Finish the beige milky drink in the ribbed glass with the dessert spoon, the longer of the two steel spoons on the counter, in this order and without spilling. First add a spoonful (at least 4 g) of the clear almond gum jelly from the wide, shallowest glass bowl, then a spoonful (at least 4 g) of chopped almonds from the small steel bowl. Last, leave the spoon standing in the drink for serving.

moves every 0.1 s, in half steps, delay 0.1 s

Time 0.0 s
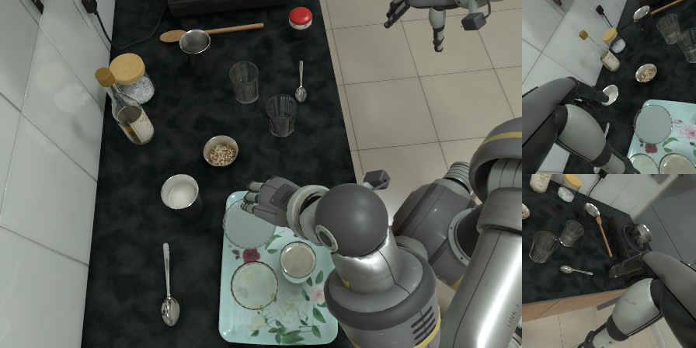C565 R562640376500600500424500565081t513490603i518589604m503590605r489590602l476588586e619596431 L502644295500600500576500435081t513510603i518411604m503411605r489410602l476412586e552654233

hold
R498504502 L498504502e492510504
R496516502e477536515 L496514502e481532515
R496526504498500498500e451568525 L496526504498500498500e472554528
R494532502e431594526 L496532504e468564530
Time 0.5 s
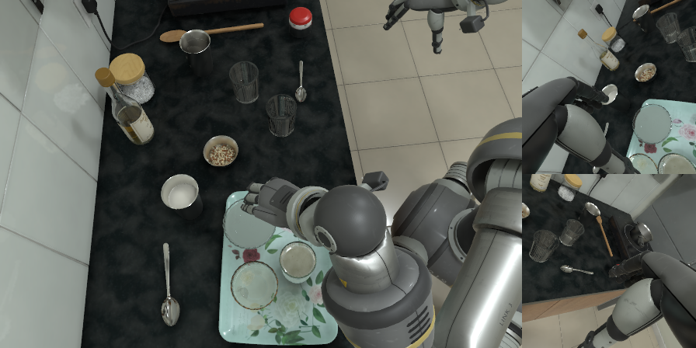C565 R561642376500600500424500565081t513490603i518589604m503590605r489590602l476588586e617599432 L502646295500600500576500435081t513510603i518411604m503411605r489410602l476412586e550657234

R492538506498500498500e431598524 L498532502e468566532
R489544511498500496500e449580521 L500526498e470562532
R487544513496500494500e469554518 L504520496e474552528
R490530509496500494500e485530513 L506510496502500502500e477538523
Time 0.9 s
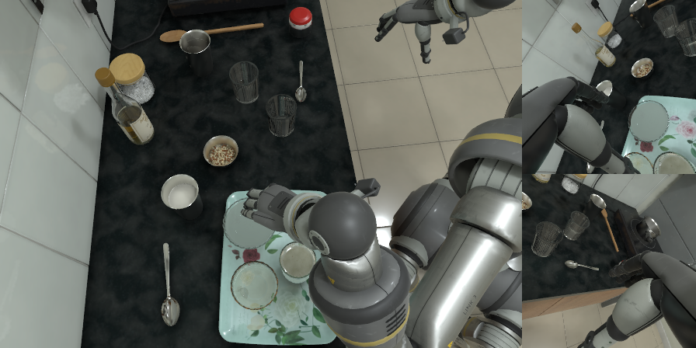C565 R559651378503600497424504565081t513490603i518589604m503590605r489590602l476588586e604618438 L501652296500600499576499435081t513510603i518411604m503411605r489410602l476412586e544670241

L504502496e485522517
L502496498e492506508
hold
hold
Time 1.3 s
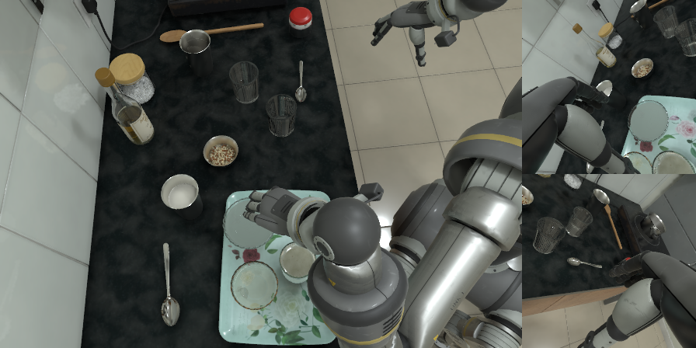C565 R559653379504600496424506564081t513490603i518589604m503590605r489590602l476588586e603622439 L502652295499600500576501436081t513510603i518411604m503411605r489410602l476412586e540676245

R496504502500500500500
hold
Lr500504501
Li501500500m501500500r500524499l501513505
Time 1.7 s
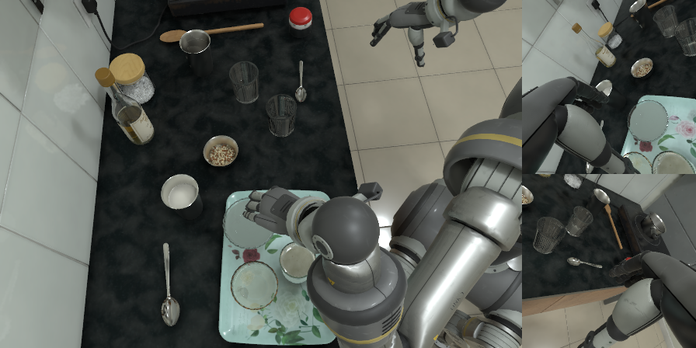C565 R558654379505600496424506564081t513490603i518589604m503590605r489590602l476588586e603622439 L502653295500600500576500436081t513510603i518411604m503411605r489410602l476412586e540676245

Li502500500r501550481l504539502
Lm502500500r502549460l506553481
Lr502528457l504539461
hold
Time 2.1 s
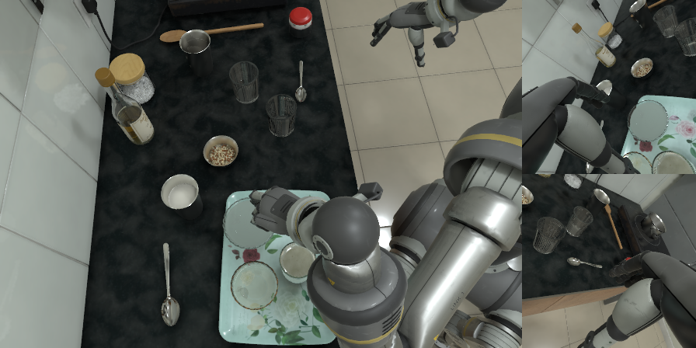C565 R558654379505600496424506564081t513490603i518589604m503590605r489590602l476588586e603622439 L502653295500600500576500436081t513510603i520411604m505411605r491464574l481462579e540676245

hold
Ll500499494
L496504500500504500500t500497501i500505501m500503500r500500498
L486514499498512498500t500494501i500509501m500506500l501499498e508500494
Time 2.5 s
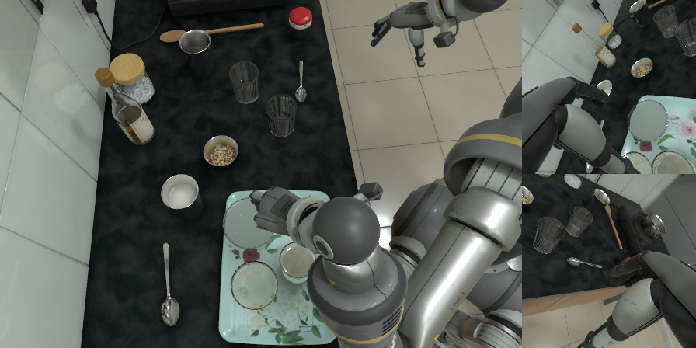C565 R558654379504600496424506564081t513490603i518589604m503590605r489590602l476588586e603622439 L502653295500600500576500435081t513511603i520411604m505411605r491466557l482468551e540676245

L472524498498522498500t500491501i500511501m500509500e510498491
L462530496498530498500t500490500i500511500m500510500e508500494
L456534495496534496500t500490500i500510500m500511500
R500498500 L456536495496534496500t500489500i500510500m500511500
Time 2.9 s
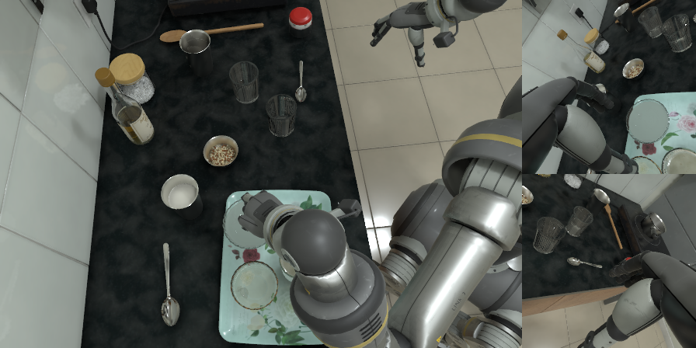C565 R558654379504600496424506564081t513490603i518589604m503590605r489590602l476588586e602622439 L494659295502600497561497421061t513498604i520427605m505423605r491466555l482467550e542676244

L458536494496534498500t500489500i500511500m500511500
L458536496496536500500t500489500i500511500m500511500
L458536496494536500500t500489500i500511500m500511500
L460536494494534500500t500490500i500505500m500511500
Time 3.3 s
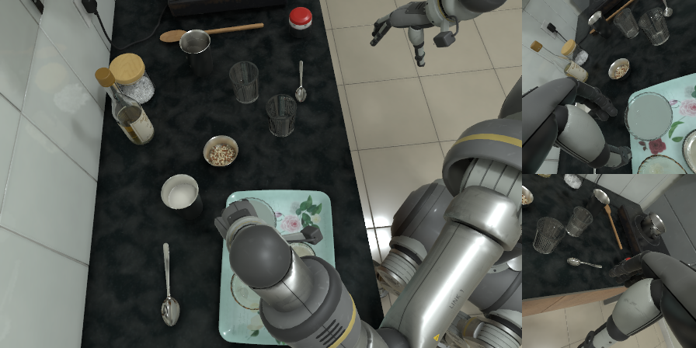C565 R558654379504600496424506564081t513490603i518589604m503590605r489590602l476588586e602622439 L486666294502600494541494409037t513487605i520439606m505435605r491466555l482467550e541674244

L462536494492534502500t500491500i500505500m500505500
L464536494492536504500t500497500m500505500
L464536494492536504500t500499500i500501500m500501500
L466536494492534504500t500495499i500504499m500504499
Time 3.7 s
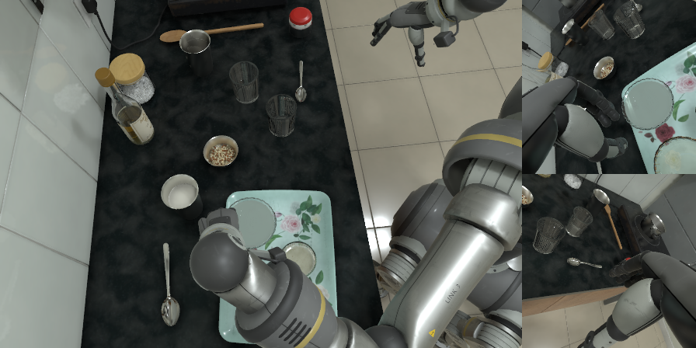C565 R558654379504600496424506564081t513490603i518589604m503590605r489590602l476588586e602622439 L478674292498599489516489402021t513478605i520445606m505444605r491466555l482467550e538670245

L468534494492534504500t500499500i500501500m500501500
L468534494492534504500t500498500i500502500m500501500
L468534494492534506500t500501500i500499500
L470534494492534506500
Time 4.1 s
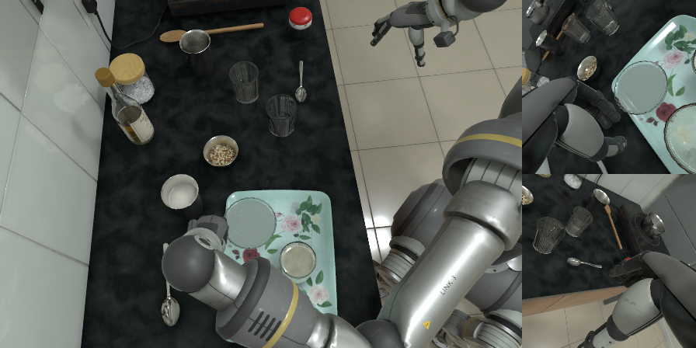C565 R558654379504600496424506564081t513490603i518589604m503590605r489590602l476588586e602622439 L471681291492598484491483402017t513476604i520447605m505446605r491466555l482467550e535664246

L470530494492534506500
L470528494490534505500
L470526494490534505500
L470524496490534505500
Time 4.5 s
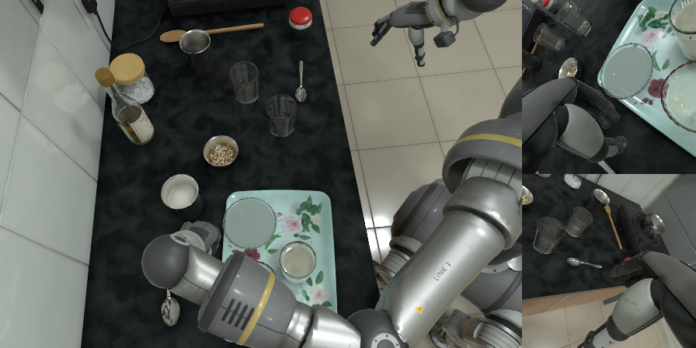C565 R558654379504600496424506564081t513490603i518589604m503590605r489590602l476588586e602622439 L464688289484597481467476409018t513476604i520446605m505446605r491466555l482467550e532655249

L472522496490536505500
L472522496490536503500
L472520494490534503500
L472516494488534503500
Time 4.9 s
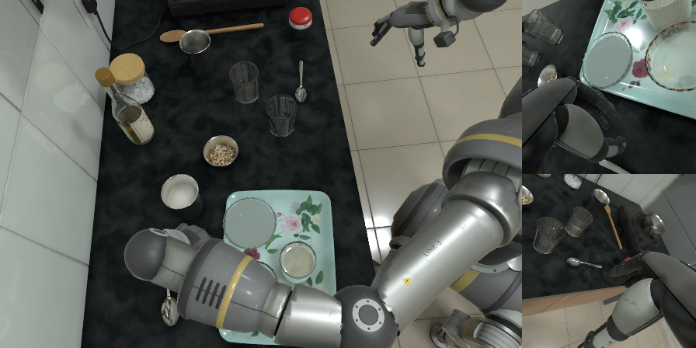C565 R558654379504600496424506564081t513490603i518589604m503590605r489590602l476588586e602622439 L457693288476595479445469422018t513476604i520446605m505446605r491466555l482467550e526646256

L474514493488534503500
L474512495488534503500
L472512496488534501500
L472510496488534501500
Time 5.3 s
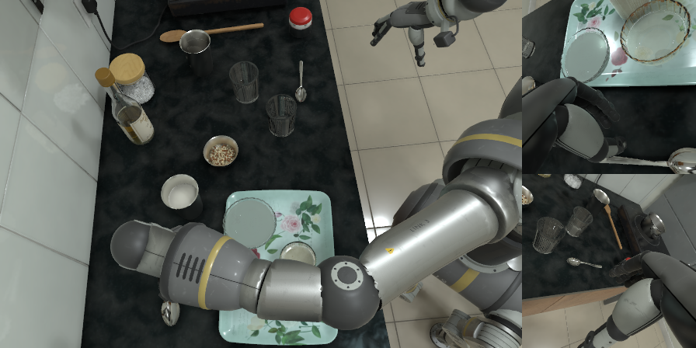C565 R558654379504600496424506564081t513490603i518589604m503590605r489590602l476588586e602622439 L451696287469593478428462441018t513476604i520446605m505446605r491466555l482467550e521641265

L474510497488534501500
L474510495488534501500
L474508495486532501500
L474510495486532503500
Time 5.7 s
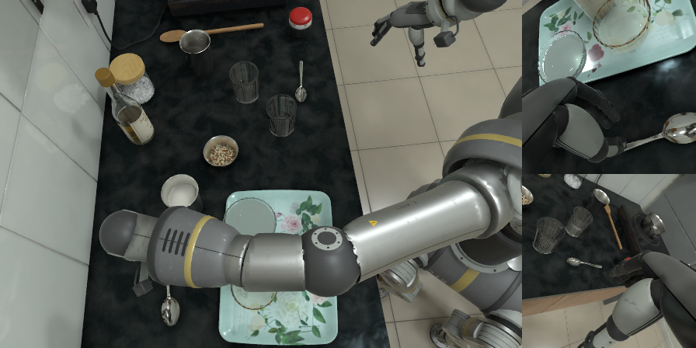C565 R558654379504600496424506564081t513490603i518589604m503590605r489590602l476588586e602622439 L445698286464591479416458465018t513476604i520446605m505446605r491466555l482467550e516640275

L476510495488532503500
L478508495490530501500
L482506497492522500500
L490502499496512500500
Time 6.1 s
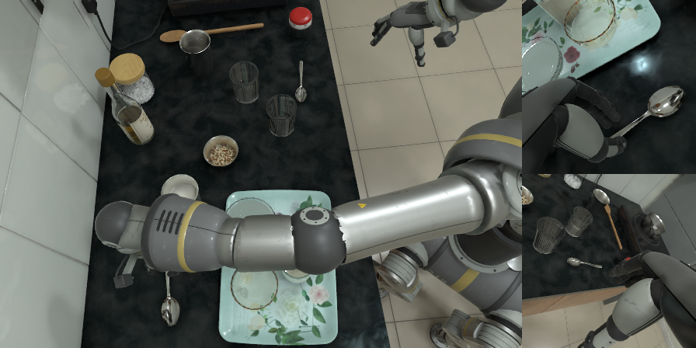C565 R558654379504600496424506564081t513490603i518589604m503590605r489590602l476588586e602622439 L440700285458589480411455488018t513476604i520446605m505446605r491466555l482467550e512641283

hold
hold
hold
L500516500498498500500
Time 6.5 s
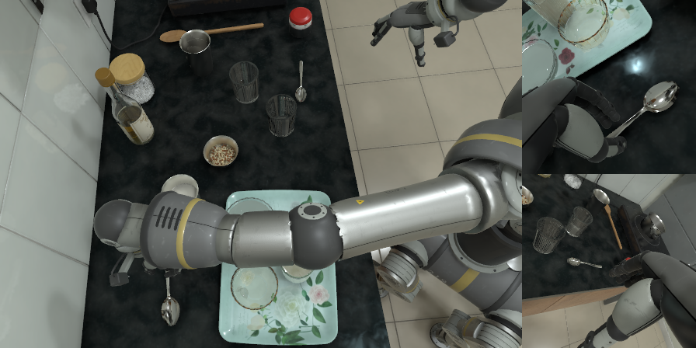C565 R558654379504600496424506564081t513490603i518589604m503590605r489590602l476588586e602622439 L439700285457588481411455491018t513476604i520446605m505446605r491466555l482467550e512642285

L500532500
L500544500500498500500
L500546500
L500540500500498502500
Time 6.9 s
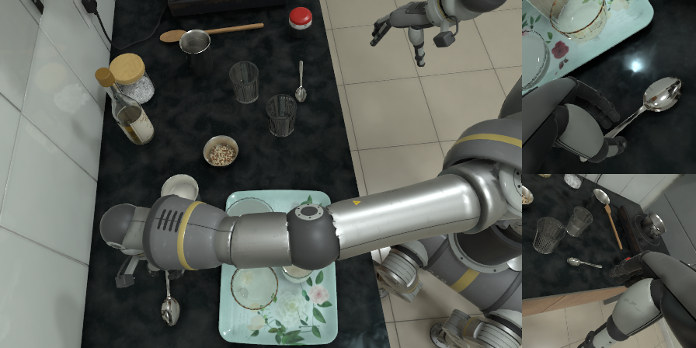C565 R558654379505600496424506564081t513490603i518589604m503590605r489590602l476588586e602622439 L439707285458588479411455490018t513476604i520446605m505446605r491466555l482467550e511644285

L500530500
L500516500
hold
Lm500498501
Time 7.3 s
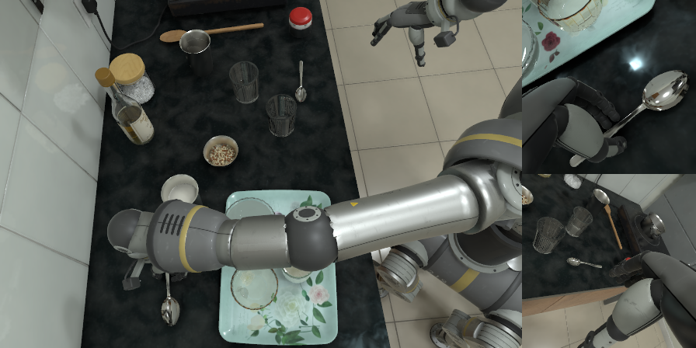C565 R558654379504600496424506564081t513490603i518589604m503590605r489590602l476588586e602622439 L439712285457588479412454490017t513476604i520446605m505447605r491466555l482467550e511647285

hold
L500502500t500499500i500501500m500500501
L500504500t500496500i500504500m500504501
L500506500
L500508500t500496500i500505500m500504500
Lt500496500i500505500m500504500
L498506498t500496500i500504500m500504500
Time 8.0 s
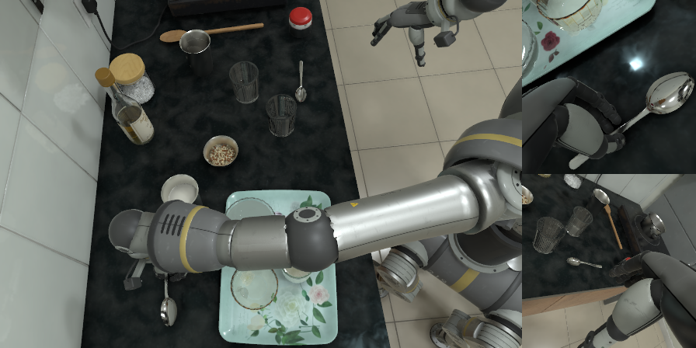C565 R559654379504600496424506564081t513490603i518589604m503590605r489590602l476588586e602622439 L440712285457588479412454490006t513472604i520452605m505454604r491466555l482467550e511647285

L498506498t500501500i500504500m500503501
Li500504500m500498501
Lt500496499i500500499m500499500
Lt501490498i500501499m500500499r500500499l500500499
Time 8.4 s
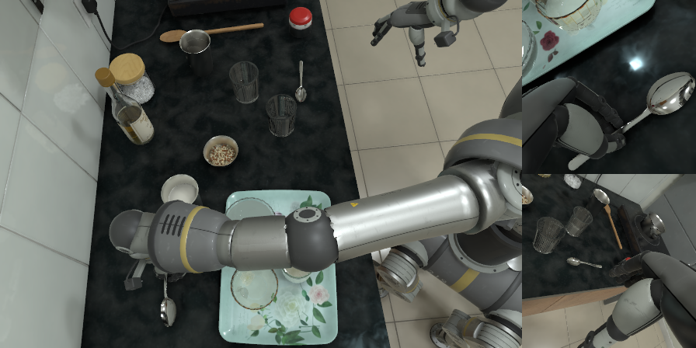C565 R559654379504600496424506564081t513490603i518589604m503590605r489590602l476588586e602622439 L439713285457588479412454490004t513473605i520456605m505456604r491466555l482467550e511647285

Lt501486496i499502498m500503499r500500497l500500498
Li499503499
Lm499505498l501500498
Lr500500498l501499498
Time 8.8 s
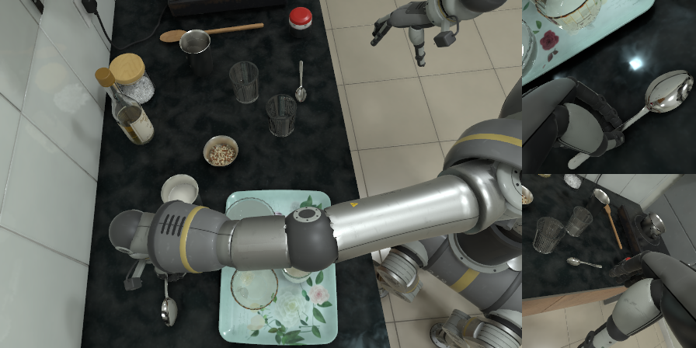C565 R559654379504600496424506564081t513490603i518589604m503590605r489590602l476588586e602622439 L439713285457588479412454490001t513470604i519456604m505456604r491466553l482467548e511647285

Lr500500498
L500502500t501487495i499504498m500506497r500500498l500500498
L502490500t502481493i499507497m500508496r500500498l500500498
L506474500t502481492r500500498
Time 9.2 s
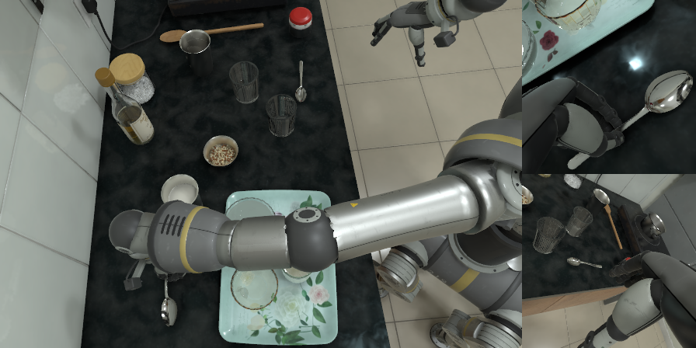C565 R558654379505600496424506564081t513490603i518589604m503590605r489590602l476588586e602622439 L439713285457588479412454490001t513470604i519457604m505456604r492466551l482466546e511647285

L510460497m499508496r500499498l500500498
L514450501500498502500i498508496r500499498l500499498
L520444507499496510500
L529444514499496520500r500499499
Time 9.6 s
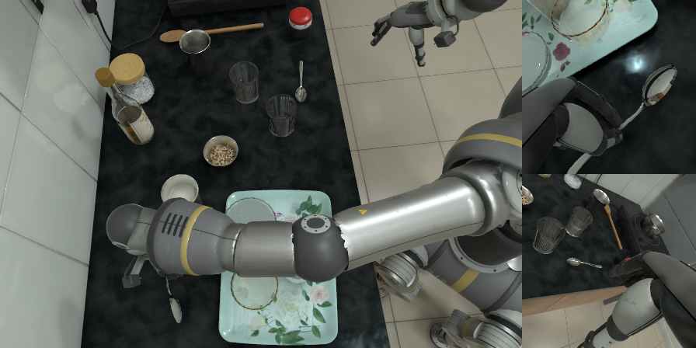C565 R558654379504600496424506564081t513490603i518589604m503590605r489590602l476588586e602622439 L442704285456587479412453489000t513467603i520457604m504458604r492465548l482466543e513642281

L535452520500494528500
L537462524500492532500
L536472528500492534500
L536474530502492534500
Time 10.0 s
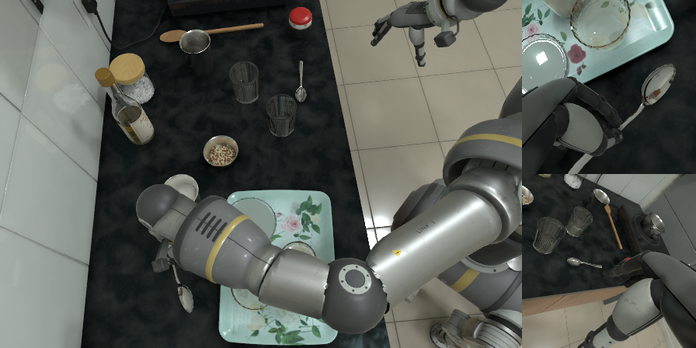C565 R558654379505600496424506564081t513490603i518589604m503590605r489590602l476588586e602622439 L448693289439576476425435485000t513468603i520457604m504458603r492465547l482465543e522638264

L538474528502492534500
L538474528500492534500
L536476528500492534500
L536476530500492534500
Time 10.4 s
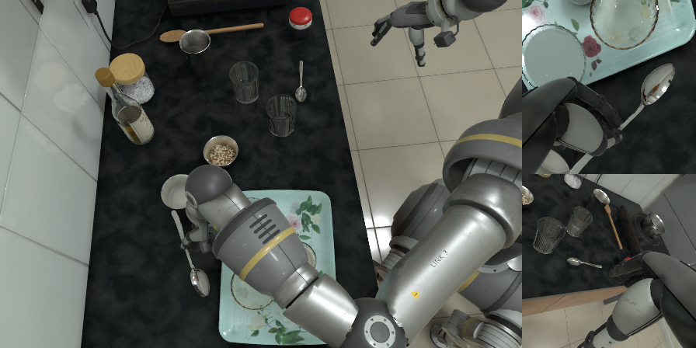C565 R558654379505600496424506564081t513490603i518589604m503590605r489590602l476588586e602622439 L456687295423558473446418481000t513468603i520457604m504458603r492465547l482465543e529648252

L538476534500492534500
L540476538502494534500
L545478546504494534500
L547482555504494534500
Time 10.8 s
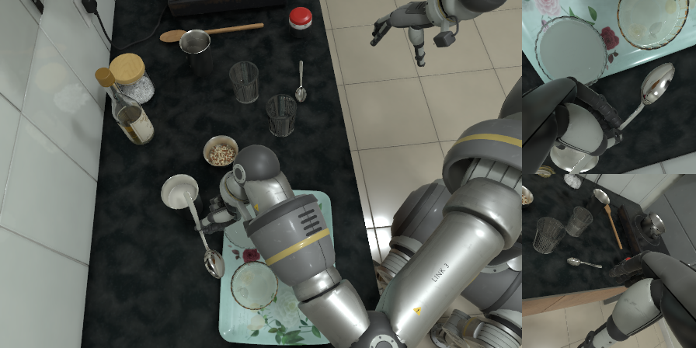C565 R558654379505600496424506564081t513490603i518589604m503590605r489590602l476588586e602622439 L464681303412537469469408477000t513468603i520457604m504458603r492465547l482465543e532658249

L548486569506496532500t500483493i498509496r500499499
L547490581509498526500
L543498588511502515500
L537506590510506505500e469404562
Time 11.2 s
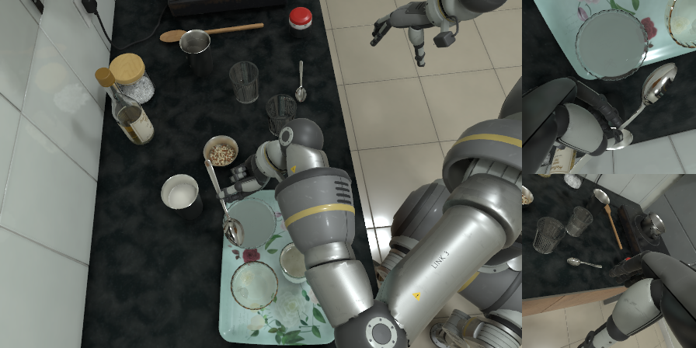C565 R558654379505600496424506564081t513490603i518589604m503590605r489590602l476588586e602622439 L474678318407519468491405471000t513468604i520457604m504458603r492464547l482465543e530648252

L531510586512508501500
L527510579512508501500
L521506559508506500500
L514504539506504500500
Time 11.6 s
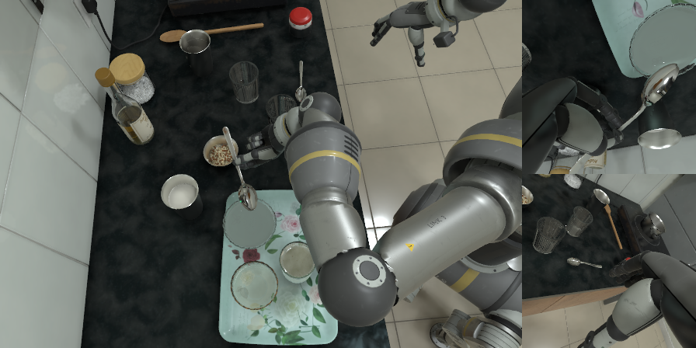C565 R558654379505600496424506564081t513490603i518589604m503590605r489590602l476588586e602622439 L481680336405519474491407465000t513468604i520458604m504458603r492464547l482465543e524630266

L507502518
hold
L500500500
hold
Lr500502501
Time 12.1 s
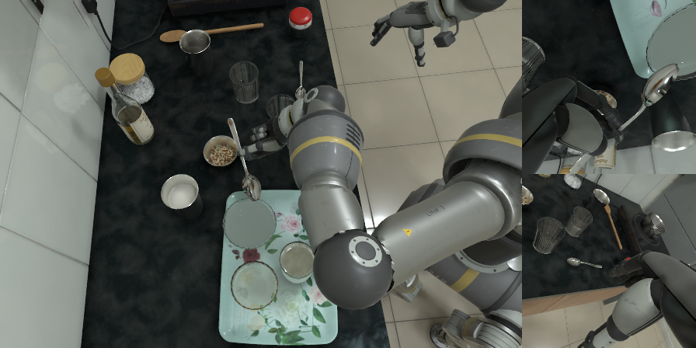C565 R558654379504600496424506564081t513490603i518589604m503590605r489590602l476588586e603622439 L482680340405520476490408463000t513468604i520458604m504458603r492464547l482465543e522627270

hold
Lr500502501
Lr500502501
Lr500502501
Lr500502501
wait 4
L492512498502498502500
L482526497506496504500
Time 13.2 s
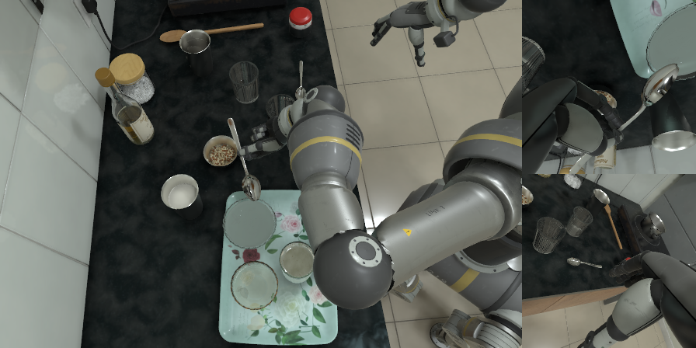C565 R558654379504600496424506564081t513490603i518589604m503590605r489590602l476588586e602622439 L482680340405520476490408463000t513468604i520458604m504458603r492468549l482465543e522627270

L476536493508494504500
L474540493510492503500
L478540493510492505500
L481538491510494505500
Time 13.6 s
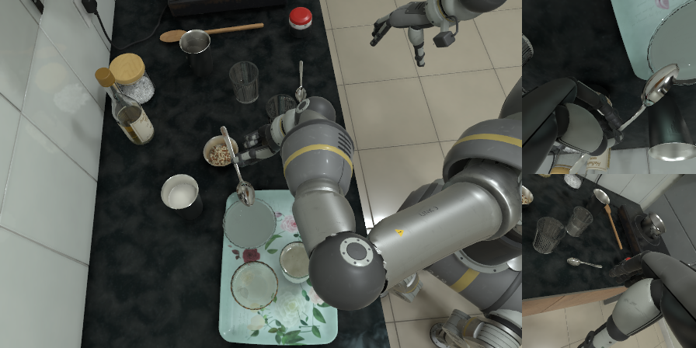C565 R558654379505600496424506564081t513490603i518589604m503590605r489590602l476588586e602622439 L477687339406519473494410457000t513468604i520458604m504458603r492468549l482465543e521631270

L493530486508496504500
L503522484
L509520485500500500500
L509522485496500498500
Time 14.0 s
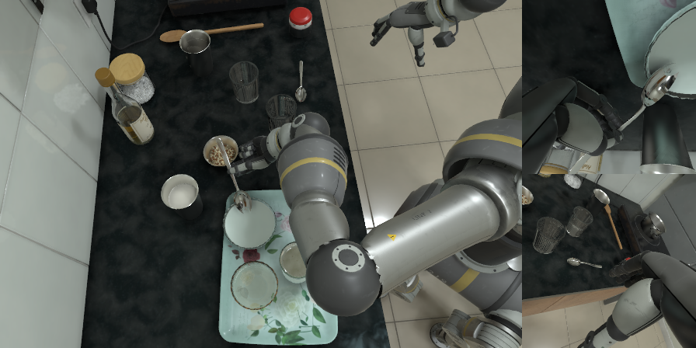C565 R558654379505600496424506564081t513490603i518589604m503590605r489590602l476588586e602622439 L475694336406518470498412452000t513468604i520458604m504458603r492468549l482465543e520635268

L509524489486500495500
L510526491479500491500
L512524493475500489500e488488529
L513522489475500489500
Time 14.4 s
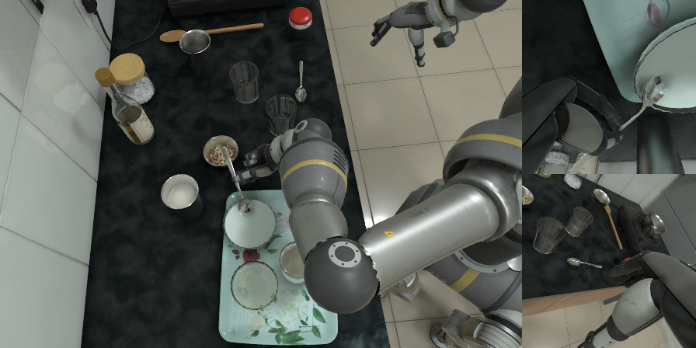C565 R558654379505600496424506564081t513490603i518589604m503590605r489590602l476588586e602622439 L477699334407518469495408460000t513468604i520458604m504458603r492468549l482465543e519634271

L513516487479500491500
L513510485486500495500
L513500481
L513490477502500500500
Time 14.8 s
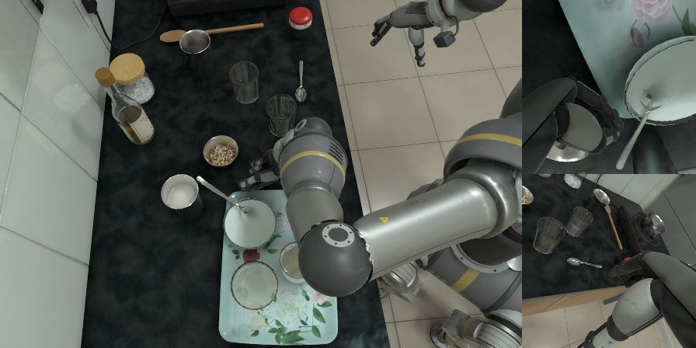C565 R558654379505600496424506564081t513490603i518589604m503590605r489590602l476588586e603622439 L480702331408519466490404474000t512463602i520460603m504460603r492468549l482465543e518633275

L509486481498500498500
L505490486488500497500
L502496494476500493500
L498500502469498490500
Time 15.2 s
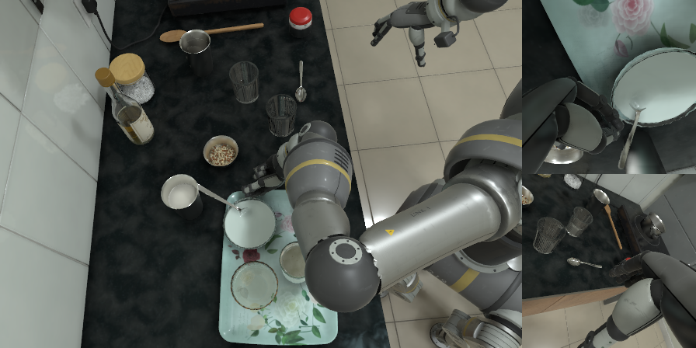C565 R558654379504600496424506564081t513490603i518589604m503590605r489590602l476588586e603622439 L482700327408519466488403478000t512463602i520460603m504460603r492468549l482465543e520633271

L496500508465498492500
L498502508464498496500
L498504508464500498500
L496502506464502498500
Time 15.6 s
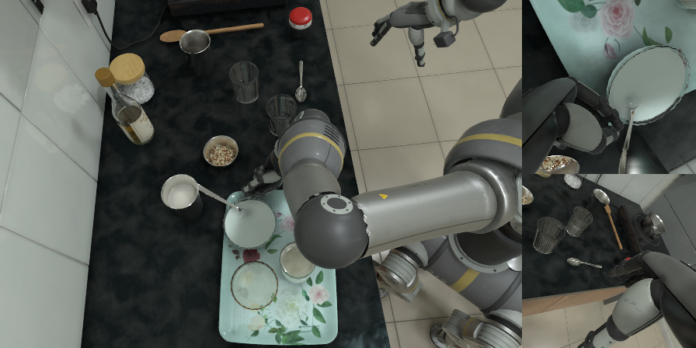C565 R558654379504600496424506564081t513490603i518589604m503590605r489590602l476588586e603622439 L482700327409515460483401502000t512463602i520460603m504460603r492468549l482465543e516627285

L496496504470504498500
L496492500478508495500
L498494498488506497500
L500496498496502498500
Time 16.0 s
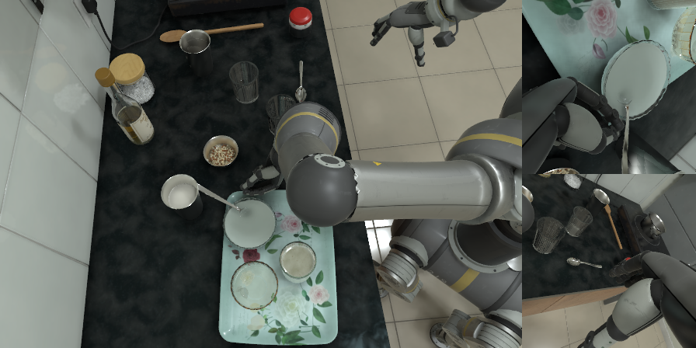C565 R558654379505600496424506564081t513490603i518589604m503590605r489590602l476588586e603622439 L481700329408508461482405525000t512463602i520460603m504460603r492468549l482465543e515624295

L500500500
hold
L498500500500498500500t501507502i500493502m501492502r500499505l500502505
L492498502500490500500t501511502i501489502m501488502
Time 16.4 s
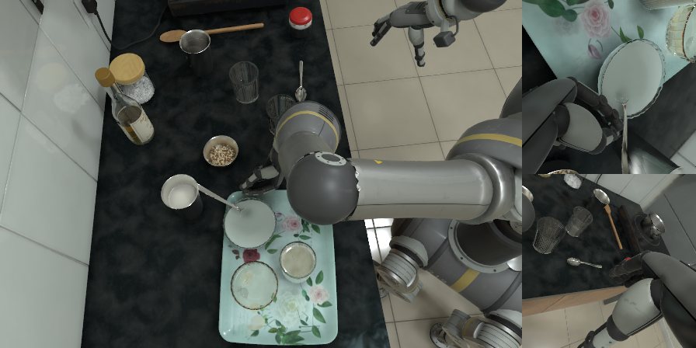C565 R558654379505600496424506564081t513490603i518589604m503590605r489590602l476588586e603622439 L481699328408508462481405527000t512463602i520460603m504460603r492468549l482465543e515624296

L484498507500478500500t500513502i501487502m501487502
L478496509500470500500t500509501i500491501r500498503l501500503
L474496509500466500500
L474496507504464500500r500499501
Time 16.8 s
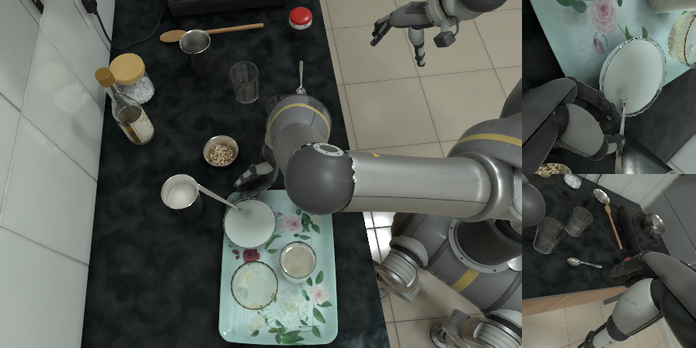C565 R558654379504600496424506564081t513490603i518589604m503590605r489590602l476588586e603622439 L478699329414508449478406524015t512474604i521447605m505447605r492467554l482467548e514624300

L476498509510466501500l500500501
L476500507518470503500
L478502505524476503500
L482504503530482504500
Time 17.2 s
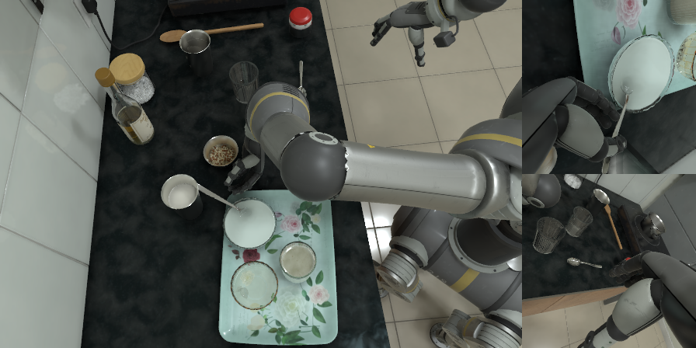C565 R558654379504600496424506564081t513490603i518589604m503590605r489590602l476588586e603622439 L474698330429511430474404511018t513476604i520445605m505445605r492466556l482467550e513627305

L486504501532486506500e499512456
L486504503534486506500e499514456
L486506503534486506500
L484504503532486506500
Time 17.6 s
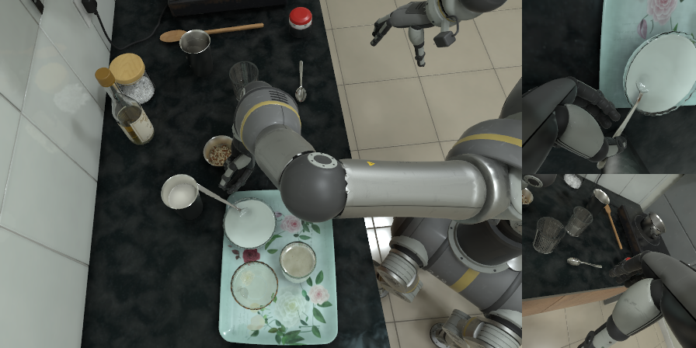C565 R558654379504600496424506564081t513490603i518589604m503590605r489590602l476588586e602622439 L470700331438526426477404485018t513476604i520445605m505445605r492466556l482467550e512629297

L486504501532488506500
L488504501530488506500
L490504501524490505500
L494502502514494503500
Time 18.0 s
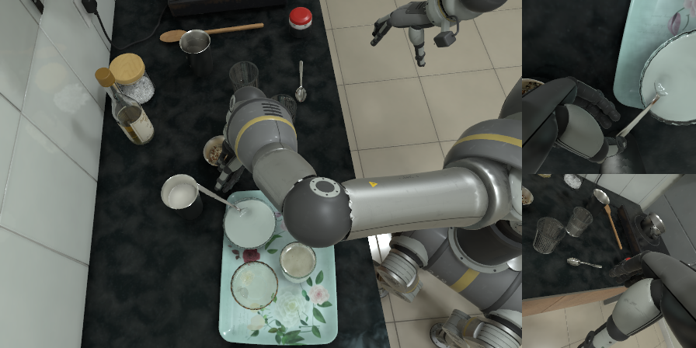C565 R558654379504600496424506564081t513490603i518589604m503590605r489590602l476588586e602622439 L468701331443541429484410460018t513476604i520445605m505445605r492466555l482467550e513631289

hold
L500500500
hold
L498502498
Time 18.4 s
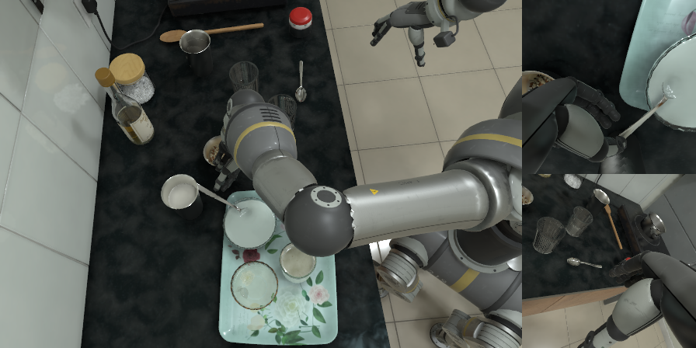C565 R558654379504600496424506564081t513490603i518589604m503590605r489590602l476588586e602622439 L467702332445545430487412454018t513476604i520445605m505445605r492466555l482467550e514632287

L494506492
L489510485498498498500
L487514481
L487514483498498500500
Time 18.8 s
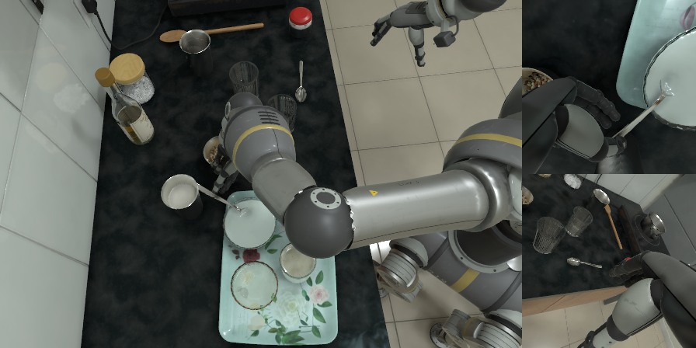C565 R558654379504600496424506564081t513490603i518589604m503590605r489590602l476588586e602622439 L466703330445545429486412455018t513476604i520445605m505445605r492466555l482467550e514632287

L491508488
hold
hold
hold
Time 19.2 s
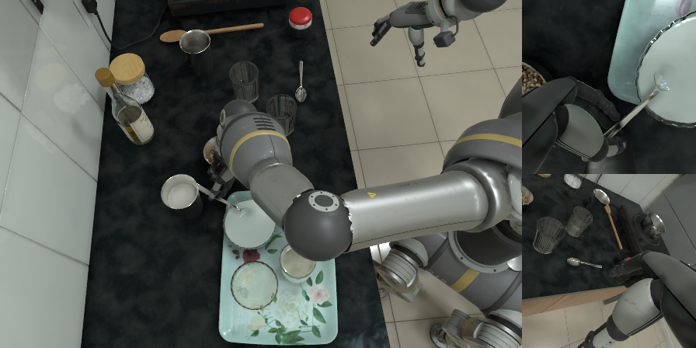C565 R558654379504600496424506564081t513490603i518589604m503590605r489590602l476588586e602622439 L464705327446544428487411455018t513476604i520445605m505445605r492466555l482467550e514633286

Lt500497500i500504500m500503500
Lt500496500i500505500m500505500
Lt500496500i500505500
Lt500496500i500506500m500505500
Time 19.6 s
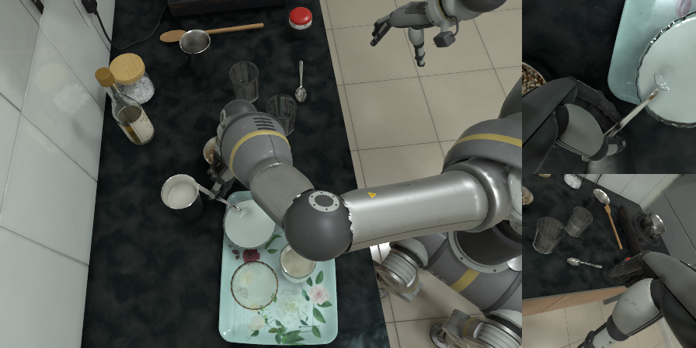C565 R558654379504600496424506564081t513490603i518589604m503590605r489590602l476588586e602622439 L464705327446544428487411455013t513474604i520448605m505448605r492466556l482467550e514633286

Lt500496500i500506500m500505500
Lt500496500i499506500m500505500
Lt500496500i499505500m500505500
Lt500496500m500504500
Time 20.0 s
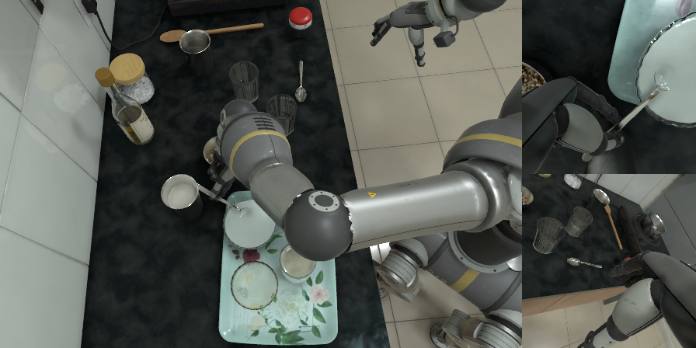C565 R558654379504600496424506564081t513490603i518589604m503590605r489590602l476588586e602622439 L464705327446544428487411455003t513470604i520455606m505454605r492466555l482467550e514633286

Lt500496499i499503499m500502499
Lt501488495i498507497m500504497r500500498l500500498
Lt502481491i498510495m499507495
Lt502480491i498510495m499508495r500500497
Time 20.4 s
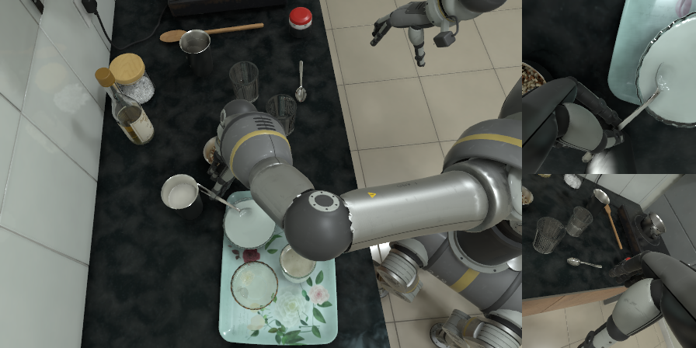C565 R558654379504600496424506564081t513490603i518589604m503590605r489590602l476588586e602622439 L464705327446544428487411455000t513468605i520457606m505456605r492466555l482467550e514633286

Li497511496m499509496l501500498
Lr500500498
Lr500500498l501500498
Li497510495m500508495r500500498l500500498
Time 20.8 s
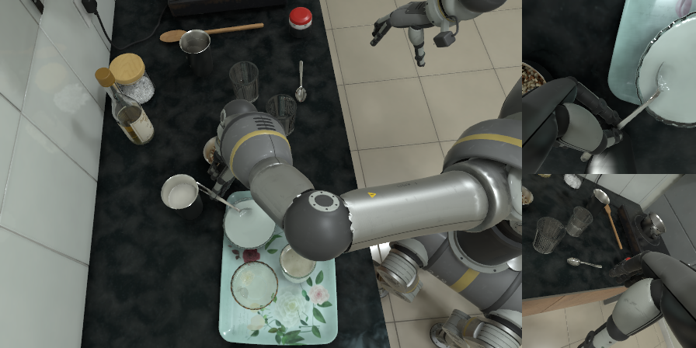C565 R558654379504600496424506564081t513490603i518589604m503590605r489590602l476588586e602622439 L464705327446544428487411455000t513467604i520458606m504457605r492466552l483467547e514633286

hold
Lr499500498l500500498
hold
hold
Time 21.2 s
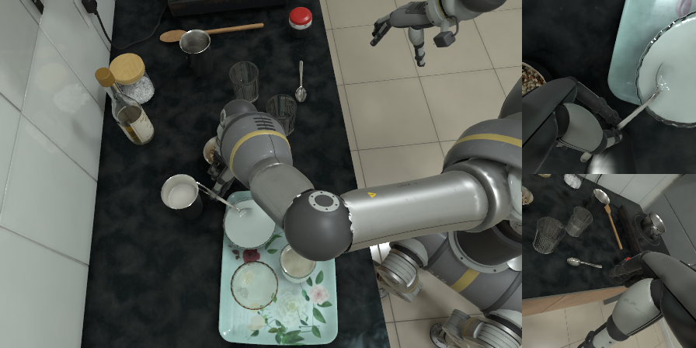C565 R558654379504600496424506564081t513490603i518589604m503590605r489590602l476588586e602622439 L464705327446544428487411455000t513467604i520458605m504457605r492466550l482467545e514633286

Lr500499498l500499499
hold
Lr500502501
Lr500502501
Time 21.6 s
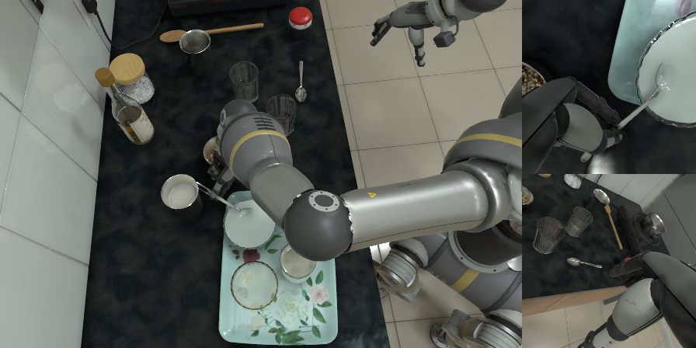C565 R558654379504600496424506564081t513490603i518589604m503590605r489590602l476588586e602622439 L464705327446544428487411455000t513467604i520458605m504457604r492466548l482466544e514633286

Lr500502501
hold
hold
hold
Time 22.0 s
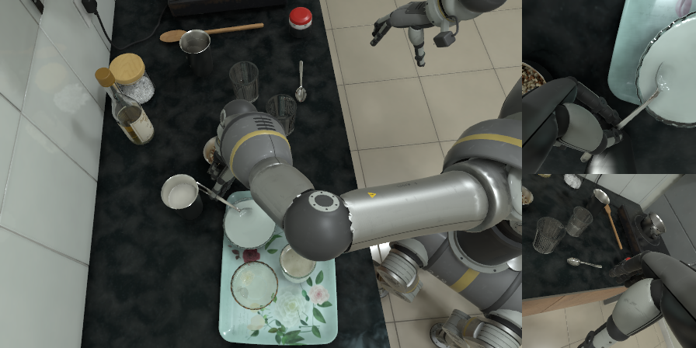C565 R558654379504600496424506564081t513490603i518589604m503590605r489590602l476588586e602622439 L464705327446544428487411455000t513467604i520458605m504457604r492468549l482466543e514633286

hold
hold
hold
hold
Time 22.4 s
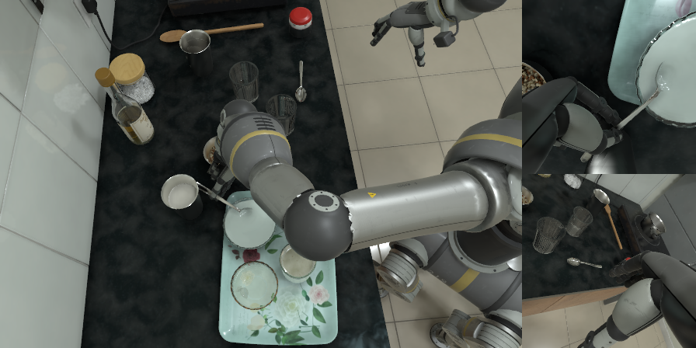C565 R558654379504600496424506564081t513490603i518589604m503590605r489590602l476588586e602622439 L464705327446544428487411455000t513467604i520458605m504457604r492468549l482466543e514633286

L506496504492504504500
L512494505486508509500
L516494507482514509500
L516496505482516507500
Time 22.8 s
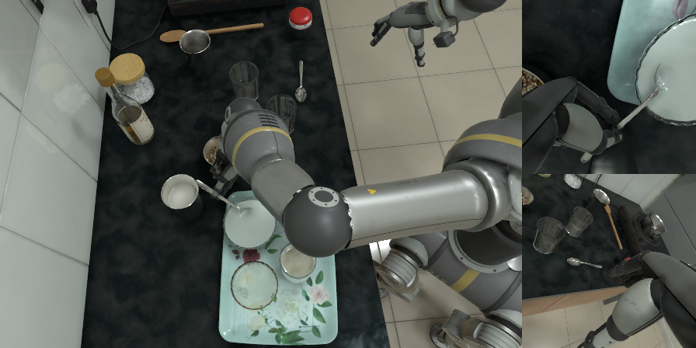C565 R558654379505600496424506564081t513490603i518589604m503590605r489590602l476588586e602622439 L465704328442539428489409460000t513467604i520457605m504457604r492468549l482466543e513632288

L516498505482518505500
L516500505482518503500
L516500505482520501500
L516498507484522501500
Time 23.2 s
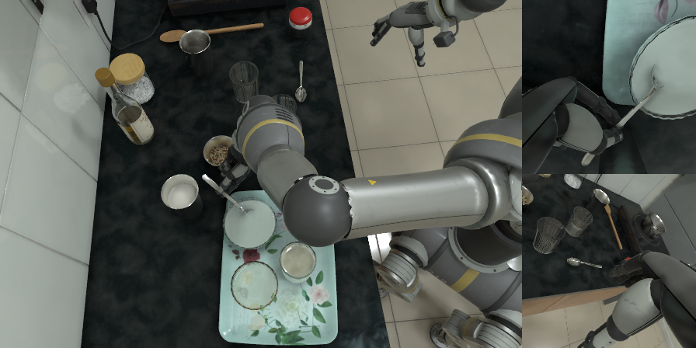C565 R558654379505600496424506564081t513490603i518589604m503590605r489590602l476588586e602622439 L468703329432527432488404474000t513467604i520457606m504458604r492468549l482466543e513630291

L516500505484522499500
L514500505484520495500
L512502505484520493500
L512502505485520491500
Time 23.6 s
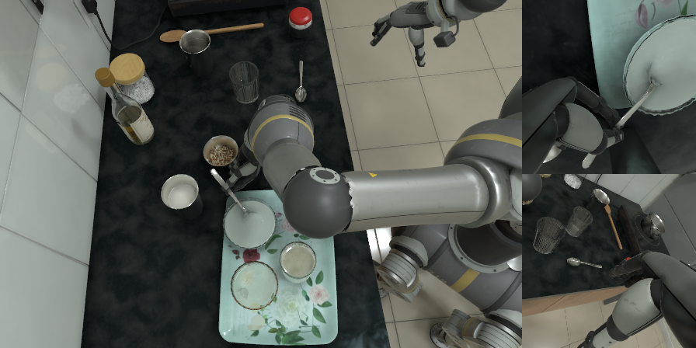C565 R558654379504600496424506564081t513490603i518589604m503590605r489590602l476588586e602622439 L471703331422520441484402488000t513467604i520456606m504458604r492468549l482466543e513628293

L512502503485520489500
L512500503483518489500
L510502505481516489500e499498510
L508500506481516491500
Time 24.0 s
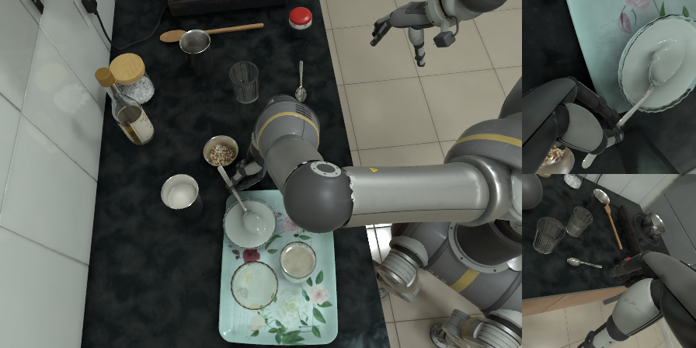C565 R558654379504600496424506564081t513490603i518589604m503590605r489590602l476588586e602622439 L474703332415519451476403502000t513467604i520456606m504458604r492468549l482466543e514627295

L506496504483516491500
L508492504486516493500
L506484504490518497500
L506478504496516498500
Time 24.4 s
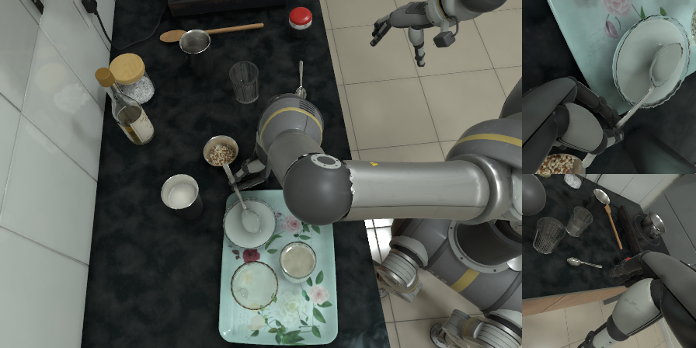C565 R558654379505600496424506564081t513490603i518589604m503590605r489590602l476588586e603622439 L475702333411519459471406517000t513467604i520456606m504458604r492468549l482466543e514626297

L504484502500510500500
hold
hold
hold
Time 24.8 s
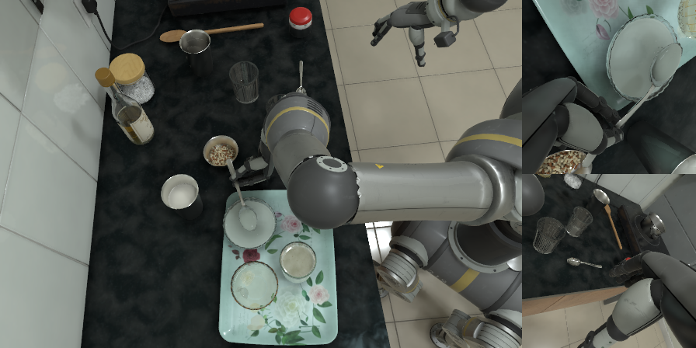C565 R558654379504600496424506564081t513490603i518589604m503590605r489590602l476588586e603622439 L476699334408519466473406521000t513467604i520456606m504458604r492468549l482466543e515624295

hold
L500498500
hold
hold
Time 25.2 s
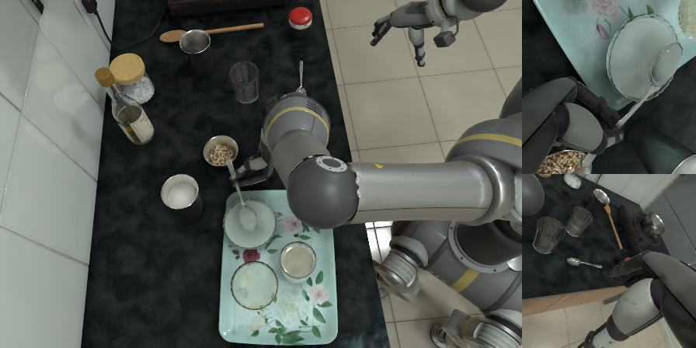C565 R558654379504600496424506564081t513490603i518589604m503590605r489590602l476588586e603622439 L476699334408519466473406521000t513467604i520456606m504458604r492468549l482466543e515624295

hold
L496498494496510502500
L491496488494522502500
L489494483494528504500
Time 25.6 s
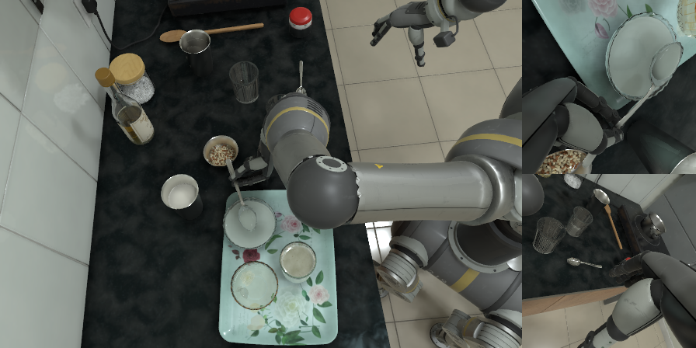C565 R558654379505600496424506564081t513490603i518589604m503590605r489590602l476588586e603622439 L475699334407518468474406523000t513467604i520456606m504458604r492468549l482466543e515624294

L489492479492532504500
L489492477492536504500
L489492477492536506500
L491490476492534506500e522514431
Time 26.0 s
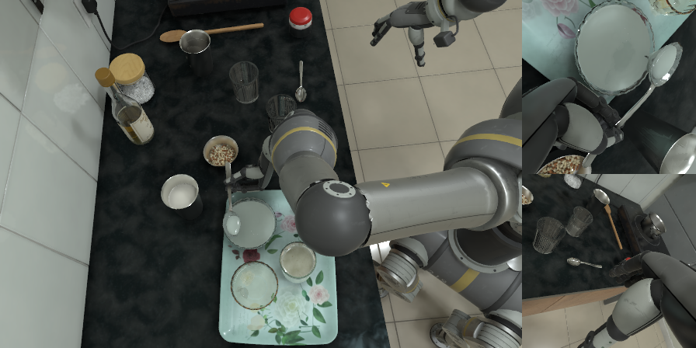C565 R558654379505600496424506564081t513490603i518589604m503590605r489590602l476588586e603622439 L473697330401514490483407533000t513467604i520456606m504458604r492468549l482466543e518624284

L493488480492534504500
L495486482494536504500
L497482484496536504500
L501480486496536502500
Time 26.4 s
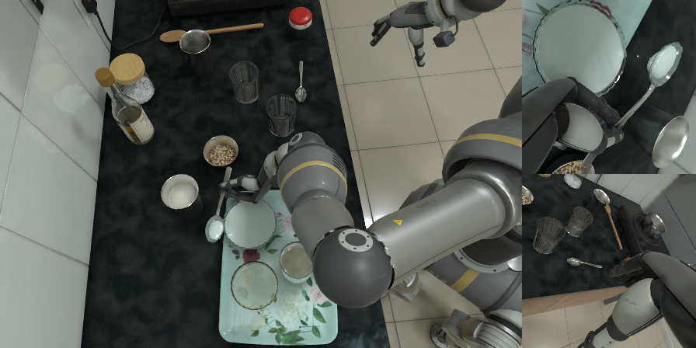C565 R558654379505600496424506564081t513490603i518589604m503590605r489590602l476588586e602622439 L471695327402510516497408540000t513467604i520456606m504458604r492468549l482466543e523627268

L503478490496536502500
L504474494498536502500
L504472494500536502500
L508470494500536502500
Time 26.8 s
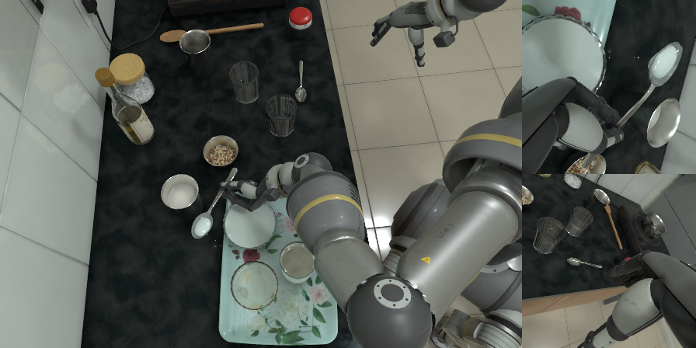C565 R558654379505600496424506564081t513490603i518589604m503590605r489590602l476588586e602622439 L472690325409509541509409541000t513467604i520456606m504458604r492468549l482466543e533627255

L510470491498536500500
L513470487498536500500
L517472483500536500500
L523476475500536500500
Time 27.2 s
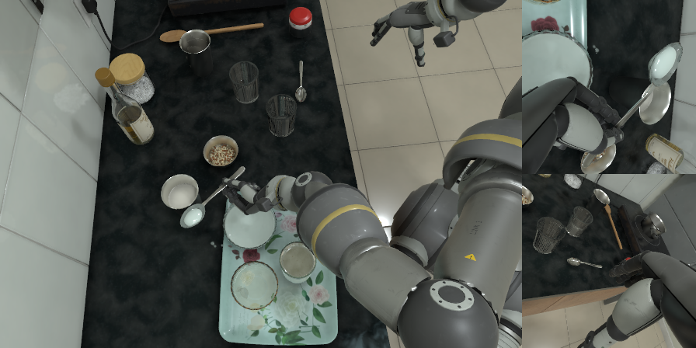C565 R558654379505600496424506564081t513490603i518589604m503590605r489590602l476588586e602622439 L474684324424509564521409537000t513467604i520456606m504458604r492468549l482466543e545614252

L526478468498536500500
L534482460498536498500
L541488454498536498500
L549492443498536500500
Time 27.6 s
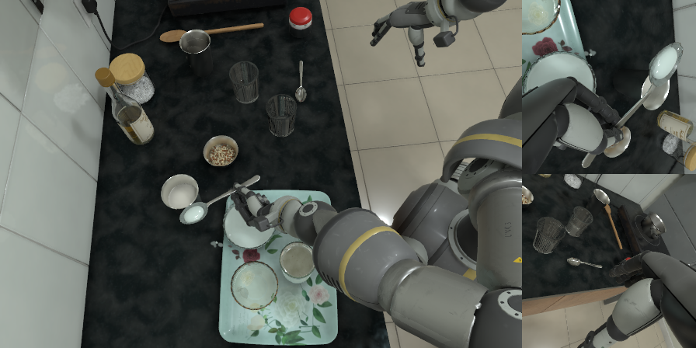C565 R558654379505600496424506564081t513490603i518589604m503590605r489590602l476588586e602622439 L481679318443510582529410531000t513467604i520456606m504458604r492468549l482466543e559608248

L554496437498536500500
L556498433498538500500e569502476
L556498431498538500500e559502485
L554496431498536498500
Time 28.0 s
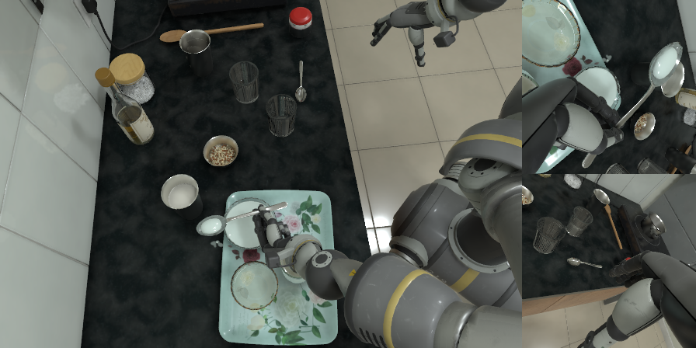C565 R558654379505600496424506564081t513490603i518589604m503590605r489590602l476588586e602622439 L493678305467511594537410523000t513467604i520456606m504458604r492468549l482466543e574608242

L552498431498536498500
L550498431498538500500
L550500431498538500500
L552504437498536498500e514506493
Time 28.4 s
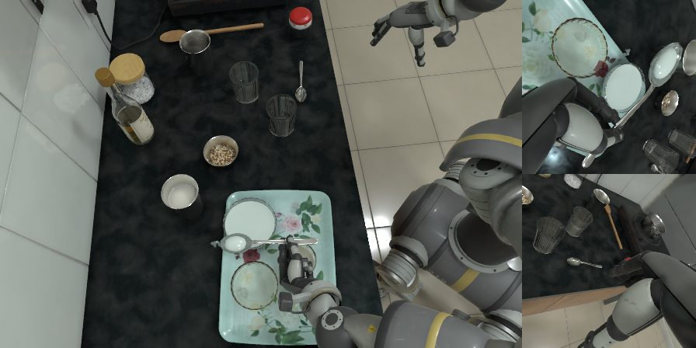C565 R558654379505600496424506564081t513490603i518589604m503590605r489590602l476588586e602622439 L505678290494513599541410514000t513467604i520456606m504458604r492468549l482466543e584609240

L555512447498536498500e508504496
L556520463496532496500
L555528479496524496500
L552530491496518496500
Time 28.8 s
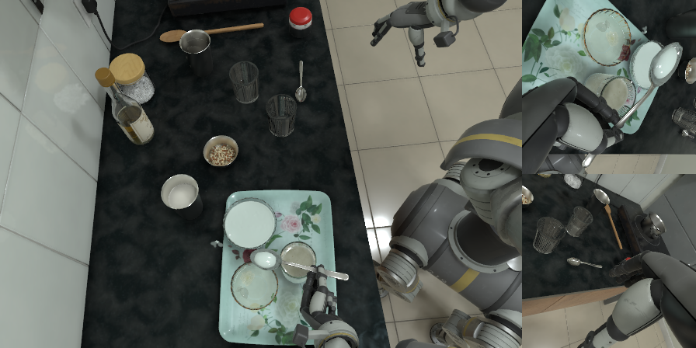C565 R558654379505600496424506564081t513490603i518589604m503590605r489590602l476588586e602622439 L518680279519514597542409505000t513467604i520456606m504458604r492468549l482466543e587611238

L548532499498514496500
L540528504498512496500
L528522504498508498500
L516512501498504500500
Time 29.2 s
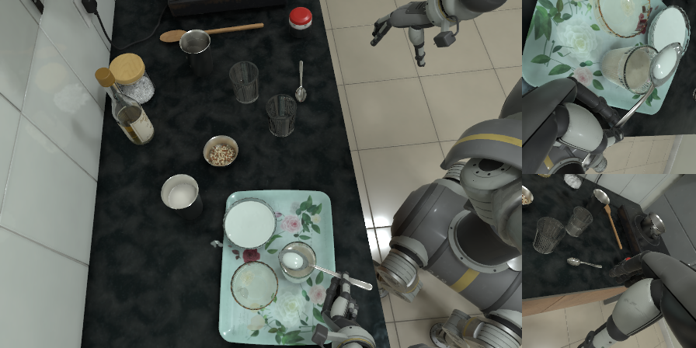C565 R558654379504600496424506564081t513490603i518589604m503590605r489590602l476588586e602622439 L529687278530516594540408502000t513467604i520456606m504458604r492468549l482466543e588611238

hold
hold
hold
hold
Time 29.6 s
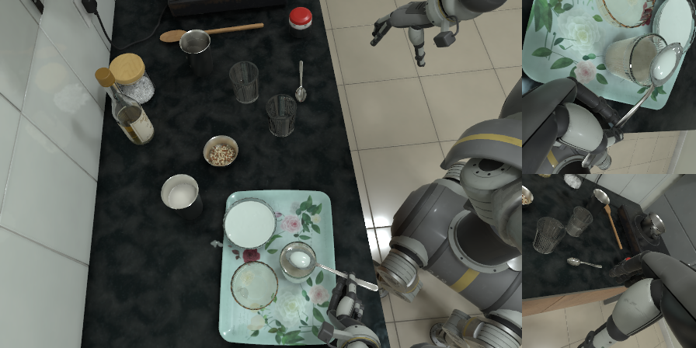C565 R558654379504600496424506564081t513490603i518589604m503590605r489590602l476588586e602622439 L531688278532516593540408502000t513467604i520456606m504458604r492468549l482466543e589611238

hold
hold
hold
hold
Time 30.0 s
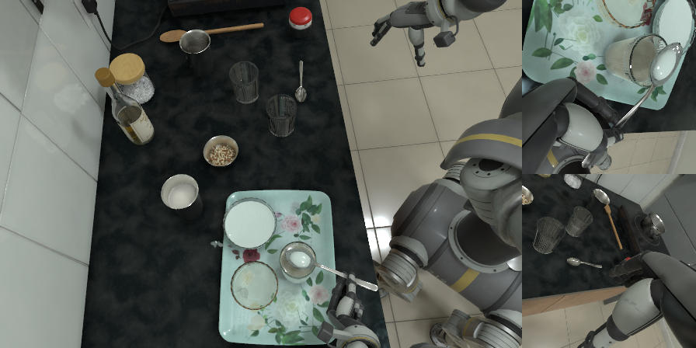C565 R558654379504600496424506564081t513490603i518589604m503590605r489590602l476588586e602622439 L531688278532516593540408502000t513467604i520456606m504458604r492468549l482466543e589611238

hold
hold
hold
hold
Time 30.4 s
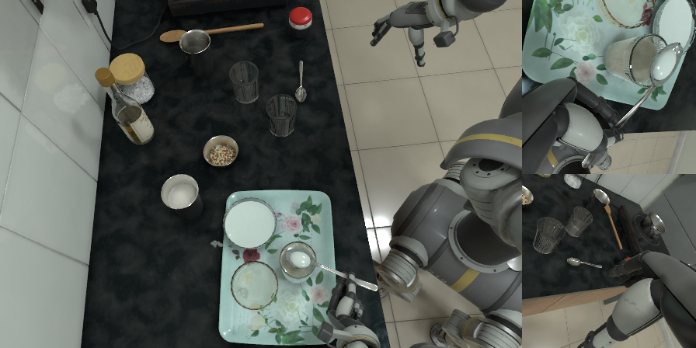C565 R558654379504600496424506564081t513490603i518589604m503590605r489590602l476588586e602622439 L531688278532516593540408503000t513467604i520456606m504458604r492468549l482466543e589611238

hold
hold
hold
hold
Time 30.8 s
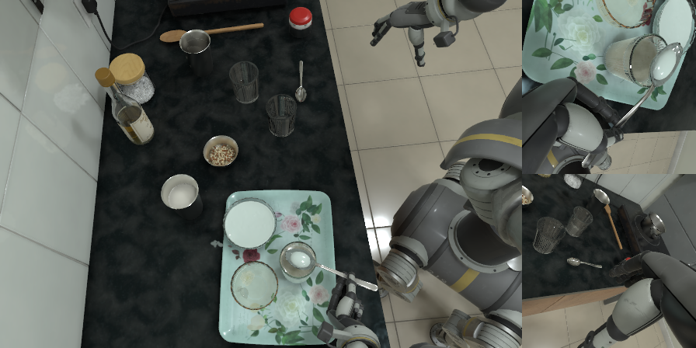C565 R558654379504600496424506564081t513490603i518589604m503590605r489590602l476588586e602622439 L531689278532516593540408503000t513467604i520456606m504458604r492468549l482466543e589611238

L500492500495500488500
L502484500491500478500
L502478500488500471500
L502474500488500467500
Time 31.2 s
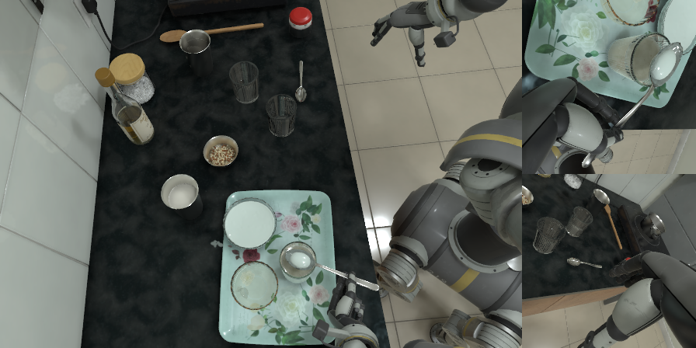C565 R558654379504600496424506564081t513490603i518589604m503590605r489590602l476588586e602622439 L531687278533517593532406506000t513467604i520456606m504458604r492468549l482466543e586608240

L498474500488500465500
L496476502486500465500e454466537
L494478502486502467500e452470537
L492476502486502467500
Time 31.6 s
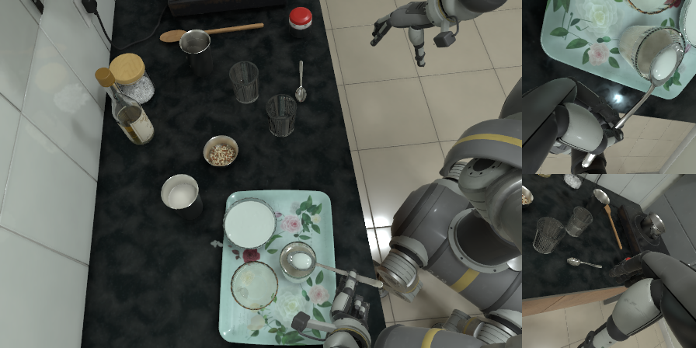C565 R558654379504600496424506564081t513490603i518589604m503590605r489590602l476588586e602622439 L531682278537517591507401515000t513467604i520456606m504458604r492468549l482466543e578601247

L488476505488500465500
L484474507486500465500
L482476509486500467500
L480476509486500467500e457502520
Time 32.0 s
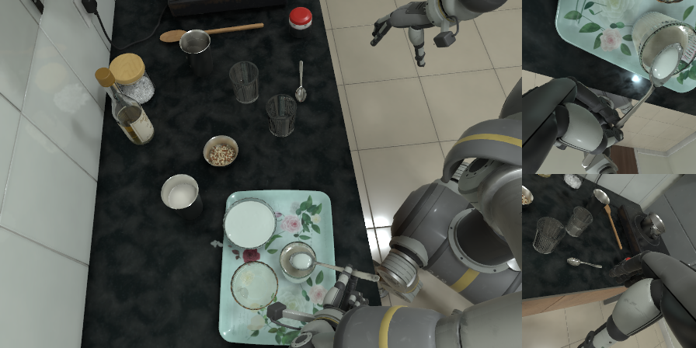C565 R558654379504600496424506564081t513490603i518589604m503590605r489590602l476588586e602622439 L528676279543517589479406527000t513467604i520456606m504458604r492468549l482466543e565596256

L478478509488500465500e458512508
L476482507488500467500e457512510
L480494507491500474500
L486508507493500484500
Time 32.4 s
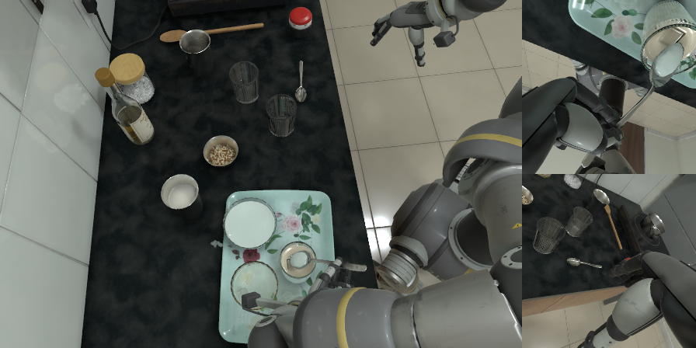C565 R558654379504600496424506564081t513490603i518589604m503590605r489590602l476588586e603622439 L524672280546514588459416535000t513467604i520456606m504458604r492468549l482466543e559598258

L490520505
L494524502500500498500
L496526502
L496526502
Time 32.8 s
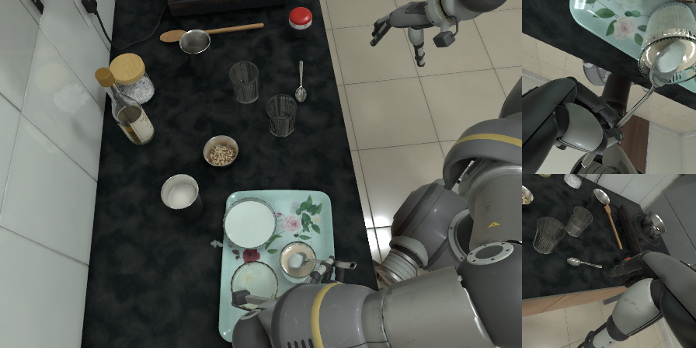C565 R558654379504600496424506564081t513490603i518589604m503590605r489590602l476588586e603622439 L522675281547513587453420538000t513467604i520456606m504458604r492468549l482466543e553601258

L496518500
L498506500
L502488500
L504474500
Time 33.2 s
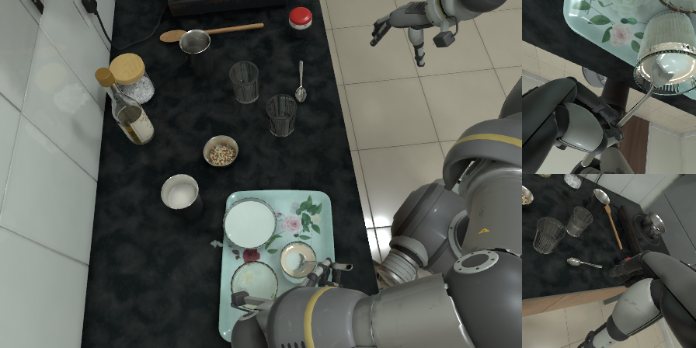C565 R558654379505600496424506564081t513490603i518589604m503590605r489590602l476588586e603622439 L521679282547513587453420538000t513467604i520456606m504458604r492468549l482466543e551603257

L504468498
L504468498
L502468498e513482511
L504466500
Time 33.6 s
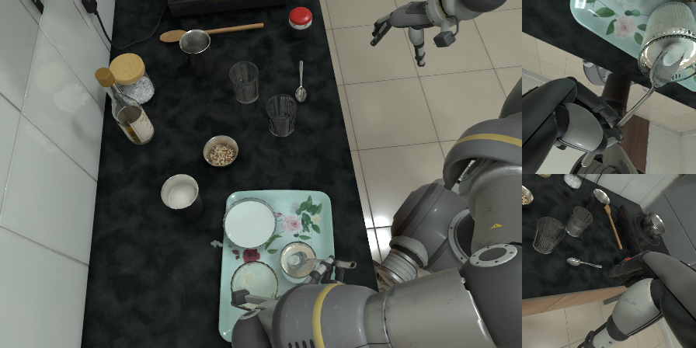C565 R558654379504600496424506564081t513490603i518589604m503590605r489590602l476588586e603622439 L522673281547514587453420538000t513467604i520456606m504458604r492468549l482466543e554600258

L504468500
L504472500e518496493
L502484498
hold
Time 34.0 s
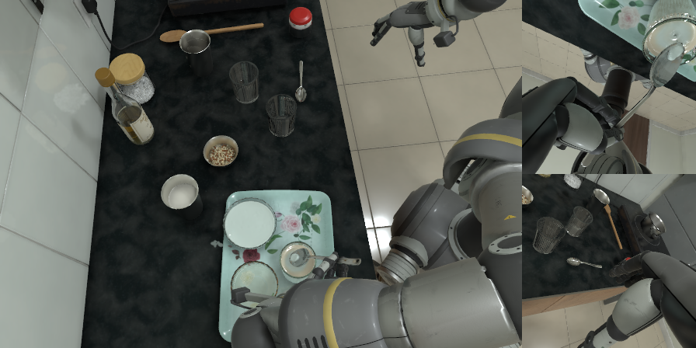C565 R558654379504600496424506564081t513490603i518589604m503590605r489590602l476588586e602622439 L523666281547514587453420538000t513467604i520456606m504458604r492468549l482466543e558597259

hold
hold
hold
hold
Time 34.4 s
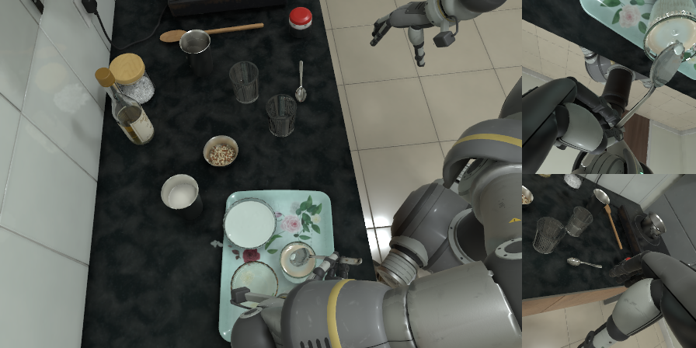C565 R558654379505600496424506564081t513490603i518589604m503590605r489590602l476588586e602622439 L523665281547514587453420538000t513467604i520456606m504458604r492468549l482466543e558597259

hold
hold
hold
hold
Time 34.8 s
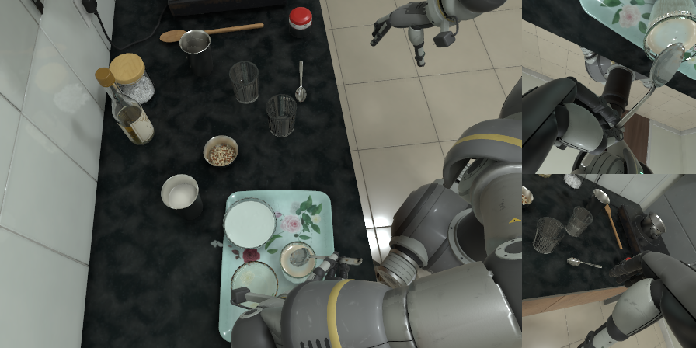C565 R558654379504600496424506564081t513490603i518589604m503590605r489590602l476588586e602622439 L523665281547513587453420538000t513467604i520456606m504458604r492468549l482466543e558597259

hold
hold
hold
hold
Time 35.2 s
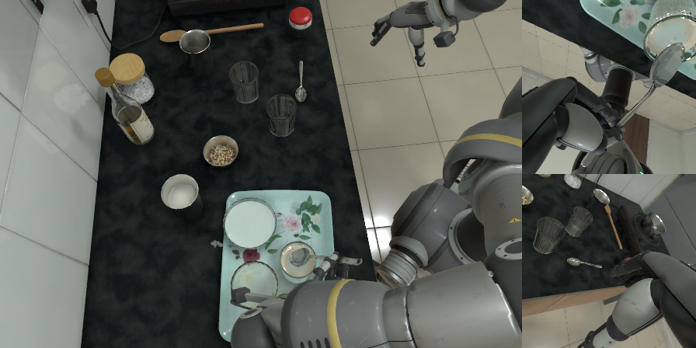C565 R558654379504600496424506564081t513490603i518589604m503590605r489590602l476588586e602622439 L523665281547513587453420538000t513467604i520456606m504458604r492468549l482466543e558597259

hold
hold
hold
hold
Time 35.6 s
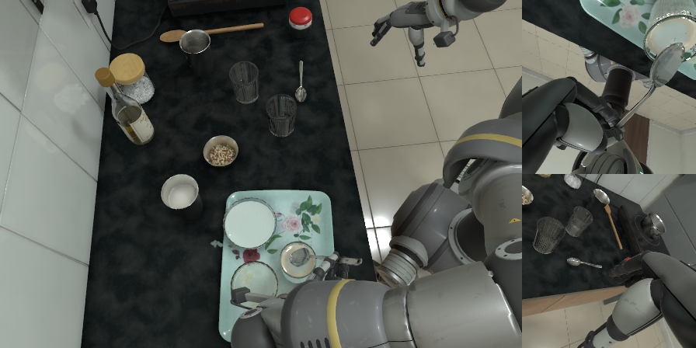C565 R558654379504600496424506564081t513490603i518589604m503590605r489590602l476588586e602622439 L523665281547513587453420538000t513467604i520456606m504458604r492468549l482466543e558597259

hold
hold
hold
hold
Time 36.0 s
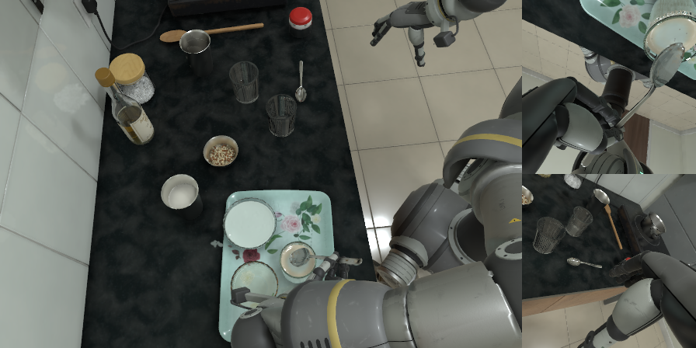C565 R558654379504600496424506564081t513490603i518589604m503590605r489590602l476588586e602622439 L523665281547513587453420538000t513467604i520456606m504458604r492468549l482466543e558597259

hold
hold
hold
hold
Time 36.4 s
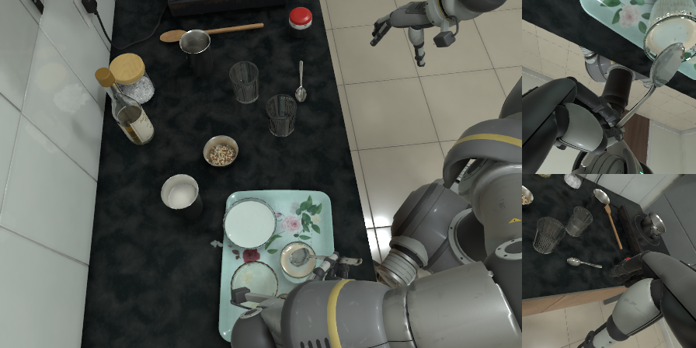C565 R558654379504600496424506564081t513490603i518589604m503590605r489590602l476588586e602622439 L523665281547513587453420538000t513467604i520456606m504458604r492468549l482466543e558597259

hold
hold
hold
hold
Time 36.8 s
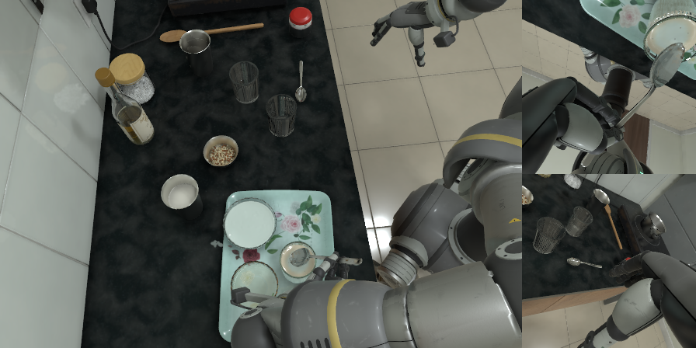C565 R558654379504600496424506564081t513490603i518589604m503590605r489590602l476588586e602622439 L523665281547513587453420538000t513467604i520456606m504458604r492468549l482466543e558597259

hold
hold
hold
hold
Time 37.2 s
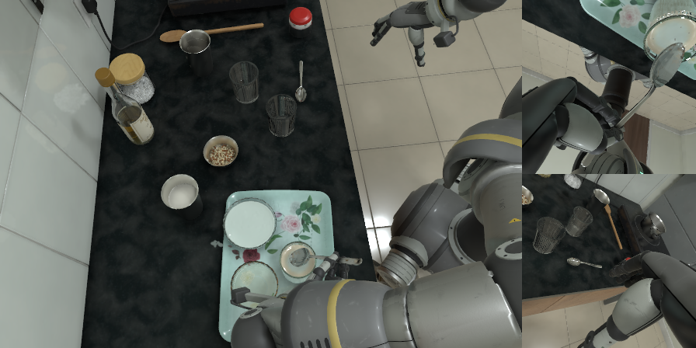C565 R558654379504600496424506564081t513490603i518589604m503590605r489590602l476588586e602622439 L523665281547513587453420538000t513467604i520456606m504458604r492468549l482466543e558597259

hold
hold
hold
hold
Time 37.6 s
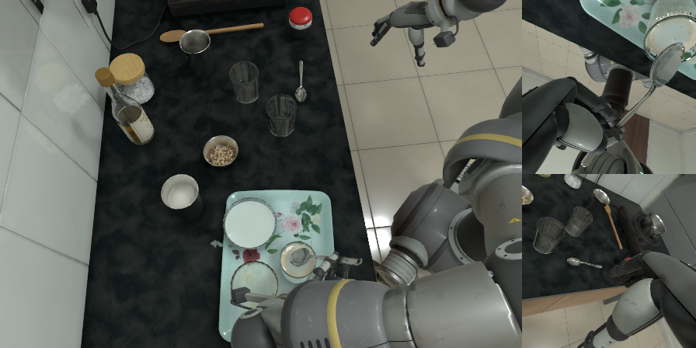C565 R558654379504600496424506564081t513490603i518589604m503590605r489590602l476588586e602622439 L523665281547513587453420538000t513467604i520456606m504458604r492468549l482466543e558597259

hold
hold
hold
hold
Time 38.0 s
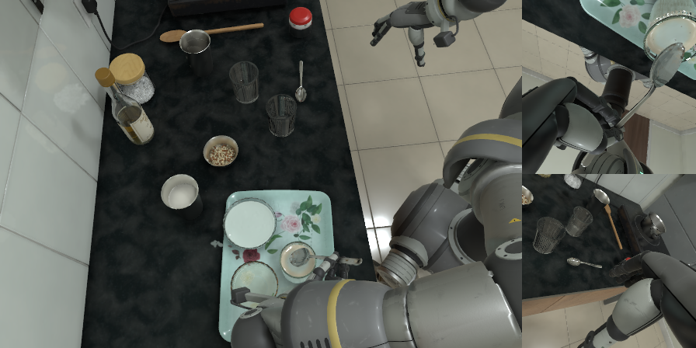C565 R558654379504600496424506564081t513490603i518589604m503590605r489590602l476588586e602622439 L523665281547513587453420538000t513467604i520456606m504458604r492468549l482466543e558597259

hold
hold
hold
Ri501500500r500493501l500499501
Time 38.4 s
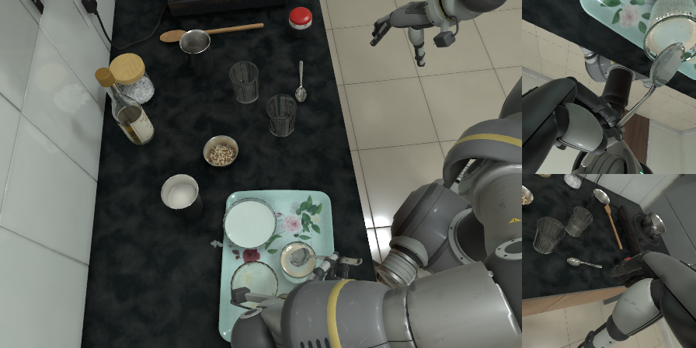C565 R558654379504600496424506564081t513490603i518589604m503590605r489590602l476588586e602622439 L523665281547513587453420538000t513467604i520456606m504458604r492468549l482466543e558597259

Rm501500500r500468497l501483506
Ri502500500m502500500r501447475l505456499
Rr502455458l506448476
Rr501478462l504466460
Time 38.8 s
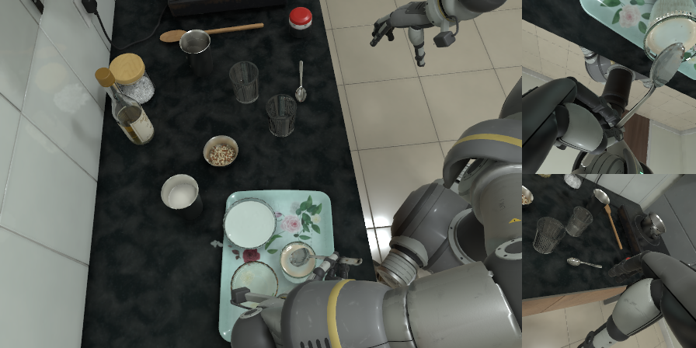C565 R558654379504600496424506564081t513490603i519589604m504590605r490555597l478567592e602622439 L523665281547513587453420538000t513467604i520456606m504458604r492468549l482466543e558597259

Rl501490468
Rl500501485
Rr501500498l500500496
R500502500496504496500t500503501i500494501m500497500r500500496l500500498
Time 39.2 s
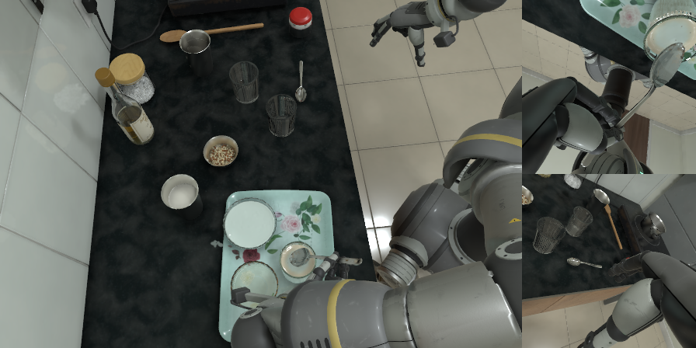C565 R558654379504600496424506564081t513489603i520589604m505590605r491533559l482533552e602622439 L523665281547513587453420538000t513467604i520456606m504458604r492468549l482466543e558597259

R498504500492512492500t500507501i500490501m500493500e508486500
R494506502485518487500t500510501i500489501m500490500e516472497
R494506502481524483500t500511500i500490500m500489500e520466495
R494508502479526481500t500510500i500490500m500489500e520468495
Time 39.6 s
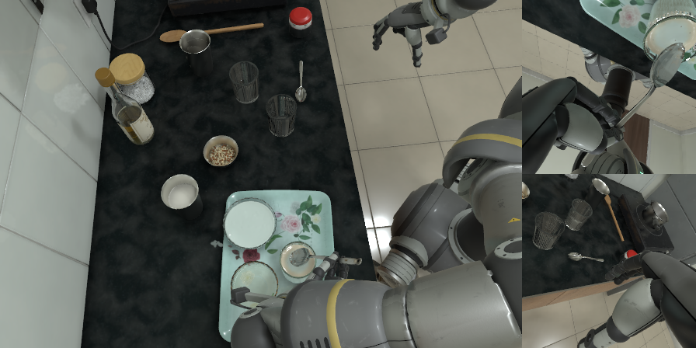C565 R558655379509599490429514569072t513496605i520579606m505583605r491533556l482533550e604619439 L523665281547513587453420538000t513467604i520456606m504458604r492468549l482466543e558597259

R494508502479526481500t500510500i500489500m500489500e520468493
R494508502479526481500t500511500i500489500m500489500e514478495
R494508502479526481500t500511500i500496500m500489500
R492508502481526481500t500506500i500496500m500495500
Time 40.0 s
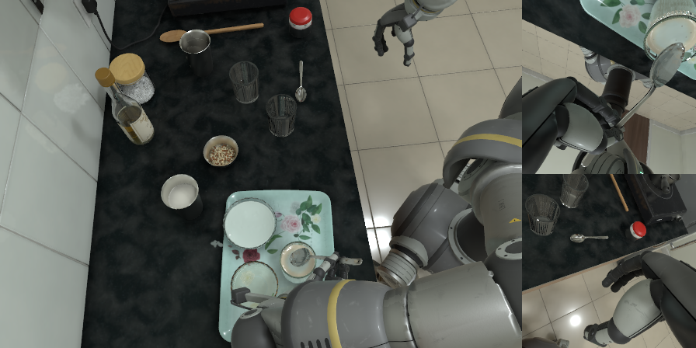C565 R557656379519594471447534578046t513509605i520566606m505569605r491533556l482533550e608613438 L523665281547513587453420538000t513467604i520456606m504458604r492468549l482466543e558597259

R492508502481526479500t500503500i500497500m500495500
R494506498481526479500t500503500
R494506498481526479500t500504499i500497499m500497499
R492506498481526479500t501515497i499492498m500493498r500500498l501500498
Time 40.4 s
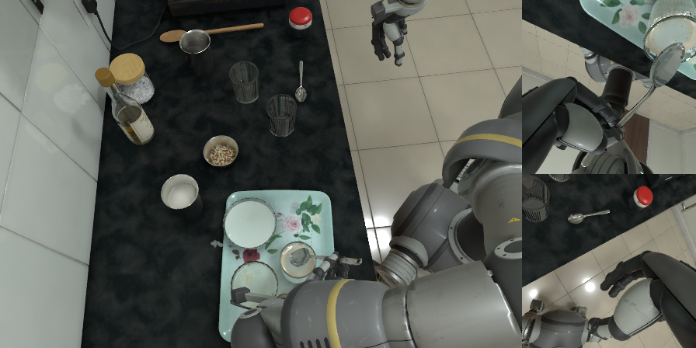C565 R556657378525585454470553580033t513516605i520561606m505561605r491533556l482533550e605617438 L523665281547513587453420538000t513467604i520456606m504458604r492468549l482466543e558597259

R492506500481526479500t500501500i501500500m501500500r500501500l501500500
R492506500481526479500i500502501m500502501
R492506498481526479500
R492506498483526479500
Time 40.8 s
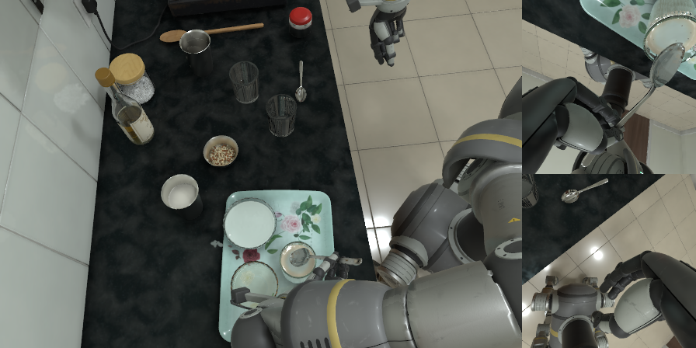C565 R554658378527573437494567574026t513521604i520559605m506559605r491534555l482533550e603621439 L523665281547513587453420538000t513467604i520456606m504458604r492468549l482466543e558597259

R490504499483526477500e494516502
R490504499483526477500e494516502
R490504499483524477500e494520504
R490506499483524477500
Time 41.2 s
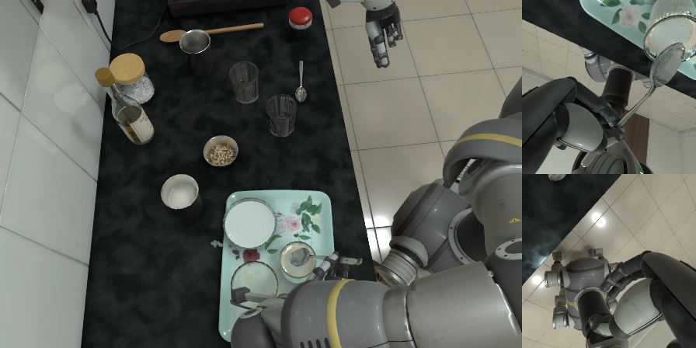C565 R552659377524559423520575564030t513518604i520560606m505561605r491534556l482533550e601625440 L523665281547513587453420538000t513467604i520456606m504458604r492468549l482466543e558597258

R488504499483526477500
R488502499483526477500
R488502499483524477500
R486504499483524475500
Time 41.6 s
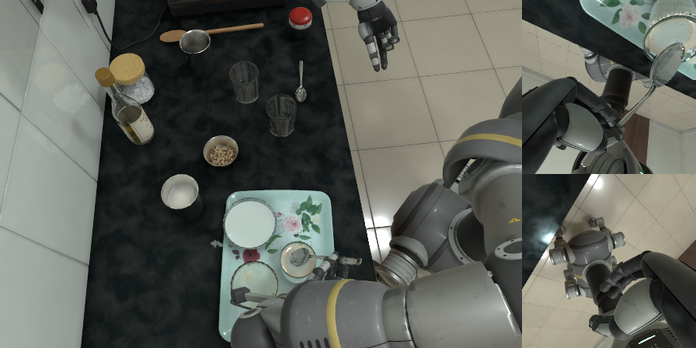C565 R549659376516543411546576545030t513518604i520560606m505561605r491534556l482533550e600632442 L523665281547513587453420538000t513467604i520456606m504458604r492468549l482466543e558597259

R484506497483526475500
R484504497485526475500
R486504499485524475500
R484504499485524475500
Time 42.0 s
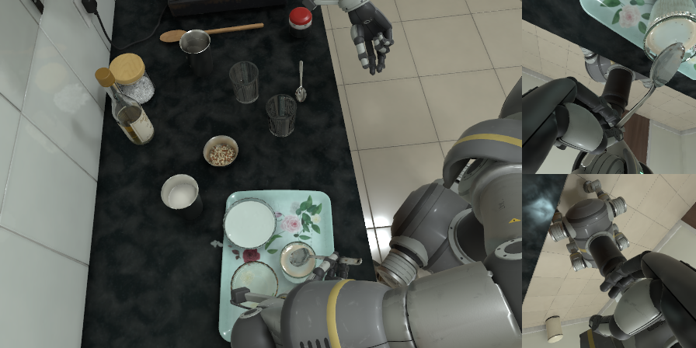C565 R546659375507531405565571528030t513518604i520560606m505561605r491534556l482533550e599636442 L523665281547513587453420538000t513467604i520456606m504458604r492468549l482466543e558597259

R482504497485524475500e498518504
R482504497485524475500
R482504497485524475500e498530506
R480504497487524475500e498534506
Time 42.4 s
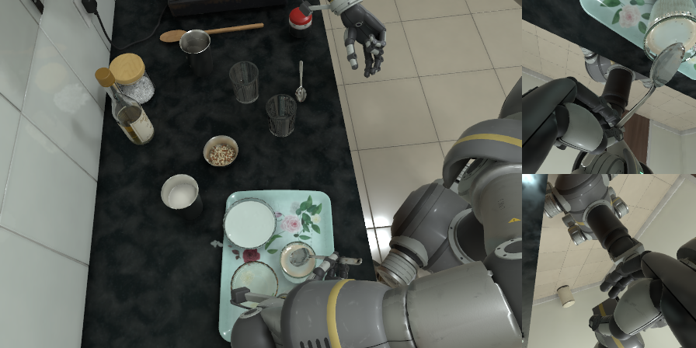C565 R542660375495519402580559507030t513518604i520560606m505561605r491534556l482533550e598641443 L523665281547513587453420538000t513467604i520456606m504458604r492468549l482466543e558597259

R480504497486524473500e498528504
R480504495484524473500
R480504495484524473500
R480504495486524473500
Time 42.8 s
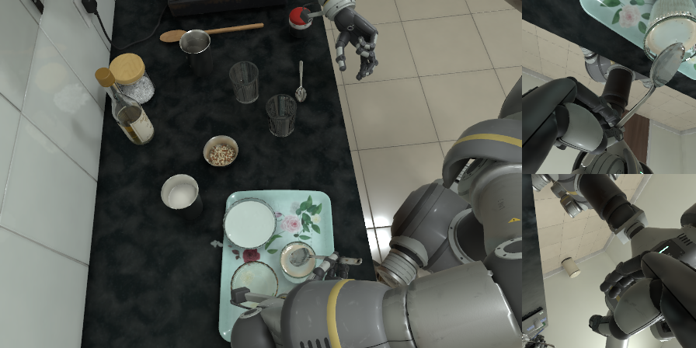C565 R537660374480511403590542486030t513518604i520560606m505561605r491534556l482533550e598647444 L523665281547513587453420538000t513467604i520456606m504458604r492468549l482466543e558597259

R478504495486522473500
R478504493486522473500
R475504491486524473500
R475502491486524473500
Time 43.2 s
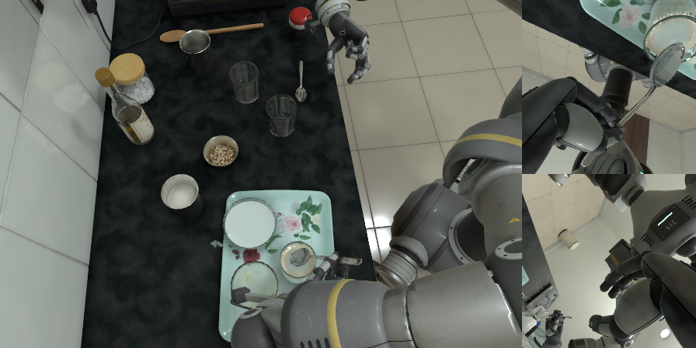C565 R531661373466507406592520468030t513518604i520560606m505561605r491534556l482533550e598652445 L523665281547513587453420538000t513467604i520456606m504458604r492468549l482466543e558597259

R475502491484524473500
R475502491484522473500
R475502491484522473500
R473500489486524473500e504508504
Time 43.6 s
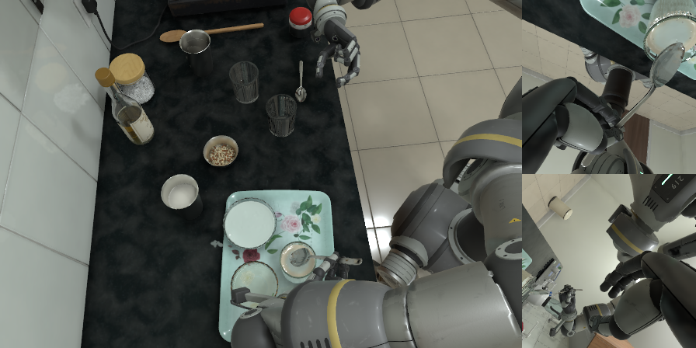C565 R526662371451506413587497451030t513518604i520560606m505561605r491534556l482533550e599656446 L523665281547513587453420538000t513467604i520456606m504458604r492468549l482466543e558597259

R473500488486524473500e504506504
R473498486485524475500e502510502
R473500486485524475500
R473498488485524475500
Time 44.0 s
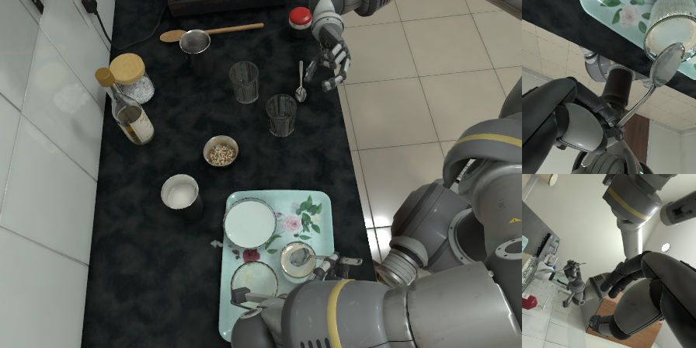C565 R519662369438508422574474438030t513518604i520560606m505561605r491534556l482533550e600658446 L523665281547513587453420538000t513467604i520456606m504458604r492468549l482466543e558597259

R471496488485524475500
R471496486483524475500
R471498484483524475500
R473498484485524475500
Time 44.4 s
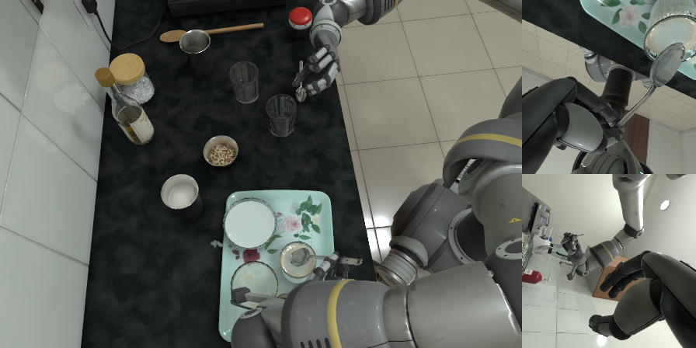C565 R513661366427513433556454431030t513518604i520560606m505561605r491534556l482533550e600662446 L523665281547513587453420538000t513467604i520456606m504458604r492468549l482466543e558597259

R471498486485524475500
R471498486483524475500
R471500486483524475500
R469502488485526475500
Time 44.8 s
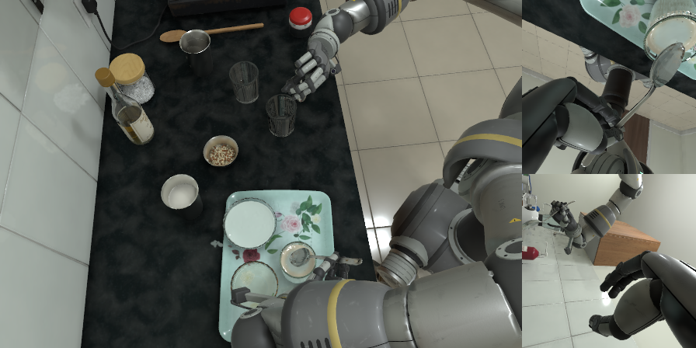C565 R505661363418521446529435430030t513518604i520560606m505561605r491534556l482533550e598667444 L523665281547513587453420538000t513467604i520456606m504458604r492468549l482466543e558597259

R469506488487524475500
R469508488487524475500
R467512490486524473500
R467516490488524473500
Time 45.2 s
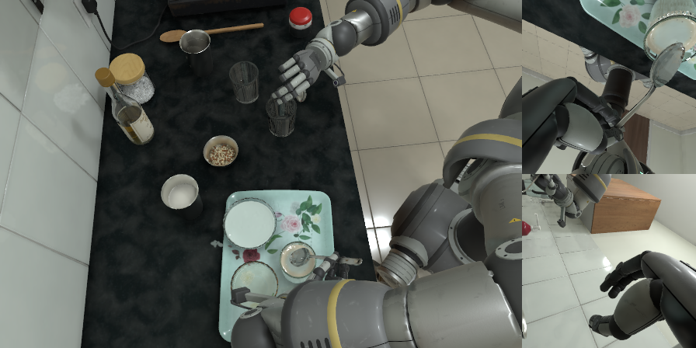C565 R498663361415532459503424435030t513518604i520560606m505561605r491534556l482533550e596673440 L523665281547513587453420538000t513467604i520456606m504458604r492468549l482466543e558597259

R467520490490526473500
R467524490490524473500
R467528492492524470500
R467532492494524470500
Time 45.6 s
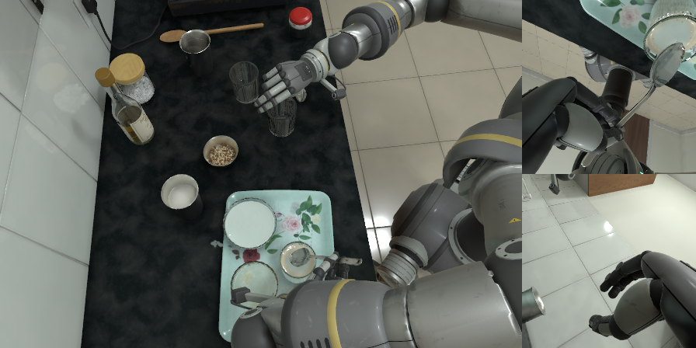C565 R492667359416545469479422441030t513518604i520560606m505561605r491534556l482533550e593678435 L523665281547513587453420538000t513467604i520456606m504458604r492468549l482466543e558597259

R469536492494522468500
R470538494496522468500
R472540494498522468500e476492467
R474542493498522468500e475472475
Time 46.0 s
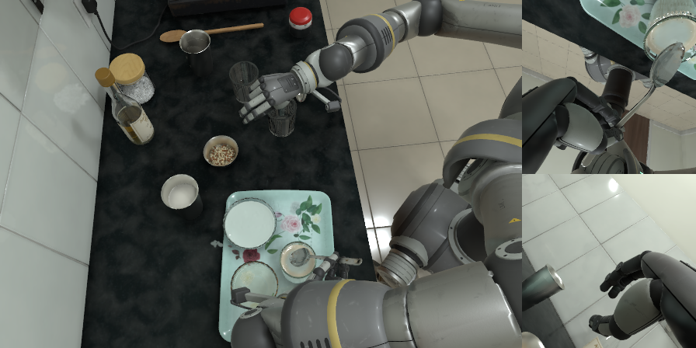C565 R486676358425563480452428450030t513518604i520560606m505561605r491534556l482533550e588681428 L523665281547513587453420538000t513467604i520456606m504458604r492468549l482466543e558597259

R474542495498520468500e473452480
R476542497498520468500e473442480
R478540497498522468500e472442474
R480536499500522468500
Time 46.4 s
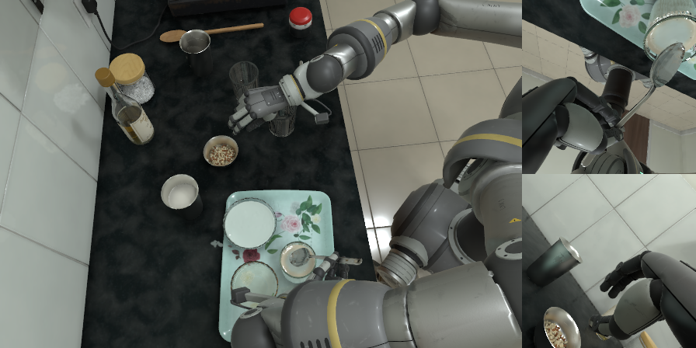C565 R480685357440579489429441461030t513518604i520560606m505561605r491534556l482533550e582673423 L523665281547513587453420538000t513467604i520456606m504458604r492468549l482466543e558597259

R480534499498522468500
R482532499496522468500
R484528497496522468500
R486522497496520470500
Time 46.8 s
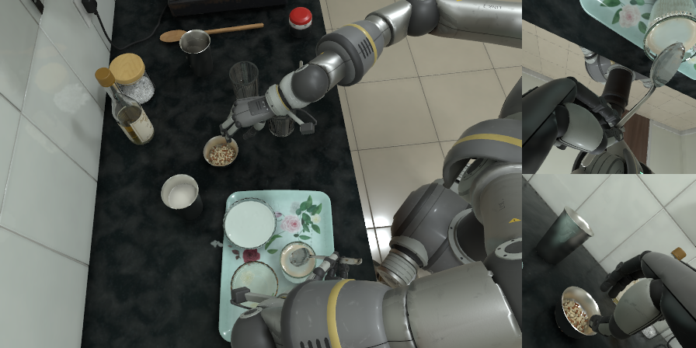C565 R477693357459591496412460475030t513518604i520560606m505561605r491534556l482533550e577666414 L523665281547513587453420538000t513467604i520456606m504458604r492468549l482466543e558597259

R488516497495518476500
R490510499495514484500
R496504498498506492500
hold
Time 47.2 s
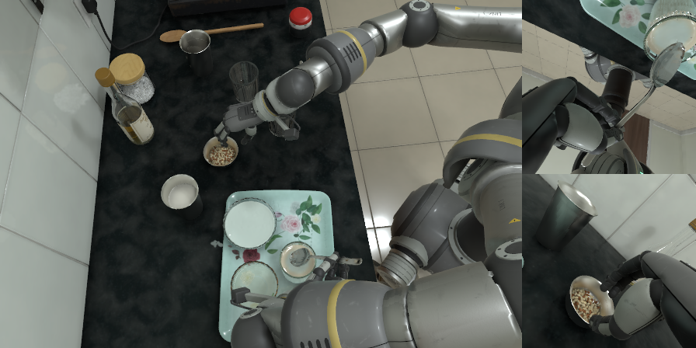C565 R475698357476597497404476488030t513518604i520560606m505561605r491534556l482533550e574664405 L523665281547513587453420538000t513467604i520456606m504458604r492468549l482466543e558597259

hold
hold
hold
hold
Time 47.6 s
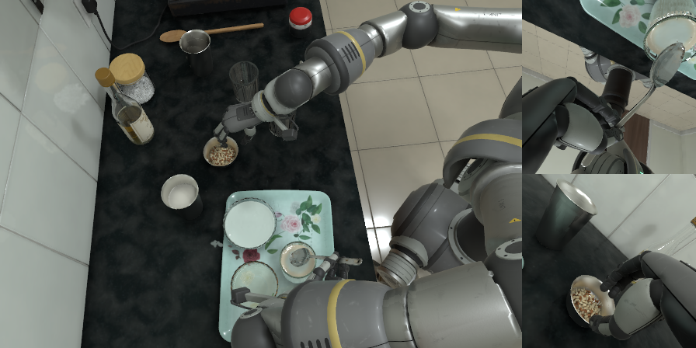C565 R475698357477597497403477489030t513518604i520560606m505561605r491534556l482533550e573664404 L523665281547513587453420538000t513467604i520456606m504458604r492468549l482466543e558597259

hold
hold
hold
hold
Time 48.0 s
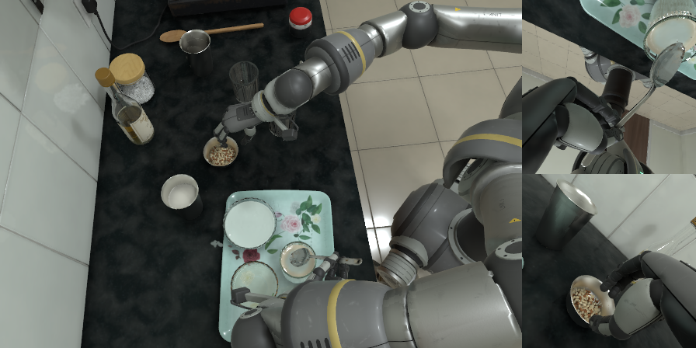C565 R475697357477597497403476489030t513518604i520560606m505561605r491534556l482533550e574664404 L523665281547513587453420538000t513467604i520456606m504458604r492468549l482466543e558597259

R502512502
R502524502
R502532502
R502534502
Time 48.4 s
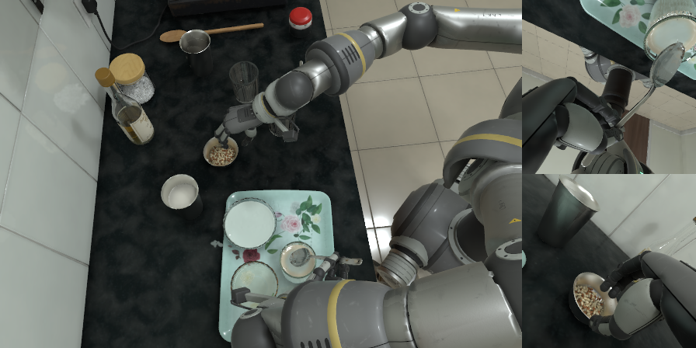C565 R475700357477597497403476488030t513518604i520560606m505561605r491534556l482533550e574666405 L523665281547513587453420538000t513467604i520456606m504458604r492468549l482466543e558597259

R502532502e502510502
R502528502
R500526502
R500524500
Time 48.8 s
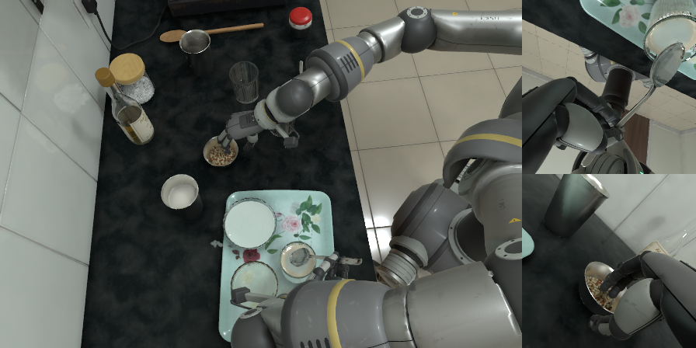C565 R475706357477597497404476488030t513518604i520560606m505561605r491534556l482533550e574668405 L523665281547513587453420538000t513467604i520456606m504458604r492468549l482466543e558597259

R500514500
hold
hold
hold
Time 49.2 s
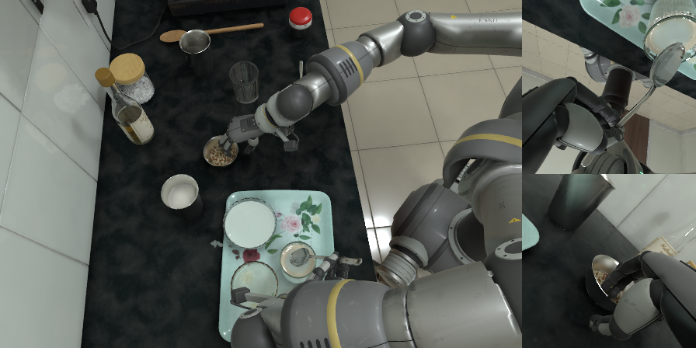C565 R475710357477597497403476489030t513518604i520560606m505561605r491534556l482533550e574670405 L523665281547513587453420538000t513467604i520456606m504458604r492468549l482466543e558597259

hold
hold
hold
hold
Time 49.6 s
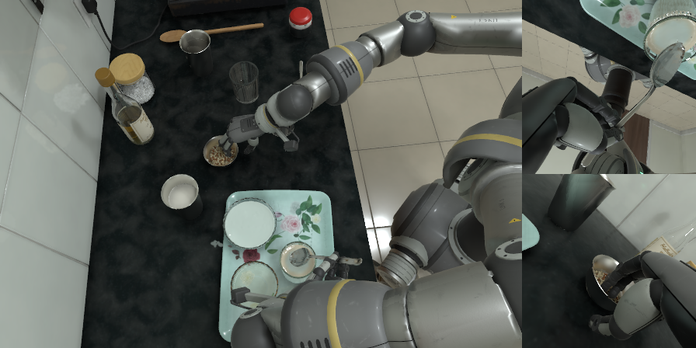C565 R475710357477597497403476489030t513518604i520560606m505561605r491534556l482533550e574670405 L523665281547513587453420538000t513467604i520456606m504458604r492468549l482466543e558597259

Rt500501500i500498500m500498500
Rt500505500i500494500m500495500
Rm500495500
Rt500504500i500494500m500495500
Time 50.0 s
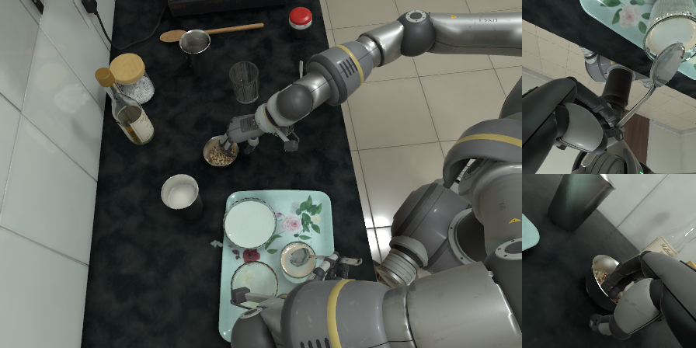C565 R475710357477597497403476489026t513520604i520558606m505559605r491534556l482533550e574670405 L523665281547513587453420538000t513467604i520456606m504458604r492468549l482466543e558597259

Rt500504500i500494500m500495500
Ri500494500m500495500
Rt500504500i500493500m500495500
Rt500504500i500493499m500495500
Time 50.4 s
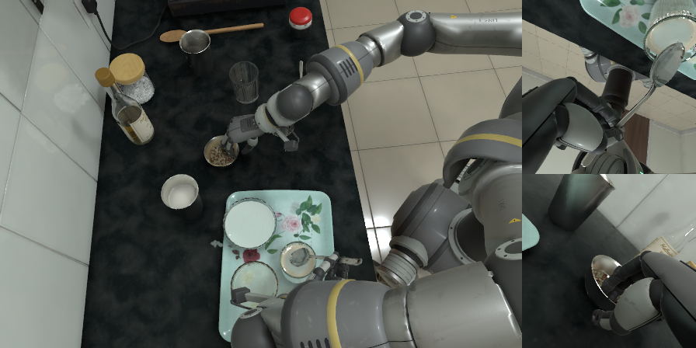C565 R475710357477597497403476489014t513525604i520551606m505552605r491534556l482533550e574670405 L523665281547513587453420538000t513467604i520456606m504458604r492468549l482466543e558597259

Rt500504500i500493499m500495500
Rt500504500m500495500
Rt500504500i500497500m500494500
Rt500504499i499498499m500498499
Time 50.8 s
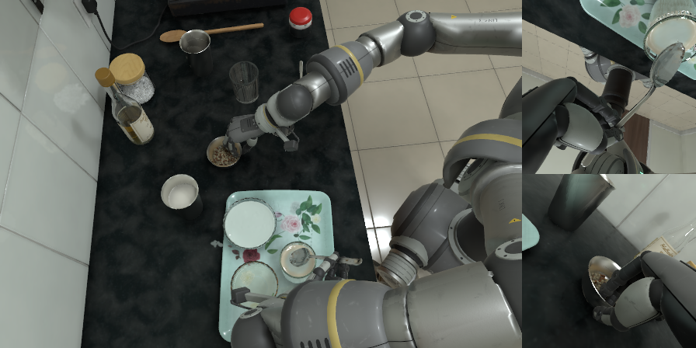C565 R475710357477597497403476489004t513529605i520544606m505546606r491534556l482533550e574670405 L523665281547513587453420538000t513467604i520456606m504458604r492468549l482466543e558597259

Rt501513495i498493497m500495496r500500498l500500498
Rt502521491i497490495m499492494
Rr500500497
Ri497489495m499491496l501500498
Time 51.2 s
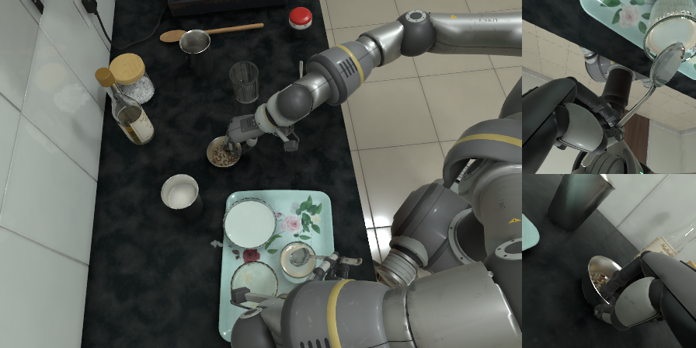C565 R475710357477597497403476489000t513531604i519543605m505544604r491534554l482533549e574670405 L523665281547513587453420538000t513467604i520456606m504458604r492468549l482466543e558597259

Rr500500498
Rr500500498l501500498
hold
Ri500488495r500500498l500500498
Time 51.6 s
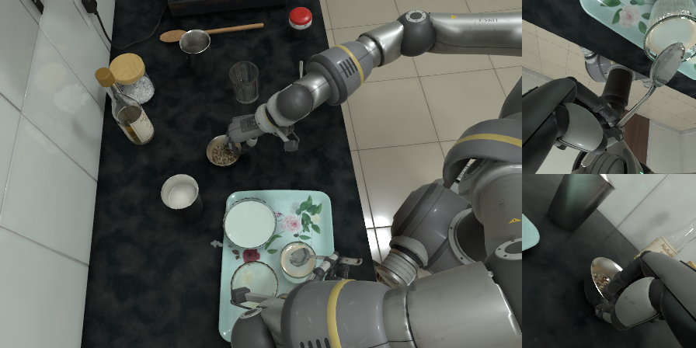C565 R475710357477597497403476488000t512532604i517543605m505543605r492534552l483533547e574670405 L523665281547513587453420538000t513467604i520456606m504458604r492468549l482466543e558597259

hold
Rr500500498l500500498
Ri497490496r500501498
hold
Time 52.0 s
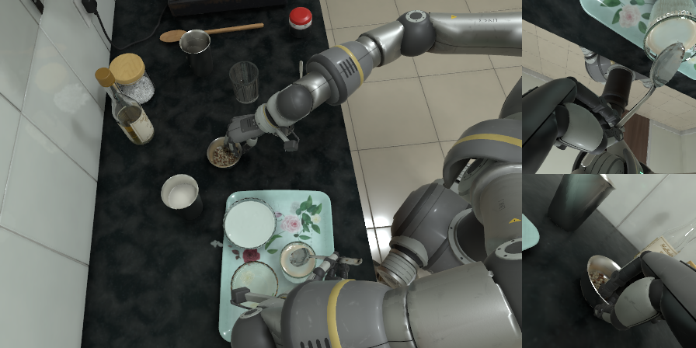C565 R475710357477597497403476489000t513531604i521542605m505544605r492534550l482534545e574670405 L523665281547513587453420538000t513467604i520456606m504458604r492468549l482466543e558597259

hold
hold
Rr500501499l500501499
hold
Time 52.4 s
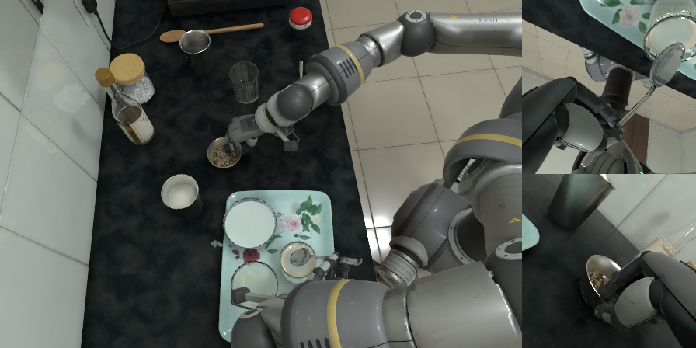C565 R475710357477597497403476489000t513531604i522541605m505544605r492535548l482534544e574670405 L523665281547513587453420538000t513467604i520456606m504458604r492468549l482466543e558597259

R500494500
R500480500
R502464500
R504450500500496500500
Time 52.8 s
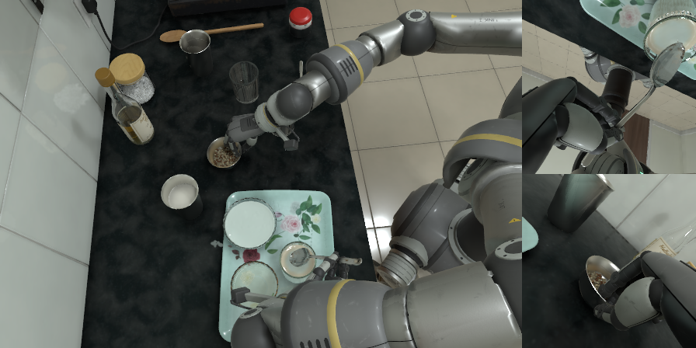C565 R475708357477597497403476488000t513531604i522541605m505544605r492535548l482534543e574670405 L523665281547513587453420538000t513467604i520456606m504458604r492468549l482466543e558597259

R508444498500488500500e501462516
R514438495500478500500e503448526
R520436495500470500500e506452528
R522440493500466500500e508458528
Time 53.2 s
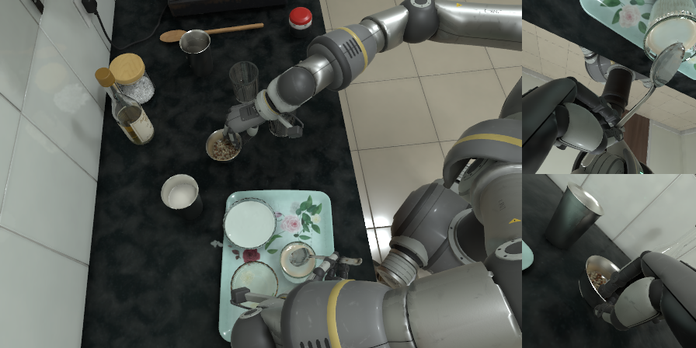C565 R477696357477597495405476480000t513531604i522541605m505544605r492535548l482534543e575662408 L523665281547513587453420538000t513467604i520456606m504458604r492468549l482466543e558597258

R518448493500468500500t503520491i495490495m500492495r500501499l500501500e505462520
R514458495500474500500e505470514
R510472495498484500500t503520492e504478508
R506486498498492500500t503519492
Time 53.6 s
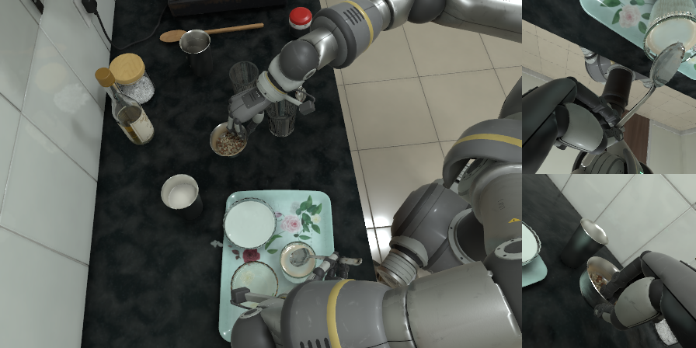C565 R481685355479597490412476459000t513532604i519542605m506544605r492536547l482535543e576654413 L523665281547513587453420538000t513467604i520456606m504458604r492468549l482466543e558597259

hold
hold
hold
hold
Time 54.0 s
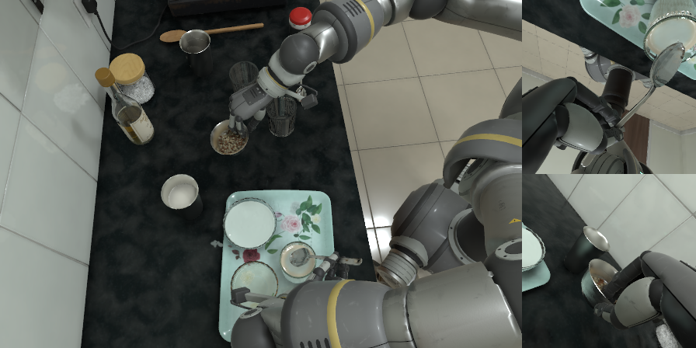C565 R482684355479597489413476456000t514532604i518543605m507543605r492536547l482535543e576653413 L523665281547513587453420538000t513467604i520456606m504458604r492468549l482466543e558597258

hold
hold
hold
hold
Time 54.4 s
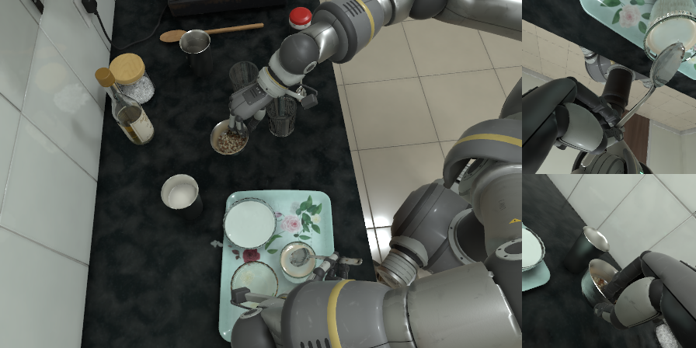C565 R482684355479597489413476456000t514532604i518543605m507543605r492536547l482535543e576652413 L523665281547513587453420538000t513467604i520456606m504458604r492468549l482466543e558597258

Rt501518493r500497501
hold
Rr500497501
Rr500498501
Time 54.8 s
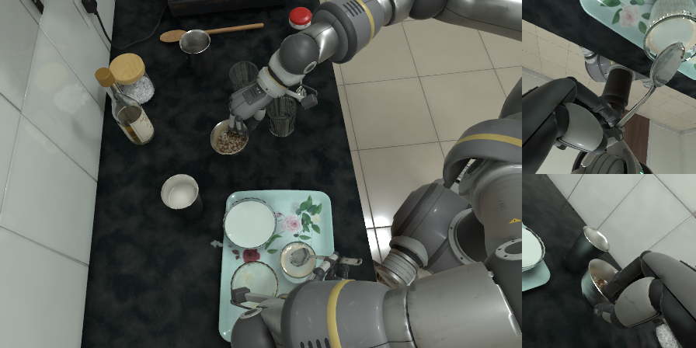C565 R482684355479597489413476456000t513532604i518543605m507543605r492534548l482535543e576653413 L523665281547513587453420538000t513467604i520456606m504458604r492468549l482466543e558597258

Rt502518492
hold
hold
hold
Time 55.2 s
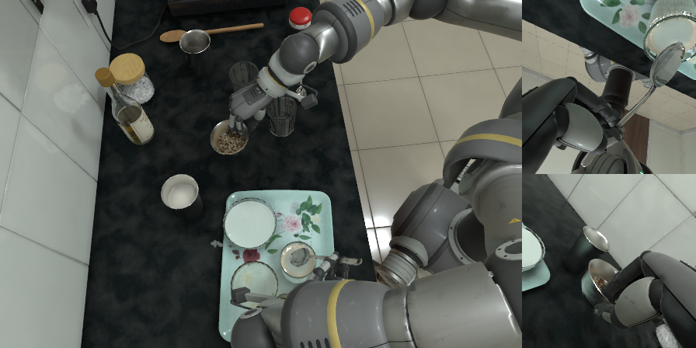C565 R482684355479597489413476456000t513532604i518543605m507543605r492532549l482535543e576653413 L523665281547513587453420538000t513467604i520456606m504458604r492468549l482466543e558597258

hold
hold
hold
hold
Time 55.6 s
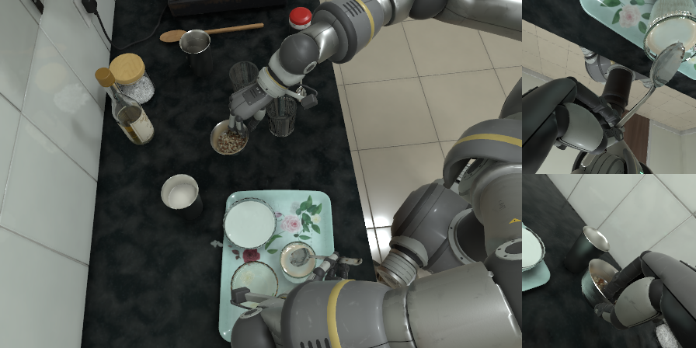C565 R482684355479597489413476456000t513532604i518543605m507543605r492532549l482535543e576653413 L523665281547513587453420538000t513467604i520456606m504458604r492468549l482466543e558597258

hold
hold
hold
hold
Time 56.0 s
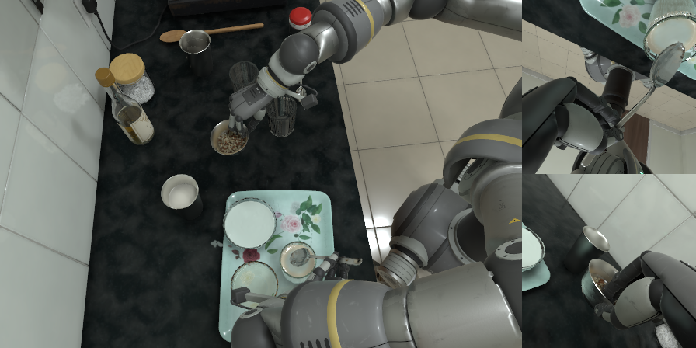C565 R482684355479597489413476456000t513532604i518543605m507543605r492532549l482535543e576653413 L523665281547513587453420538000t513467604i520456606m504458604r492468549l482466543e558597258

hold
hold
hold
R504494498506494502500
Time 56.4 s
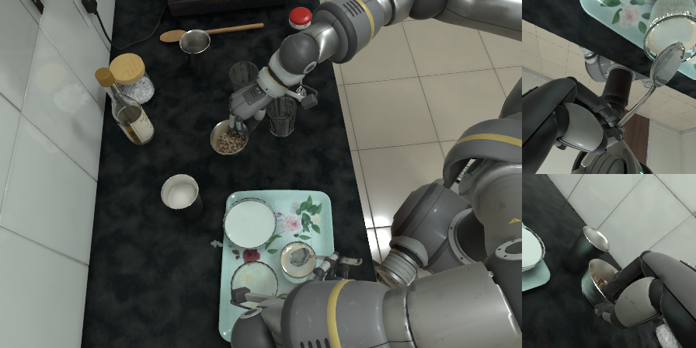C565 R482684355479597489413476456000t513532604i518543605m507543605r492532549l482535543e576653413 L523665281547513587453420538000t513467604i520456606m504458604r492468549l482466543e558597258

R508490494514486505500
R510486491519480509500
R510486491519480509500 L500500500
R510486493519480509500
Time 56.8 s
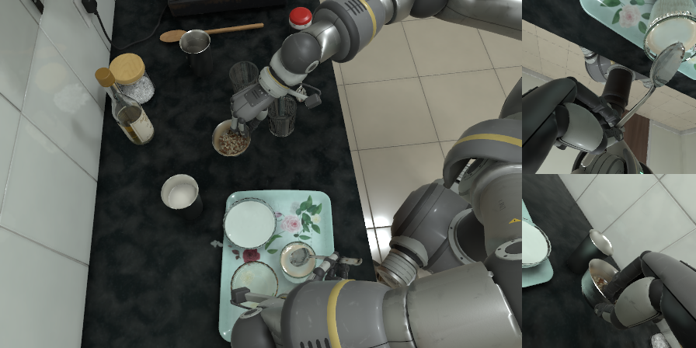C565 R483682354476597495418477447000t513532604i518543605m507543605r492532549l482535543e576651413 L523665281547513587453420538000t513467604i520456606m504458604r492468549l482466543e558597258

R510486491519478509500
R510486491519478509500
R512486491519478509500
R512486491519478509500
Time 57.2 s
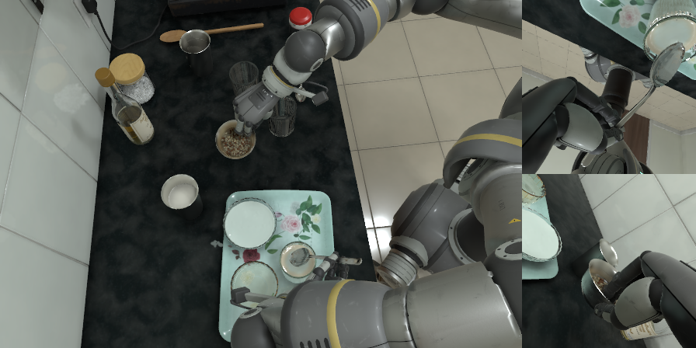C565 R485679353470595504429481432000t513532604i518543605m507544605r492532549l482535543e576649413 L523665281547513587453420538000t513467604i520456606m504458604r492468549l482466543e558597258

R510486491519478509500
R510486491519478509500
R512486493519478509500 L498498500
R512486493519480509500e502480500 L494490502500502502500
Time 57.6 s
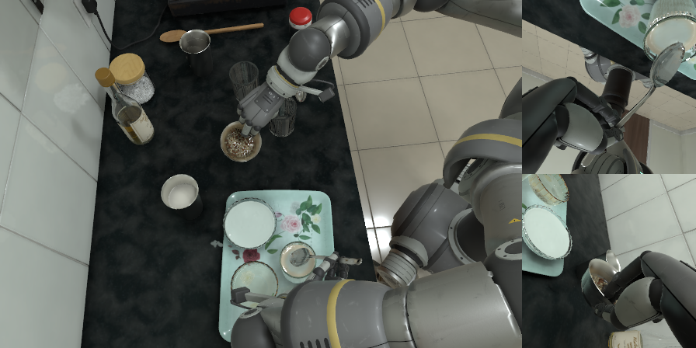C565 R487676351462592512443487419000t513532604i518543605m507544605r492532549l482535543e576647413 L523665281547513587453420538000t513467604i520456606m504458604r492468549l482466543e558597258

R512486491519480509500e504470498 L488480507500504504500e508506492
R510486491519478509500e504466498 L485468513502508508500e511508483
R510486493519478509500e504474498 L483462521503510510500e509504489
R512486493519478509500 L488466533503510510500e507504490
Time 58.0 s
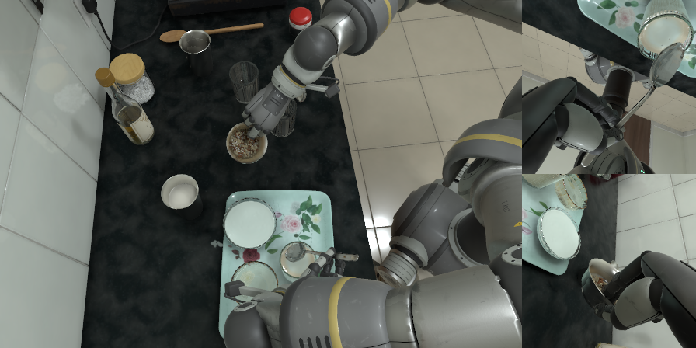C565 R489673349454587518457496410000t513532604i518543605m507544605r492532549l482535543e577641413 L521661282550514586457418538000t513467604i520456606m504458604r492468549l482466543e559598257

R512488493519478509500 L496472542504510508500e511510483
R510486493519480509500 L507482548504508508500e513514479
R510486493519480509500 L511488549504508508500e513516477
R512486491519478509500 L515490551504508508500e509520475
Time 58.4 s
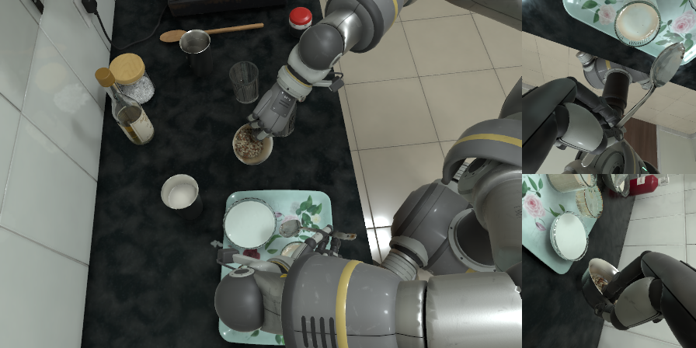C565 R491670348445581522472506404000t513532604i518543605m507544605r492532549l482535543e578638412 L520656291555516582465415539000t513467604i520456606m504458604r492468549l482466543e562600254

R512486491519478509500 L515492553504508508500e505520478
R512488491519478509500 L515492553504506506500
R512488493521478509500 L513492553506506506500
R512486495519480509500 L513494553504506508500
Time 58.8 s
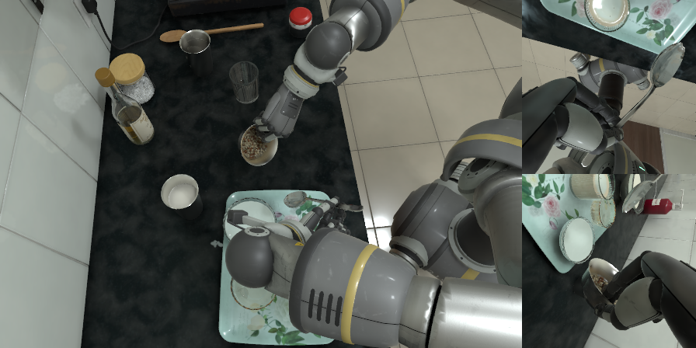C565 R493666346435572523489521403000t513532604i518543605m507544605r492532549l482535543e578635412 L523653303559516579473412538000t513467604i520456606m504458604r492468549l482466543e563603250

R510486493519480509500 L513494549504508508500e494508496
R510488493517480509500 L512494539504506506500e493516490
R508490494514482507500 L508496530504504504500e493518488
R504494498508490504500 L505498516e496510492
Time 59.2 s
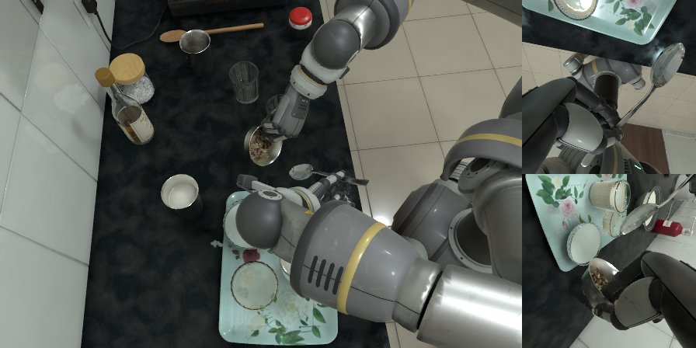C565 R495664345428566522500532405000t513532604i518543605m507544605r492532549l482535543e579634412 L526652312562517577479410537000t513467604i520456606m504458604r492468549l482466543e562604249

Le500502498
hold
R500500500
hold
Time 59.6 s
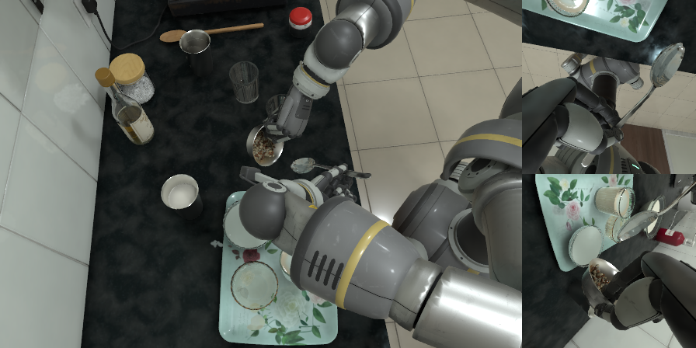C565 R495663345426564521504535407000t513532604i518543605m507544605r492532549l482535543e579633412 L527652314562516576480409536000t513467604i520456606m504458604r492468549l482466543e561606249

hold
hold
hold
hold
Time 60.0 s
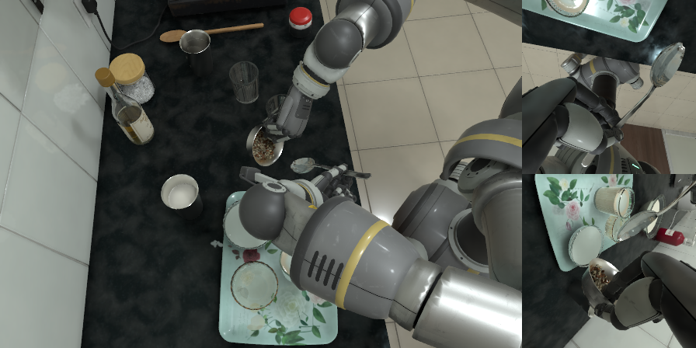C565 R495663345426564521504535407000t513532604i518543605m507544605r492532549l482535543e579633412 L527652314562516576480409536000t513467604i520456606m504458604r492468549l482466543e561606249

hold
hold
hold
hold
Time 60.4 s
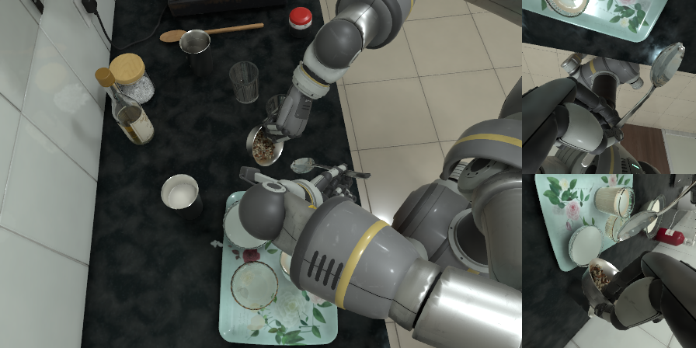C565 R495663345426564521504535406000t513532604i518543605m507544605r492532549l482535543e579633412 L527652314562516576480409536000t513467604i520456606m504458604r492468549l482466543e561606249

hold
hold
hold
R502500500504500506500 L490502507502498500500
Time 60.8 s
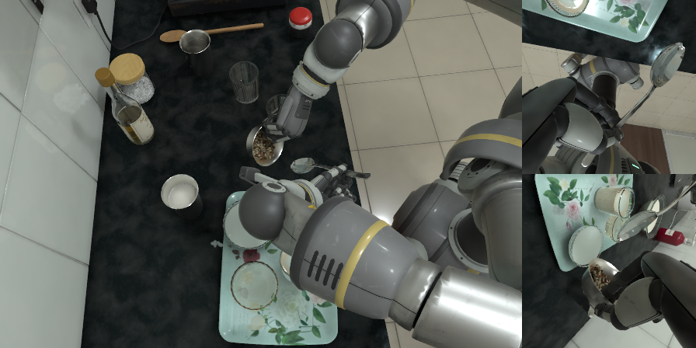C565 R495663345426564521504535406000t513532604i518543605m507544605r492532549l482535543e579633412 L527652314562516576479409536000t513467604i520456606m504458604r492468549l482466543e561606249

R504502498507500510500 L483506513504498498500
R502502498509502512500 L479508515506498496500
R502504496509502512500 L477508515506496496500
R504502496509502514500 L479508515506496496500
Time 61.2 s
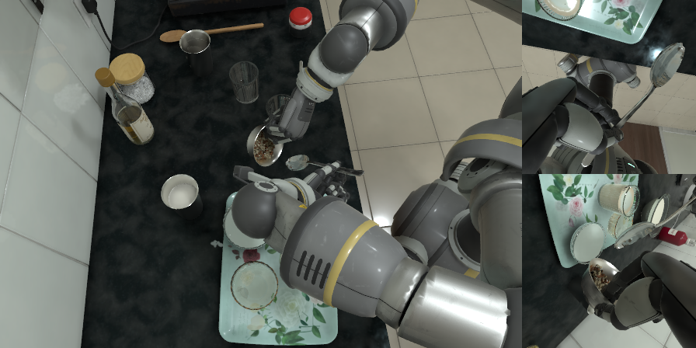C565 R496663345423558524501539408000t513532604i518543605m507544605r492532549l482535543e579632412 L524653316562513578478409534000t513467604i520456606m504458604r492468549l482466543e557608249

R504502498507500512500 L481508513506496498500
R502500500504500506500 L488506509
hold
hold
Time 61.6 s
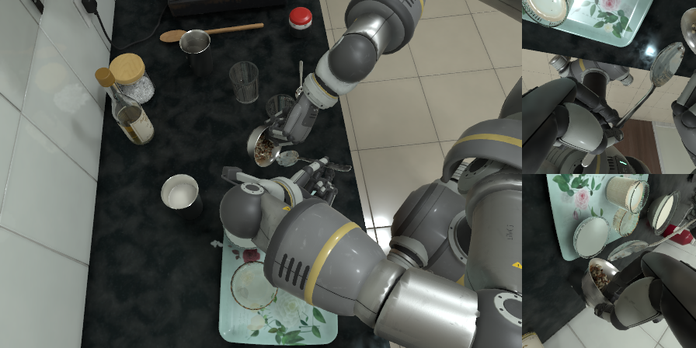C565 R496663344419551527498544410000t513532604i518543605m507544605r492532549l482535543e580630412 L520654319560509579475408530000t513467604i520456606m504458604r492468549l482466543e553611249

hold
hold
hold
hold
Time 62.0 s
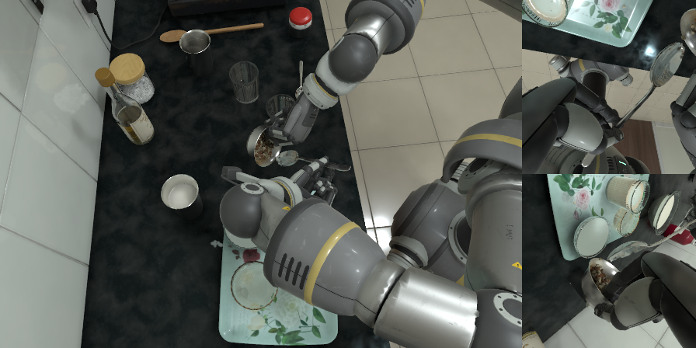C565 R496663344419551528497544410000t513532604i518543605m507544605r492532549l482535543e580630412 L520654319560509579475408530000t513467604i520456606m504458604r492468549l482466543e553611249

hold
hold
hold
hold
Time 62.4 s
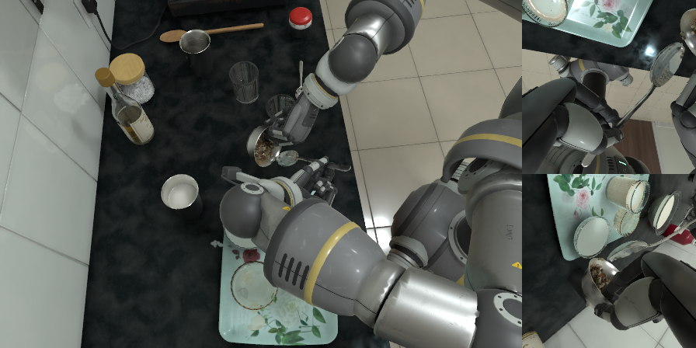C565 R496663344419551527498544410000t513532604i518543605m507544605r492532549l482535543e580630412 L520654319560509580475408530000t513467604i520456606m504458604r492468549l482466543e553610249

hold
hold
hold
hold
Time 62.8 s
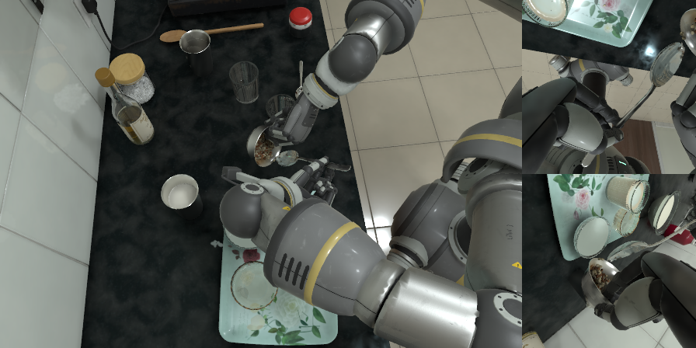C565 R496663344419551527498544410000t513532604i518543605m507544605r492532549l482535543e580630412 L520654319560509580475408530000t513467604i520456606m504458604r492468549l482466543e553610249

R498500500496500496500 L498494502496500494500
R498498502494500492500e500500498 L496490504491500490500
R496498504491500488500 L496490504491500490500
R496496502491500488500 L496490504491500490500
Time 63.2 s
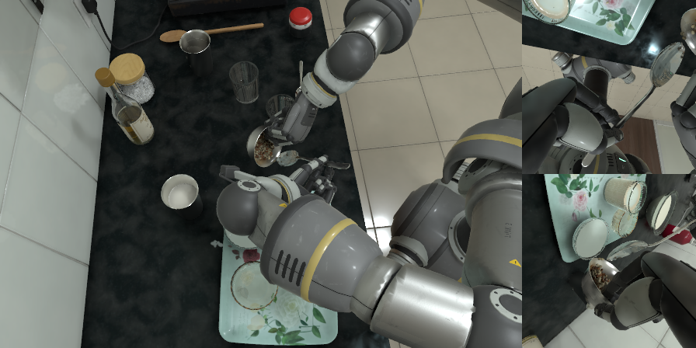C565 R496663344420554526499542409000t513532604i518543605m507544605r492532549l482535543e580630412 L519653320560510579472410533000t513467604i520456606m504458604r492468549l482466543e552610251

R496496500493500488500 L496490502489500491500
R496496502493500490500 L494492504491500490500
L492496506494500492500
R500498502498500498500 L488500509
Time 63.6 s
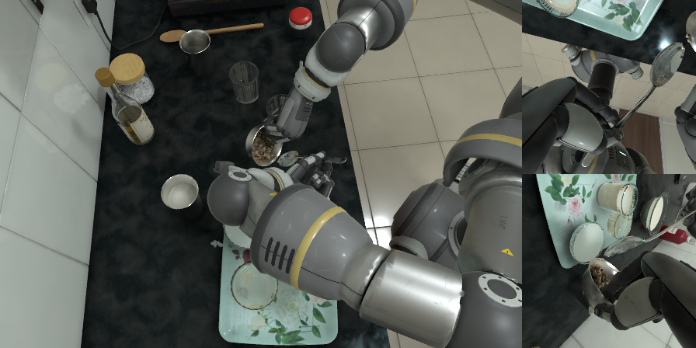C565 R495663345425562523502537407000t513532604i518543605m507544605r492532549l482535543e579632411 L518652320561511579465415539000t513467604i520456606m504458604r492468549l482466543e549608253

L488500509498500498500e487498515
R500500500 L486500509498500496500e487496515
R500500500 L487500511498500496500
L485500511498500496500
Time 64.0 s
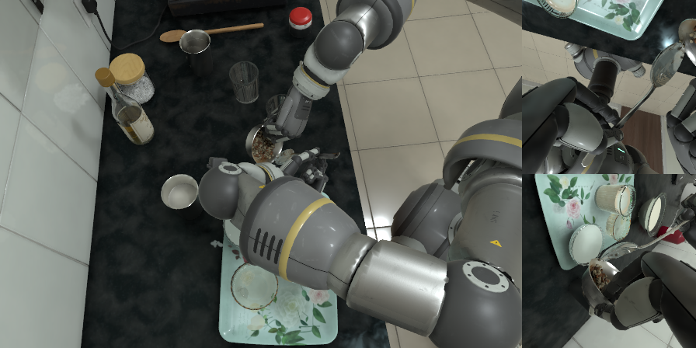C565 R495663345426563522502536407000t513532604i518543605m507544605r492532549l482535543e579632411 L516652322561511578463417541000t513467604i520456606m504458604r492468549l482466543e546608257

L481500513498500494500
L479504517498500496500
L487510511502500504500
L498516502509498516500
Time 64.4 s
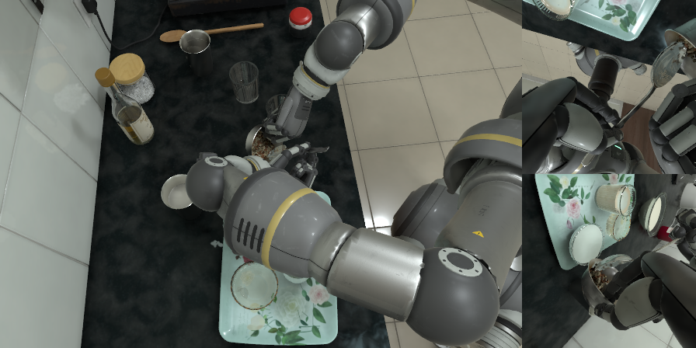C565 R495663345426563522502536407000t513532604i518543605m507544605r492532549l482535543e579632411 L511652326562511578461419542000t513467604i520457606m504458604r492468549l482466543e541609260

L508522496515500523500
L512526491520500527500e528516462
L512528491520500529500
L514528491520500529500
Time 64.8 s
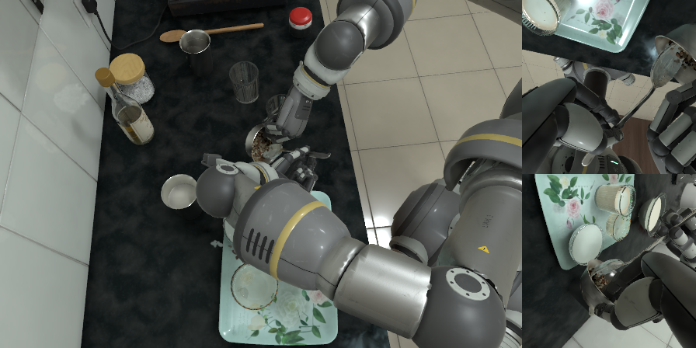C565 R495663345426563522502536407000t513532604i518543605m507544605r492532549l482535543e579632411 L513656325560511579473410534000t513467604i520457606m504458604r492468549l482466543e544612254

L514526491520500529500
L512526491520500529500
L508528494520500529500
L506528496520500529500
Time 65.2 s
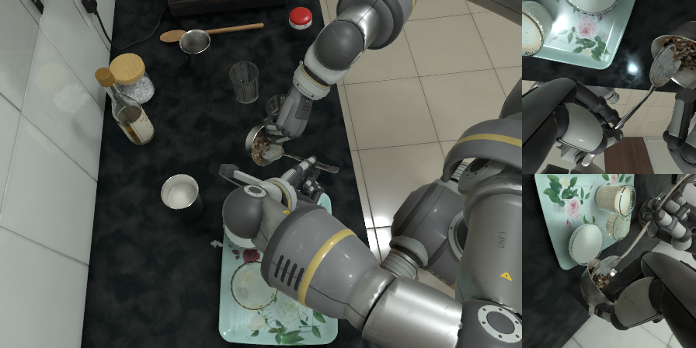C565 R495663345426563522502536407000t513532604i518543605m507544605r492532549l482535543e579632411 L515662323557512581493402519000t513467604i520457606m504458604r492468549l482466543e552616246

L506528496520500529500
L506528496520500529500
L502528498520500529500
L498528500520500529500
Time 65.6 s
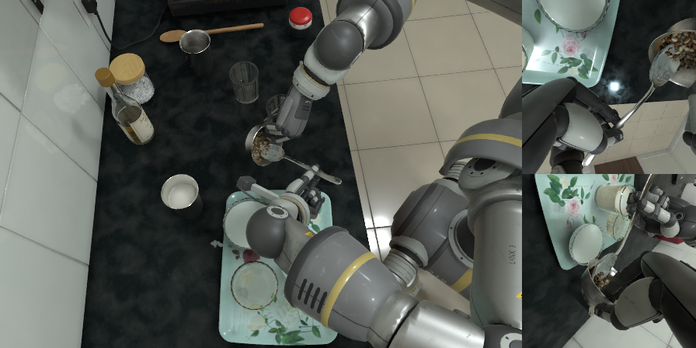C565 R495663345426563522502536407000t513532604i518543605m507544605r492532549l482535543e579632411 L516669322555512583517402502000t513467604i520457606m504458604r492468549l482466543e559621239

L496528502520500529500
L496528504520500529500
L492526506520500529500
L490522507520500527500
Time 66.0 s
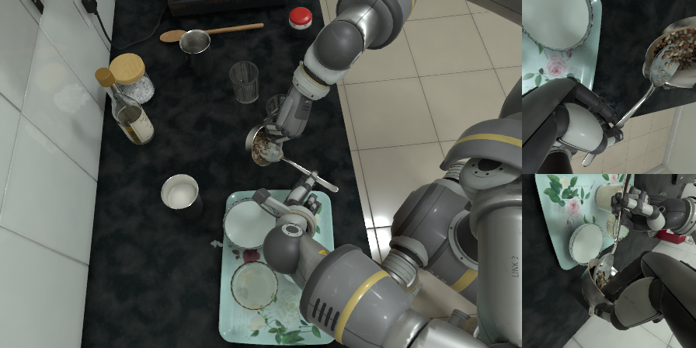C565 R495663345426563522502536407000t513532604i518543605m507544605r492532549l482535543e579632411 L515674323553511584535407490000t513467604i520457606m504458604r492468549l482466543e562625236

L486516509518498527500
L486510509515498523500
L498500502507500510500
L510490493498500496500
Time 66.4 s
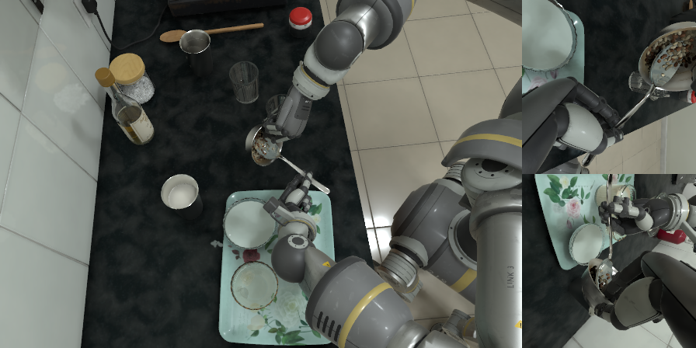C565 R495663345426563522502536407000t513532604i518543605m507544605r492532549l482535543e579632411 L513678324550509586553418478000t513467604i520457606m504458604r492468549l482466543e562631234

L517484489493500490500
L519484487493500488500e514472505
L512490491496500492500e508480506
hold
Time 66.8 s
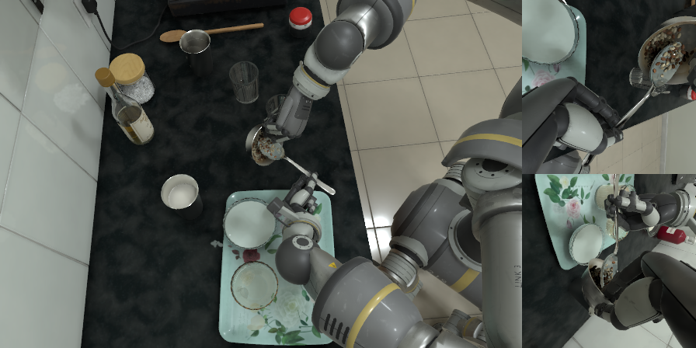C565 R495663345426563522502536407000t513532604i518543605m507544605r492532549l482535543e579632411 L516675323551509586548415480000t513467604i520456606m504458604r492468549l482466543e565628234

hold
L500500500500500500500
hold
hold
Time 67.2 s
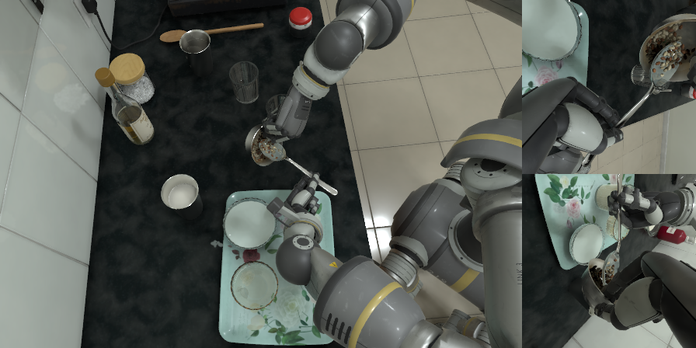C565 R495663345426563522502536407000t513532604i518543605m507544605r492532549l482535543e579632411 L516675322551509585547414481000t513467604i520456606m504458604r492468549l482466543e566627234

hold
hold
hold
hold
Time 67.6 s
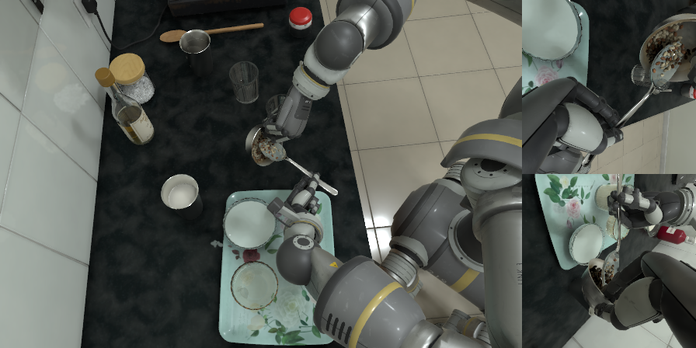C565 R495663345426563522502536407000t513532604i518543605m507544605r492532549l482535543e579632411 L516675322551509585547414481000t513467604i520456606m504458604r492468549l482466543e566627234

hold
hold
hold
hold
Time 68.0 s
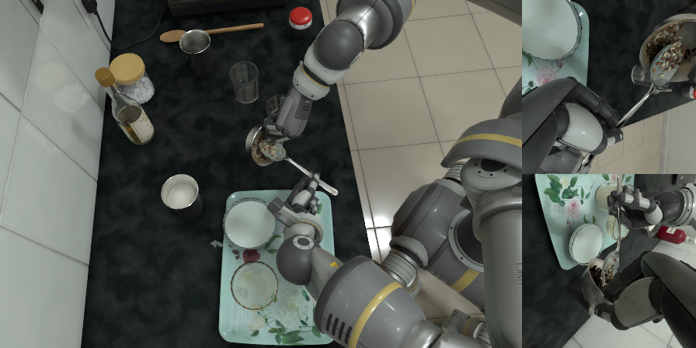C565 R495663345426563522502536407000t513532604i518543605m507544605r492532549l482535543e579632411 L516675322551509585547414481000t513467604i520456606m504458604r492468549l482466543e566627234

hold
hold
L510498493500500498500
L519496485500500496500
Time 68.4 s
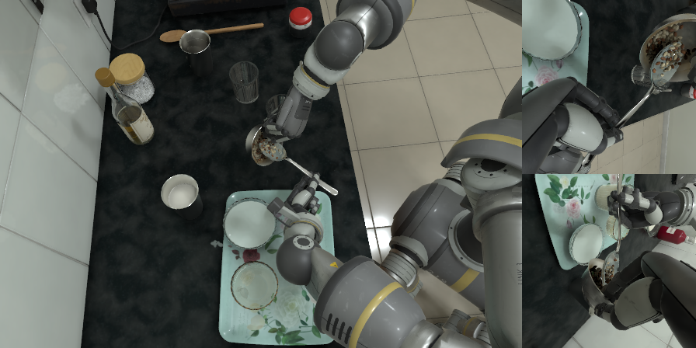C565 R495663345426563522502536407000t513532604i518543605m507544605r492532549l482535543e579632411 L516675322551509585547414481000t513467604i520457606m504458604r492468549l482466543e565627234

L525494481500500494500
L529494476498502492500
L528498468498502492500
L526502460498500494500
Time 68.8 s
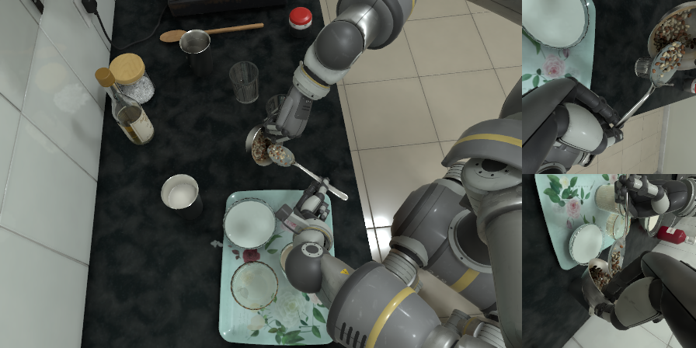C565 R495663345426563522502536407000t513532604i518543605m507544605r492532549l482535543e579632411 L521674318552508585543412482000t513467604i520456606m504458604r492468549l482466543e571625233

L519508451498500496500
L513514443498502496500
L507518440
L504518438498500498500
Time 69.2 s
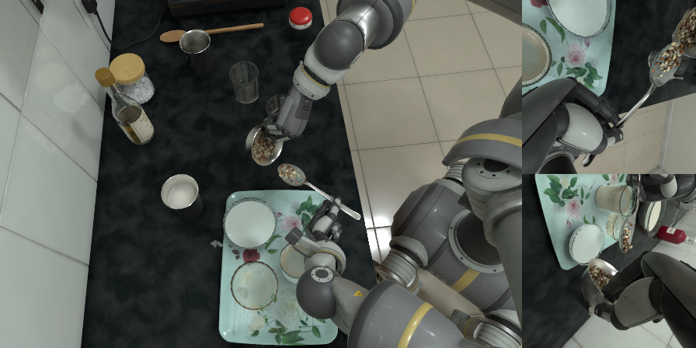C565 R495663345426563522502536407000t513532604i518543605m507544605r492532549l482535543e579632411 L526676308552507585540410483000t513467604i520457606m504458604r492468549l482466543e578623233

L504518438496500498500
L506520438496500498500
L504520438
L504520438498500498500
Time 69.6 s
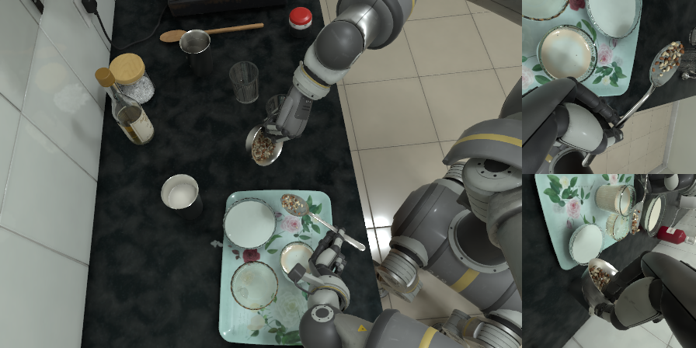C565 R495663345426563522502536407000t513532604i518543605m507544605r492532549l482535543e579632411 L527680295552508585538409485000t513467604i520457606m504458604r492468549l482466543e583624232

L504518438496500498500
L507518440496500498500
L507516442494500496500
L505510448491500490500
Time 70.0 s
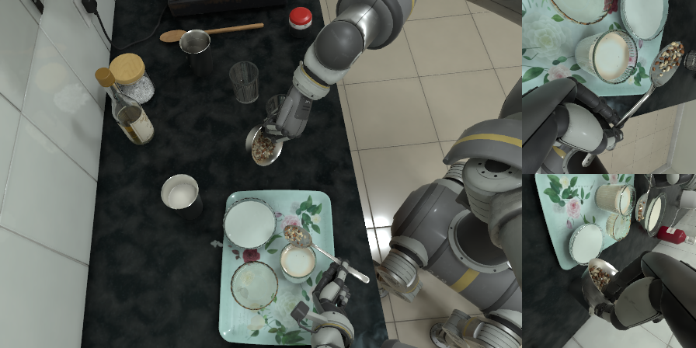C565 R495663345426563522502536407000t513532604i518543605m507544605r492532549l482535543e579632411 L528684281552509585537408487000t513467604i520456606m504458604r492468549l482466543e585625231

L504498466487500481500
L503488486481500475500e475462519
L502482498478500471500
L502480500480500471500
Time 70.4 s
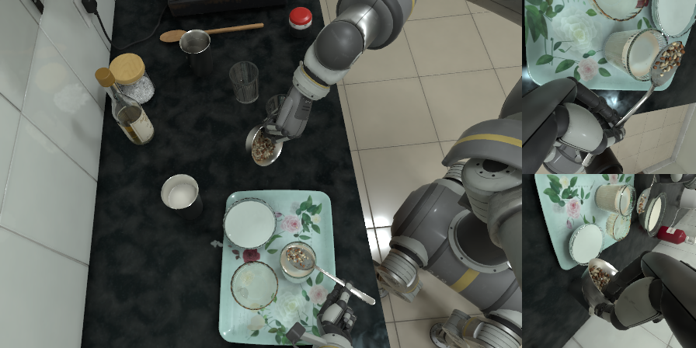C565 R495663345426563522502536407000t513532604i518543605m507544605r492532549l482535543e579632411 L529684273553511584525403497000t513467604i520456606m504458604r492468549l482466543e582620233

L500480502480500471500
L496482502480498471500
L494482506480498469500
L494482506480498469500
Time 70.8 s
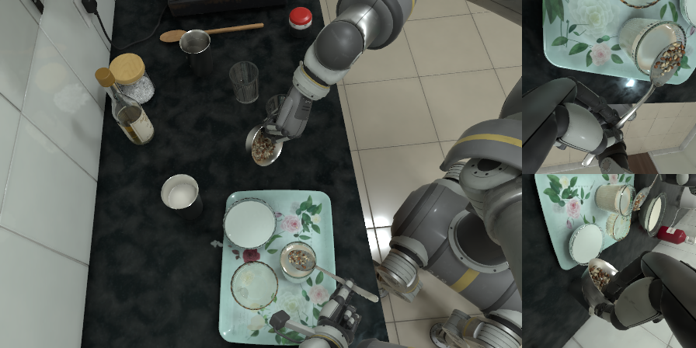C565 R495663345426563522502536407000t513532604i518543605m507544605r492532549l482535543e579632411 L529680273555512583504401512000t513467604i520457606m504458604r492468549l482466543e576614238

L495480510482494471500
L493478514484490471500
L493478516484488471500
L491478517484486471500
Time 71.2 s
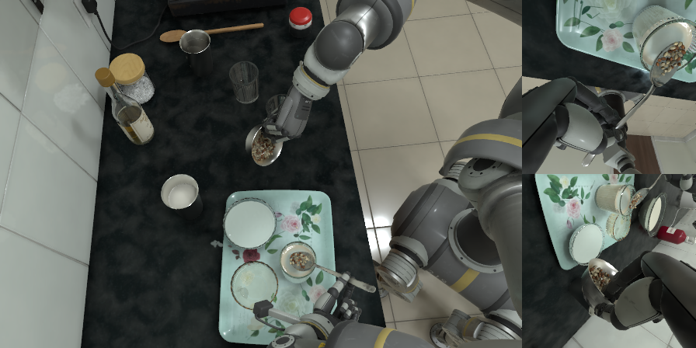C565 R495663345426563522502536407000t513532604i518543605m507544605r492532549l482535543e579632411 L527675276553511584478406526000t513467604i520457606m504458604r492468549l482466543e567608244

L489480517484486471500
L487480517484486471500e468482528
L485482517486486473500
L485484517488484473500
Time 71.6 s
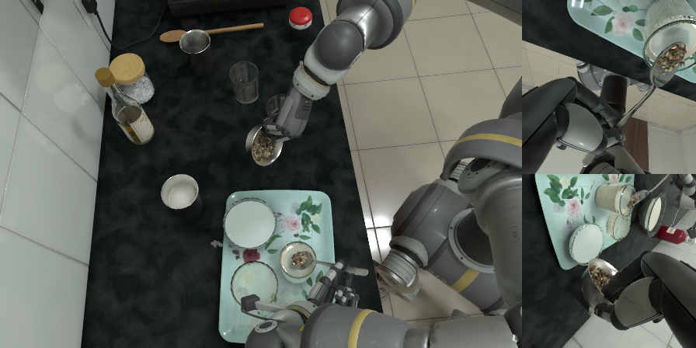C565 R495663345426563523502536407000t513532604i518543605m507544605r492532549l482535543e579632411 L525671279547510587458415533000t513467604i520457606m504458604r492468549l482466543e563606248

L485486517490480472500
L485486515493476474500
L485488515495476476500
L483488513497476476500
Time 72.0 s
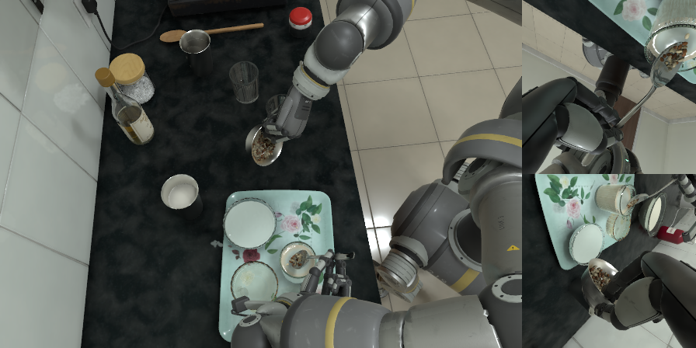C565 R495663345426563522502536407000t513532604i518543605m507544605r492532549l482535543e579632411 L521668283536509593437429531000t513467604i520457606m504458604r492468549l482466543e558604252

L481490513497474474500
L483492513495476474500
L485492511495480480500e485492517
L486494509497484486500
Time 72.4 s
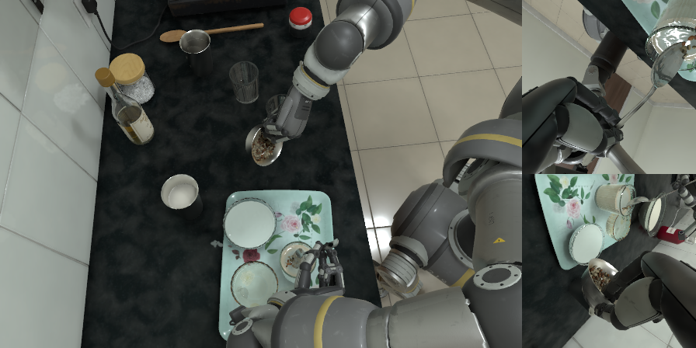C565 R495663345426563522502536407000t513532604i518543605m507544605r492532549l482535543e579632411 L517666286520507598420443521000t513467604i520457606m504458604r492468549l482466543e554604254

L492496504498490492500
L498500500500496496500
hold
hold
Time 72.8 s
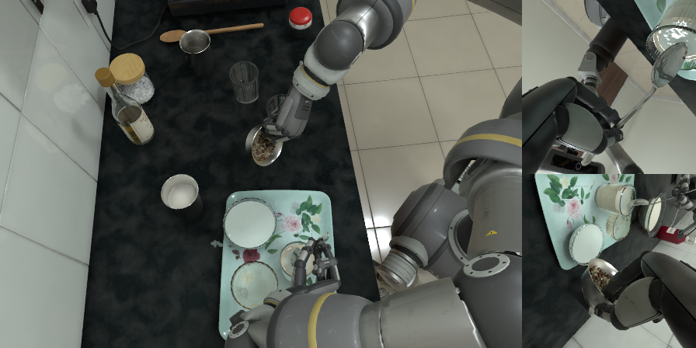C565 R495663345426563522502536407000t513532604i518543605m507544605r492532549l482535543e579632411 L515665288513508599415449515000t513467604i520457606m504458604r492468549l482466543e553603256

hold
hold
hold
hold
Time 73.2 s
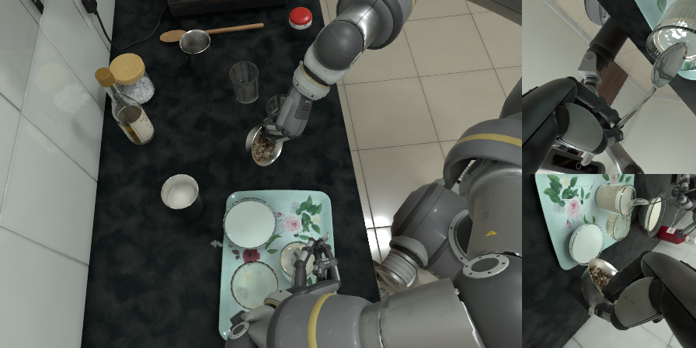C565 R495663345426563522502536407000t513532604i518543605m507544605r492532549l482535543e579632411 L515665287513507599415449515000t513467604i520457606m504458604r492468549l482466543e553603256

hold
hold
hold
hold
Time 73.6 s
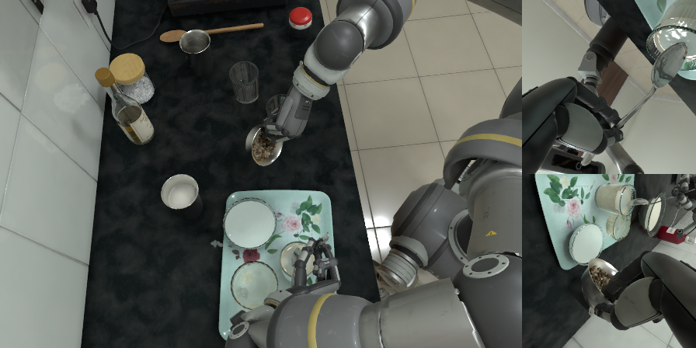C565 R495663345426563522502536407000t513532604i518543605m507544605r492532549l482535543e579632411 L515665287513507599415449515000t513467604i520457606m504458604r492468549l482466543e553603256

hold
hold
hold
hold
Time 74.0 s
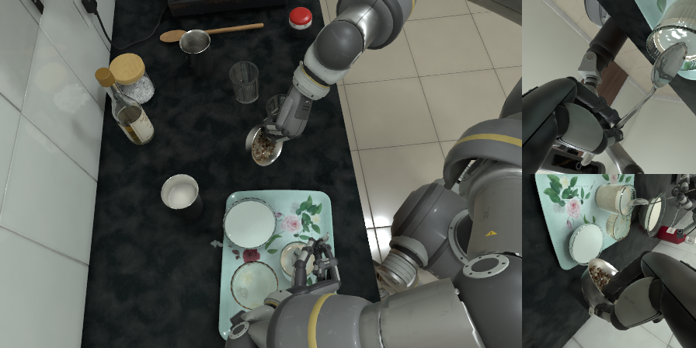C565 R495663345426563522502536407000t513532604i518543605m507544605r492532549l482535543e579632411 L515665287513507599415449515000t513467604i520457606m504458604r492468549l482466543e553603256

hold
hold
hold
hold
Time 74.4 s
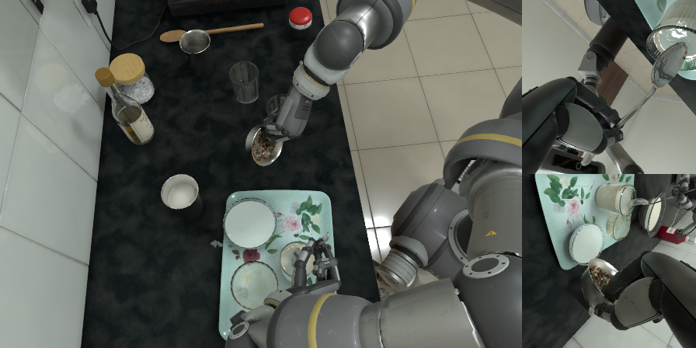C565 R495663345426563522502536407000t513532604i518543605m507544605r492532549l482535543e579632411 L515665287513507599415449515000t513467604i520457606m504458604r492468549l482466543e553603256

hold
hold
hold
hold
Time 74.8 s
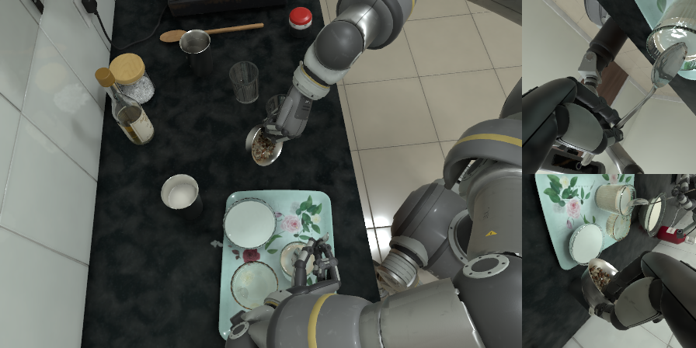C565 R495663345426563522502536407000t513532604i518543605m507544605r492532549l482535543e579632411 L515665287513507599415449515000t513467604i520457606m504458604r492468549l482466543e553603256

hold
hold
hold
hold
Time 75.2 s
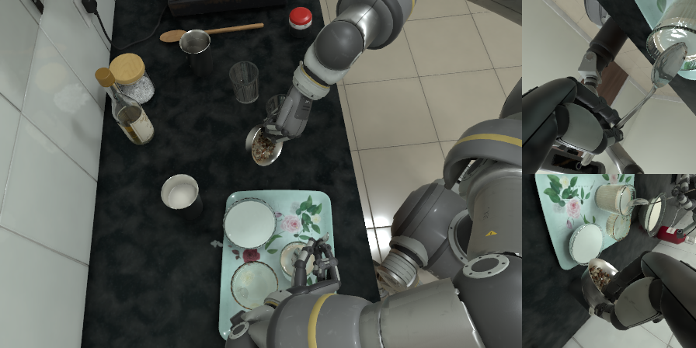C565 R495663345426563522502536407000t513532604i518543605m507544605r492532549l482535543e579632411 L515665287513507599415449515000t513467604i520457606m504458604r492468549l482466543e553603256

hold
hold
hold
hold
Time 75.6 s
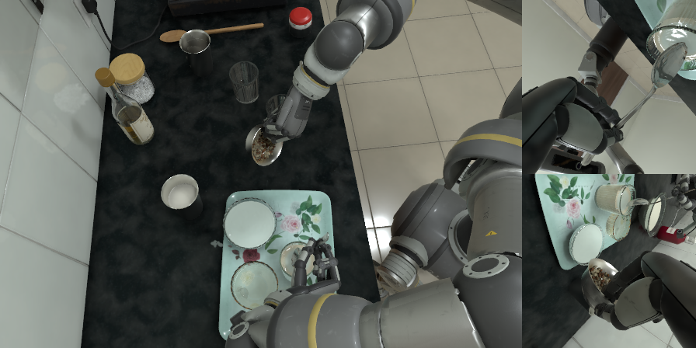C565 R495663345426563522502536407000t513532604i518543605m507544605r492532549l482535543e579632411 L515665287513507599415449515000t513467604i520457606m504458604r492468549l482466543e553603256

hold
hold
hold
hold
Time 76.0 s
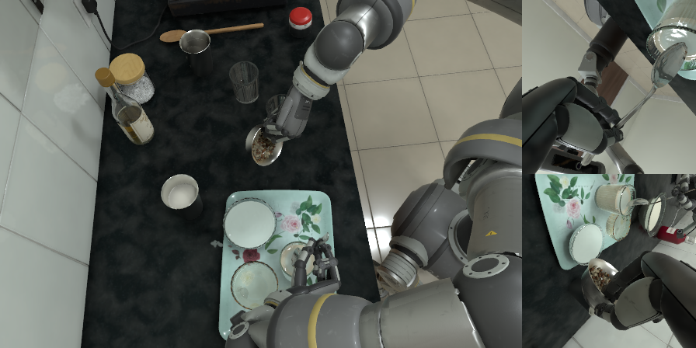C565 R495663345426563522502536407000t513532604i518543605m507544605r492532549l482535543e579632411 L515665287513507599415449515000t513467604i520457606m504458604r492468549l482466543e553603256

hold
hold
hold
hold
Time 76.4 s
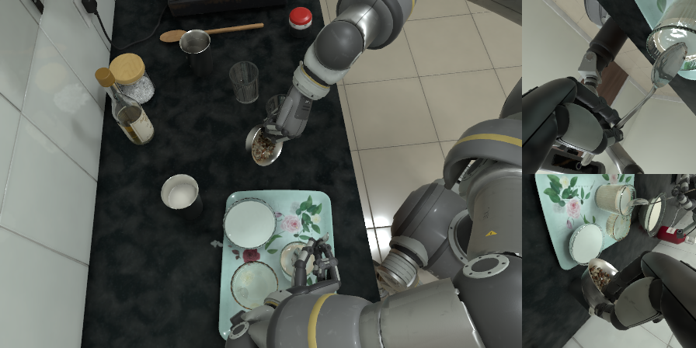C565 R495663345426563522502536407000t513532604i518543605m507544605r492532549l482535543e579632411 L515665287513507599415449515000t513467604i520457606m504458604r492468549l482466543e553603256

hold
hold
hold
hold
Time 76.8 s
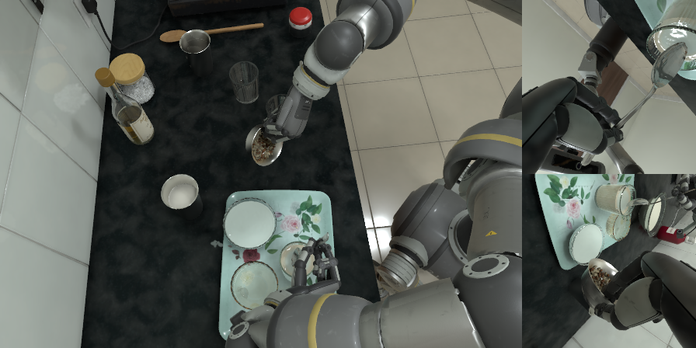C565 R495663345426563522502536407000t513532604i518543605m507544605r492532549l482535543e579632411 L515665287513507599415449515000t513467604i520457606m504458604r492468549l482466543e553603256

hold
hold
hold
hold
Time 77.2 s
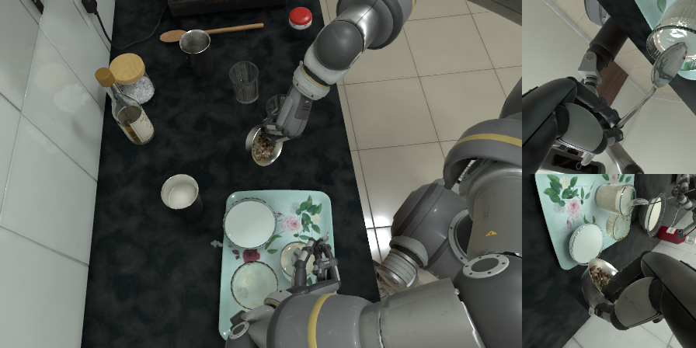C565 R495663345426563522502536407000t513532604i518543605m507544605r492532549l482535543e579632411 L515665287513507599415449515000t513467604i520457606m504458604r492468549l482466543e553603256

hold
hold
hold
hold
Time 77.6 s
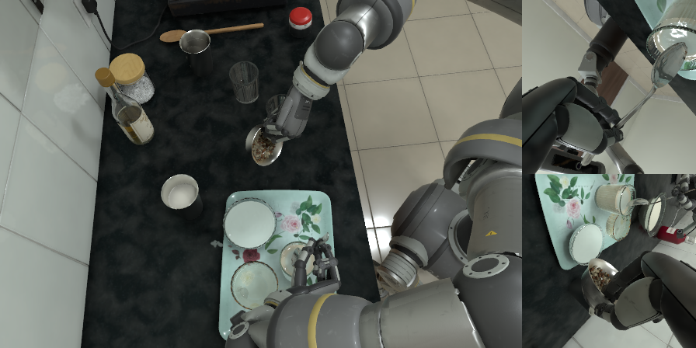C565 R495663345426563522502536407000t513532604i518543605m507544605r492532549l482535543e579632411 L515665287513507599415449515000t513467604i520457606m504458604r492468549l482466543e553603256

hold
hold
hold
hold
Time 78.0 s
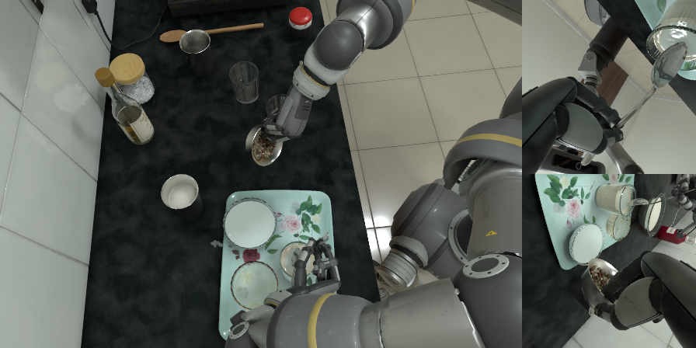C565 R495663345426563522502536407000t513532604i518543605m507544605r492532549l482535543e579632411 L515665287513507599415449515000t513467604i520457606m504458604r492468549l482466543e553603256

hold
hold
hold
hold
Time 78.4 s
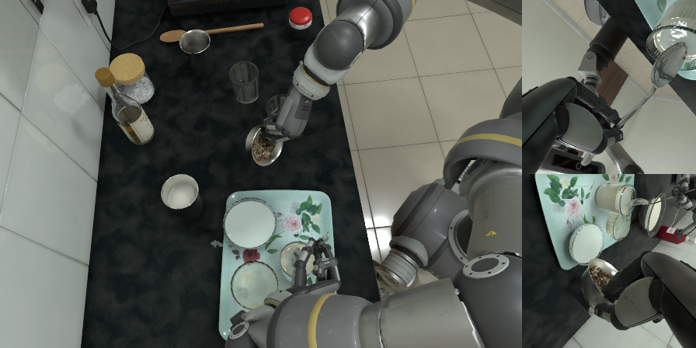C565 R495663345426563522502536407000t513532604i518543605m507544605r492532549l482535543e579632411 L515665287513507599415449515000t513467604i520457606m504458604r492468549l482466543e553603256

hold
hold
hold
hold
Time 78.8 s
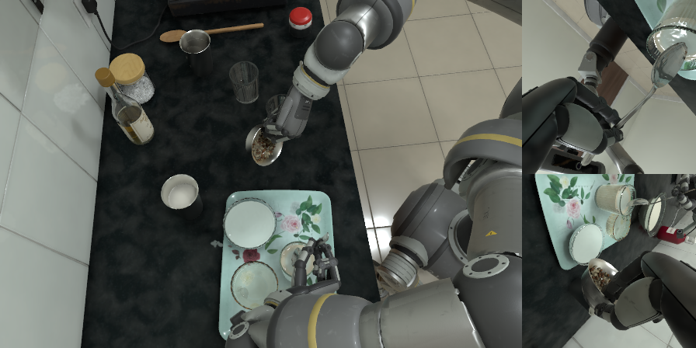C565 R495663345426563522502536407000t513532604i518543605m507544605r492532549l482535543e579632411 L515665287513507599415449515000t513467604i520457606m504458604r492468549l482466543e553603256

hold
hold
hold
hold
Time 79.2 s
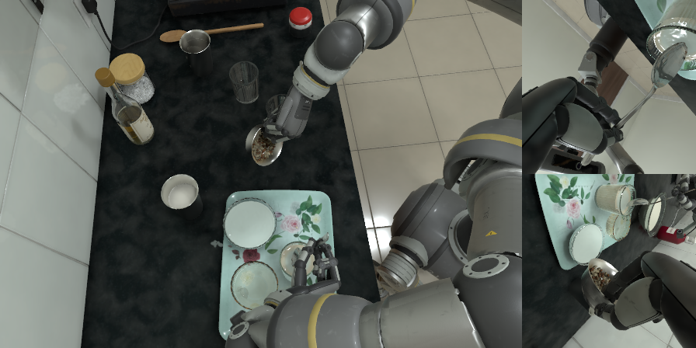C565 R495663345426563522502536407000t513532604i518543605m507544605r492532549l482535543e579632411 L515665287513507599415449515000t513467604i520457606m504458604r492468549l482466543e553603256

hold
hold
hold
hold
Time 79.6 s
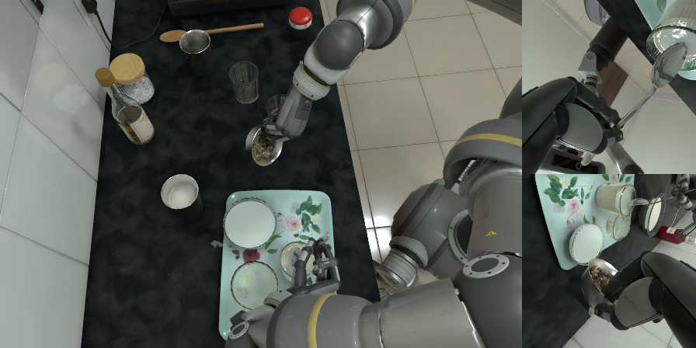C565 R495663345426563522502536407000t513532604i518543605m507544605r492532549l482535543e579632411 L515665287513507599415449515000t513467604i520457606m504458604r492468549l482466543e553603256

hold
hold
hold
hold
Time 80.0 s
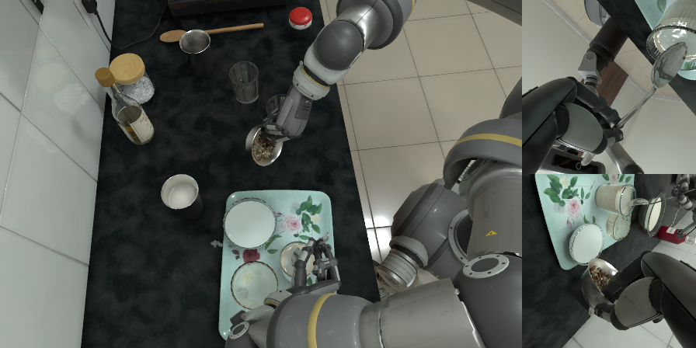C565 R495663345426563522502536407000t513532604i518543605m507544605r492532549l482535543e579632411 L515665287513507599415449515000t513467604i520457606m504458604r492468549l482466543e553603256

hold
hold
hold
hold
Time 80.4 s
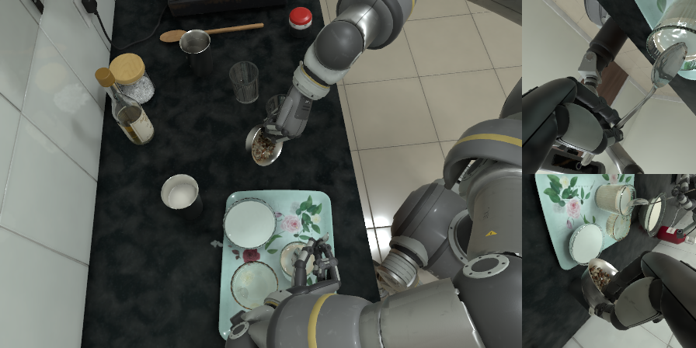C565 R495663345426563522502536407000t513532604i518543605m507544605r492532549l482535543e579632411 L515665287513507599415449515000t513467604i520457606m504458604r492468549l482466543e553603256

hold
hold
hold
hold
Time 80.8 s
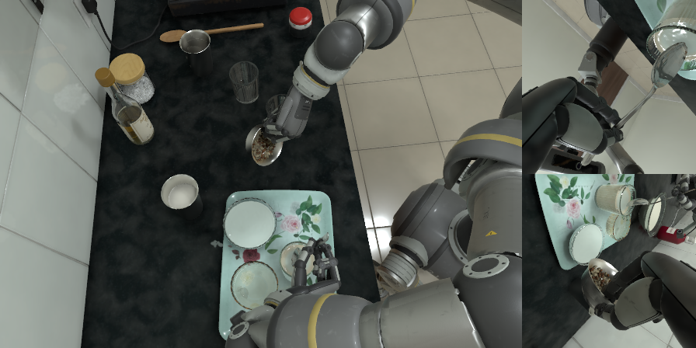C565 R495663345426563522502536407000t513532604i518543605m507544605r492532549l482535543e579632411 L515665287513507599415449515000t513467604i520457606m504458604r492468549l482466543e553603256

hold
hold
hold
hold
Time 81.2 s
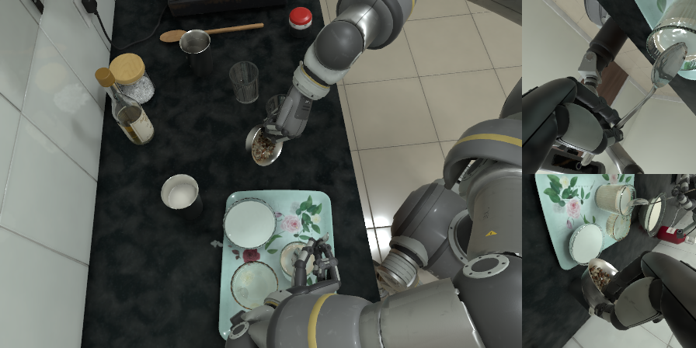C565 R495663345426563522502536407000t513532604i518543605m507544605r492532549l482535543e579632411 L515665287513507599415449515000t513467604i520457606m504458604r492468549l482466543e553603256

hold
hold
hold
hold
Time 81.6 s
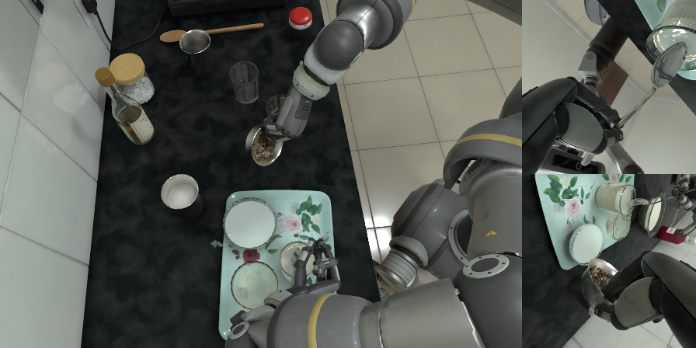C565 R495663345426563522502536407000t513532604i518543605m507544605r492532549l482535543e579632411 L515665287513507599415449515000t513467604i520457606m504458604r492468549l482466543e553603256

hold
hold
hold
hold
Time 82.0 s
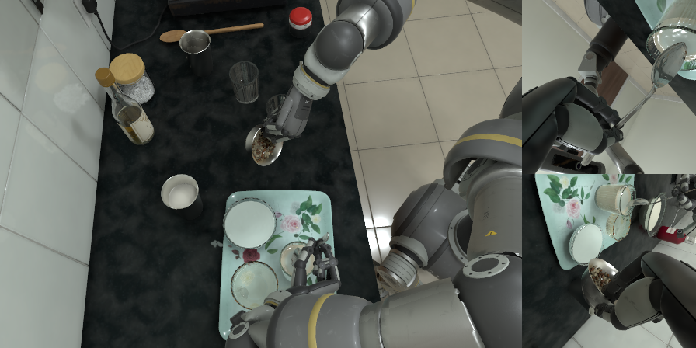C565 R495663345426563522502536407000t513532604i518543605m507544605r492532549l482535543e579632411 L515665287513507599415449515000t513467604i520457606m504458604r492468549l482466543e553603256

hold
hold
hold
hold
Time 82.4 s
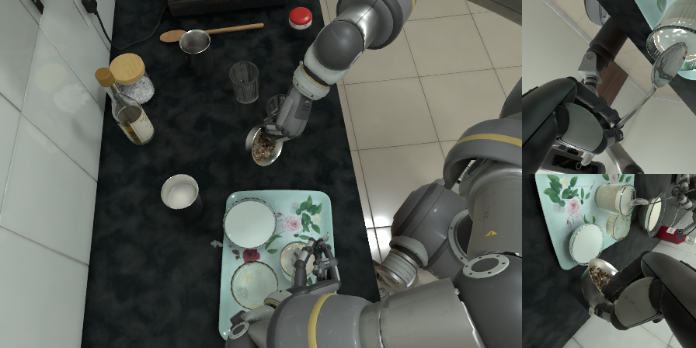C565 R495663345426563522502536407000t513532604i518543605m507544605r492532549l482535543e579632411 L515665287513507599415449515000t513467604i520457606m504458604r492468549l482466543e553603256

hold
hold
hold
hold
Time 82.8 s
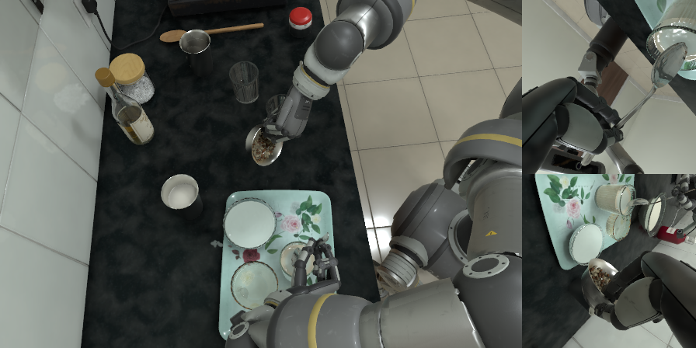C565 R495663345426563522502536407000t513532604i518543605m507544605r492532549l482535543e579632411 L515665287513507599415449515000t513467604i520457606m504458604r492468549l482466543e553603256

hold
hold
hold
hold
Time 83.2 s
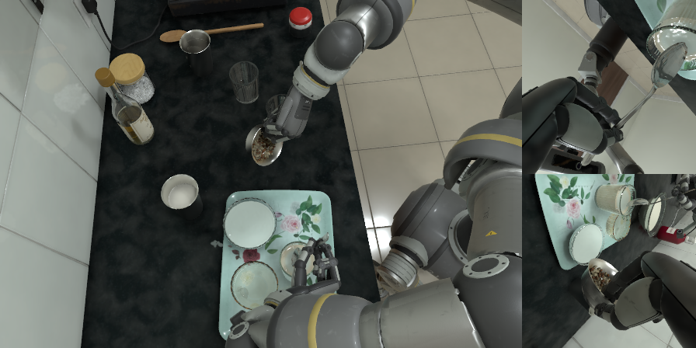C565 R495663345426563522502536407000t513532604i518543605m507544605r492532549l482535543e579632411 L515665287513507599415449515000t513467604i520457606m504458604r492468549l482466543e553603256

hold
hold
hold
hold
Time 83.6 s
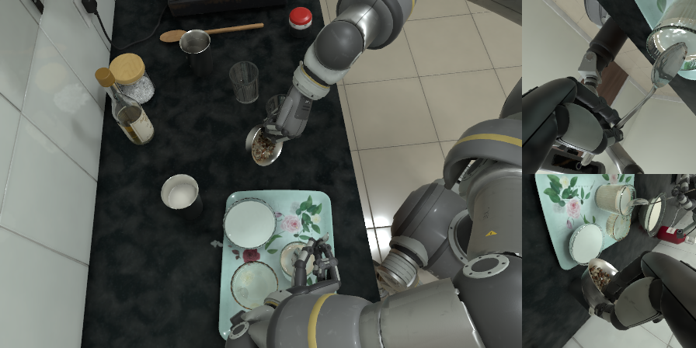C565 R495663345426563522502536407000t513532604i518543605m507544605r492532549l482535543e579632411 L515665287513507599415449515000t513467604i520457606m504458604r492468549l482466543e553603256

hold
hold
hold
hold
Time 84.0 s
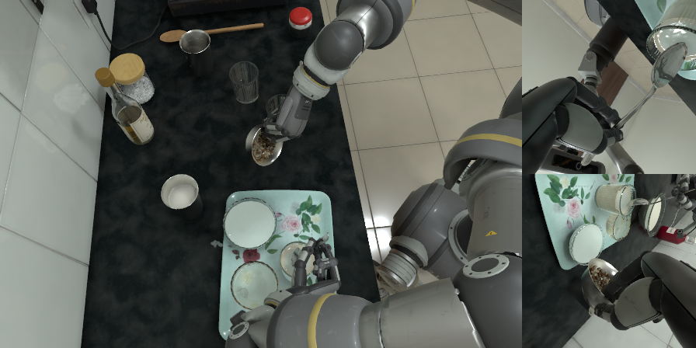C565 R495663345426563522502536407000t513532604i518543605m507544605r492532549l482535543e579632411 L515665287513507599415449515000t513467604i520457606m504458604r492468549l482466543e553603256

hold
hold
hold
hold
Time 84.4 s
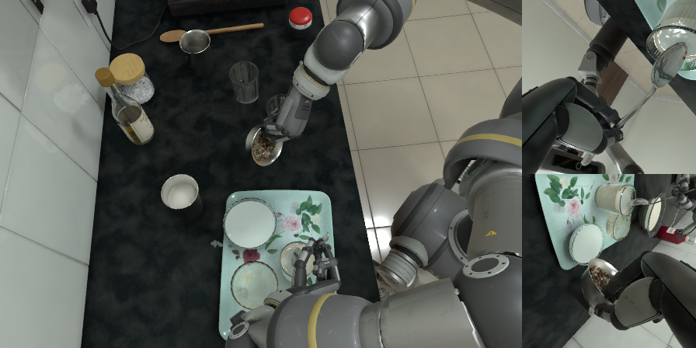C565 R495663345426563522502536407000t513532604i518543605m507544605r492532549l482535543e579632411 L515665287513507599415449515000t513467604i520457606m504458604r492468549l482466543e553603256

hold
hold
hold
hold
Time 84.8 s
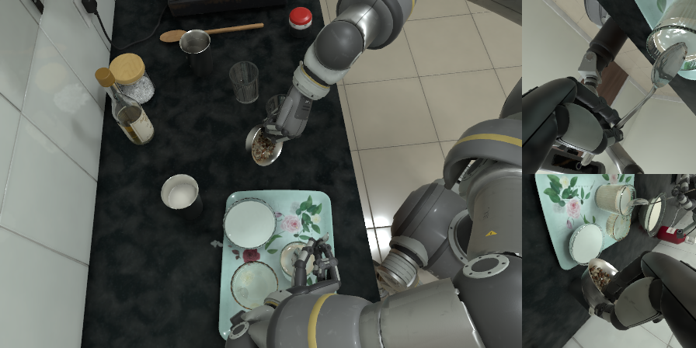C565 R495663345426563522502536407000t513532604i518543605m507544605r492532549l482535543e579632411 L515665287513507599415449515000t513467604i520457606m504458604r492468549l482466543e553603256

hold
L500496500500502502500
L502486498502508506500
R500500500500500502500 L504476496505516512500
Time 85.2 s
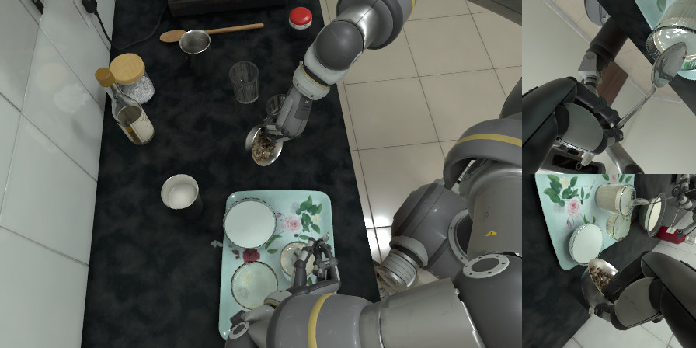C565 R495663345426563522502536407000t513532604i518543605m507544605r492532549l482535543e579632411 L515665287513507599415449515000t513467604i520457606m504458604r492468549l482466543e553603256

R502500500502500502500 L506468498505522518500
R502500500502500502500 L506464500507526522500
L508464508507528524500
R500500500500500502500 L511468519509528522500
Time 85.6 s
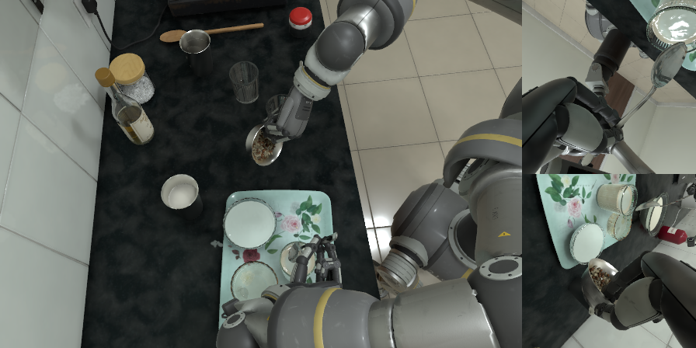C565 R495663345425562523502537407000t513532604i518543605m507544605r492532549l482535543e579632411 L516658287527506596425439525000t513467604i520457606m504458604r492468549l482466543e556602255

R500500500502500502500 L516474539509526522500e519504487
R500500500502500502500 L519480555509524522500e521508483
R502500498 L524486569511524521500e515508483
R502500498500500504500 L525488579511522521500e507516480
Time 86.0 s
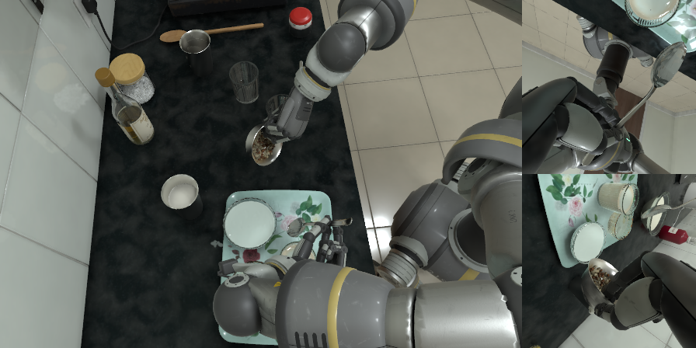C565 R495663345424561524501538408000t513532604i518543605m507544605r492532549l482535543e579632411 L520653294545506589442426534000t513467604i520457606m504458604r492468549l482466543e560602253

L521490581511522519500e495518486
R500502500502500502500 L512492577509520518500
L492498567507514514500
L477500553504508508500
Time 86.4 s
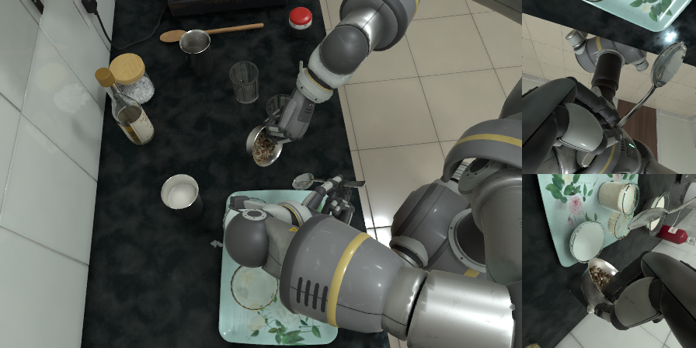C565 R495663344423559524501539408000t513532604i518543605m507544605r492532549l482535543e579631412 L525651311558507581460416536000t513467604i520457606m504458604r492468549l482466543e559605251

L470502536
L471504524
L483502513
hold
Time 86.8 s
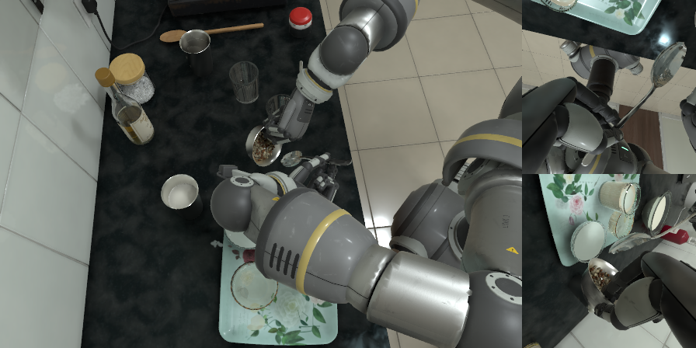C565 R495663344423559524501539408000t513532604i518543605m507544605r492532549l482535543e579631412 L519651320561508579464414536000t513467604i520457606m504458604r492468549l482466543e551607254

hold
hold
L500500500500500502500
hold
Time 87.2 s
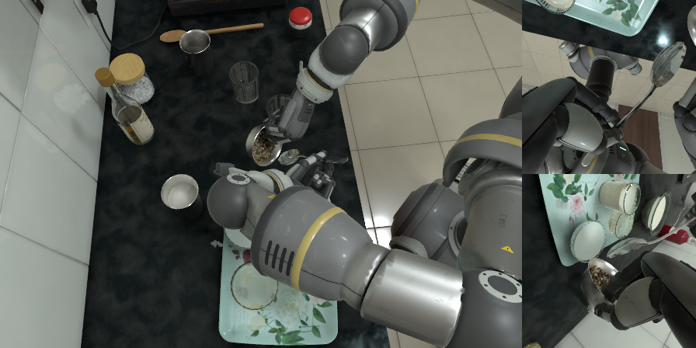C565 R495663344423559524501539408000t513532604i518543605m507544605r492532549l482535543e579631412 L519651320561507579464414536000t513467604i520457606m504458604r492468549l482466543e550608254

hold
hold
hold
hold
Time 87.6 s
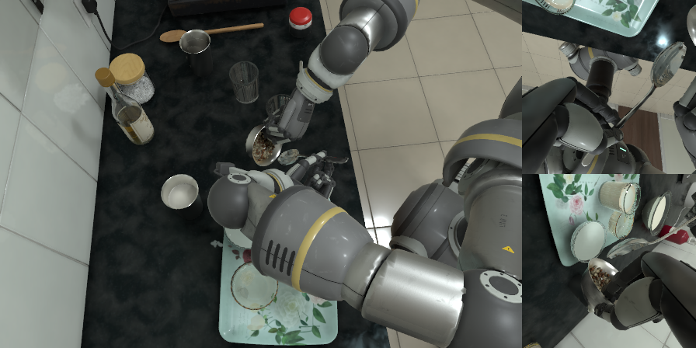C565 R495663344423559524501539408000t513532604i518543605m507544605r492532549l482535543e579631412 L519651320561508579465413536000t513467604i520457606m504458604r492468549l482466543e550608254

hold
hold
hold
hold
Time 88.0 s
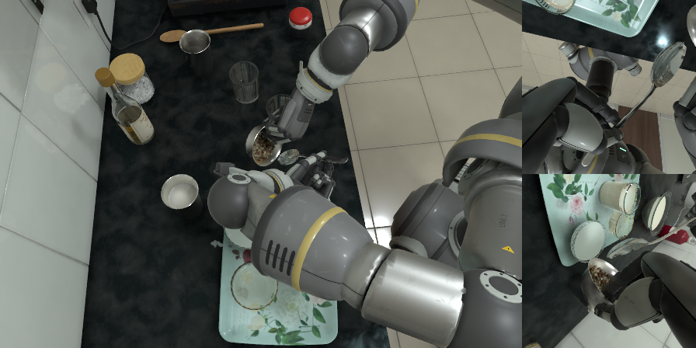C565 R495663344423559524501539408000t513532604i518543605m507544605r492532549l482535543e579631412 L519651320561508579465413536000t513467604i520457606m504458604r492468549l482466543e550608254

hold
hold
hold
hold
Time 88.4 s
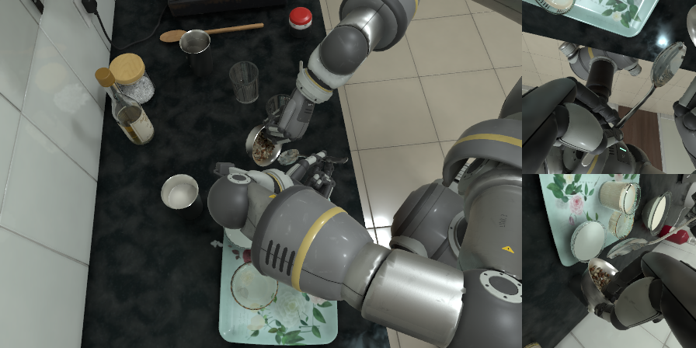C565 R495663344423559524501539408000t513532604i518543605m507544605r492532549l482535543e579631412 L519651320561508579465413536000t513467604i520457606m504458604r492468549l482466543e550608254

hold
hold
hold
hold
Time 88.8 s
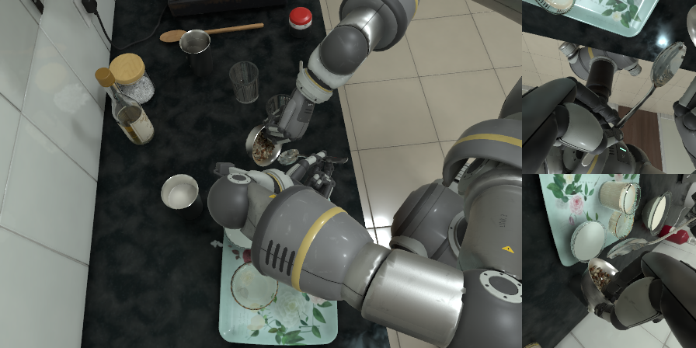C565 R495663344423559524501539408000t513532604i518543605m507544605r492532549l482535543e579631412 L519651320561508579465413536000t513467604i520457606m504458604r492468549l482466543e550608254

hold
hold
hold
hold
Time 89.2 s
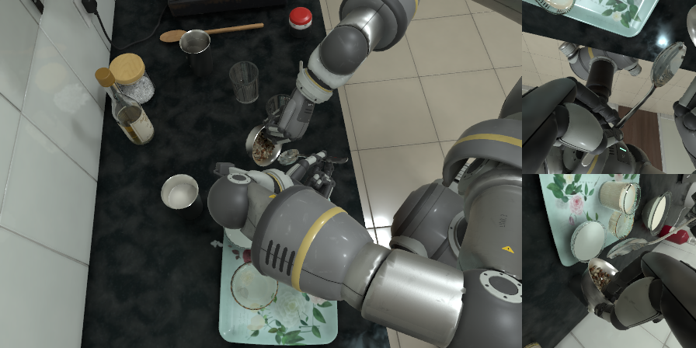C565 R495663344423559524501539408000t513532604i518543605m507544605r492532549l482535543e579631412 L519651320561508579465413536000t513467604i520457606m504458604r492468549l482466543e550608254

hold
hold
hold
hold
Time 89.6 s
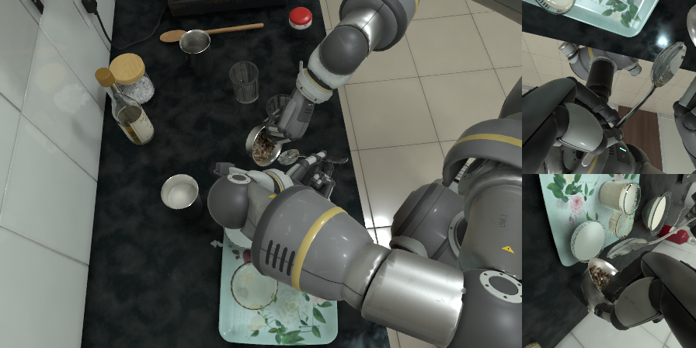C565 R495663344423559524501539408000t513532604i518543605m507544605r492532549l482535543e579631412 L519651320561508579465413536000t513467604i520457606m504458604r492468549l482466543e550608254

hold
hold
hold
hold
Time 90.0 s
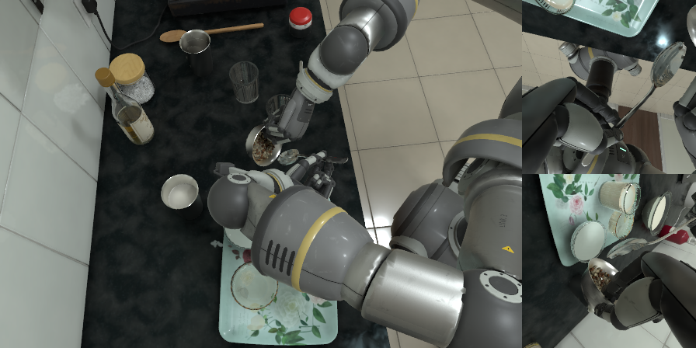C565 R495663344423559524501539408000t513532604i518543605m507544605r492532549l482535543e579631412 L519651320561508579465413536000t513467604i520457606m504458604r492468549l482466543e550608254

hold
hold
hold
hold
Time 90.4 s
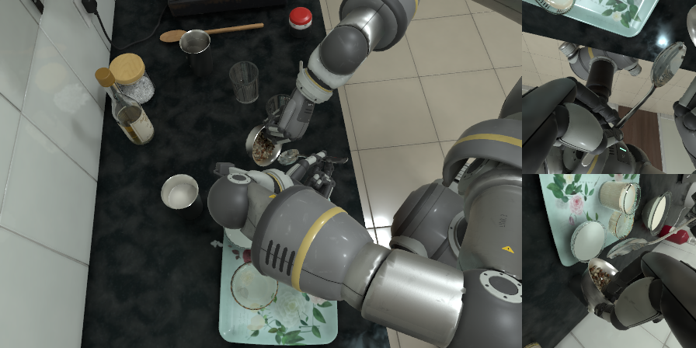C565 R495663344423559524501539408000t513532604i518543605m507544605r492532549l482535543e579631412 L519651320561508579465413536000t513467604i520457606m504458604r492468549l482466543e550608254

hold
hold
hold
hold
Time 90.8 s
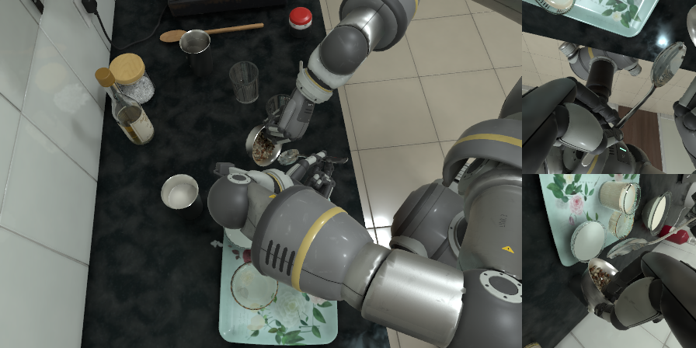C565 R495663344423559524501539408000t513532604i518543605m507544605r492532549l482535543e579631412 L519651320561508579465413536000t513467604i520457606m504458604r492468549l482466543e550608254

hold
hold
hold
hold
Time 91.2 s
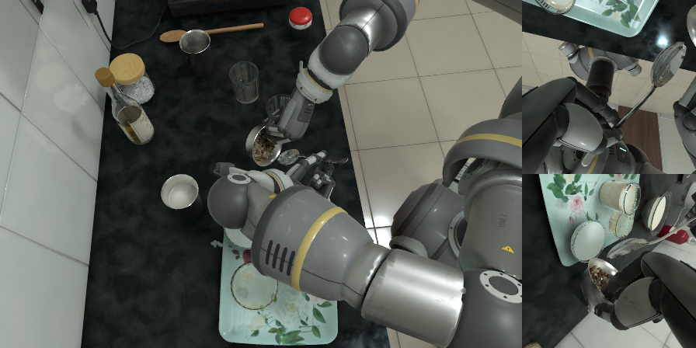C565 R495663344423559524501539408000t513532604i518543605m507544605r492532549l482535543e579631412 L519651320561508579465413536000t513467604i520457606m504458604r492468549l482466543e550608254

hold
hold
hold
hold
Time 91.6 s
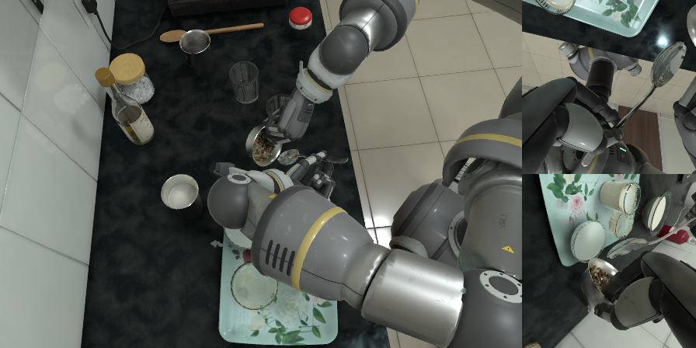C565 R495663344423559524501539408000t513532604i518543605m507544605r492532549l482535543e579631412 L519651320561508579465413536000t513467604i520457606m504458604r492468549l482466543e550608254

hold
hold
hold
hold
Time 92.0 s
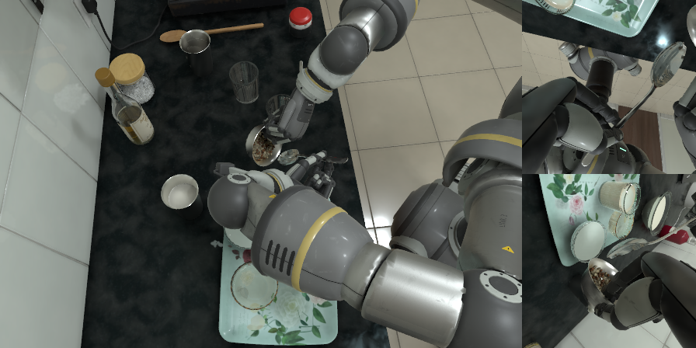C565 R495663344423559524501539408000t513532604i518543605m507544605r492532549l482535543e579631412 L519651320561508579465413536000t513467604i520457606m504458604r492468549l482466543e550608254

hold
hold
hold
hold
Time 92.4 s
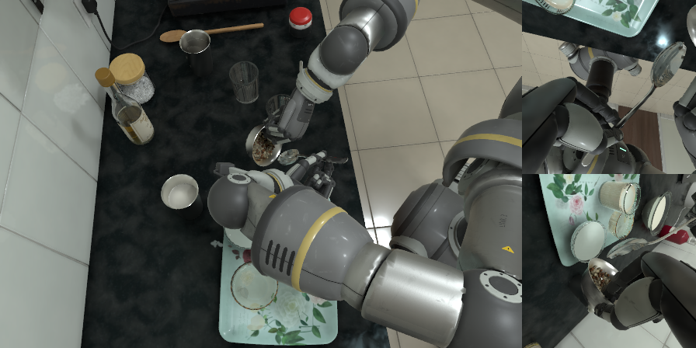C565 R495663344423559524501539408000t513532604i518543605m507544605r492532549l482535543e579631412 L519651320561508579465413536000t513467604i520457606m504458604r492468549l482466543e550608254

hold
hold
hold
hold
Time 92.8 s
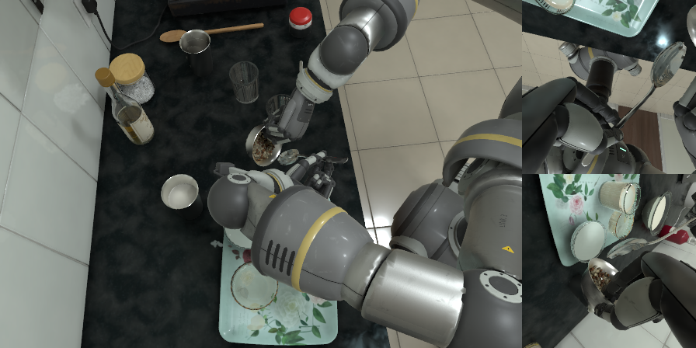C565 R495663344423559524501539408000t513532604i518543605m507544605r492532549l482535543e579631412 L519651320561508579465413536000t513467604i520457606m504458604r492468549l482466543e550608254

hold
hold
hold
hold
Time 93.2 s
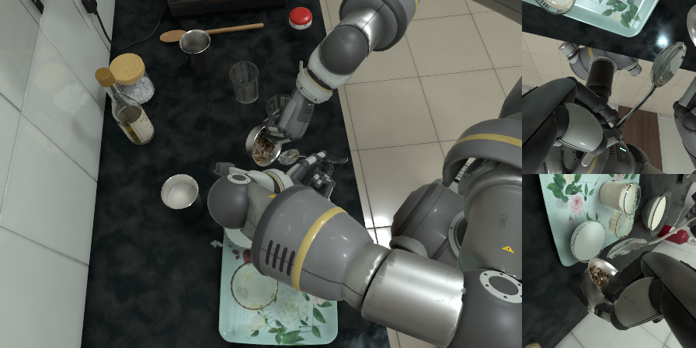C565 R495663344423559524501539408000t513532604i518543605m507544605r492532549l482535543e579631412 L519651320561508579465413536000t513467604i520457606m504458604r492468549l482466543e550608254

hold
hold
hold
hold
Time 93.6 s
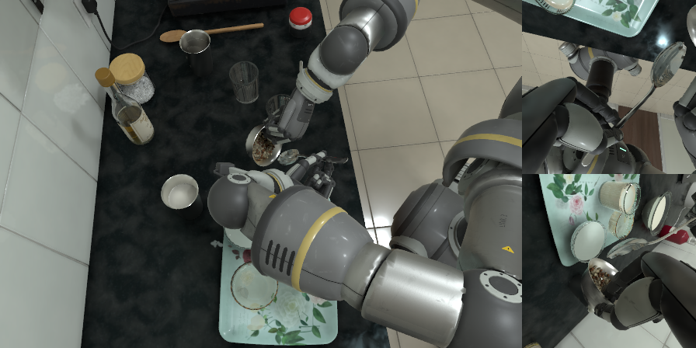C565 R495663344423559524501539408000t513532604i518543605m507544605r492532549l482535543e579631412 L519651320561508579465413536000t513467604i520457606m504458604r492468549l482466543e550608254

hold
hold
hold
hold
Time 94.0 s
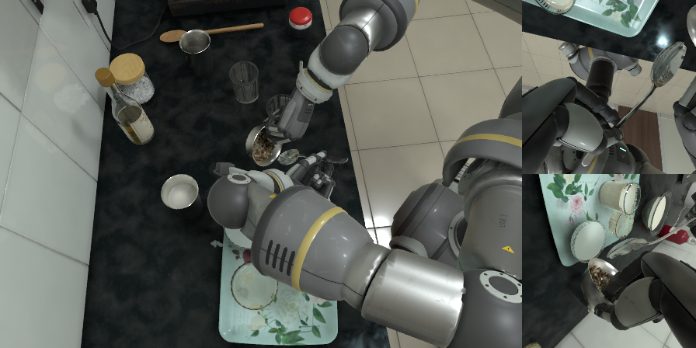C565 R495663344423559524501539408000t513532604i518543605m507544605r492532549l482535543e579631412 L519651320561508579465413536000t513467604i520457606m504458604r492468549l482466543e550608254

hold
hold
hold
hold
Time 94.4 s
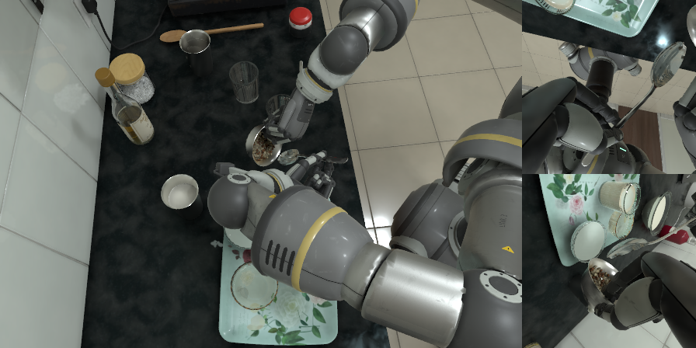C565 R495663344423559524501539408000t513532604i518543605m507544605r492532549l482535543e579631412 L519651320561508579465413536000t513467604i520457606m504458604r492468549l482466543e550608254

hold
hold
hold
hold
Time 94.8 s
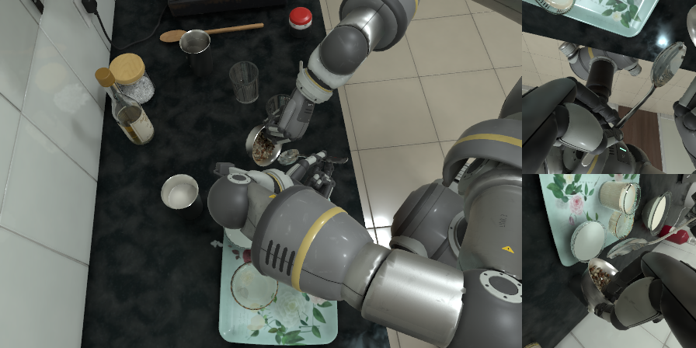C565 R495663344423559524501539408000t513532604i518543605m507544605r492532549l482535543e579631412 L519651320561508579465413536000t513467604i520457606m504458604r492468549l482466543e550608254

hold
hold
hold
hold
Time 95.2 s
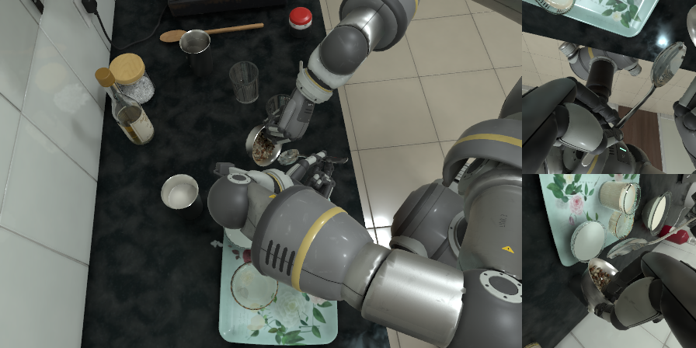C565 R495663344423559524501539408000t513532604i518543605m507544605r492532549l482535543e579631412 L519651320561508579465413536000t513467604i520457606m504458604r492468549l482466543e550608254

hold
hold
hold
hold
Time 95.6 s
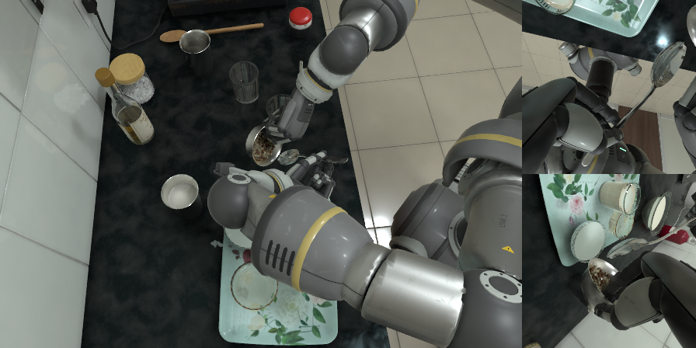C565 R495663344423559524501539408000t513532604i518543605m507544605r492532549l482535543e579631412 L519651320561508579465413536000t513467604i520457606m504458604r492468549l482466543e550608254

hold
hold
hold
L490506505498502500500e489498511
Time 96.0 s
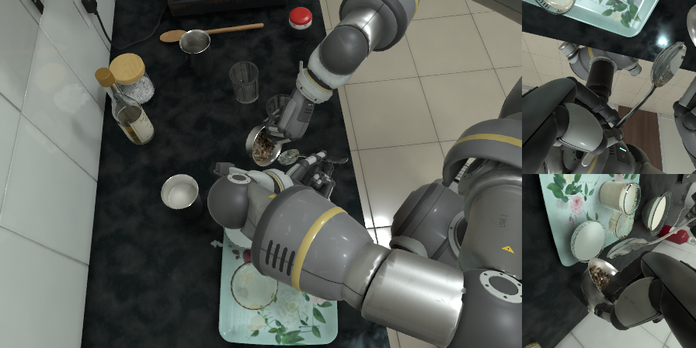C565 R495663344423559524501539408000t513532604i518543605m507544605r492532549l482535543e579631412 L519651320561508579465413536000t513467604i520457606m504458604r492468549l482466543e550608254

L480510509496504500500e475500519
L477512513494504498500
L477510513494504496500
L477504515494502494500
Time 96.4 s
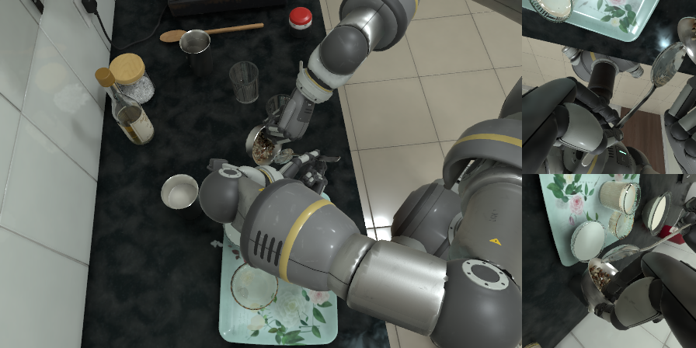C565 R495663345423559524501539408000t513532604i518543605m507544605r492532549l482535543e579631412 L515653322563510577465415539000t513467604i520457606m504458604r492468549l482466543e546608257

L477502517496500494500
L485510511502500504500
L496518502511500515500
L508524494517500523500e520514469
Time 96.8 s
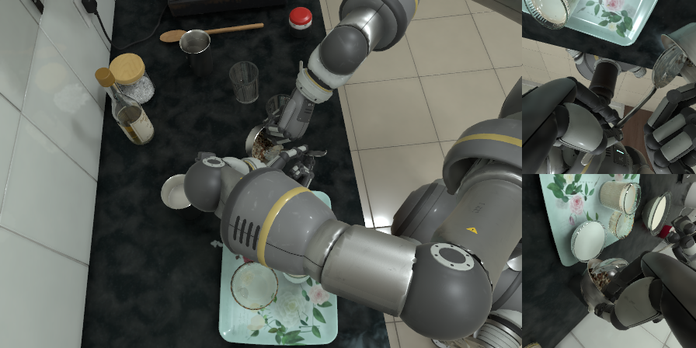C565 R495663345423559524501539408000t513532604i518543605m507544605r492532549l482535543e579631411 L511654325564511576464416541000t513467604i520457606m504458604r492468549l482466543e541609260

L512526491522500527500e528514462
L512528493522500529500
L512528491520500529500
L512528491520500529500
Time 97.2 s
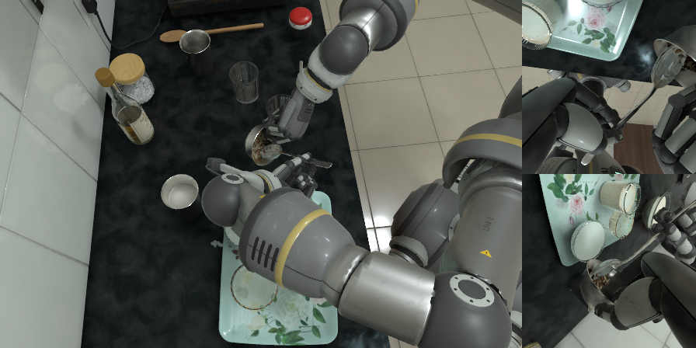C565 R495663345423559524501539408000t513532604i518543605m507544605r492532549l482535543e579631412 L513660324562511578481406528000t513467604i520457606m504458604r492468549l482466543e546613253

L508530494522500529500
L506530496522500529500
L506528496520500527500
L506528496520500529500
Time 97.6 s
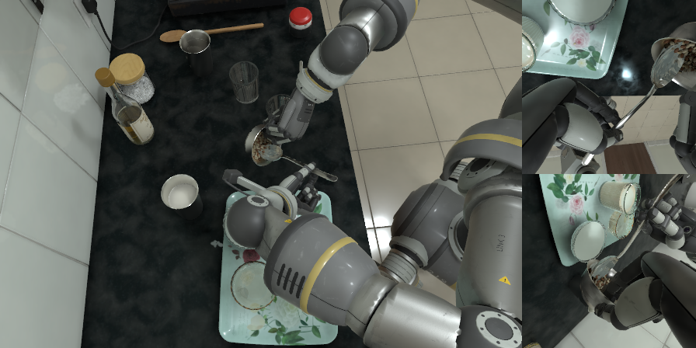C565 R495663345423559524501539408000t513532604i518543605m507544605r492532549l482535543e579631412 L515666322559511580502401513000t513467604i520457606m504458604r492468549l482466543e552617245

L504528498522500529500
L500528500522500529500
L496530502520498529500
L494528504520498529500
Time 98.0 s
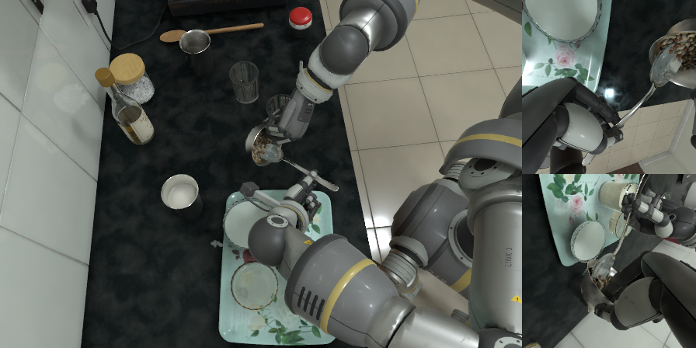C565 R495663344423559524501539408000t513532604i518543605m507544605r492532549l482535543e579631412 L515672322557511581523403497000t513467604i520457606m504458604r492468549l482466543e557622240

L494526504520500527500
L492522504519500525500
L490516507517500523500
L488506509515500519500
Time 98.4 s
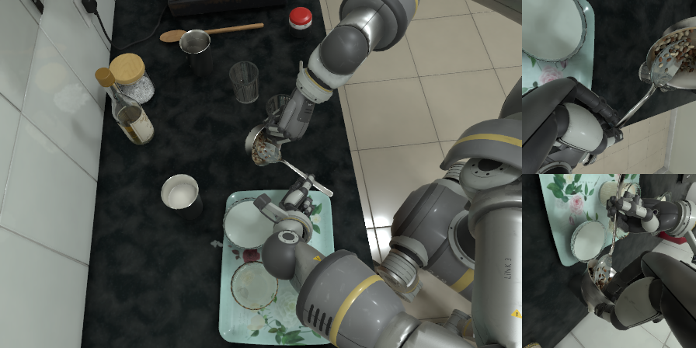C565 R495663344423559524501539408000t513532604i518543605m507544605r492532549l482535543e579631412 L514678323555510583542411483000t513467604i520457606m504458604r492468549l482466543e560627236

L488498509511500515500
L498490502502500506500
L512486493496500494500
L519484487493500488500
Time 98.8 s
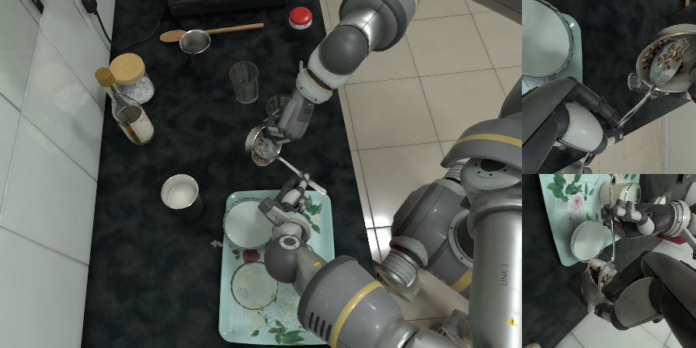C565 R495663344423559524501539408000t513532604i518543605m507544605r492532549l482535543e579631412 L512678324554509584551417476000t513467604i520457606m504458604r492468549l482466543e560630235

L517484487491500488500e514472505
L510490491
hold
hold
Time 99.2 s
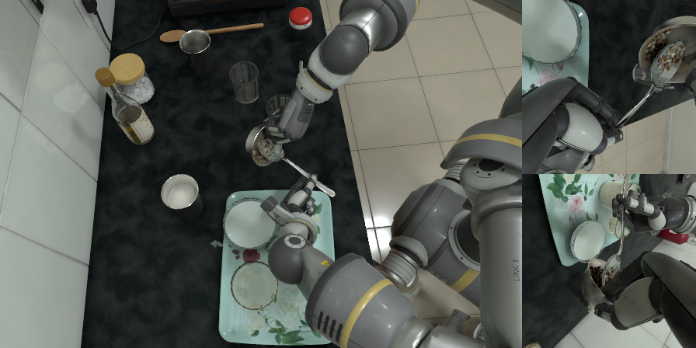C565 R495663344423559524501539408000t513532604i518543605m507544605r492532549l482535543e579631412 L515675322554510583545413481000t513467604i520457606m504458604r492468549l482466543e563626236

L500500500
hold
hold
hold
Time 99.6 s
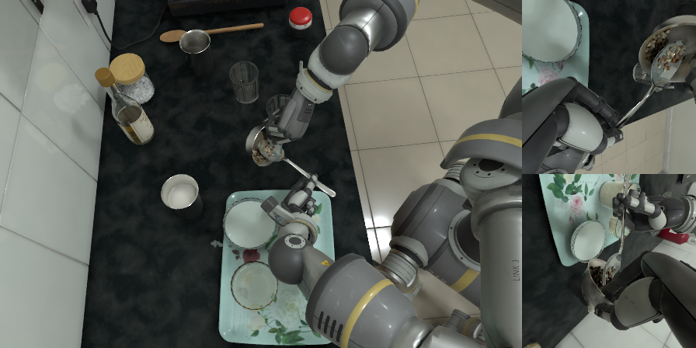C565 R495663345423559524501539408000t513532604i518543605m507544605r492532549l482535543e579631412 L515675322554510583545413481000t513467604i520457606m504458604r492468549l482466543e563626236

hold
hold
hold
hold
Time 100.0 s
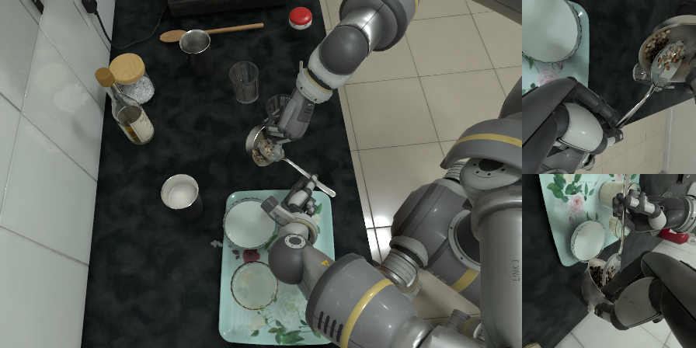C565 R495663344423559524501539408000t513532604i518543605m507544605r492532549l482535543e579631412 L515675322554510583545413481000t513467604i520457606m504458604r492468549l482466543e563626236

hold
hold
hold
hold
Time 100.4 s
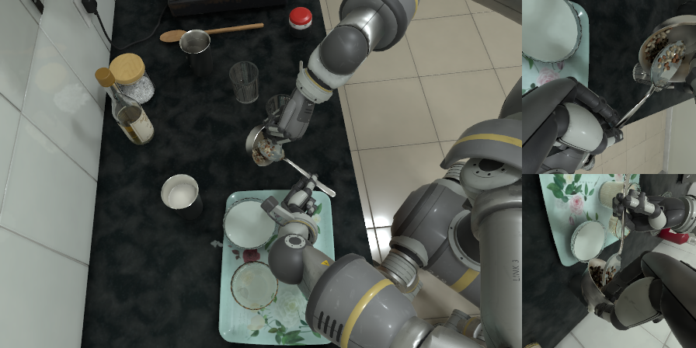C565 R495663344423559524501539408000t513532604i518543605m507544605r492532549l482535543e579631412 L515675322554510583545413481000t513467604i520457606m504458604r492468549l482466543e563626236

hold
hold
hold
hold
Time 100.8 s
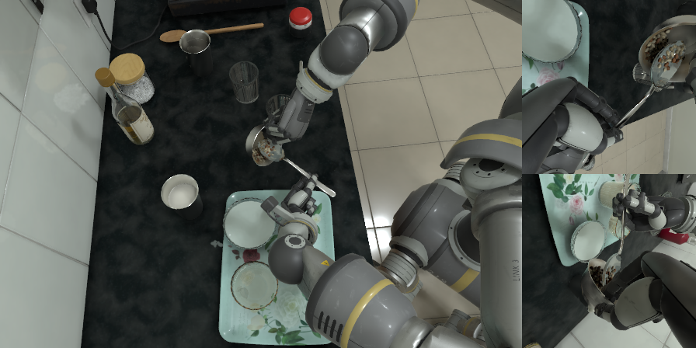C565 R495663344423559524501539408000t513532604i518543605m507544605r492532549l482535543e579631412 L515675322554510583545413481000t513467604i520457606m504458604r492468549l482466543e563626236

hold
hold
hold
hold
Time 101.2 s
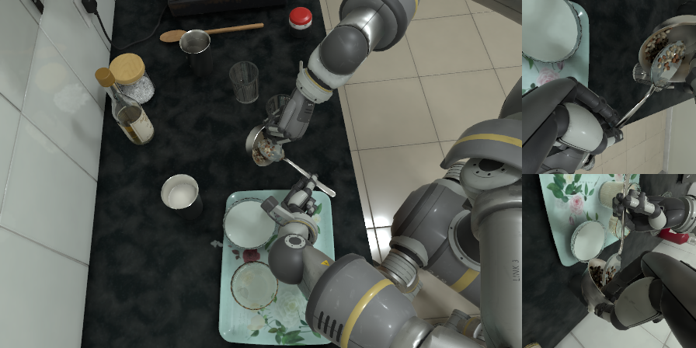C565 R495663344423559524501539408000t513532604i518543605m507544605r492532549l482535543e579631412 L515675322554510583545413481000t513467604i520457606m504458604r492468549l482466543e563626236

hold
hold
hold
hold
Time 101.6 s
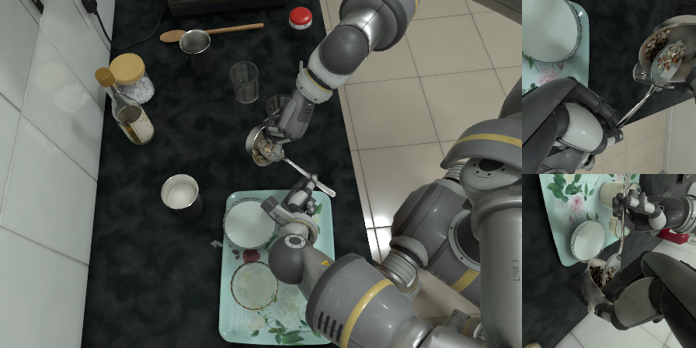C565 R495663344423559524501539408000t513532604i518543605m507544605r492532549l482535543e579631412 L515675322554510583545413481000t513467604i520457606m504458604r492468549l482466543e563626236

hold
hold
hold
hold
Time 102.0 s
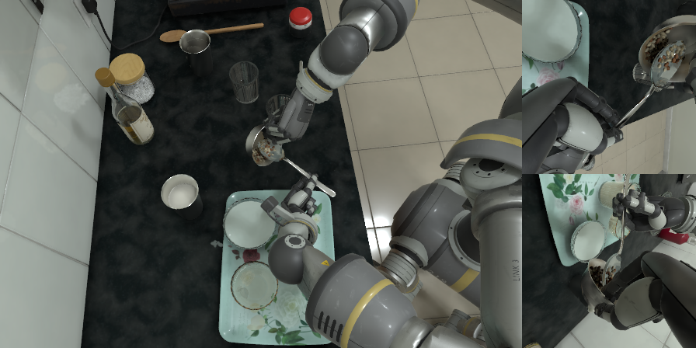C565 R495663344423559524501539408000t513532604i518543605m507544605r492532549l482535543e579631412 L515675322554510583545413481000t513467604i520457606m504458604r492468549l482466543e563626236

hold
hold
hold
hold
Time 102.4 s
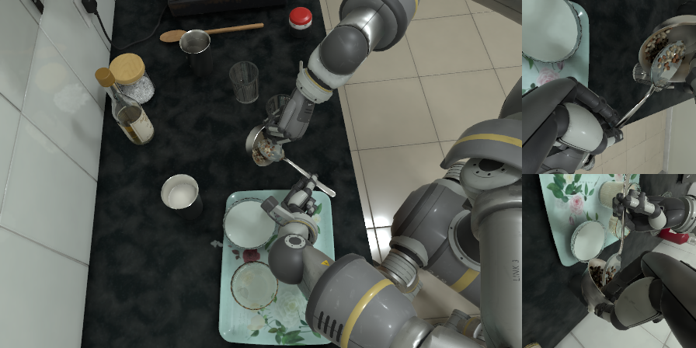C565 R495663344423559524501539408000t513532604i518543605m507544605r492532549l482535543e579631412 L515675322554510583545413481000t513467604i520457606m504458604r492468549l482466543e563626236

hold
hold
hold
hold
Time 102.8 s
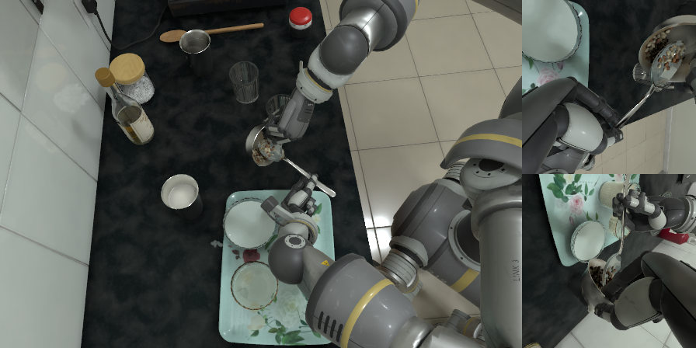C565 R495663344423559524501539408000t513532604i518543605m507544605r492532549l482535543e579631412 L515675322554510583545413481000t513467604i520457606m504458604r492468549l482466543e563626236

hold
hold
hold
hold
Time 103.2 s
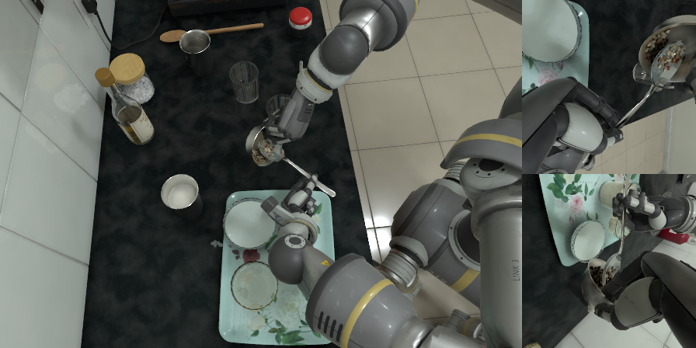C565 R495663344423559524501539408000t513532604i518543605m507544605r492532549l482535543e579631412 L515675322554510583545413481000t513467604i520457606m504458604r492468549l482466543e563626236

hold
hold
hold
hold
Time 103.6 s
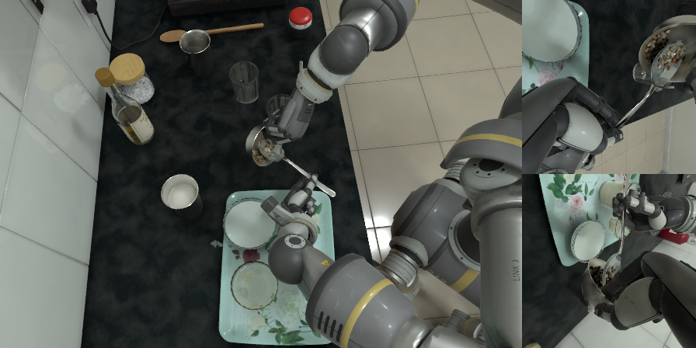C565 R495663344423559524501539408000t513532604i518543605m507544605r492532549l482535543e579631412 L515675322554510583545413481000t513467604i520457606m504458604r492468549l482466543e563626236

hold
hold
hold
hold
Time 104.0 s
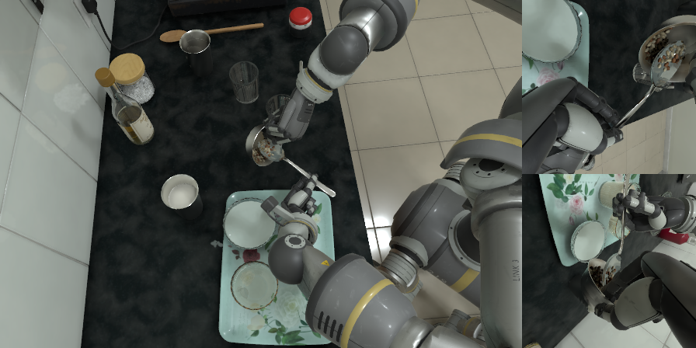C565 R495663344423559524501539408000t513532604i518543605m507544605r492532549l482535543e579631412 L515675322554510583545413481000t513467604i520457606m504458604r492468549l482466543e563626236

hold
hold
hold
hold
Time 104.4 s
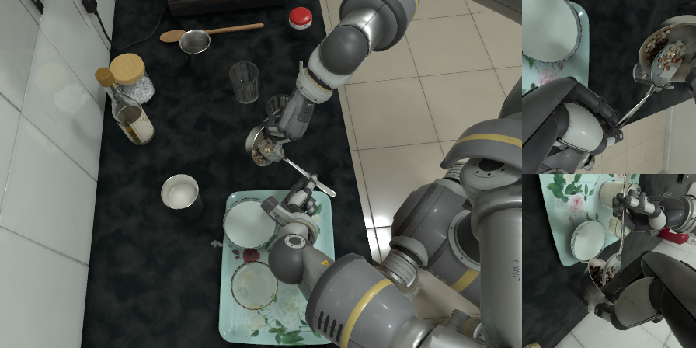C565 R495663344423559524501539408000t513532604i518543605m507544605r492532549l482535543e579631412 L515675322554510583545413481000t513467604i520457606m504458604r492468549l482466543e563626236

hold
hold
hold
hold
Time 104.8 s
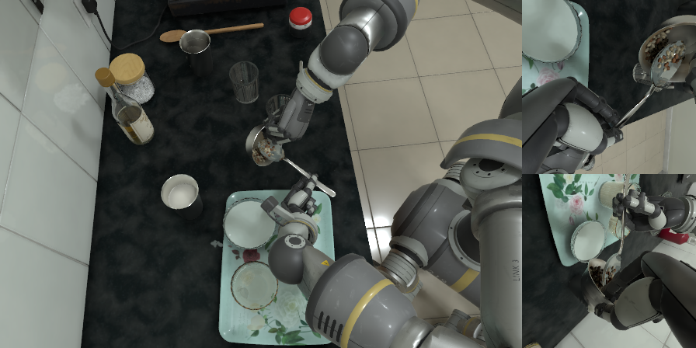C565 R495663344423559524501539408000t513532604i518543605m507544605r492532549l482535543e579631412 L515675322554510583545413481000t513467604i520457606m504458604r492468549l482466543e563626236

hold
hold
hold
hold
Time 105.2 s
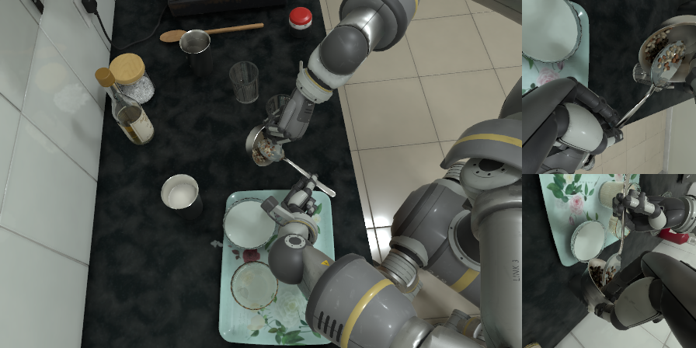C565 R495663344423559524501539408000t513532604i518543605m507544605r492532549l482535543e579631412 L515675322554510583545413481000t513467604i520457606m504458604r492468549l482466543e563626236

hold
hold
hold
hold
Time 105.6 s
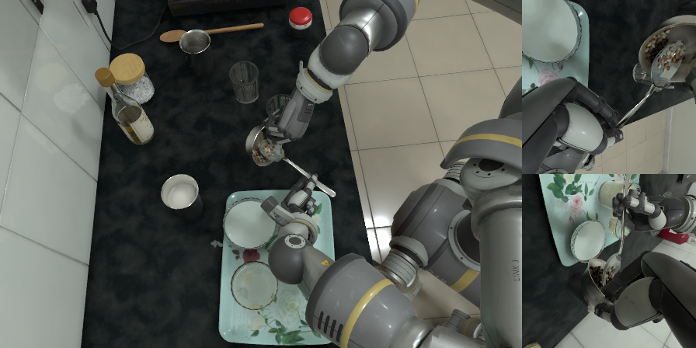C565 R495663344423559524501539408000t513532604i518543605m507544605r492532549l482535543e579631412 L515675322554510583545413481000t513467604i520457606m504458604r492468549l482466543e563626236

hold
hold
hold
hold
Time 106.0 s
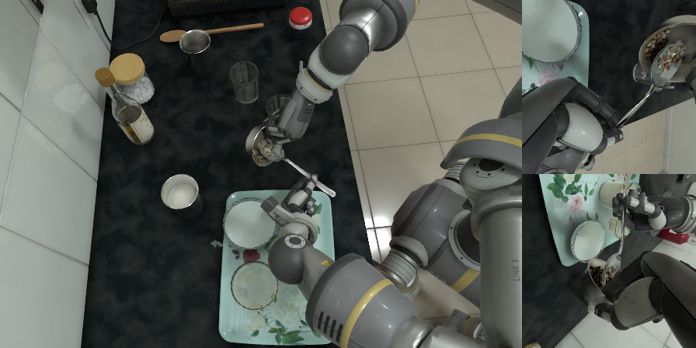C565 R495663344423559524501539408000t513532604i518543605m507544605r492532549l482535543e579631412 L515675322554510583545413481000t513467604i520457606m504458604r492468549l482466543e563626236

hold
hold
hold
hold
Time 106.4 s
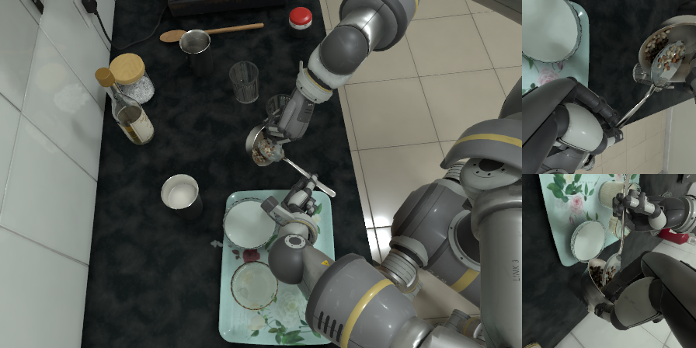C565 R495663344423559524501539408000t513532604i518543605m507544605r492532549l482535543e579631412 L515675322554510583545413481000t513467604i520457606m504458604r492468549l482466543e563626236

hold
hold
hold
hold
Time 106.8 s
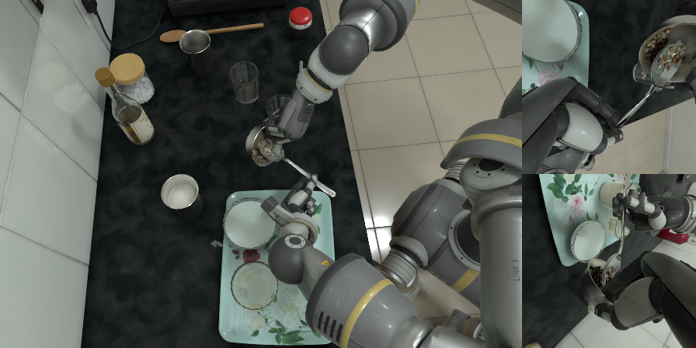C565 R495663344423559524501539408000t513532604i518543605m507544605r492532549l482535543e579631412 L515675322554510583545413481000t513467604i520457606m504458604r492468549l482466543e563626236

hold
hold
hold
hold
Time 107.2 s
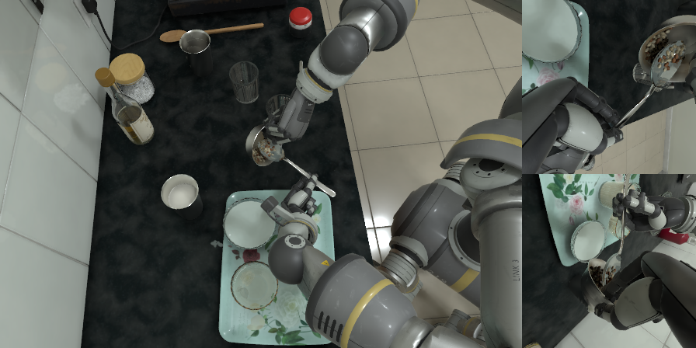C565 R495663344423559524501539408000t513532604i518543605m507544605r492532549l482535543e579631412 L515675322554510583545413481000t513467604i520457606m504458604r492468549l482466543e563626236

hold
hold
hold
hold
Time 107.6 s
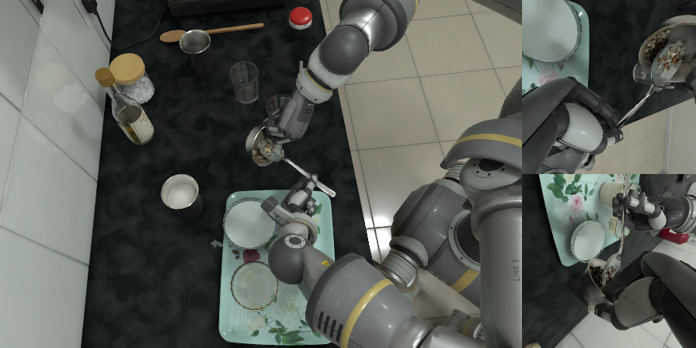C565 R495663344423559524501539408000t513532604i518543605m507544605r492532549l482535543e579631412 L515675322554510583545413481000t513467604i520457606m504458604r492468549l482466543e563626236

hold
hold
hold
hold
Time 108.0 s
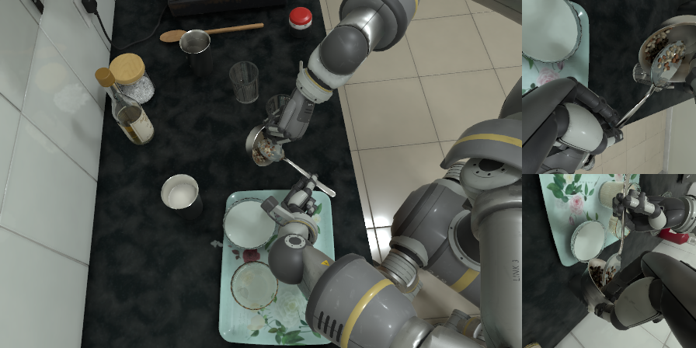C565 R495663344423559524501539408000t513532604i518543605m507544605r492532549l482535543e579631412 L515675322554510583545413481000t513467604i520457606m504458604r492468549l482466543e563626236

hold
hold
L510498493500500496500
L519494487500500494500
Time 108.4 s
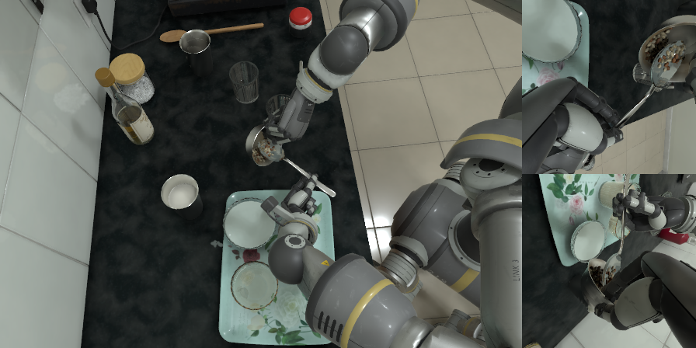C565 R495663344423559524501539408000t513532604i518543605m507544605r492532549l482535543e579631412 L515675322554510583545413481000t513467604i520457606m504458604r492468549l482466543e563626236

L527494480500500494500
L529496476500500494500
L530498468498500492500
L526502460498500492500
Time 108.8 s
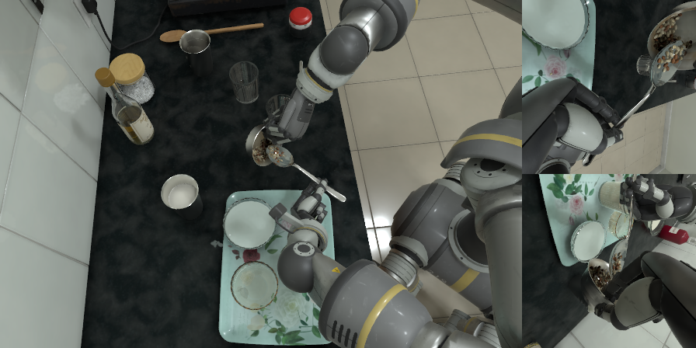C565 R495663344423559524501539408000t513532604i518543605m507544605r492532549l482535543e579631412 L520674318555508583541411481000t513467604i520457606m504458604r492468549l482466543e568624235

L519508451498500494500
L513514443
L509518439496498498500
L507518440
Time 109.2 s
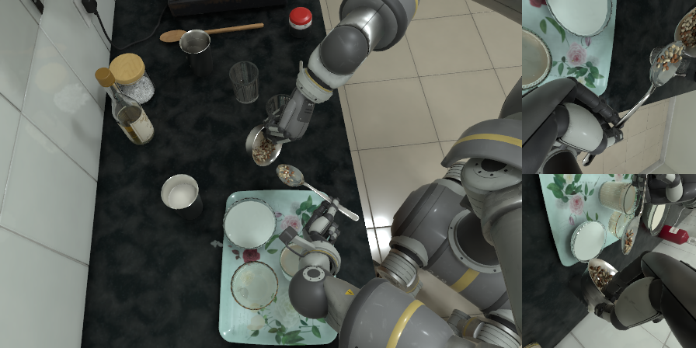C565 R495663345423559524501539408000t513532604i518543605m507544605r492532549l482535543e579631412 L525676308555507584537409483000t513467604i520457606m504458604r492468549l482466543e576622234

L506518438496500498500
L506520438
L507520440498500500500
L507520440496500500500
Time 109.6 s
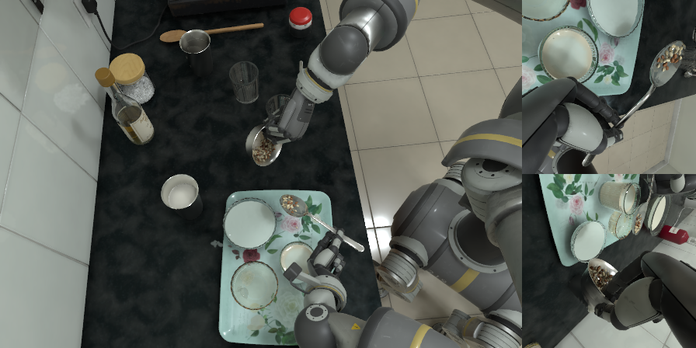C565 R495663344423559524501539408000t513532604i518543605m507544605r492532549l482535543e579631412 L526680293554508584536408486000t513467604i520457606m504458604r492468549l482466543e581622233

L506518438496500498500e506496500
L507518440496498496500
L507516442496498494500
L507510448491500490500
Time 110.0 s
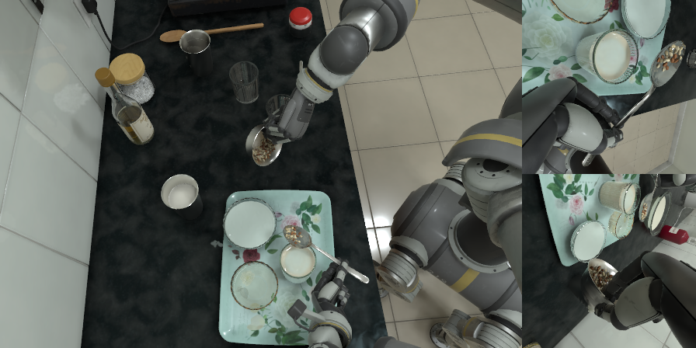C565 R495663344423559524501539408000t513532604i518543605m507544605r492532549l482535543e579631411 L527684281553510584535407488000t513467604i520457606m504458604r492468549l482466543e582622233

L506500466487500483500
L503488486483500475500
L502482496480500471500
L500480500478500471500
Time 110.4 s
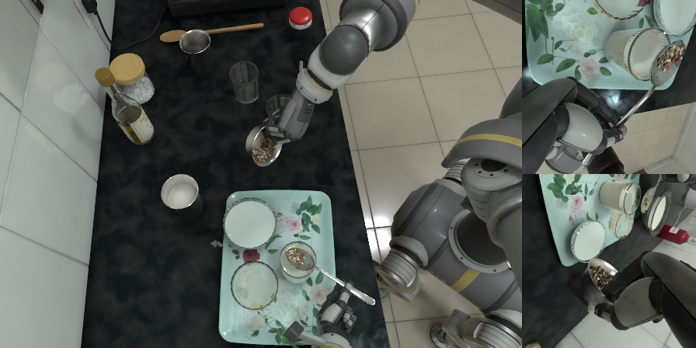C565 R495663344423559524501539408000t513532604i518543605m507544605r492532549l482535543e579631411 L529684273554510583523403497000t513467604i520457606m504458604r492468549l482466543e580618234

L498480502478498471500
L498482504480498471500
L496482504480500471500
L494482506480498471500
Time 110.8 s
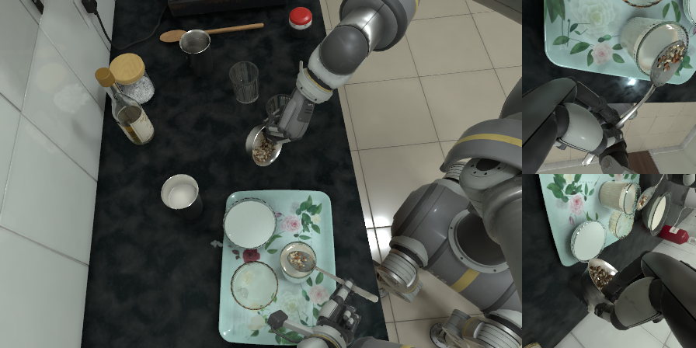C565 R495663345423559524501539408000t513532604i518543605m507544605r492532549l482535543e579631411 L529680273556512582502401513000t513467604i520457606m504458604r492468549l482466543e574612239

L495480510482494471500e466478528
L493478514484490471500
L491478517484488471500
L491478517484486471500
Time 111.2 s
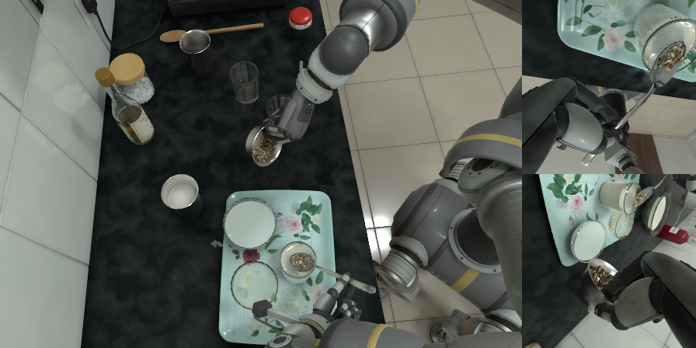C565 R495663345423559524501539408000t513532604i518543605m507544605r492532549l482535543e579631412 L527675276554511584477407527000t513467604i520457606m504458604r492468549l482466543e566607246

L489480517486486471500
L487480517486486471500
L485482517486486471500
L485484517486484471500
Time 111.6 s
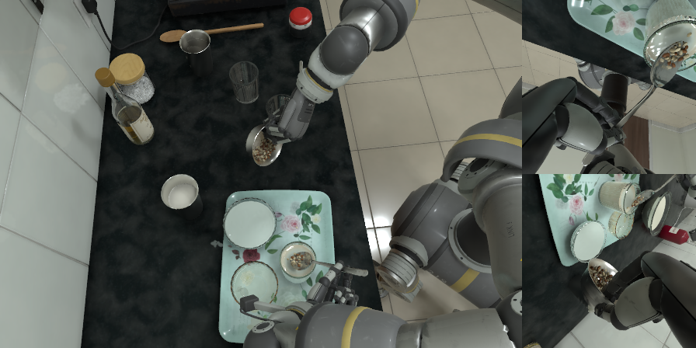C565 R495663344423559524501539408000t513532604i518543605m507544605r492532549l482535543e579631412 L525671279548509587457416533000t513467604i520457606m504458604r492468549l482466543e561605249

L485486517490482473500
L485486517495478474500e479492519
L485488515495476476500
L483488513495474476500
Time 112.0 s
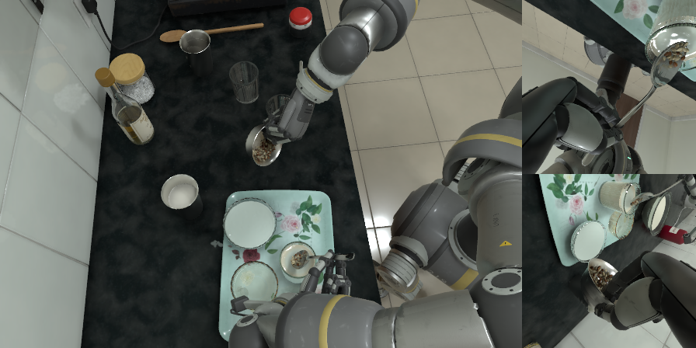C565 R495663344423559524501539408000t513532604i518543605m507544605r492532549l482535543e579631411 L521668283537507592436430531000t513467604i520457606m504458604r492468549l482466543e556604254

L483490513495474476500
L483490513495476476500
L485492511495478478500
L486494509497482482500
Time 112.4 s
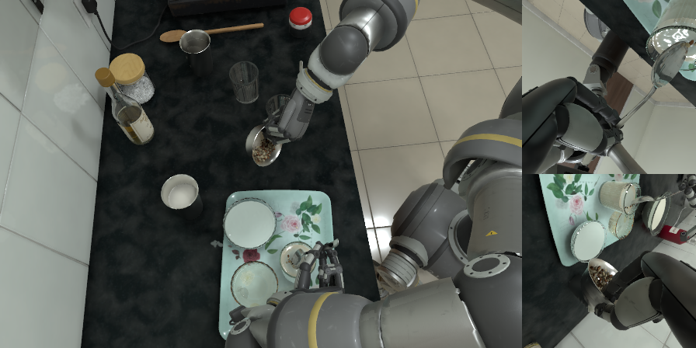C565 R495663344423559524501539408000t513532604i518543605m507544605r492532549l482535543e579631411 L517666286521506598420444521000t513467604i520457606m504458604r492468549l482466543e553603256

hold
hold
L500500500500500500500
hold
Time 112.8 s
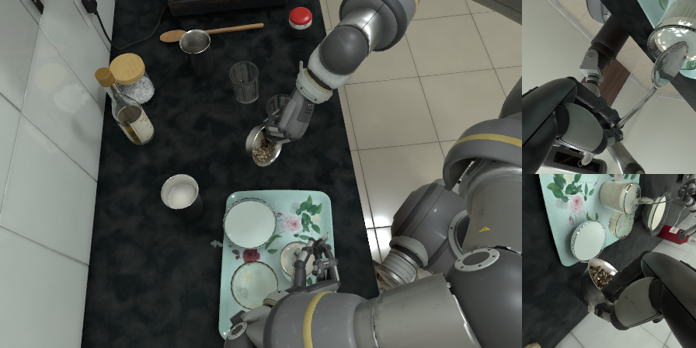C565 R495663344423559524501539408000t513532604i518543605m507544605r492532549l482535543e579631411 L515665287513506599414451515000t513467604i520457606m504458604r492468549l482466543e551603257

hold
hold
hold
hold
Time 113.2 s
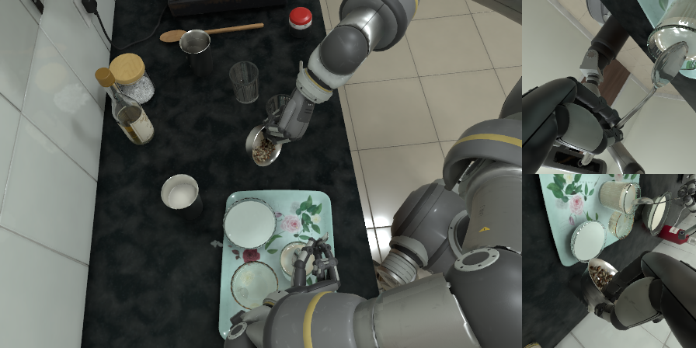C565 R495663344423559524501539408000t513532604i518543605m507544605r492532549l482535543e579631411 L515665287513506599414451515000t513467604i520457606m504458604r492468549l482466543e551603258

hold
hold
hold
hold
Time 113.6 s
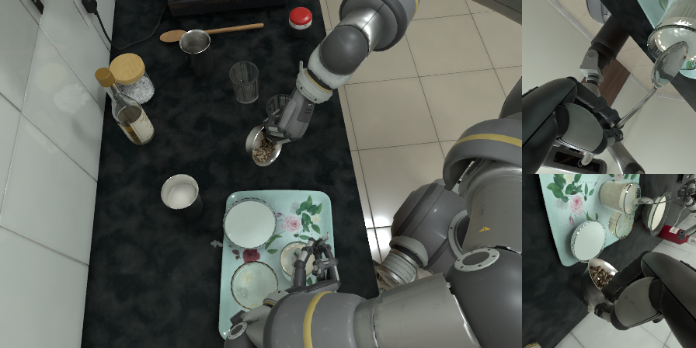C565 R495663344423559524501539408000t513532604i518543605m507544605r492532549l482535543e579631411 L515665287513506599414451515000t513467604i520457606m504458604r492468549l482466543e551603258

hold
hold
hold
hold
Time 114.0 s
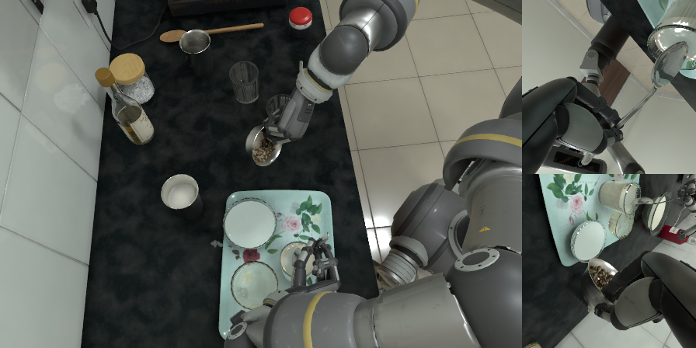C565 R495663344423559524501539408000t513532604i518543605m507544605r492532549l482535543e579631411 L515665287513506599414451515000t513467604i520457606m504458604r492468549l482466543e551603258

hold
hold
hold
hold
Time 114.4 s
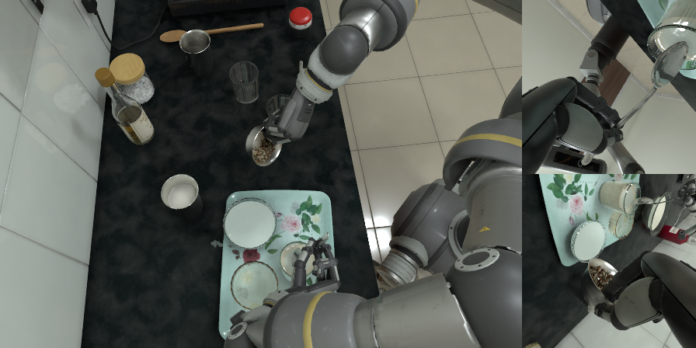C565 R495663344423559524501539408000t513532604i518543605m507544605r492532549l482535543e579631411 L515665287513506599414451515000t513467604i520457606m504458604r492468549l482466543e551603258

hold
hold
hold
L502488498500508508500
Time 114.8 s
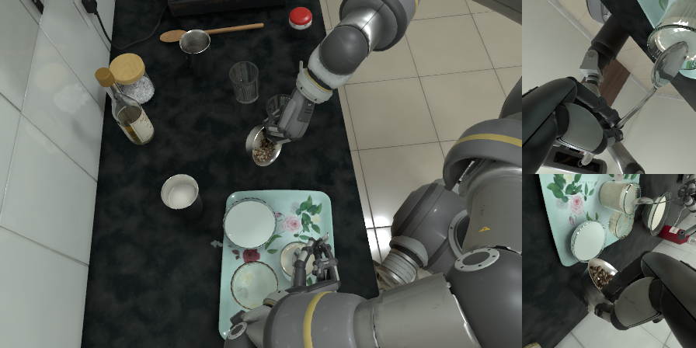C565 R495663344423559524501539408000t513532604i518543605m507544605r492532549l482535543e579631411 L515665287513506599414451515000t513467604i520457606m504458604r492468549l482466543e551603258

L504474496503518514500
L504466496503524520500e512488503
L504466500505526524500
L506466508505526524500e523496489
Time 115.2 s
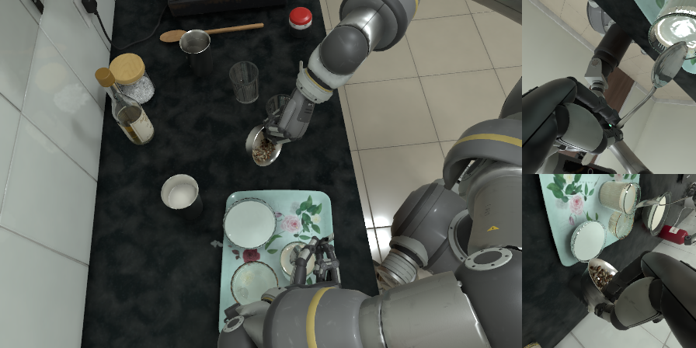C565 R495663344423559524501539408000t513532604i518543605m507544605r492532549l482535543e579631411 L516661287524507597421443523000t513467604i520457606m504458604r492468549l482466543e553601258

L511468515505526524500e527504476
L516474531507526524500e525502483
L519482549509526524500e519508481
L522486567511526521500e515514479
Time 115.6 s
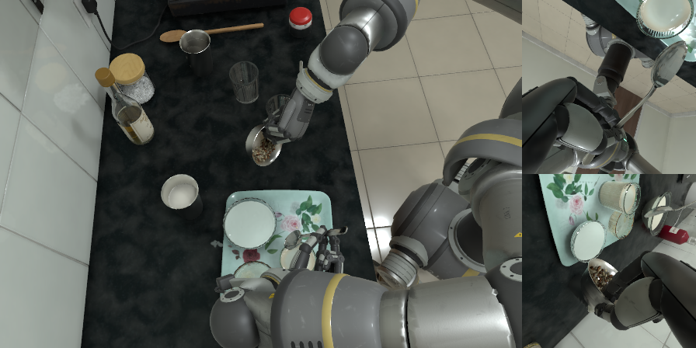C565 R495663344423559524501539408000t513532604i518543605m507544605r492532549l482535543e579631411 L518654290541508591438429534000t513467604i520457606m504458604r492468549l482466543e558601254

L522488577511526523500
L521490581511526523500
L515494581511524519500
L494498570509516514500
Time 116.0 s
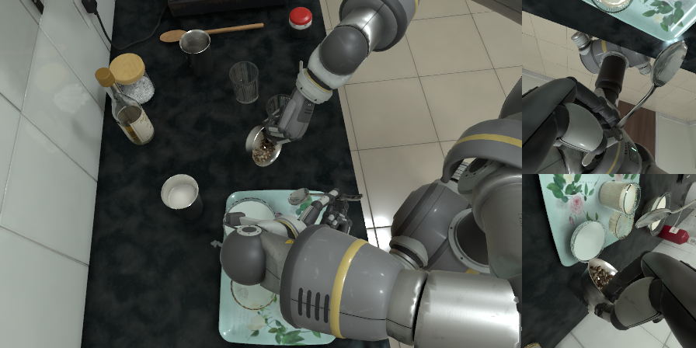C565 R495663344423559524501539408000t513532604i518543605m507544605r492532549l482535543e579631411 L524652305557510582459417538000t513467604i520457606m504458604r492468549l482466543e560603252

L475502556504510508500e459506520
L468502538502504504500e461504522
L473502526
L485502513
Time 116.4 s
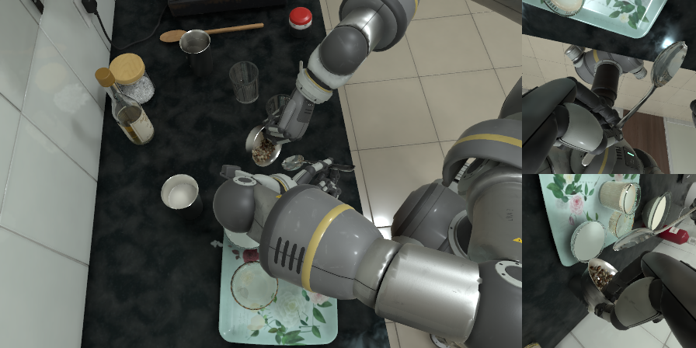C565 R495663345423559524501539408000t513532604i518543605m507544605r492532549l482535543e579631412 L520652318563511577468413538000t513467604i520457606m504458604r492468549l482466543e552604255

hold
hold
hold
hold
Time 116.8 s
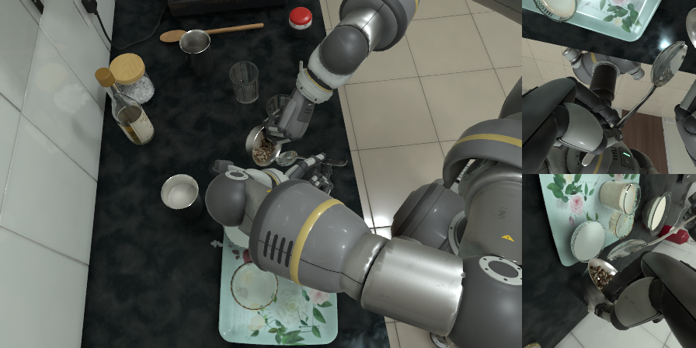C565 R495663345423559524501539408000t513532604i518543605m507544605r492532549l482535543e579631412 L518652320563511577468413538000t513467604i520457606m504458604r492468549l482466543e550605256

hold
hold
hold
hold
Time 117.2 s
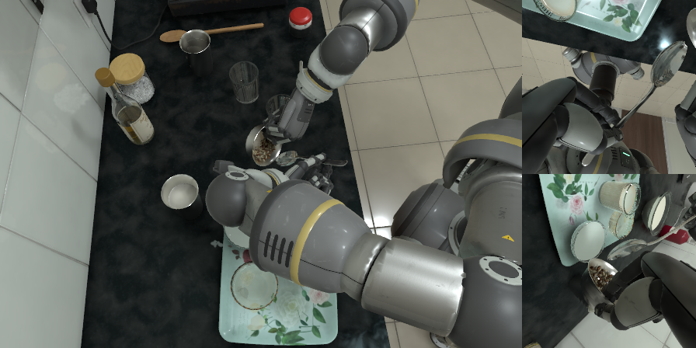C565 R495663345423559524501539408000t513532604i518543605m507544605r492532549l482535543e579631412 L518652320563510577468413538000t513467604i520457606m504458604r492468549l482466543e550605256

hold
hold
hold
hold
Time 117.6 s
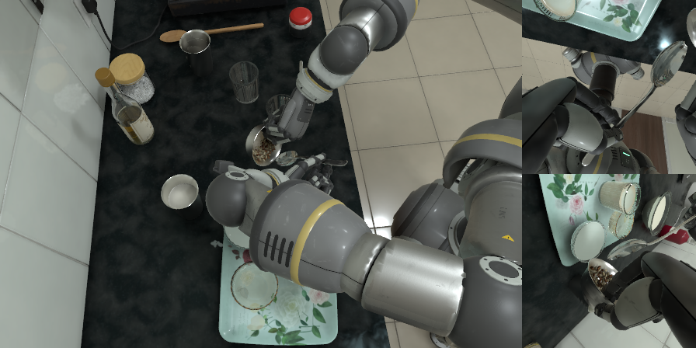C565 R495663345423559524501539408000t513532604i518543605m507544605r492532549l482535543e579631412 L518652320563510577468413538000t513467604i520457606m504458604r492468549l482466543e550605256

hold
hold
hold
hold
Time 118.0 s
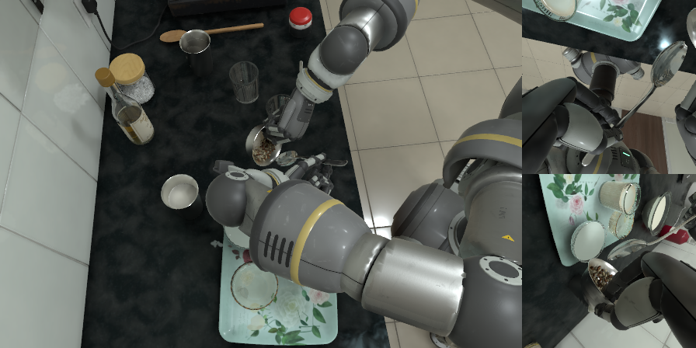C565 R495663345423559524501539408000t513532604i518543605m507544605r492532549l482535543e579631412 L518652320563510577468413538000t513467604i520457606m504458604r492468549l482466543e550605256

hold
hold
hold
hold
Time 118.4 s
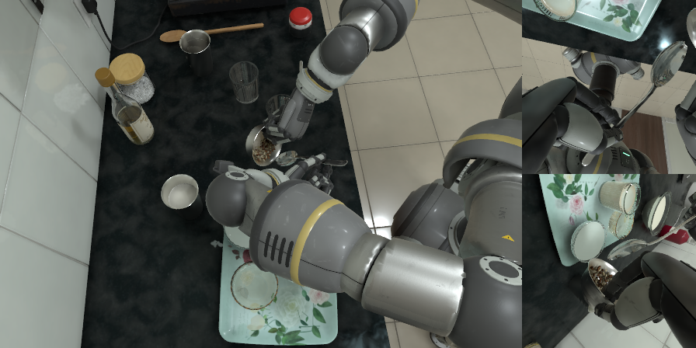C565 R495663345423559524501539408000t513532604i518543605m507544605r492532549l482535543e579631412 L518652320563510577468413538000t513467604i520457606m504458604r492468549l482466543e550605256

hold
hold
hold
hold
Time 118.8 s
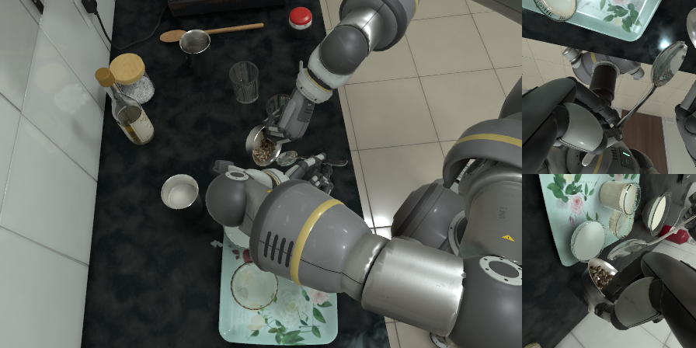C565 R495663345423559524501539408000t513532604i518543605m507544605r492532549l482535543e579631412 L518652320563510577468413538000t513467604i520457606m504458604r492468549l482466543e550605256

hold
hold
hold
hold
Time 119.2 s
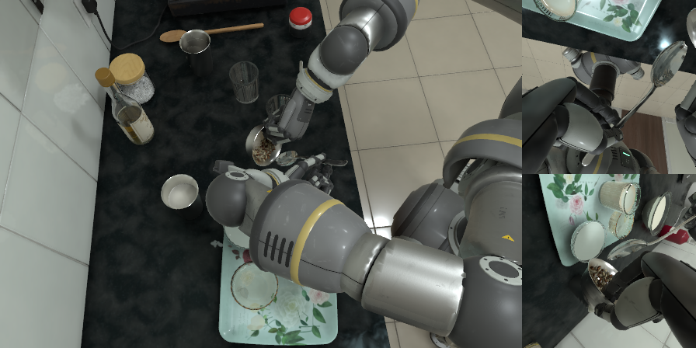C565 R495663345423559524501539408000t513532604i518543605m507544605r492532549l482535543e579631412 L518652320563510577468413538000t513467604i520457606m504458604r492468549l482466543e550605256

hold
hold
hold
hold
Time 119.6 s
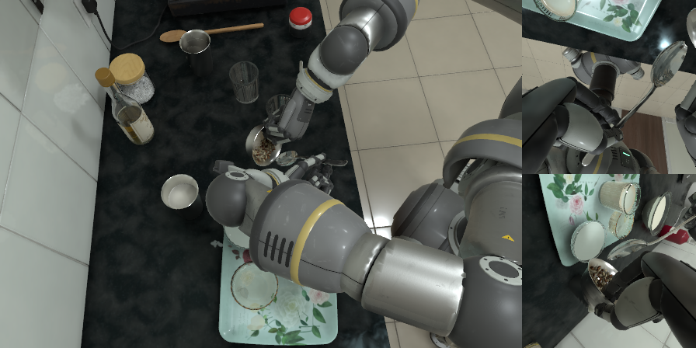C565 R495663345423559524501539408000t513532604i518543605m507544605r492532549l482535543e579631412 L518652320563510577468413538000t513467604i520457606m504458604r492468549l482466543e550605256

hold
hold
hold
hold
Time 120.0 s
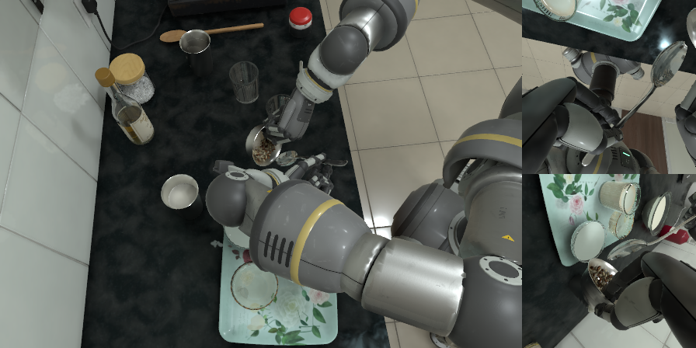C565 R495663345423559524501539408000t513532604i518543605m507544605r492532549l482535543e579631412 L518652320563510577468413538000t513467604i520457606m504458604r492468549l482466543e550605256

hold
hold
hold
hold
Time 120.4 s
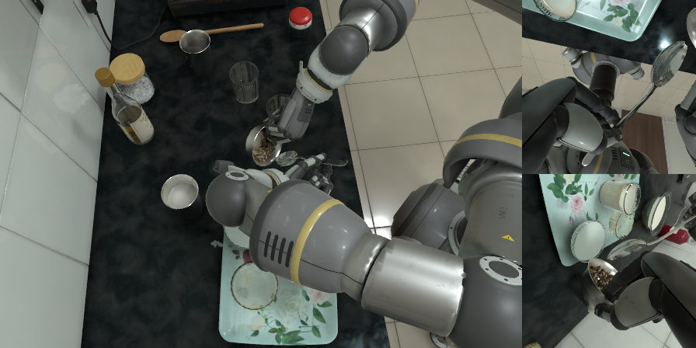C565 R495663345423559524501539408000t513532604i518543605m507544605r492532549l482535543e579631412 L518652320563510577468413538000t513467604i520457606m504458604r492468549l482466543e550605256

hold
hold
hold
hold
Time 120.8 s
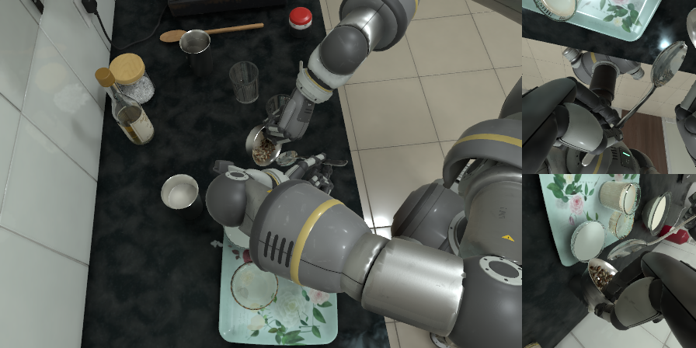C565 R495663345423559524501539408000t513532604i518543605m507544605r492532549l482535543e579631412 L518652320563510577468413538000t513467604i520457606m504458604r492468549l482466543e550605256

hold
hold
hold
hold
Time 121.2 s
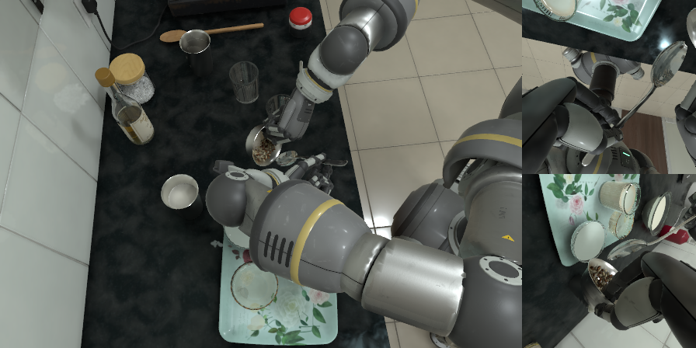C565 R495663345423559524501539408000t513532604i518543605m507544605r492532549l482535543e579631412 L518652320563510577468413538000t513467604i520457606m504458604r492468549l482466543e550605256

hold
hold
hold
hold
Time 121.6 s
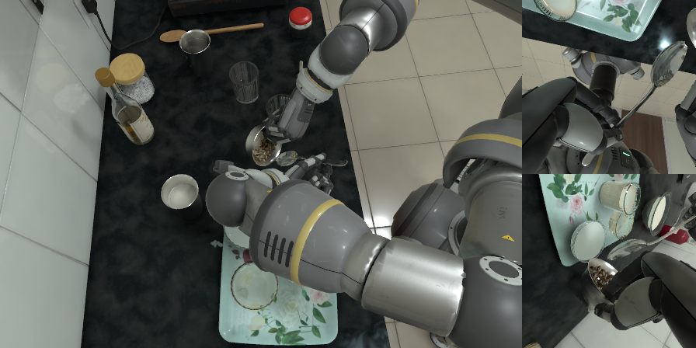C565 R495663345423559524501539408000t513532604i518543605m507544605r492532549l482535543e579631412 L518652320563510577468413538000t513467604i520457606m504458604r492468549l482466543e550605256

hold
hold
hold
hold
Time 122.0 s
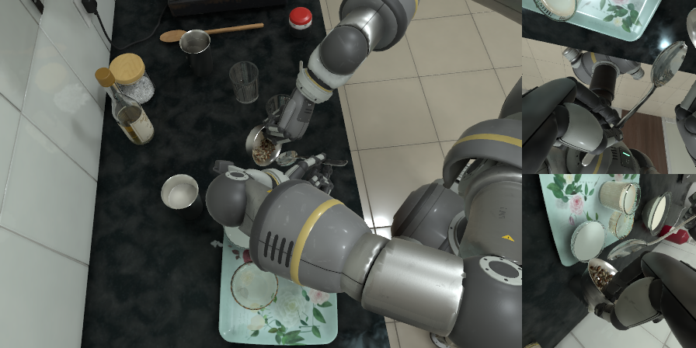C565 R495663345423559524501539408000t513532604i518543605m507544605r492532549l482535543e579631412 L518652320563510577468413538000t513467604i520457606m504458604r492468549l482466543e550605256

hold
hold
hold
hold
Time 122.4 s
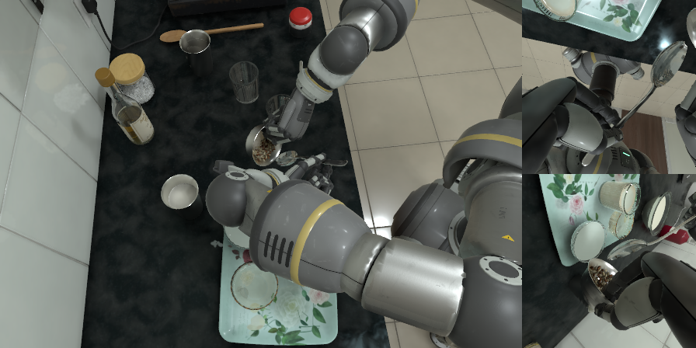C565 R495663345423559524501539408000t513532604i518543605m507544605r492532549l482535543e579631412 L518652320563510577468413538000t513467604i520457606m504458604r492468549l482466543e550605256

hold
hold
hold
hold
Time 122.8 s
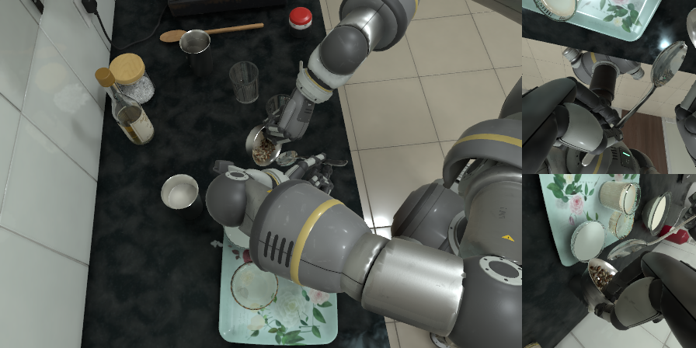C565 R495663345423559524501539408000t513532604i518543605m507544605r492532549l482535543e579631412 L518652320563510577468413538000t513467604i520457606m504458604r492468549l482466543e550605256

hold
hold
hold
hold
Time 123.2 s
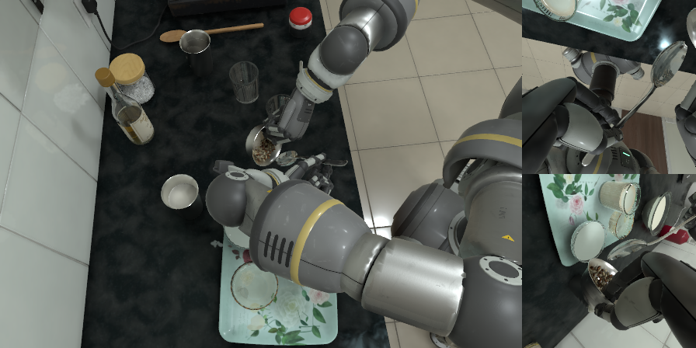C565 R495663345423559524501539408000t513532604i518543605m507544605r492532549l482535543e579631412 L518652320563510577468413538000t513467604i520457606m504458604r492468549l482466543e550605256

hold
hold
hold
hold
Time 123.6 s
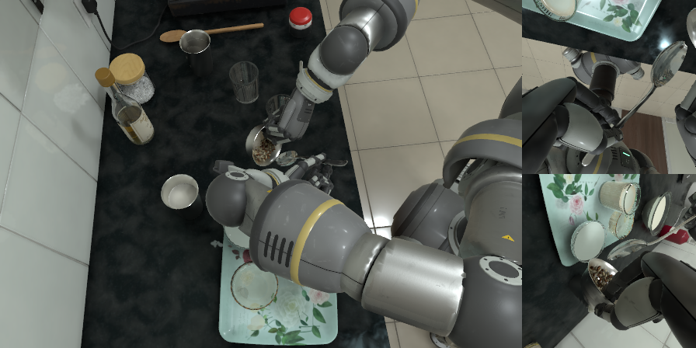C565 R495663345423559524501539408000t513532604i518543605m507544605r492532549l482535543e579631412 L518652320563510577468413538000t513467604i520457606m504458604r492468549l482466543e550605256

hold
hold
hold
hold
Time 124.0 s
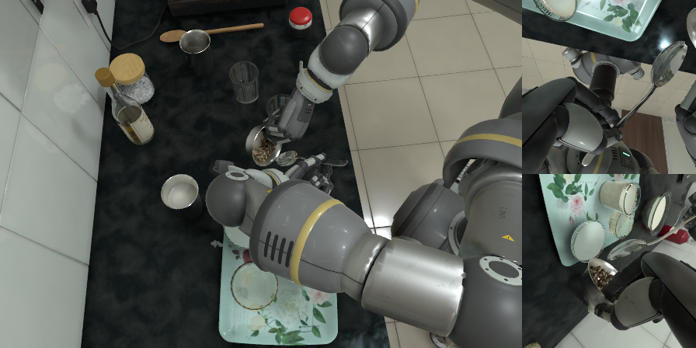C565 R495663345423559524501539408000t513532604i518543605m507544605r492532549l482535543e579631412 L518652320563510577468413538000t513467604i520457606m504458604r492468549l482466543e550605256

hold
hold
hold
hold
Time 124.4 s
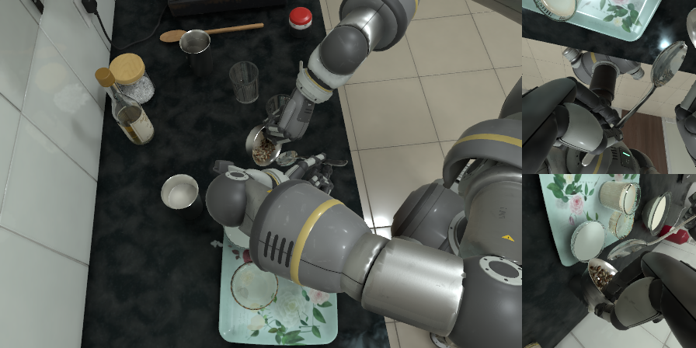C565 R495663345423559524501539408000t513532604i518543605m507544605r492532549l482535543e579631412 L518652320563510577468413538000t513467604i520457606m504458604r492468549l482466543e550605256

hold
hold
hold
hold
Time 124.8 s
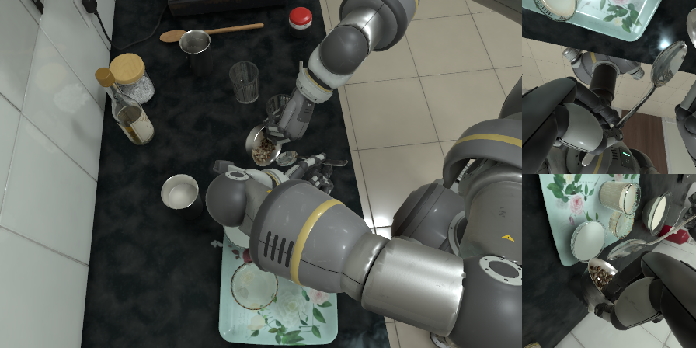C565 R495663345423559524501539408000t513532604i518543605m507544605r492532549l482535543e579631412 L518652320563510577468413538000t513467604i520457606m504458604r492468549l482466543e550605256

hold
hold
hold
hold
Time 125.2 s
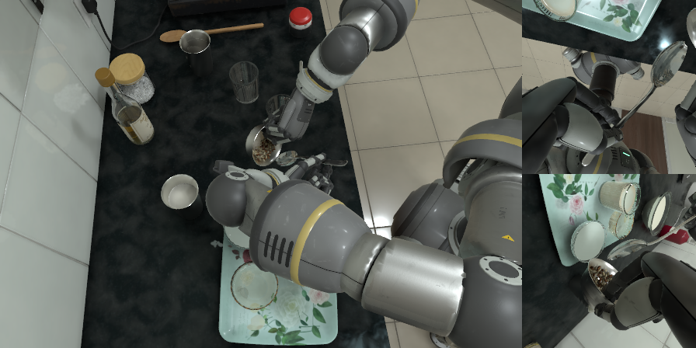C565 R495663345423559524501539408000t513532604i518543605m507544605r492532549l482535543e579631412 L518652320563510577468413538000t513467604i520457606m504458604r492468549l482466543e550605256

hold
L490504507498502500500
L481508515494502496500
L475508519494502494500
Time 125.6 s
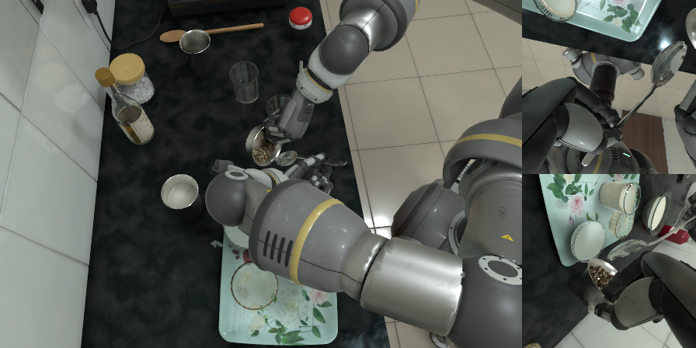C565 R495663344423559524501539408000t513532604i518543605m507544605r492532549l482535543e579631412 L518652320564511576469413539000t513467604i520457606m504458604r492468549l482466543e549605257

L475504519494502492500
L477502517494500494500
L479506515e477500523
L490514509506500508500e494506500
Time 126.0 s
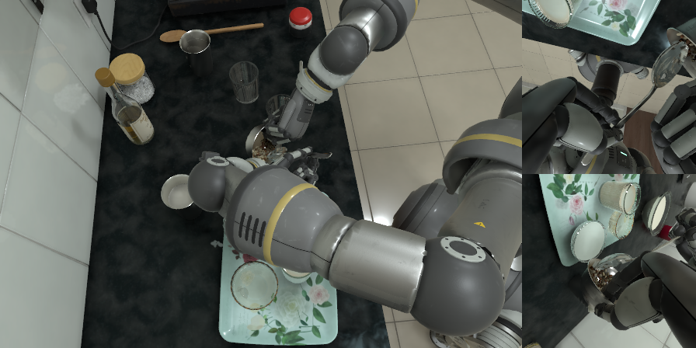C565 R495663344423559524501539408000t513532604i518543605m507544605r492532549l482535543e579631411 L513654324565512575465417543000t513467604i520457606m504458604r492468549l482466543e542606262

L502522500517500519500e512512473
L510526491522500527500
R502498498 L513528489522500531500
L514530491522500531500
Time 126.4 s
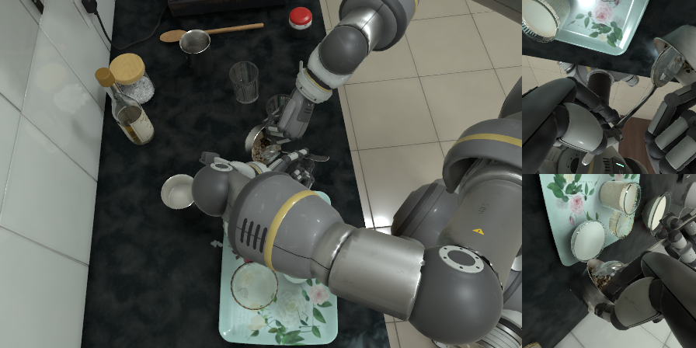C565 R495663344423559524501539408000t513532604i518543605m507544605r492532549l482535543e579631411 L512658324564512576475410535000t513467604i520457605m504458604r492468549l482466543e543608258

L510530493522500529500
L510530491520500529500
L510528493520500529500
L506528496522500529500
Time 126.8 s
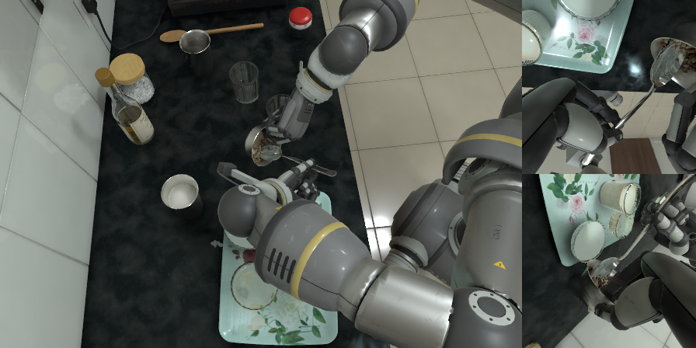C565 R495663344423559524501539408000t513532604i518543605m507544605r492532549l482535543e579631411 L514664323561513578496402520000t513467604i520457605m504458604r492468549l482466543e550613249

L504530496522500529500
L502530498522500531500e527514476
L502528500522498531500
L498528502522498529500
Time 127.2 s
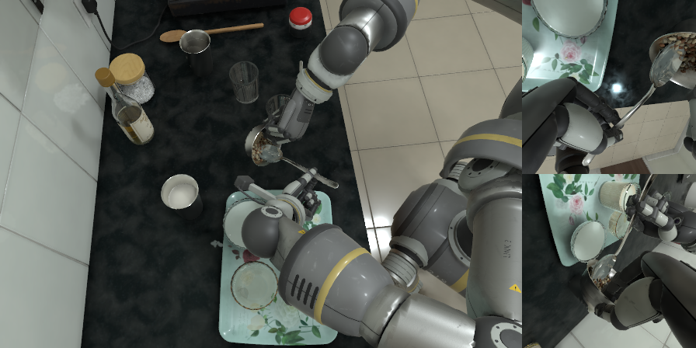C565 R495663344423559524501539408000t513532604i518543605m507544605r492532549l482535543e579631411 L515671322558513580518402503000t513467604i520457606m504458604r492468549l482466543e556617243

L496530502522500529500
L492530504520500529500
L490526507520500529500
L488516509519500525500
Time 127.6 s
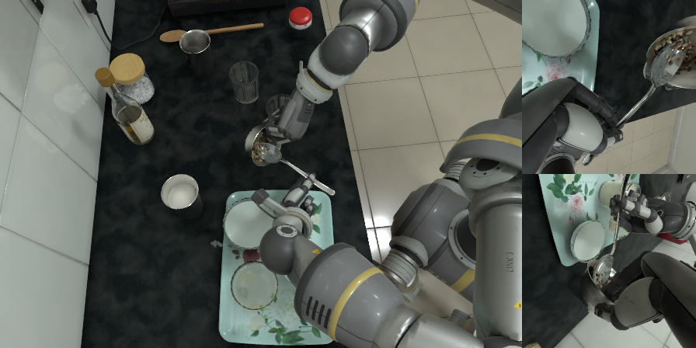C565 R495663344423559524501539408000t513532604i518543605m507544605r492532549l482535543e579631411 L514677323555512583539408488000t513467604i520457605m504458604r492468549l482466543e559623238

L488506509515500521500
L498496502507500510500
L510488493498500498500
L517484487493500490500
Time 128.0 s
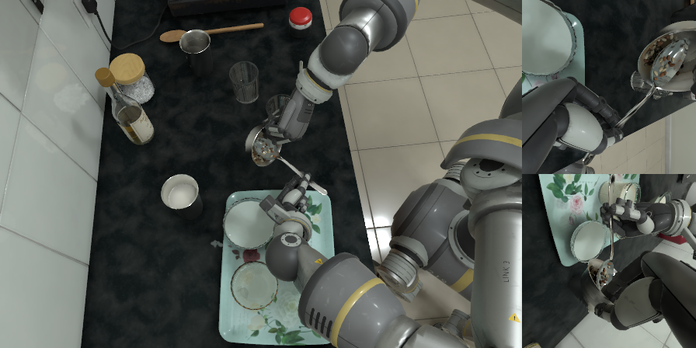C565 R495663344423559524501539408000t513532604i518543605m507544605r492532549l482535543e579631411 L512679324553511584551417479000t513467604i520457605m504458604r492468549l482466543e560628236

L517484487491500488500
L512490491494500492500
L504498498498500496500
L500500500
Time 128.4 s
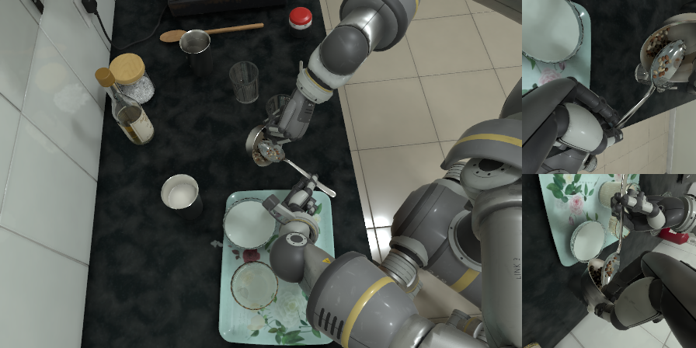C565 R495663344423559524501539408000t513532604i518543605m507544605r492532549l482535543e579631411 L516676322554512583546413483000t513467604i520457606m504458604r492468549l482466543e563624236

hold
hold
hold
hold
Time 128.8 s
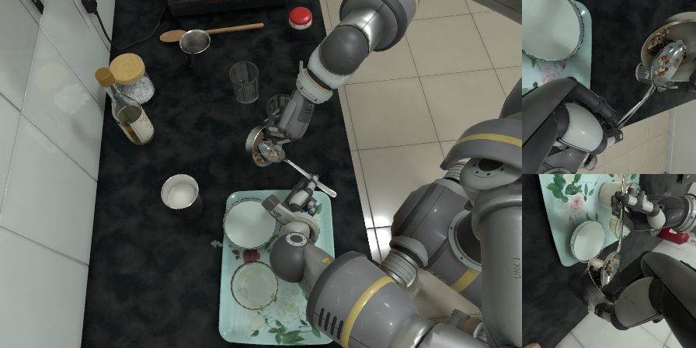C565 R495663344423559524501539408000t513532604i518543605m507544605r492532549l482535543e579631411 L516676322554512583545412483000t513467604i520457606m504458604r492468549l482466543e563624236

hold
hold
hold
hold
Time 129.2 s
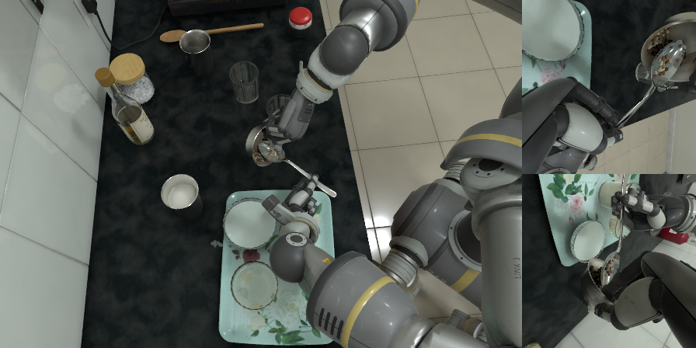C565 R495663344423559524501539408000t513532604i518543605m507544605r492532549l482535543e579631411 L516676322554512583545412483000t513467604i520457606m504458604r492468549l482466543e563624236

hold
hold
hold
hold
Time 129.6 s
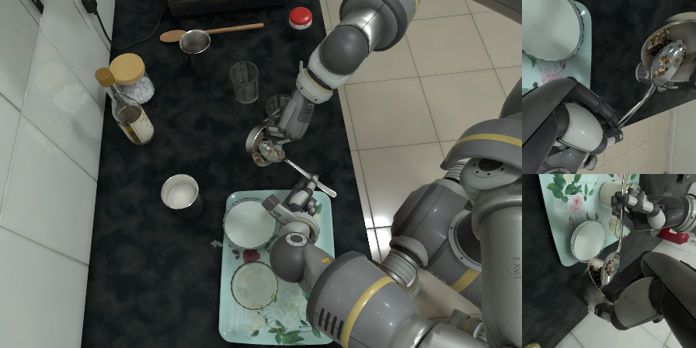C565 R495663344423559524501539408000t513532604i518543605m507544605r492532549l482535543e579631411 L516676322554512583545412483000t513467604i520457606m504458604r492468549l482466543e563624236

hold
hold
hold
hold
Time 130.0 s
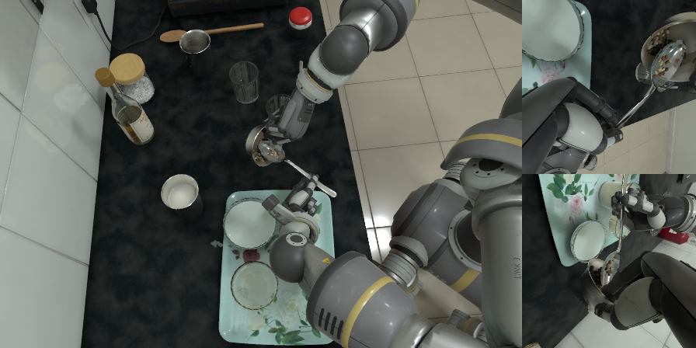C565 R495663344423559524501539408000t513532604i518543605m507544605r492532549l482535543e579631411 L516676322554512583545412483000t513467604i520457606m504458604r492468549l482466543e563624236

hold
hold
hold
hold
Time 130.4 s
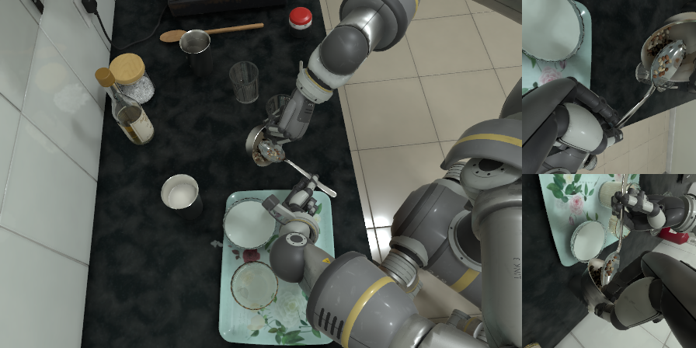C565 R495663344423559524501539408000t513532604i518543605m507544605r492532549l482535543e579631411 L516676322554512583545412483000t513467604i520457606m504458604r492468549l482466543e563624236

hold
hold
hold
hold
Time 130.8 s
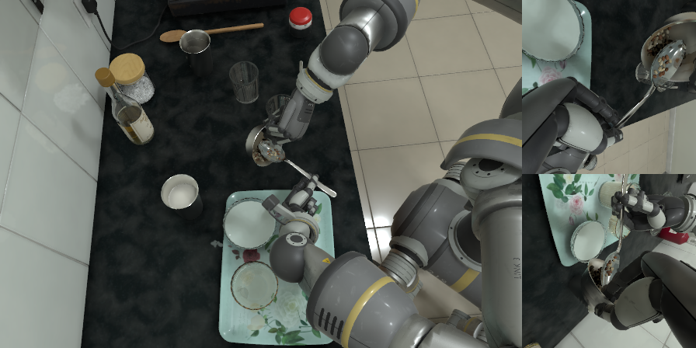C565 R495663344423559524501539408000t513532604i518543605m507544605r492532549l482535543e579631411 L516676322554512583545412483000t513467604i520457606m504458604r492468549l482466543e563624236

hold
hold
hold
hold
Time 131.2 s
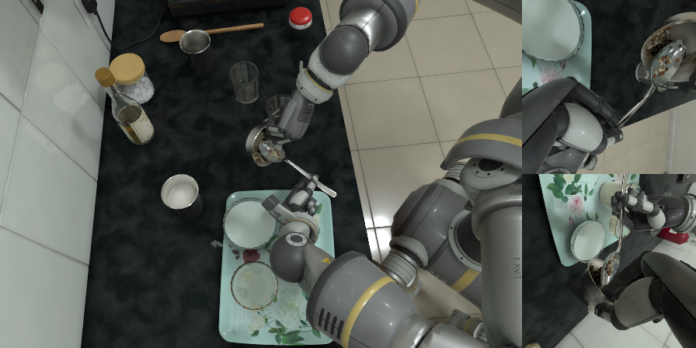C565 R495663344423559524501539408000t513532604i518543605m507544605r492532549l482535543e579631411 L516676322554512583545412483000t513467604i520457606m504458604r492468549l482466543e563624236

hold
hold
hold
hold
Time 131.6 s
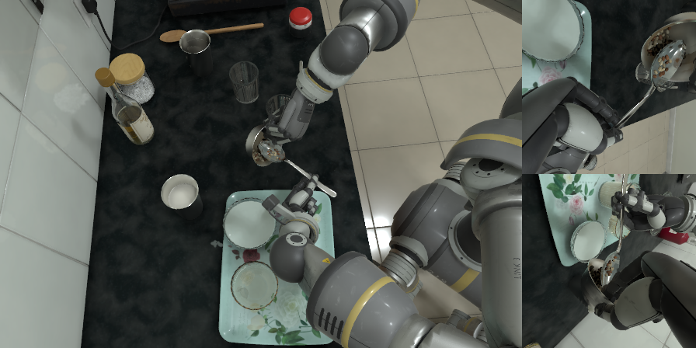C565 R495663344423559524501539408000t513532604i518543605m507544605r492532549l482535543e579631411 L516676322554512583545412483000t513467604i520457606m504458604r492468549l482466543e563624236

hold
hold
hold
hold
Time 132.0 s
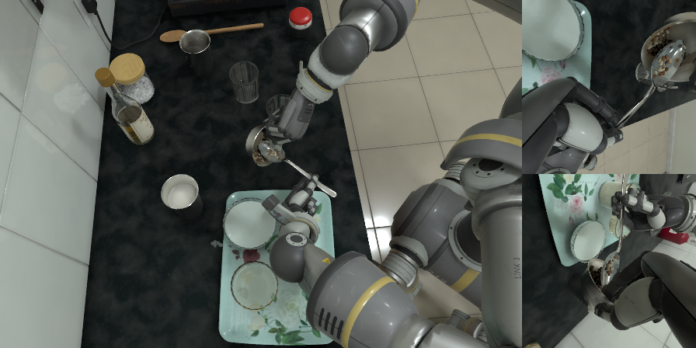C565 R495663344423559524501539408000t513532604i518543605m507544605r492532549l482535543e579631411 L516676322554512583545412483000t513467604i520457606m504458604r492468549l482466543e563624236

hold
hold
hold
hold
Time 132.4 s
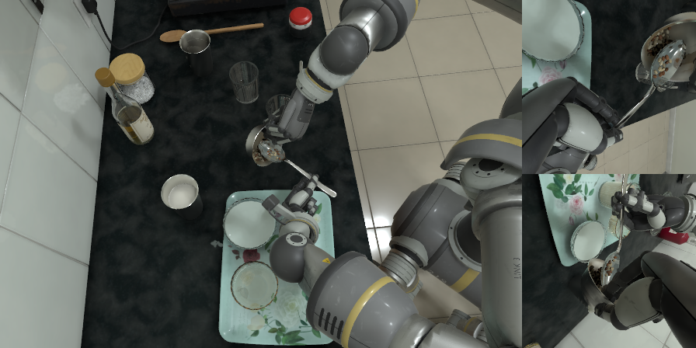C565 R495663344423559524501539408000t513532604i518543605m507544605r492532549l482535543e579631411 L516676322554512583545412483000t513467604i520457606m504458604r492468549l482466543e563624236

hold
hold
hold
hold
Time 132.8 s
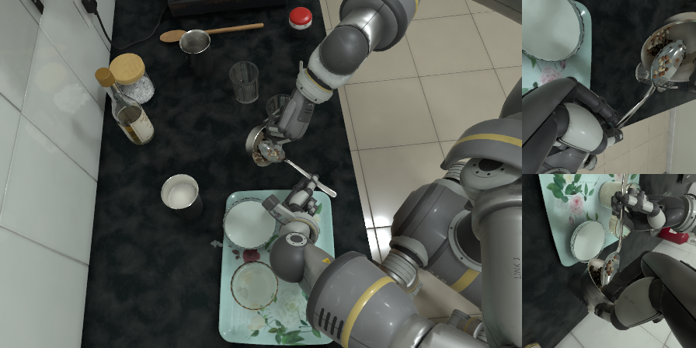C565 R495663344423559524501539408000t513532604i518543605m507544605r492532549l482535543e579631411 L516676322554512583545412483000t513467604i520457606m504458604r492468549l482466543e563624236

hold
hold
hold
hold
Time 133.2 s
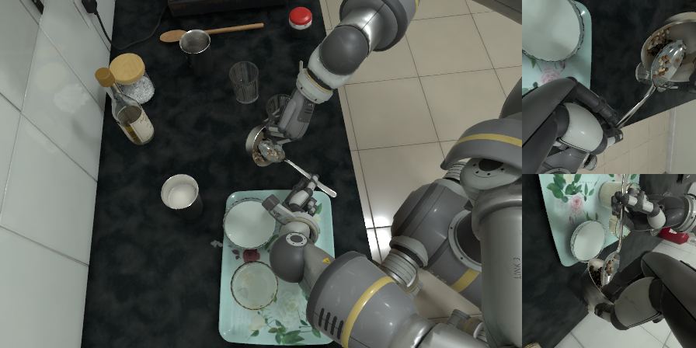C565 R495663344423559524501539408000t513532604i518543605m507544605r492532549l482535543e579631411 L516676322554512583545412483000t513467604i520457606m504458604r492468549l482466543e563624236

hold
hold
hold
hold
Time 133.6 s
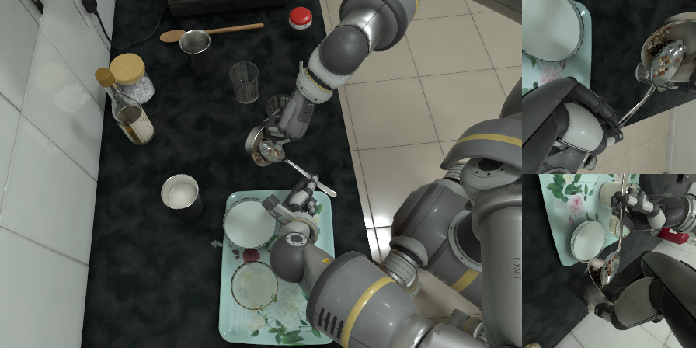C565 R495663344423559524501539408000t513532604i518543605m507544605r492532549l482535543e579631411 L516676322554512583545412483000t513467604i520457606m504458604r492468549l482466543e563624236

hold
hold
hold
hold
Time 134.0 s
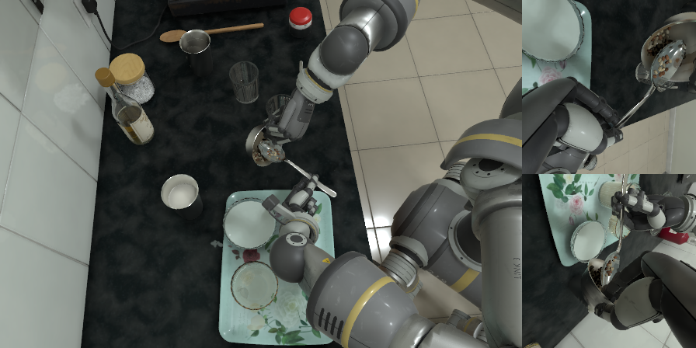C565 R495663344423559524501539408000t513532604i518543605m507544605r492532549l482535543e579631411 L516676322554512583545412483000t513467604i520457606m504458604r492468549l482466543e563624236

hold
hold
hold
hold
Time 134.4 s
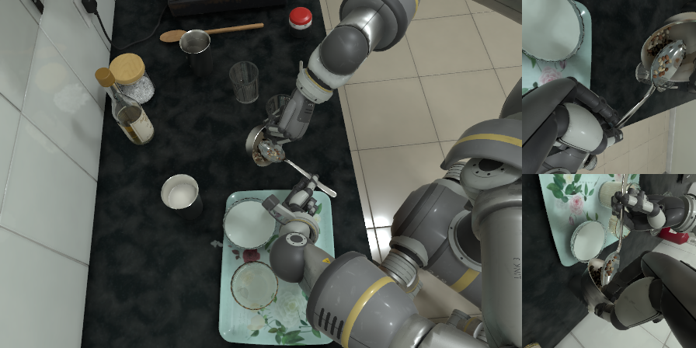C565 R495663344423559524501539408000t513532604i518543605m507544605r492532549l482535543e579631411 L516676322554512583545412483000t513467604i520457606m504458604r492468549l482466543e563624236

hold
hold
hold
hold
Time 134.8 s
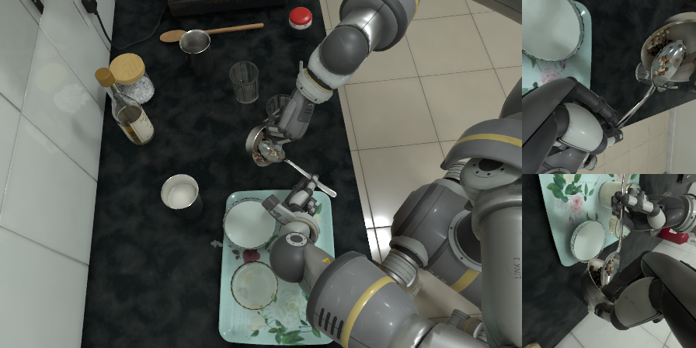C565 R495663344423559524501539408000t513532604i518543605m507544605r492532549l482535543e579631411 L516676322554512583545412483000t513467604i520457606m504458604r492468549l482466543e563624236

hold
hold
hold
hold
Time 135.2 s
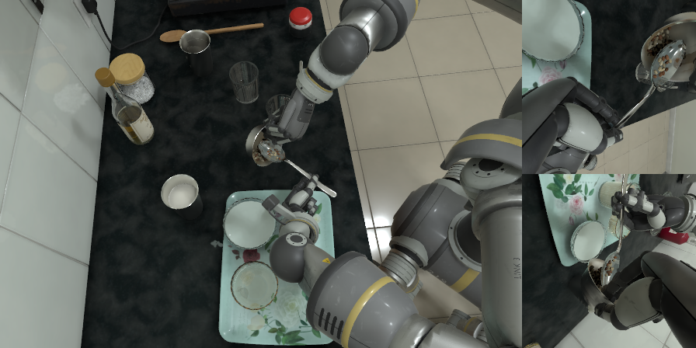C565 R495663344423559524501539408000t513532604i518543605m507544605r492532549l482535543e579631411 L516676322554512583545412483000t513467604i520457606m504458604r492468549l482466543e563624236

hold
hold
hold
hold
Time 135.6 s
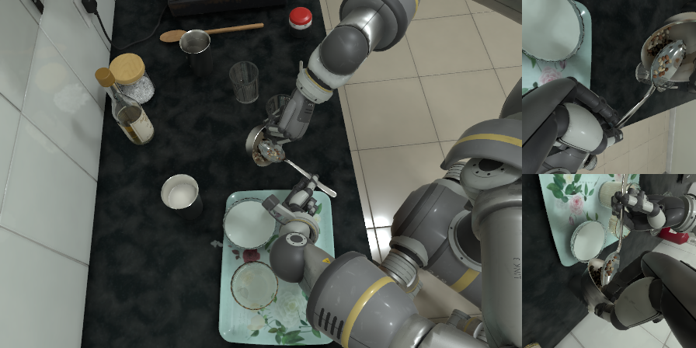C565 R495663344423559524501539408000t513532604i518543605m507544605r492532549l482535543e579631411 L516676322554512583545412483000t513467604i520457606m504458604r492468549l482466543e563624236

hold
hold
hold
hold
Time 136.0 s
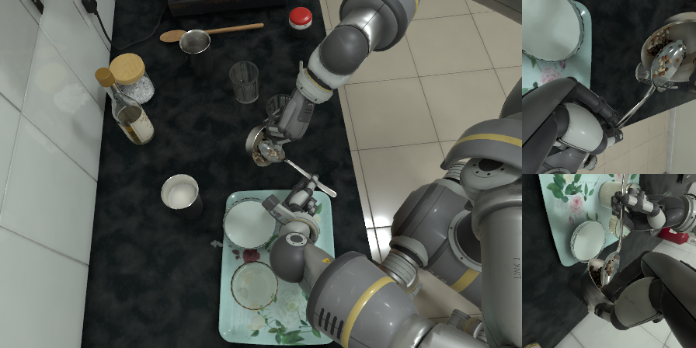C565 R495663344423559524501539408000t513532604i518543605m507544605r492532549l482535543e579631411 L516676322554512583545412483000t513467604i520457606m504458604r492468549l482466543e563624236

hold
hold
hold
hold
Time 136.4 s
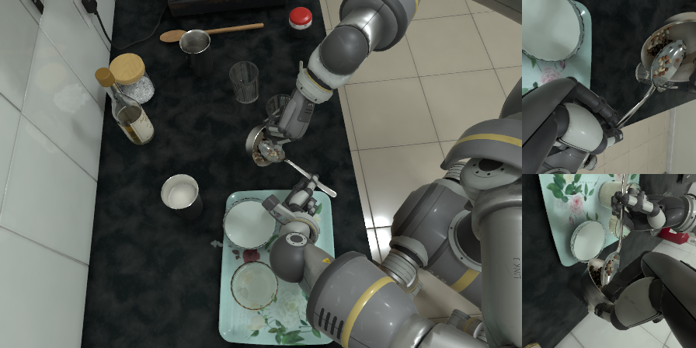C565 R495663344423559524501539408000t513532604i518543605m507544605r492532549l482535543e579631411 L516676322554512583545412483000t513467604i520457606m504458604r492468549l482466543e563624236

hold
hold
hold
hold
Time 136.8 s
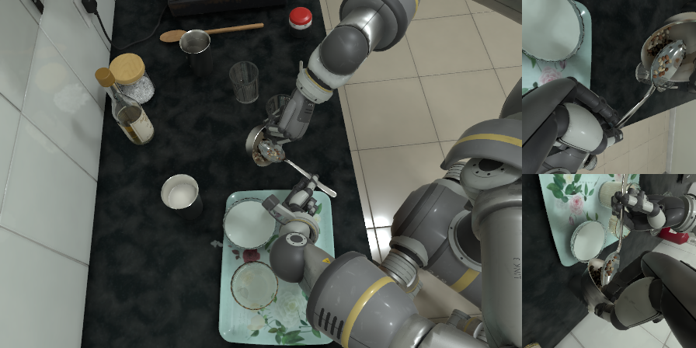C565 R495663344423559524501539408000t513532604i518543605m507544605r492532549l482535543e579631411 L516676322554512583545412483000t513467604i520457606m504458604r492468549l482466543e563624236

hold
hold
hold
hold
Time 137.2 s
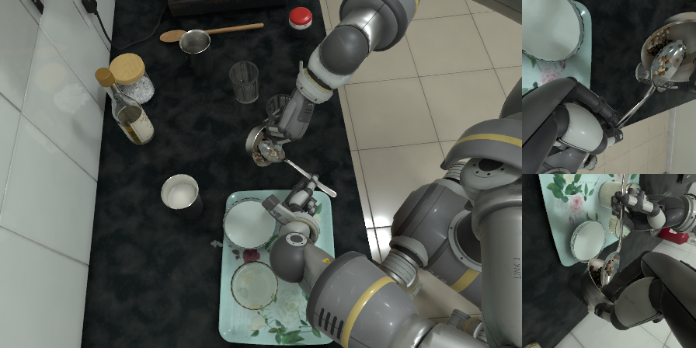C565 R495663344423559524501539408000t513532604i518543605m507544605r492532549l482535543e579631411 L516676322554512583545412483000t513467604i520457606m504458604r492468549l482466543e563624236

hold
hold
hold
hold
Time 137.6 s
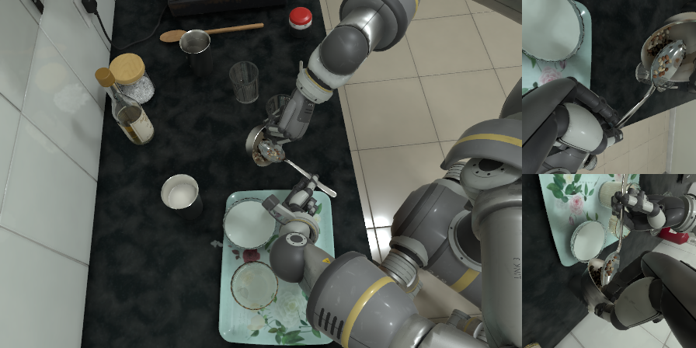C565 R495663344423559524501539408000t513532604i518543605m507544605r492532549l482535543e579631411 L516676322554512583545412483000t513467604i520457606m504458604r492468549l482466543e563624236

hold
hold
hold
hold
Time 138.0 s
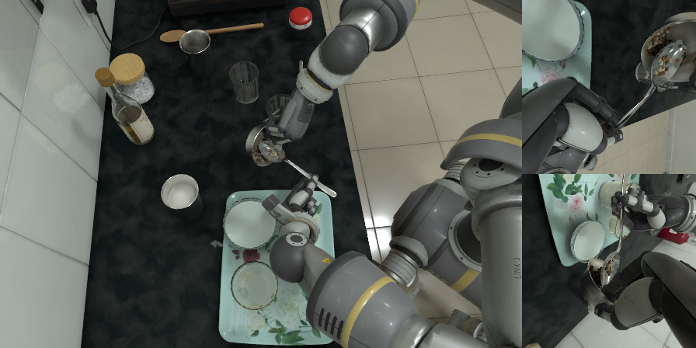C565 R495663344423559524501539408000t513532604i518543605m507544605r492532549l482535543e579631411 L516676322554512583545412483000t513467604i520457606m504458604r492468549l482466543e563624236

hold
hold
hold
hold
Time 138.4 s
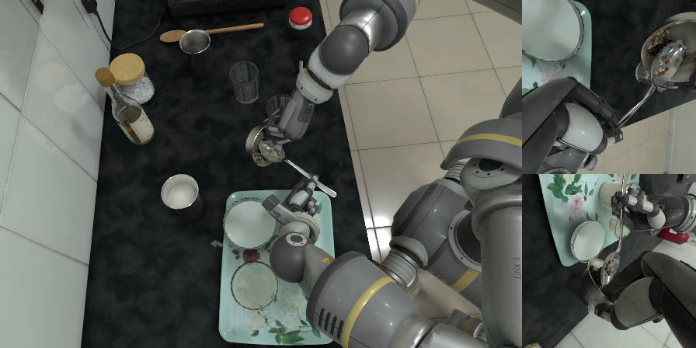C565 R495663344423559524501539408000t513532604i518543605m507544605r492532549l482535543e579631411 L516676322554512583545412483000t513467604i520457606m504458604r492468549l482466543e563624236

hold
hold
hold
hold
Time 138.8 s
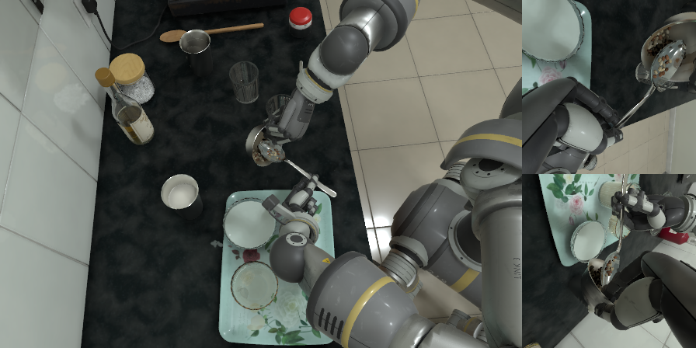C565 R495663344423559524501539408000t513532604i518543605m507544605r492532549l482535543e579631411 L516676322554512583545412483000t513467604i520457606m504458604r492468549l482466543e563624236

hold
hold
hold
hold
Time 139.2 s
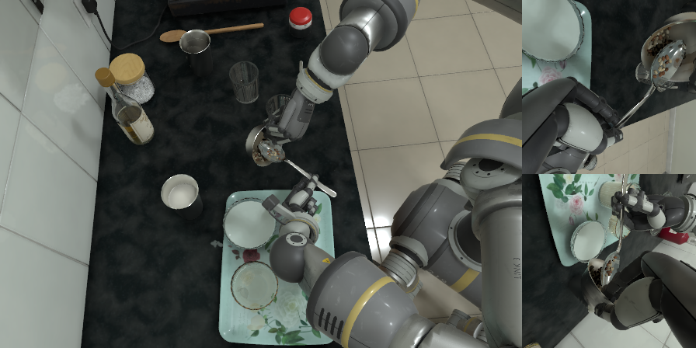C565 R495663344423559524501539408000t513532604i518543605m507544605r492532549l482535543e579631411 L516676322554512583545412483000t513467604i520457606m504458604r492468549l482466543e563624236

hold
L510498491500500498500
L521494485500500494500
L529494478500500494500
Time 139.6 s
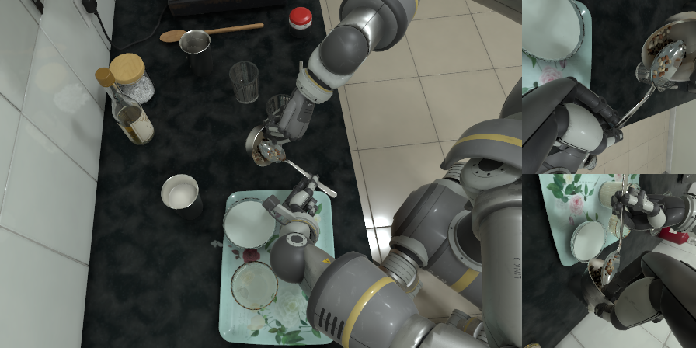C565 R495663344423559524501539408000t513532604i518543605m507544605r492532549l482535543e579631411 L516676321554511583545412483000t513467604i520457606m504458604r492468549l482466543e564624236

L533496474498500492500
L530498466498500492500
L526502456498500494500
L519510447498498496500
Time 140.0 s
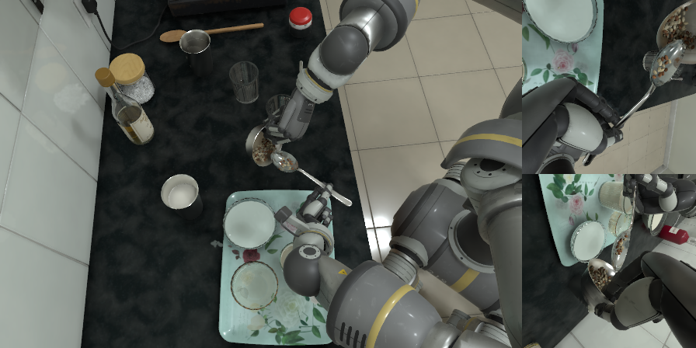C565 R495663344423559524501539408000t513532604i518543605m507544605r492532549l482535543e579631411 L523675315554509583540410484000t513467604i520457606m504458604r492468549l482466543e571621235

L511516439498498496500
L506518436498500498500e522494501
L506520436496500498500
L506520436
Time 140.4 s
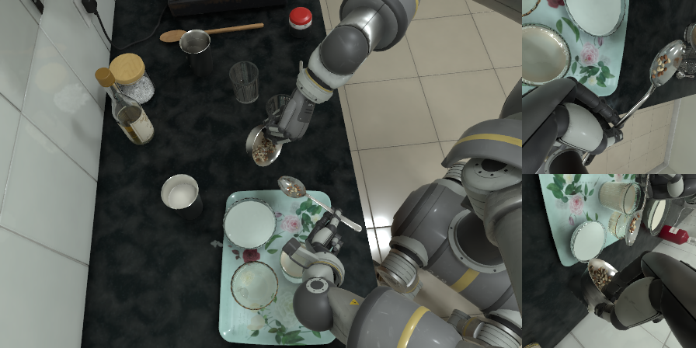C565 R495663344423559524501539408000t513532604i518543605m507544605r492532549l482535543e579631411 L525678303554509584538408486000t513467604i520457606m504458604r492468549l482466543e578620234

L506518436496500498500
L506518436
L506518436498500498500
L506518436496500498500
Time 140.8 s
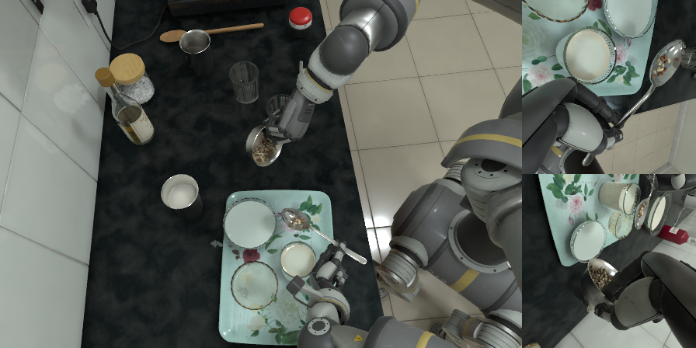C565 R495663344423559524501539408000t513532604i518543605m507544605r492532549l482535543e579631412 L527682289553511584536407489000t513467604i520457606m504458604r492468549l482466543e581620234

L506518438494498498500
L505508450491498490500
L506498462487500481500
L505490480480500473500
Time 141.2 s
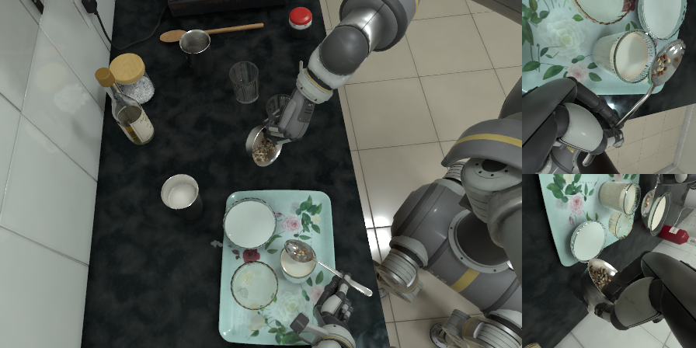C565 R495663344423559524501539408000t513532604i518543605m507544605r492532549l482535543e579631412 L528685275553512584531405494000t513467604i520457606m504458604r492468549l482466543e581619234

L502482496478500471500
L500480502478500469500
L498480502480500469500
L496482502480498469500
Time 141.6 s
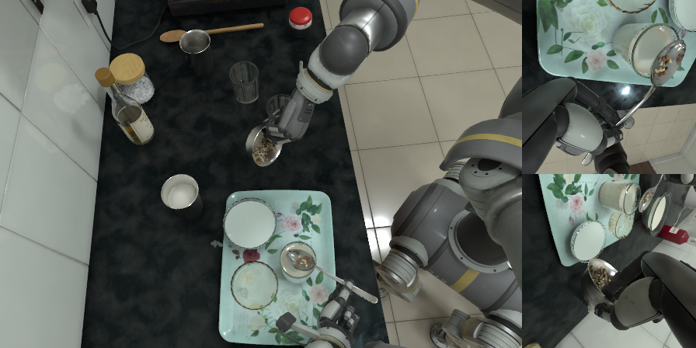C565 R495663344423559524501539408000t513532604i518543605m507544605r492532549l482535543e579631411 L529682273555514582513401508000t513467604i520457606m504458604r492468549l482466543e577613238

L496482504478498469500e462472528
L494480508480496469500e462472530
L493478512482494469500
L493478516484490469500
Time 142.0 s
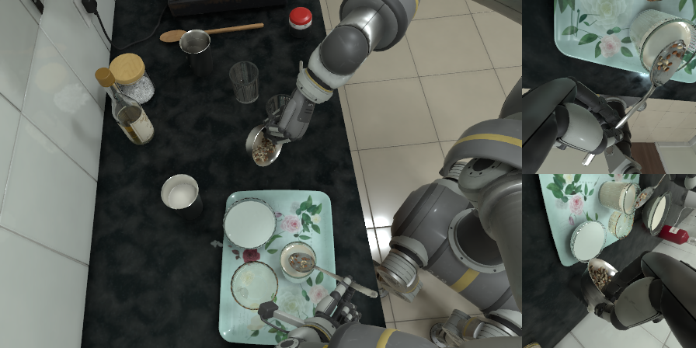C565 R495663344423559524501539408000t513532604i518543605m507544605r492532549l482535543e579631411 L528678274557513581489403523000t513467604i520457606m504458604r492468549l482466543e569608244

L491476517484486471500
L489478517484486471500
L487480519484486469500
L485482519484486469500
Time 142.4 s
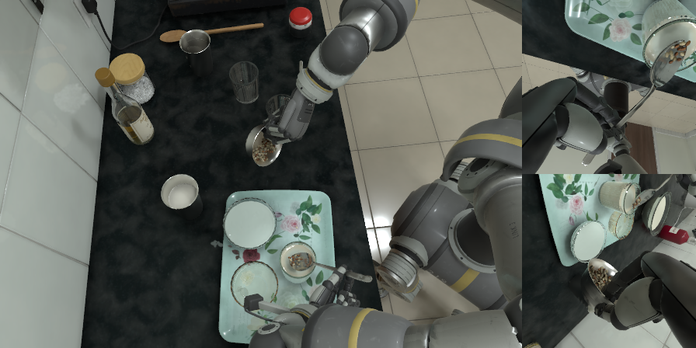C565 R495663344423559524501539408000t513532604i518543605m507544605r492532549l482535543e579631411 L526673278552511585466412533000t513467604i520457606m504458604r492468549l482466543e563604249

L485482519484486471500
L485484517488482473500
L483486517492476472500e475494521
L483486515494474472500
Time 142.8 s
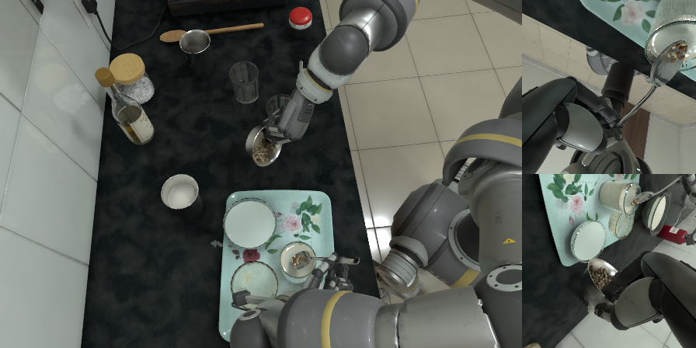C565 R495663344423559524501539408000t513532604i518543605m507544605r492532549l482535543e579631411 L522669282544510589444426536000t513467604i520457605m504458604r492468549l482466543e556603254

L483488515495474474500
L483490515495474476500
L481490513495474476500
L483490511497476476500
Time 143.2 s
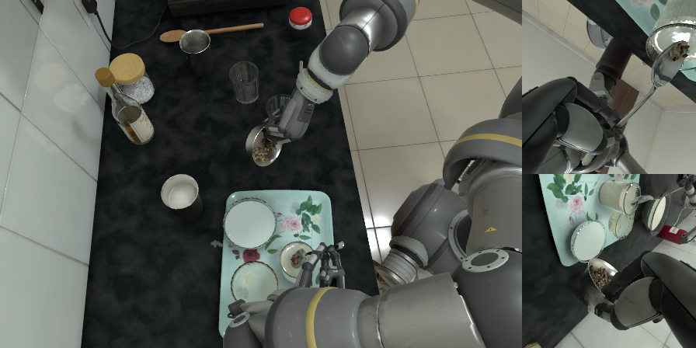C565 R495663344423559524501539408000t513532604i518543605m507544605r492532549l482535543e579631411 L518666286528507596424440527000t513467604i520457605m504458604r492468549l482466543e552602257

L484494509497482480500
L492498504497490490500e498504498
Le504504494
hold
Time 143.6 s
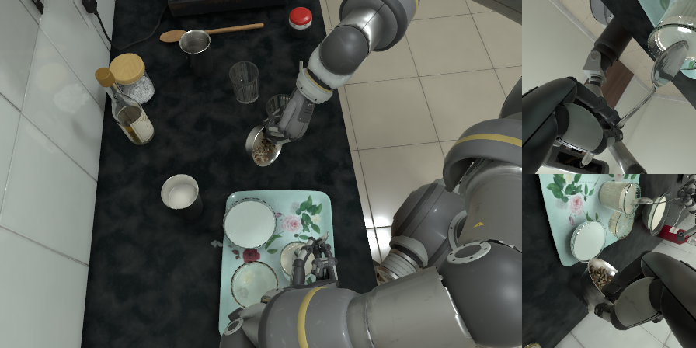C565 R495663344423559524501539408000t513532604i518543605m507544605r492532549l482535543e579631411 L514665288516507598414452517000t513467604i520457605m504458604r492468549l482466543e550602259

L500498500
hold
hold
L500500500
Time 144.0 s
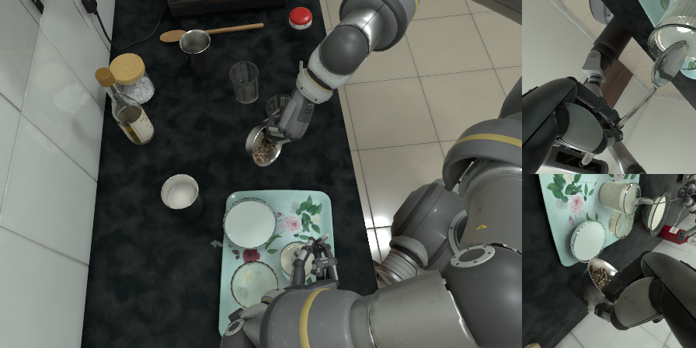C565 R495663344423559524501539408000t513532604i518543605m507544605r492532549l482535543e579631412 L515665288516507599414452517000t513467604i520457605m504458604r492468549l482466543e551603258

hold
hold
hold
hold
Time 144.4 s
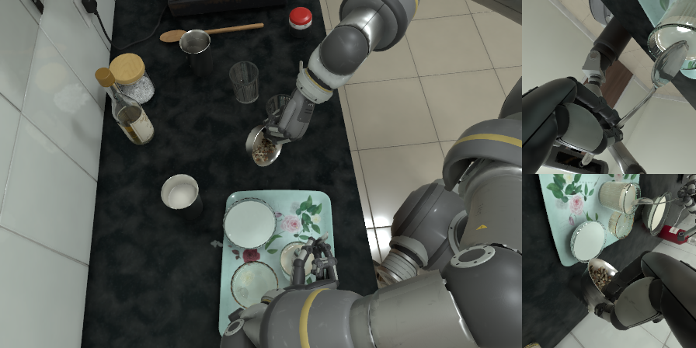C565 R495663344423559524501539408000t513532604i518543605m507544605r492532549l482535543e579631412 L514665288516507599414452517000t513467604i520457605m504458604r492468549l482466543e551603258

hold
hold
hold
hold
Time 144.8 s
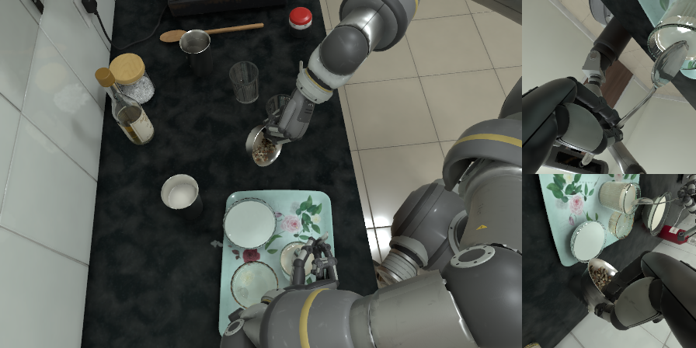C565 R495663344423559524501539408000t513532604i518543605m507544605r492532549l482535543e579631412 L514665288516507599414452517000t513467604i520457605m504458604r492468549l482466543e551603258

hold
hold
L502488498500506506500
R500500500500500502500 L504478496503514514500
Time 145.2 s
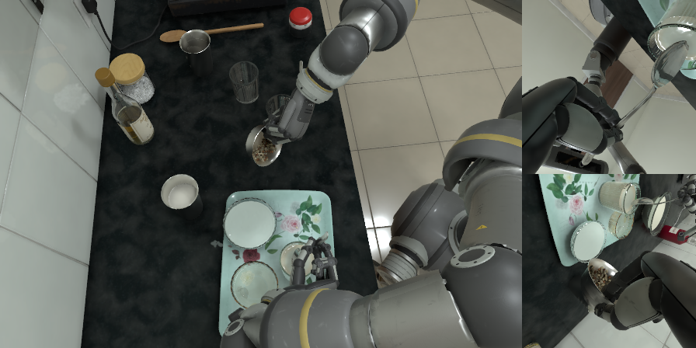C565 R495663344423559524501539408000t513532604i518543605m507544605r492532549l482535543e579631412 L514665288516507599414452517000t513467604i520457605m504458604r492468549l482466543e551603258

R502500500 L504470496503522518500
R502500500502500502500 L506468498503524520500
L506468504505524522500
R502500498502500502500 L509472510507526524500
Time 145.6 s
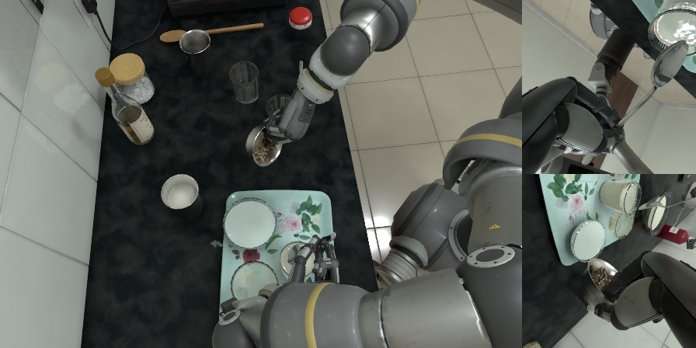C565 R495663345422558525500540408000t513532604i518543605m507544605r492532549l482535543e579631412 L516659287528508596424442527000t513467604i520457605m504458604r492468549l482466543e554601258

L511476519507526524500e521496489
R500500500502500502500 L516482531507524522500e525504481
L519488547509522522500e523504483
R500500500500500502500 L521494559511522521500e519510479
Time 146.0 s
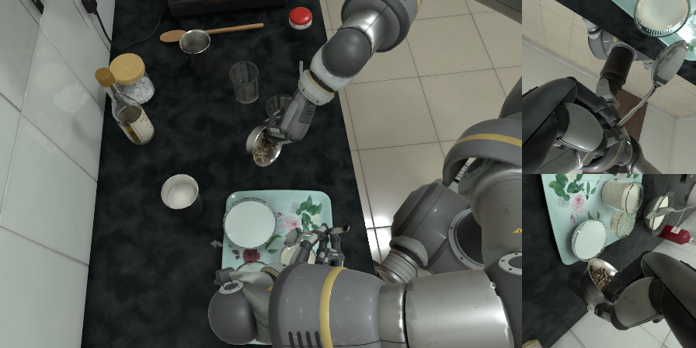C565 R496663344422556526500541409000t513532604i518543605m507544605r492532549l482535543e580631411 L519654291544509589441428537000t513467604i520457605m504458604r492468549l482466543e558601255

R500500500500500502500 L522496565511520523500e514518473
R502500500502500502500 L522498567511520523500
R502500498502500502500 L516498567511520521500
R500502500500500502500 L508500566511518519500
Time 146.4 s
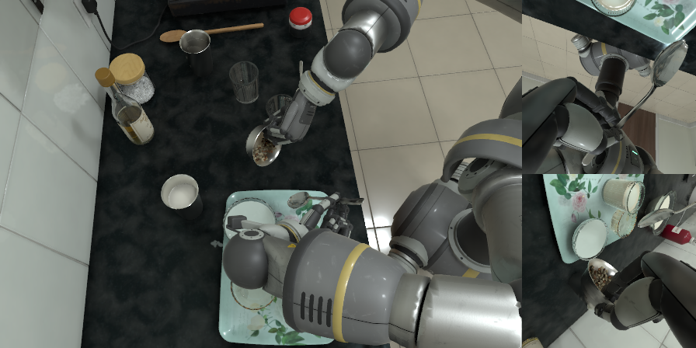C565 R496663344421555526499542409000t513532604i518543605m507544605r492532549l482535543e580630412 L524653304556511582460417538000t513467604i520457605m504458604r492468549l482466543e561603251

L491502557509514514500
L477504545504508508500e461508516
L470504534e463506518
L473504524e471506516
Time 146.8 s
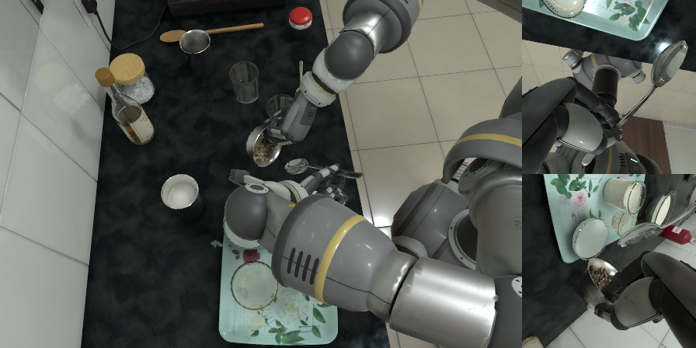C565 R496663344420555526499542409000t513532604i518543605m507544605r492532549l482535543e580630412 L523654316564512576473411537000t513467604i520457606m504458604r492468549l482466543e555605252

L485502511
hold
hold
hold
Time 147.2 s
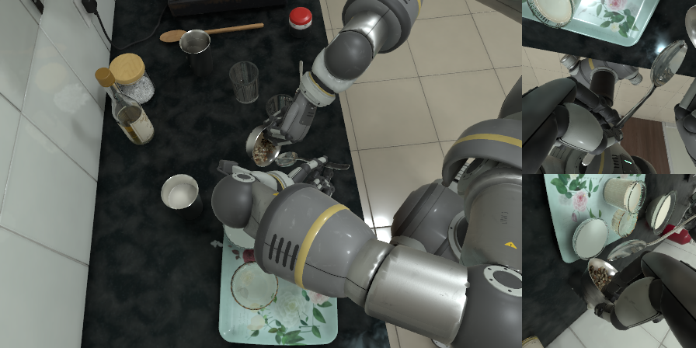C565 R496663344420555526499542409000t513532604i518543605m507544605r492532549l482535543e580630412 L519654319564512576474411537000t513467604i520457606m504458604r492468549l482466543e551606254

R500500500
hold
L500500500
hold
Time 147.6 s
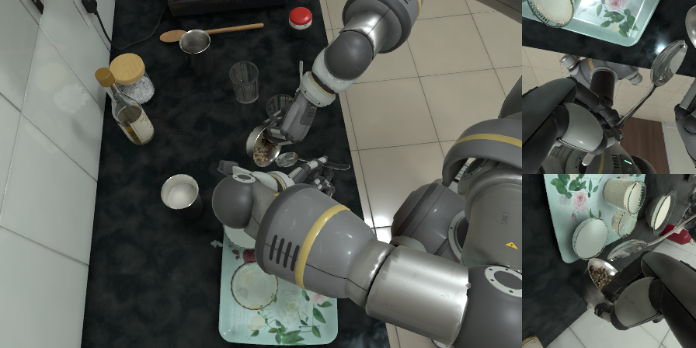C565 R496663344420555526499542409000t513532604i518543605m507544605r492532549l482535543e580630412 L519654319564512576473411537000t513467604i520457606m504458604r492468549l482466543e551606254

hold
hold
hold
hold
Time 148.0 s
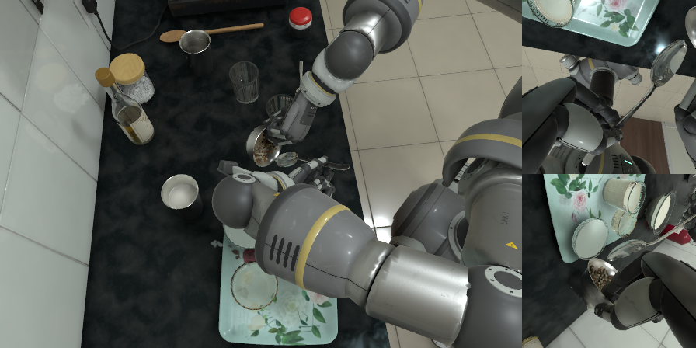C565 R496663344420555526499542409000t513532604i518543605m507544605r492532549l482535543e580630412 L519654319564512576473411537000t513467604i520457606m504458604r492468549l482466543e551606254

hold
hold
hold
hold
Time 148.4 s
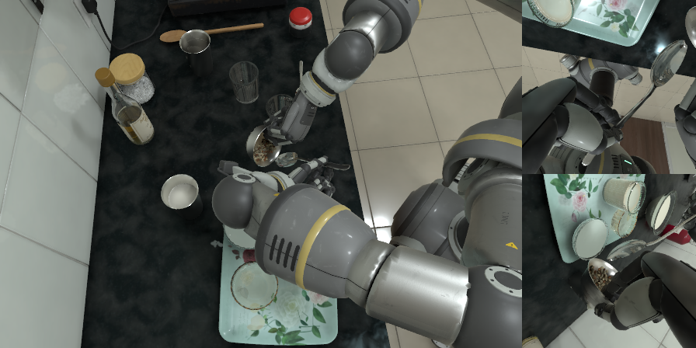C565 R496663344420555526499542409000t513532604i518543605m507544605r492532549l482535543e580630412 L519654319564512576473411537000t513467604i520457606m504458604r492468549l482466543e551606254

hold
hold
hold
hold
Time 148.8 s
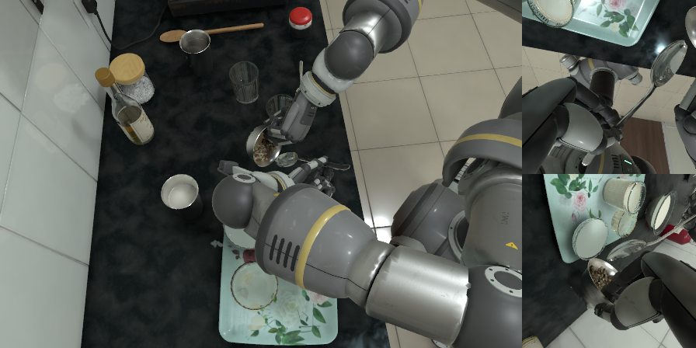C565 R496663344420555526499542409000t513532604i518543605m507544605r492532549l482535543e580630412 L519654319564512576473411537000t513467604i520457606m504458604r492468549l482466543e551606254

hold
hold
hold
hold
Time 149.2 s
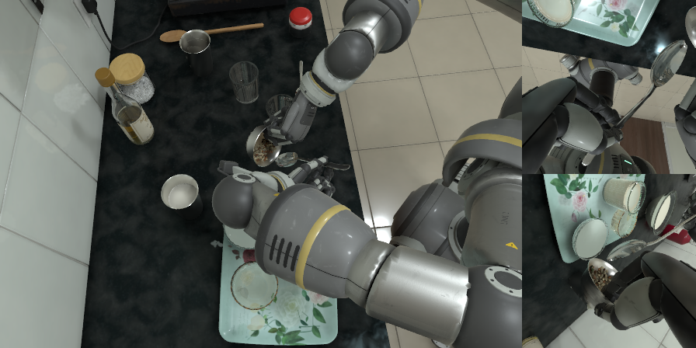C565 R496663344420555526499542409000t513532604i518543605m507544605r492532549l482535543e580630412 L519654319564512576473411537000t513467604i520457606m504458604r492468549l482466543e551606254

hold
hold
hold
hold
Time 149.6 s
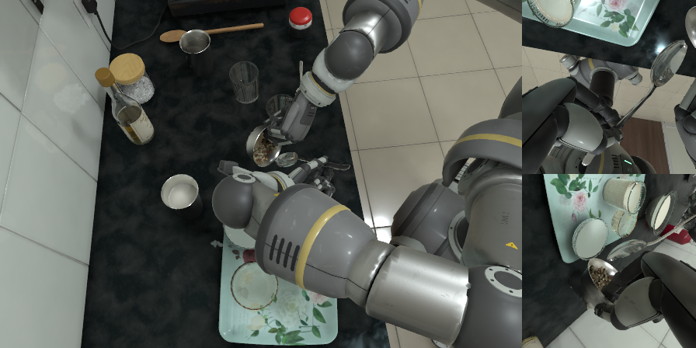C565 R496663344420555526499542409000t513532604i518543605m507544605r492532549l482535543e580630412 L519654319564512576473411537000t513467604i520457606m504458604r492468549l482466543e551606254

hold
hold
hold
hold
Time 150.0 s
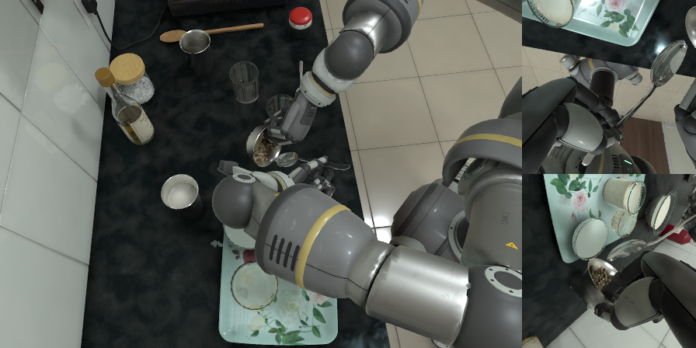C565 R496663344420555526499542409000t513532604i518543605m507544605r492532549l482535543e580630412 L519654319564512576473411537000t513467604i520457606m504458604r492468549l482466543e551606254

hold
hold
hold
hold
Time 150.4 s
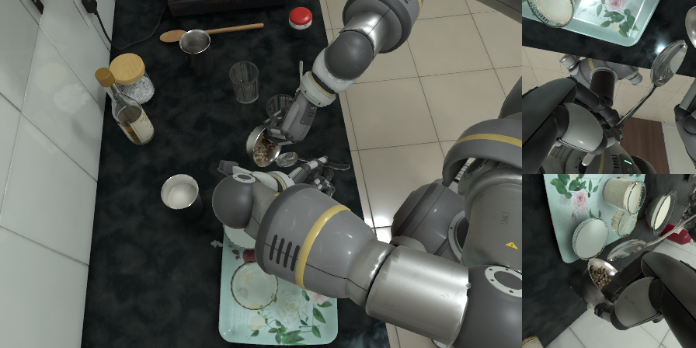C565 R496663344420555526499542409000t513532604i518543605m507544605r492532549l482535543e580630412 L519654319564512576473411537000t513467604i520457606m504458604r492468549l482466543e551606254

hold
hold
hold
hold
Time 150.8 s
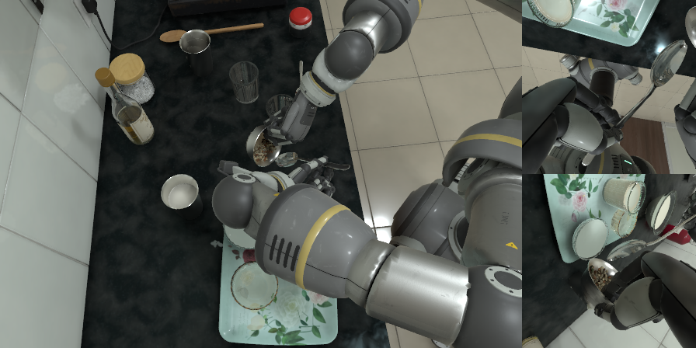C565 R496663344420555526499542409000t513532604i518543605m507544605r492532549l482535543e580630412 L519654319564512576473411537000t513467604i520457606m504458604r492468549l482466543e551606254

hold
hold
hold
hold
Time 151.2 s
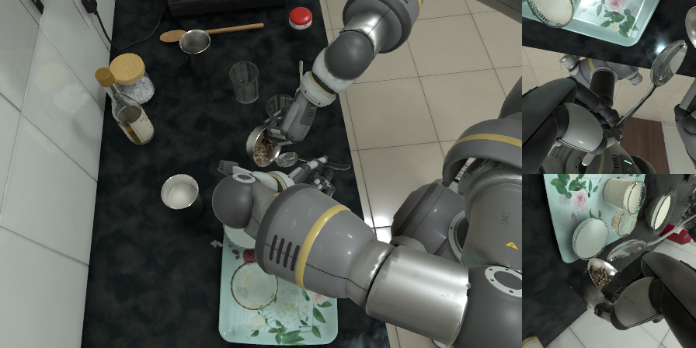C565 R496663344420555526499542409000t513532604i518543605m507544605r492532549l482535543e580630412 L519654319564512576473411537000t513467604i520457606m504458604r492468549l482466543e551606254

hold
hold
hold
hold
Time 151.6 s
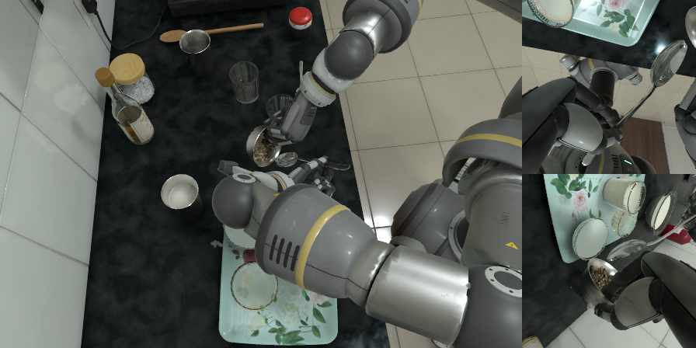C565 R496663344420555526499542409000t513532604i518543605m507544605r492532549l482535543e580630412 L519654319564512576473411537000t513467604i520457606m504458604r492468549l482466543e551606254

hold
hold
hold
hold
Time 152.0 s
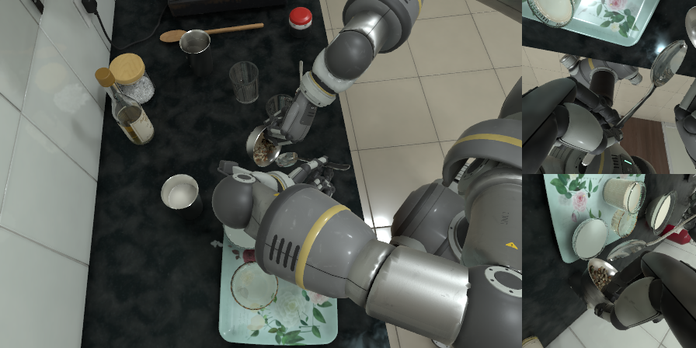C565 R496663344420555526499542409000t513532604i518543605m507544605r492532549l482535543e580630412 L519654319564512576473411537000t513467604i520457606m504458604r492468549l482466543e551606254

hold
hold
hold
hold
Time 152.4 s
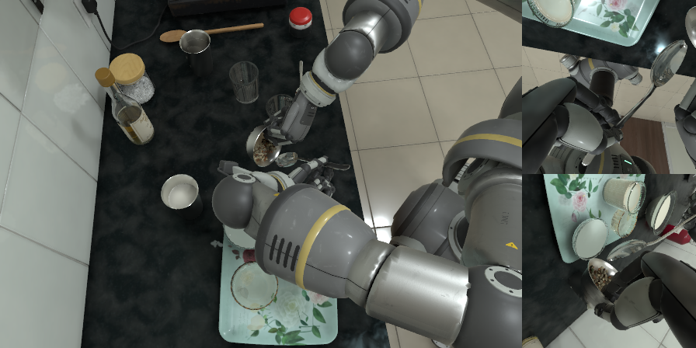C565 R496663344420555526499542409000t513532604i518543605m507544605r492532549l482535543e580630412 L519654319564512576473411537000t513467604i520457606m504458604r492468549l482466543e551606254

hold
hold
hold
hold
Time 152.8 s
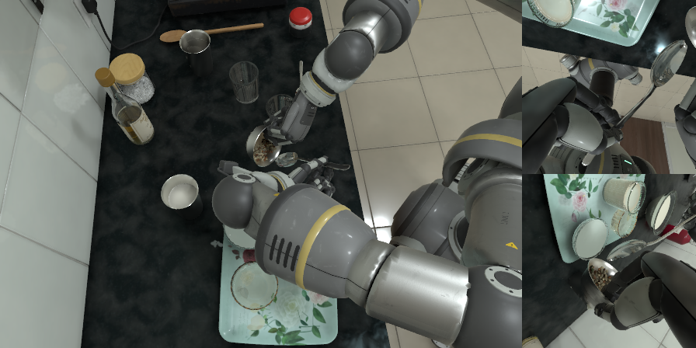C565 R496663344420555526499542409000t513532604i518543605m507544605r492532549l482535543e580630412 L519654319564512576473411537000t513467604i520457606m504458604r492468549l482466543e551606254

hold
hold
hold
hold
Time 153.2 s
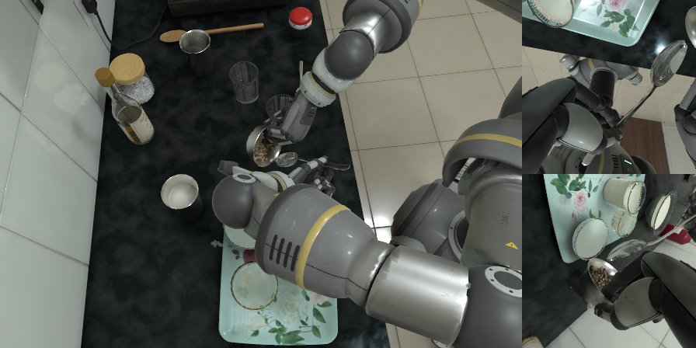C565 R496663344420555526499542409000t513532604i518543605m507544605r492532549l482535543e580630412 L519654319564512576473411537000t513467604i520457606m504458604r492468549l482466543e551606254

hold
hold
hold
hold
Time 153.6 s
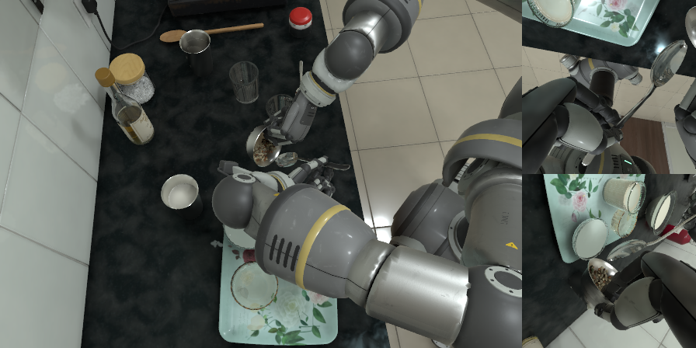C565 R496663344420555526499542409000t513532604i518543605m507544605r492532549l482535543e580630412 L519654319564512576473411537000t513467604i520457606m504458604r492468549l482466543e551606254

hold
hold
hold
hold
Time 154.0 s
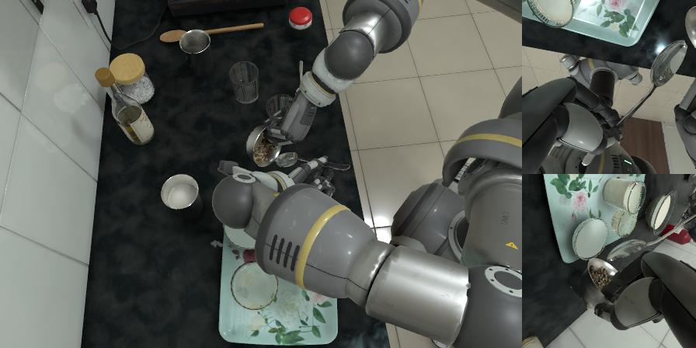C565 R496663344420555526499542409000t513532604i518543605m507544605r492532549l482535543e580630412 L519654319564512576473411537000t513467604i520457606m504458604r492468549l482466543e551606254

hold
hold
hold
hold
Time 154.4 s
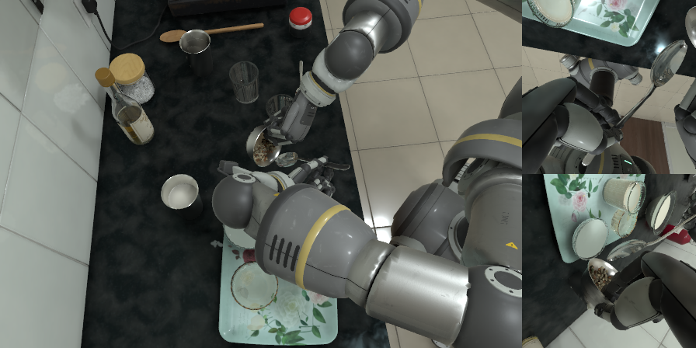C565 R496663344420555526499542409000t513532604i518543605m507544605r492532549l482535543e580630412 L519654319564512576473411537000t513467604i520457606m504458604r492468549l482466543e551606254

hold
hold
hold
hold
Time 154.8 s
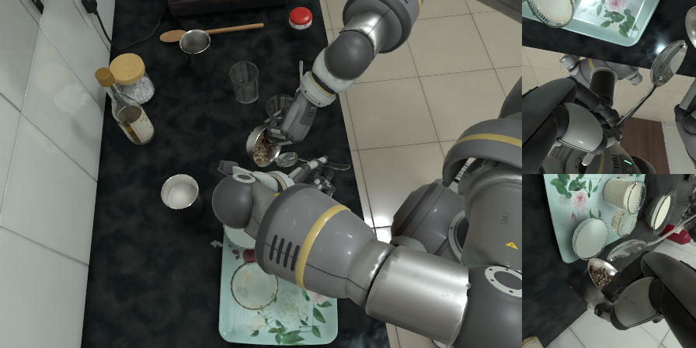C565 R496663344420555526499542409000t513532604i518543605m507544605r492532549l482535543e580630412 L519654319564512576473411537000t513467604i520457606m504458604r492468549l482466543e551606254

hold
hold
hold
hold
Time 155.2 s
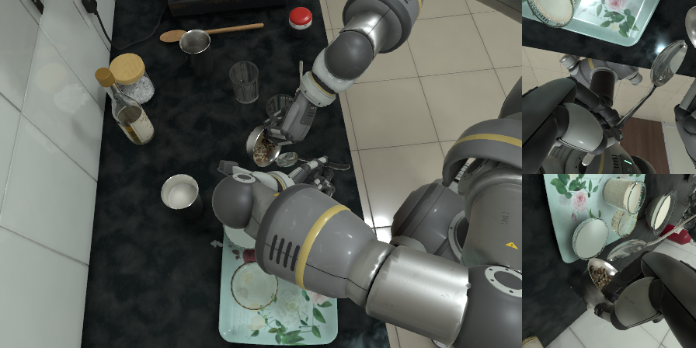C565 R496663344420555526499542409000t513532604i518543605m507544605r492532549l482535543e580630412 L519654319564512576473411537000t513467604i520457606m504458604r492468549l482466543e551606254

hold
hold
hold
hold
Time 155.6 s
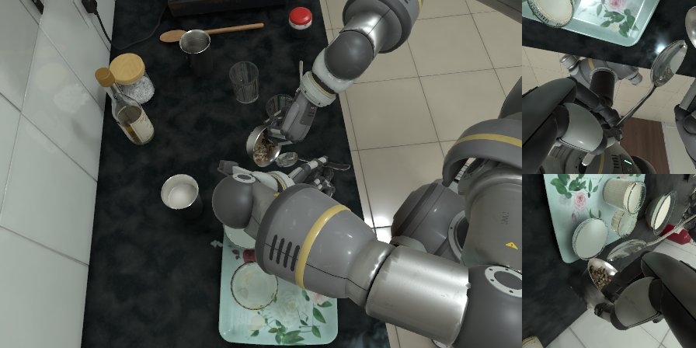C565 R496663344420555526499542409000t513532604i518543605m507544605r492532549l482535543e580630412 L519654319564512576473411537000t513467604i520457606m504458604r492468549l482466543e551606254

hold
hold
hold
hold
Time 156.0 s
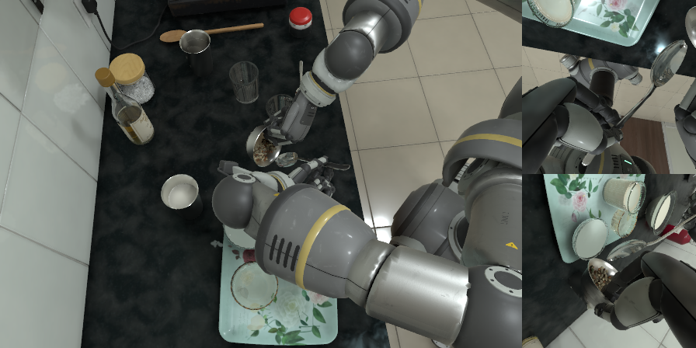C565 R496663344420555526499542409000t513532604i518543605m507544605r492532549l482535543e580630412 L519654319564512576473411537000t513467604i520457606m504458604r492468549l482466543e551606254

hold
hold
hold
hold
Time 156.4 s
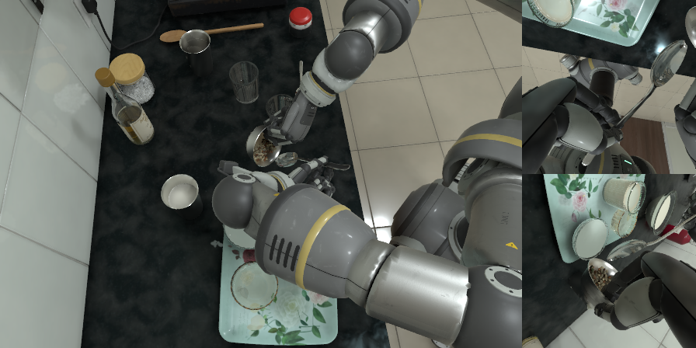C565 R496663344420555526499542409000t513532604i518543605m507544605r492532549l482535543e580630412 L519654319564512576473411537000t513467604i520457606m504458604r492468549l482466543e551606254

L492510504502500504500
L484518509
L475512515496502494500
L469498522489500485500
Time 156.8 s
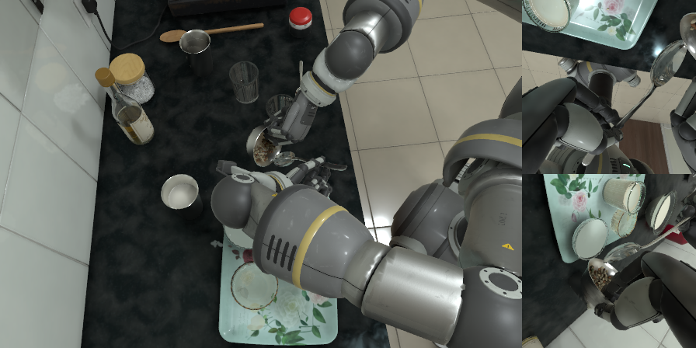C565 R496663344420554526499542409000t513532604i518543605m507544605r492532549l482535543e580630412 L518656320563513576475410536000t513467604i520457606m504458604r492468549l482466543e549608254

L467488524485500479500
L469488522485500481500
L483502513498500498500e481500519
L500518502513500517500e511506481
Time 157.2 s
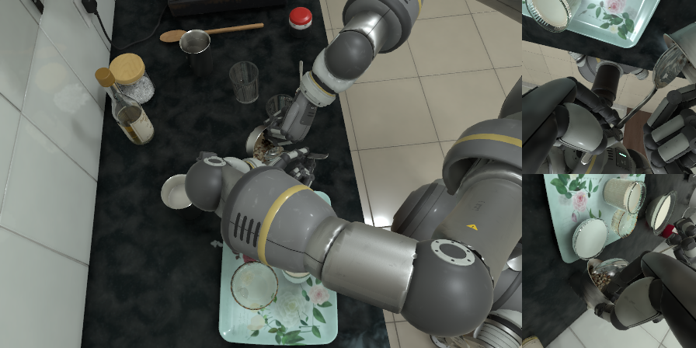C565 R496663344420555526499542409000t513532604i518543605m507544605r492532549l482535543e580630412 L511655325565512575464418544000t513467604i520457605m504457604r492468549l482466543e540608263

L512524491522500527500
L513526489522500529500
L512528491522498529500
L512528491522500529500
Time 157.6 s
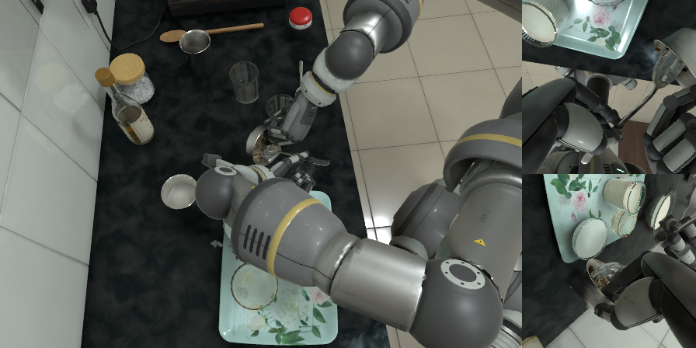C565 R496663344420554526499542409000t513532604i518543605m507544605r492532549l482535543e580630412 L512659324564513576478408533000t513467604i520457605m504457604r492468549l482466543e544611256

L512528491520500529500
L510528493520500529500e530512470
L508528496520500527500e530512472
L506528496520500529500e529514474
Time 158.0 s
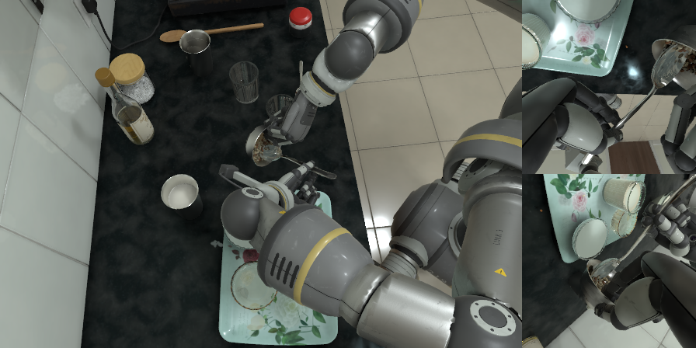C565 R496663344420554526499542409000t513532604i518543605m507544605r492532549l482535543e580630412 L514665323561514578498402518000t513467604i520457605m504457604r492468549l482466543e550615248

L504530496522500529500e527516474
L502528498522500529500
L500528500522500529500
L498530502520500529500
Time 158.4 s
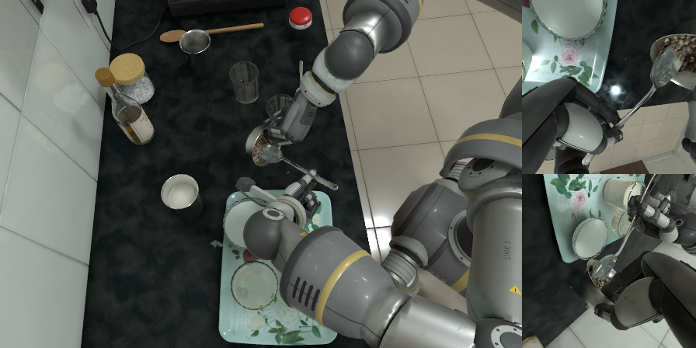C565 R496663344420554526499542409000t513532604i518543605m507544605r492532549l482535543e580630412 L515672322558513580519402502000t513467604i520457605m504458604r492468549l482466543e556619242

L494530502520500527500
L494528504522500527500
L490520507522498529500
L488512509519498525500
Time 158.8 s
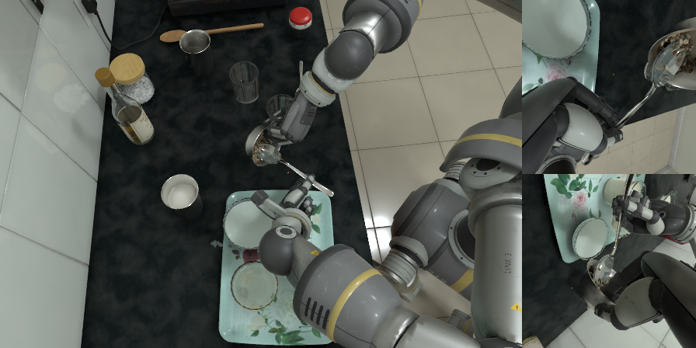C565 R496663344420555526499542409000t513532604i518543605m507544605r492532549l482535543e580630412 L514678323555512582539409487000t513467604i520457605m504457604r492468549l482466543e559625238

L496500502509500514500
L508488496498500500500
L515482489491500490500
L517482489491500486500
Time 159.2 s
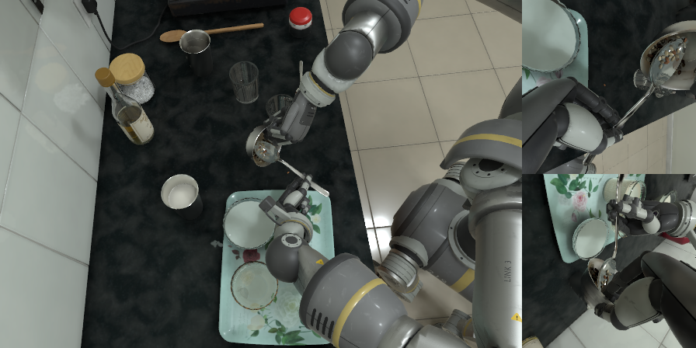C565 R496663344420555526499542409000t513532604i518543605m507544605r492532549l482535543e580630412 L513678323554512584549415481000t513467604i520457605m504458604r492468549l482466543e561627236

L510490493493500490500
L502496498
hold
hold
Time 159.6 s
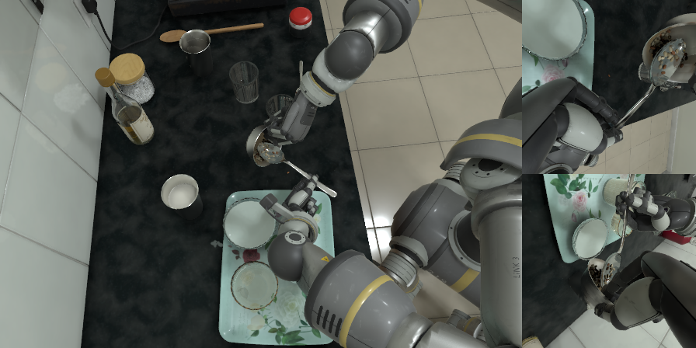C565 R496663344420555526499542409000t513532604i518543605m507544605r492532549l482535543e580630412 L516676322554512583543411485000t513467604i520457605m504458604r492468549l482466543e562624236

hold
hold
hold
hold
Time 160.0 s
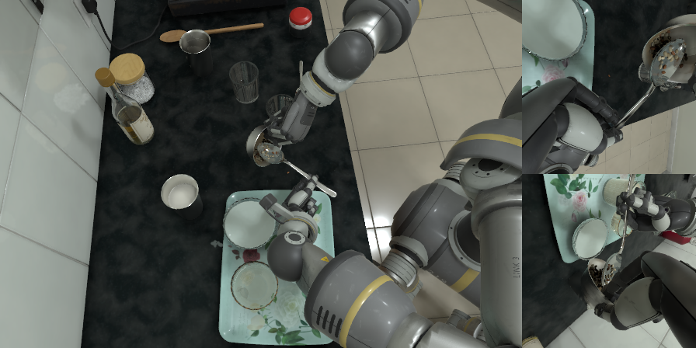C565 R496663344420555526499542409000t513532604i518543605m507544605r492532549l482535543e580630412 L515676321554512583543411485000t513467604i520457605m504458604r492468549l482466543e562624236

hold
hold
hold
hold
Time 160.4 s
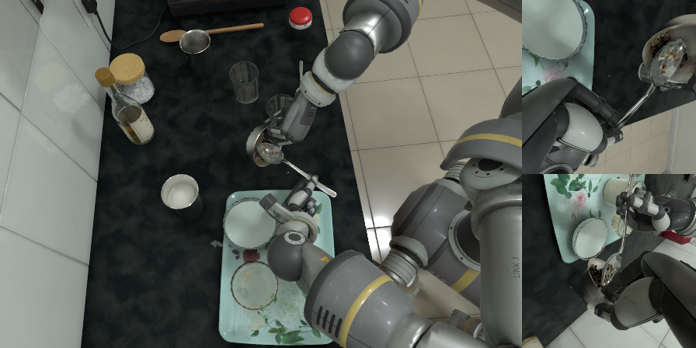C565 R496663344420555526499542409000t513532604i518543605m507544605r492532549l482535543e580630412 L515676321554512583543411485000t513467604i520457605m504458604r492468549l482466543e562624236

hold
hold
hold
hold
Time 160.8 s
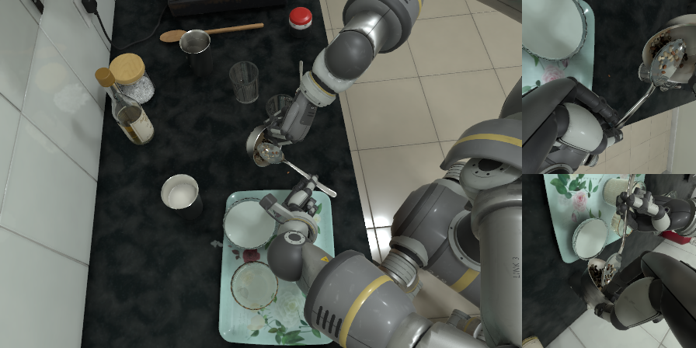C565 R496663344420555526499542409000t513532604i518543605m507544605r492532549l482535543e580630412 L515676322554512583543411485000t513467604i520457605m504458604r492468549l482466543e562624236

hold
hold
hold
hold
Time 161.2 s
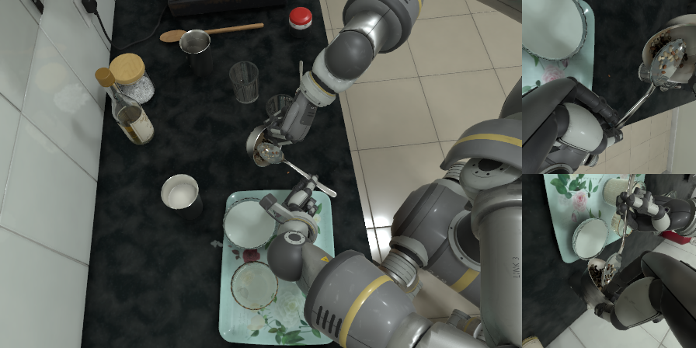C565 R496663344420555526499542409000t513532604i518543605m507544605r492532549l482535543e580630412 L515676322554512583543411485000t513467604i520457605m504458604r492468549l482466543e562624236

hold
hold
hold
hold
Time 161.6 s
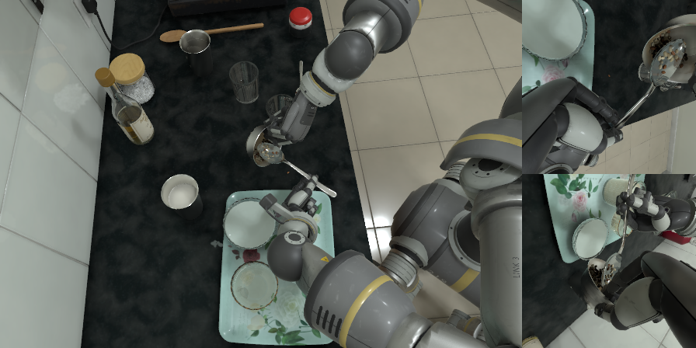C565 R496663344420555526499542409000t513532604i518543605m507544605r492532549l482535543e580630412 L515676322554512583543411485000t513467604i520457605m504458604r492468549l482466543e562624236

hold
hold
hold
hold
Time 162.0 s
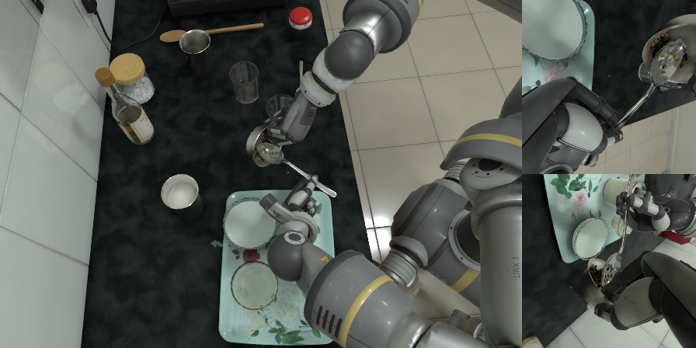C565 R496663344420555526499542409000t513532604i518543605m507544605r492532549l482535543e580630412 L515676322554512583543411485000t513467604i520457605m504458604r492468549l482466543e562624236

hold
hold
hold
hold
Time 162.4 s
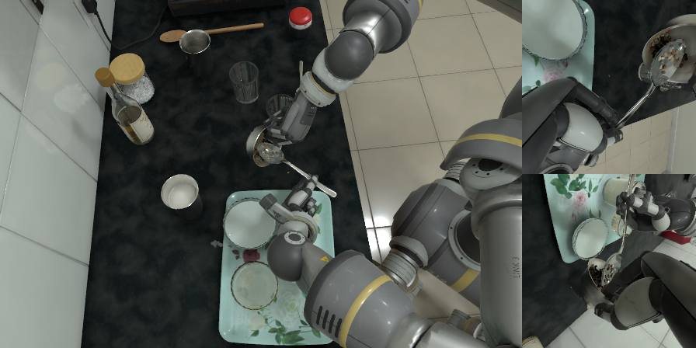C565 R496663344420555526499542409000t513532604i518543605m507544605r492532549l482535543e580630412 L515676322554512583543411485000t513467604i520457605m504458604r492468549l482466543e562624236

hold
hold
hold
hold
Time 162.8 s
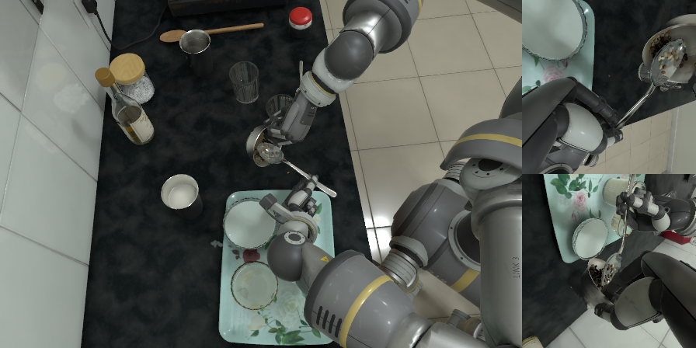C565 R496663344420555526499542409000t513532604i518543605m507544605r492532549l482535543e580630412 L515676322554512583543411485000t513467604i520457605m504458604r492468549l482466543e562624236

hold
hold
hold
hold
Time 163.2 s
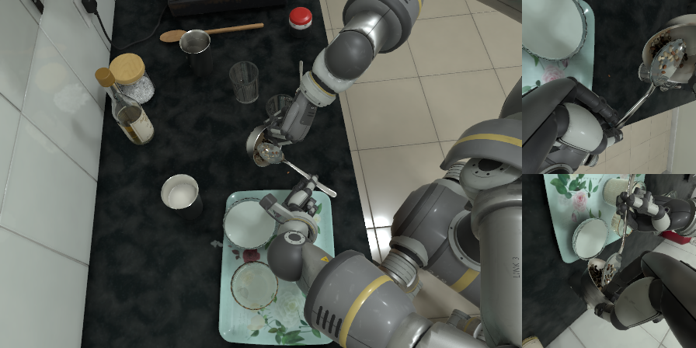C565 R496663344420555526499542409000t513532604i518543605m507544605r492532549l482535543e580630412 L515676322554512583543411485000t513467604i520457605m504458604r492468549l482466543e562624236

hold
hold
hold
hold
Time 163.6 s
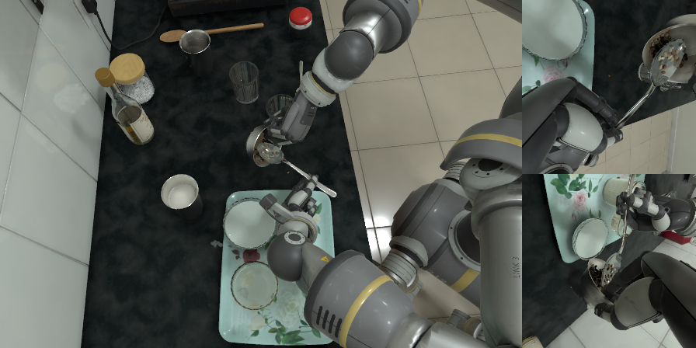C565 R496663344420555526499542409000t513532604i518543605m507544605r492532549l482535543e580630412 L515676322554512583543411485000t513467604i520457605m504458604r492468549l482466543e562624236

hold
hold
hold
hold
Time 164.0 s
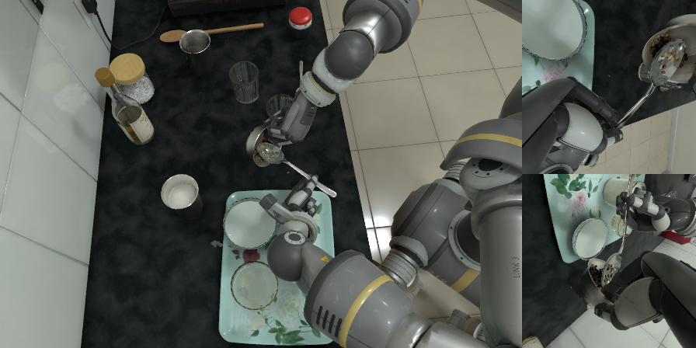C565 R496663344420555526499542409000t513532604i518543605m507544605r492532549l482535543e580630412 L515676322554512583543411485000t513467604i520457605m504458604r492468549l482466543e562624236

hold
hold
hold
hold
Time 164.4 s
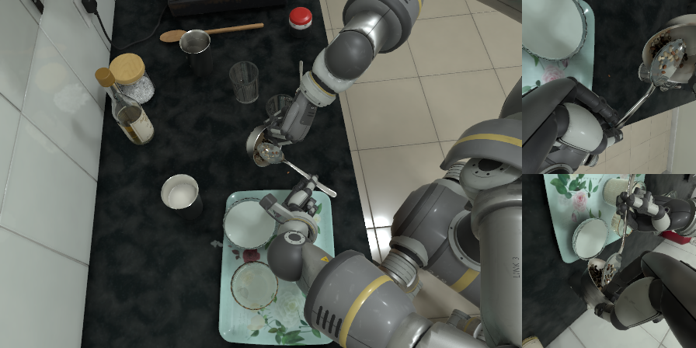C565 R496663344420555526499542409000t513532604i518543605m507544605r492532549l482535543e580630412 L515676322554512583543411485000t513467604i520457605m504458604r492468549l482466543e562624236

hold
hold
hold
hold
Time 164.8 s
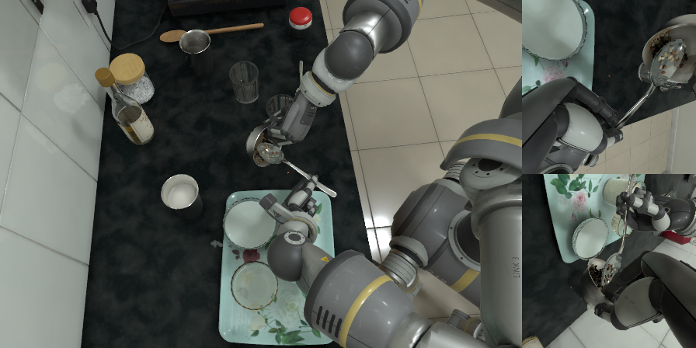C565 R496663344420555526499542409000t513532604i518543605m507544605r492532549l482535543e580630412 L515676322554512583543411485000t513467604i520457605m504458604r492468549l482466543e562624236

hold
hold
hold
hold
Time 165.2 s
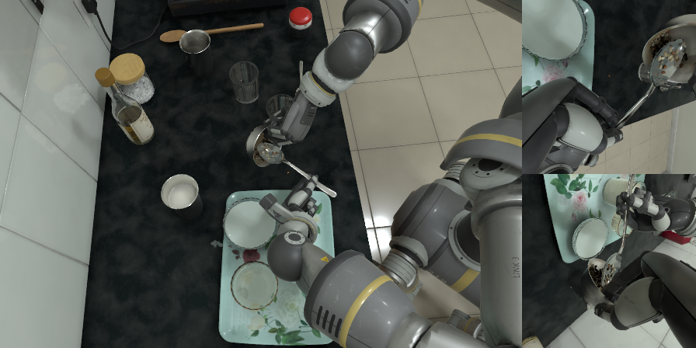C565 R496663344420555526499542409000t513532604i518543605m507544605r492532549l482535543e580630412 L515676322554512583543411485000t513467604i520457605m504458604r492468549l482466543e562624236

hold
hold
hold
hold
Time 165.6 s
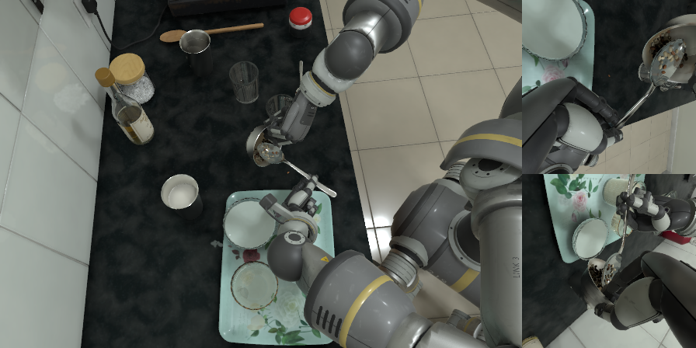C565 R496663344420555526499542409000t513532604i518543605m507544605r492532549l482535543e580630412 L515676322554512583543411485000t513467604i520457605m504458604r492468549l482466543e562624236

hold
hold
hold
hold
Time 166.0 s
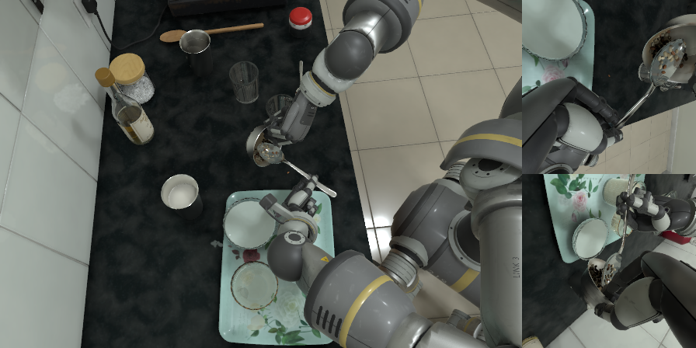C565 R496663344420555526499542409000t513532604i518543605m507544605r492532549l482535543e580630412 L515676322554512583543411485000t513467604i520457605m504458604r492468549l482466543e562624236

hold
hold
hold
hold
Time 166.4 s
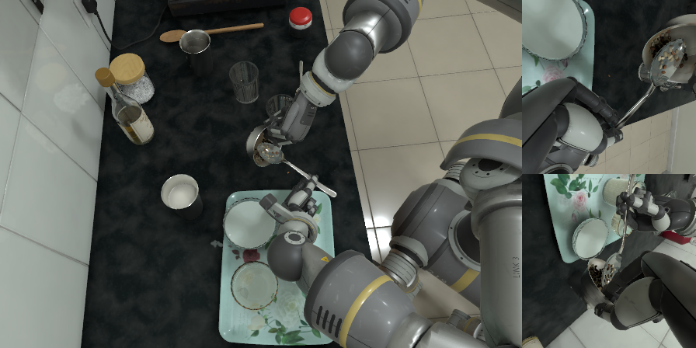C565 R496663344420555526499542409000t513532604i518543605m507544605r492532549l482535543e580630412 L515676322554512583543411485000t513467604i520457605m504458604r492468549l482466543e562624236

hold
hold
hold
hold
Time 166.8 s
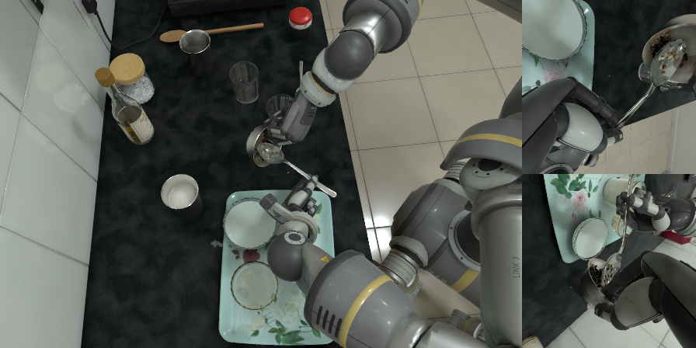C565 R496663344420555526499542409000t513532604i518543605m507544605r492532549l482535543e580630412 L515676322554512583543411485000t513467604i520457605m504458604r492468549l482466543e562624236

hold
hold
hold
hold
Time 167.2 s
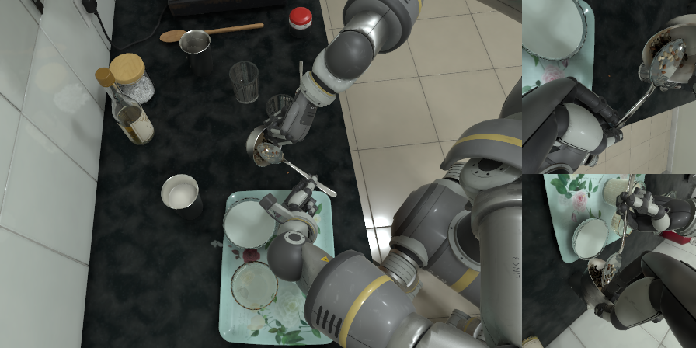C565 R496663344420555526499542409000t513532604i518543605m507544605r492532549l482535543e580630412 L515676322554512583543411485000t513467604i520457605m504458604r492468549l482466543e562624236

hold
hold
hold
hold
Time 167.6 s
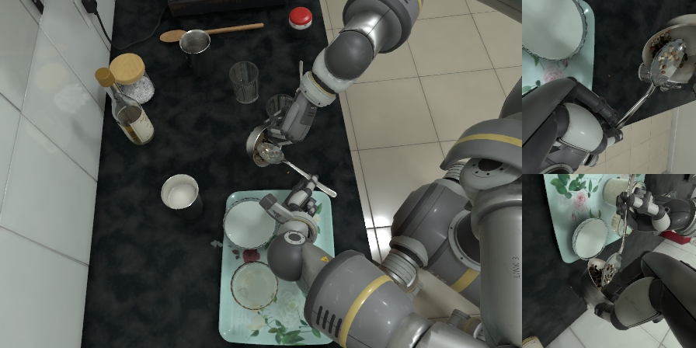C565 R496663344420555526499542409000t513532604i518543605m507544605r492532549l482535543e580630412 L515676322554512583543411485000t513467604i520457605m504458604r492468549l482466543e562624236

hold
hold
hold
hold
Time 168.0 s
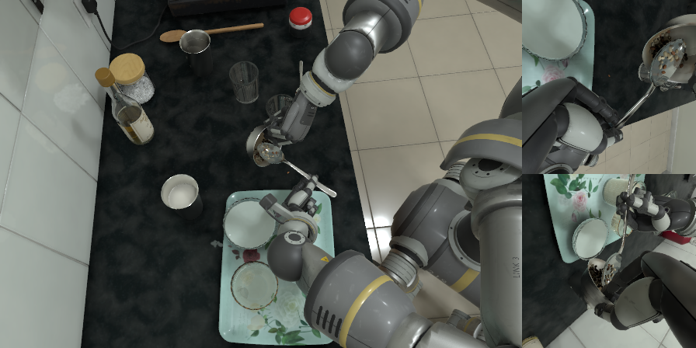C565 R496663344420555526499542409000t513532604i518543605m507544605r492532549l482535543e580630412 L515676322554512583543411485000t513467604i520457605m504458604r492468549l482466543e562624236

hold
hold
hold
hold
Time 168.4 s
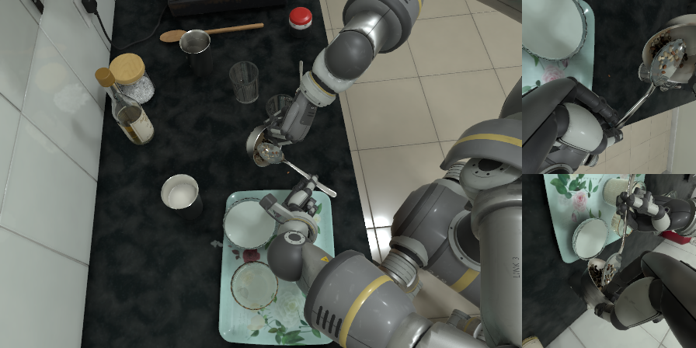C565 R496663344420555526499542409000t513532604i518543605m507544605r492532549l482535543e580630412 L515676322554512583543411485000t513467604i520457605m504458604r492468549l482466543e562624236

hold
hold
hold
hold
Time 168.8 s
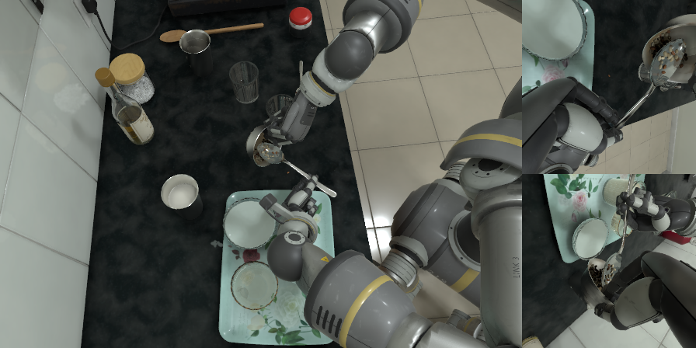C565 R496663344420555526499542409000t513532604i518543605m507544605r492532549l482535543e580630412 L515676322554512583543411485000t513467604i520457605m504458604r492468549l482466543e562624236

hold
hold
hold
hold
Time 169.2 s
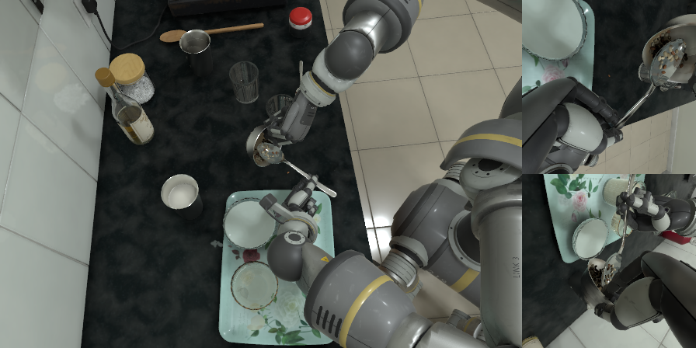C565 R496663344420555526499542409000t513532604i518543605m507544605r492532549l482535543e580630412 L515676322554512583543411485000t513467604i520457605m504458604r492468549l482466543e562624236

hold
hold
hold
hold
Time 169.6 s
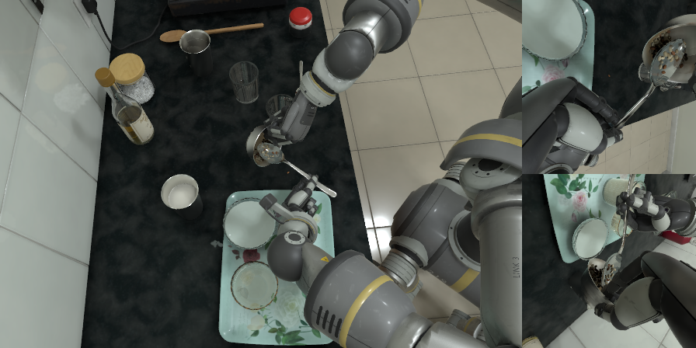C565 R496663344420555526499542409000t513532604i518543605m507544605r492532549l482535543e580630412 L515676322554512583543411485000t513467604i520457605m504458604r492468549l482466543e562624236

hold
hold
hold
hold
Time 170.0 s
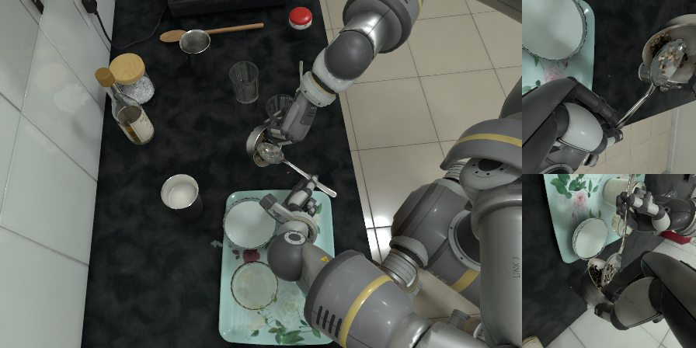C565 R496663344420555526499542409000t513532604i518543605m507544605r492532549l482535543e580630412 L515676322554512583543411485000t513467604i520457605m504458604r492468549l482466543e562624236

hold
hold
hold
hold
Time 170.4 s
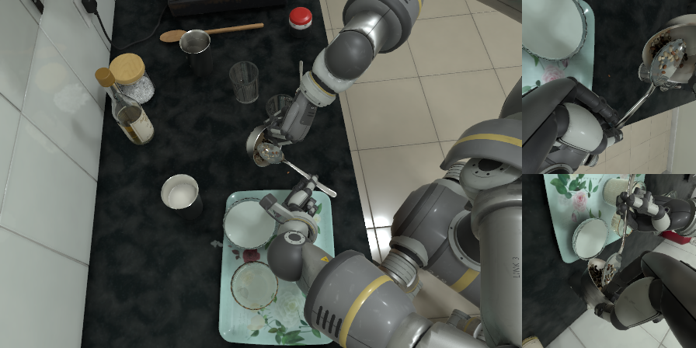C565 R496663344420555526499542409000t513532604i518543605m507544605r492532549l482535543e580630412 L515676322554512583543411485000t513467604i520457605m504458604r492468549l482466543e562624236

hold
hold
hold
hold
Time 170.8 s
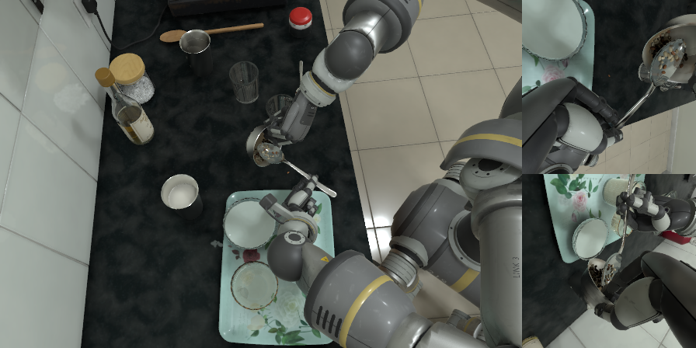C565 R496663344420555526499542409000t513532604i518543605m507544605r492532549l482535543e580630412 L515676322554512583543411485000t513467604i520457605m504458604r492468549l482466543e562624236

hold
hold
L512498493500500498500
L521498485502500496500
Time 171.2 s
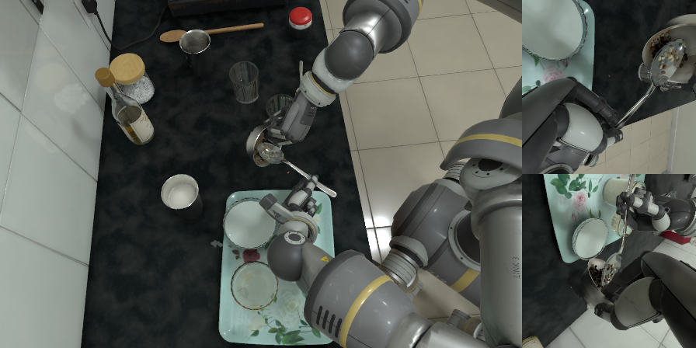C565 R496663344420555526499542409000t513532604i518543605m507544605r492532549l482535543e580630412 L515676322554512583543411485000t513467604i520457605m504458604r492468549l482466543e562624236

L527496478502500496500
L531498474500500496500
L530502466500500496500
L526504458500500496500
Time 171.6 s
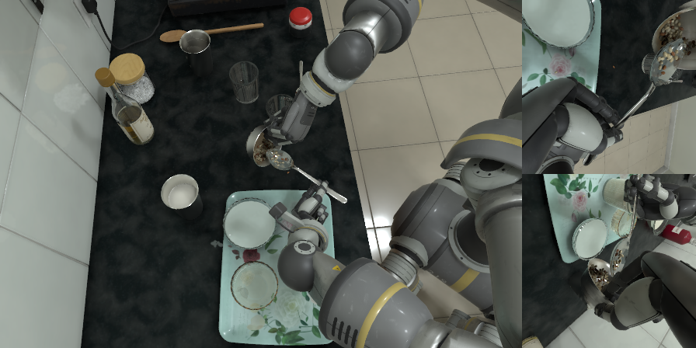C565 R496663344420555526499542409000t513532604i518543605m507544605r492532549l482535543e580630412 L521675317555510583540410485000t513467604i520457605m504458604r492468549l482466543e568622235

L519510447498500496500
L511514439
R496502502492506498500 L506518436498498498500
R492506506482514495500 L506518436498498498500e522492501
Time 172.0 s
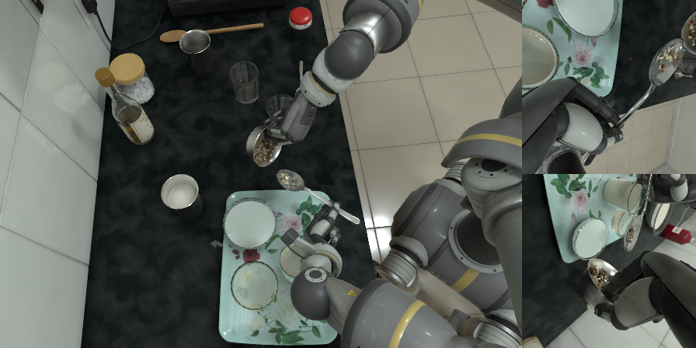C565 R496663344420555526499542409000t513532604i518543605m507544605r492532549l482535543e580630412 L525677306554510583538409486000t513467604i520457605m504458604r492468549l482466543e576621234

R490508509476518493500e501510510 L506518436496500498500
R488510509472520494500 L506518436496500498500
R488510509470522494500 L506518436496500498500
R488510509469522492500 L506518436
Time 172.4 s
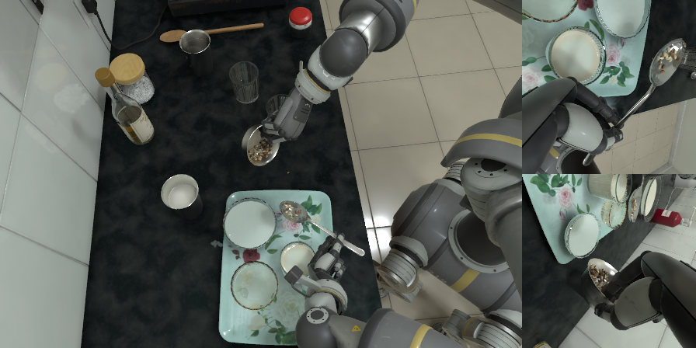C565 R494665346426562526489527404000t513532604i518543605m507544605r492532549l482535543e580633413 L526681292554511584537408488000t513467604i520457605m504458604r492468549l482466543e580620234

R489510511471522492500 L506518436496500498500
R490512509472520494500 L506516438496498496500
R490510509470520494500 L507506448491498488500
R490510509469522492500 L506496464485500481500
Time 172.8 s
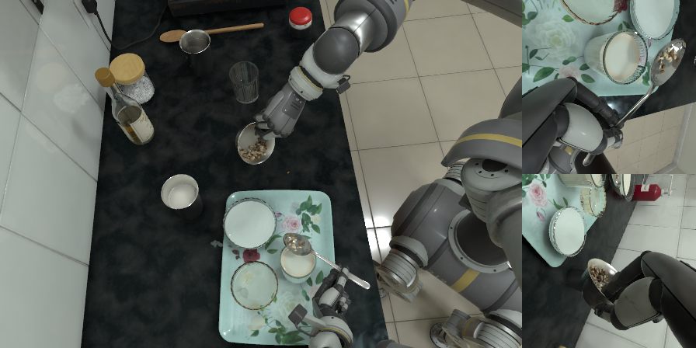C565 R492668348434571523474506404000t513532604i518543605m507544605r492532549l482535543e579637416 L528685279553512584535407491000t513467604i520457605m504458604r492468549l482466543e582621233

R489512511469522492500 L505488482481500475500
R489512511472520494500e503516510 L502482496478500471500
R491512511472520494500 L500480500478500469500
R490512509471522492500 L498480502480500469500
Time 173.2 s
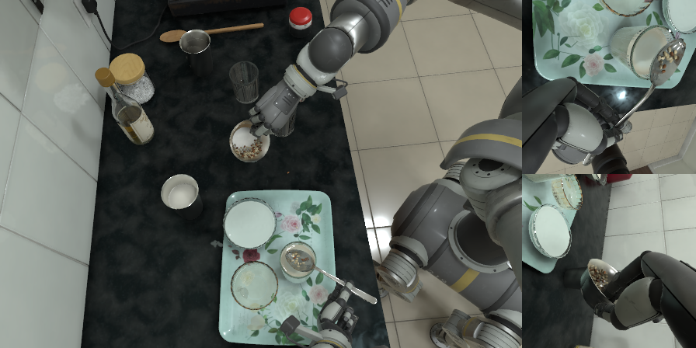C565 R490670349441579515459487410000t513532604i518543605m507544605r492532549l482535543e580642418 L529683273555514583518402504000t513467604i520457605m504458604r492468549l482466543e579615236

R490512507469522492500 L496482504480498469500
R488512509470522494500 L494482506480498469500
R491512511472522494500 L494480508480496469500
R490512509472520494500 L495478512482492469500e466476530
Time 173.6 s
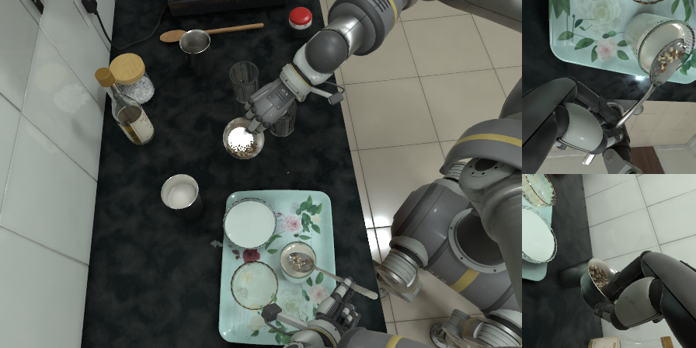C565 R488673351448585506444471422000t513532604i518543605m507544605r492532549l482535543e580647420 L528679274557513581495402519000t513467604i520457605m504458604r492468549l482466543e571610241

R490512507470520494500 L493478514482490469500
R490512509469522492500e502514506 L491478517484488471500
R490512509471522492500e502502506 L489478519484486471500
R490512507474522493500e500514504 L489478517484486471500
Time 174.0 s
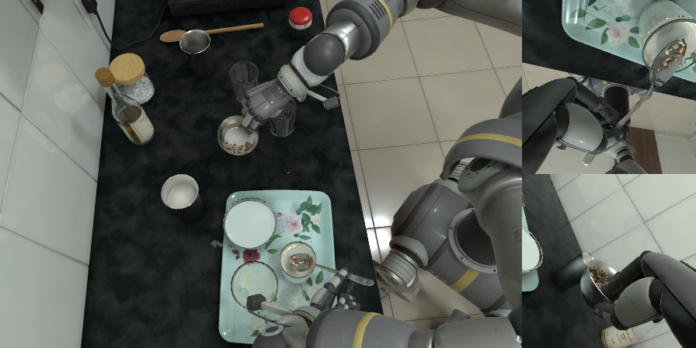C565 R486676352453588495431459440000t513532604i518543605m507544605r492532549l482535543e580653422 L526674277554512583471409531000t513467604i520457605m504458604r492468549l482466543e564605247

R488518507474526493500e498530500 L485482519484486469500
R486524509475528491500e498526494 L483484519486484469500
R484526507481530491500e495514486 L483484517490482471500
R482530505487532491500e491514478 L485484515493478474500
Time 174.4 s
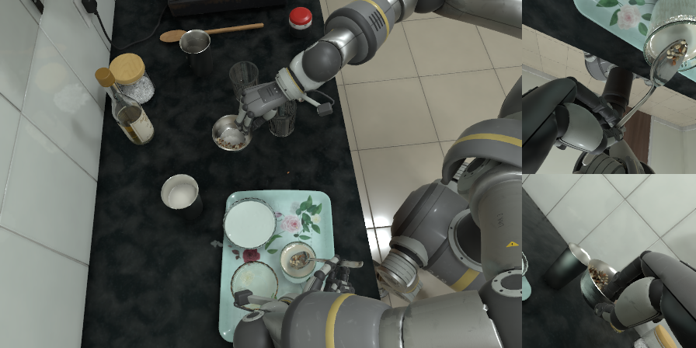C565 R483680354456589486419454463000t513532604i518543605m507544605r492532549l482535543e580657422 L523670281547510588448423537000t513467604i520457605m504457604r492468549l482466543e557603253

R478536505493534490500 L485488515493474474500
R476540505497536490500 L481488515495474474500
R474542505501536490500 L481488515495474474500
R476546503503534490500 L483490513495474474500
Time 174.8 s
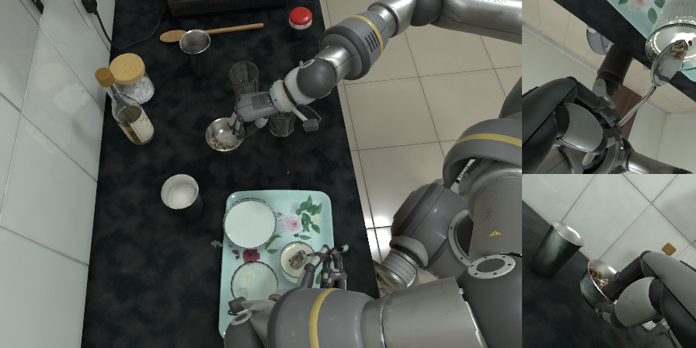C565 R479688355459591491410458487000t513532604i518543605m507544605r492532549l482535543e577661415 L519667285532507594428437529000t513467604i520457605m504457604r492468549l482466543e553603256

R480554503504528492500 L483492511495476478500
R486560503502520496500 L484494509497482482500
R494554502502510498500 L492496504499490490500
R498540500 L498500502500496496500
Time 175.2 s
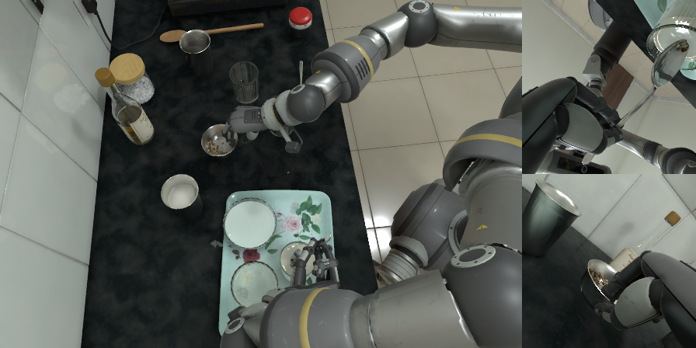C565 R475699356464593500407464506000t513532604i518543605m507544605r492532549l482535543e574666406 L515665288517507598415451518000t513467604i520457605m504457604r492468549l482466543e550603258

R500520500 L500500500
hold
hold
hold
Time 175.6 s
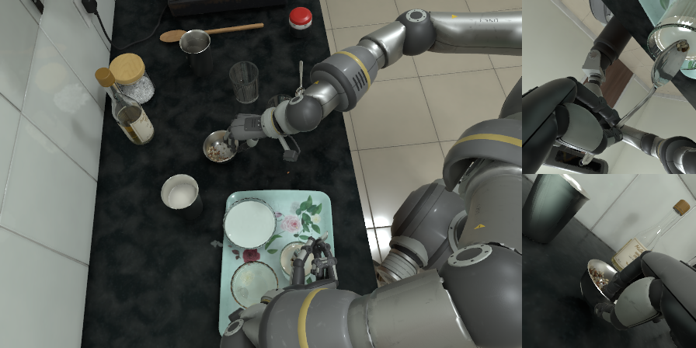C565 R475705356464593501407464507000t513532604i518543605m507544605r492532549l482535543e574669404 L514665288515507599414452517000t513467604i520457605m504457604r492468549l482466543e550603259

hold
R500500500
hold
hold
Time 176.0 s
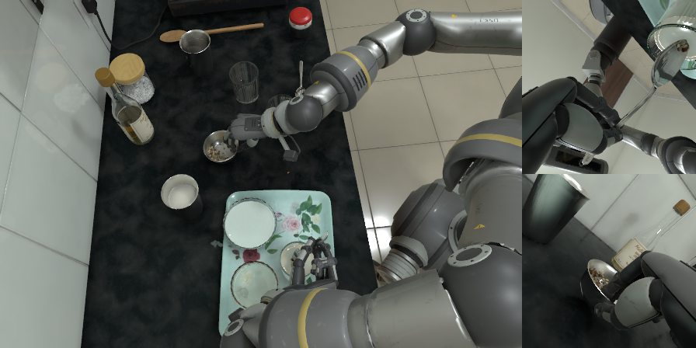C565 R475705356464593501407464507000t513532604i518543605m507544605r492532549l482535543e574669404 L514665288515507599414452517000t513467604i520457605m504457604r492468549l482466543e550603258

hold
hold
hold
hold
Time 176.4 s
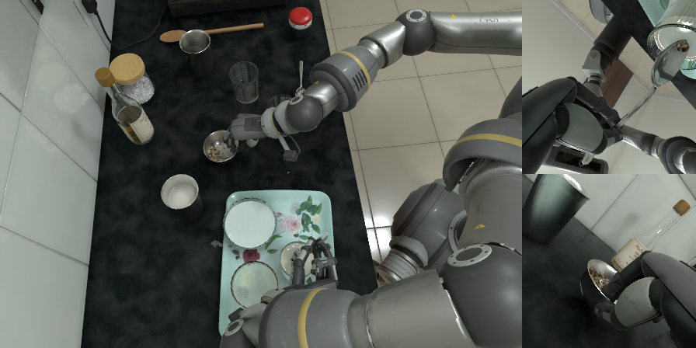C565 R475705356464593501407464507000t513532604i518543605m507544605r492532549l482535543e574669404 L514665288516507599414452517000t513467604i520457605m504457604r492468549l482466543e550603258

hold
hold
hold
hold
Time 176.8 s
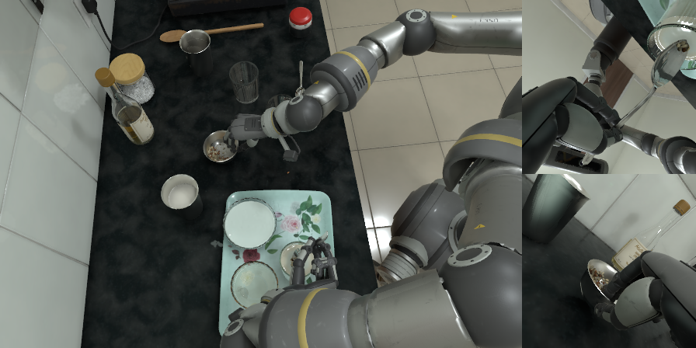C565 R475705356464593501407464507000t513532604i518543605m507544605r492532549l482535543e574669404 L514665288516507599414452517000t513467604i520457605m504457604r492468549l482466543e550603258

hold
hold
hold
hold
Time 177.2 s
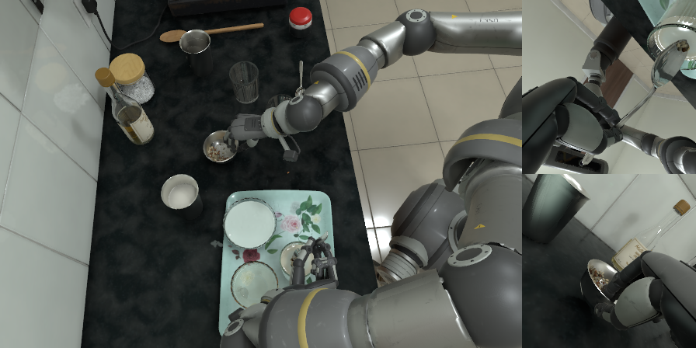C565 R475705356464593501407464507000t513532604i518543605m507544605r492532549l482535543e574669404 L514665288516507599414452517000t513467604i520457605m504457604r492468549l482466543e550603258

hold
hold
hold
hold
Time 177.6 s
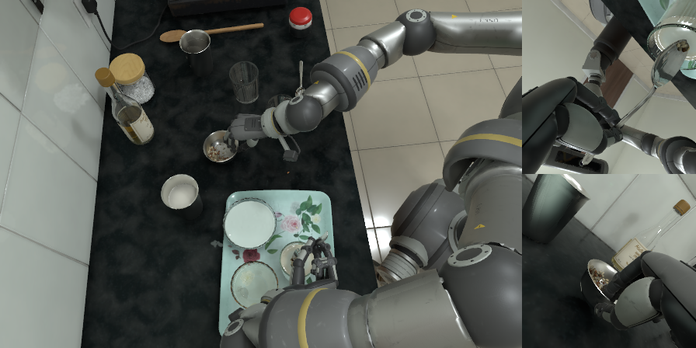C565 R475705356464593501407464507000t513532604i518543605m507544605r492532549l482535543e574669404 L514665288516507599414452517000t513467604i520457605m504457604r492468549l482466543e550603258

hold
hold
hold
hold
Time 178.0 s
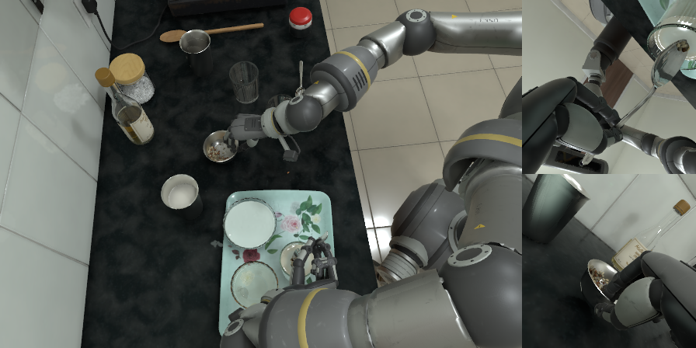C565 R475705356464593501407464507000t513532604i518543605m507544605r492532549l482535543e574669404 L514665288516507599414452517000t513467604i520457605m504457604r492468549l482466543e550603258

hold
hold
hold
hold
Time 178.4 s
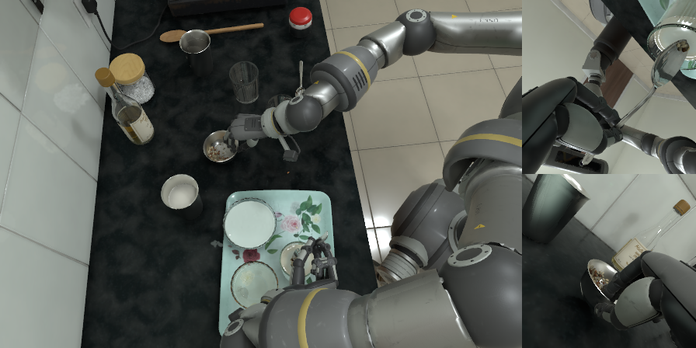C565 R475705356464593501407464507000t513532604i518543605m507544605r492532549l482535543e574669404 L514665288516507599414452517000t513467604i520457605m504457604r492468549l482466543e550603258

hold
hold
hold
hold
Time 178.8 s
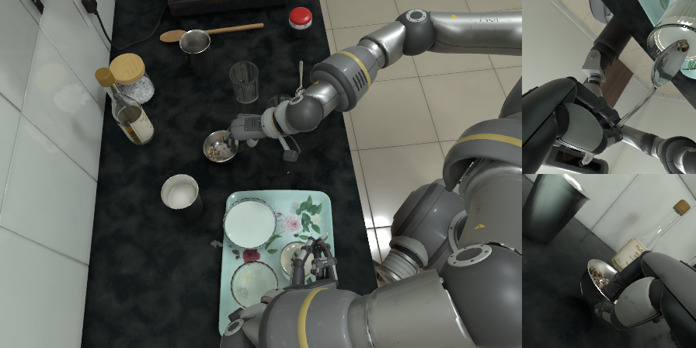C565 R475705356464593501407464507000t513532604i518543605m507544605r492532549l482535543e574669404 L514665288516507599414452517000t513467604i520457605m504457604r492468549l482466543e550603258

hold
hold
hold
hold
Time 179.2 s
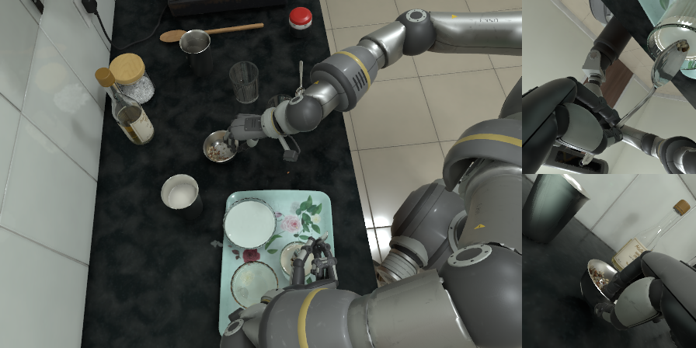C565 R475705356464593501407464507000t513532604i518543605m507544605r492532549l482535543e574669404 L514665288516507599414452517000t513467604i520457605m504457604r492468549l482466543e550603258

hold
hold
hold
hold
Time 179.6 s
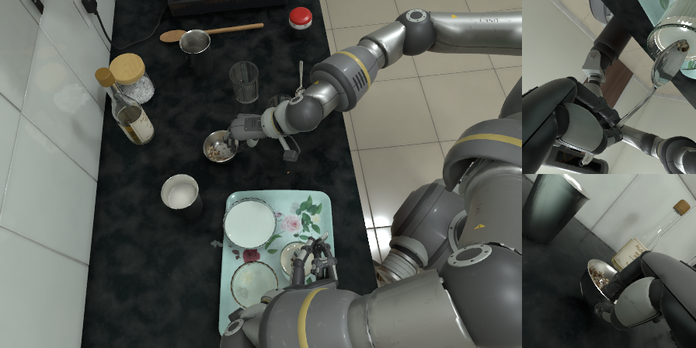C565 R475705356464593501407464507000t513532604i518543605m507544605r492532549l482535543e574669404 L514665288516507599414452517000t513467604i520457605m504457604r492468549l482466543e550603258

hold
hold
hold
hold
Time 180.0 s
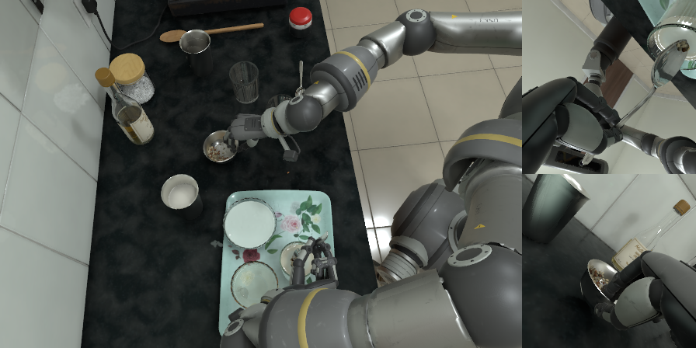C565 R475705356464593501407464507000t513532604i518543605m507544605r492532549l482535543e574669404 L514665288516507599414452517000t513467604i520457605m504457604r492468549l482466543e550603258

hold
hold
hold
hold
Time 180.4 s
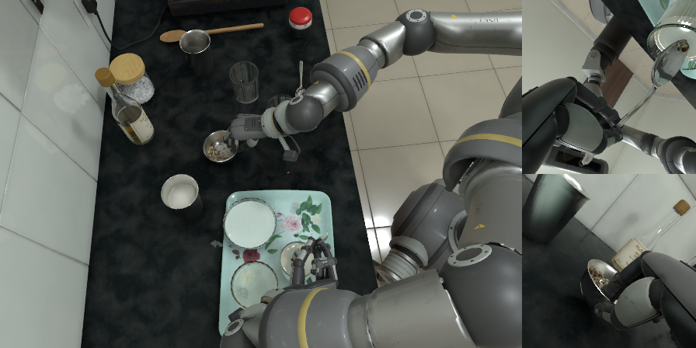C565 R475705356464593501407464507000t513532604i518543605m507544605r492532549l482535543e574669404 L514665288516507599414452517000t513467604i520457605m504457604r492468549l482466543e550603258

hold
hold
hold
hold
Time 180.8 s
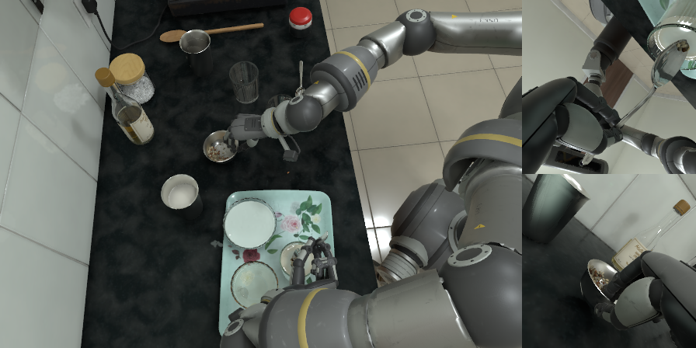C565 R475705356464593501407464507000t513532604i518543605m507544605r492532549l482535543e574669404 L514665288516507599414452517000t513467604i520457605m504457604r492468549l482466543e550603258

hold
hold
hold
hold
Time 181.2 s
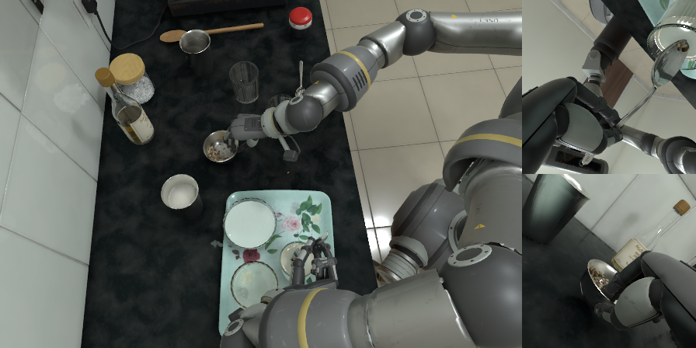C565 R475705356464593501407464507000t513532604i518543605m507544605r492532549l482535543e574669404 L514665288516507599414452517000t513467604i520457605m504457604r492468549l482466543e550603258

hold
hold
hold
hold
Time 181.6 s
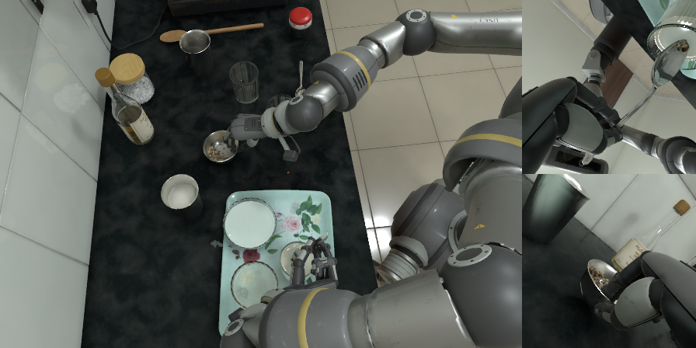C565 R475705356464593501407464507000t513532604i518543605m507544605r492532549l482535543e574669404 L514665288516507599414452517000t513467604i520457605m504457604r492468549l482466543e550603258

hold
hold
hold
hold
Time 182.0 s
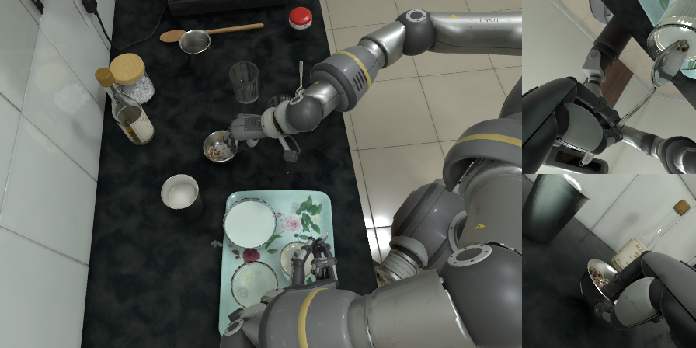C565 R475705356464593501407464507000t513532604i518543605m507544605r492532549l482535543e574669404 L514665288516507599414452517000t513467604i520457605m504457604r492468549l482466543e550603258

hold
hold
hold
hold
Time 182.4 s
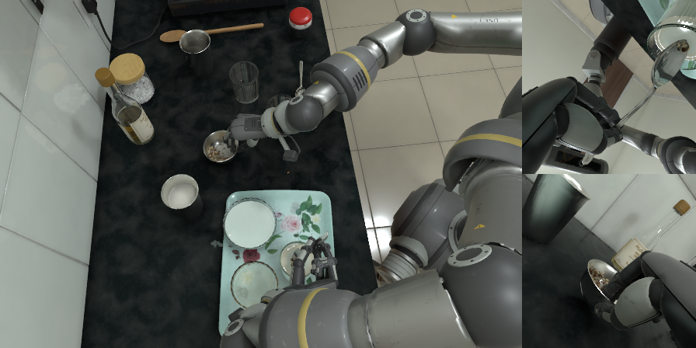C565 R475705356464593501407464507000t513532604i518543605m507544605r492532549l482535543e574669404 L514665288516507599414452517000t513467604i520457605m504457604r492468549l482466543e550603258

hold
hold
hold
hold
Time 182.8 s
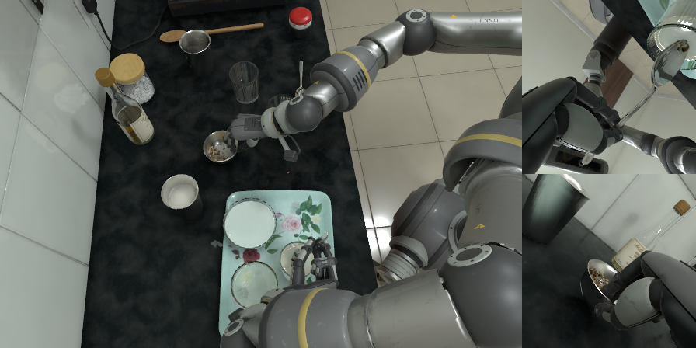C565 R475705356464593501407464507000t513532604i518543605m507544605r492532549l482535543e574669404 L514665288516507599414452517000t513467604i520457605m504457604r492468549l482466543e550603258

hold
hold
hold
hold
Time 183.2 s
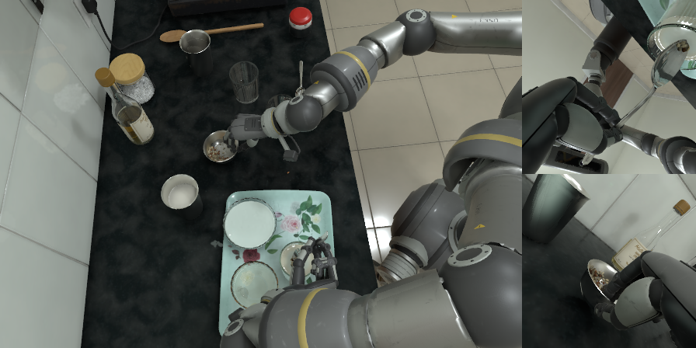C565 R475705356464593501407464507000t513532604i518543605m507544605r492532549l482535543e574669404 L514665288516507599414452517000t513467604i520457605m504457604r492468549l482466543e550603258

hold
hold
hold
hold
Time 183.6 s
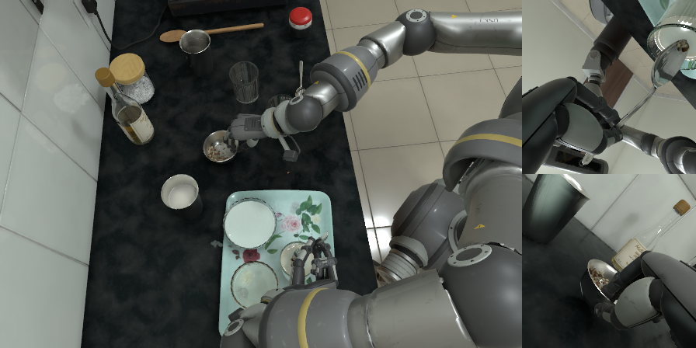C565 R475705356464593501407464507000t513532604i518543605m507544605r492532549l482535543e574669404 L514665288516507599414452517000t513467604i520457605m504457604r492468549l482466543e550603258

hold
hold
hold
R500506500 L502510498502500502500
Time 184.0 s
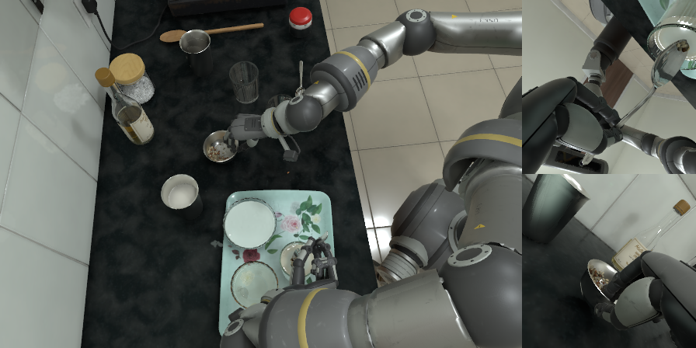C565 R475705356464593501407464507000t513532604i518543605m507544605r492532549l482535543e574669404 L514665288516507599414452517000t513467604i520457605m504457604r492468549l482466543e550603258

R500514498498500500500 L504522498504500504500
R500518498 L506528498504498506500e496510492
R500516500 L506528498504498506500e496510492
R500512500 L506528498504498506500e495512490
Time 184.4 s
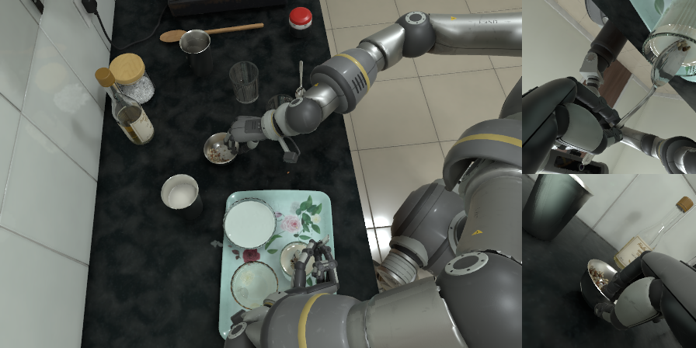C565 R475707356464593501407464507000t513532604i518543605m507544605r492532549l482535543e574671404 L515669287515505599415450515000t513467604i520457605m504457604r492468549l482466543e550604257

R500510498 L504526498504500506500
R500508498 L504524498502500506500
R500506502 L506522500
R500502502 L506520500500500504500
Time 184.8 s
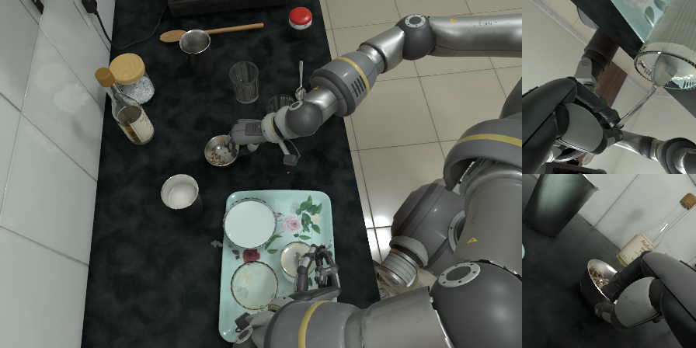C565 R475709356464593501407464507000t513532604i518543605m507544605r492532549l482535543e575672403 L516675287514502599417446513000t513467604i520457605m504457604r492468549l482466543e549607255

L504520500500500506500
L504520500500500506500
L504520500500500506500
R500500500 L504520500500500506500
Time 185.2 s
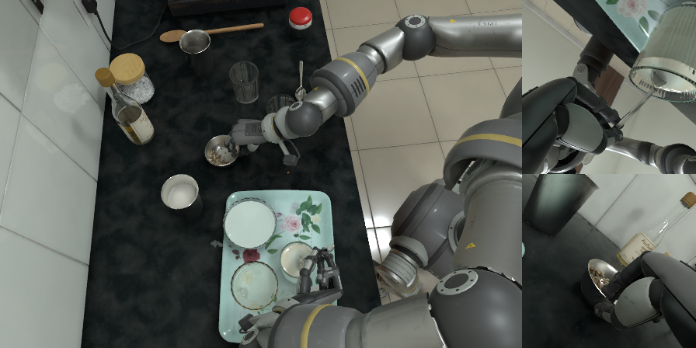C565 R475710356464593501407464507000t513532604i518543605m507544605r492532549l482535543e575672403 L517679287514503599419443513000t513467604i520457605m504457604r492468549l482466543e549608254

L504520500500500506500
L504518500500500504500
L504516500500500504500
L504510500
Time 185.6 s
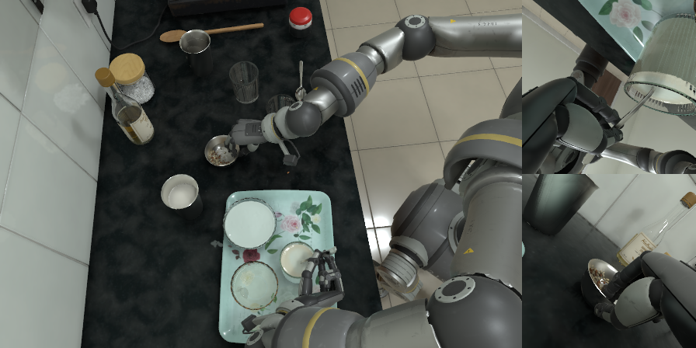C565 R475710356464593501407464507000t513532604i518543605m507544605r492532549l482535543e575672403 L518684287514503599421439513000t513467604i520457605m504457604r492468549l482466543e549610252

L502504500
hold
hold
hold
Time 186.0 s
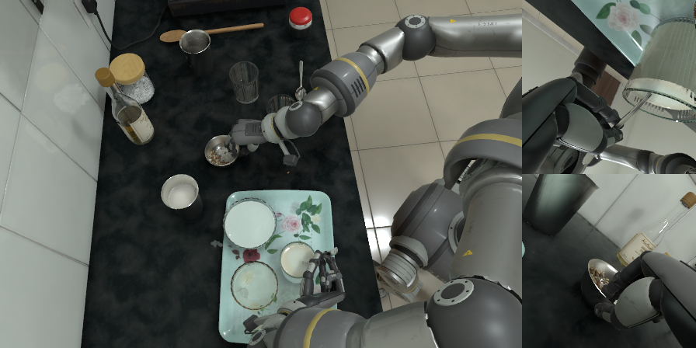C565 R475710356464593501407464507000t513532604i518543605m507544605r492532549l482535543e575672403 L518685287514503599422439513000t513467604i520457605m504457604r492468549l482466543e549611252

hold
hold
hold
hold
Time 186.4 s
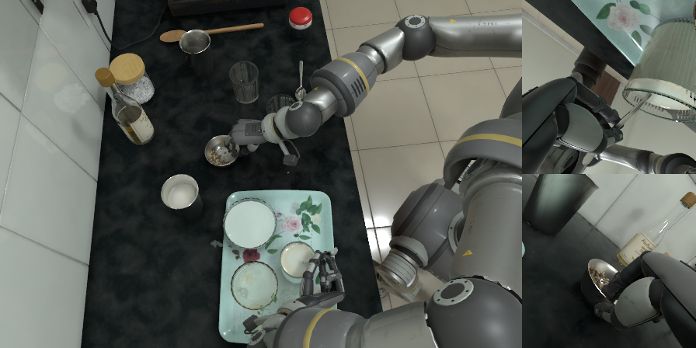C565 R475710356464593501407464507000t513532604i518543605m507544605r492532549l482535543e575672403 L518685287514503599422439513000t513467604i520457605m504457604r492468549l482466543e549611252

hold
hold
hold
hold
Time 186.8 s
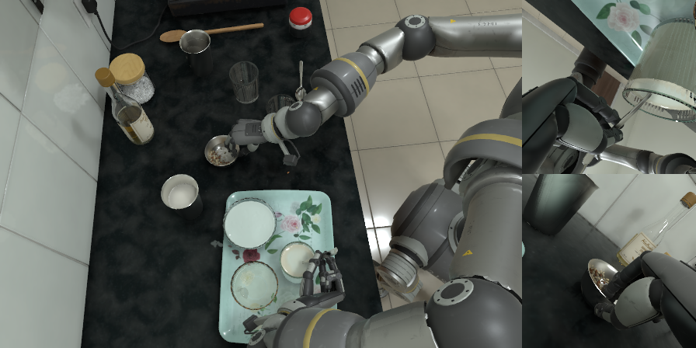C565 R475710356464593501407464507000t513532604i518543605m507544605r492532549l482535543e575672403 L518685287514503599422439513000t513467604i520457605m504457604r492468549l482466543e549611252

hold
hold
hold
hold
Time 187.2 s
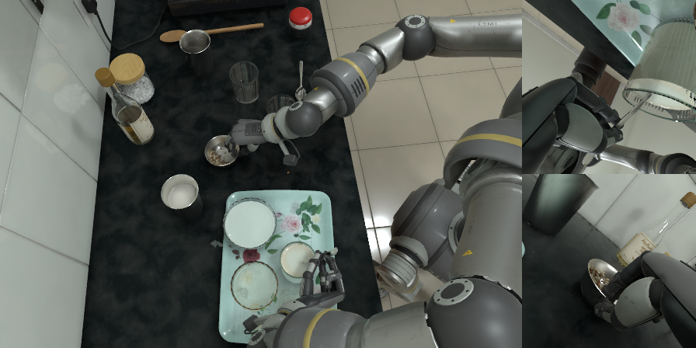C565 R475710356464593501407464507000t513532604i518543605m507544605r492532549l482535543e575672403 L518685287514503599422439513000t513467604i520457605m504457604r492468549l482466543e549611252

hold
hold
hold
hold
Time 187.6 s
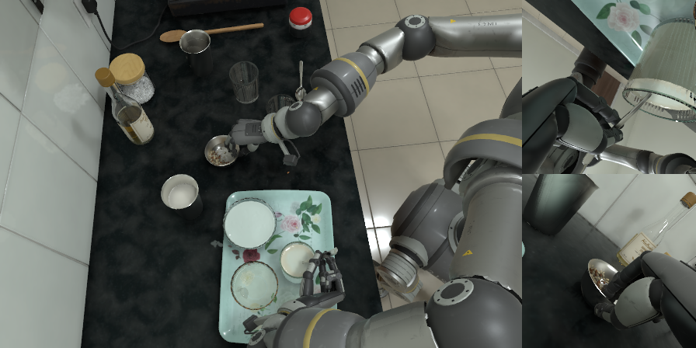C565 R475710356464593501407464507000t513532604i518543605m507544605r492532549l482535543e575672403 L518685287514503599422439513000t513467604i520457605m504457604r492468549l482466543e549611252

hold
hold
hold
hold
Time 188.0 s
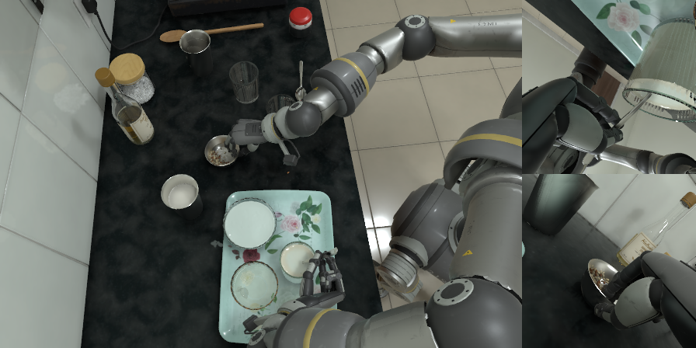C565 R475710356464593501407464507000t513532604i518543605m507544605r492532549l482535543e575672403 L518685287514503599422439513000t513467604i520457605m504457604r492468549l482466543e549611252

hold
hold
hold
hold
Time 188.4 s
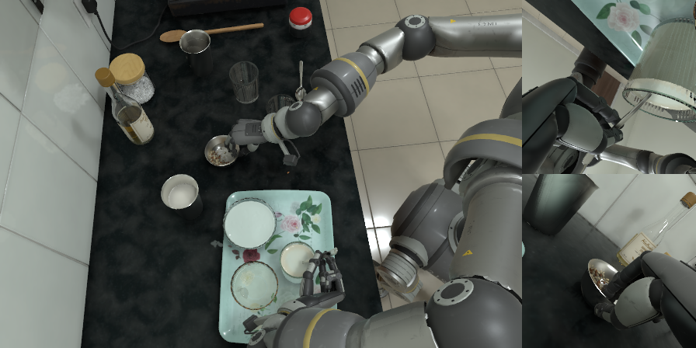C565 R475710356464593501407464507000t513532604i518543605m507544605r492532549l482535543e575672403 L518685287514503599422439513000t513467604i520457605m504457604r492468549l482466543e549611252

hold
hold
hold
hold
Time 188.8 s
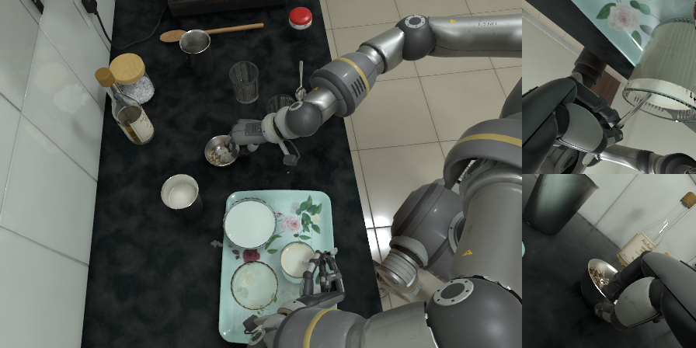C565 R475710356464593501407464507000t513532604i518543605m507544605r492532549l482535543e575672403 L518685287514503599422439513000t513467604i520457605m504457604r492468549l482466543e549611252

hold
hold
hold
hold
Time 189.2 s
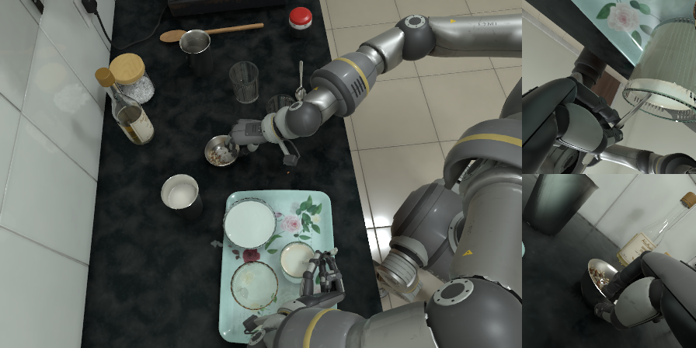C565 R475710356464593501407464507000t513532604i518543605m507544605r492532549l482535543e575672403 L518685287514503599422439513000t513467604i520457605m504457604r492468549l482466543e549611252

hold
hold
hold
hold
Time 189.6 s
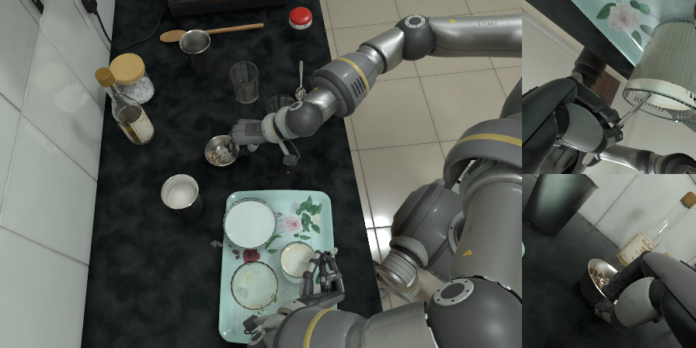C565 R475710356464593501407464507000t513532604i518543605m507544605r492532549l482535543e575672403 L518685287514503599422439513000t513467604i520457605m504457604r492468549l482466543e549611252

hold
hold
hold
hold
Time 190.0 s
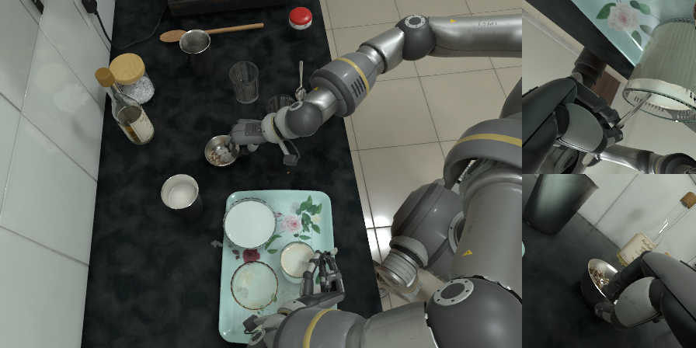C565 R475710356464593501407464507000t513532604i518543605m507544605r492532549l482535543e575672403 L518685287514503599422439513000t513467604i520457605m504457604r492468549l482466543e549611252

hold
hold
hold
hold
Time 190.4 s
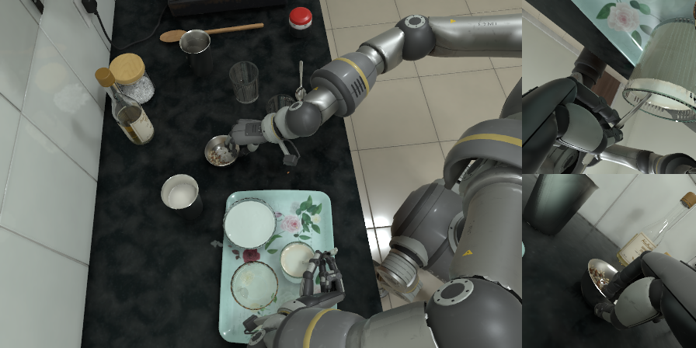C565 R475710356464593501407464507000t513532604i518543605m507544605r492532549l482535543e575672403 L518685287514503599422439513000t513467604i520457605m504457604r492468549l482466543e549611252

hold
hold
hold
hold
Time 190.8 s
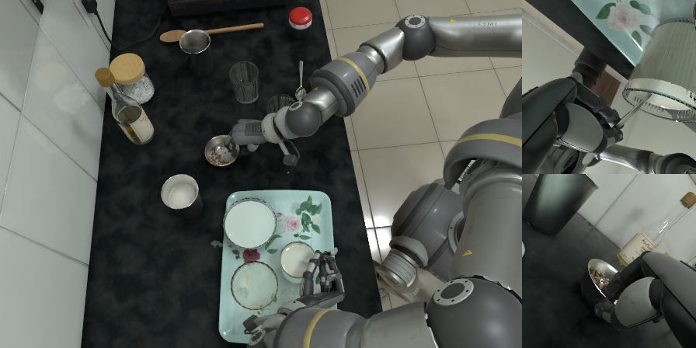C565 R475710356464593501407464507000t513532604i518543605m507544605r492532549l482535543e575672403 L518685287514503599422439513000t513467604i520457605m504457604r492468549l482466543e549611252

hold
hold
hold
hold
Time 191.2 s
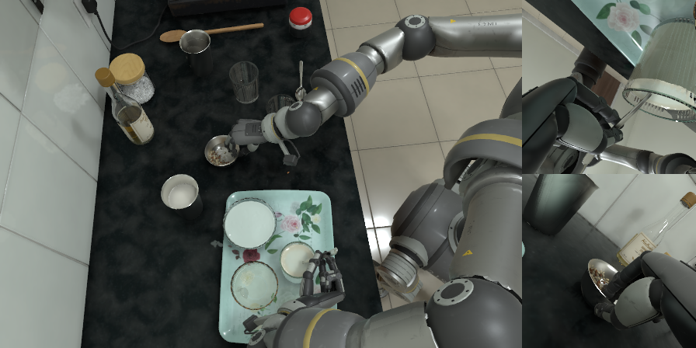C565 R475710356464593501407464507000t513532604i518543605m507544605r492532549l482535543e575672403 L518685287514503599422439513000t513467604i520457605m504457604r492468549l482466543e549611252

hold
hold
hold
hold
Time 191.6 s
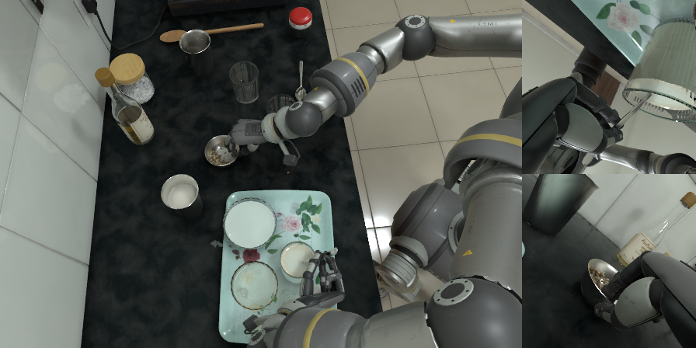C565 R475710356464593501407464507000t513532604i518543605m507544605r492532549l482535543e575672403 L518685287514503599422439513000t513467604i520457605m504457604r492468549l482466543e549611252

hold
hold
hold
hold
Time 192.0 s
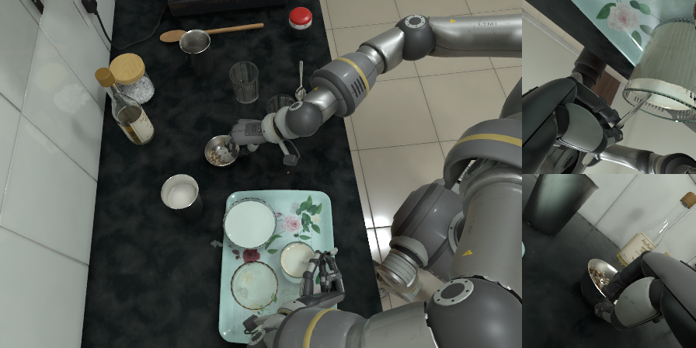C565 R475710356464593501407464507000t513532604i518543605m507544605r492532549l482535543e575672403 L518685287514503599422439513000t513467604i520457605m504457604r492468549l482466543e549611252

hold
hold
hold
hold
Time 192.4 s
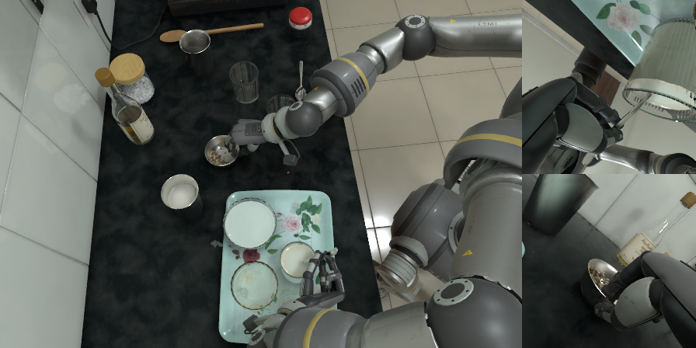C565 R475710356464593501407464507000t513532604i518543605m507544605r492532549l482535543e575672403 L518685287514503599422439513000t513467604i520457605m504457604r492468549l482466543e549611252

hold
hold
hold
hold
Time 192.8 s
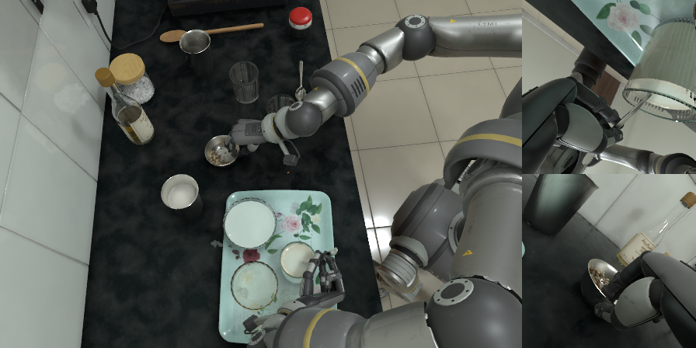C565 R475710356464593501407464507000t513532604i518543605m507544605r492532549l482535543e575672403 L518685287514503599422439513000t513467604i520457605m504457604r492468549l482466543e549611252

hold
hold
hold
hold
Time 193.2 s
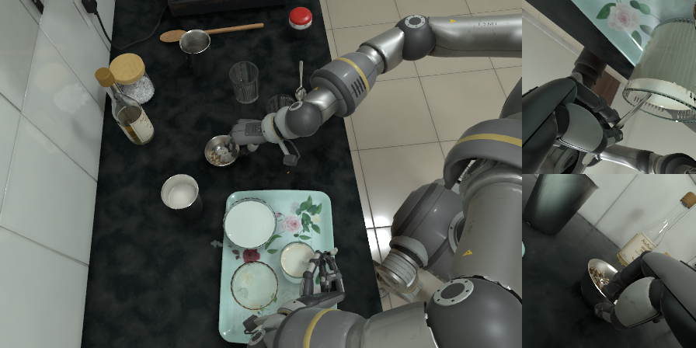C565 R475710356464593501407464507000t513532604i518543605m507544605r492532549l482535543e575672403 L518685287514503599422439513000t513467604i520457605m504457604r492468549l482466543e549611252

hold
hold
hold
hold
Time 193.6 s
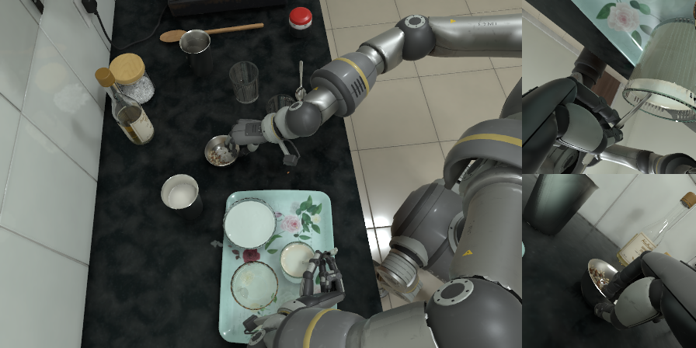C565 R475710356464593501407464507000t513532604i518543605m507544605r492532549l482535543e575672403 L518685287514503599422439513000t513467604i520457605m504457604r492468549l482466543e549611252

hold
hold
Rt501512496i499492497m499495497 Lt501488495i498507497m500505497
Rt500503499i500498499m500499499 L502500500t500497499i500502499m500501499
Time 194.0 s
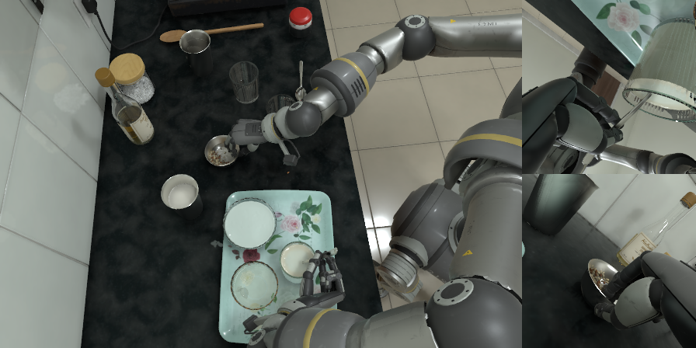C565 R475710356464593501407464507000t513532604i518543605m507544605r492532549l482535543e575672403 L518685287514503599422439513000t513467604i520457605m504457604r492468549l482466543e549611252

Rt500499500i500501500m500501500 L504500500t500501500i500499500m500499500
L504500500
Rt500499500i500501500m500501500 L504500500t500501500i499499500m500499500
L506500500m500499500
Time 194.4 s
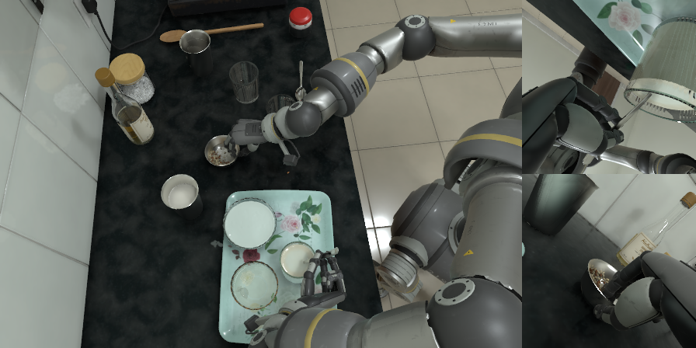C565 R475710356464593501407464507002t513530604i518545606m507546605r492532549l482535543e575672403 L519685287514503599422439513001t513469604i521455606m504456604r492468549l482466543e549610252

Rt500497500i500504500m500503500 Lt500503500i500497500m500497500
Rt500492500i500510500m501508500r500501503l500498502 L504500500t500507500i500490499m500492500r500499503l500500502
Rt500489500i501512500m500511500r500500503l500499502 Lt500511500i500488499m500488500r500500503l500501503
R500498500t500489500i501512500m500511500r500501505l500498504 L502500498t500511501i500488500m501488501r500499504l500501502
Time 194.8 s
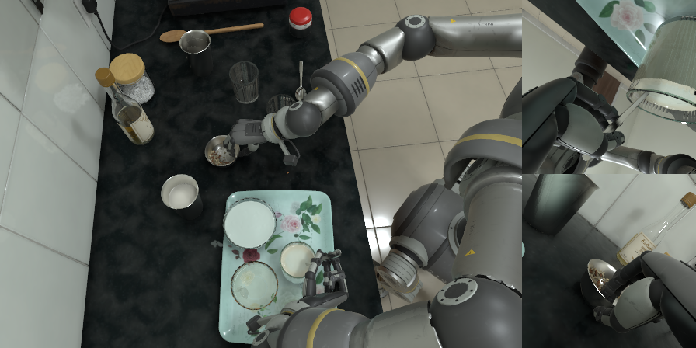C565 R475710356464593501407464507009t513527604i518548605m507549605r492532549l482535543e575672403 L520685287514503599422439513007t513472604i520451605m504452604r492468550l482466544e549610252

R500486500t500494500i501508500m498507500l500500503 L499498488m501492501r500499503l500501504
R500472500t500498500l500500502 L497496476t500503500
R500462500i501502500r500501502l501499503 L494494466m500498500r500499502
R502456500 L494490462m500499500
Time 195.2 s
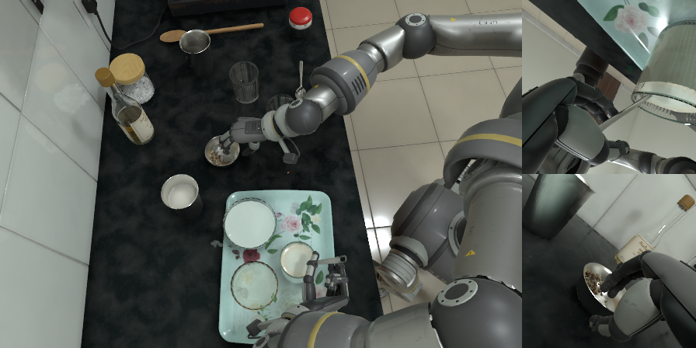C565 R474707356464593501407464507030t513517604i519560605m506560605r492533554l482534547e575671404 L520684284514503599422439513029t513482605i520440605m505440605r492467554l482468548e550610252

R506448500 L494480460l500500501e502496504
R512440501l500500501 L496466460
R522434505e501460524 L496446466
R532428506e506444532 L496432472
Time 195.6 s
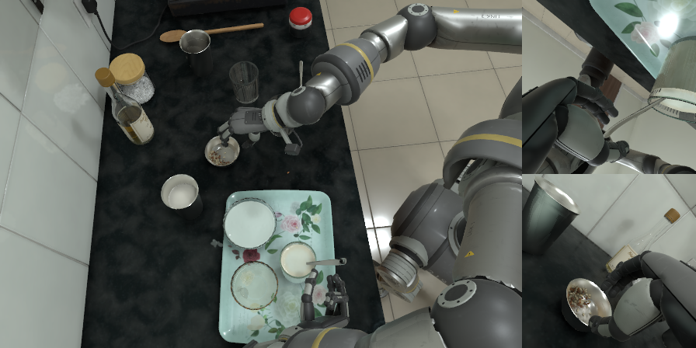C565 R476696356464593501407464507031t513517604i520561605m506561605r492534555l482532550e574666406 L518680276514503599422439513030t513482604i520440605m505440605r492466555l482468550e550610252

R538428506e510436533 L499428478
R537436508e510444531 L497434482
R528450506e509450524 L497450486
R520464503500500498500e507456514 L497466490
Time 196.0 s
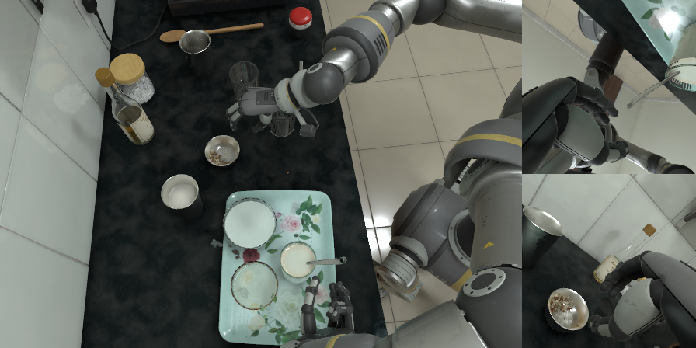C565 R483681358464593501407464507031t513517604i520561605m506561605r492534556l482533550e576654413 L518665271514503599422439513030t513482604i520440605m505440605r492466555l482468550e555604254

R510480501e504470506 L500482496
hold
hold
hold
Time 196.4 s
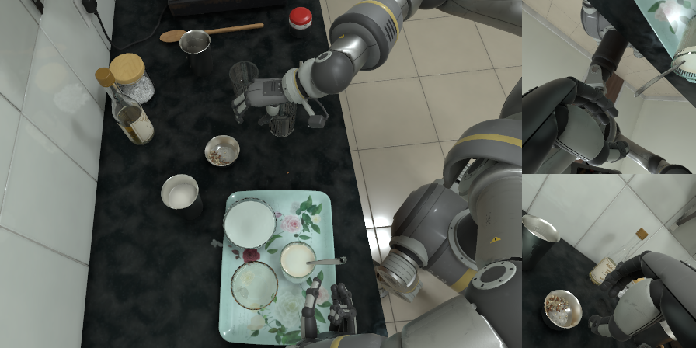C565 R486676358465594501407465507031t513517604i520561605m506561605r492534556l482533550e577648415 L518661269514503599422439513030t513482604i520440605m505440605r492466555l482468550e556603255

hold
L500500498
hold
hold
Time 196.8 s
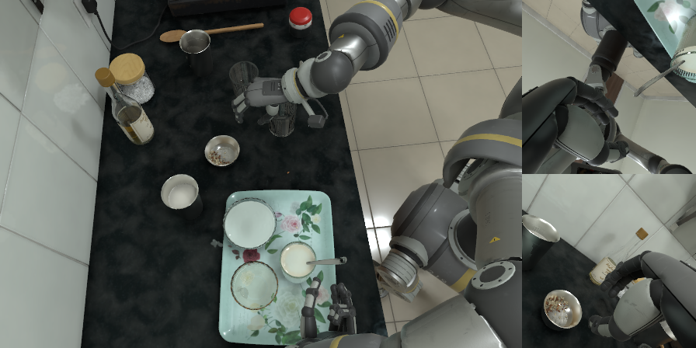C565 R486676358465594501407465507031t513517604i520561605m506561605r492534556l482533550e577648415 L518661269514503599422439513030t513482604i520440605m505440605r492466555l482468550e556603255

hold
hold
hold
hold
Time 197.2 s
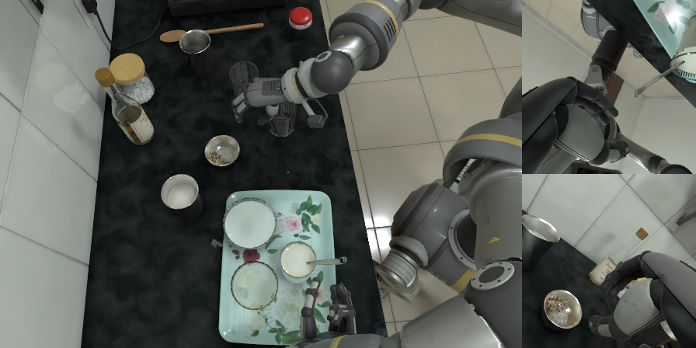C565 R486676358465594501407465507031t513517604i520561605m506561605r492534556l482533550e577648415 L518661269514503599422439513030t513482604i520440605m505440605r492466555l482468550e556603254

hold
hold
hold
hold
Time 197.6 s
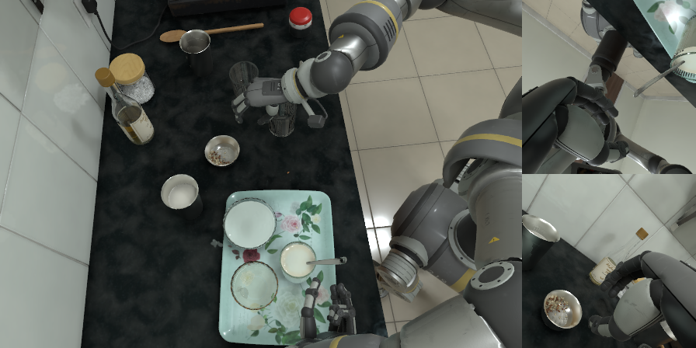C565 R486676358465594501407465507031t513517604i520561605m506561605r492534556l482533550e577648415 L518661269514503599422439513030t513482604i520440605m505440605r492466555l482468550e556603254

hold
hold
hold
hold
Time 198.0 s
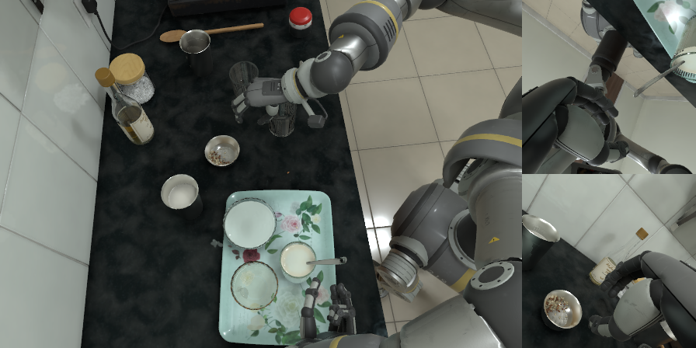C565 R486676358465594501407465507031t513517604i520561605m506561605r492534556l482533550e577648415 L518661269514503599422439513030t513482604i520440605m505440605r492466555l482468550e556603254

hold
hold
hold
hold
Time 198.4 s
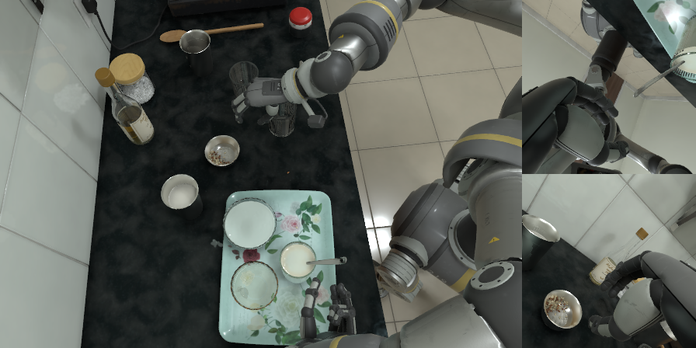C565 R486676358465594501407465507031t513517604i520561605m506561605r492534556l482533550e577648415 L518661269514503599422439513030t513482604i520440605m505440605r492466555l482468550e556603254

hold
hold
hold
hold
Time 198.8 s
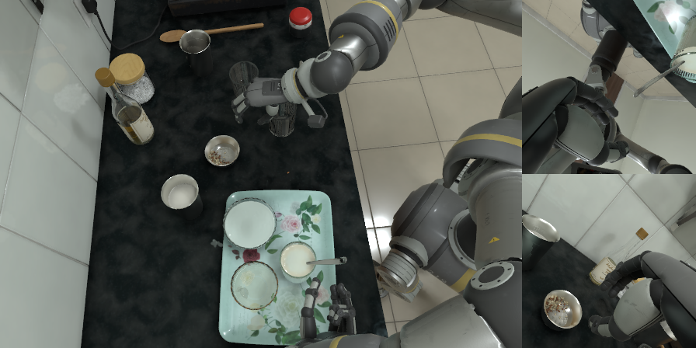C565 R486676358465594501407465507031t513517604i520561605m506561605r492534556l482533550e577648415 L518661269514503599422439513030t513482604i520440605m505440605r492466555l482468550e556603254

hold
hold
hold
hold
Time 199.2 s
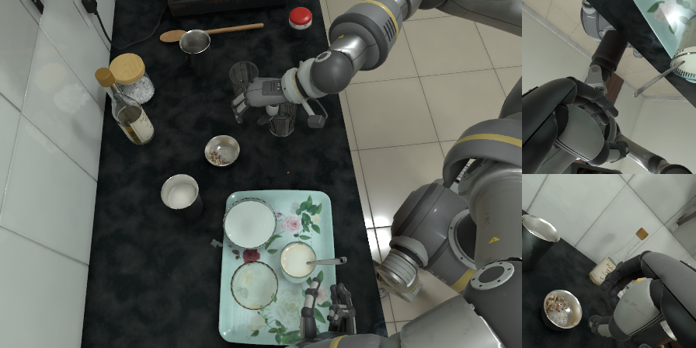C565 R486676358465594501407465507031t513517604i520561605m506561605r492534556l482533550e577648415 L518661269514503599422439513030t513482604i520440605m505440605r492466555l482468550e556603254

hold
hold
hold
hold
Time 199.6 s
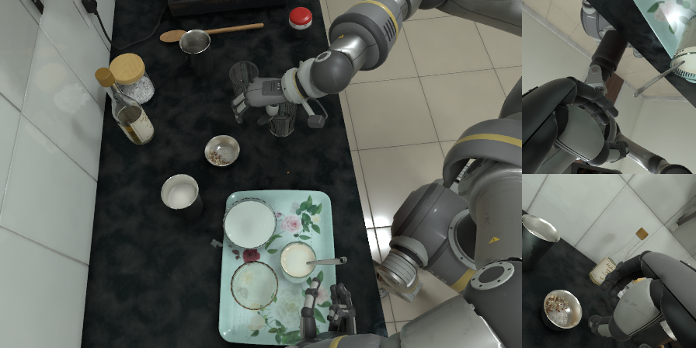C565 R486676358465594501407465507031t513517604i520561605m506561605r492534556l482533550e577648415 L518661269514503599422439513030t513482604i520440605m505440605r492466555l482468550e556603254

hold
hold
hold
hold
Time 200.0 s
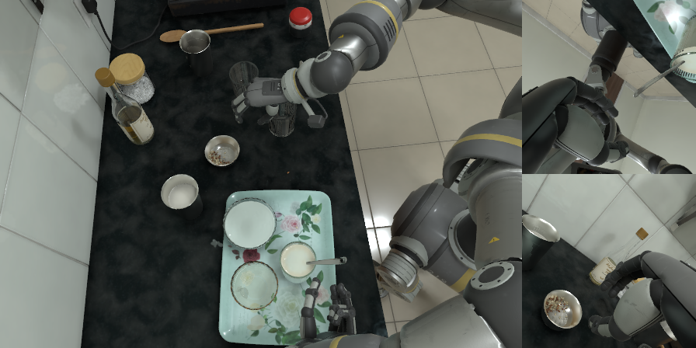C565 R486676358465594501407465507031t513517604i520561605m506561605r492534556l482533550e577648415 L518661269514503599422439513030t513482604i520440605m505440605r492466555l482468550e556603254

hold
hold
hold
hold
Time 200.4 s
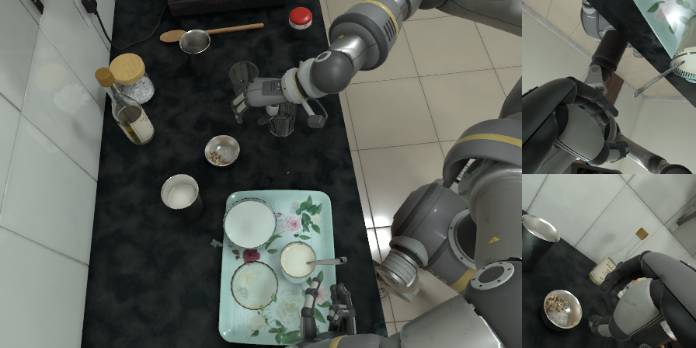C565 R486676358465594501407465507031t513517604i520561605m506561605r492534556l482533550e577648415 L518661269514503599422439513030t513482604i520440605m505440605r492466555l482468550e556603254

hold
hold
hold
hold
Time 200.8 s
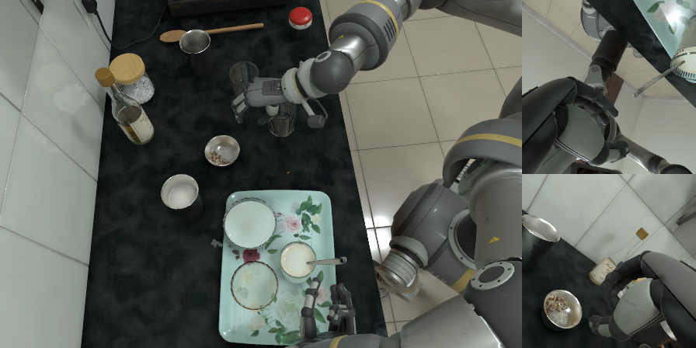C565 R486676358465594501407465507031t513517604i520561605m506561605r492534556l482533550e577648415 L518661269514503599422439513030t513482604i520440605m505440605r492466555l482468550e556603254

hold
hold
hold
hold
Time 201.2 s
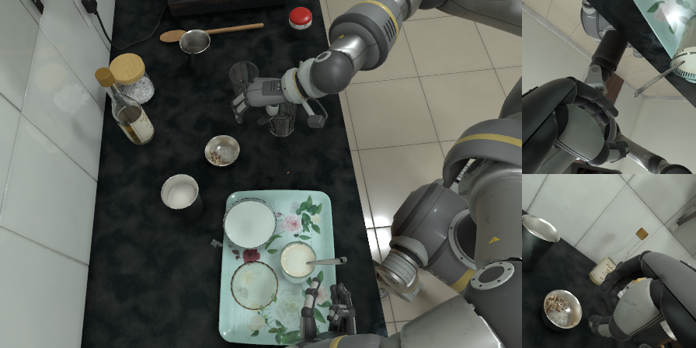C565 R486676358465594501407465507031t513517604i520561605m506561605r492534556l482533550e577648415 L518661269514503599422439513030t513482604i520440605m505440605r492466555l482468550e556603254

hold
hold
hold
hold
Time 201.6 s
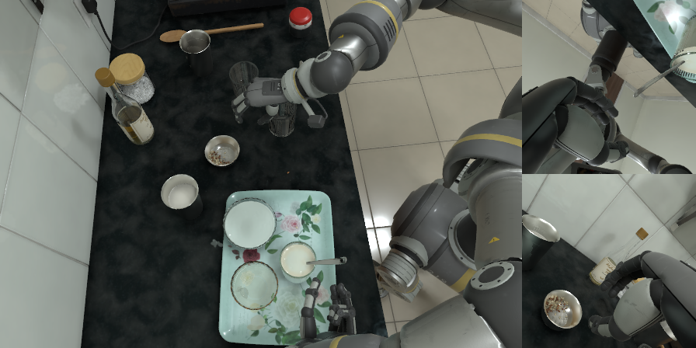C565 R486676358465594501407465507031t513517604i520561605m506561605r492534556l482533550e577648415 L518661269514503599422439513030t513482604i520440605m505440605r492466555l482468550e556603254

hold
hold
hold
hold
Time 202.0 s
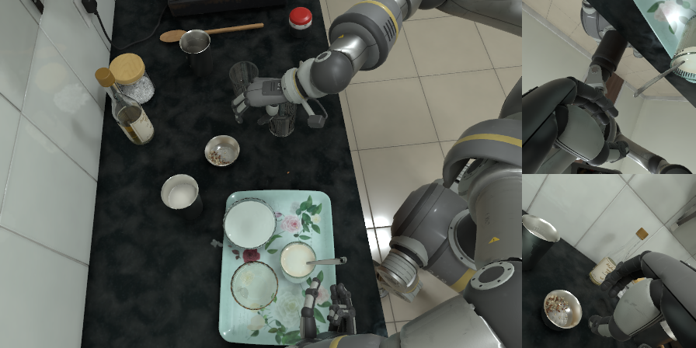C565 R486676358465594501407465507031t513517604i520561605m506561605r492534556l482533550e577648415 L518661269514503599422439513030t513482604i520440605m505440605r492466555l482468550e556603254

hold
hold
hold
hold
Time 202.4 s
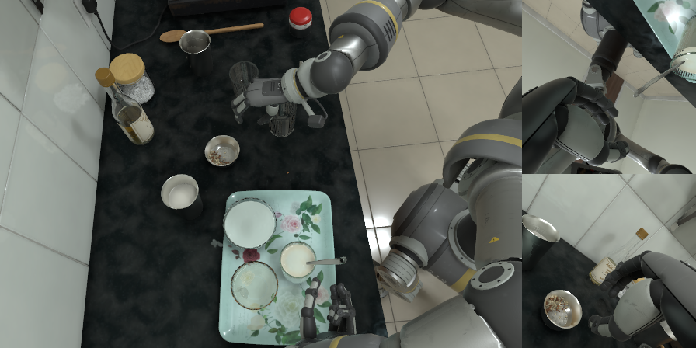C565 R486676358465594501407465507031t513517604i520561605m506561605r492534556l482533550e577648415 L518661269514503599422439513030t513482604i520440605m505440605r492466555l482468550e556603254

hold
hold
hold
hold
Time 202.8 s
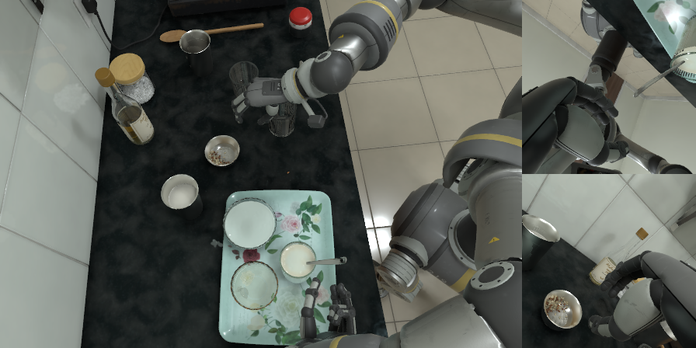C565 R486676358465594501407465507031t513517604i520561605m506561605r492534556l482533550e577648415 L518661269514503599422439513030t513482604i520440605m505440605r492466555l482468550e556603254

hold
hold
hold
hold
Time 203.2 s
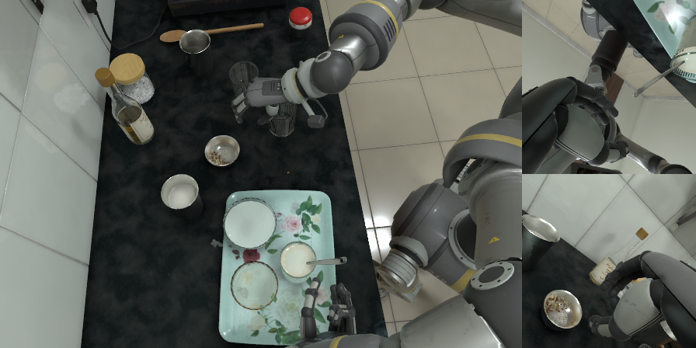C565 R486676358465594501407465507031t513517604i520561605m506561605r492534556l482533550e577648415 L518661269514503599422439513030t513482604i520440605m505440605r492466555l482468550e556603254

hold
hold
hold
hold
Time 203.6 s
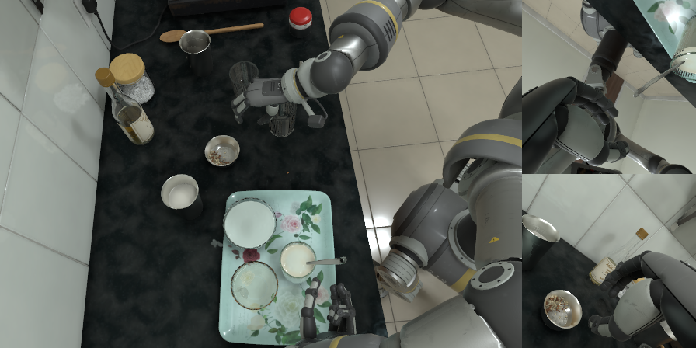C565 R486676358465594501407465507031t513517604i520561605m506561605r492534556l482533550e577648415 L518661269514503599422439513030t513482604i520440605m505440605r492466555l482468550e556603254

hold
hold
hold
hold
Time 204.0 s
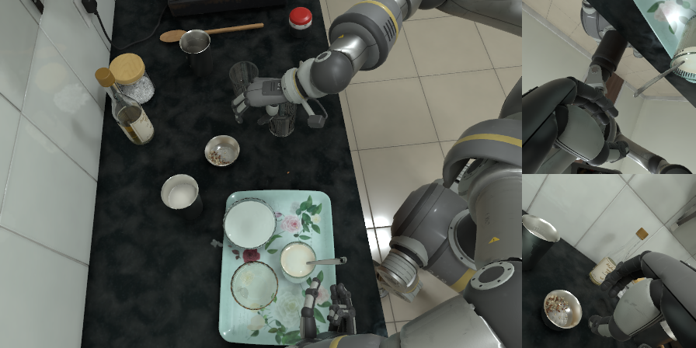C565 R486676358465594501407465507031t513517604i520561605m506561605r492534556l482533550e577648415 L518661269514503599422439513030t513482604i520440605m505440605r492466555l482468550e556603254

hold
hold
hold
hold
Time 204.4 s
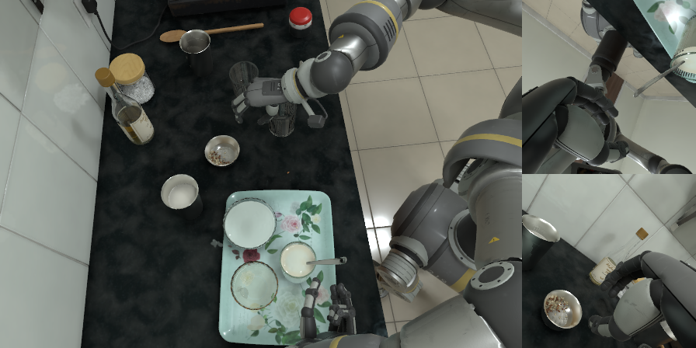C565 R486676358465594501407465507031t513517604i520561605m506561605r492534556l482533550e577648415 L518661269514503599422439513030t513482604i520440605m505440605r492466555l482468550e556603254

hold
hold
hold
hold
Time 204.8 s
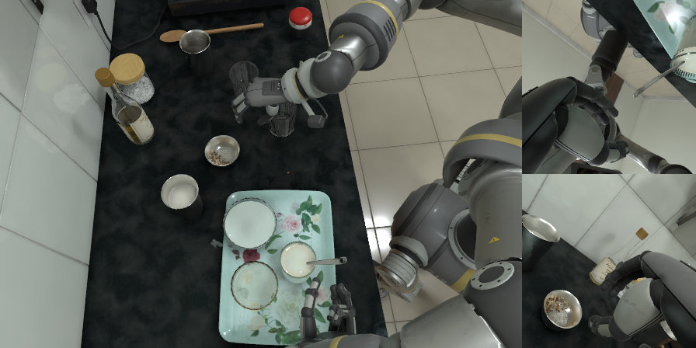C565 R486676358465594501407465507031t513517604i520561605m506561605r492534556l482533550e577648415 L518661269514503599422439513030t513482604i520440605m505440605r492466555l482468550e556603254

hold
hold
hold
hold
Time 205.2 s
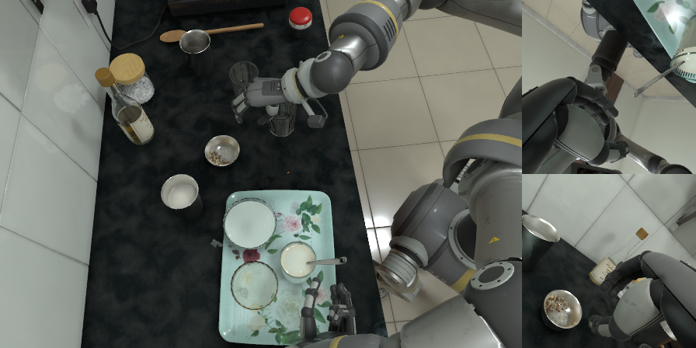C565 R486676358465594501407465507031t513517604i520561605m506561605r492534556l482533550e577648415 L518661269514503599422439513030t513482604i520440605m505440605r492466555l482468550e556603254

hold
hold
hold
hold
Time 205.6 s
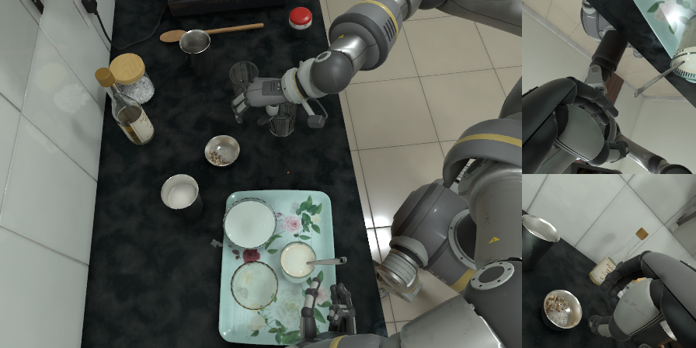C565 R486676358465594501407465507031t513517604i520561605m506561605r492534556l482533550e577648415 L518661269514503599422439513030t513482604i520440605m505440605r492466555l482468550e556603254

hold
hold
hold
hold
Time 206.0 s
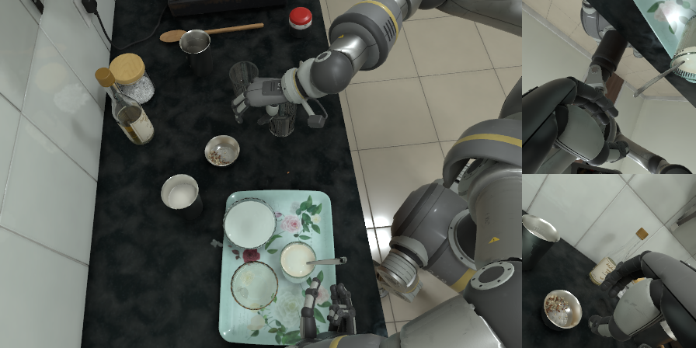C565 R486676358465594501407465507031t513517604i520561605m506561605r492534556l482533550e577648415 L518661269514503599422439513030t513482604i520440605m505440605r492466555l482468550e556603254

hold
hold
hold
hold
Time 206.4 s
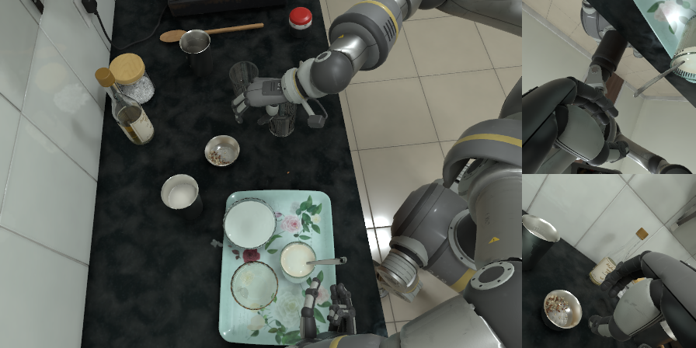C565 R486676358465594501407465507031t513517604i520561605m506561605r492534556l482533550e577648415 L518661269514503599422439513030t513482604i520440605m505440605r492466555l482468550e556603254

done
